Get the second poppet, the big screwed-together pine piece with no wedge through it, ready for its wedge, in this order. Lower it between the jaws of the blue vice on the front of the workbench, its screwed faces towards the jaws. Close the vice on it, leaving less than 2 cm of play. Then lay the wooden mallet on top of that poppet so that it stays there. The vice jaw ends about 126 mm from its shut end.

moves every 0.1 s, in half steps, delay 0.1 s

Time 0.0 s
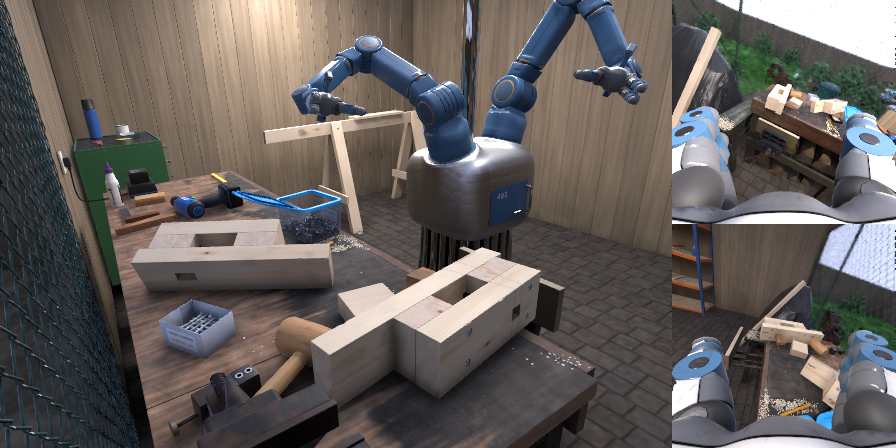C521 R504523534544507411414477455115t500428616i515570617m485570617e534488629 L679519526434507425428464560115t500572616i515429617m485429617e697455612

hold
R503500485502502504500
R505502462507508510500
R506504440513512517500
R507506429514514522500
R505508425515516523500
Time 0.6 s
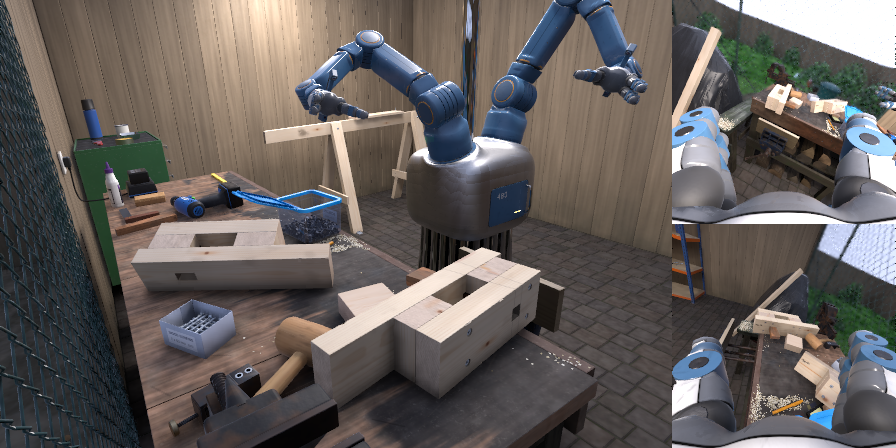C521 R505523524538517409413471459115t500428616i515570617m485570617e534484626 L679519526434507425428464560115t500572616i515429617m485429617e697455612

R500510424517518524500
R498512424516518526500
R495512428516518526500
R492514433517518524500
R485514438517518524500
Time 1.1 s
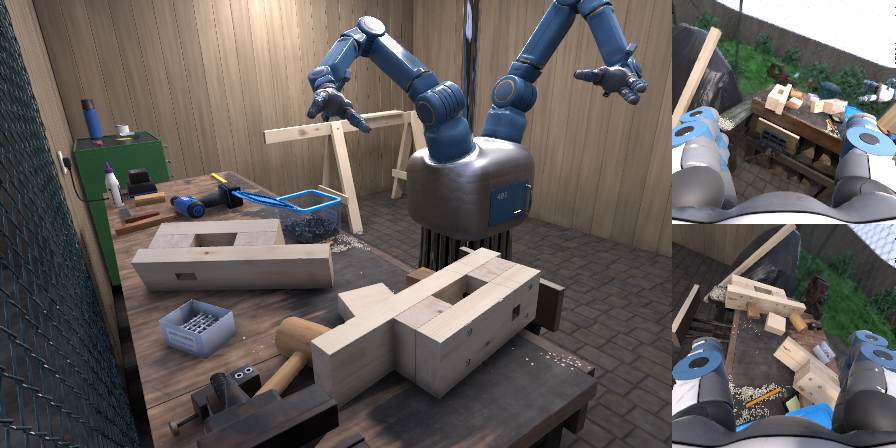C521 R505527504517537409416457467115t500428616i515570617m485570617e533475615 L679519526434507425428464560115t500572616i515429617m485429617e697455612

R483514441516518526500
R482516446517518527500
R478518452519518526500
R474516457517518524500
R471516457516518526500
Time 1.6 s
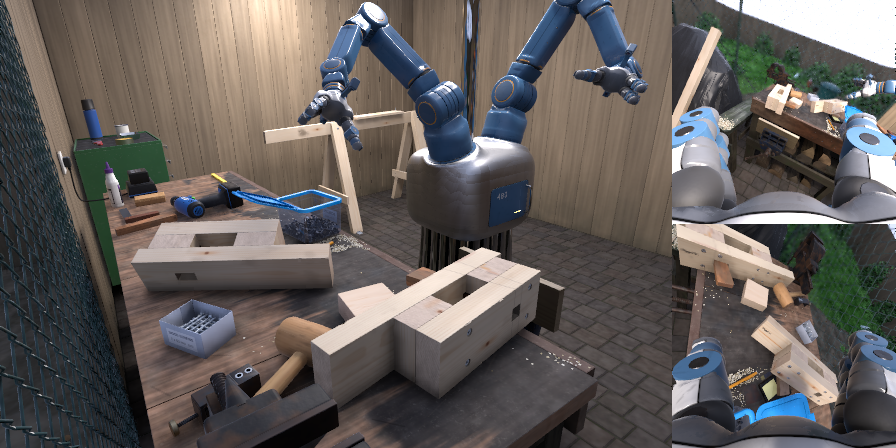C521 R500531489491553415424442472115t500428616i515570617m485570617e532468599 L679519526434507425428464560115t500572616i515429617m485429617e697455612

R469518458516518526500
R461520458516518526500
R455520456517518524500
R451520455517518524500
R447518457515516523500e509496408
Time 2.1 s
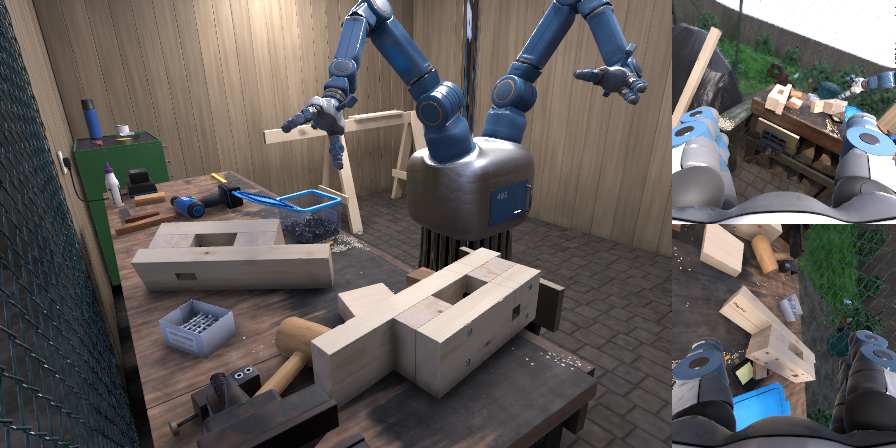C521 R490537476465560428435429473115t500428616i515570617m485570617e533463579 L679519526434507425428464560115t500572616i515429617m485429617e697455612

R443514459515516523500e497510422
R438514460514516525500e477528437
R434518458515516523500e458546448
R425522456515516523500e448560448
R419526455517518524500
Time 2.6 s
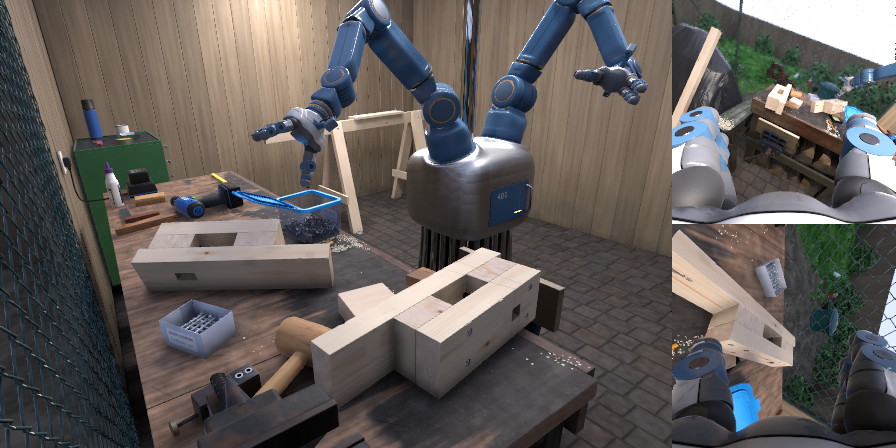C521 R473541464442558443448420472115t500428616i515570617m485570617e529468559 L679519526434507425428464560115t500572616i515429617m485429617e697455612

R416528452517518524500
R416528452517516524500e450598442
R414528455516516526500e459606441
R414530458514516525500e472612436
R420528460514514522500e485612435
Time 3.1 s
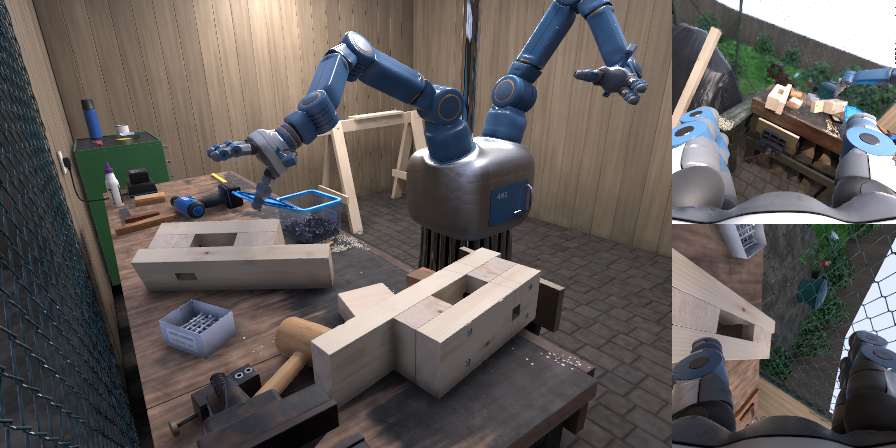C521 R450548452422549462462414466115t500428616i515570617m485570617e516492543 L679519526434507425428464560115t500572616i515429617m485429617e697455612

R426526466513514519500e500610431
R437522475510512517500e513596430
R452520481508508516500e522580442
R474512489506504509500e518550464
hold
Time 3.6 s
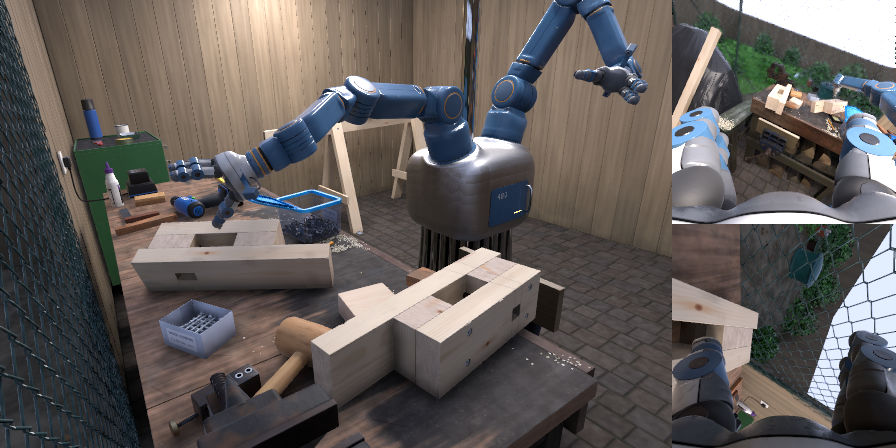C521 R433554444412540476472413460115t500428616i515570617m485570617e517518525 L679519525434507425428464560115t500572616i515429617m485429617e696455612

hold
R499500502499500502500
hold
hold
R493524507500502500500
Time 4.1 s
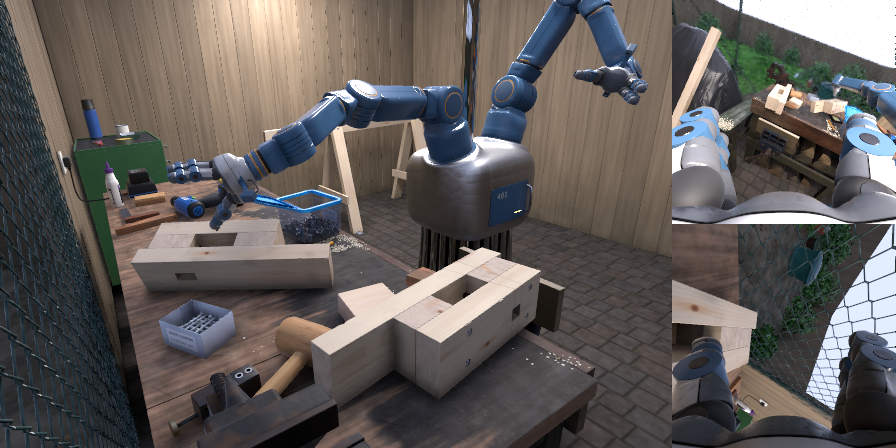C521 R433554444411539476472413460115t500428616i515570617m485570617e518521524 L679519525434507425428464560115t500572616i515429617m485429617e697455612

R484548516501504498500
R483556517501504498500
R487550515
R490544517500502500500
R491540516
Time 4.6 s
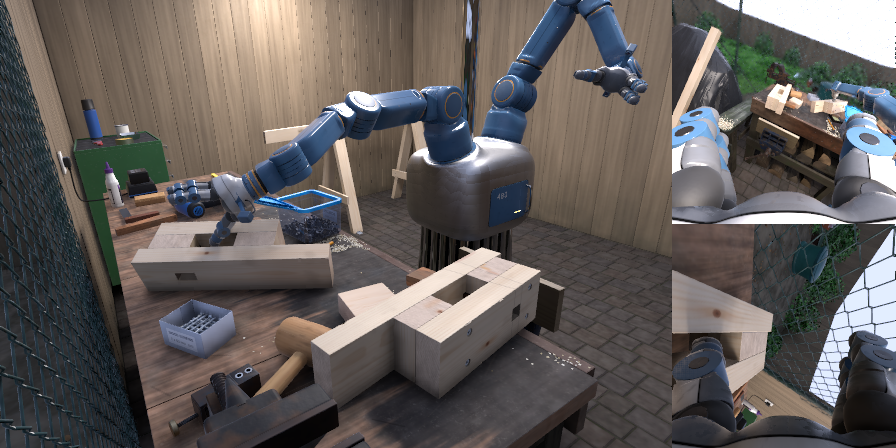C521 R429567447411540478470413461115t500428616i515570617m485570617e518528523 L679519525434507425428464560115t500572616i515429617m485429617e697455612

R495526507499500502500
R500514497497496500500
R500504490496492502500
R500500483496492502500
R500500476494492501500
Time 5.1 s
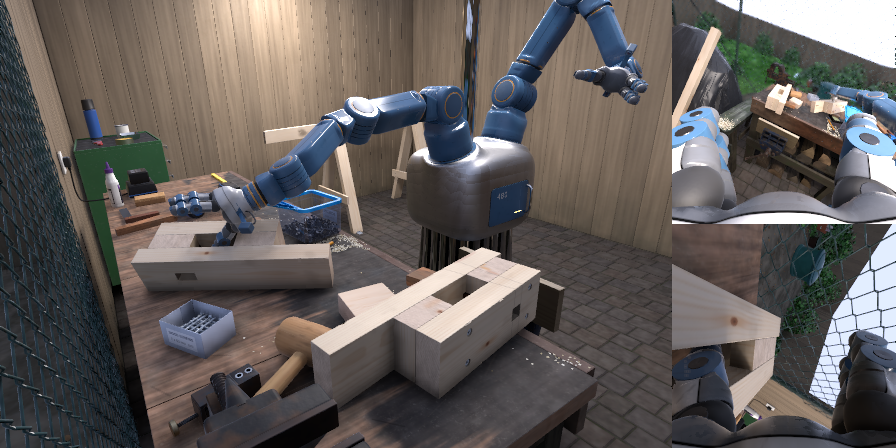C521 R428571448411538475473412461115t500427615i515570617m485570617e517531524 L679519526434507425428464560115t500572616i515429617m485429617e697455612

R501504468493490500500
R502504470493490500500t500503502
R504504474490492500500
R504504478488492499500t500504502
R504504481488492499500
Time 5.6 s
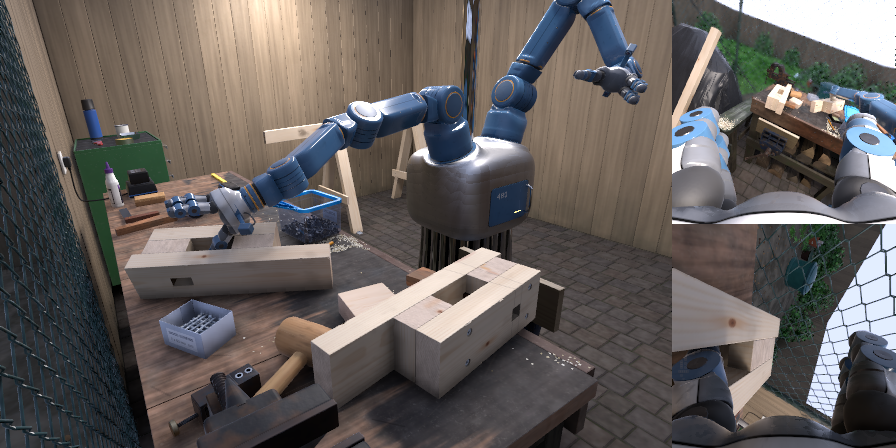C521 R428571443413537467476410463115t500426615i515570617m485570617e519534522 L679519526434507425428464560115t500572616i515429617m485429617e697455612

R503504482487494498500t500504502
R503502482487494498500
R503500485488492499500t500505502
R502502487488494499500t500504502
R500500490488494499500
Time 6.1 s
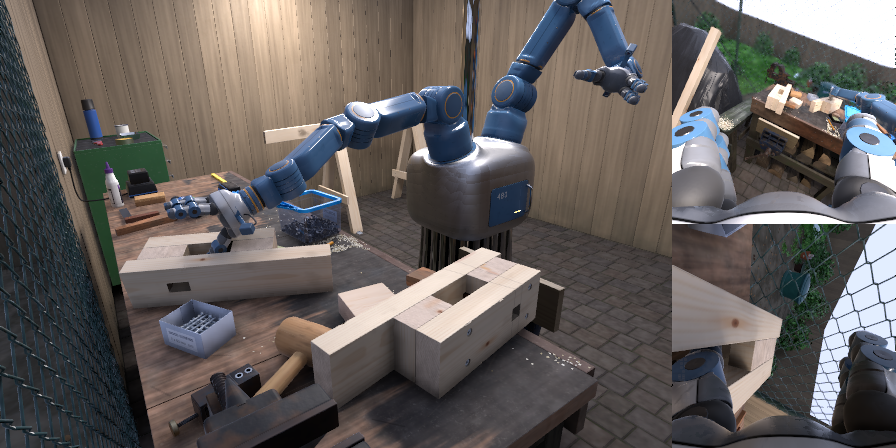C521 R428572440416535459477408468115t500429616i515570617m485570617e517534524 L679519526434507425428464560115t500572616i515429617m485429617e697455612

R501500488488494499500
R500502490488494499500
R501502488490494497500
R501502488490494497500
R504500488488494499500
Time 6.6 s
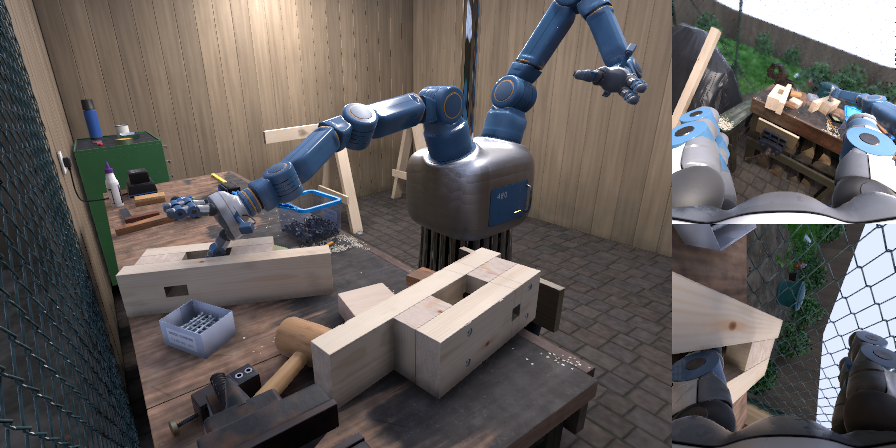C521 R428573439419533452477406474115t500428615i515570617m485570617e516535525 L679519526434507425428464560115t500572616i515429617m485429617e697455612

R503500490488494499500
R501500488490494497500
R501502488490494497500
R504502488488494499500
R504502488488494499500
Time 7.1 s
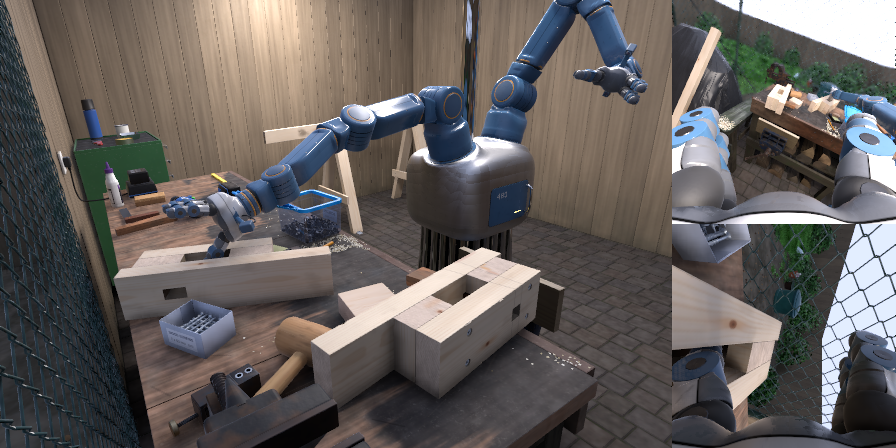C521 R428573438422530446477405480115t500428616i515570617m485570617e515536527 L679519526434507425428464560115t500572616i515429617m485429617e697455612

R501504488488494499500t500503501
R503504490490494497500
R501504491490494497500
R500504490488494499500
R501502491490494500500t500501500
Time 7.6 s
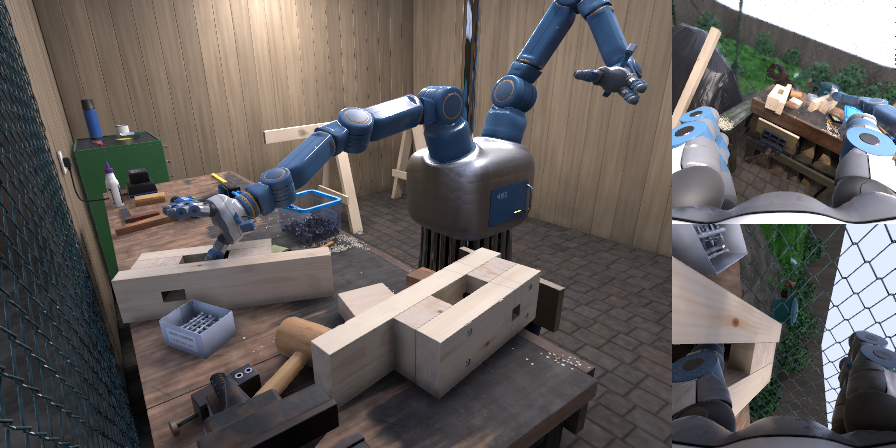C521 R427574437425527439477404485115t500430616i515570617m485570617e514538529 L679519526434507425428464560115t500572616i515429617m485429617e697455612

R503502492493496500500t500502500
Rt500503501
R503504492t500505502
Rt500507503
Rt500508504
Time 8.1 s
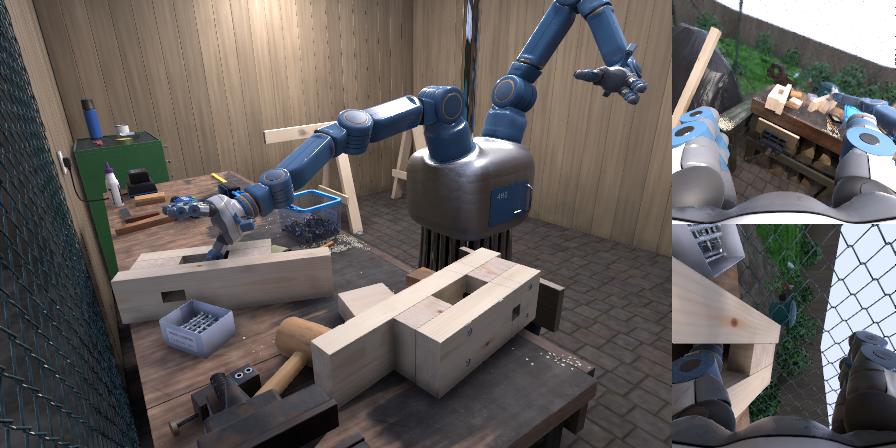C521 R427573437426526438477403487115t500430616i515570617m485570617e514539529 L679519526434507425428464560115t500572616i515429617m485429617e697455612

Rt500509504
R508500496495502497500
R513500502497508493500
R523500506501512488500t500506502
R532498511503516485500e491460506
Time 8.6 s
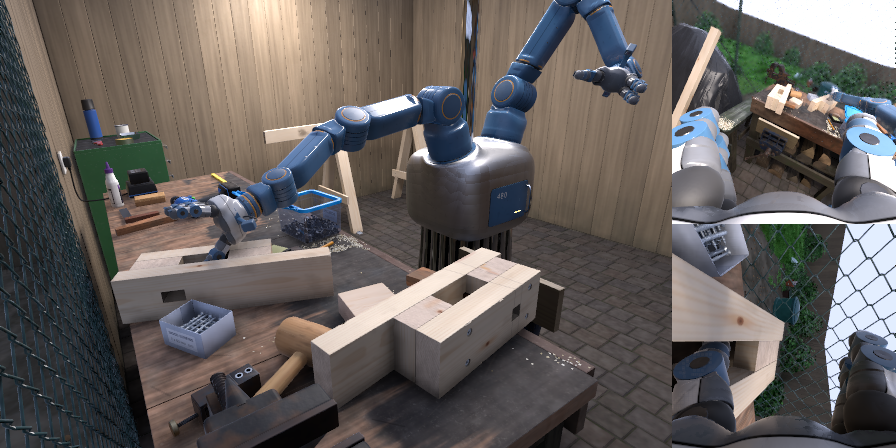C521 R429574438424529441473405487112t500436619i515570617m485570617e513537531 L679519525434507425428464560115t500572616i515429617m485429617e697455612

R540500509507520483500t500501500e498454499
R550510506510524480500t500498499
R559512500512526477500t500495498
R562512500512526477500t500495498
R564510499510526475500t500495498
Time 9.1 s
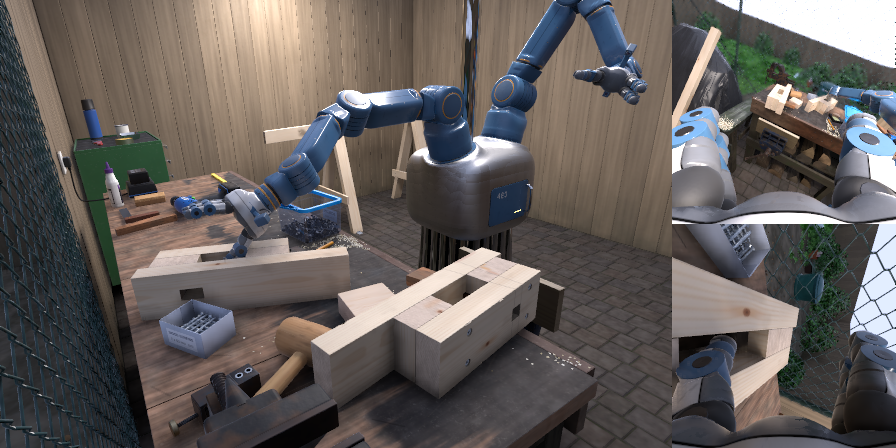C521 R440574441420546461455412486108t500440620i515570617m485570617e513527530 L679519526434507425428464560115t500572616i515429617m485429617e697455611

R564510504511526474500
R573508505510520473500t500496498
R583508511508516471500
R588508514507514470500t500496499
R588510514507512470500e503474500
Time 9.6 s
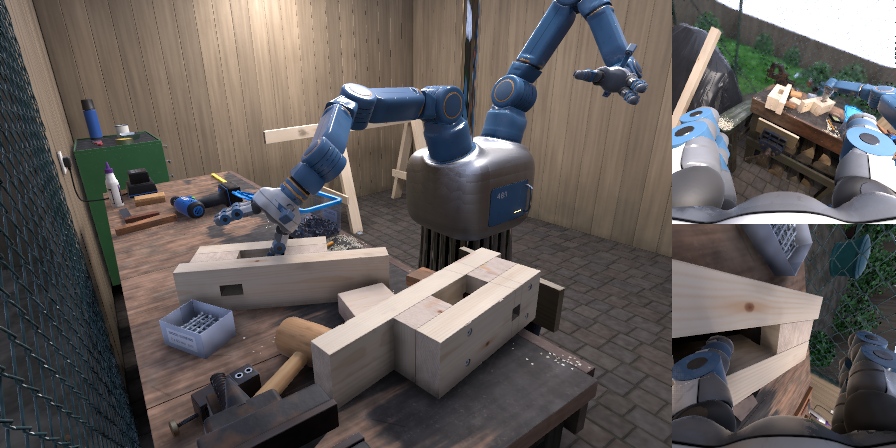C521 R458577443428567480434426490110t500438619i515570617m485570617e516522526 L679519525434507425428464560115t500572616i515429617m485429617e697455611

R587512513507512470500t500497499
R588514514507510470500t500498499
R590512515504506474500
R587510516502502477500t500497499
R587508516502500480500t500498499
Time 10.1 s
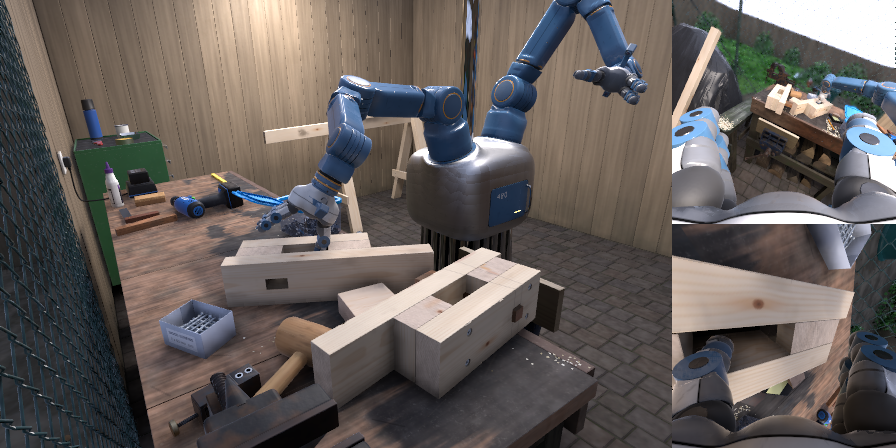C521 R480580447445583488417444493110t500438619i515570617m485570617e515517528 L679519525434507425428464560115t500572616i515429617m485429617e697455612

R587506516502500480500
R584506516501500481500
R579506517501500481500
R567504516502500484500
R552502513501498488500
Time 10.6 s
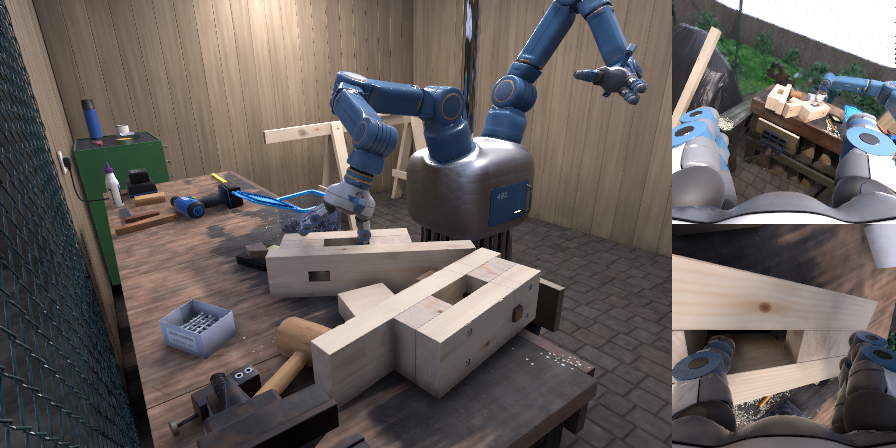C521 R501582451459591489409459493108t500439619i515570617m485570617e513514532 L679519525434507425428464560115t500572616i515429617m485429617e697455612

R533500506500498493500
Rt500497500
hold
R504500501501500498500
Rt500497499
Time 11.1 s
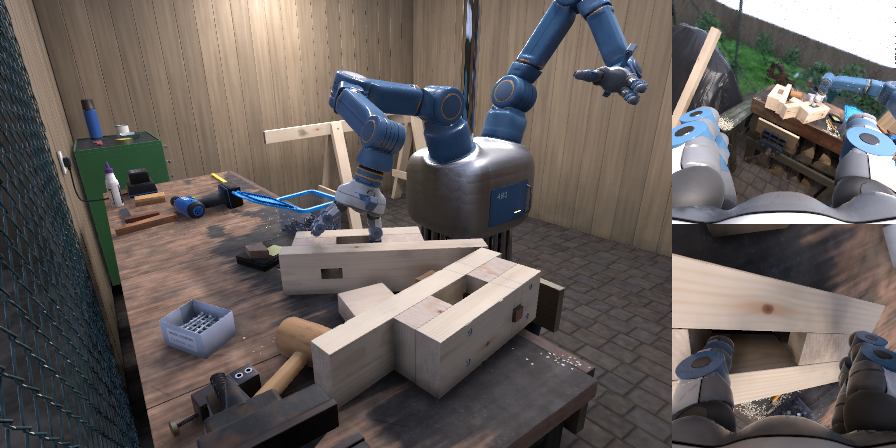C521 R506582453463592489408462492110t500438620i515570617m485570617e513514533 L679519525434507425428464560115t500572616i515429617m485429617e697455612

Rt500496498
hold
Rt500495498
Rt500495498
Rt500495498
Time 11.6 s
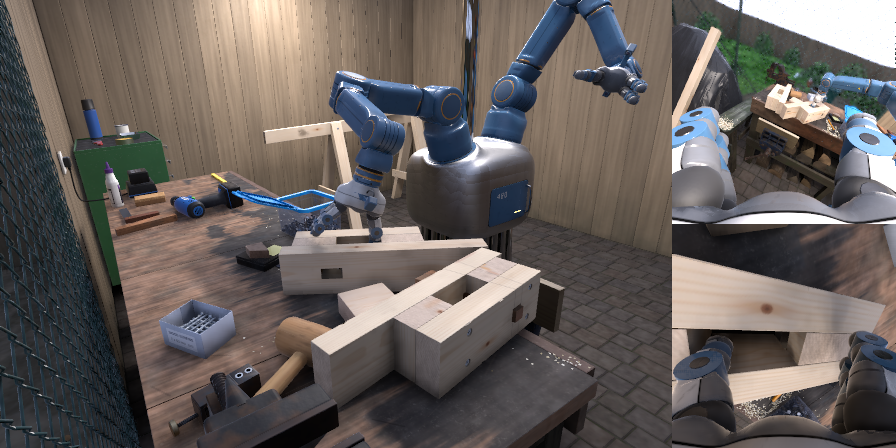C521 R505582453463592489408462492110t500437619i515570617m485570617e513514533 L679519525434507425428464560115t500572616i515429617m485429617e697455612

hold
Rt500495498
hold
hold
R482500502499504494500i500496500m500496500
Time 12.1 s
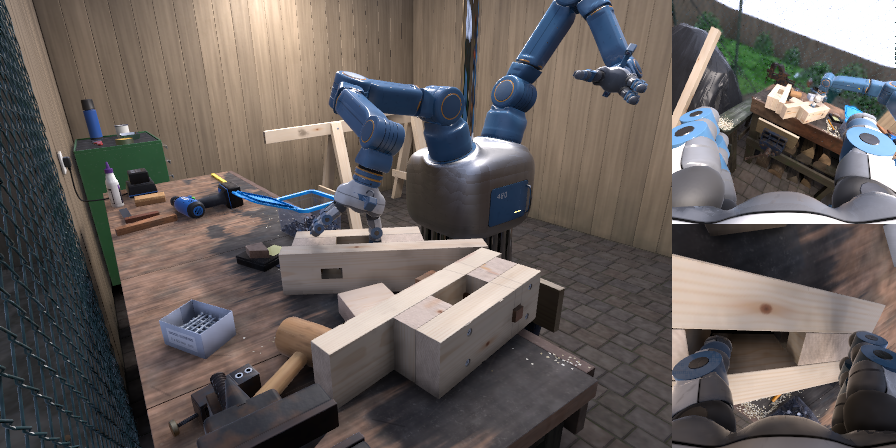C521 R505582453463592489408462492111t500437619i515570617m485570617e513514533 L679519525434507425428464560115t500572616i515429617m485429617e697455612

R455502505498508489500t500496499i500498501m500498501
R434506507498514486500t500506502i500492503m500492503
R431508507497516483500t500517503i500486504m500486504
R447508509497514483500t500500499i500499500m500499500
R466508510496512485500t500502501i500496501m500496501
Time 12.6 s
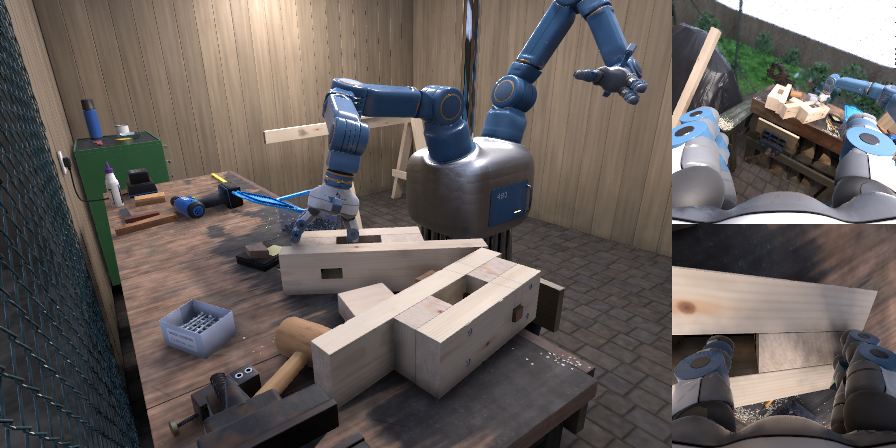C521 R492584454474596491404474503097t500442620i515561620m485561620e511518535 L679519525434507425428464560115t500572616i515429617m485429617e697455612

R480512508496508485500t500509501i500491501m500490501
R485516504496504482500t500514502i500488502m500487502
R492514501495500479500
R492512501495500479500t500507501i500494501m500494501
R493514503496502482500t500504500i500497500m499496501
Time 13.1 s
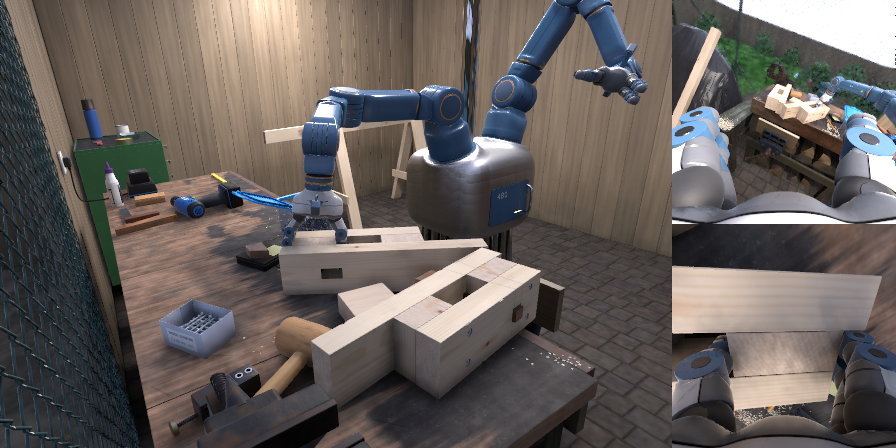C521 R487586455489599488401490508092t500443620i515558621m485559620e509523536 L680519526434507425428464560115t500572616i515429617m485429617e697455612

R493512503497502488500t500503500i500499500m499498500
Rt500502500i499500499m499499500
R496506502500500497500t500501500i499502499m499500500
R496506502t500498500i499504499m500503500
Rt500497499i500506499m500504499
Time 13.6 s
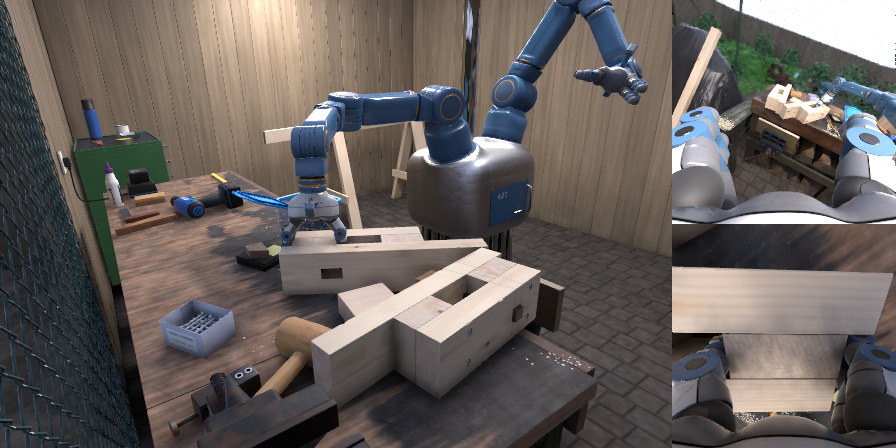C521 R487588455497599486400498508096t500441619i515559620m485560620e509526537 L680519526434507425428464560115t500572616i515429617m485429617e697455612

Rt500499499i500503499m500502499
Rt500508502i500495501m500495501
Rt500518502i500486502m500486502
Rt500520502i500484502m500484502
Rt500519501i500486501m500484501
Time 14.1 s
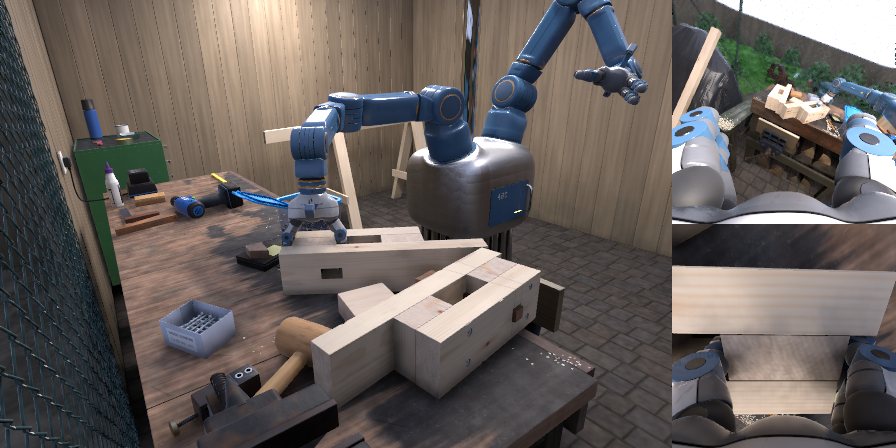C521 R487588455497599486400498508093t500442619i515557620m485558620e509526537 L680519525434507425428464560115t500572616i515429617m485429617e697455612

Rt500518500
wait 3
R501498508 L476508493503498495500t500498500i500503500m500503500
R507498515 L451518482509498491500t500495500i500505500m500505500
R512498521501498498500e490488520 L433526474511498488500t500495500i500505500m500505500
R519498526e490482525 L425532471512496487500t500497501i500501500m500501500
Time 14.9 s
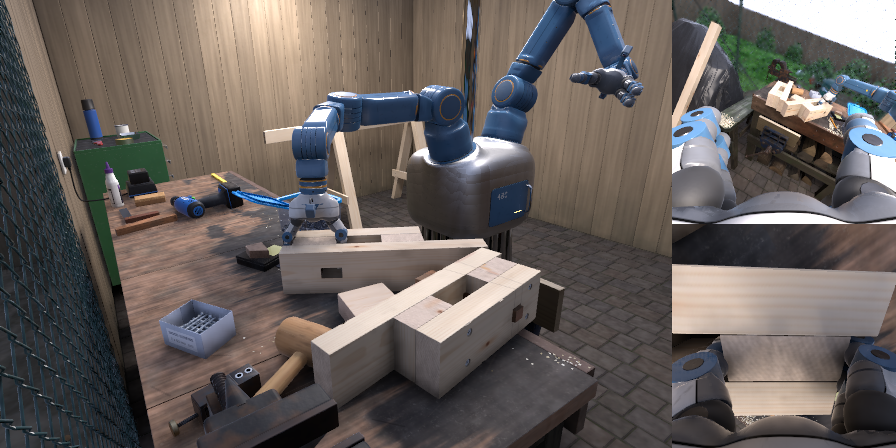C521 R487588456496599486400498509090t500444618i515556620m485557619e508526539 L674521523435512425427464558115t500570616i515432618m485432618e695455611

R525498527500500500500 L419534469513494485500t500491503i500507502m500507502
R529498531500502500500i501485501 L416534467515494486500t500498501i500502501m500502501
R533498533501502498500 L414534465515496486500t500491502i500507502m500507502
R532498535501504498500 L414536465514496483500t500487502i500511502m500511502
R532498535500504500500 L414536465514494483500t500485502i500512502m500512502
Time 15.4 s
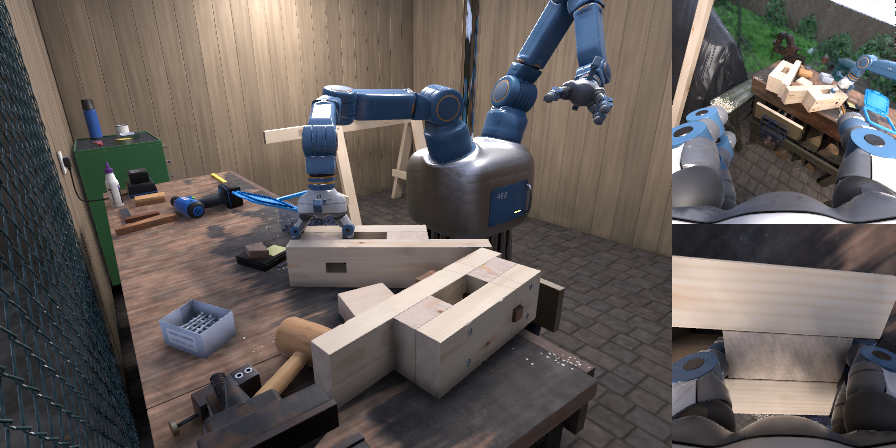C521 R492588463496599486401498513090t500445618i514558619m484557619e505522546 L651531514440530425420467551103t500563618i515437619m485437619e690454602

R530498537500504500500 L413534467514494483500t500507497i500495498m500495498
R532498538501504498500 L413534467514496483500
R532498535501504498500 L413534467515496486500
R532498535500504500500 L413536467515494486500
R530498537500504500500 L414536465514494483500e393506458
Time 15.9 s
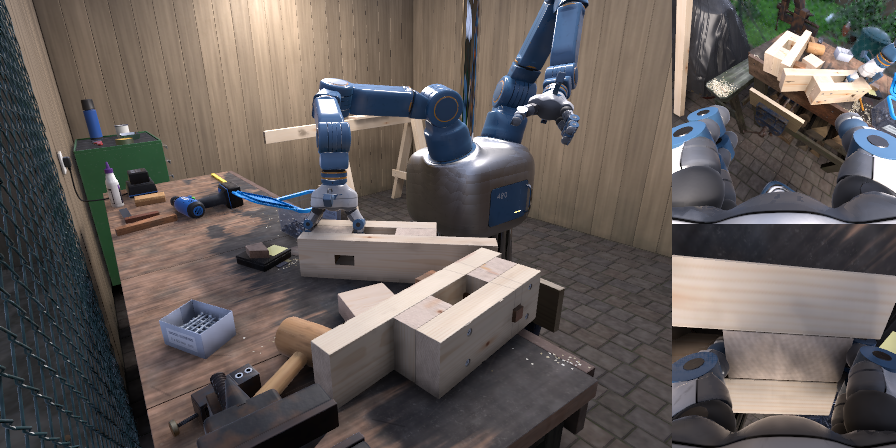C521 R499588472495599487403498523090t500445618i514558619m484557619e503517555 L627541504449549429414473543103t500563617i515438618m485438618e676454587

R530498537501504498500i503484501m503486501 L414534465514496483500e376508468
R529498535501504498500 L412532464513496485500e373516475
R529498535500504500500 L412532464513494485500e379524480
R527498534500504500500 L412534464513494485500e394534480
R527498531501502498500 L412534464513496485500e413542474
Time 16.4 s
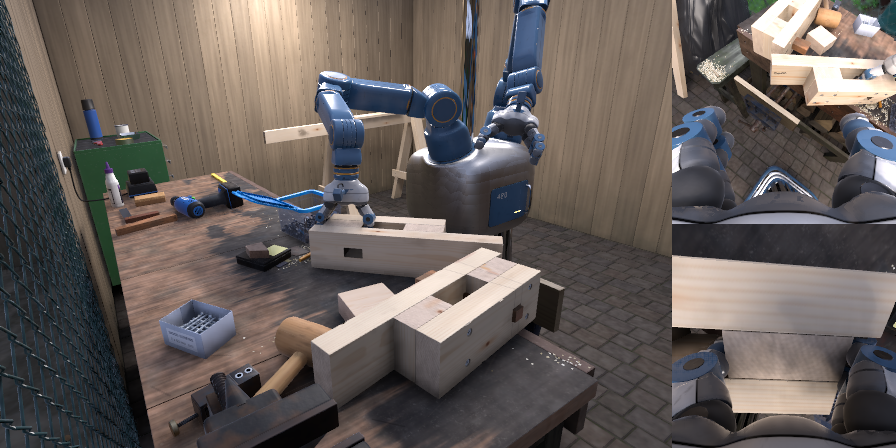C521 R505588481493599487405498532090t500445618i515558619m485557619e502513562 L603551494460565435409481536108t500566616i515436618m485436618e645458578

R525500527501502498500 L414534465514496483500
R521502522500502497500 L414534465514494483500
R518502520i499485502m499486502 L415534464513494485500e468564442
L414534463513496485500e467576440
R507502507 L416534462513496485500e458588445
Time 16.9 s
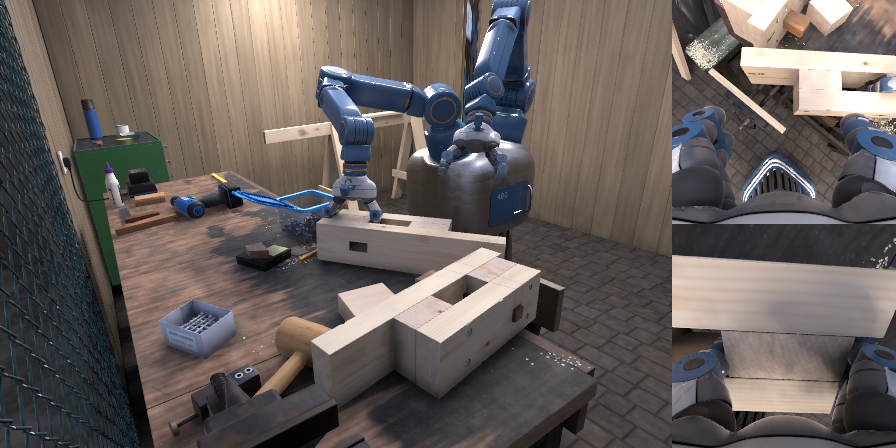C521 R510588487492599488407497537090t500445618i516558619m486558619e502510566 L578561484474579444405490530108t500566616i515436618m485436618e629473566

L419532469512496487500e456596451
R504502505501498496500 L428526473510496490500
L444520475509496491500
L457516481506498492500
L475508490502500497500
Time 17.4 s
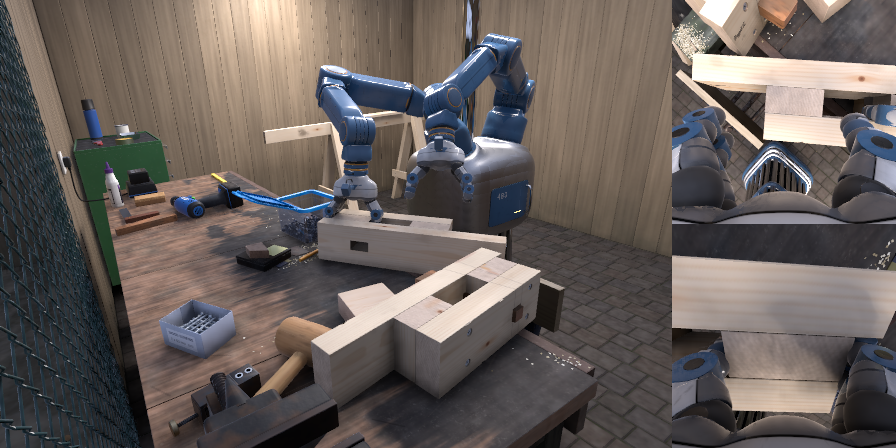C521 R510588487492599488407497537090t500445618i516558619m486558619e502509566 L558569475487588454403499526108t500566616i515435618m485435618e617499554

hold
hold
R505502503 L502498501
hold
hold
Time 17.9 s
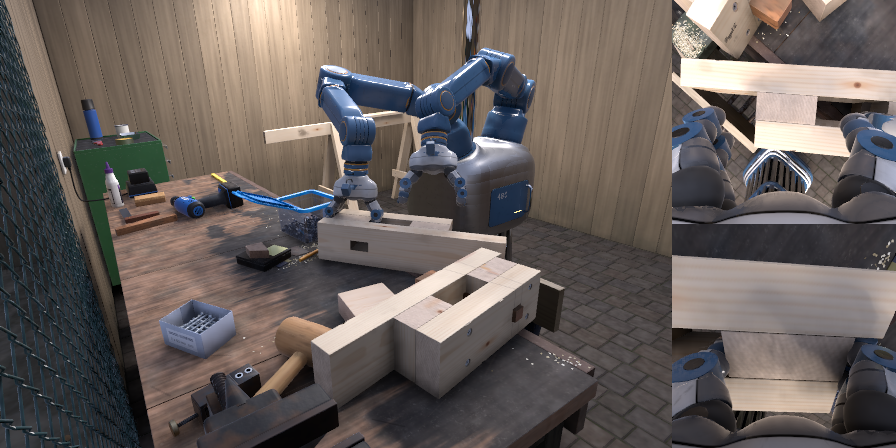C521 R510588487492599488407497537090t500445618i516558619m486558619e502509566 L555571474488588455403500526108t500566616i515435618m485435618e614505553

hold
hold
hold
hold
hold
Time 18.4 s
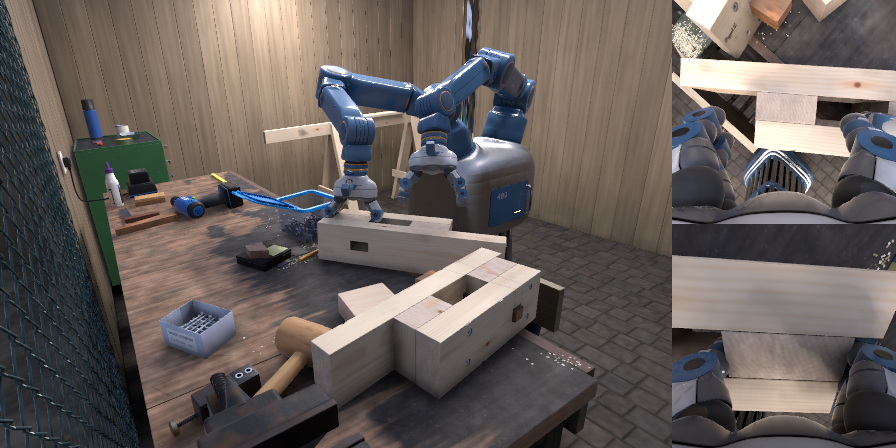C521 R510588487492599488407497537090t500445618i516558619m486558619e502509566 L555571474488588455403500526108t500566616i515435618m485435618e614505553

hold
hold
Ri498484501m499485501 L496514495
L494528488498500503500
L493536485498502503500
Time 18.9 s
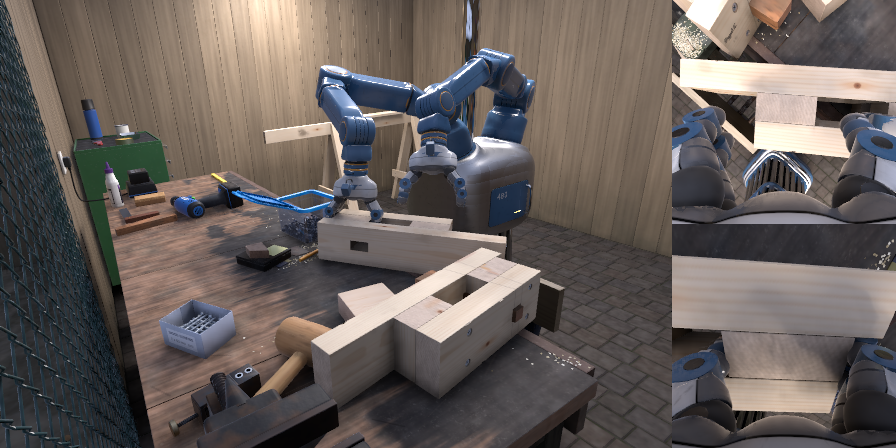C521 R510588487492599488407497537090t500445618i516558619m486558619e502509566 L555572474488588454403500526108t500566616i515435618m485435618e613507553

L493534485498502503500
L494536488499502504500
L497538490499502504500
L497536493
L499530494
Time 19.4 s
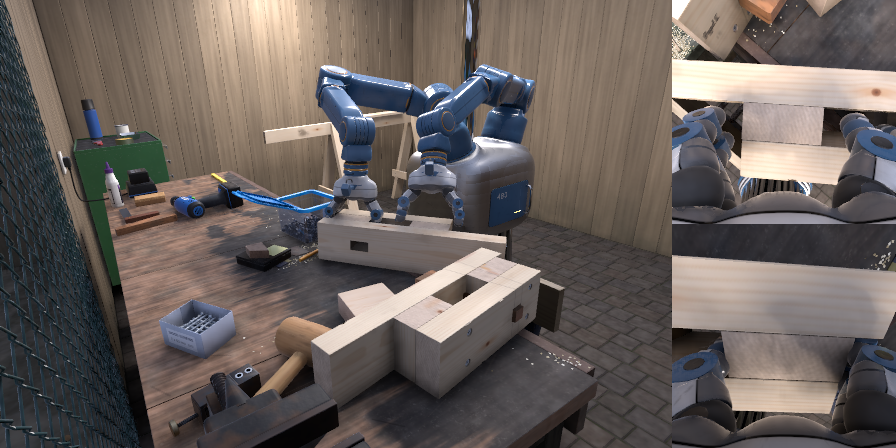C521 R510588487492599488407497537090t500445618i515558619m486558619e502509566 L553582470484587454404497527108t500566616i515435618m485435618e612517551

L498528496
L500522497
L500512500
hold
hold
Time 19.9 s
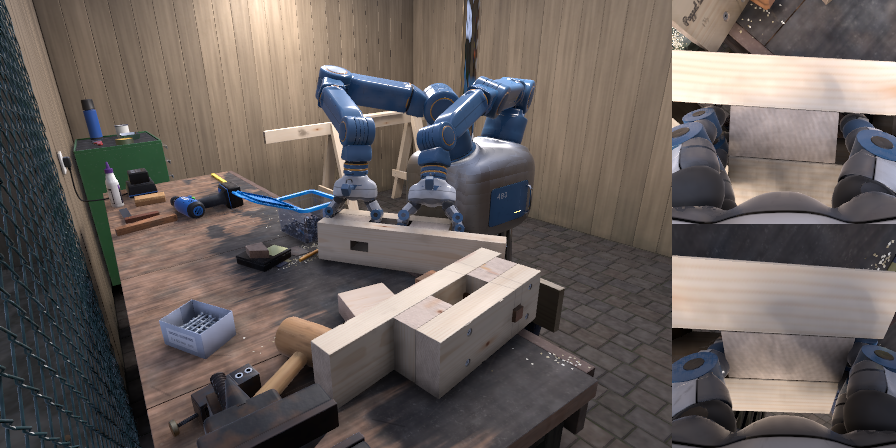C521 R510588487492599488407497537090t500445618i515558619m485558619e502509566 L553589469484587454404497527108t500566616i515435618m485435618e611524551

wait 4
L499498502
hold
hold
hold
Lt500495500i500504500m500504500
hold
Lt500495500i500504500m500504500
Lt500495500i500504500m500504500
Lt500495500i500504500m500504500
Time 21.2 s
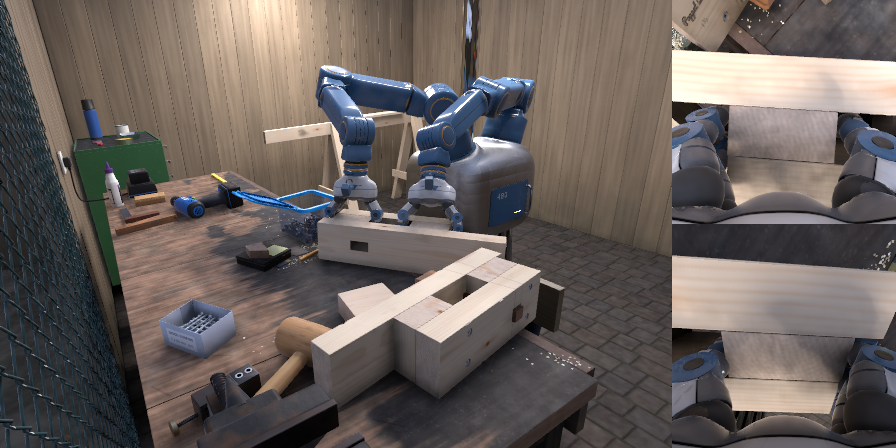C521 R510588487492599488407497537090t500445618i515558619m485558619e502509566 L552589469484587454404497527098t500560616i515440618m485440618e611524551

Lt500495500i500504500m500504500
Lt500495500i500504500m500504500
Lt500495500i500504500m500504500
Lt500495500i500504500m500499500
Lt500495500i500504500m500499500
Lt500500501i500504500
Lt500496500i500502500m500503500
Lt500487500i500509501m500511501
Rt500515501i498483502m498486502 Lt500478498i500516500m500518501
Lt500476496i500519499m500519500
Lt500476496i500519499m500520500
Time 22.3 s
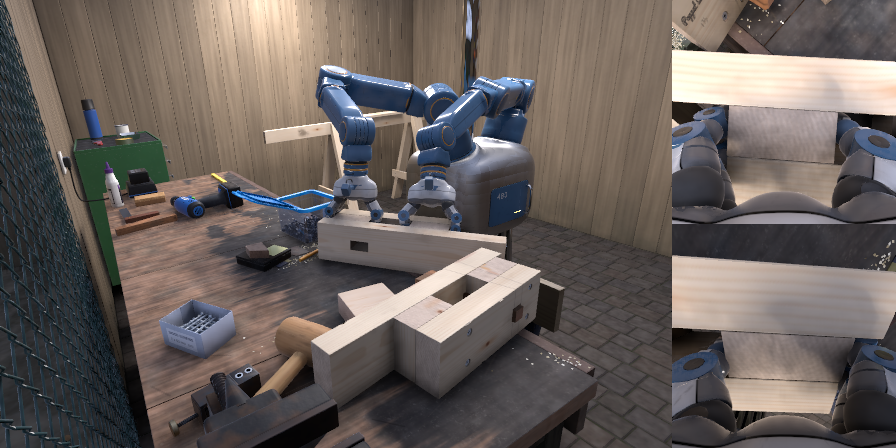C521 R510588487492599488407497537090t500445618i515558619m485558619e502509566 L552589469484587454404497528082t500551616i515448618m485445618e611524551

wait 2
R503498502 L503492502501500498500
R502492501503500495500 L502484504501500496500
R500486503503500495500 L502478504501500496500
R502482504502500494500 L502474504502500497500
R506480512501502496500 L504472508
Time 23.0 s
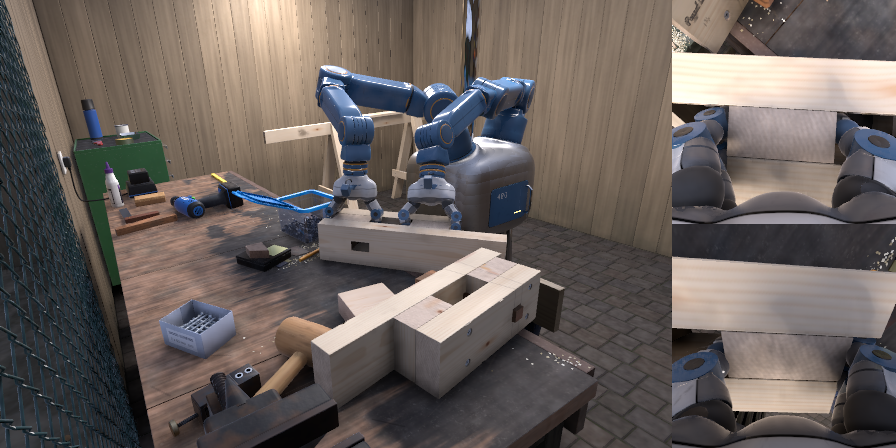C521 R510587488494599490407498537090t500444618i515557620m485557619e502509566 L553588469486588455404499528082t500551616i514447618m484445618e610525551

R510482517500504497500 L506476512500502500500
R517482527500510497500 L511478513498508499500
R523484536500516497500 L512480514499516502500
R529484543498522499500 L513476517499520502500
R532486548498526499500 L511478515499524502500
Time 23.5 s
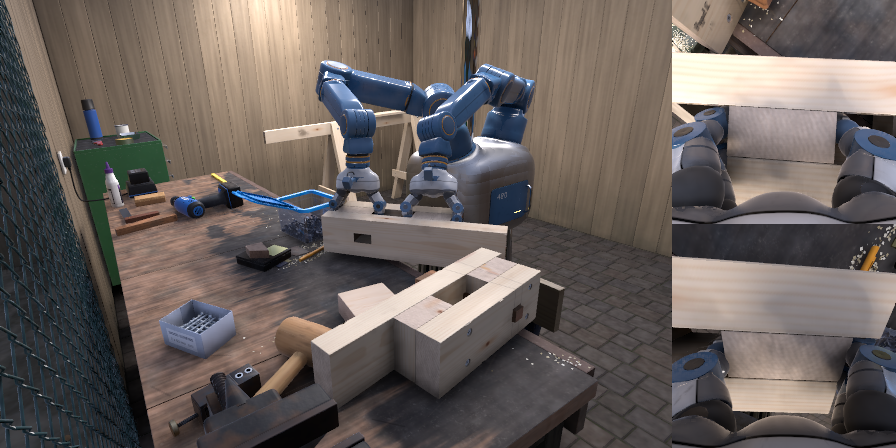C521 R513584493495600491410499543090t500444618i515557620m485557619e503505570 L555584472485589457406501534082t500551616i514447618m484445618e614515550

R533486550500528500500 L510482514499526502500
R536490550500528500500 L508486516500526503500
R534494552501528498500 L506490519502526501500
R533496553501528498500 L505492521500526500500
R533498550500528500500e509486529 L500492520500526503500
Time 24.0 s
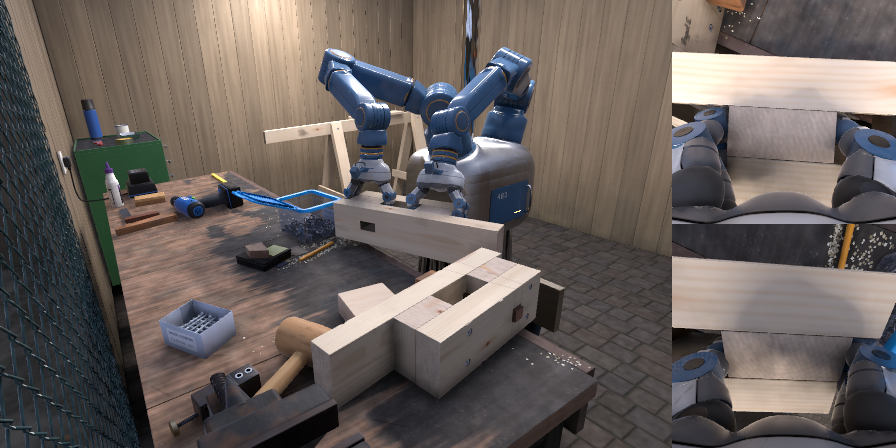C521 R523582506493599493423499564090t500444618i515557620m485557619e506498579 L557582476475589462417501556082t500551616i514447618m484445618e623507547

R533498543500528500500 L500492514500526503500i502519498
R531498532500528500500 L500494507500526503500
R529498521500526500500 L498496499500524503500
R526500511500520500500 L499496494500520503500
R520500507500516500500 L500496493500514503500
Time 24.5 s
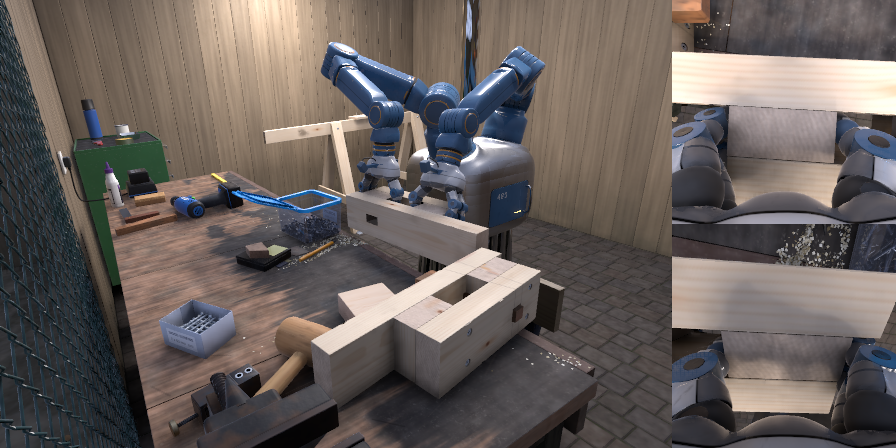C521 R531582516491599494442500581090t500444618i515557620m485557619e508494583 L557582478466589469434501575082t500551616i515448618m484445618e630508544

R511498505
L502492501500502503500
hold
hold
hold
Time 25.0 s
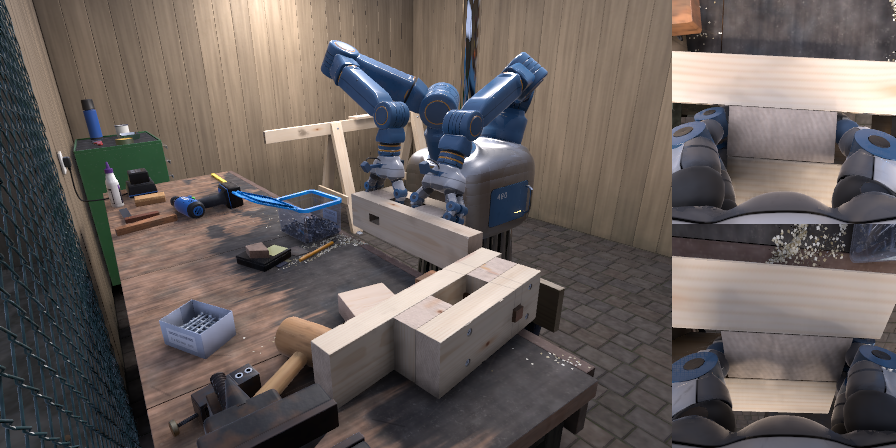C521 R534583517491599495448500585090t500444618i514557620m484557620e508493582 L556583477463589472440500580082t500551616i515448618m485445618e631511543

R502502501i499484501m500487501e497512500 L502498501
R502514501e498522503 L503510502e500514500
R500528503e500532503 L503524502e502528501
R500538503500502500500e500540503 L500534503e503540500
R500546503e498546499 L502542501e504546498
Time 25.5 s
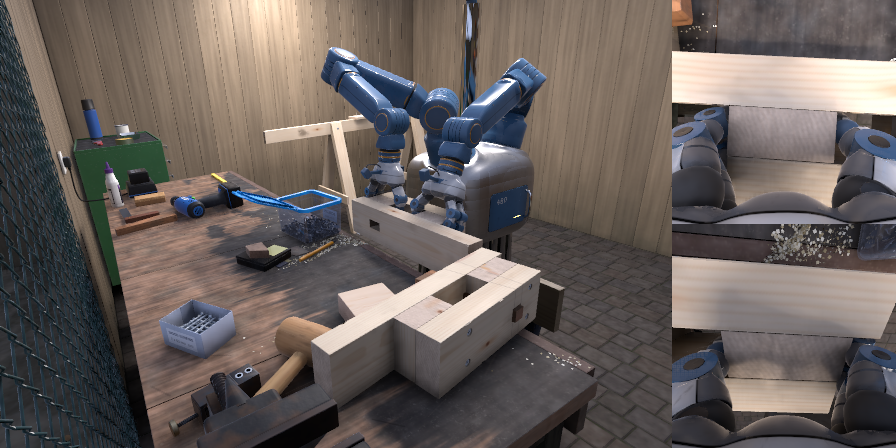C521 R534588517491599495448500585090t500444618i514557620m485557619e508498582 L556588477463589472440501580082t500551616i515448618m485445618e630515543

R500552503e498548496 L503548502e502548497
R502544501e498544499 L503540502e504544498
R502540501e502542501 L502536501e503542500
R500540503e502542501 L502536501e503542500
R500540503e500542503 L500536503e503540500
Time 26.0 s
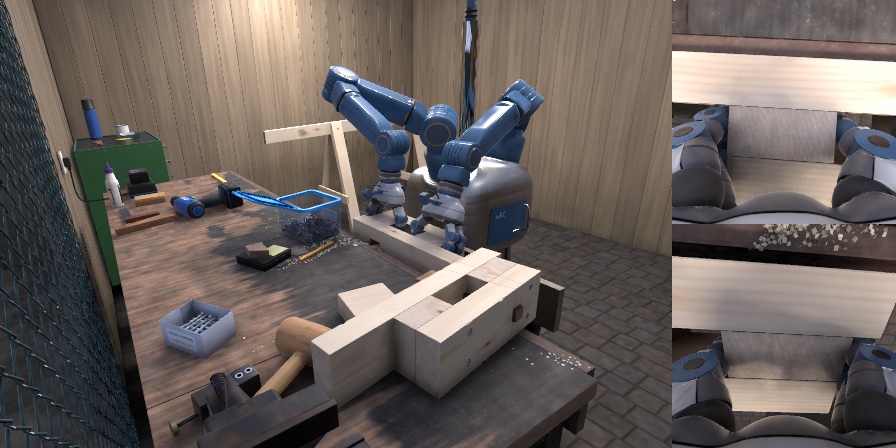C521 R534602517491599495448499585090t500444618i515557620m485557619e507511581 L556602477463589472440500580082t500551616i515448618m485445618e630528543

R500538500e500542503 L502534501e504540498
R502538501e500542503 L503534502e506540499
R500538503e500542503 L503534502e504540498
R500538503e500540503 L502534501e503538500
R500536503e500538503 L502532501e503538500
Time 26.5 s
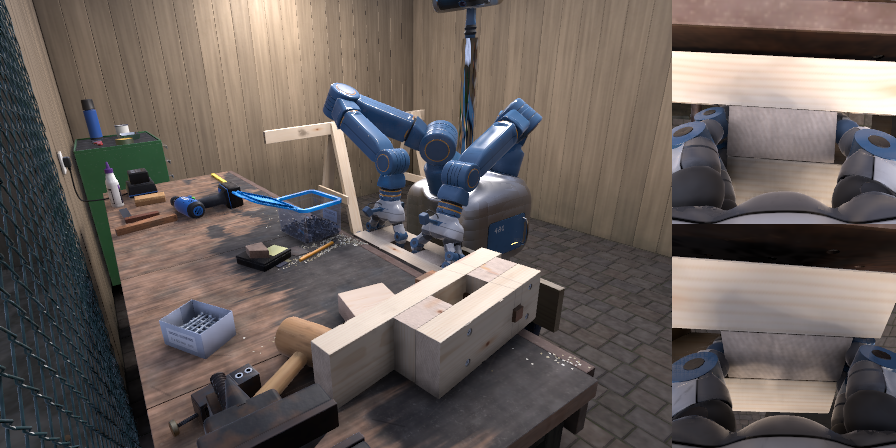C521 R534614517491599495448499585090t500444618i515557620m485557619e507523581 L556614477463589472440500580082t500551616i515448618m485445618e630541543

R500528503e504536505 L503524502e506534499
R502516501e504526508 L503512502e506524499
Re502512504 Le503514500
hold
hold
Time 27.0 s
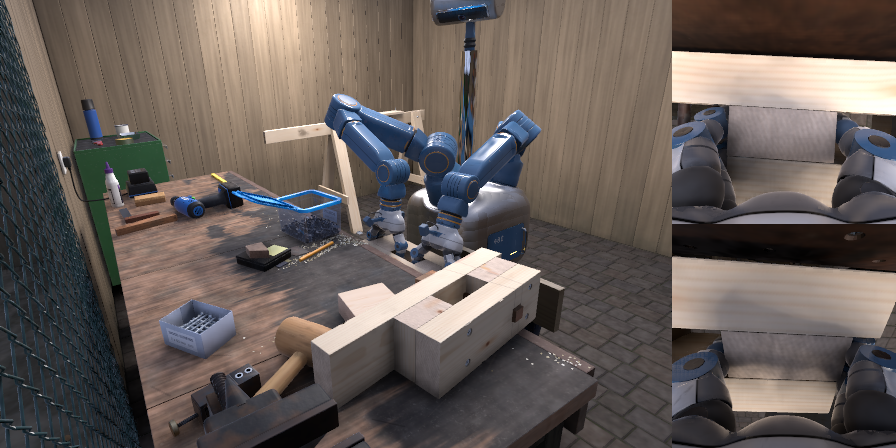C521 R534620517491599495448499585090t500444618i515557620m485557619e508531582 L556620477463589472440500580082t500551616i515448618m485445618e631549543

hold
hold
R506496492 L509494491
R513496482 L516494482
R517498476 L517494476500500503500
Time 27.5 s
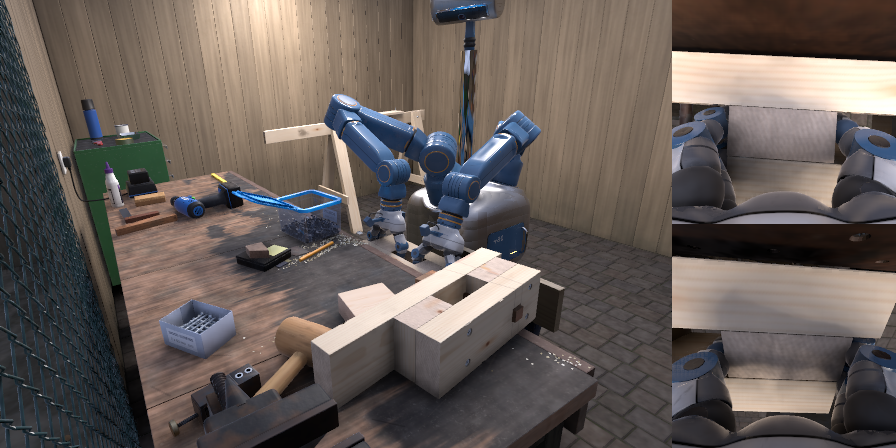C521 R535620516491599495448500585090t500444618i515557620m485557619e508531581 L557620476463589472440500580082t500551616i515448618m485445618e631549543

R519500474499502502500 L519494474
R517500473 L519496474
R517502473 L517498473
R515506476 L516502474500500503500
R514508480 L514504480
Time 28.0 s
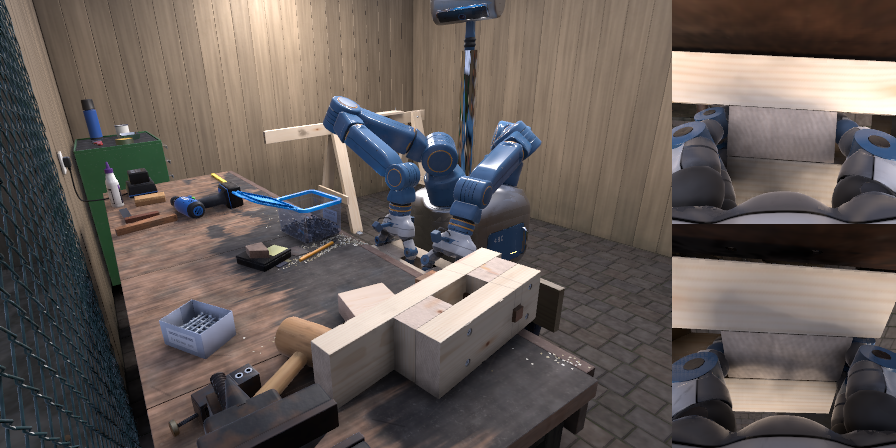C521 R539622508490599495448499585090t500444618i515557620m485557619e507532570 L562622468463588472440500580082t500551616i515448618m485445618e631556542

R512508487 L512504487
R507508490 L510504490
R503504495
L503498500
hold
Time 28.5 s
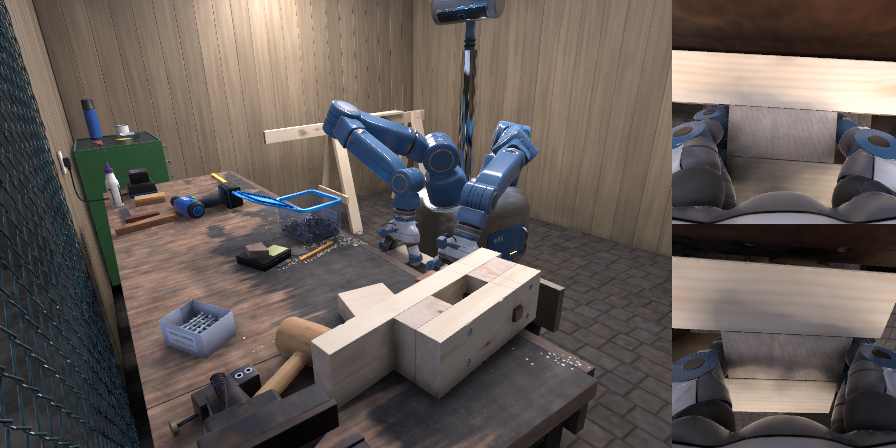C521 R541624505490599494448500586090t500444618i515557620m485557619e507535564 L564624464463588471440501580082t500551616i515448618m485445618e630561541

hold
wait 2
Le509510494
Le512514494
L502502501502500501500t500483498i502513499m500514500e508518496
L502502501t500495500i500504500m500504500
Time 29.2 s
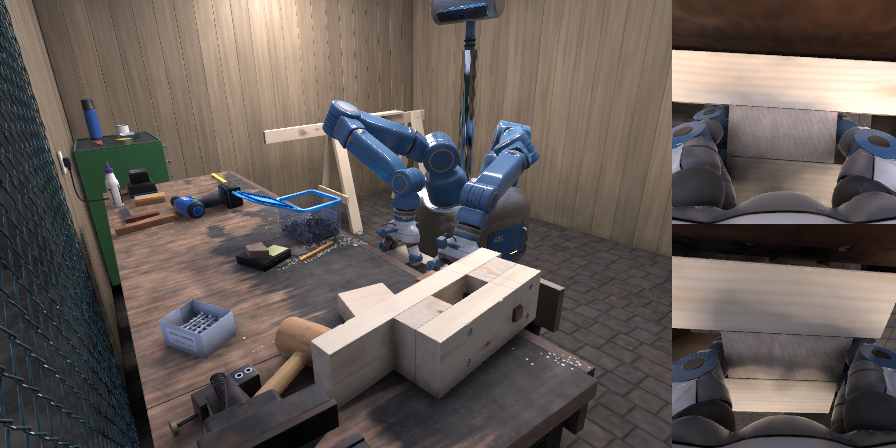C521 R541624505491599494448500586090t500444618i515557620m485557619e507535564 L564624464463588471440501580082t500551616i515448618m485445618e630563541

L502500501t500501500i500499500m500499500
L502498501t500501500i500498500
L503492502t500501500i500498500m500498500
L505478503t500501500i500497500m500497500
L508466506t500508500i500494500m500493500
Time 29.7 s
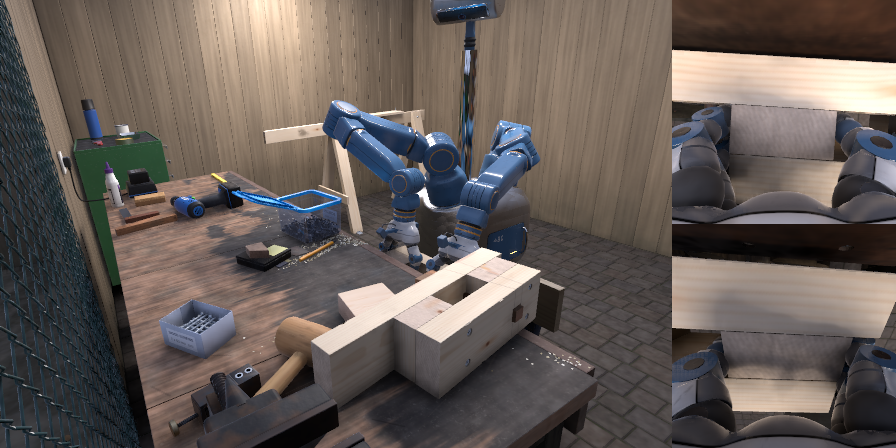C521 R541625505491599494448500586090t500444618i515557620m485557619e507535564 L564622464462588472440500580087t500554616i515446617m485443617e631564541

L511454508t500514500i500488500m500488500
L517444507499498502500t500518499i500488501m500489500
L530440499497494500500t500511500
L545440488496492502500t500504501i500494500
L558442478498492503500t500501500i500497499
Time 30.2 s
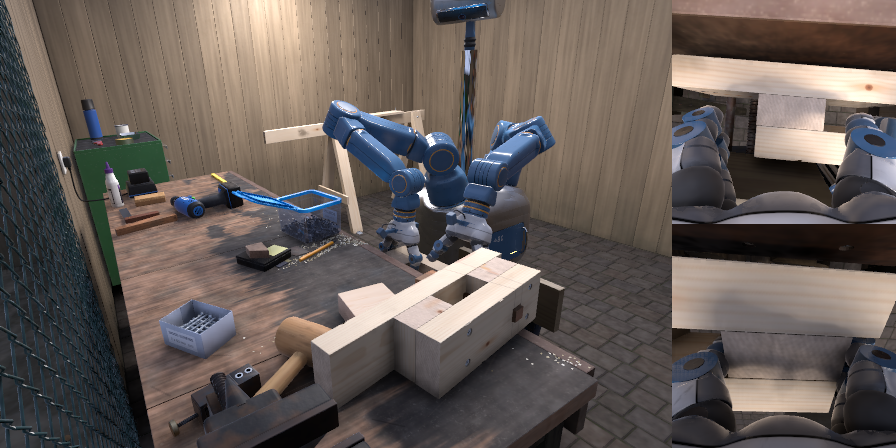C521 R541625505491599494448500586090t500444618i514557620m485557619e507535564 L570608465463587469437501578115t500572616i515432618m485430617e640553539

L569444476496490502500
L575456488493488503500
R502494497503502502500 L579470507492484504500
R509494487e500506480 L578486529490478507500
R517494473 L577500548487472508500e584420538
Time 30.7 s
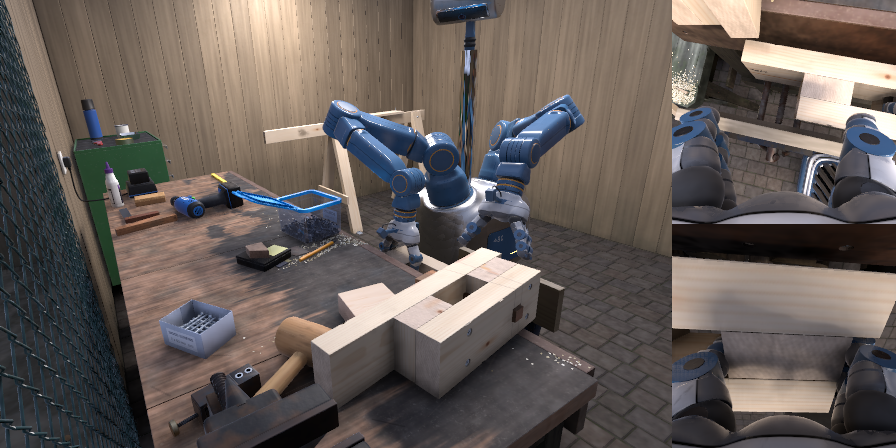C521 R542624504490599495449500586090t500444618i514557620m485557619e507535564 L590596463464584459428503569115t500572616i515430617m485430617e658540541

R524496460 L577512558488472506500e559414548
R528494454503500502500i500484501m501487501 L574516558490474507500
R529494452 L565518554490474507500e509428549
R527496455 L554520548490474507500e513458534
R528496454 L541532542490474507500e527498510
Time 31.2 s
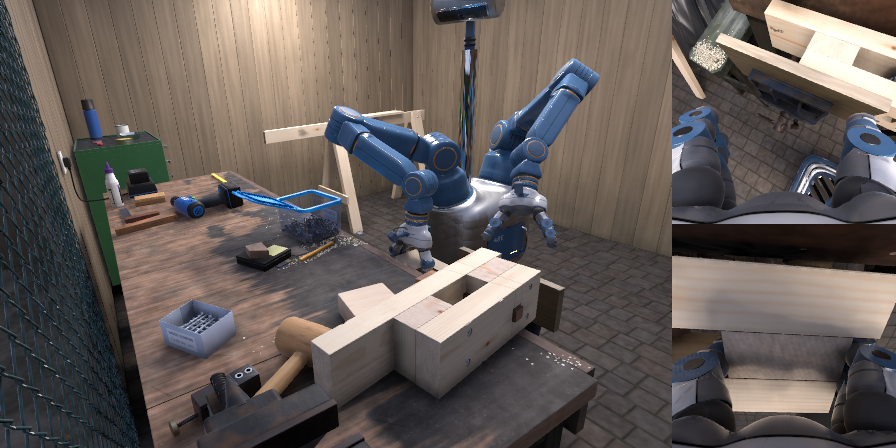C521 R548624494490599495449499586090t500444618i514557619m484557619e508538552 L609600477472575440412505548115t500572616i515430617m485430617e672518553

R531496451 L530546534490472507500
R533498447 L517564527489472509500
R534498446 L509580521487474508500
R533496447 L506588519488478506500
R533496447i500482501m501486501 L504586515491480506500
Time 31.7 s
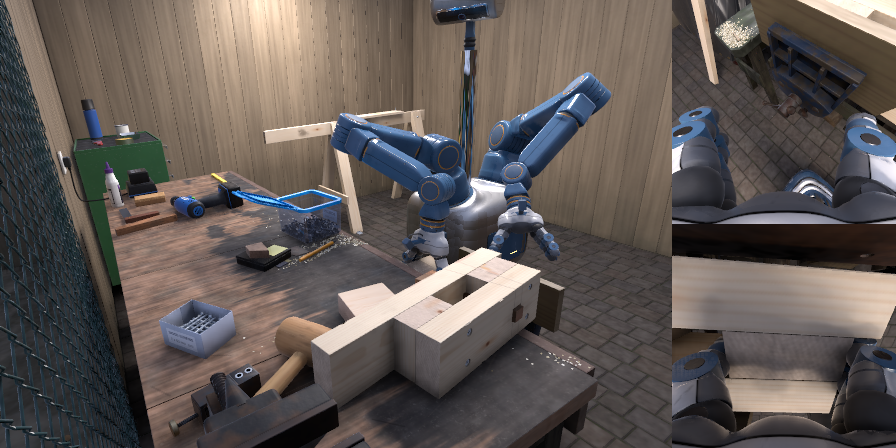C521 R555624481489599496450498586090t500445619i514558619m484558619e512542539 L616617486483566427403503524115t500572616i515430617m485430618e679528549

R531496453 L502576511492484504500
R527496463 L500562510493488503500
R516496477 L503538507496492502500
R507496490 L502514504
hold
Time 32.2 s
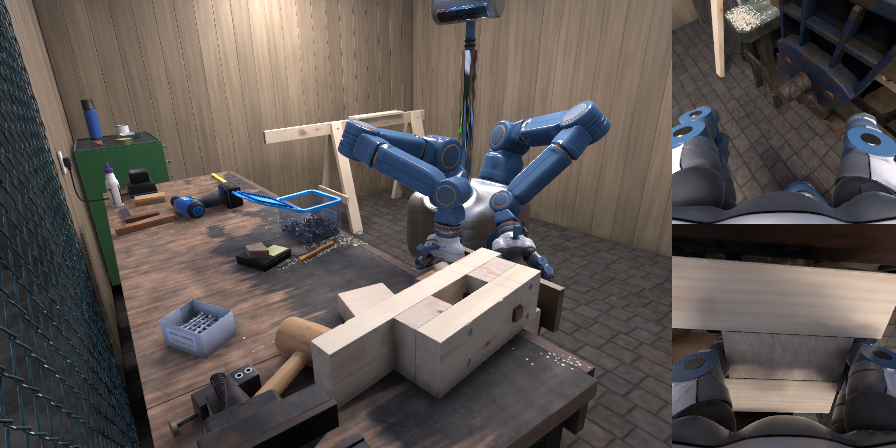C521 R561623472489599496449498586090t500445619i515558619m485557619e517545529 L616633488490562422401500513115t500572616i515430617m485430618e677546541

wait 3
L500500500
L501502498
hold
hold
Rt500513500i500484501m501487501 L496514495
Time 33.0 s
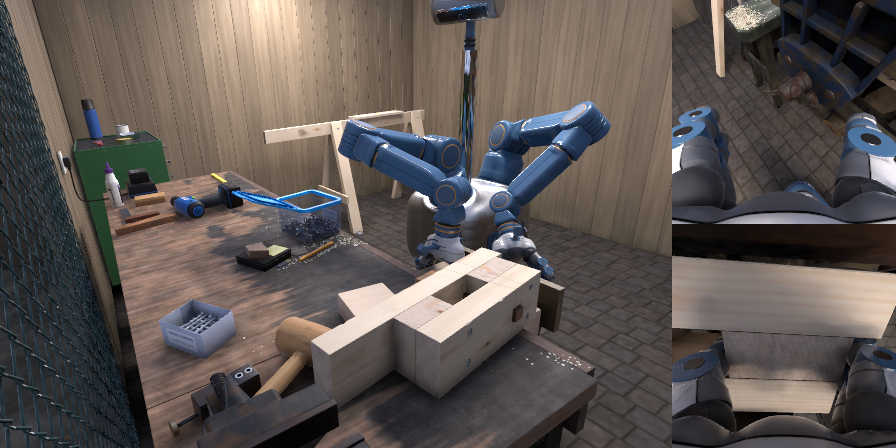C521 R561623472489599496449498586090t500445619i515558619m485558619e517545528 L616633488490562422401500513115t500572616i515430617m485430618e677546541

R501498498498498499500t500506501i500493501m500494501 L494528488
R501496498t500499500i500500501m500501500 L496534485
R504490498i500501500 L500532480
R506474499t500499500i500501500m500501500 L503530475
R504460501t500498501i500501501m500501501 L506530475
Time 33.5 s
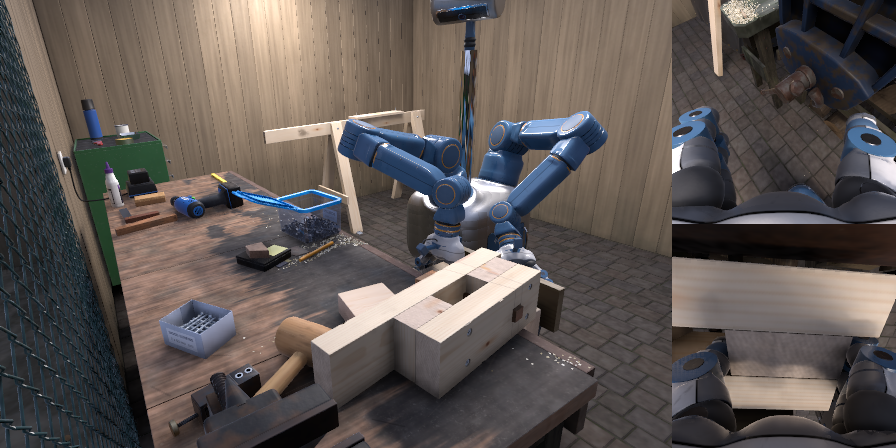C521 R561622472490599495449499586094t500443618i514560619m485560619e517545529 L615641484490562422401501513115t500572616i515430617m485430618e675552539

R504446501500498503500t500496501i500503501m500503501 L509526474
R502434501499496504500t500489499i501505500m500508500 L511518474
R498422503501494506500t500489498i501507499m500508499 L513510475
R492414504501492508500t500491497i501506498 L514502478
R487408501501488513500t500495498m500503499e514452518 L512498479
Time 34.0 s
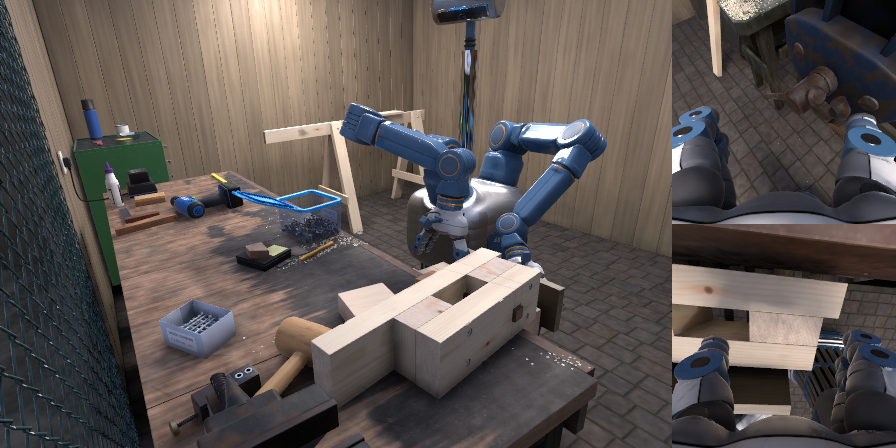C521 R561604472486599495446497584112t500433618i515567619m485568619e519535532 L618646477490562422401500513115t500572615i515430617m485430618e675558538

R484408498501486516500t500497498i500503499 L512498479
R483428493502482518500t500498499i500502499m500501499 L515498476
R487450488501478523500 L517498476t500495503
R486460482500476527500 L519498474t500492504
R481462479500476527500t500499500 L516500474t500490506
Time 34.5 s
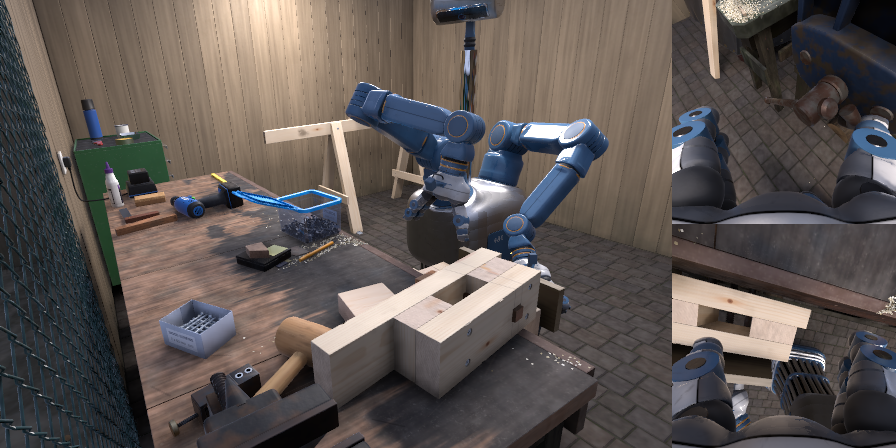C521 R557585471470595491434486574115t500429616i515570618m485570618e525523535 L620646473488562423401500516115t500579611i515430617m485430618e676558539

R477462474500476527500 L509500474t500488507
R473464469500476527500 L500502476t500485509
R471464465501476526500 L493504475t500483509
R468468462501476526500 L488504469t500483509
R465472460499476526500 L484504467t500483508
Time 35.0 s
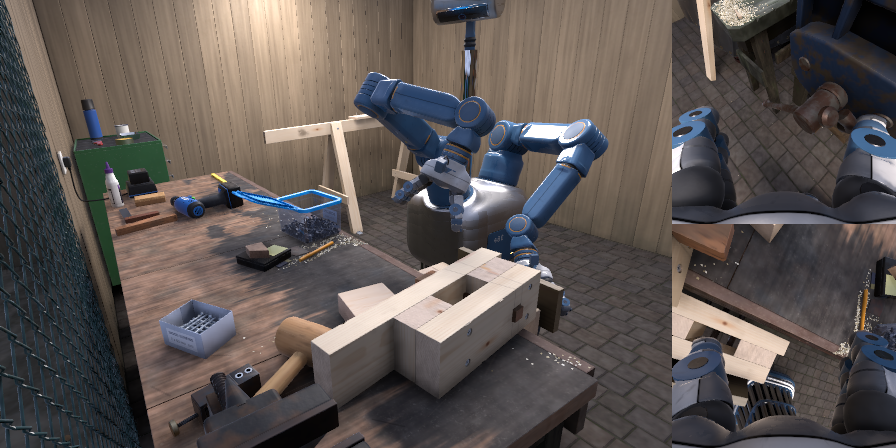C521 R550574463450585482424468557115t500428616i515570617m485570617e530518533 L619646471485562423402498518115t500577612i515430617m485430618e676558539

R466474458499476526500 L484504467t500482508
R466476458500476527500 L487504466t500482508
R465480456500476527500 L487504466t500481509
R464484457500476524500 L487506466t500480509
R464490457500476524500 L487506466
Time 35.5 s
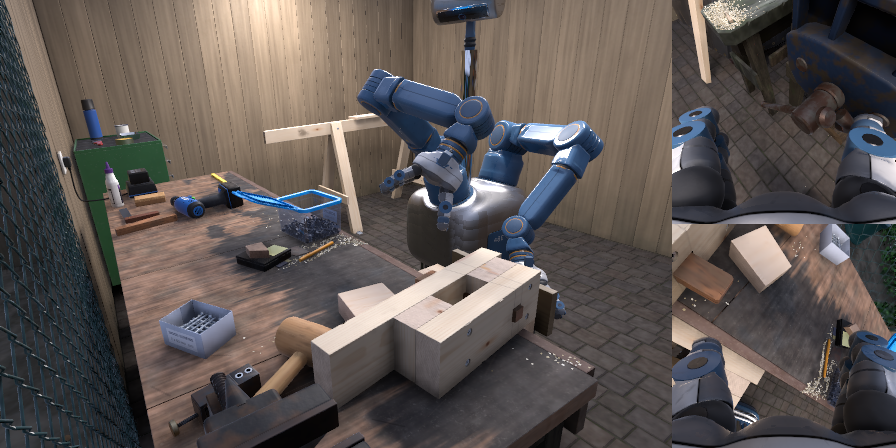C521 R541567453436570469424448539115t500428616i515570617m485570617e533516532 L614645469483562423402498520115t500575614i515430617m485430618e672559538

R464496457500476527500 L493506465t500481508
R467502457500476527500 L496506465
R467504454500476524500 L497506466
R464504454500476524500 L499506467
R462504453501476526500 L502508467
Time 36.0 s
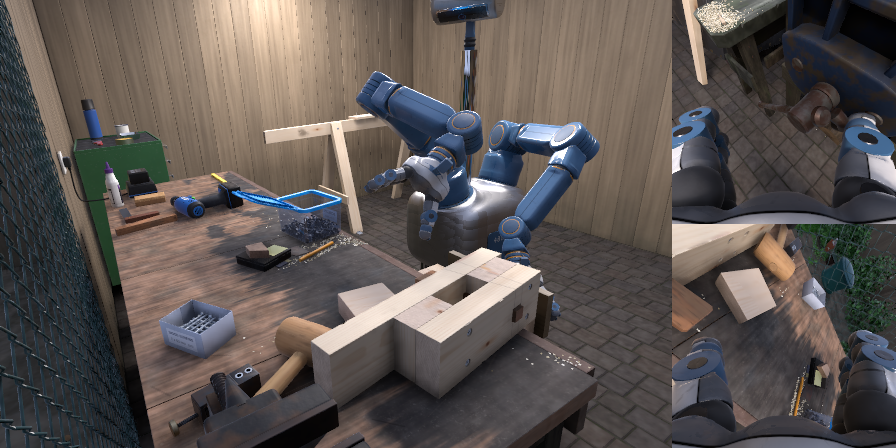C521 R531565442430554453432431522115t500428616i515570617m485570617e532517531 L610645467482562424402497521115t500571616i515430617m485430618e669559537

R463506452501476526500
R462506450499474526500
R462506450499474526500 Lt500484506
R460508449500476524500
R461508448501476526500 Lt500485506
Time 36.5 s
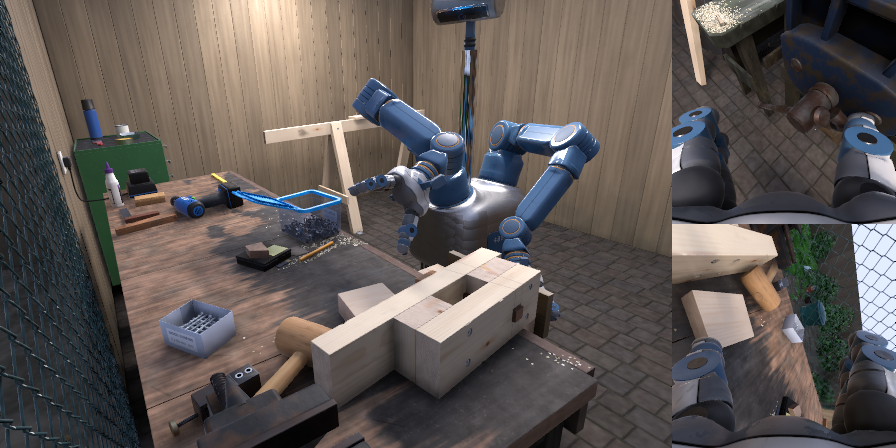C521 R522565430431536437448415508115t500428616i515570617m485570617e529521531 L610645467481562424402497522115t500571616i515430617m485430618e670559537

R460508446501476526500
R460508446500476524500
R460508446500474524500
R458510445500474524500 Lt500486505
R458510445500476524500
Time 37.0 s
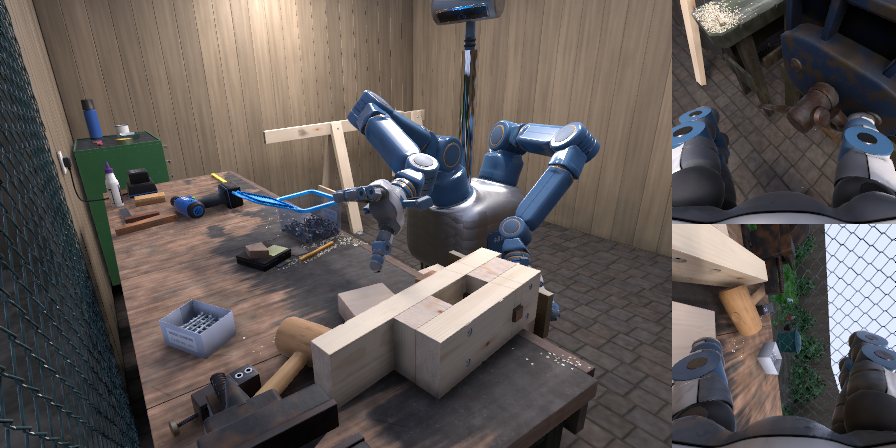C521 R511566416441521422470405498115t500428616i515570617m485570617e525528529 L610645467481562424403497522115t500571616i515430617m485430618e670559537

R458510445500476524500
R461510448500476524500 Lt500485506
R465512453499480522500
R470510459500484517500
R476510468501486513500
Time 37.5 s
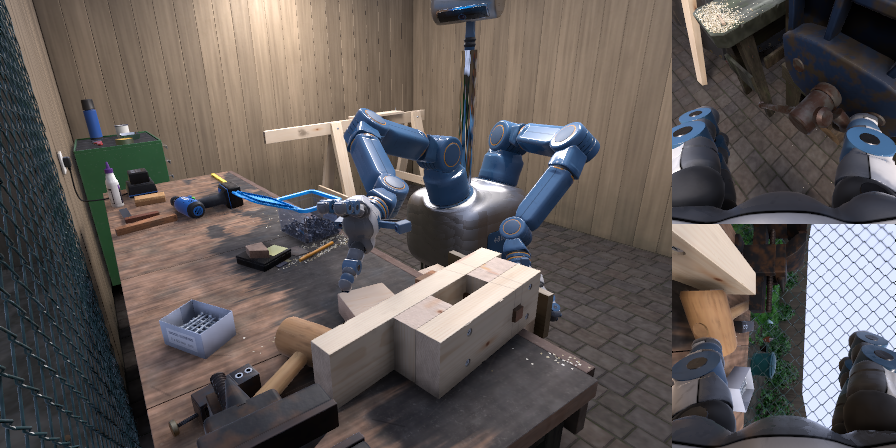C521 R501568404455508411493400494115t500428616i515570617m485570617e522539525 L611645467481562424402497522115t500573615i515430617m485430618e670560537

R485508480 L499506470t500484507
hold
hold
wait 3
R497508493
R497510490
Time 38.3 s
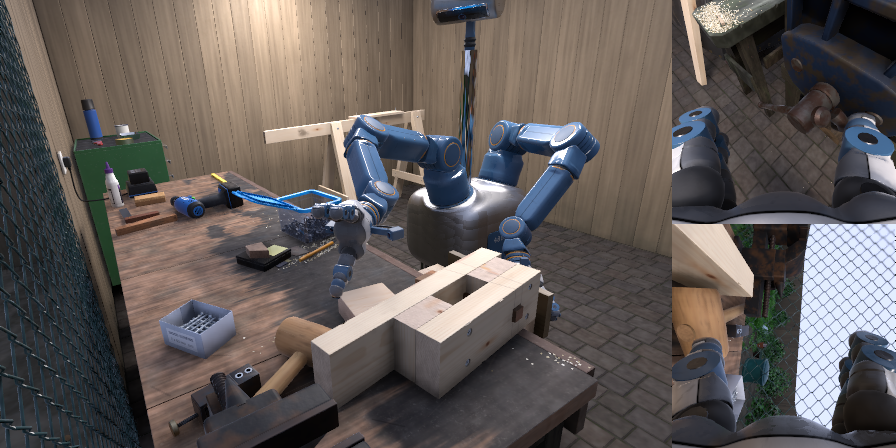C521 R499568401459507409497400494115t500428616i515570617m485570617e522543524 L610645467481562424402497522115t500571616i515430617m485430618e670559537

R497510490
hold
R497506493
hold
hold
R488508479496500502500 L498506479t500486505
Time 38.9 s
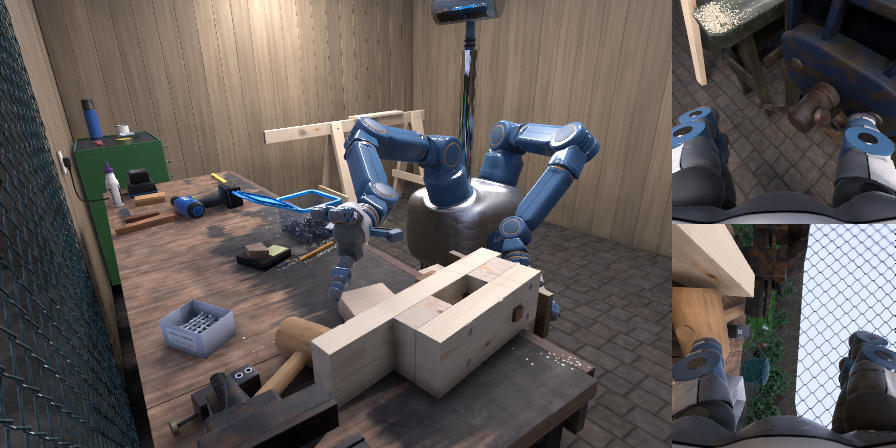C521 R498569400458507409497400494115t500428616i515570617m485570617e522544523 L610645467481562424402497522115t500571616i515430617m485430618e670559537

R475512463489500505500 L494506491e471512496
R468516452485498507500 L490506503e475510497
R466512448484498508500 L493506513e472500497
R468510455485500507500 L503502524t500491503
R475506463487500505500 L514492532t500494503
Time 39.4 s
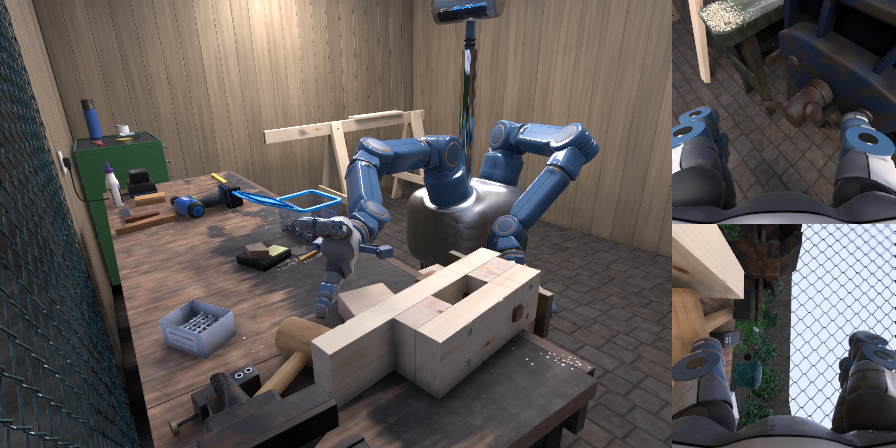C521 R492571390459496409502400504115t500428616i515570617m485570617e525559515 L609645470485562423402498517114t500566618i515430617m485430618e669560537

R482500470489500505500 L527474541t500496502
R487510481496500502500 L535458547t500501500
R491516491500502500500 L547448548t500508497
R496512499501502498500e537516480 L558440546t500509496
R499508502e520504490 L563438545t500508496
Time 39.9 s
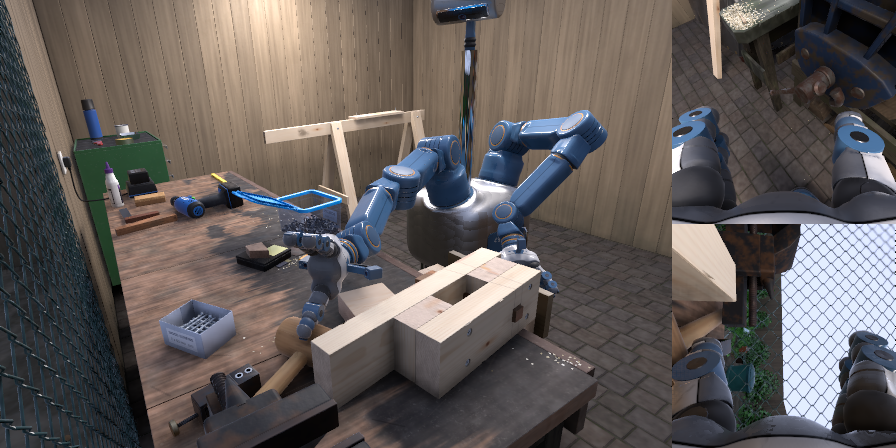C521 R487573383459489409505401510115t500428616i515570617m485570617e541573503 L617637481490561422401500513111t500564619i515430617m485430618e676550540

R500510500e499496504 L566434542
R498516506503500500500e463502520 L566442545
R499508512506500499500t500497498e436500541 L566438542
R500498514508500496500t500493497e434492544 L562440537
R501498516511500495500t500491496 L558446536
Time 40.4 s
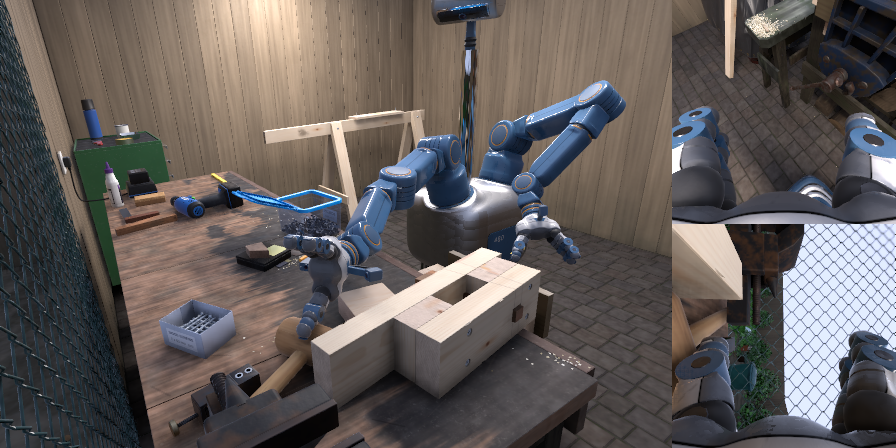C521 R487574384459491409504400509114t500434618i515570617m485570617e537573506 L635620493490561422401500513115t500571616i515430617m485430618e692532552

R505500513513498495500t500491495 L551452532
R502506514515498493500t500492495 L541462525
R500508514516500492500t500491495 L521478512
R501510516517500493500
R501510513515500493500t500489494 L500500500
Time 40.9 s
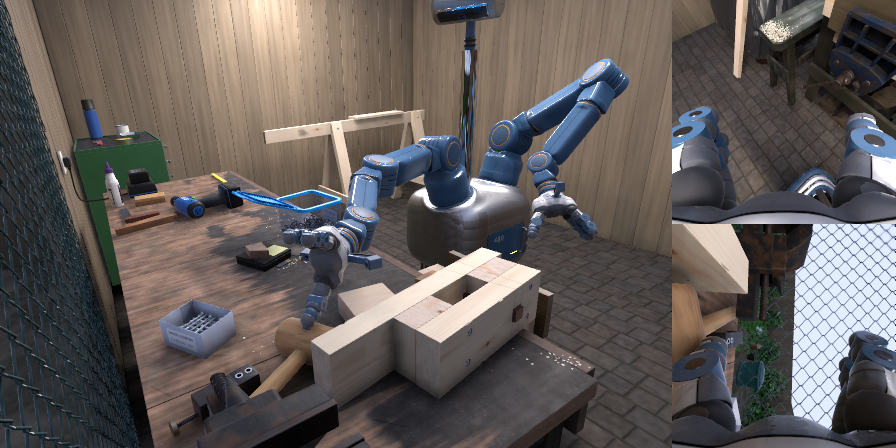C521 R488573388459502409499400499115t500433617i515570617m485570617e528565512 L647609501490561422401500513115t500571616i515430617m485430618e701519565

R499512512511500495500t500489493
R500512507510500497500t500489493
hold
R499510502503500500500t500493496
Rt500495498
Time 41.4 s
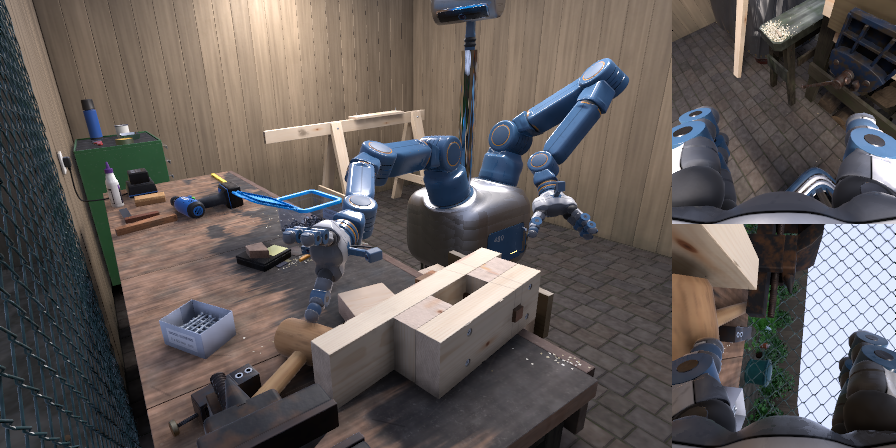C521 R488573390459510409496400491115t500430615i515570617m485570617e526558515 L647609501490562422401500513115t500571616i515430617m485430618e701519566

Rt500497499
Rt500499500
Rt500500501
Rt500501501 L498500499
Rt500501501
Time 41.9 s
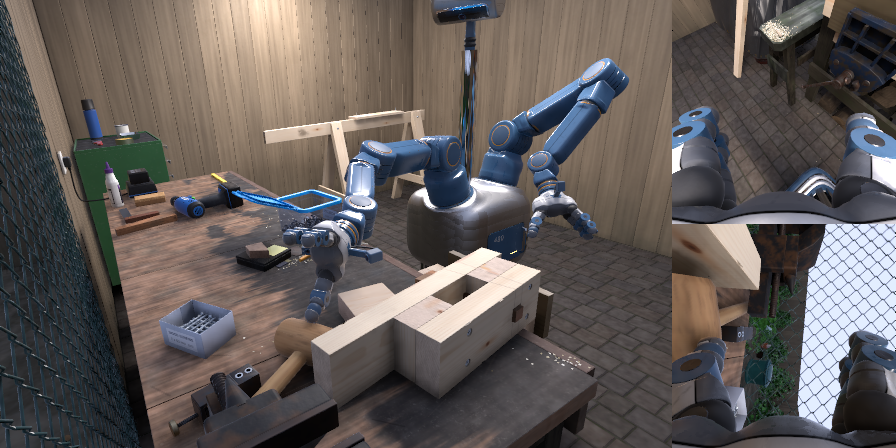C521 R488574391459510409496401491115t500432617i515570617m485570617e526558515 L647609501490562422401500513115t500571616i515430617m485430618e701519566

hold
L498500499
hold
Rt500500499
R496496499498502496500
R490488500494504491500
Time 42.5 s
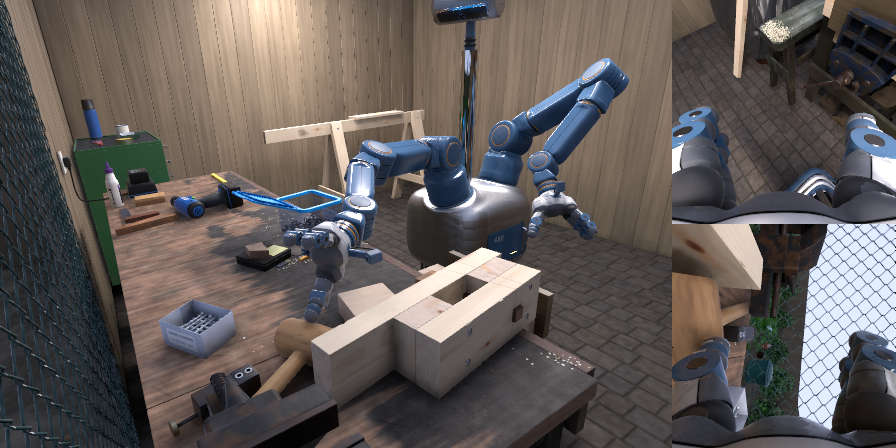C521 R488574391459511409495401490112t500435618i515570617m485570617e526558515 L647609500490562422401500513115t500571616i515430617m485430618e700519565

R487482501490506486500t500497499
R485484504487510481500t500494499
R484490506485512477500t500494498
R481496506484512474500
R481500506484512471500t500498499
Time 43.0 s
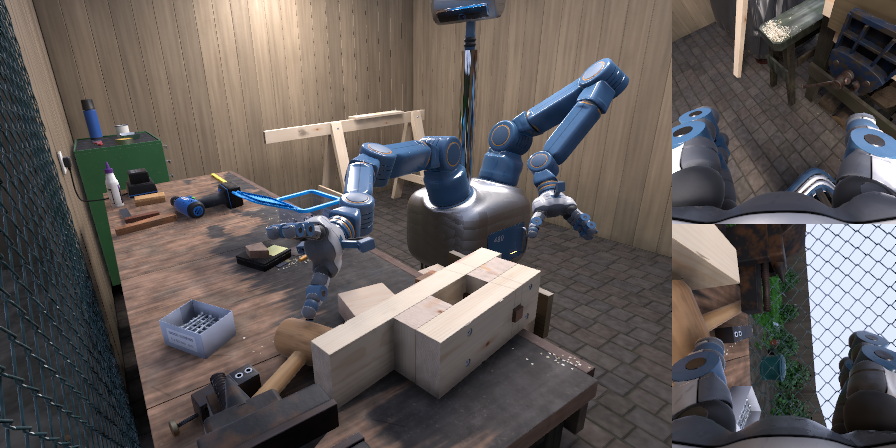C521 R484571391453509412477403502115t500430616i515570617m485570617e526559514 L646609500490562422401500513115t500571616i515430617m485430618e700519565

R484502506484512471500
R484504506483512473500
R485506507483512473500
R485508507484512471500
R487510508484512471500
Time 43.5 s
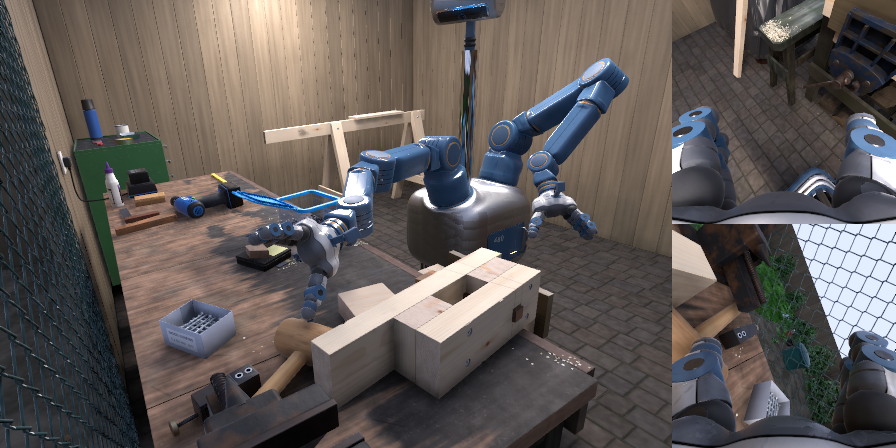C521 R480572393446509416453414521115t500428615i515570617m485570617e527563514 L646609500490562422401500513115t500571616i515430617m485430618e700519565

R487510508484514471500
R488510506484514471500
R489514505483512473500
R489514505483512473500
R491516506484512471500
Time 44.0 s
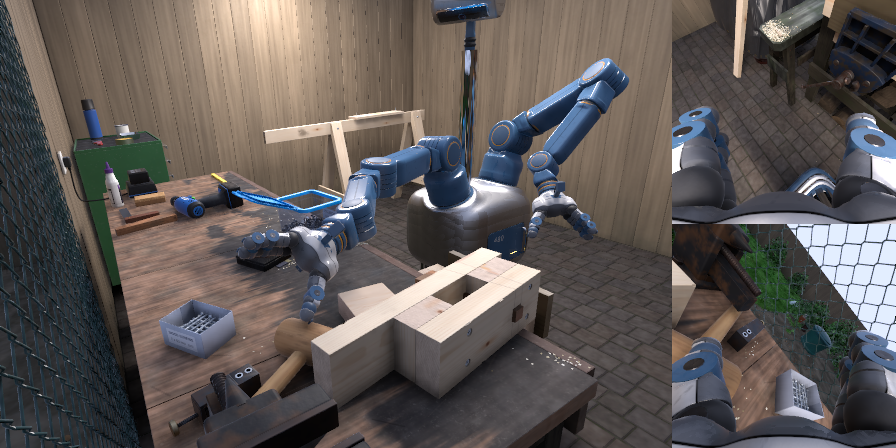C521 R476576394439512422436435540115t500428615i515570617m485570617e528567512 L647609500490562422401500513115t500571616i515430617m485430618e700519565

R492516504484512471500
R492518504484514471500
R493520503484512471500
R493520503484512474500
R496520502486512475500
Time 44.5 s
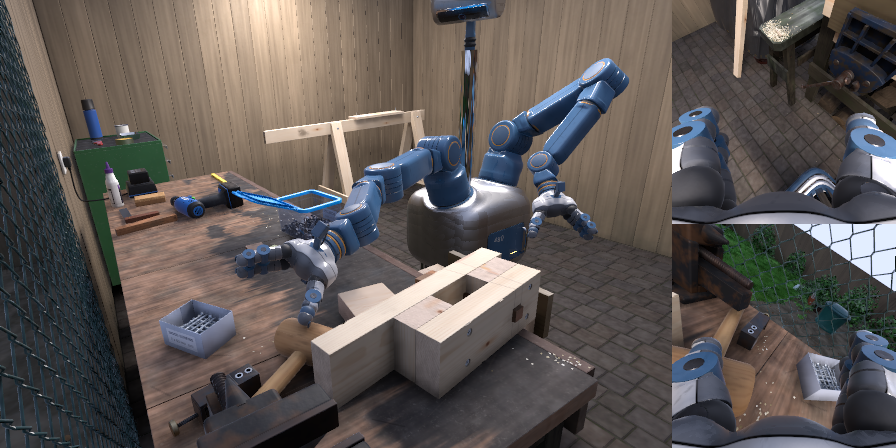C521 R474581395434518427427462556115t500428615i515570617m485570617e531570510 L647609500490562422401500513115t500571616i515430617m485430618e700519565

R499518502486510478500
R499514502488508482500
R497514500492506487500
R500516500496504492500
R500516500496502495500
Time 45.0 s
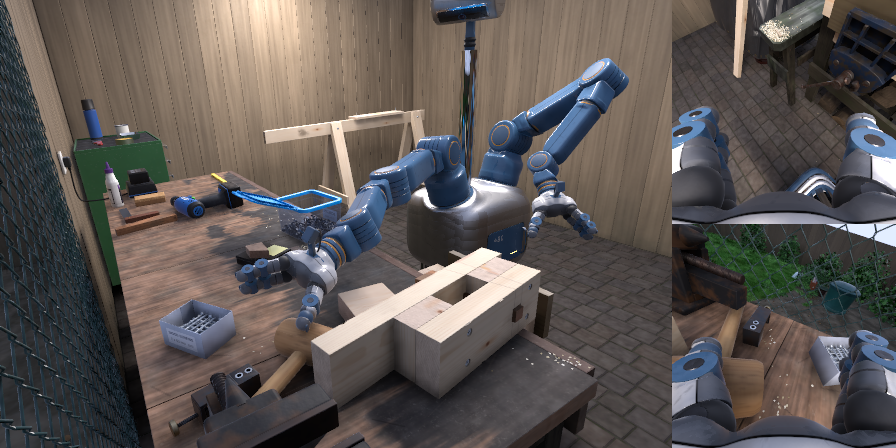C521 R474586395432522430427481565115t500428615i515570617m485570617e535572507 L646609500490562422401500513115t500571616i515430617m485430618e700519565

R498514499498502496500
R498510499
R500508500
hold
hold
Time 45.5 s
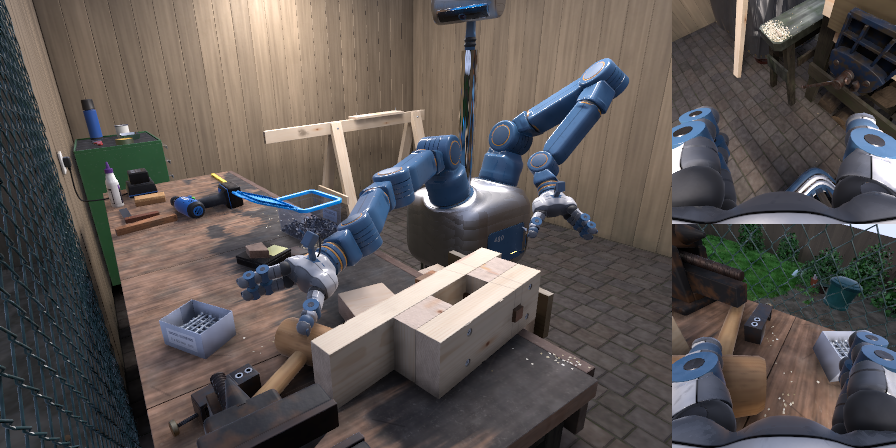C521 R474588395432523430427485566115t500428615i515570617m485570617e537573506 L647609500490562422401500513115t500571616i515430617m485430618e700519565

hold
R499506504
R499506509
R500506514504500501500
R500506520506500499500
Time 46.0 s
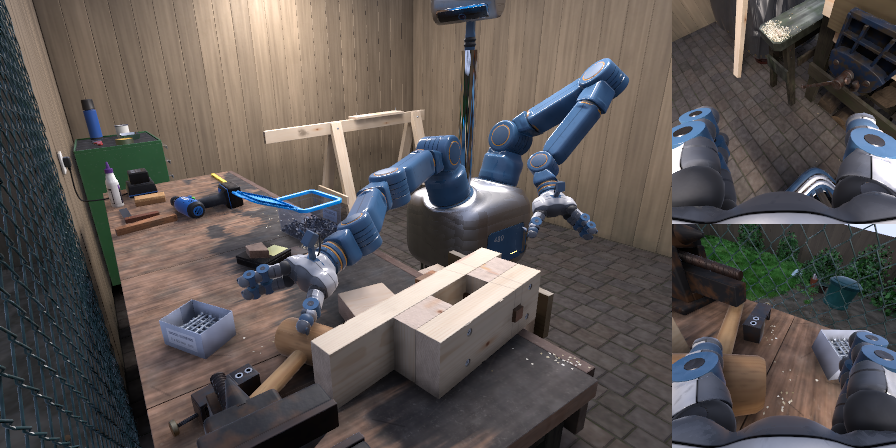C521 R474588396432523431427485567115t500429616i515570617m485570617e535574507 L646609500490562422401500513115t500571616i515430617m485430618e700519565

R501506523507498497500
R501506523510498497500t500499499
R503506524511498495500
R503508524511498495500t500500499
R503510524510498497500t500501500e473490525
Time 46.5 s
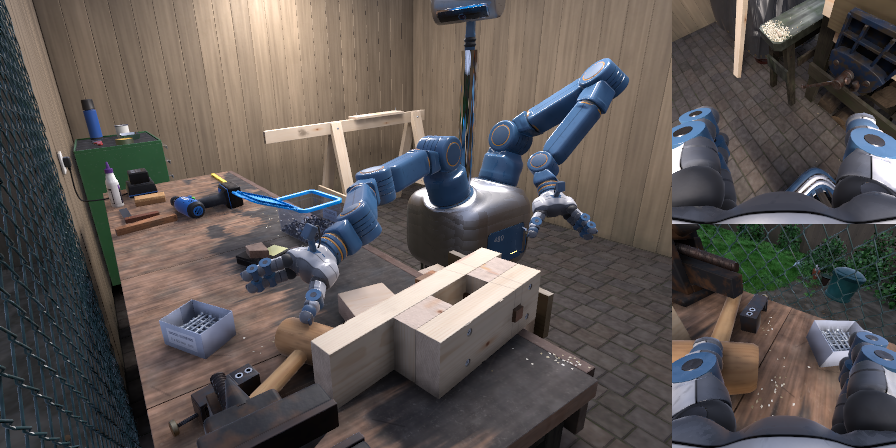C521 R475588402433530432426486566115t500429615i515570617m485570617e526574514 L647609500490562422401500513115t500571616i515430617m485430618e700519565

R502506521510500497500t500503501e480482518
R500504517508500499500t500505503
R499502512506500499500t500507503
Rt500507503
R500500503503500500500
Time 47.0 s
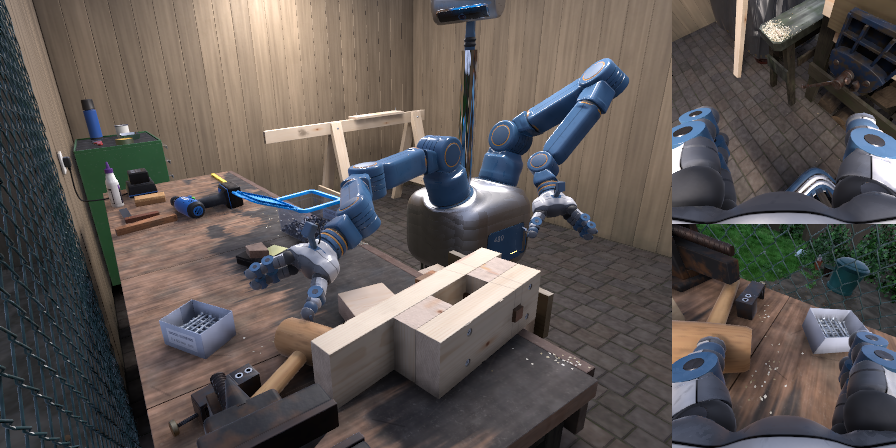C521 R475589406434535433426484565115t500433617i515570617m485570617e521571519 L646609500490562422401500513115t500571616i515430617m485430618e701519565

Rt500505502
R498500499500500500500t500505502
hold
Rt500502501
R498498499499500502500t500498500i500497500m500497500
R493488493495498504500t500501498i500491500m500491500
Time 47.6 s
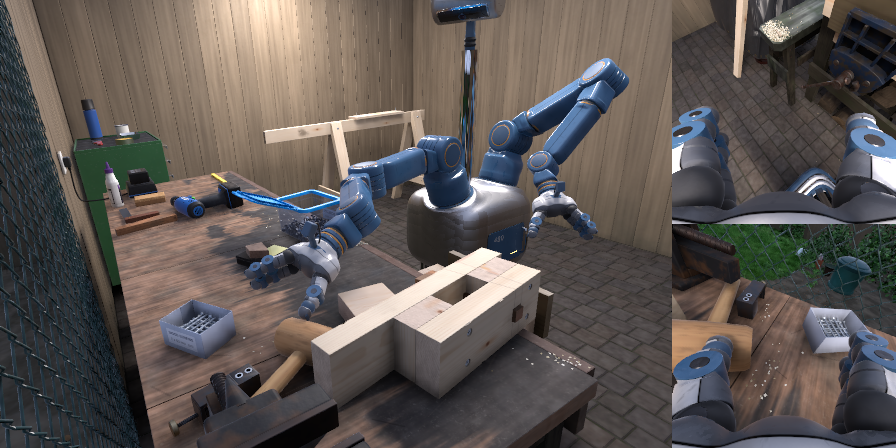C521 R475588406435536433425484564110t500438619i515570617m485570617e521571519 L647609500490562422401500513115t500571616i515430617m485430618e701519565

R490474486490494507500t500504497i500488500m500488500
R491460479485490514500i500489500m500489500
R490450476481488516500t500505497i500489499m500489499
R493444475480486520500t500507498i500489499m500489499
R496440475481486526500t500509499i500489500m500489500
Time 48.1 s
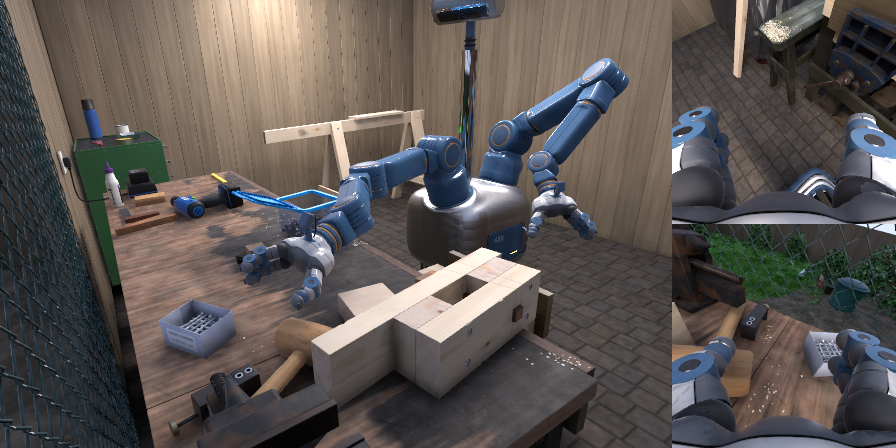C521 R473581402437522426422484561092t500442617i515557618m485557618e522571518 L646609500490562422401500513115t500571616i515430617m485430618e701519565

R505440476485484528500t500511500i500488500m500488500
R511442478487482528500t500512500i500489500m500489500
R514446480489480529500t500507500i500495500m500495500
R520454480492480529500t500505500i500495500m500495500
R527464480497480528500t500502500i500498500m500498500
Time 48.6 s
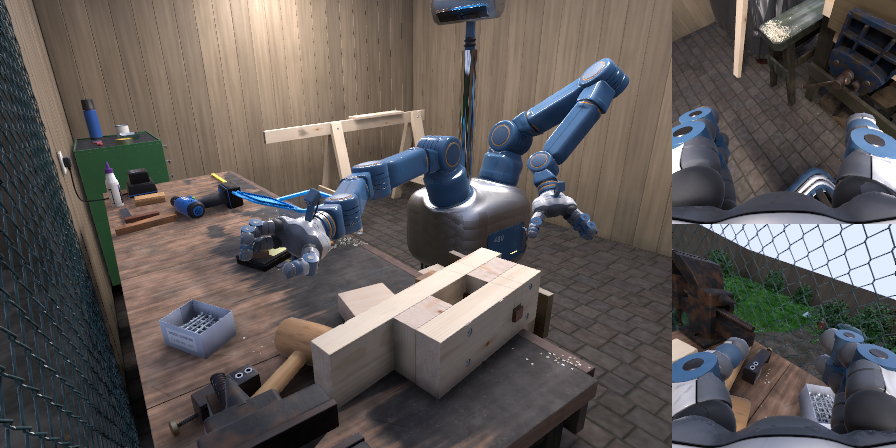C521 R474565395448497415419471551064t500455616i515542617m485542617e524570516 L646609500490562422401500513115t500571616i515430617m485430618e701519565

R533472482502480528500t500508498i500493499m500493499
R536482484505480528500t500502500i500498500m500498500
R536494484507480527500t500509498i500493499m500493499
R538502485511480525500t500499501i500501501m500501501
R538506488514480525500i500502500
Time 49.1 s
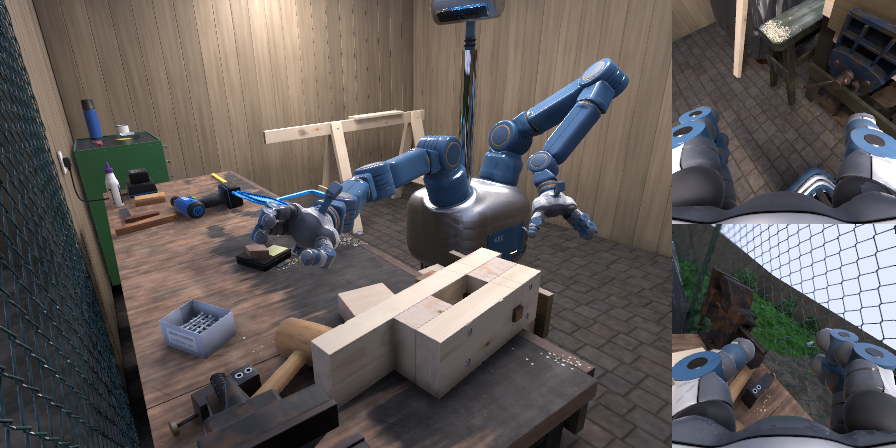C521 R483559390467488406421449534054t500461615i515538617m485538617e526571514 L646609500490562422401500513115t500571616i515430617m485430618e700519565

R534510490517482524500
R531518491520486524500i500502500m500502500
R527524493523488524500
R523532499525488523500
R516534502525490523500
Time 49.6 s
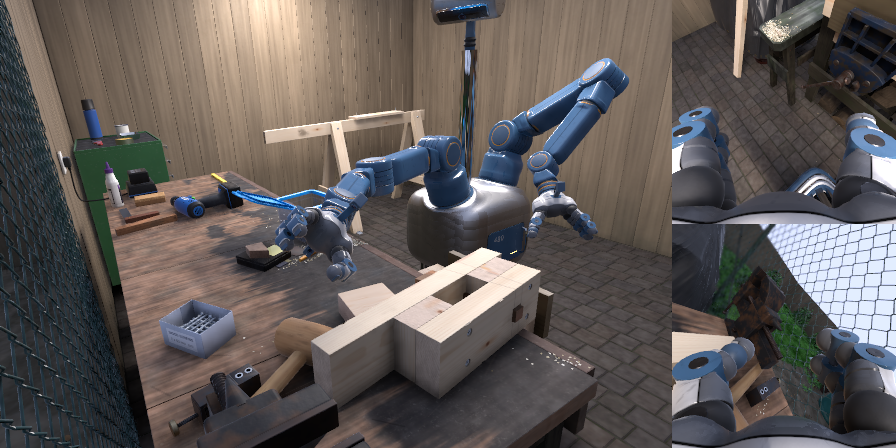C521 R493563387484499401432427512057t500460616i515539617m485539618e526566514 L647609500490562422401500513115t500571616i515430617m485430618e700519565

R509536504526494521500
R508538506528496520500
R504538508529498521500
R496536509529500521500
R491534513529504521500
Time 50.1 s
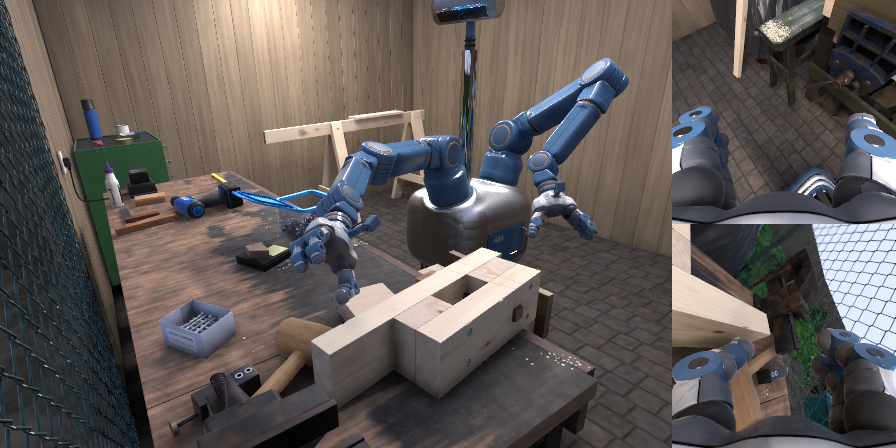C521 R496574388488521403449415488057t500460616i515539617m485539617e527557514 L646609500490562422401500513115t500571616i515430617m485430618e700519565

R487532518529506521500
R484528523528506520500
R481528526528508520500
R479524529528512520500
R480518535529514518500
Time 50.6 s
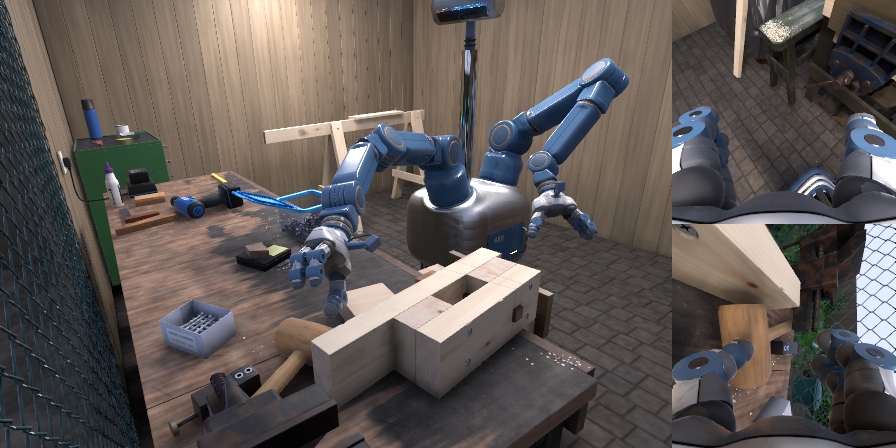C521 R492582393477543413465413467057t500460616i515539617m485539617e532547512 L646609500490562422401500513115t500571616i515430617m485430618e700519565

R482516539527514517500
R486520527521512512500
R490526510516508509500
R492532494509504504500e499540487
R490530486e498554486
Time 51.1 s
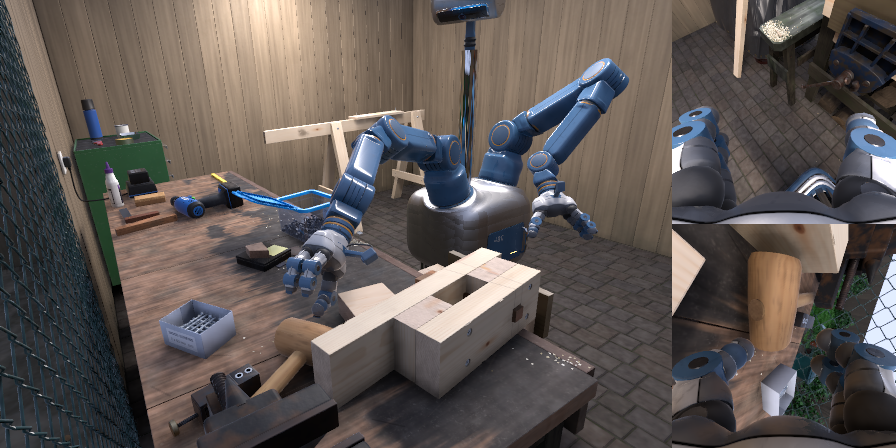C521 R488588401461556427473417451057t500460616i515539617m485539617e533544513 L647609500490562422401500513115t500571616i515430617m485430618e700519565

R491522491
hold
hold
hold
hold
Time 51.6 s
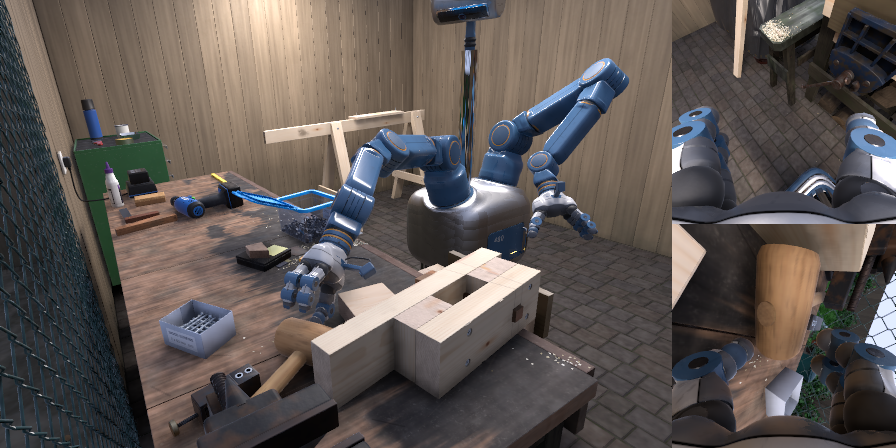C521 R486593399461556428473417450057t500460616i515539617m485539617e533551510 L647609500490562422401500513115t500571616i515430617m485430618e700519565

hold
R500498503
R502494504
R501494506
hold
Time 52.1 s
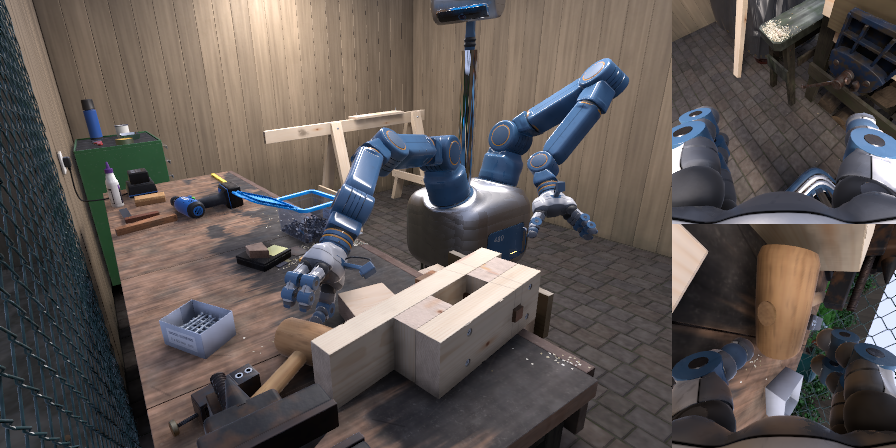C521 R487592399461557427473417450057t500460616i515539617m485539617e532550511 L646609500490562422401500513115t500571616i515430617m485430618e700519565

hold
hold
R498504496t500501500m500499500
R494510491499500502500i500499500
R494512488
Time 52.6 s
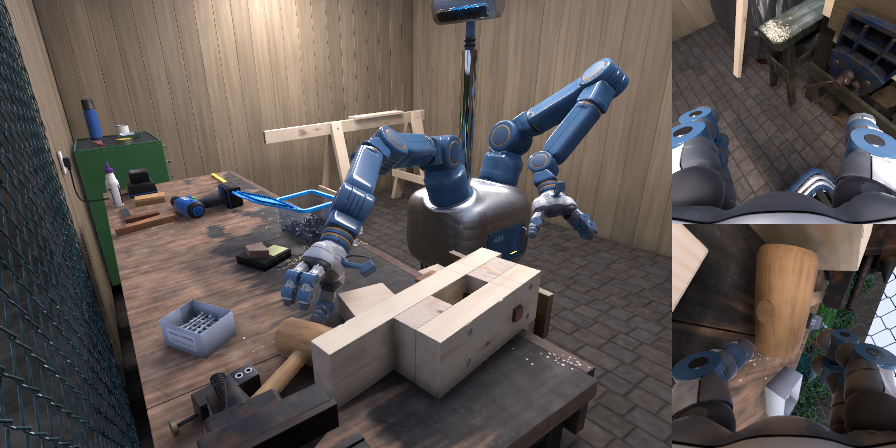C521 R486592399461556427473417451057t500460616i515539617m485539617e532550511 L647609500490562422401500513115t500571616i515430617m485430618e700519565

R494512488
R493510490i500499500
R493512490499498502500
R494510488
R493508493
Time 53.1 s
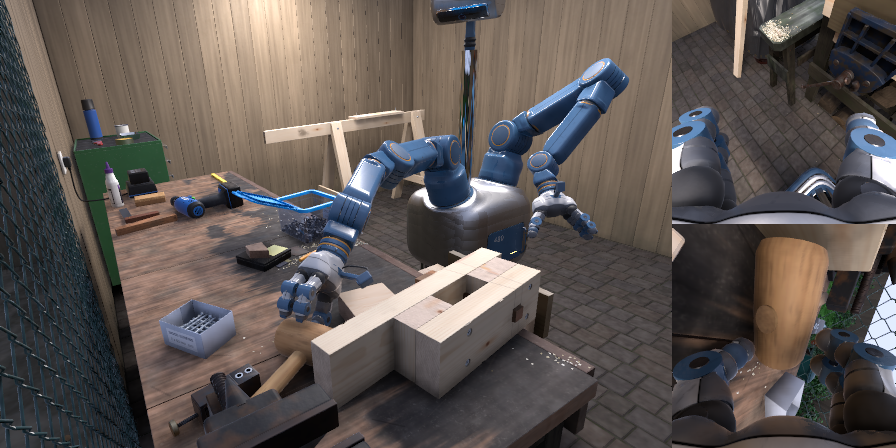C521 R485596396461556427474417451056t500460616i515539617m485539618e536559507 L646609500490562422401500513115t500571616i515430617m485430618e700519565

R497506498
hold
R497502500
hold
hold
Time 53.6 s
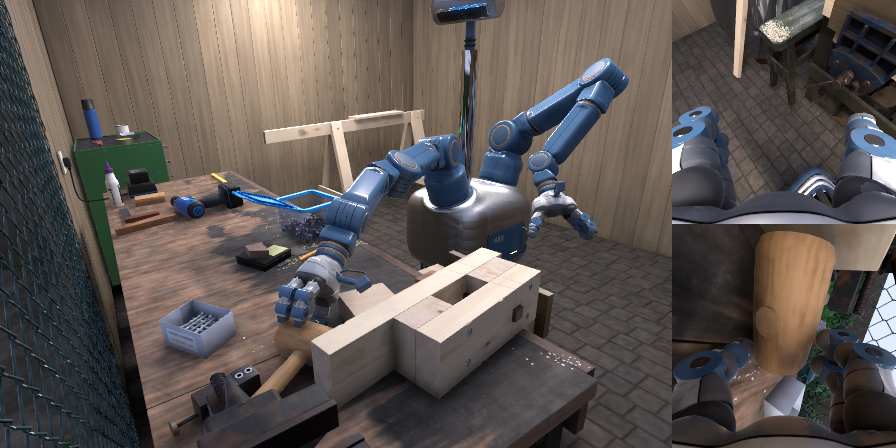C521 R484597395461555427474417451055t500461616i515538617m485539618e539564504 L646609500490562422401500513115t500571616i515430617m485430618e700519565

Rt500500499i500497500m500497500
Ri500495500m500495500
Rt500501500m500495500
Rt500503500i500498500m500498500
Rt500504499i500498499m500499499
Rt500505499i500497499m500498499
Ri500496499
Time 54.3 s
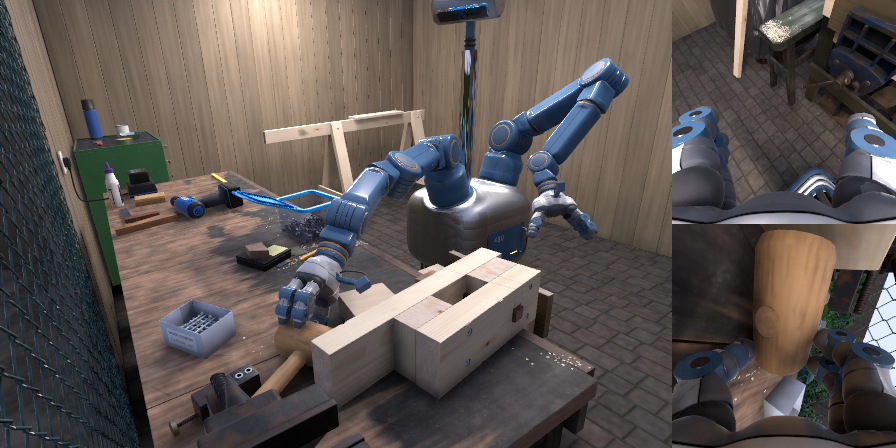C521 R484597395461555427474417451050t500463615i515537617m485535617e539564504 L647609500490562422401500513115t500571616i515430617m485430618e700519565

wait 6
R500500503
R500500507500498500500
R499500512t500503500i500495499
R499502512500496500500m500498500
R499502512t500502500e473490520
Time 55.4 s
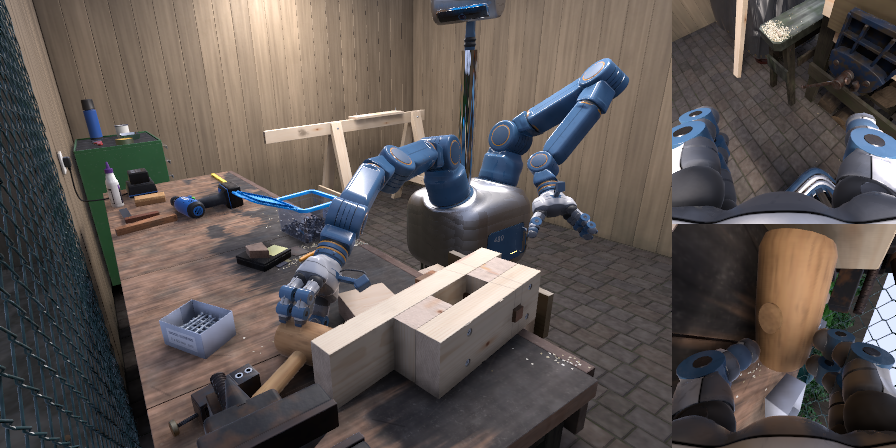C521 R484597396461555426475417451046t500466615i515535617m485534617e535560507 L646609500490562422401500513115t500571616i515430617m485430618e700519565

R500502514501494498500
R498502516501494498500
R497502510500496500500
hold
R500500500
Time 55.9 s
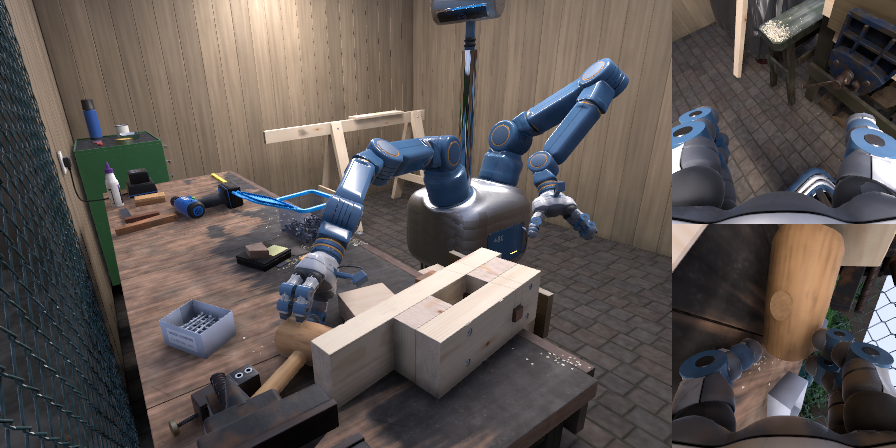C521 R483597399464555425477417450043t500468615i516534617m485533617e529557512 L646609500490562422401500513115t500571616i515430617m485430618e700519565

hold
hold
R499488504498500503500i500498500
R497476508495500507500e486478517
R495468507493500510500t500502500i500497500m500497500e486478520
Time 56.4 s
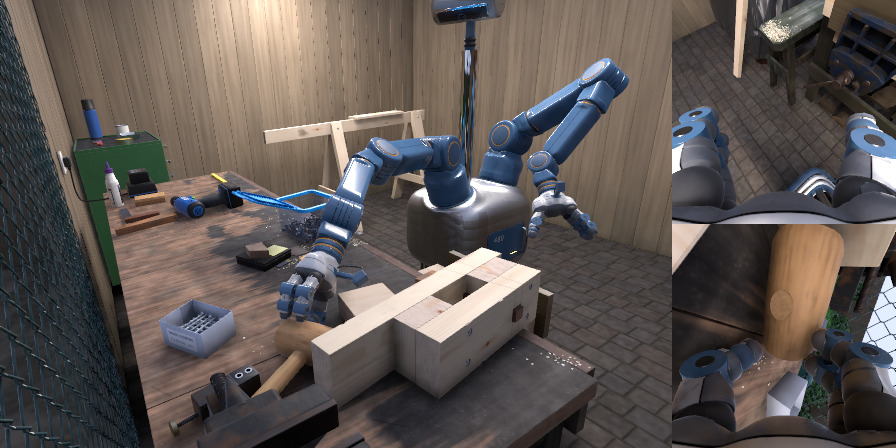C521 R483597400464554424477416450042t500468615i515533617m485533617e528556513 L646609500490562422401500513115t500571616i515430617m485430618e700519565

R493466503491500513500t500503500i500497500e488482516
R487460498488502516500t500503501i500497501m500496501e492488511
R480456493484502518500t500508501i500492501m500492501e494498508
R475454487482500522500t500510501i500489501m500489501e498510499
R474458481484500523500i500490500m500491500e504524491
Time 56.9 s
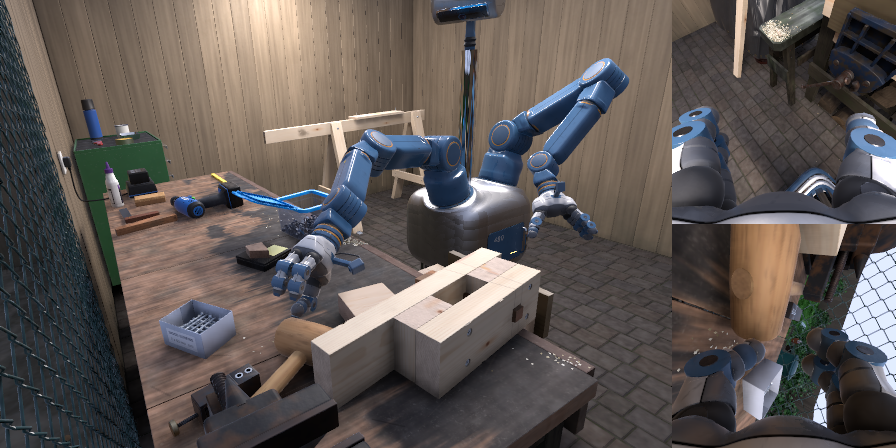C521 R480586400457541420489409460035t500471616i515529617m485529618e525552517 L647609500490562422401500513115t500571616i515430617m485430618e701519565

R473464476485500521500t500509496i500492497m500491496
R474472474486500520500t500502500i500497499m500496499
R479480475488502516500t500503499i500497499m500496499
R482486480491502513500t500508496i500492497m500492497
R491492489493500507500t500499500i500500501m500501500
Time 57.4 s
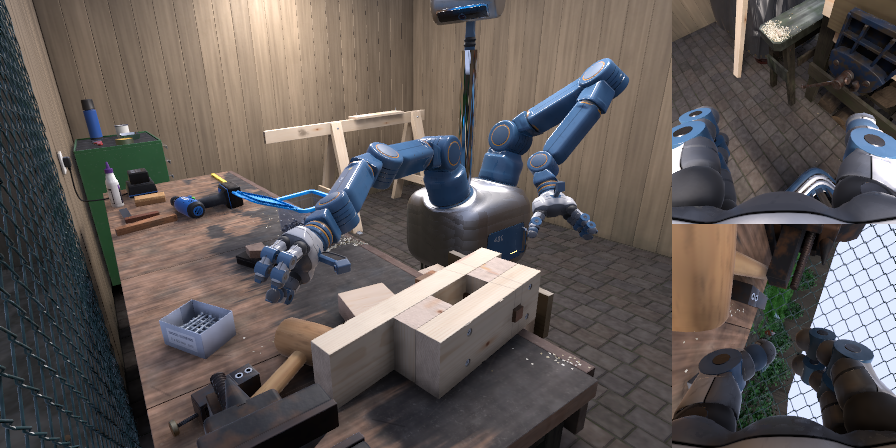C521 R474578394451521416506404472016t500480615i515520617m485519617e531560510 L646609500490562422401500513115t500571616i515430617m485430618e701519565

R497496498t500505498i500496498m500496498
Rt500496503i500502502m500503502
Rt500501500i500499500m500499500
R500500500t500505497i500495498m500495498
R500510500t500498501i500501501m500502501e500512500 L500510500e500510500
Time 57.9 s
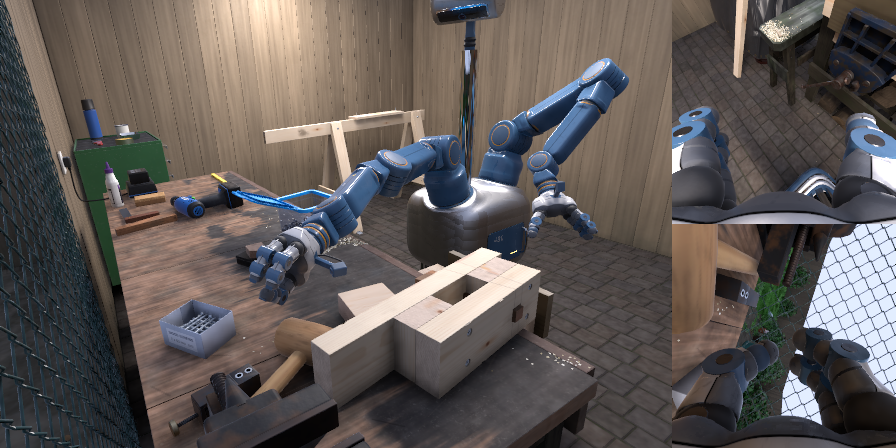C521 R472577392450517415509404475011t500483615i515517617m485516616e534564507 L646609500490562422401500513115t500571616i515430617m485430618e700519565

R500524500e500526500 L500526500e500526500
R500542500t500495503e500540500 L500540500e501540498
R500548500e500546500 L500548500e501548496
R499548502e500546500 L500548500e501548496
R499544502e500542500 L500542500e501544498
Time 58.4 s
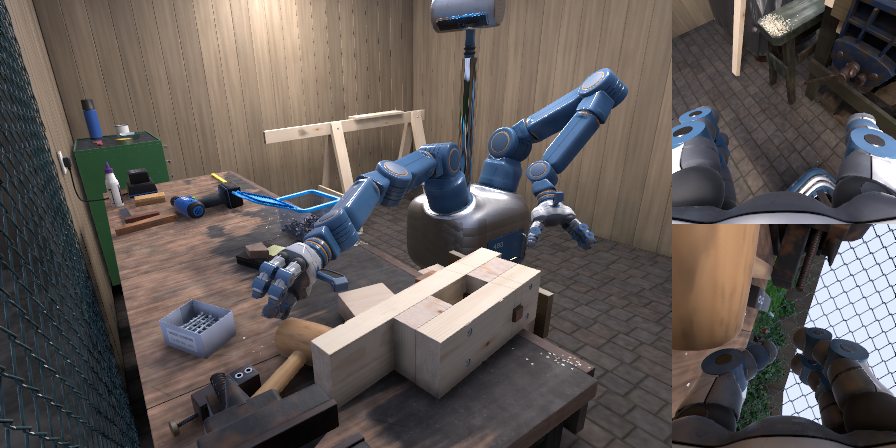C521 R473585392450517415509404475014t500481616i515517617m485518617e534572507 L646617500490562422401500513115t500571616i515430617m485430618e701528565

R500536500e500538500 L502536501e500536503
R502522501e499530502 L500524503e499526509
L499508502
hold
hold
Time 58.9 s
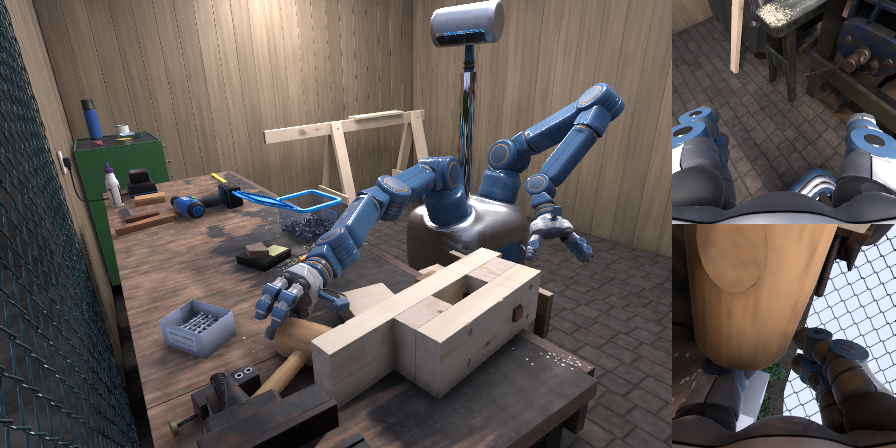C521 R473594392450517415509404475014t500481616i515518617m485518617e534581508 L647625500490562422401500513115t500571616i515430617m485430618e701536566

hold
hold
R500504497
R501510496499502502500
R501512496
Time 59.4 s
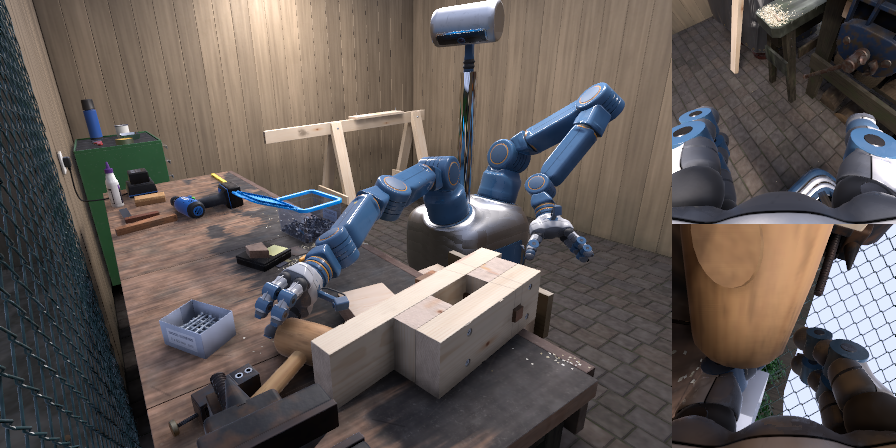C521 R472593392450517415509404475014t500481616i515518617m485518617e535581507 L646625500490562422401500513115t500571616i515430617m485430618e701536565

R501512498
R500508500
R500508500
hold
hold
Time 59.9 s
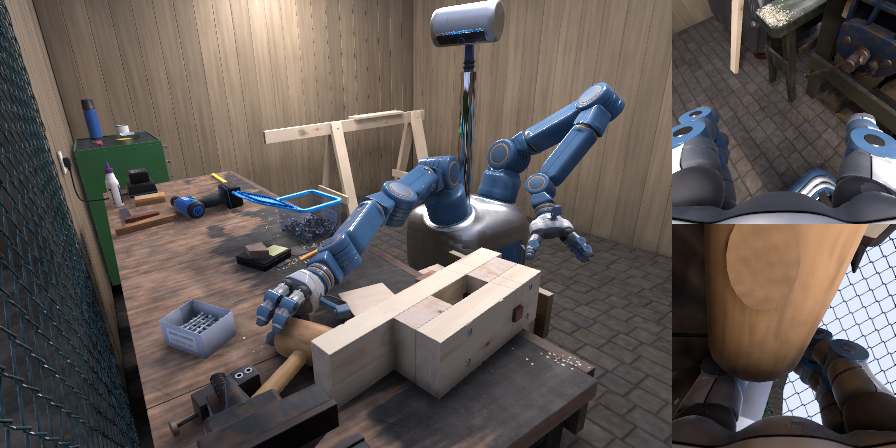C521 R473596391449516415510403476014t500481616i515518617m485518617e538584505 L646625500490562422401500513115t500571616i515430617m485430618e701536565

hold
R500502500t500499500
hold
hold
R499502502502502494500
R499504504504502488500t500498501 Le500500500
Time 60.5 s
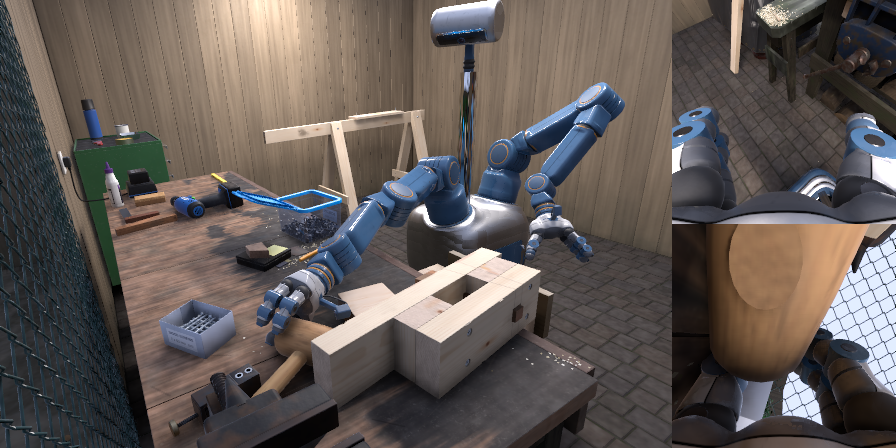C521 R473596391449517415509404475014t500482615i515518617m485518617e538584505 L646625500490562422401500513115t500571616i515430617m485430618e701536565

R501504506505502486500
R503504507508502489500
R504502505510500493500
R505500506512498494500
R506500509512498494500t500499500i500498499
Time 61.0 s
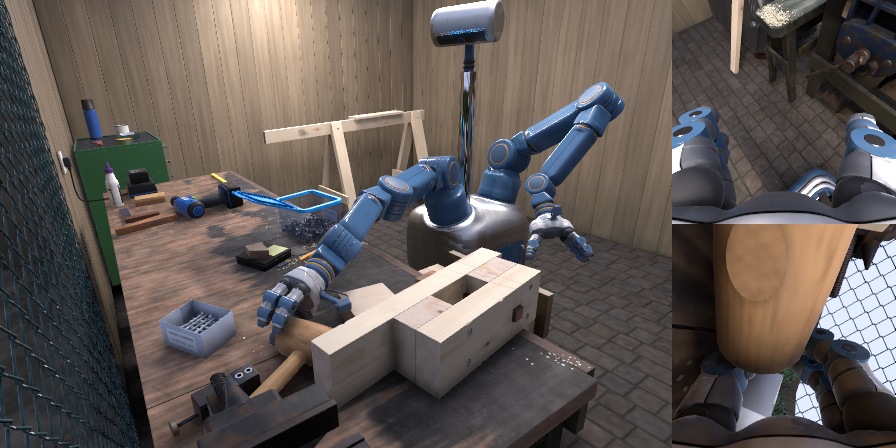C521 R473597393450528418499405469016t500480616i515520618m485518617e535581507 L646625500490562422401500513115t500571616i515430617m485430618e701536565

R507498510512498497500
R509498511512498497500t500500499i501496498
R510498514511498498500t500501500
R508498513510498500500i501495498
R506498512509498501500i501495497
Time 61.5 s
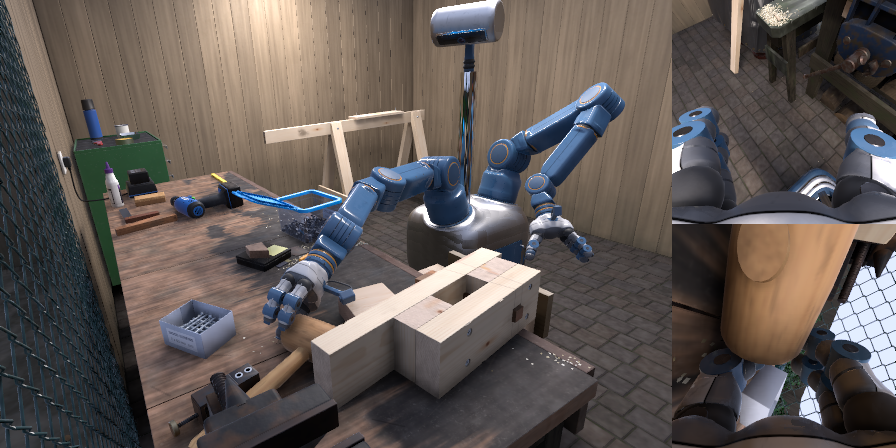C521 R476597396453538420497409458017t500480616i515521618m485518617e531575510 L646625500490562422401500513115t500571616i515430617m485430618e701536565

Ri501494497
R502500504503500500500
hold
Ri501494497
hold
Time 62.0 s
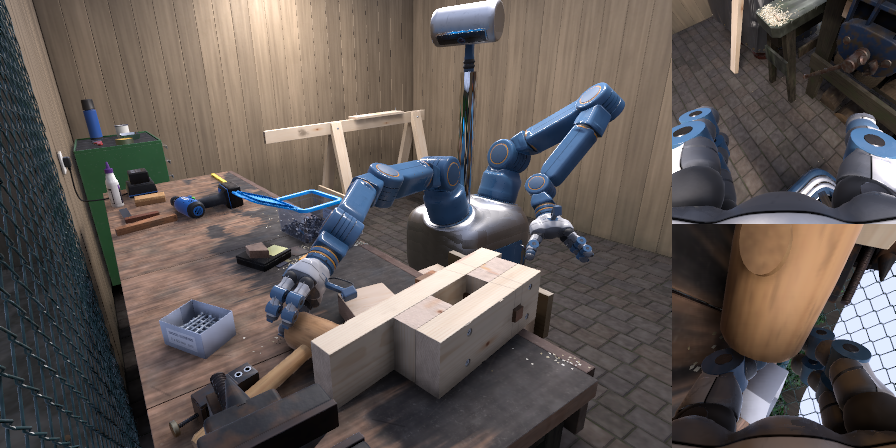C521 R476596397453541422497411455016t500481616i515520618m485518617e530573512 L646625500490562422401500513115t500571616i515430617m485430618e701536565

Ri501493497
R502500504
R505500506
R506500509
R504502508
R504502505i500493497
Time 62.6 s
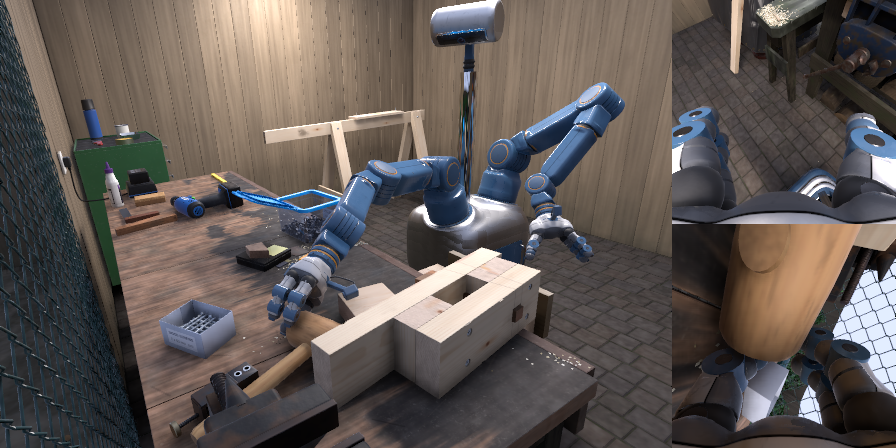C521 R477596398453541422497411455015t500481616i515519617m485518617e528571514 L646625500490562422401500513115t500571616i515430617m485430618e701536565

hold
Ri501493497
hold
hold
Ri501492497 L500498500
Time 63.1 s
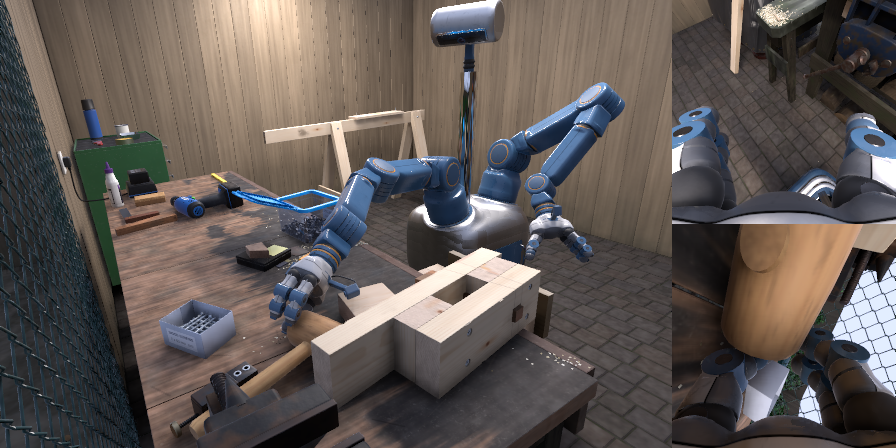C521 R478596399453541422497411455015t500481616i515519618m485518617e527570514 L646625500490562422401500513115t500571616i515430617m485430618e701536565

R499494502e495496504 L500490500e500490500
R499478502e495480504 L500476500e500476500
R499460502i501493497e499462502 L500460500e500462500
R502446501i501496498e500454500 L499450502e498452503
R500444500i500502501e500452500 L499446502e497448508
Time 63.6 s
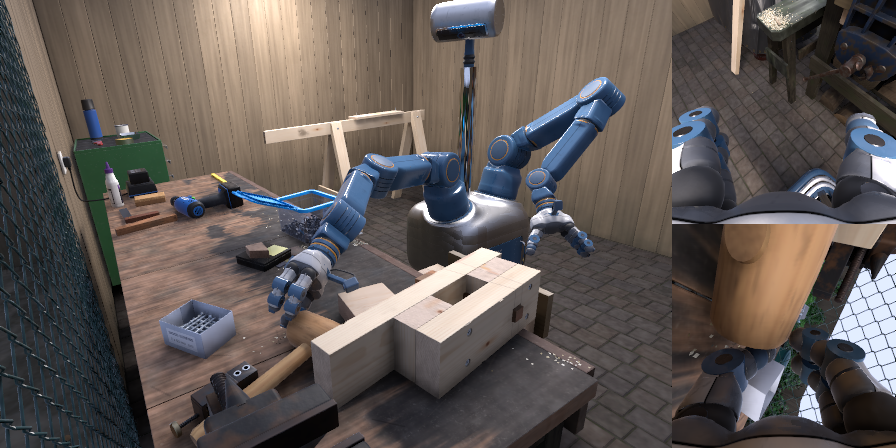C521 R477592399453541422497411455012t500481616i515513616m485518617e527565515 L647620500490562422401500513115t500571616i515430617m485430618e701531566

R500452500i500505502e500456500 L500452500e499454504
R500458500i500506502e500458500 L500458500e500460500
R500460500e500460500 L500460500e500460500
R500460500e500460500 L500462500e498462499
R500470500e499464502 L500470500e502470494
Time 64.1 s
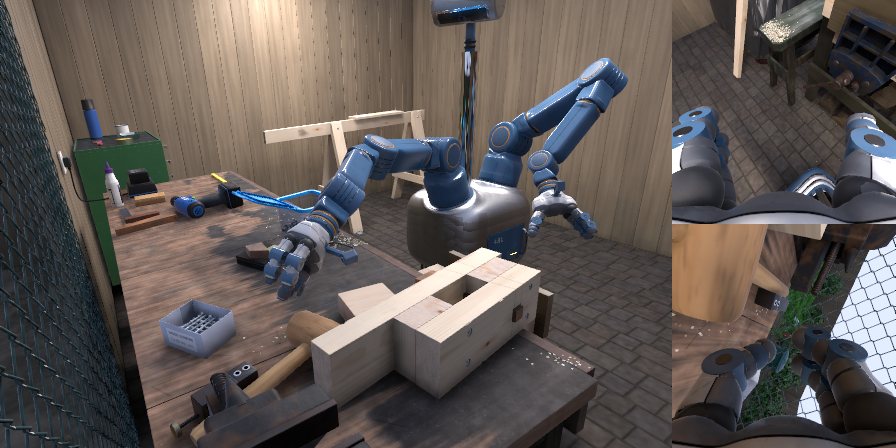C521 R478579399453541422497411455014t500481616i516517617m485518617e527553515 L646607500490562422401500513115t500571616i515430617m485430618e700518567

R500486500e497478500 L500486500e503486492
hold
hold
hold
hold
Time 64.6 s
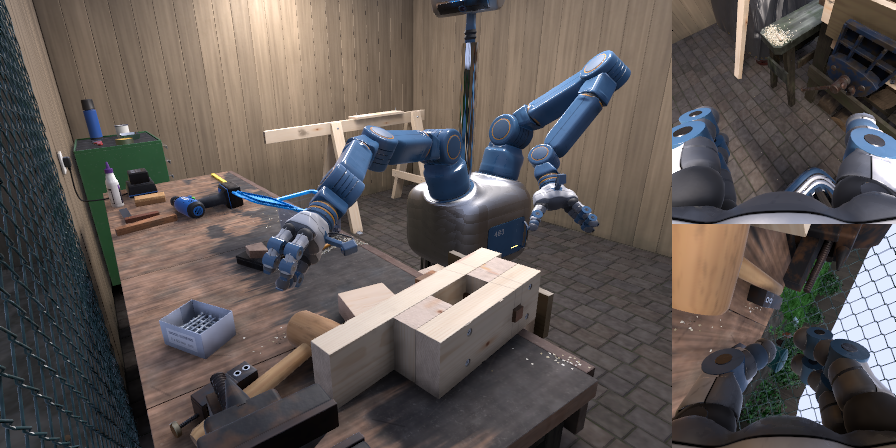C521 R478575399453541422497411455015t500481616i516518617m485518617e527549515 L646603500490562422401500513115t500571616i515430617m485430618e701514565

R503500507501502496500t500498499i500502500m500502500
R506506512501506491500t500492499i500508500m500507500
R508508516504508488500t500487500i500513500m500513500
R509512519505508486500t500483500i500517500m500517500
R509518519504510483500t500482500i500519500m500519500
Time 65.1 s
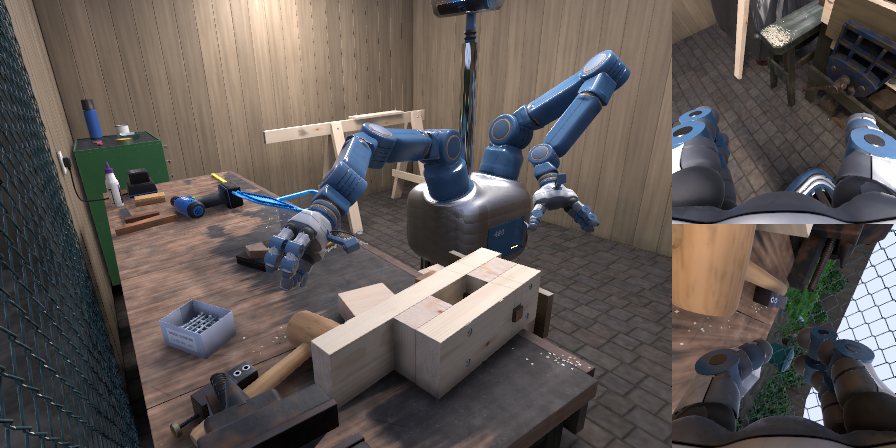C521 R479576401453545424491412454025t500475616i516523617m485523617e526547516 L646603500490562422401500513115t500571616i515430617m485430618e700514565

R510522517505512479500
R511528513506512477500
R511536508505512479500t500496500
R510542503506512482500
R511548498506510482500
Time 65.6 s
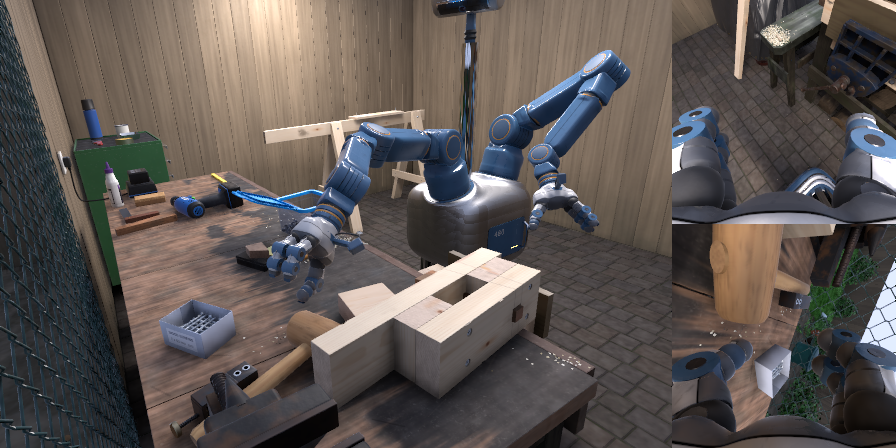C521 R482583405454557431470418452060t500458616i516541617m485541617e525547517 L646603500490562422401500513115t500571616i515430617m485430618e700514565

R511542495504508483500
R508534496504506488500
R507524493502504494500
R507516490501502496500
R508512489
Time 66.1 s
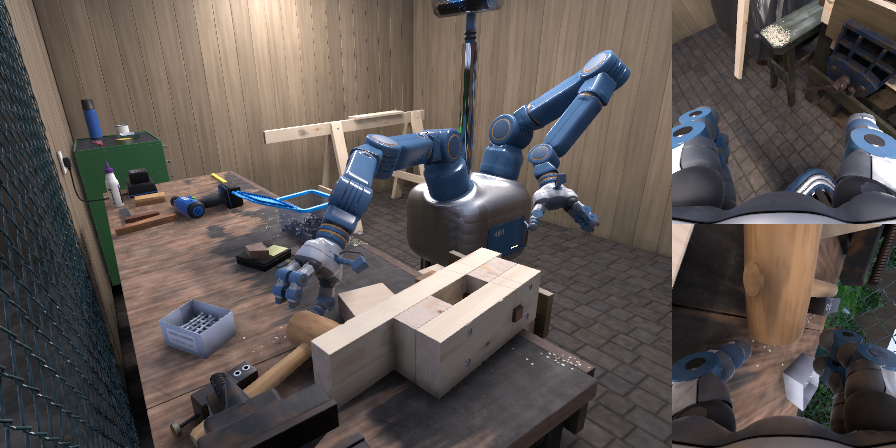C521 R484594403457565437456424452062t500457616i516542617m485542617e530554512 L646603500490562422401500513115t500571616i515430617m485430618e700514565

R507510487
R508508486
R509506487
R508504489
R507502490
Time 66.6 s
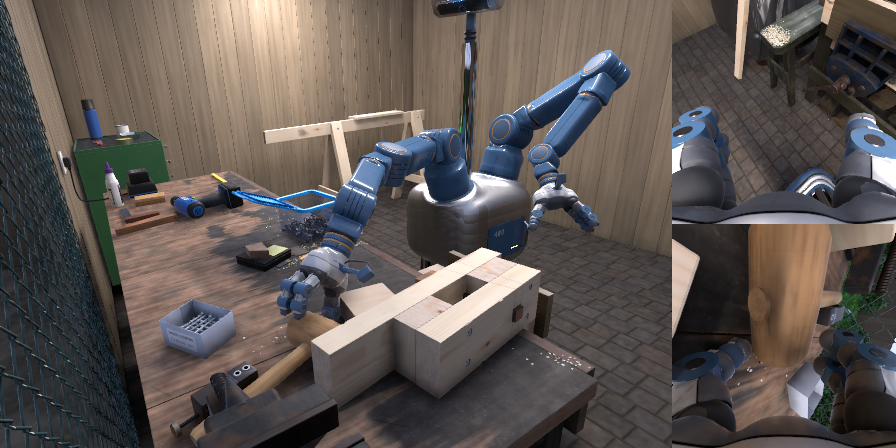C521 R486596400458566437455425452062t500457616i516542617m485542617e536558507 L646603500490562422401500513115t500571616i515430617m485430618e700514565

R509502491
R507502493
R505502493
hold
hold
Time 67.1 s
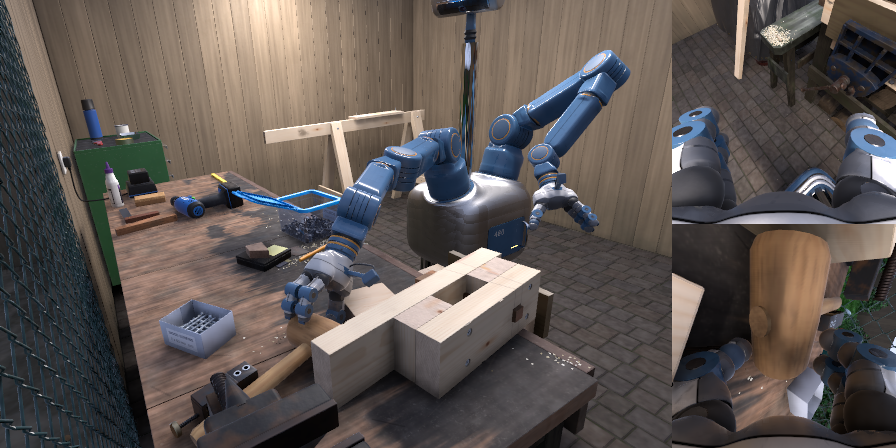C521 R488597398458566437455425452061t500458616i516542617m485542617e542560502 L646603500490562422401500513115t500571616i515430617m485430618e700514565

Rt500498500
Rt500502500i500497500m500497500
Rt500505500i500495500m500495500
hold
Rt500500501i500495500m500495500
Rt500499500i500498500m501500500
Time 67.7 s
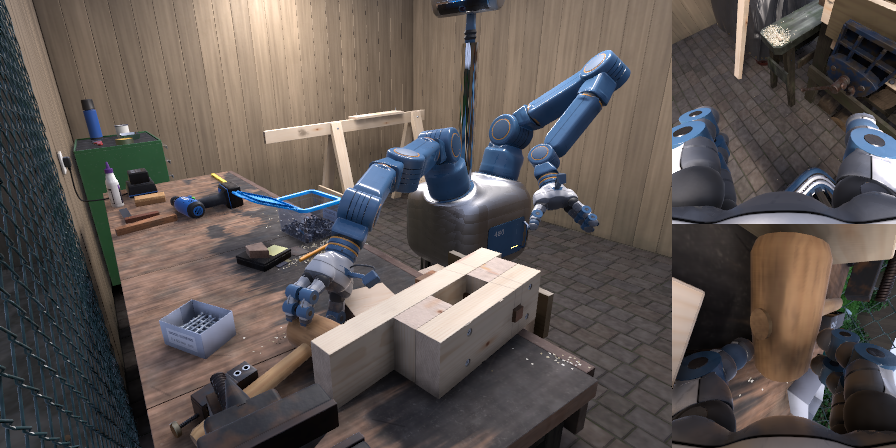C521 R488597397458566437455425451055t500461616i516539617m485539617e543561502 L646603500490562422401500513115t500571616i515430617m485430618e700514565

R499498502t500508498i500495499m500495499
Rt500517495i500489498m500489498
Rt500523491i500484495m500484495
Rt500520492m500484495
Rt500515495i499484496m500485496
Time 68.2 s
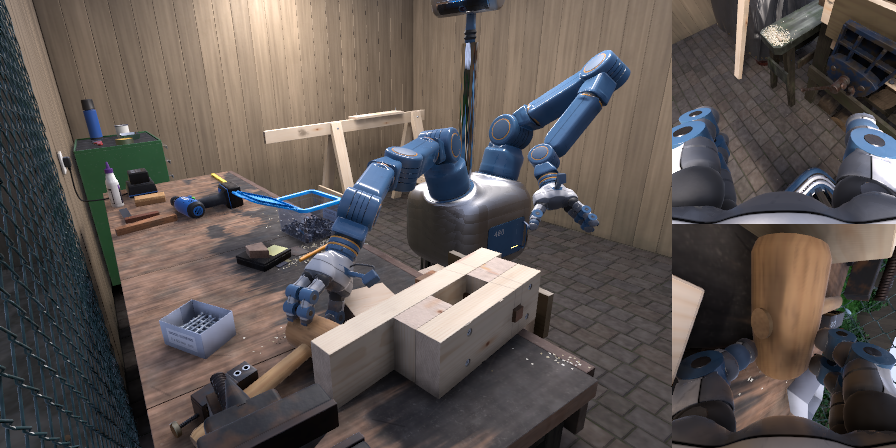C521 R488597398458566437455425452047t500466615i516536617m485535617e541560503 L646603500490562422401500513115t500571616i515430617m485430618e700514565

Rt500508499i499488497m500488497
Rt500502501i500493499m500493499
Rt500500501i500496499m500496499
R500508500t500499501i500498500m500498500
R498496503t500499500i500499500m500499500
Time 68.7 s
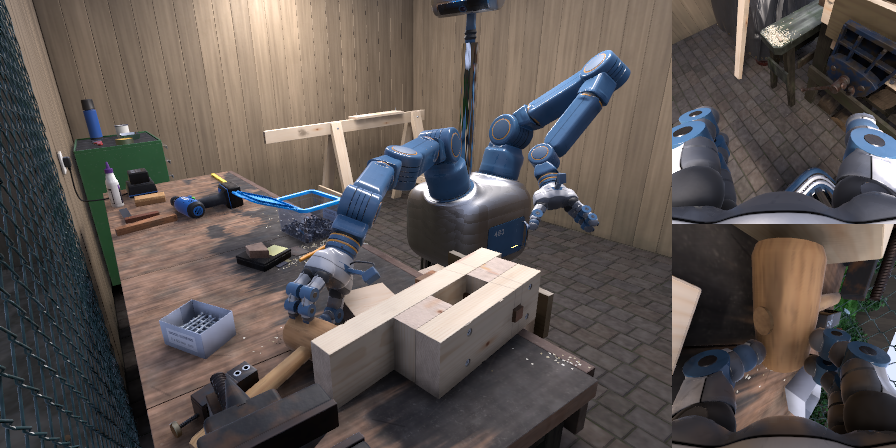C521 R488596398458565437455424452038t500471614i516532617m485532616e541560503 L647603500490562422401500513115t500571616i515430617m485430618e700514565

R497482508t500500499i500501500m500501500
R497468510501502496500t500500499i500502500m500502500
R501458513501504491500t500499500i500503500m500503500 L500498503
R510454517503504485500t500493501i500506500m500506500
R519454521504506478500t500486502i500511500m500511500
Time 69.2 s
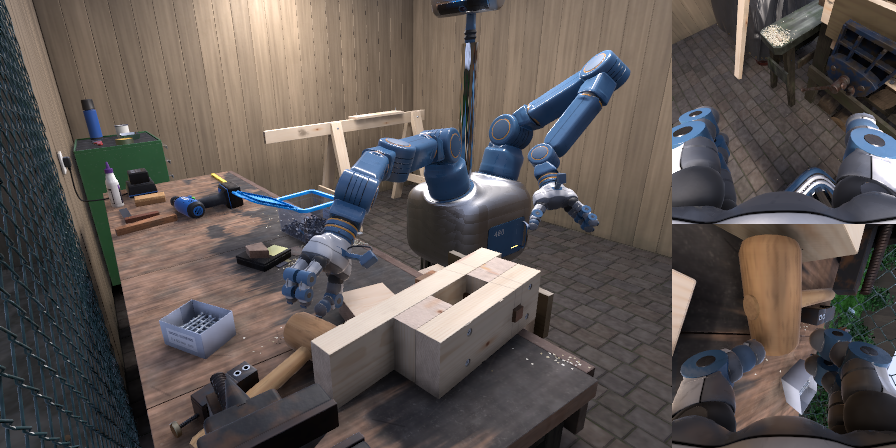C521 R488588400460568439451427452040t500470613i516533617m485533617e537555506 L647603500490562422401500513115t500571616i515430617m485430618e701514565

R526462526503508472500t500481502i500516501m500516501
R530476527505508469500t500478502i500519501m500520501
R530490527506508467500t500479501i500521500m500519500
R530500524504508466500t500478500i500521500m500518500
R530506524504508466500t500482500i500517500m500515500
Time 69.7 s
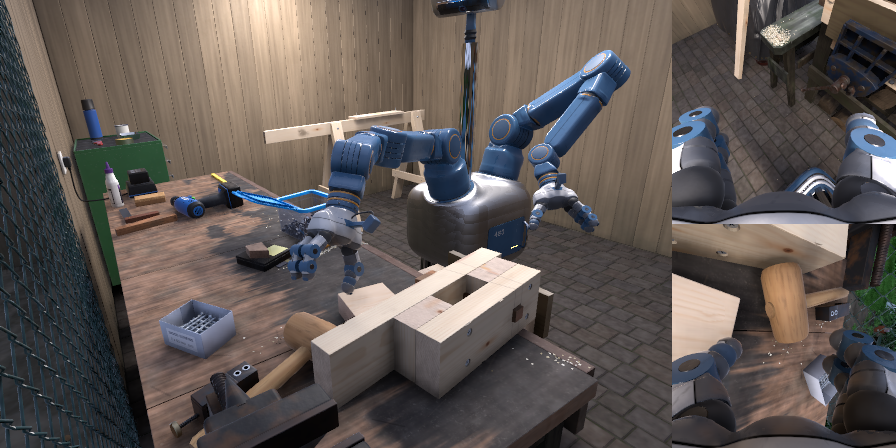C521 R496581407476579444430446454087t500445617i516555618m485555618e533547510 L647603500490562422401500513115t500571616i515430617m485430618e701514566

R531510525504510466500t500488499i500510499m500509500
R531510525503510468500m500507499
R530510524505508469500
R531510522506508467500
R530512519504508466500m500501500
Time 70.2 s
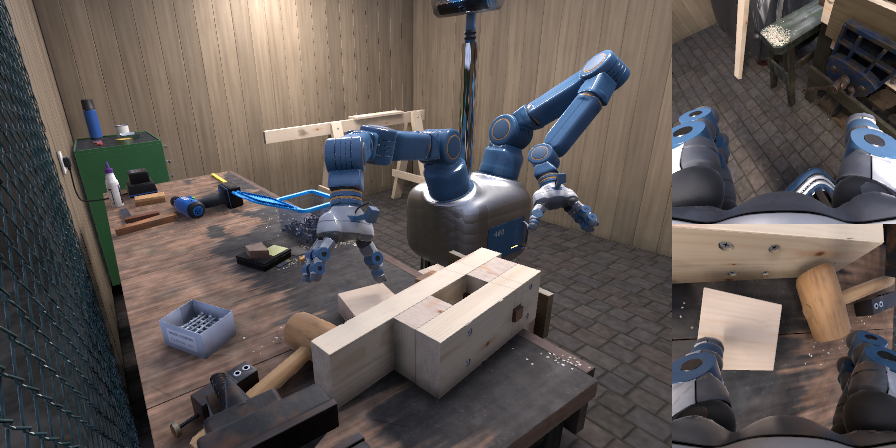C521 R504584413497586449413472459115t500430616i516568617m485568617e528546515 L646603500490562422401500513115t500571616i515430617m485430618e701514566

R527512517505508469500
R524510515504506474500
R522508511502506477500
R517506507503504482500
R509502504503502490500
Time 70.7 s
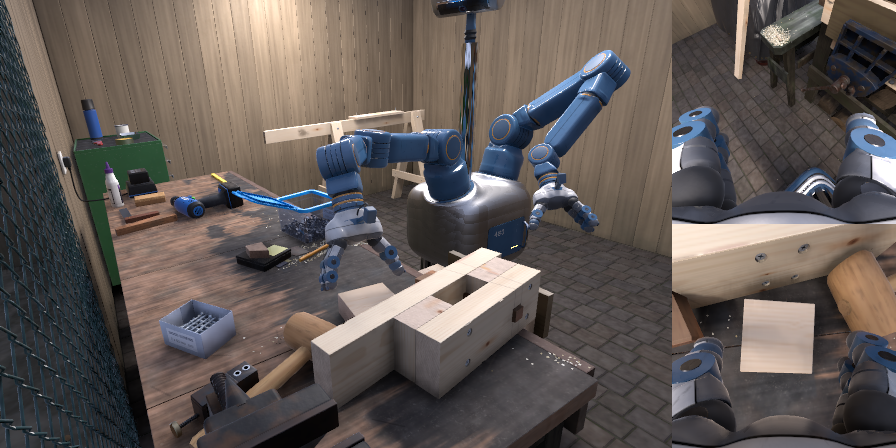C521 R511587417516586451406497465115t500430616i516568617m485569617e524549517 L647603500490562422401500513115t500571616i515430617m485430618e701514566

hold
hold
hold
R501514496
R503526492
R501530491
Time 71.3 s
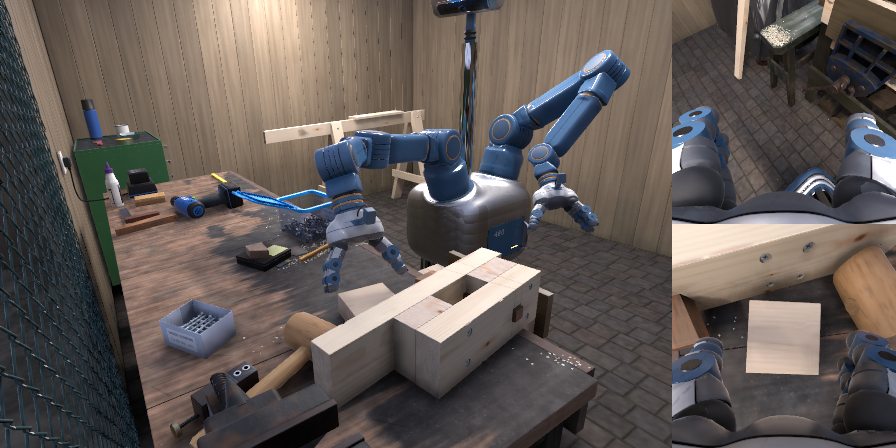C521 R512588417518586452406500465115t500430616i516568617m485569617e525550516 L646603500490562422401500513115t500571616i515430617m485430618e701514566

R500530493
R501530496
R502526497
R502522497
R501520498
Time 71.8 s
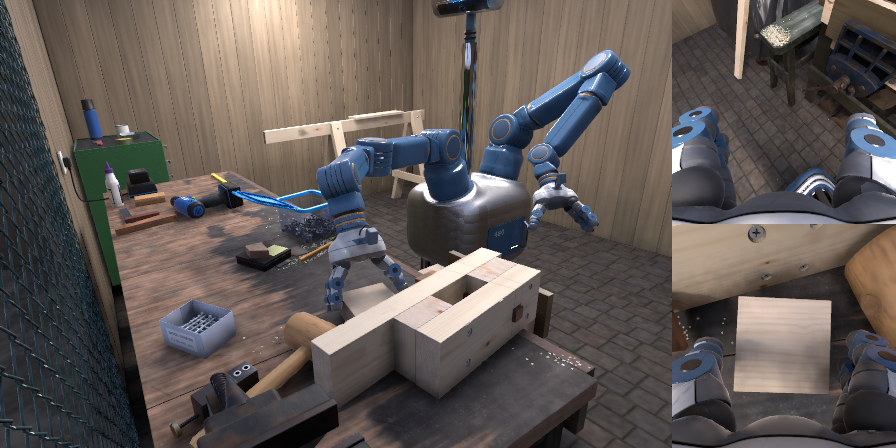C521 R513597415518586452406500465115t500430616i516568617m485569617e526554515 L646603500490562422401500513115t500571616i515430617m485430618e701514566

R501512498
hold
hold
hold
Rt500505500i500495500m500495500
hold
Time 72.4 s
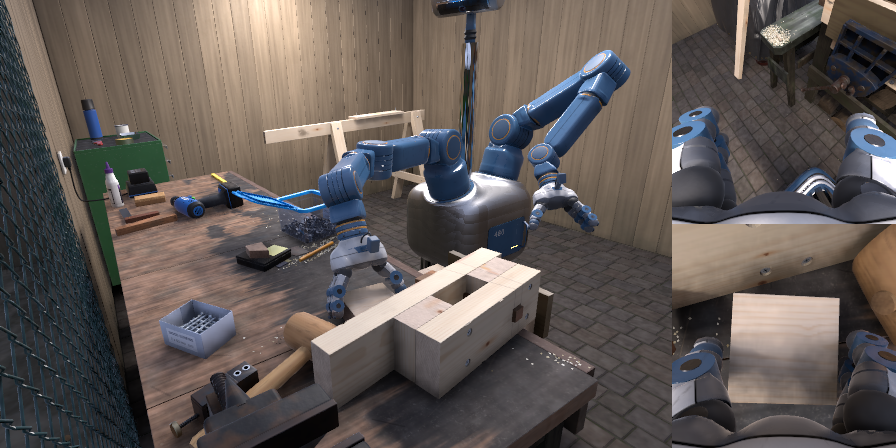C521 R513599414518586452406500465115t500430616i516568617m485569617e526556514 L646603500490562422401500513115t500571616i515430617m485430618e701514566

Rt500505500i500495500
Rt500505500i500495500m500496500
Rt500505500i500495500m500496500
Rt500505500i500495500m500496500
Rt500505500i500495500m500496500
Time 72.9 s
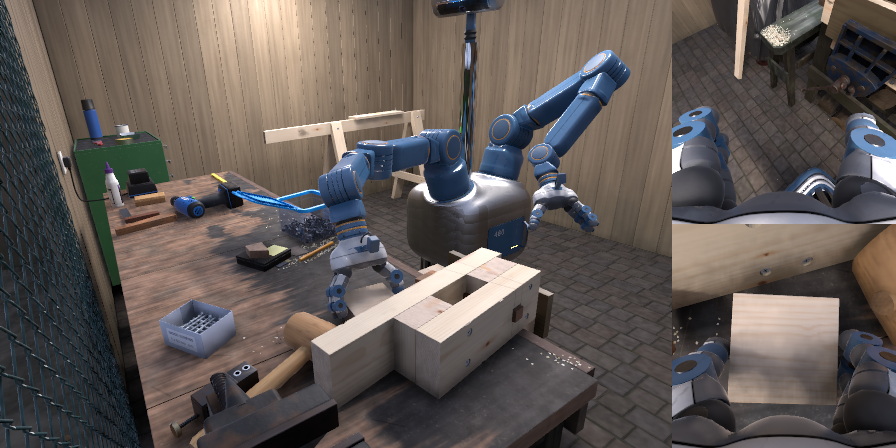C521 R513599414518586452406500465100t500438616i516560617m485561618e526556514 L646603500490562422401500513115t500571616i515430617m485430618e701514566

Rt500505500i500495500m500496500
Rt500505500i500495500m500496500
Rt500499500i499500500m500496500
Rt500501500i500499500m500501500
Rt500509501i500492501m500494501
Rt500519500i500485501m500487501
Rt500525499i500479500m500481500
Rm500481500
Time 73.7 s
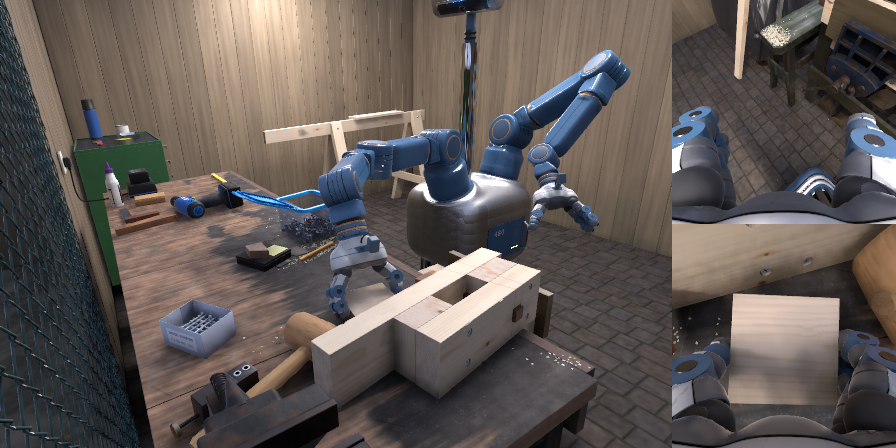C521 R513599414518586452406500465090t500444616i516556617m485557618e526556514 L646603500490562422401500513115t500571616i515430617m485430618e701514566

Rt500524498i500478499m500480500
Rt500523498
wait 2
R497486505
R493476510
R485470521500502500500
R474472533500506500500
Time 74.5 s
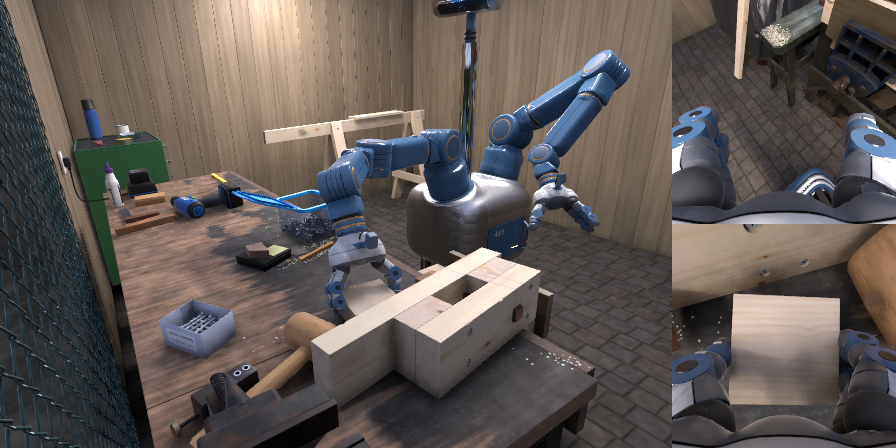C521 R512597415518586452406500465089t500445616i516556617m485557618e525554515 L646603500490562422401500513115t500571616i515430617m485430618e701514566

R457474546500508500500
R444476554498510499500
R433482560498512499500
R425490564500512500500
R420502561500512500500
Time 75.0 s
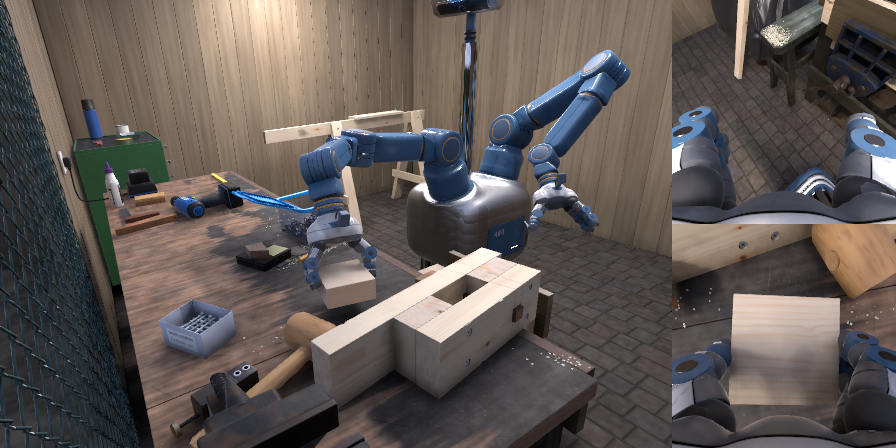C521 R499591428514585450404500474088t500445616i516556617m485557618e515549529 L646603500490562422401500513115t500571616i515430617m485430618e701514566

R420510553500510500500
R429516545501510498500
R441520534501508498500
R456522523500506500500
R472522515499504502500
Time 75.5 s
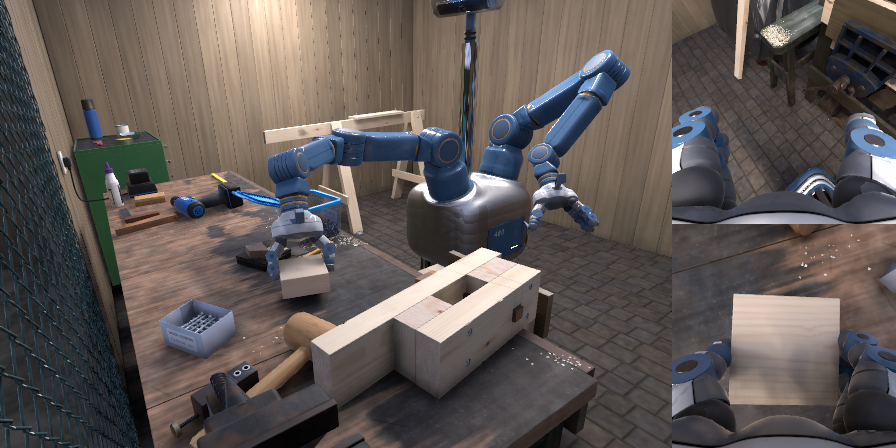C521 R479594441509586449401501483088t500445616i516556617m485557618e509551538 L646603500490562422401500513115t500571616i515430617m485430618e701514566

R484520508
R492516504500502500500
R496508502
R499502502
hold
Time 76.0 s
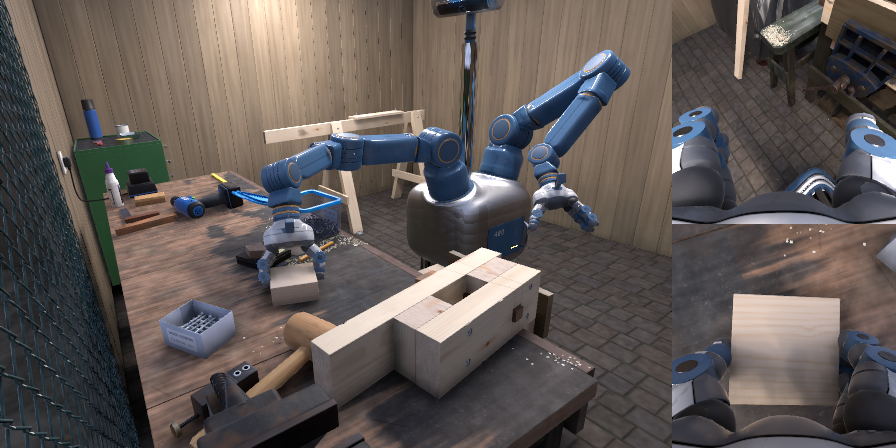C521 R475599443508585449401500485088t500445616i516556617m485557618e508554539 L646603500490562422401500513115t500571616i515430617m485430618e701514566

hold
Rt500517499i500483500m500485500
Rt500506501i500494501m500495501
Rt500499500i500501500m500501500
Rt500499500
Rt500499500i500502500m500502500
Rt500498500i500502500m500502500
Rt500493500i500505500m500506500
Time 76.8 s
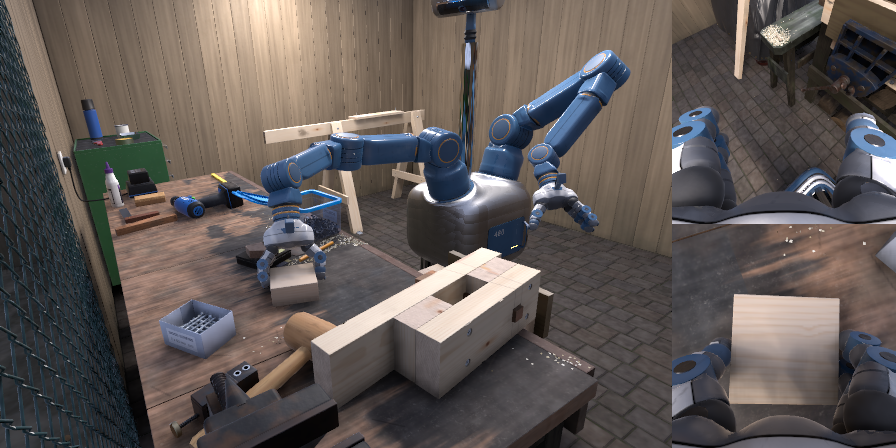C521 R475599443508585449401500485094t500442616i515559617m485559618e508554539 L646603500490562422401500513115t500571616i515430617m485430618e701514566

Rt500490500i500507500m500508500
Rt500492500i500505500m500506500
Rt500496500m500501500
hold
Rt500501500
R500498500
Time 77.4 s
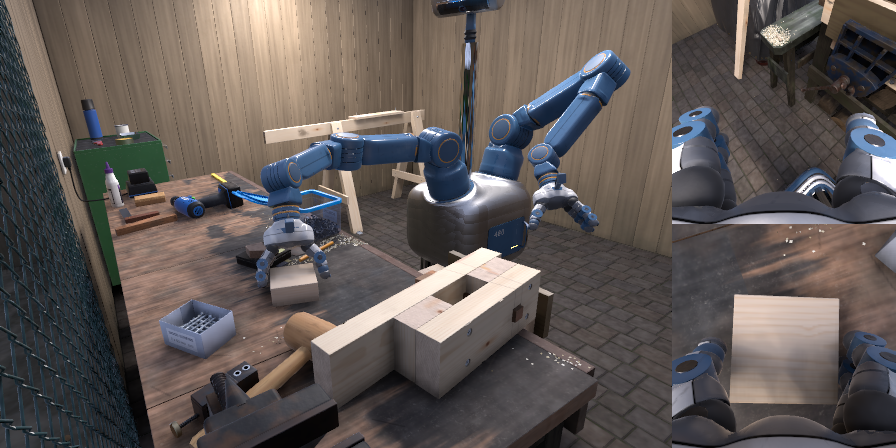C521 R475599443508585449401500485109t500433616i515565617m485565618e508554539 L646603500490562422401500513115t500571616i515430617m485430618e701514566

R499490502
R500480503
R499470504
R499462504
R499454504
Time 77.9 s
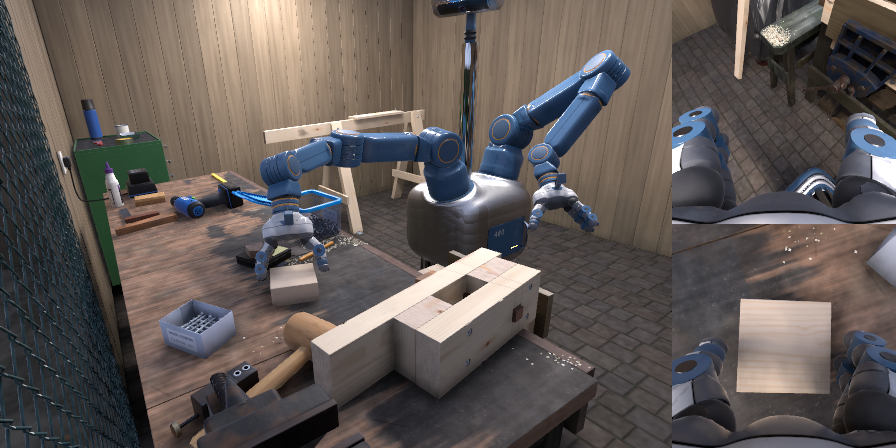C521 R475594444508585449401500485108t500434616i515565617m485564618e508551539 L646603500490562422401500513115t500571616i515430617m485430618e701514566

R499450504
R500466503
hold
hold
hold
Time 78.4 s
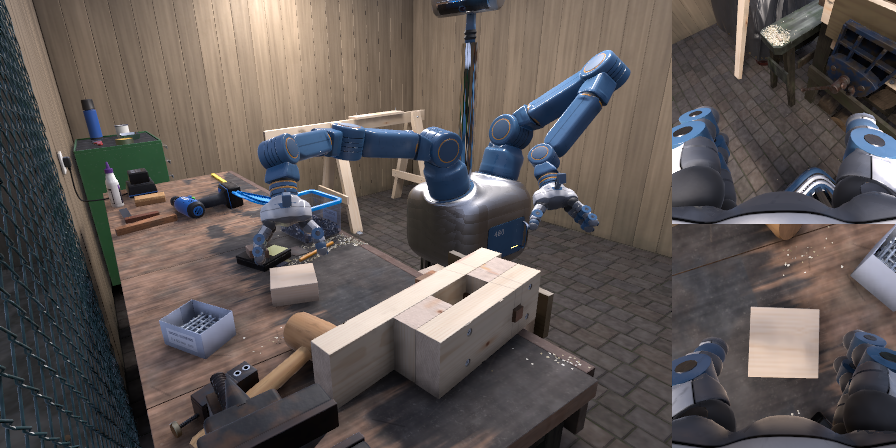C521 R475586445508585449401500485108t500434616i515565617m485564618e509547539 L646603500490562422401500513115t500571616i515430617m485430618e701514566

R502494494501494508500t500503500i500497500m500498500
R505486486502490518500t500509500i500491500m500492500
R507480480501488526500t500512500i500488500m500489500
R509476477500486527500t500512500i500488500m500489500
R509476474501484530500t500512500i500488500m500489500
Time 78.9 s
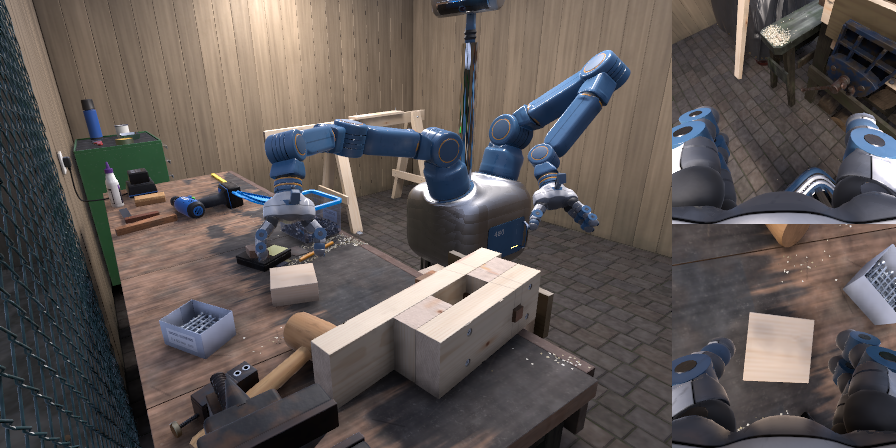C521 R476583441499586450404486478091t500443616i515556617m485557618e510544538 L646603500490562422401500513115t500571616i515430617m485430618e701514566

R508478471501482533500t500512500i500488500m500489500
R507480470502482531500t500512500i500488500m500489500
R507480470502482531500t500512500i500488500m500489500
R505480472501484533500t500512500i500488500m500489500
R507482470499484532500t500505500i500489500m500488500
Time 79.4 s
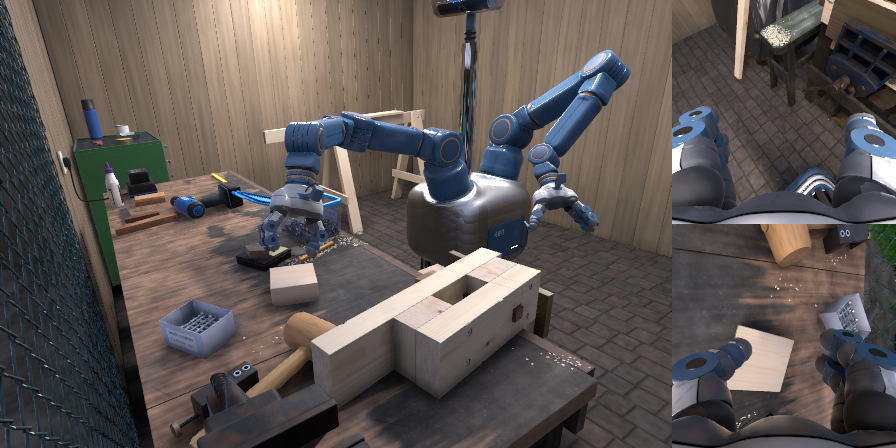C521 R478577433482584449417459462060t500459616i515541617m485542618e514539533 L646603500490562422401500513115t500571616i515430617m485430618e701514566

R505484469499482532500t500505500i500495500m500494500
R505488469502482531500t500504500i500496500m500494500
R505490469502484531500t500506499i500497499m500496499
R505490469501484533500t500502500i500498500
R505490469501482533500
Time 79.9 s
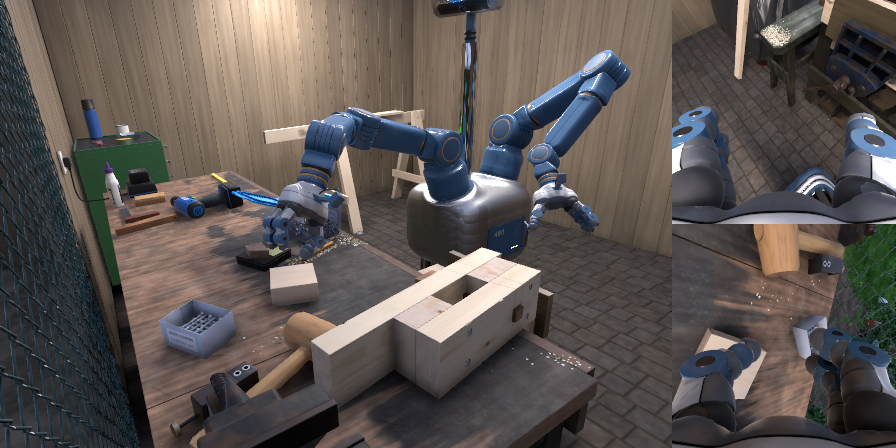C521 R479574424466577446440438449043t500467616i515532617m485533618e518537529 L646603500490562422401500513115t500571616i515430617m485430618e701514566

R502490470499482532500
R502492467499484532500
R500492466501484533500
R500494466502482531500
R500494466501482530500
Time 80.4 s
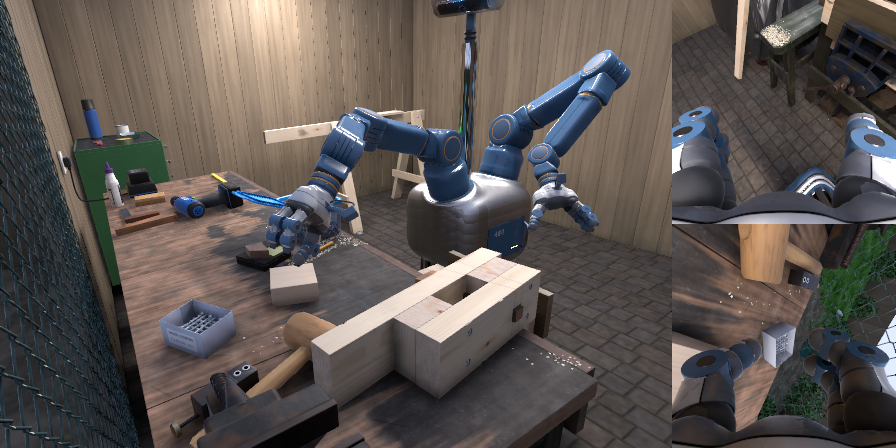C521 R480572415453565440471425441042t500467616i515532617m485531617e522537524 L647603500490562422401500513115t500571616i515430617m485430618e701514566

R498494464499484532500
R498494464501484533500
R497496463501482533500
R497496463499482532500
R495496462499484532500
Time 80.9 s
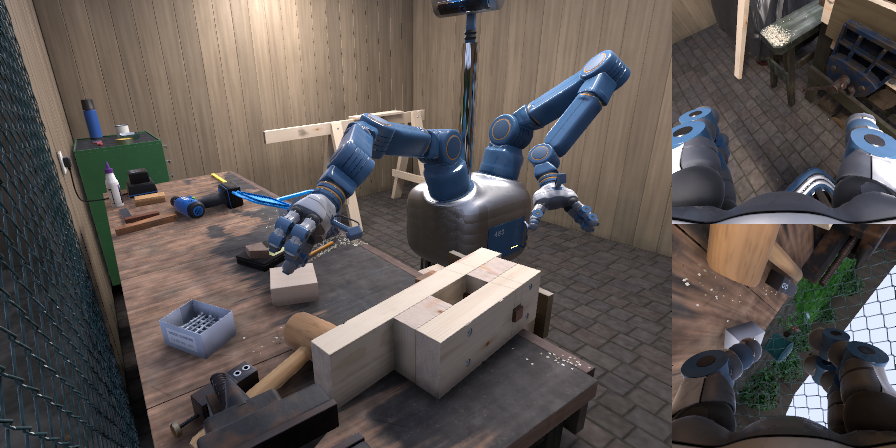C521 R480571405447550432505421438042t500467616i515532617m485531617e526541518 L647603500490562422401500513115t500571616i515430617m485430618e701514566

R495496462502484531500
R496496465501484530500
R496498468500486527500
R496498475499488522500
R497500480500490517500
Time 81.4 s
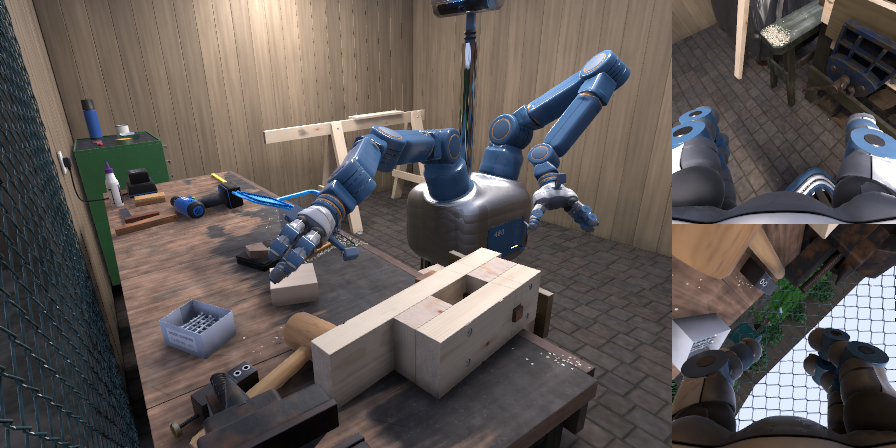C521 R479570395445536424535428440042t500467616i515532617m485531617e531548511 L646603500490562422401500513115t500571616i515430617m485430618e701514566

R498500489
hold
hold
hold
L500500500
R500508500e500510500 L500508500e500508500
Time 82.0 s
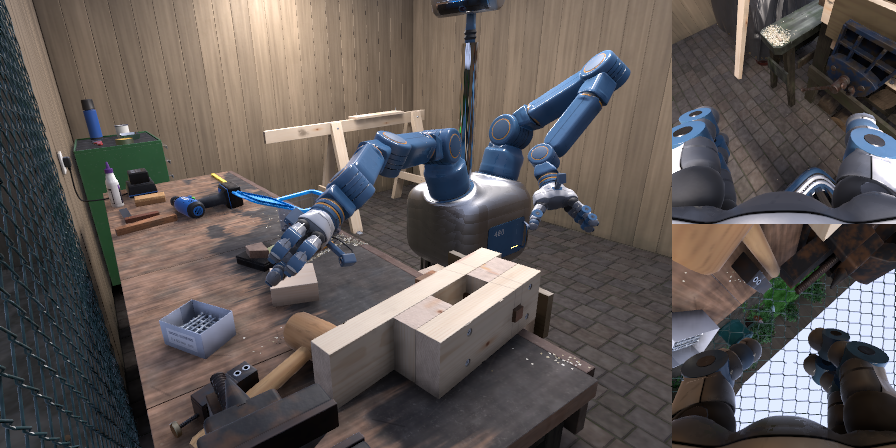C521 R478570393446533423541430442042t500467616i515532617m485531617e534551508 L646603500490562422401500513115t500571616i515430617m485430618e701514566

R500522500e500526500 L500524500e500524500
R499540502e500540500 L500538500e500538500
R497548500e499546502 L500548500e500548497
R500550500e499546502 L499552502e502552494
R500546500e499542502 L500546500e501546496
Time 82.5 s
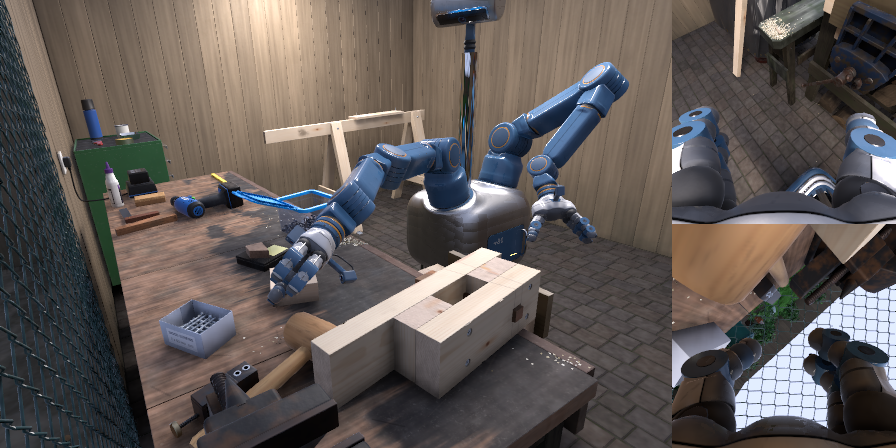C521 R478580393446533423541430442042t500467616i515532617m485531617e534559508 L646613500490562422401500513115t500571616i515430617m485430618e701522565

R500540500e500540500 L502540501e500540500
R499536502e500538500 L500536500e499538502
R502536501e500538500 L500536500e500538503
R500528500e500536500 L500528500e499530509
R500514500e500522500 L500514503e497516508
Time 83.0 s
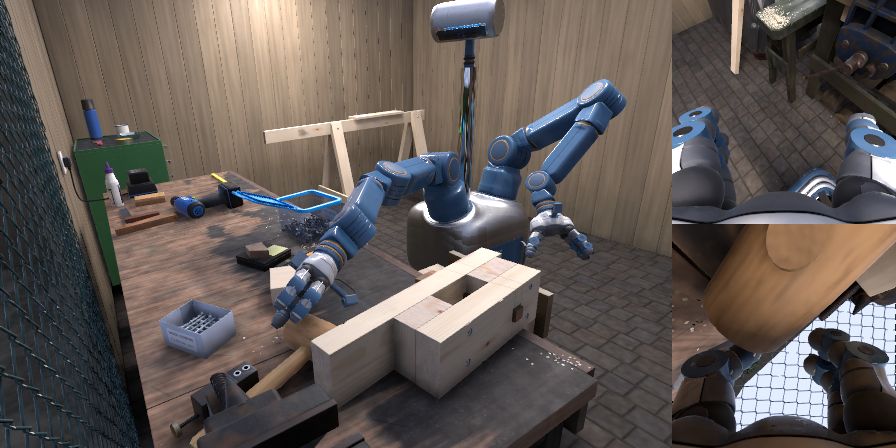C521 R478591393446533423541430442042t500467616i515532617m485531617e534571508 L647624500490562422401500513115t500571616i515430617m485430618e701534565

L499502502
hold
hold
hold
R498506496497502498500
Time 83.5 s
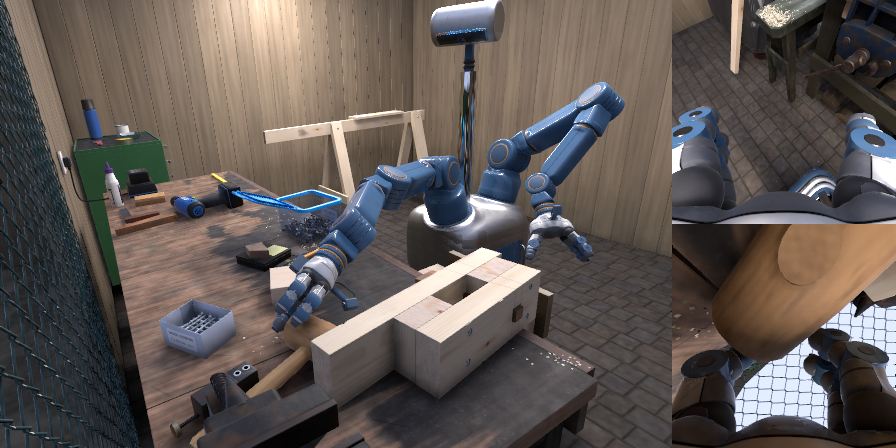C521 R478592393446533423541430442042t500467616i515532617m485531617e534574508 L646625500490562422401500513115t500571616i515430617m485430618e700535565

R497514490494504498500
R498520489494504498500
R499518494495504497500
R500514497
R500508500
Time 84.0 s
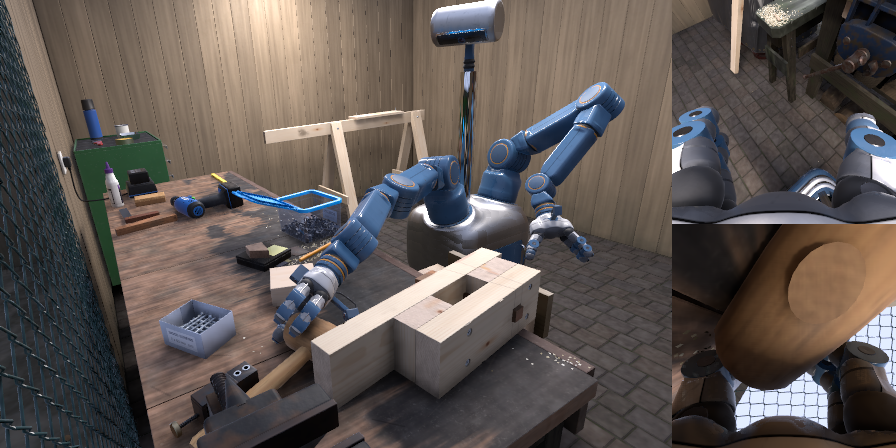C521 R478596391444531423537426444042t500467616i515532617m485531617e539578504 L646625500490562422401500513115t500571616i515430617m485430618e700536565

R502506501501500498500
R503500507504500498500
R506500509505500496500
R509500511506500495500
R512500514510500493500
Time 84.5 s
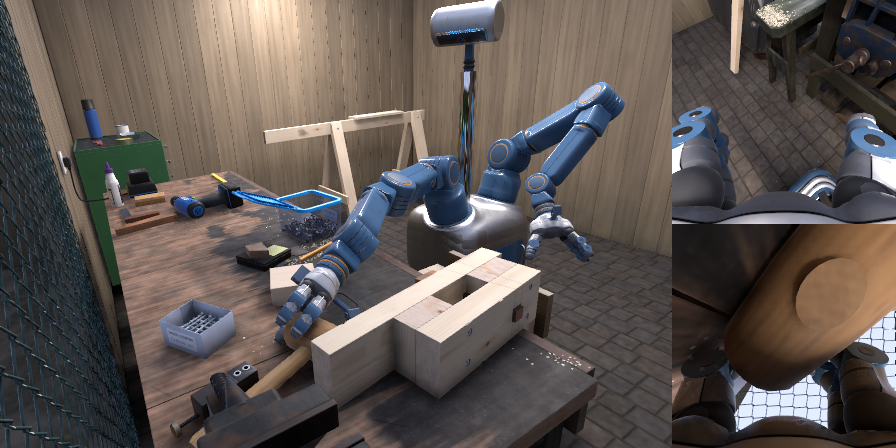C521 R479597392445534424536427442042t500467616i515533618m485531617e537577506 L646625500490562422401500513115t500571616i515430617m485430618e700536565

R512498514511500491500
R512500514510500493500i501498499
R512500514509500494500
Ri502497499
R502498504504500498500
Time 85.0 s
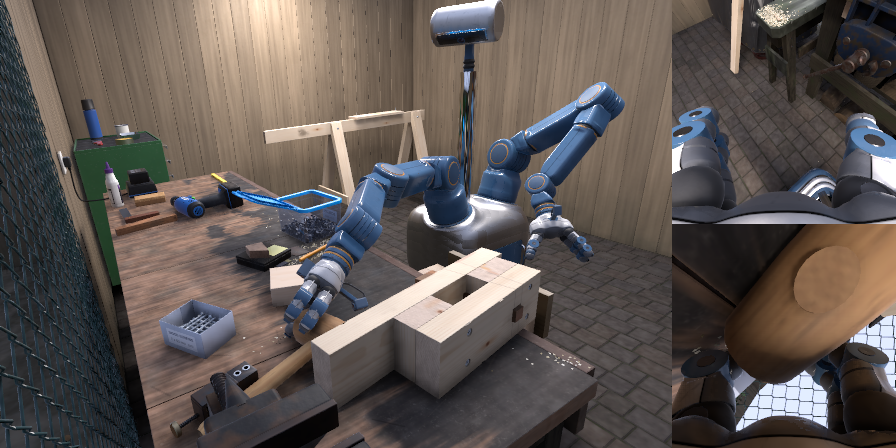C521 R482597396447544428531430435042t500467616i514532617m485531617e533572509 L646625500490562422401500513115t500571616i515430617m485430618e700536565

R502500501501500498500
Ri502498499
hold
R500498500502498501500t500497500i503500500m500503501
R498496499505498503500t500493500i503506500m500507501
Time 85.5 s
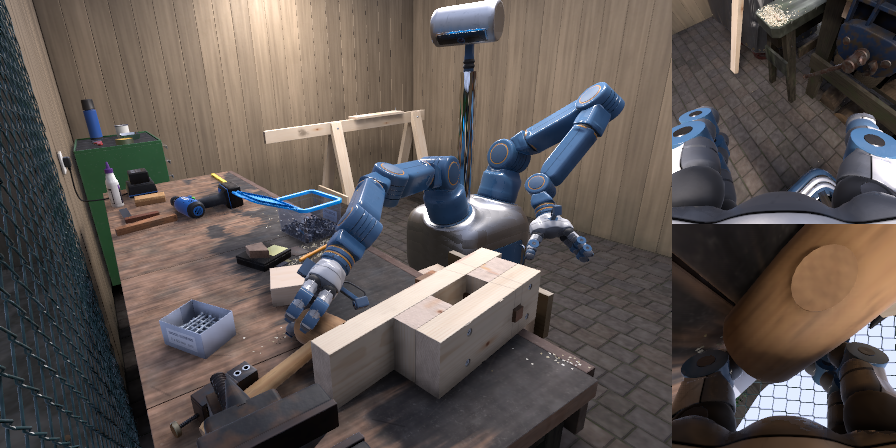C521 R482597396447545428530431435042t500467616i514532617m485531617e533572509 L646625500490562422401500513115t500571616i515430617m485430618e700536565

R497494498508498506500i503507500m500507500
R501496496509498509500i502507500
R503498495509498509500i500504500
R502500497508498506500i498502500
R502502497507498505500i498500500
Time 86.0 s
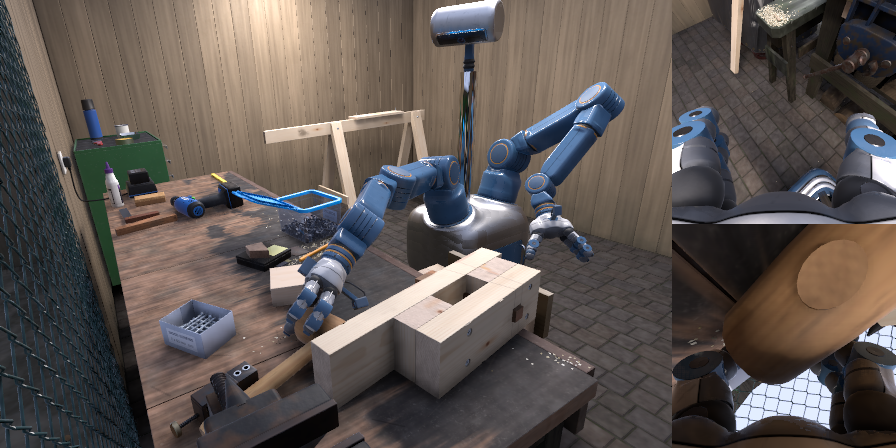C521 R482596395446547430536438430055t500460616i517539617m485538617e537573506 L646625500490562422401500513115t500571616i515430617m485430618e700536565

R506504499506498502500
R506504502507498497500
R508500506506500495500
R512500511506500495500
R517498517507500493500i502499500
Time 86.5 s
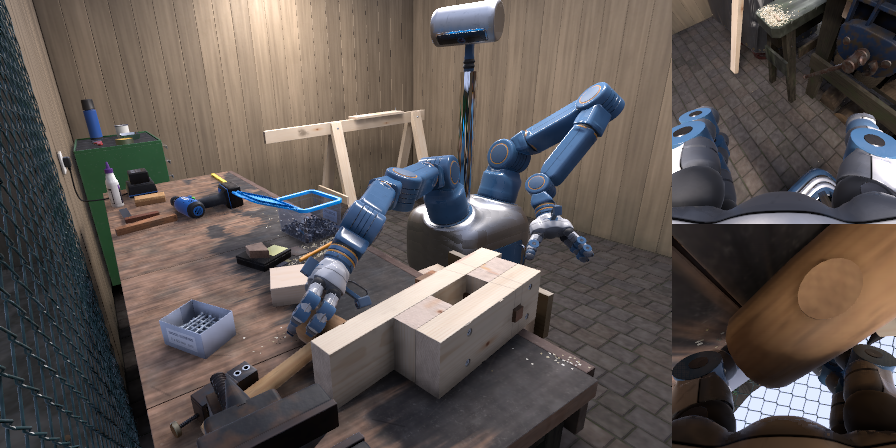C521 R484597395448552433536442427056t500460616i513539617m485539617e541574504 L646625500490562422401500513115t500571616i515430617m485430618e700536565

R521498522510500493500
R527496524511500491500i503498500
R529496528514500488500
R531496529515500489500
R532496530515498489500i502498499
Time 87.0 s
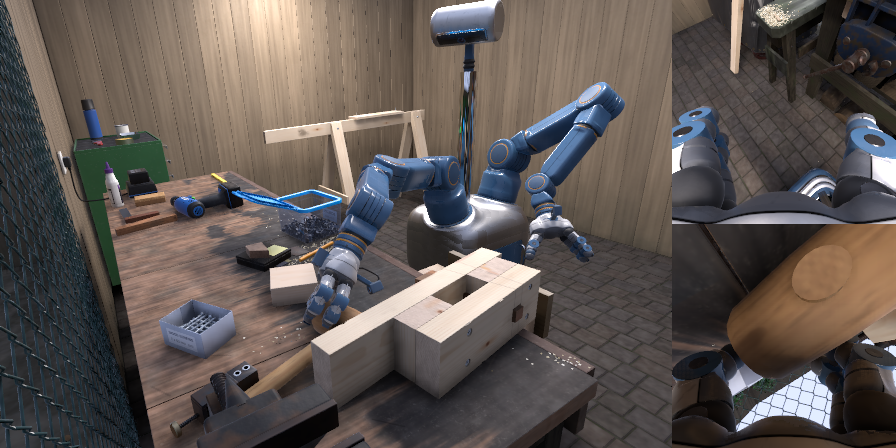C521 R491596402452563439531447421056t500460616i515539618m485539617e534566510 L646625500490562422401500513115t500571616i515430617m485430618e700536565

R531496529513498489500
R527498527511500491500i502498499
R523498524510500493500
R520498520507500493500
R514498515506500495500
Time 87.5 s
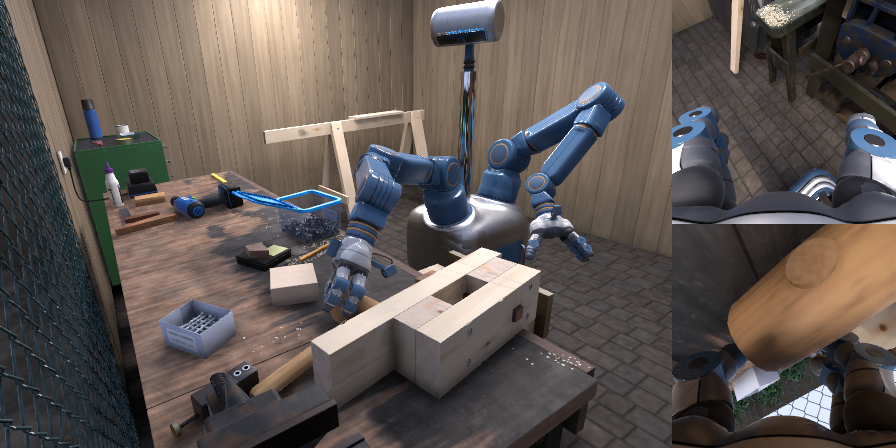C521 R498596409458573446527453416056t500460616i516539617m485539617e530560514 L646625500490562422401500513115t500571616i515430617m485430618e700536565

R511498508505500496500i501498500
hold
hold
hold
R498490503498502489500t500495500i501505500m500505500
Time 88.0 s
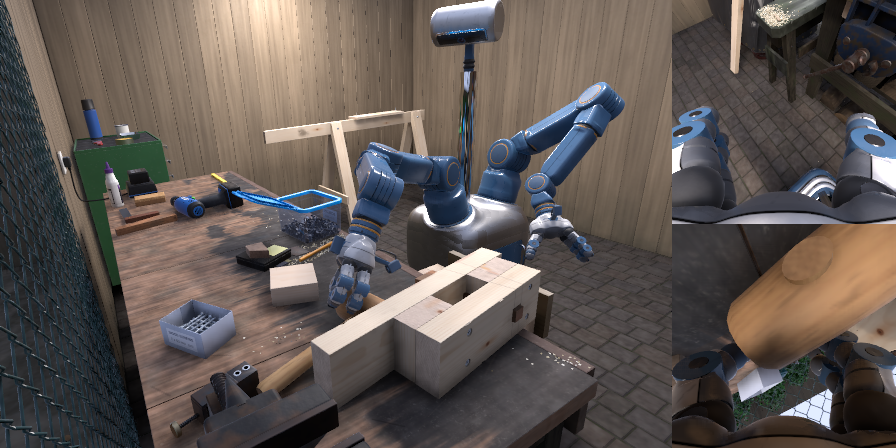C521 R500595410459575448526455414056t500460616i516538617m485539617e530559515 L646625500490562422401500513115t500571616i515430617m485430618e700536565

R497480505495506479500t500489500i501512500m500511500
R500478507494508474500t500488500i500515500m500512500
R503480510495510469500i499511500m500510500
R505482513493510468500i499506500
R508484516493510468500i499502500
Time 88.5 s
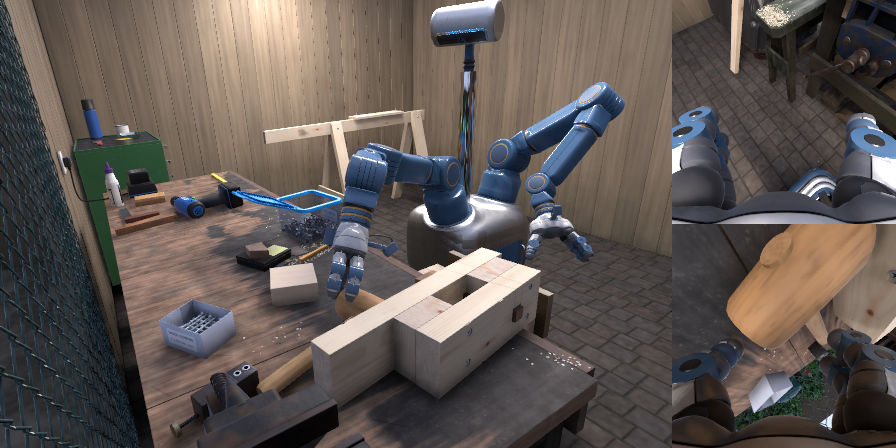C521 R500591412474581447508448415079t500449616i516551618m485550617e530559515 L646625500490562422401500513115t500571616i515430617m485430618e700536565

R510484517494510467500
R514488515494510467500
R511494513494512467500
R509496509494512467500
R504500505493510468500
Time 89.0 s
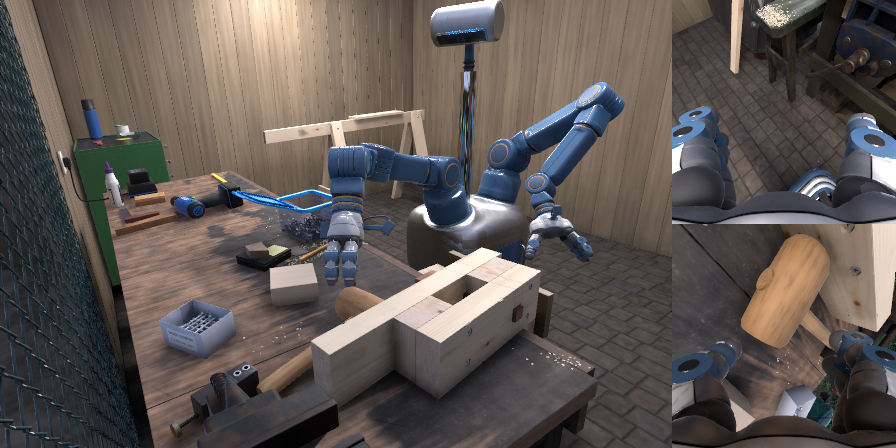C521 R503588416494583444482444419081t500448616i515551618m485551617e526559519 L646625500490562422401500513115t500571616i515430617m485430618e700536565

R504502501493510468500
R506504499493510465500
R506506499493512465500
R504508498493512468500
R505510496493510468500
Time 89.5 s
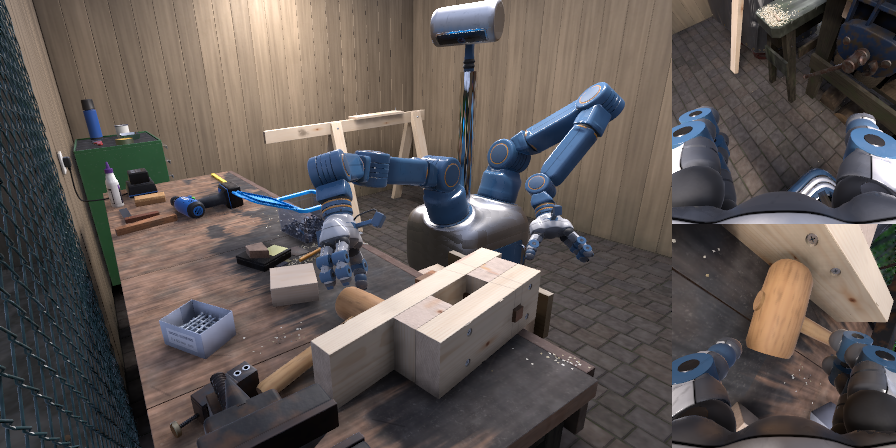C521 R504589416513578439457449426081t500448616i515551618m485551617e524563520 L646625500490562422401500513115t500571616i515430617m485430618e700536565

R506512495493510468500
R507516493493510468500
R506516492494508471500
R505516493496508478500
R502508497498504486500
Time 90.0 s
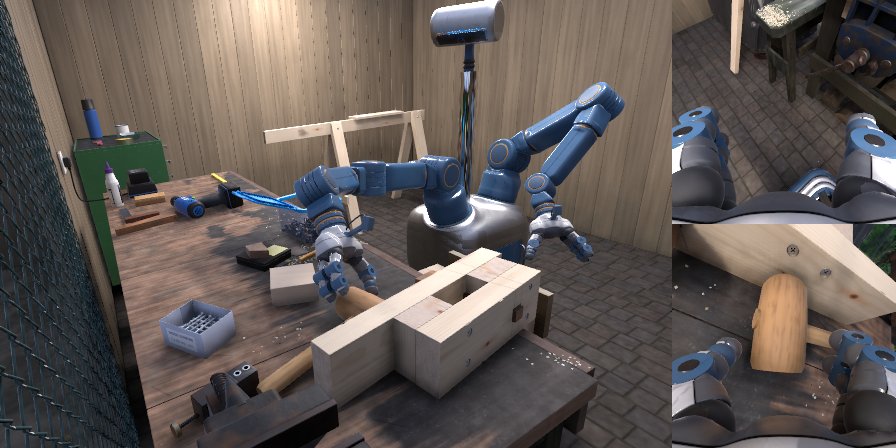C521 R506593414529568433437461433081t500448616i515551618m485551617e522570520 L646625500490562422401500513115t500571616i515430617m485430618e700536565

hold
hold
hold
R503508495t500501500
R504518491500502500500t500505500i500496500m500495500
R504520488t500501500i500498500m500498500
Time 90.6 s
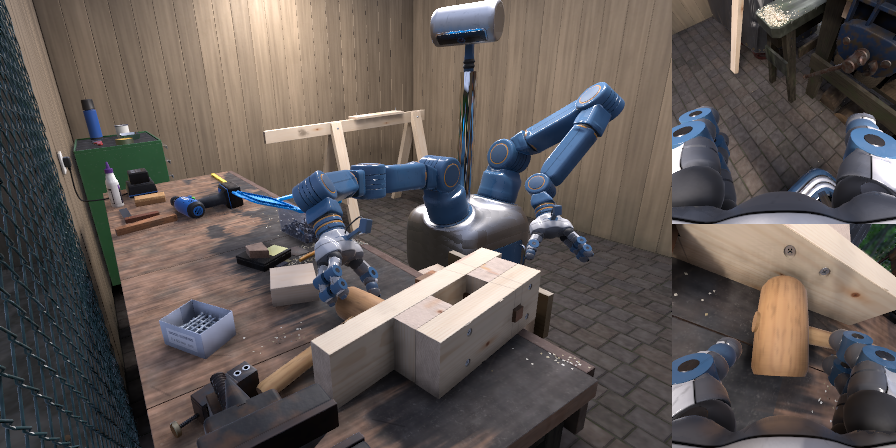C521 R507594413531567432435463434081t500448616i515551618m485551617e522572519 L646625500490562422401500513115t500571616i515430617m485430618e700536565

R504518491500502500500t500504500i500497500m500496500
R506516492t500512499i500490500m500490500
R503514492499502502500t500502500i500498500m500498500
Rt500498500
R500502500t500495500m500503500
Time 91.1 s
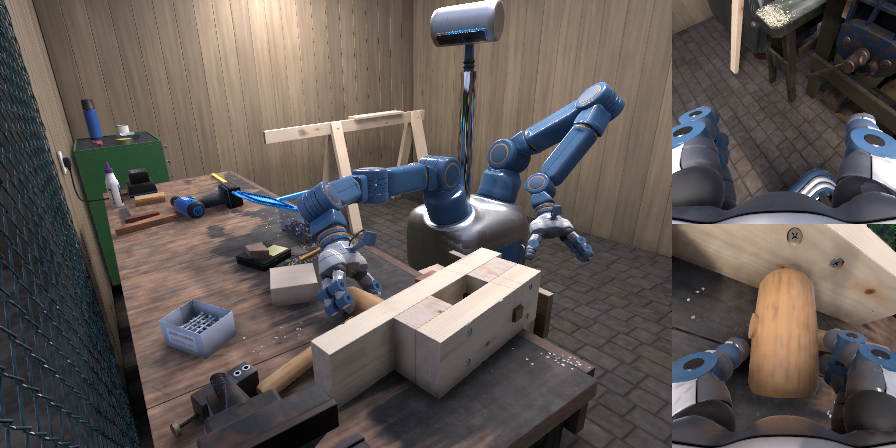C521 R508599411529566431434462435066t500456616i515545618m485544617e523574518 L646625500490562422401500513115t500571616i515430617m485430618e700536565

hold
hold
Rt500502500i500497500m500497500
Rt500505500i500495500m500495500
hold
Rt500505500i500495500m500495500
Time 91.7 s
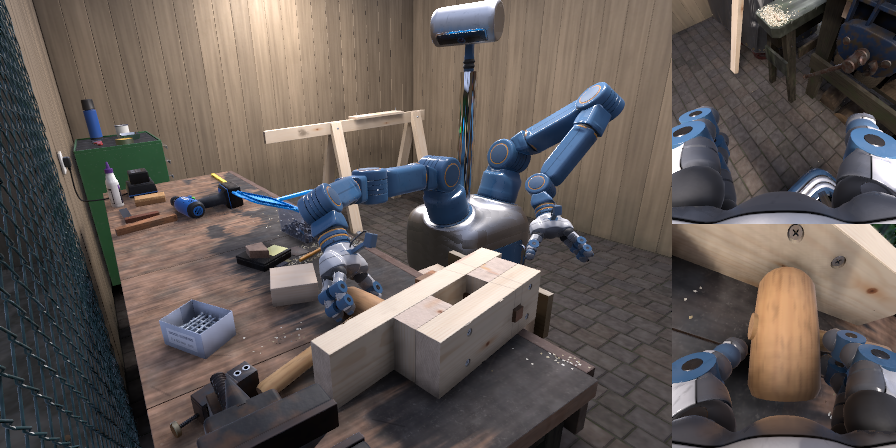C521 R508600410529566431434462436068t500454616i515544618m485544617e523574518 L646625500490562422401500513115t500571616i515430617m485430618e700536565

Rt500505500i500495500m500495500
Rt500505500i500495500m500495500
Rt500505500i500495500m500495500
Rt500501500i500499500m500499500
Rt500508498i500494499m500494499
Rt500516495i500487497m500487497
Rt500522492i500482495m500482495
Rt500520493
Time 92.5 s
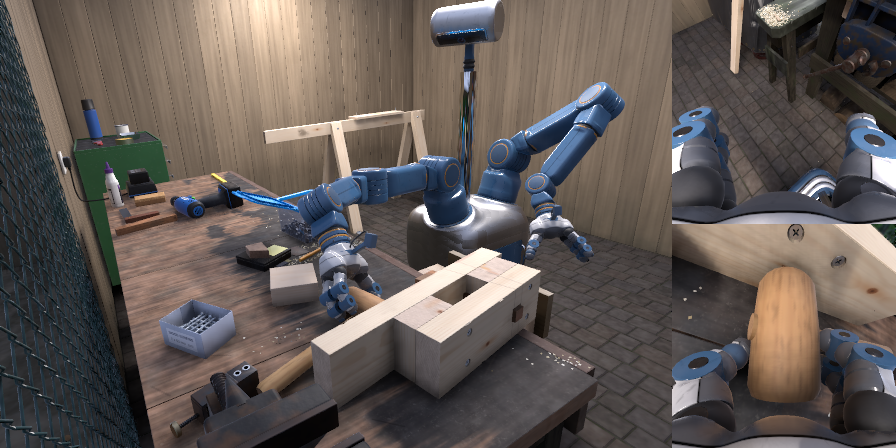C521 R508600410529566431434462436055t500461615i515539617m484539617e523574518 L646625500490562422401500513115t500571616i515430617m485430618e700536565

Rt500521493i500482495m500482495
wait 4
R499496502
hold
hold
hold
R499490502e501492498 L500492500e500494500
R499478502e501480498 L500480500e500482500
R499464502e500466500 L500468503e500468500
R500452503e500458500 L500456503e499458502
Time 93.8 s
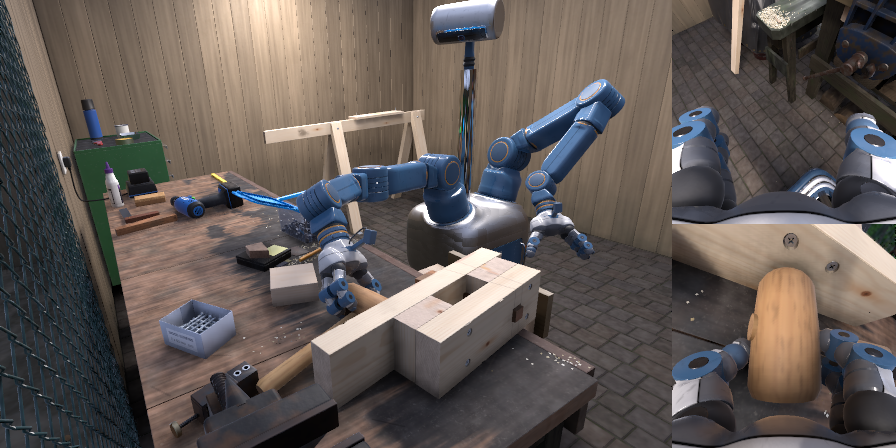C521 R508597410529567432434463435054t500461615i515539617m484538617e523572518 L646622500490562422401500513115t500571616i515430617m485430618e700534566

R499442502e503452500 L500448500e498450506
R499448502e500454500 L500452500e499454504
R499456502e499458502 L500458503e500460500
R500460500e499460502 L500460503e500460500
R500456500m502483495e500460500 L500460500e500460500
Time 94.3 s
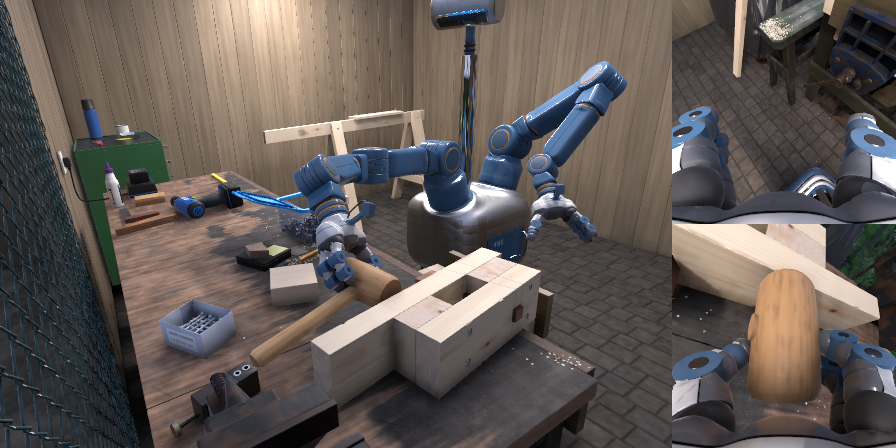C521 R507584411529567432434463435054t500461615i515539617m484538617e524560517 L646609500490562422401500513115t500571616i515430617m485430618e700521567

R500458503e499462502 L500462500e500464497
R499460502e499462502 L500462500e501464498
R499460502e499462502 L500462500e500462500
R502462501e499464502 L502464501e501464498
R500460503e499462502 L500460503e500462500
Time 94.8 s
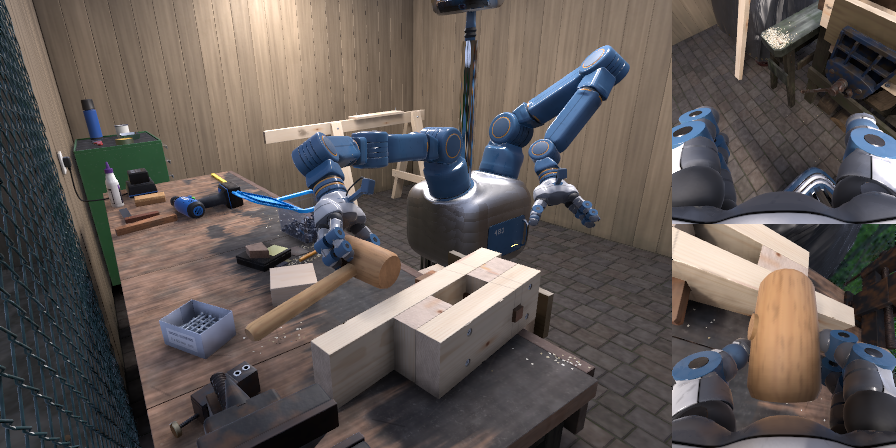C521 R508573411529567431434463435054t500461615i515539617m484538617e524549517 L646599500490562422401500513115t500571616i515430617m485430618e700511567

R499458502e500462500 L499460502e500462500
R499460502e500464500 L499464502e500464497
R500464500e499466502 L502468501e501466496
R500470500e495468504 L502474501e503472492
R500482503e495480504 L500484500e503484492
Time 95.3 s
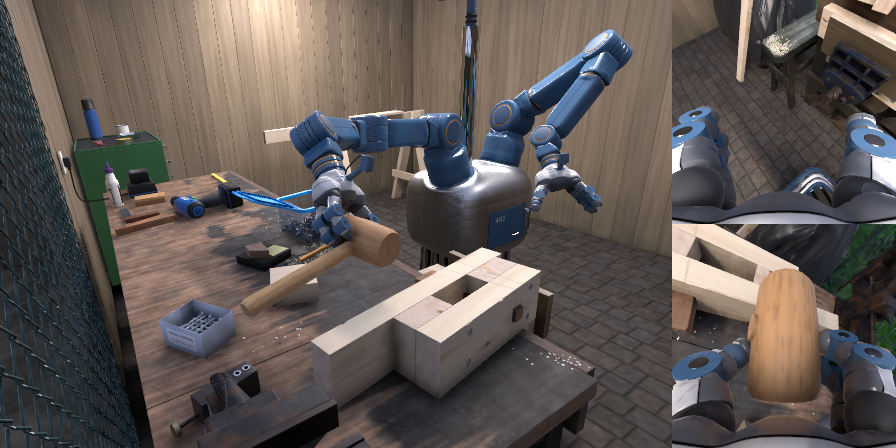C521 R508563410529567431434463435054t500461615i515539617m484538617e524539517 L647589500490562422401500513115t500571616i515430617m485430618e700501566

hold
R499498502
hold
hold
R500494503
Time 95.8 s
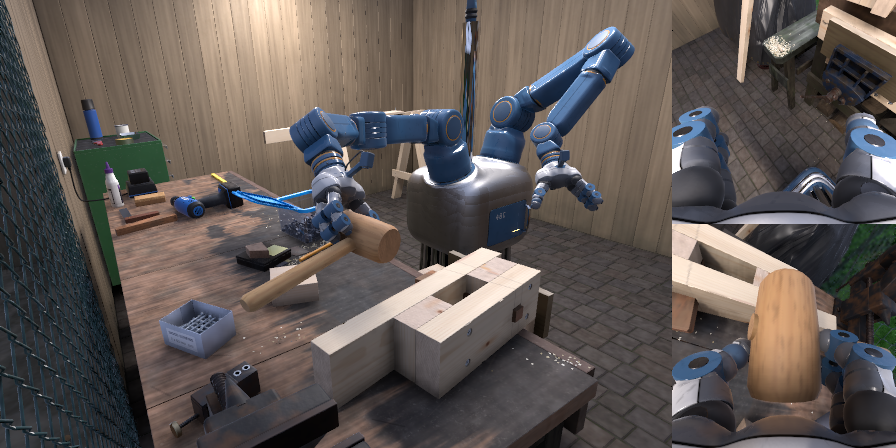C521 R508563411529567431434463435054t500461615i515539617m484538617e523537518 L646588500490562422401500513115t500571616i515430617m485430618e700499565

R507496515499492502500
R515494528499484502500
R521494540499478502500
R527494549500474503500
R534494556500470503500
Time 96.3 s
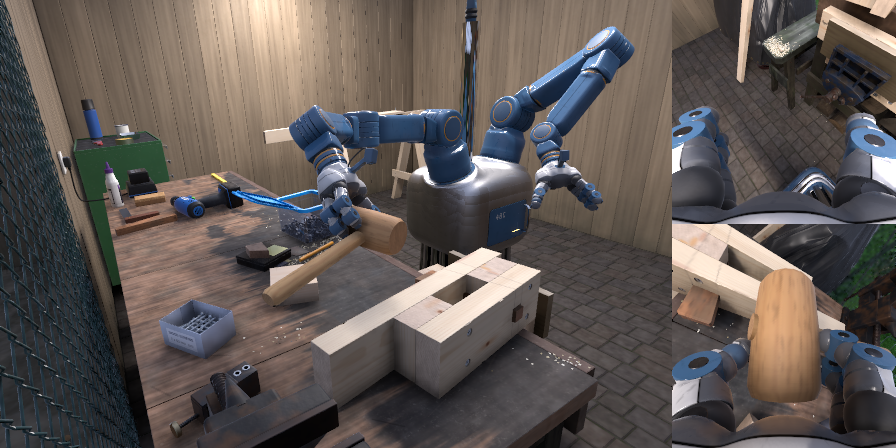C521 R511562417537567436443462427054t500461615i515539617m484538617e519537523 L646588500490562422401500513115t500571616i515430617m485430618e700499565

R537494561500466503500
R536496560500464503500
R534498556500462503500
R533498550499462502500m503483495
R531498547499464502500
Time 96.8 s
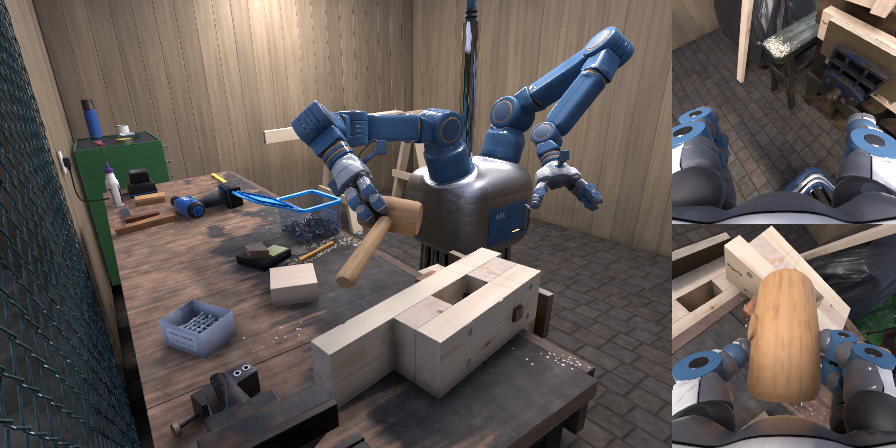C521 R521562432553569451471461413054t500461615i515539617m484538617e512537532 L646588500490562422401500513115t500571616i515430617m485430618e700499565

R529498545500464503500
R531498547500464503500
R532500545500464503500
R530500544502464501500
R530500544502464501500
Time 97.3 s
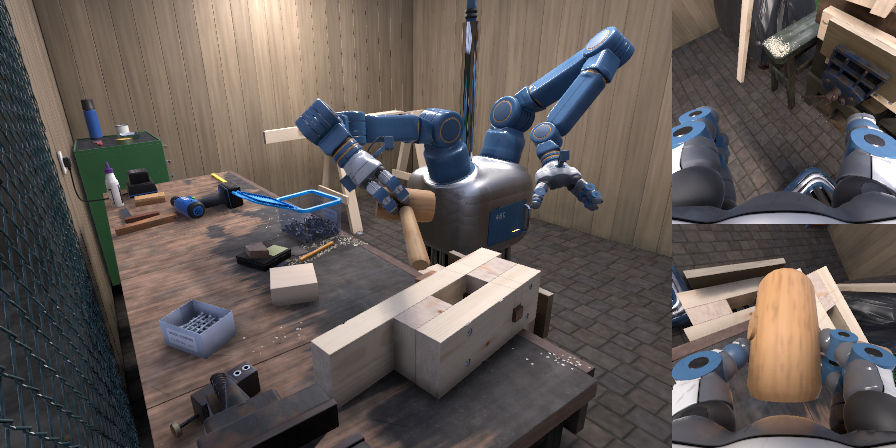C521 R529562445564571472503461408054t500461615i515539617m485538617e511538534 L646588500490562422401500513115t500571616i515430617m485430618e700499565

R533500543500464503500
R536502546500464503500
R539504548500464503500
R545510554500464503500
R548518557500464503500
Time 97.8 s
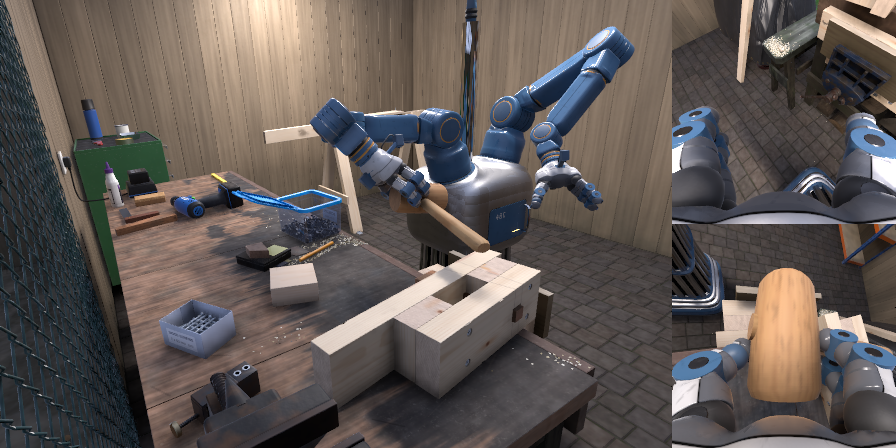C521 R539564457567574496535463414054t500461615i515539617m485538617e510538535 L646588500490562422401500513115t500571616i515430617m485430618e700499565

R544524551500464503500
R537532541502466501500e500502500
R524552525502474501500e502510494
R512568511500484500500e502510494
R505580503
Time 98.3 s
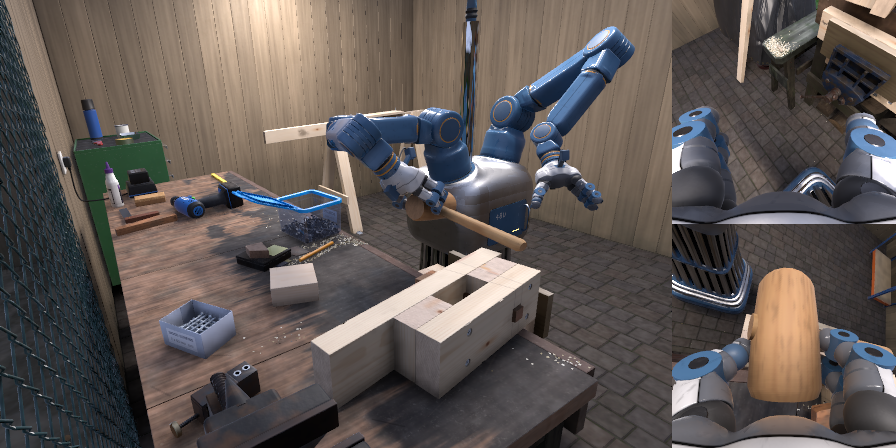C521 R549575468564576516559465428054t500461615i515538617m485538617e509540537 L646588500490562422401500513115t500571616i515430617m485430618e700499565

R502580501500498500500
R500570500500498500500e502526494
R500554500e503510495
R499528502e500500500
hold
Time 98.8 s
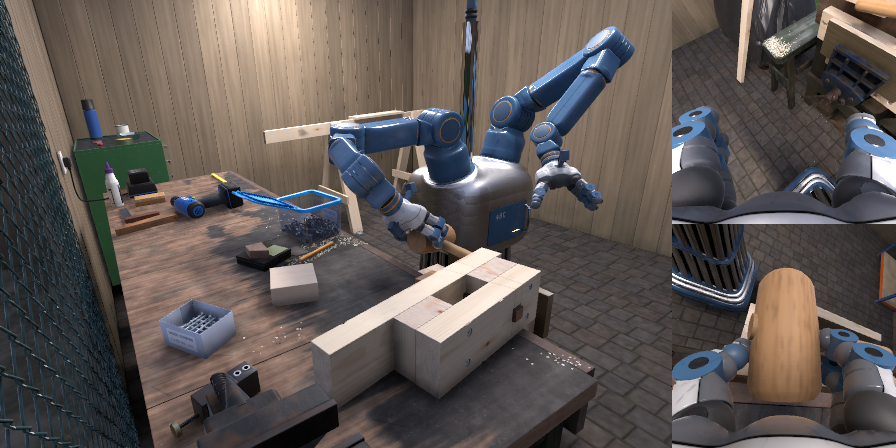C521 R549594468563575518561465429054t500461615i515538617m485538617e510546535 L646588500490562422401500513115t500571616i515430617m485430618e700499565

hold
hold
R500512500
R500526500
R500530500
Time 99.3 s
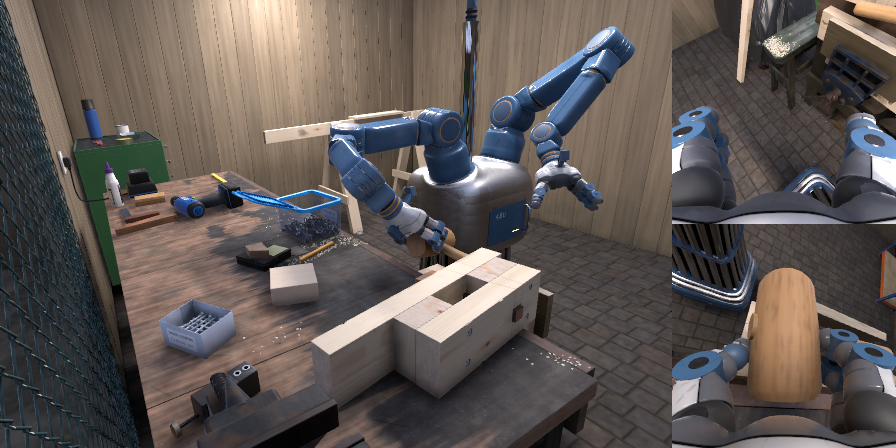C521 R549597468563576517561465429054t500461615i515538617m485538617e509547536 L646588500490562422401500513115t500571616i515430617m485430618e700499565

R499530502e502506494
R499528502e502496494
R499524502e501502498
R499522502e501508498
R500518500
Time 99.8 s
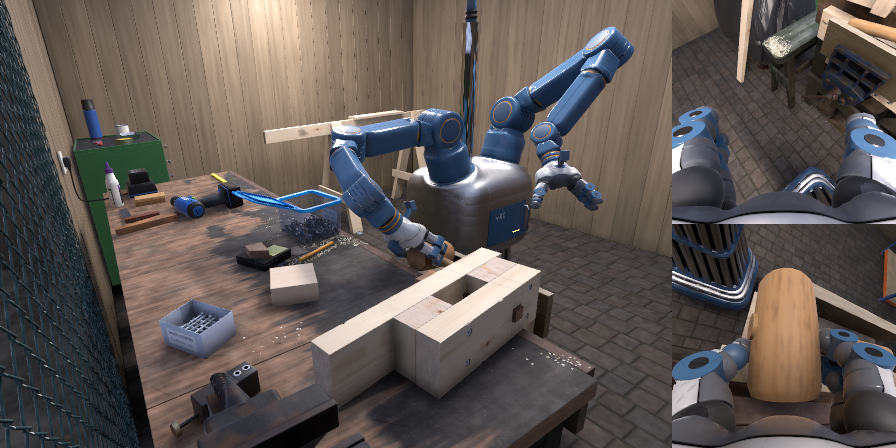C521 R549605468563576517561465429054t500461615i515538617m485538617e510549535 L646588500490562422401500513115t500571616i515430617m485430618e700499566

R502518501
R500514500
hold
hold
hold
R499500502t500511498i500490498m501491498
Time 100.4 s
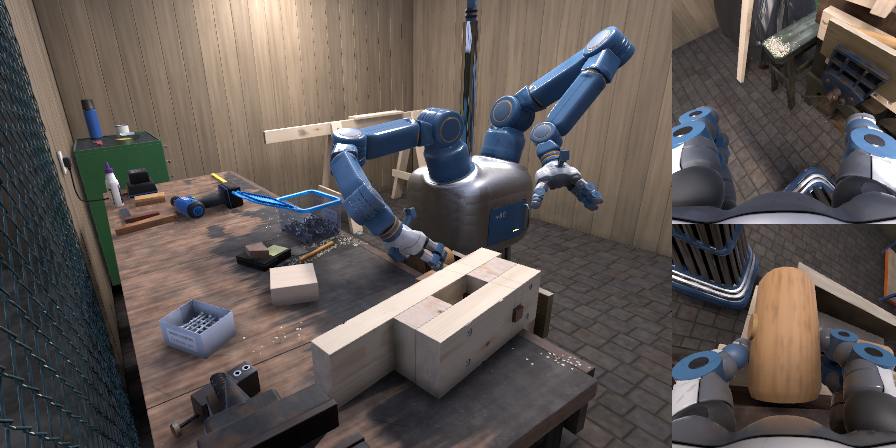C521 R549609468563575518561465429054t500461615i515538617m485538617e511551534 L646588500490562422401500513115t500571616i515430617m485430618e701499565

R499498502t500501500i500499500m500499500
R499496502t500499500i500501500m500501500
R497492500t500499500i500502500m500501500
R494482501t500499500i500502500m501502500
R490468503t500498500i500503500m501502500
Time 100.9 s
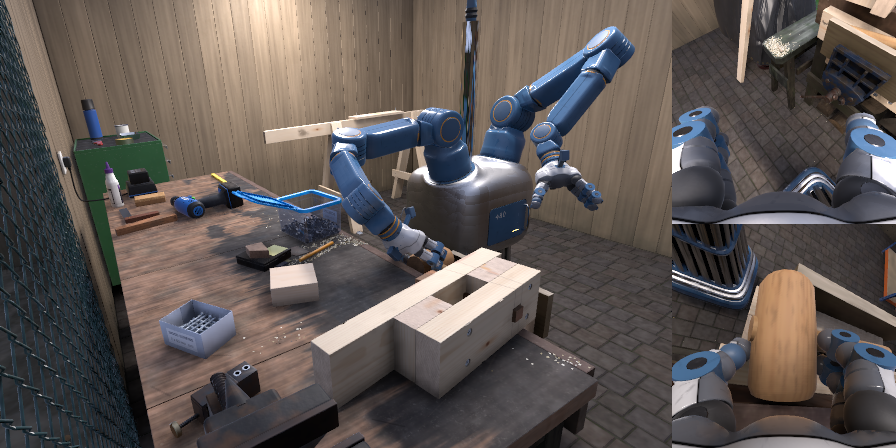C521 R549608468563575517561465429059t500459616i515540618m484540617e510551534 L646588500490562422401500513115t500571616i515430617m485430618e701499565

R485454504t500491500i500508500m500508500
R479446502t500486500i500513500m500513500
R476452500503506500500t500482500i500517500m500517500
R476460500504514498500t500481500i500516500m500518500
R472466497506524499500t500485500i500517499m500518499
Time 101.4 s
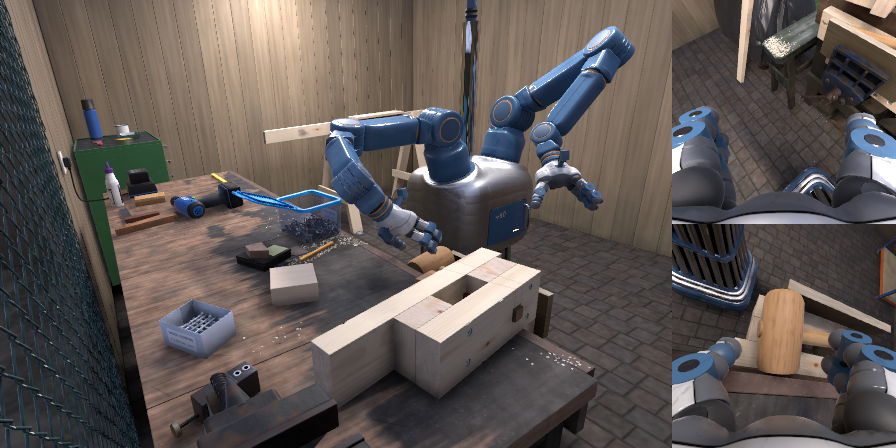C521 R544596468564575516558466426086t500445616i515553618m485553618e509544536 L646588500490562422401500513115t500571616i515430617m485430618e701499565

R467468494507530500500m500513499
R463470490507534500500t500493499i500508499
R458468487506536499500
R453470486507536497500i500502500
R452472485508536499500t500499500
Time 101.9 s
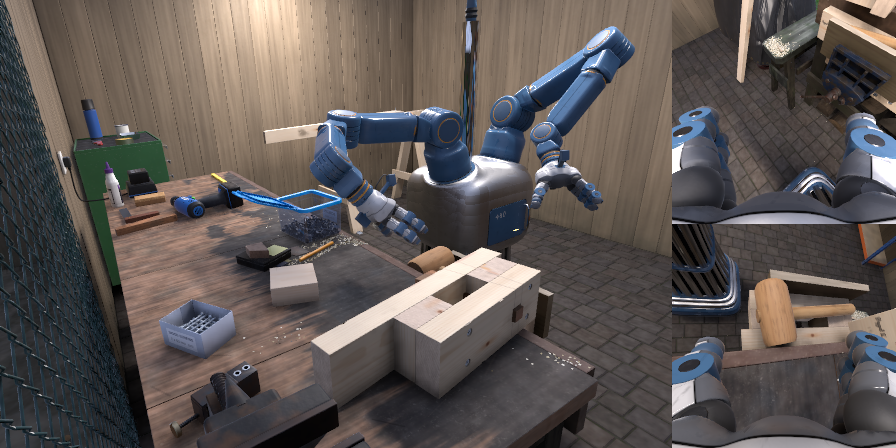C521 R534587466567574500533470410115t500430616i515568617m485569617e507538542 L646588500490562422401500513115t500571616i515430617m485430618e701499565

R451474482508536499500
R450478484507536500500
R450482484507536500500
R450484484507536500500
R450490484508536499500
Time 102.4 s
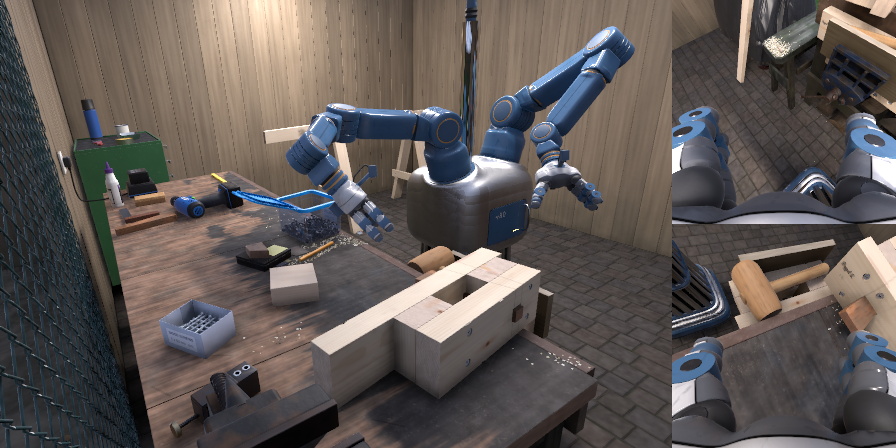C521 R520581461564575483500478403115t500430616i515569617m485569617e506534544 L646588500490562422401500513115t500571616i515430617m485430618e701499565

R453494483507538497500
R453498486506536499500
R452500488507536500500
R450502487507536500500
R450504487507536500500
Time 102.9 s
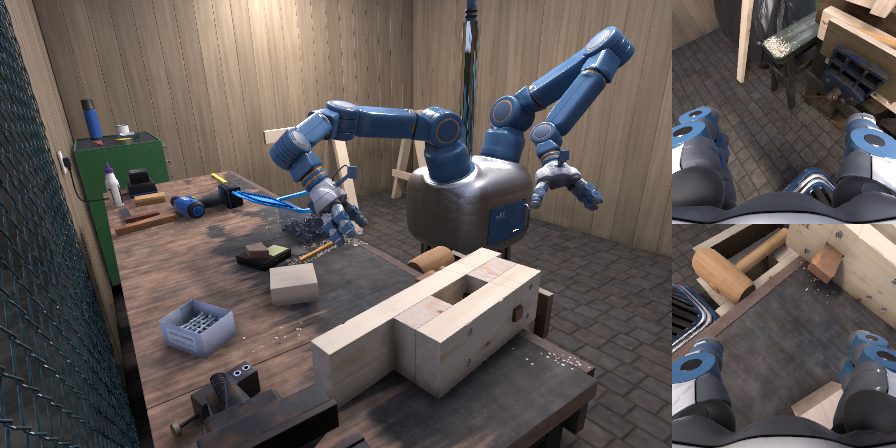C521 R506580457556576467466485407115t500430616i515569617m485569617e506533546 L646588500490562422401500513115t500571616i515430617m485430618e701499565

R450504487507536500500
R450504487507536500500
R450506487507536500500
R452508488507536500500
R452508488508538499500
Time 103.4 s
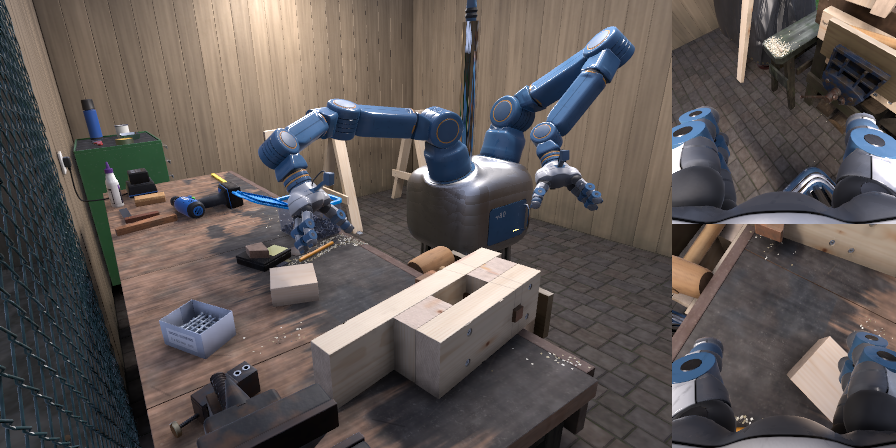C521 R493581453543578455436491424115t500430616i515569617m485569617e506532545 L646588500490562422401500513115t500571616i515430617m485430618e700499565

R454508489507538500500
R458508487507536500500
R460508486507536500500
R465508487507536500500
R469508488507536500500
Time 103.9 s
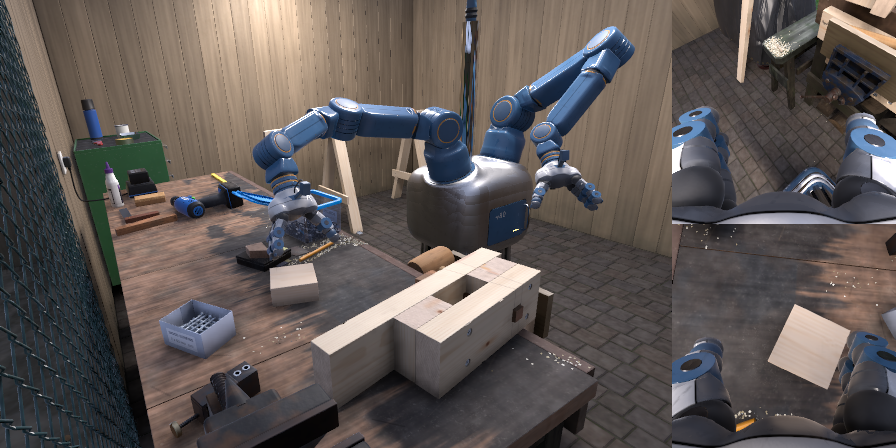C521 R481584450526582449413497450115t500430616i515569617m485569617e507532543 L646588500490562422401500513115t500571616i515430617m485430618e700499565

R475510487507536500500
R479510488507536500500
R483508490506532499500
R487508493506528499500
R492506497504516501500
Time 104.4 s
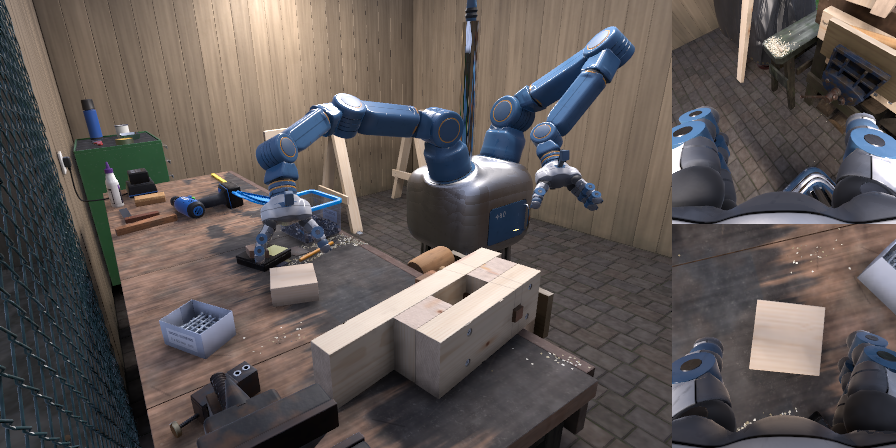C521 R475586447510585448402500481115t500430616i515569617m485569617e509529540 L646588500490562422401500513115t500571616i515430617m485430618e700499565

hold
hold
hold
R498512496t500502501i500498501m500498501
R497526493t500509503i500493502m500492502
R499532492t500503501i500498501m500497501
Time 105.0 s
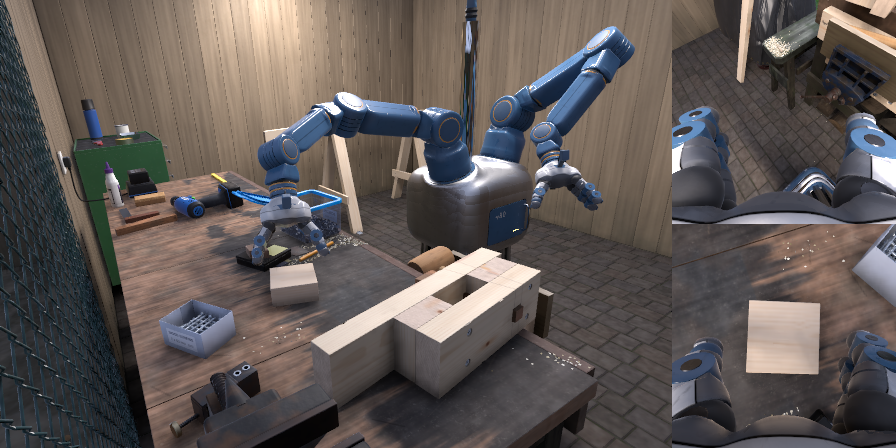C521 R474588446508586449401500485115t500430616i515568617m485569617e510529539 L646588500490562422401500513115t500571616i515430617m485430618e700499565

R499530492t500509503i500493502m500492502
R499528494500502500500t500498498i500501499m500501499
R499528494t500503501i500497501m500497501
R500524497t500509502i500493502m500492502
R501520498t500499500i500501500m500500499
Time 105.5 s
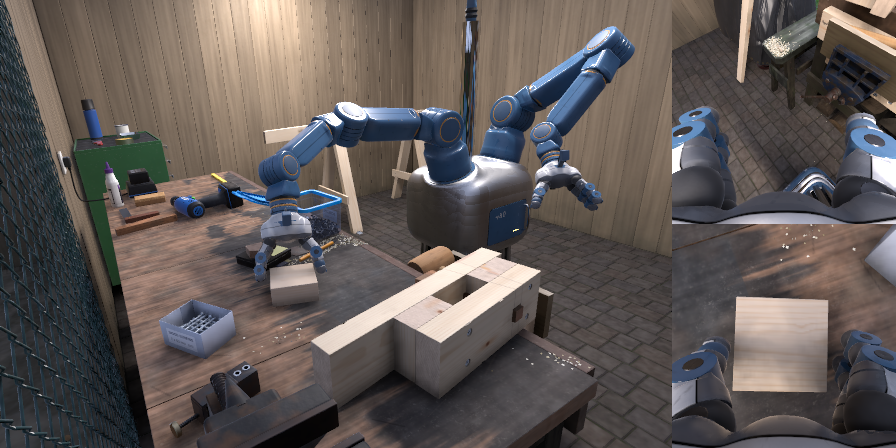C521 R474596444507586449401500486105t500436617i515564619m485563618e510535536 L646588500490562422401500513115t500571616i515430617m485430618e700499565

R500512500t500503500i500498500m500497500
Rt500502500i500499500m500499500
hold
Rt500501500i500499500m500499500
Rt500501500m500499500
Rt500509501i500493501m500492501
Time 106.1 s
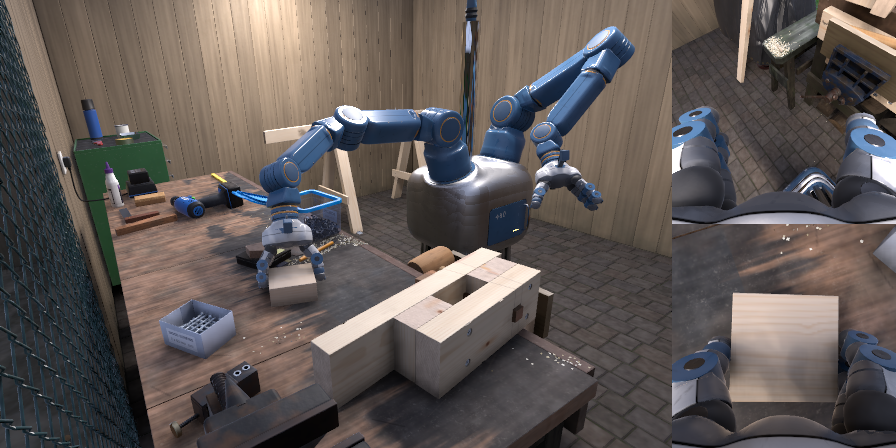C521 R474599444507586449401500486097t500440618i515560620m485559619e510537535 L646588500490562422401500513115t500571616i515430617m485430618e700499565

Rt500519501i500486501m500485501
Rt500519501i500485501m500485501
R500498500t500519500i500486500m500483501
Ri500485500m500483500
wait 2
Rt500517500
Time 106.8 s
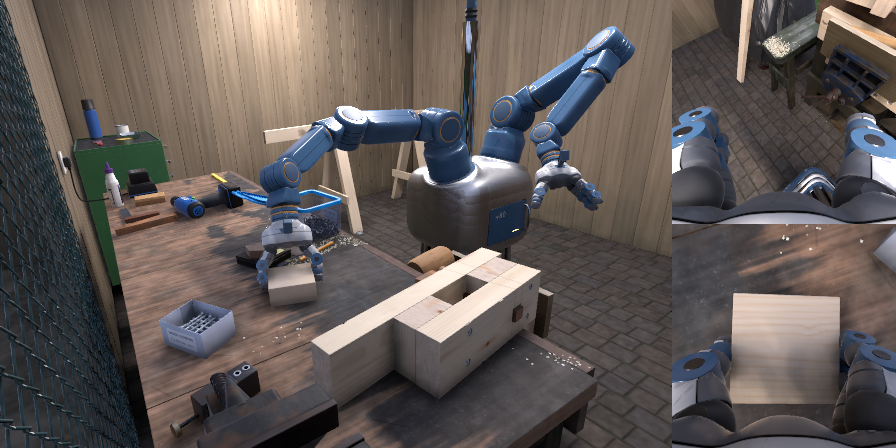C521 R474599443507586449401500486089t500445618i515557619m484557618e510537535 L646588500490562422401500513115t500571616i515430617m485430618e700499565

R500496500
R503488500
R507478497
R515474493500498500500
R525474486500494500500
R537476475500492500500
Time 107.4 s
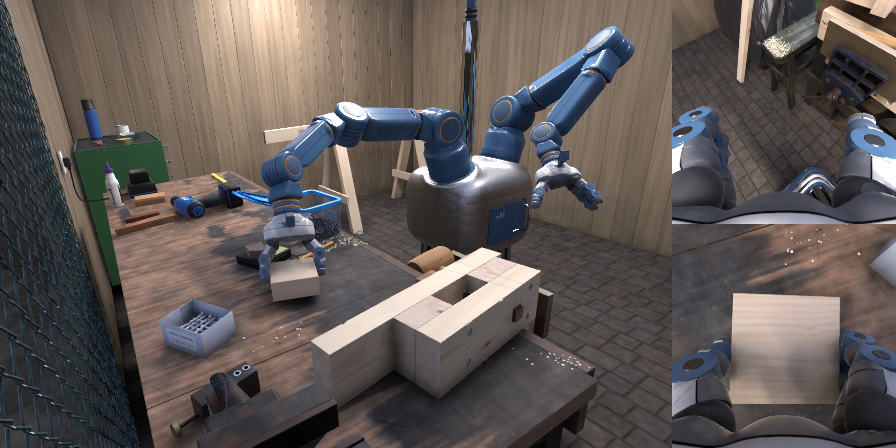C521 R476595442508586449401500484089t500445618i515557619m484557618e511535535 L646588500490562422401500513115t500571616i515430617m485430618e700499565

R548476463500492500500
R560480454500492500500
R567486447500490500500
R571494445498488499500
R574500445498488499500
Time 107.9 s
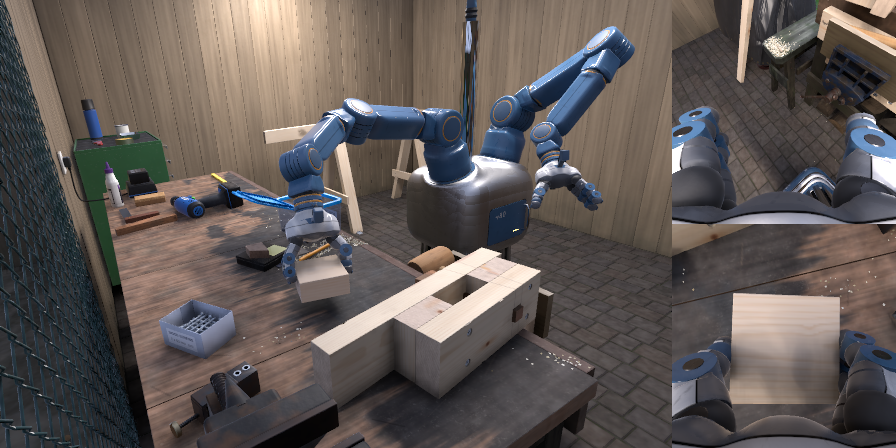C521 R492590430512586450403500476089t500445618i515557619m484557618e515532528 L646588500490562422401500513115t500571616i515430617m485430618e700499565

R571506450500490500500
R566512456500492500500
R554516462499492502500
R541520470499492502500
R525520479500494500500
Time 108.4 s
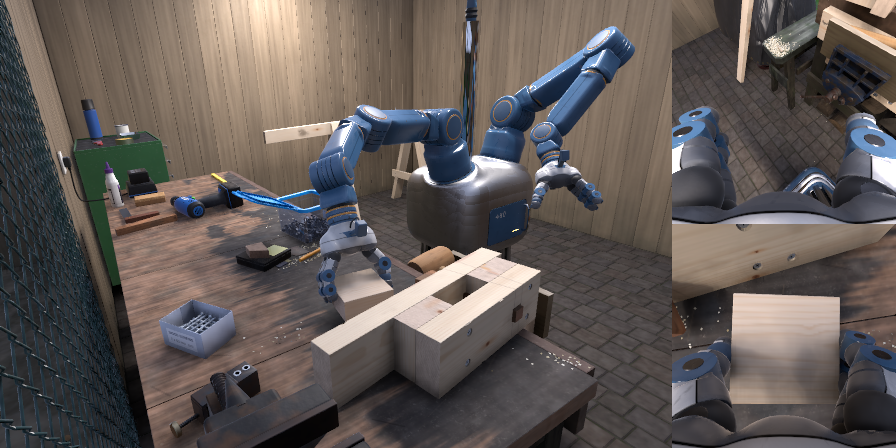C521 R509594418517586451406500467089t500445618i515557619m484557618e523536518 L646588500490562422401500513115t500571616i515430617m485430618e700499565

R515518486
R509516491
R505514496
R503508500m502483501
hold
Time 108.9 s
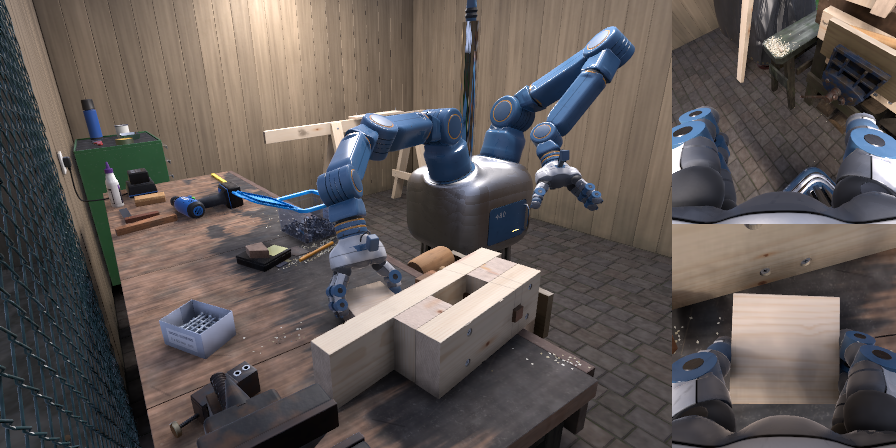C521 R513599415518586452406500465089t500445618i515557619m484557618e527541514 L646588500490562422401500513115t500571616i515430617m485430618e700499565

hold
R500498500t500513500i501489500m501487501
Rt500504501i500496501m500496501
Rt500499500i500501500m500501500
Ri500501500m500501500
R499498502t500499500i500502500m500502500
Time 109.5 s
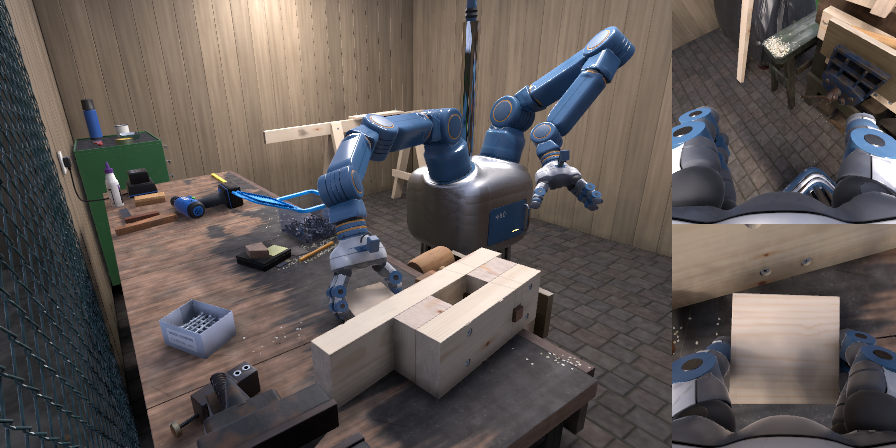C521 R513599414518586452406500465092t500443618i515558619m485558618e527541513 L646588500490562422401500513115t500571616i515430617m485430618e701499565

Rt500498501i500502501m500502501
Rt500494501i500507501m500505501
Rt500489499i500508499m500508500
Rt500489497i500507498m500508499
Ri500505498m500507498
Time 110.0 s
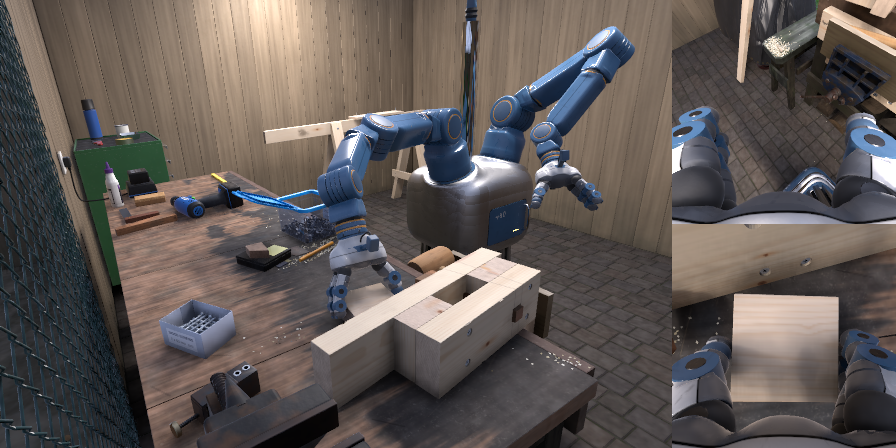C521 R513599415518586452406500465105t500437619i515565620m485565619e527541513 L646588500490562422401500513115t500571616i515430617m485430618e701499565

Rm500503499
Ri500503499
R500498500t500498500
R499490502
R500482503
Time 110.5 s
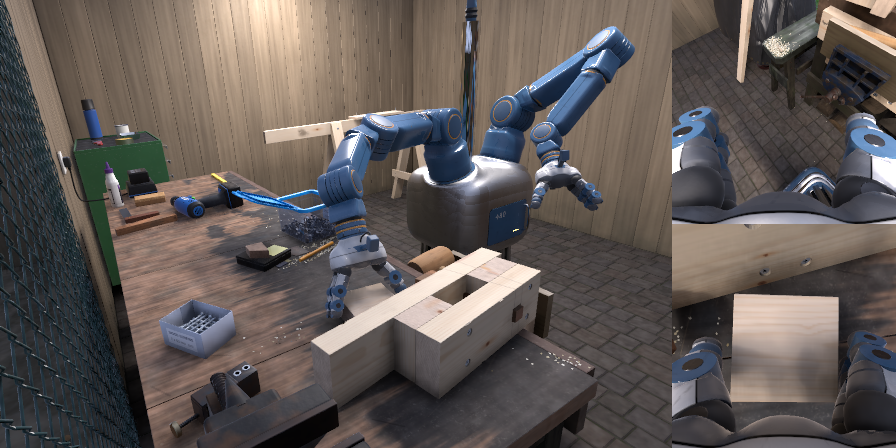C521 R513599415518586452406500465115t500428616i515570618m485570617e527541513 L646588500490562422401500513115t500571616i515430617m485430618e701499565

R499472504
R499462504
R498450506
R496438509
R494428523500504497500
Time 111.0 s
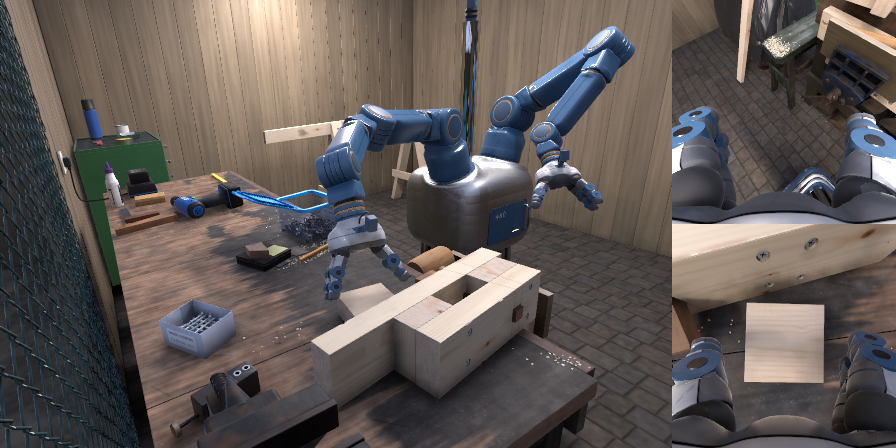C521 R512589416518586452406500465115t500428615i515570618m485570617e526535515 L646588500490562422401500513115t500571616i515430617m485430618e701499565

R490424537502510494500
R488428555503512492500
R487438570501512491500
R485454580502510494500e475430580
R486466581502510494500e484434577
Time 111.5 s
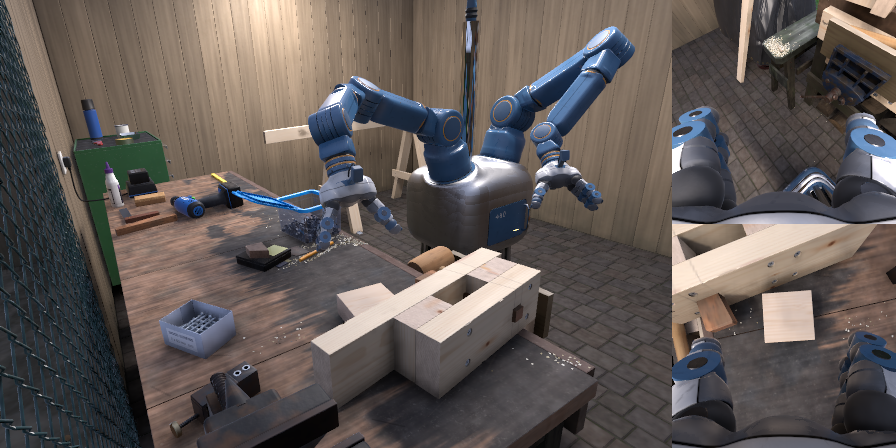C521 R509570430518585451403505474115t500428616i515570618m485570617e519519529 L646588500490562422401500513115t500571616i515430617m485430618e700499565

R488476572502508494500
R490484559501506496500
R494494533
R497498510501500498500
R500500500
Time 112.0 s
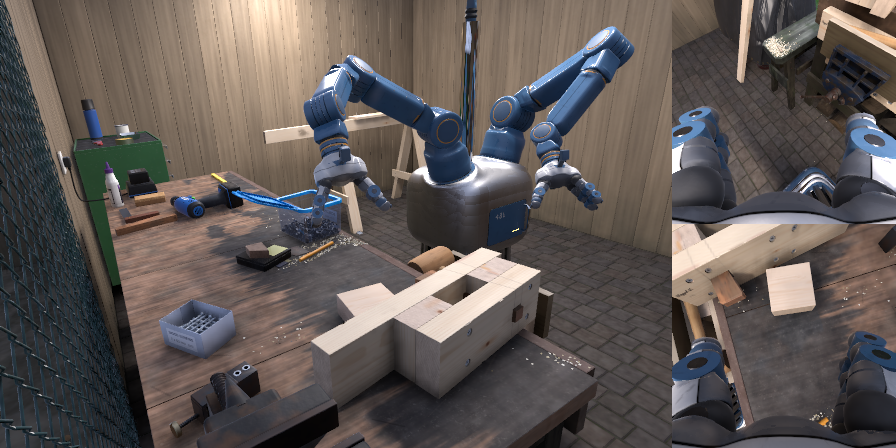C521 R507565445518585450402509480115t500428616i515570618m485570617e516506545 L646588500490562422401500513115t500571616i515430617m485430618e700499565

hold
hold
hold
hold
hold
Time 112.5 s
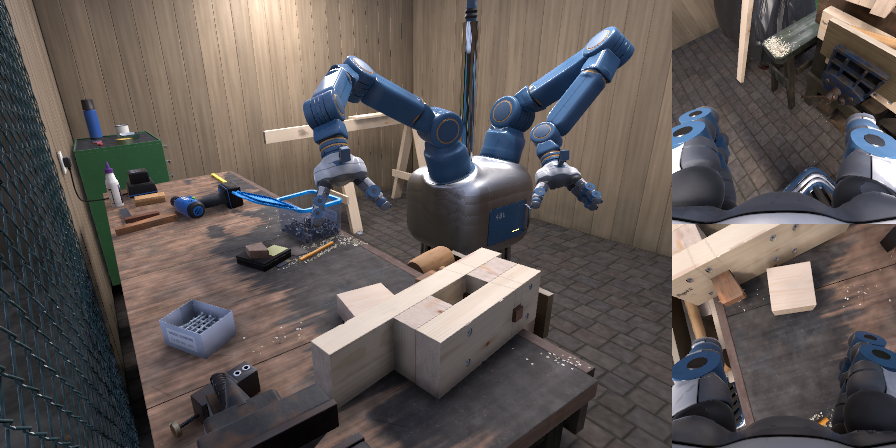C521 R507566444518585451402509480115t500428616i515570618m485570617e516506545 L646588500490562422401500513115t500571616i515430617m485430618e700499565

hold
hold
hold
hold
hold
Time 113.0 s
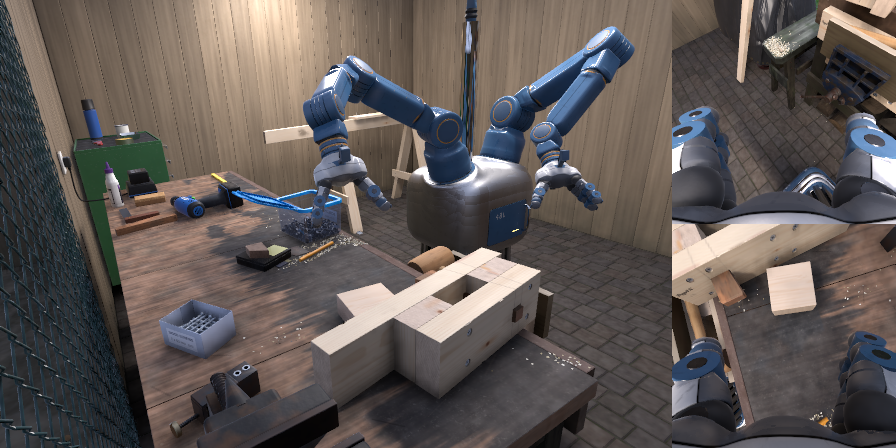C521 R507566444518585451402509480115t500428616i515570618m485570617e516506545 L646588500490562422401500513115t500571616i515430617m485430618e700499565

done
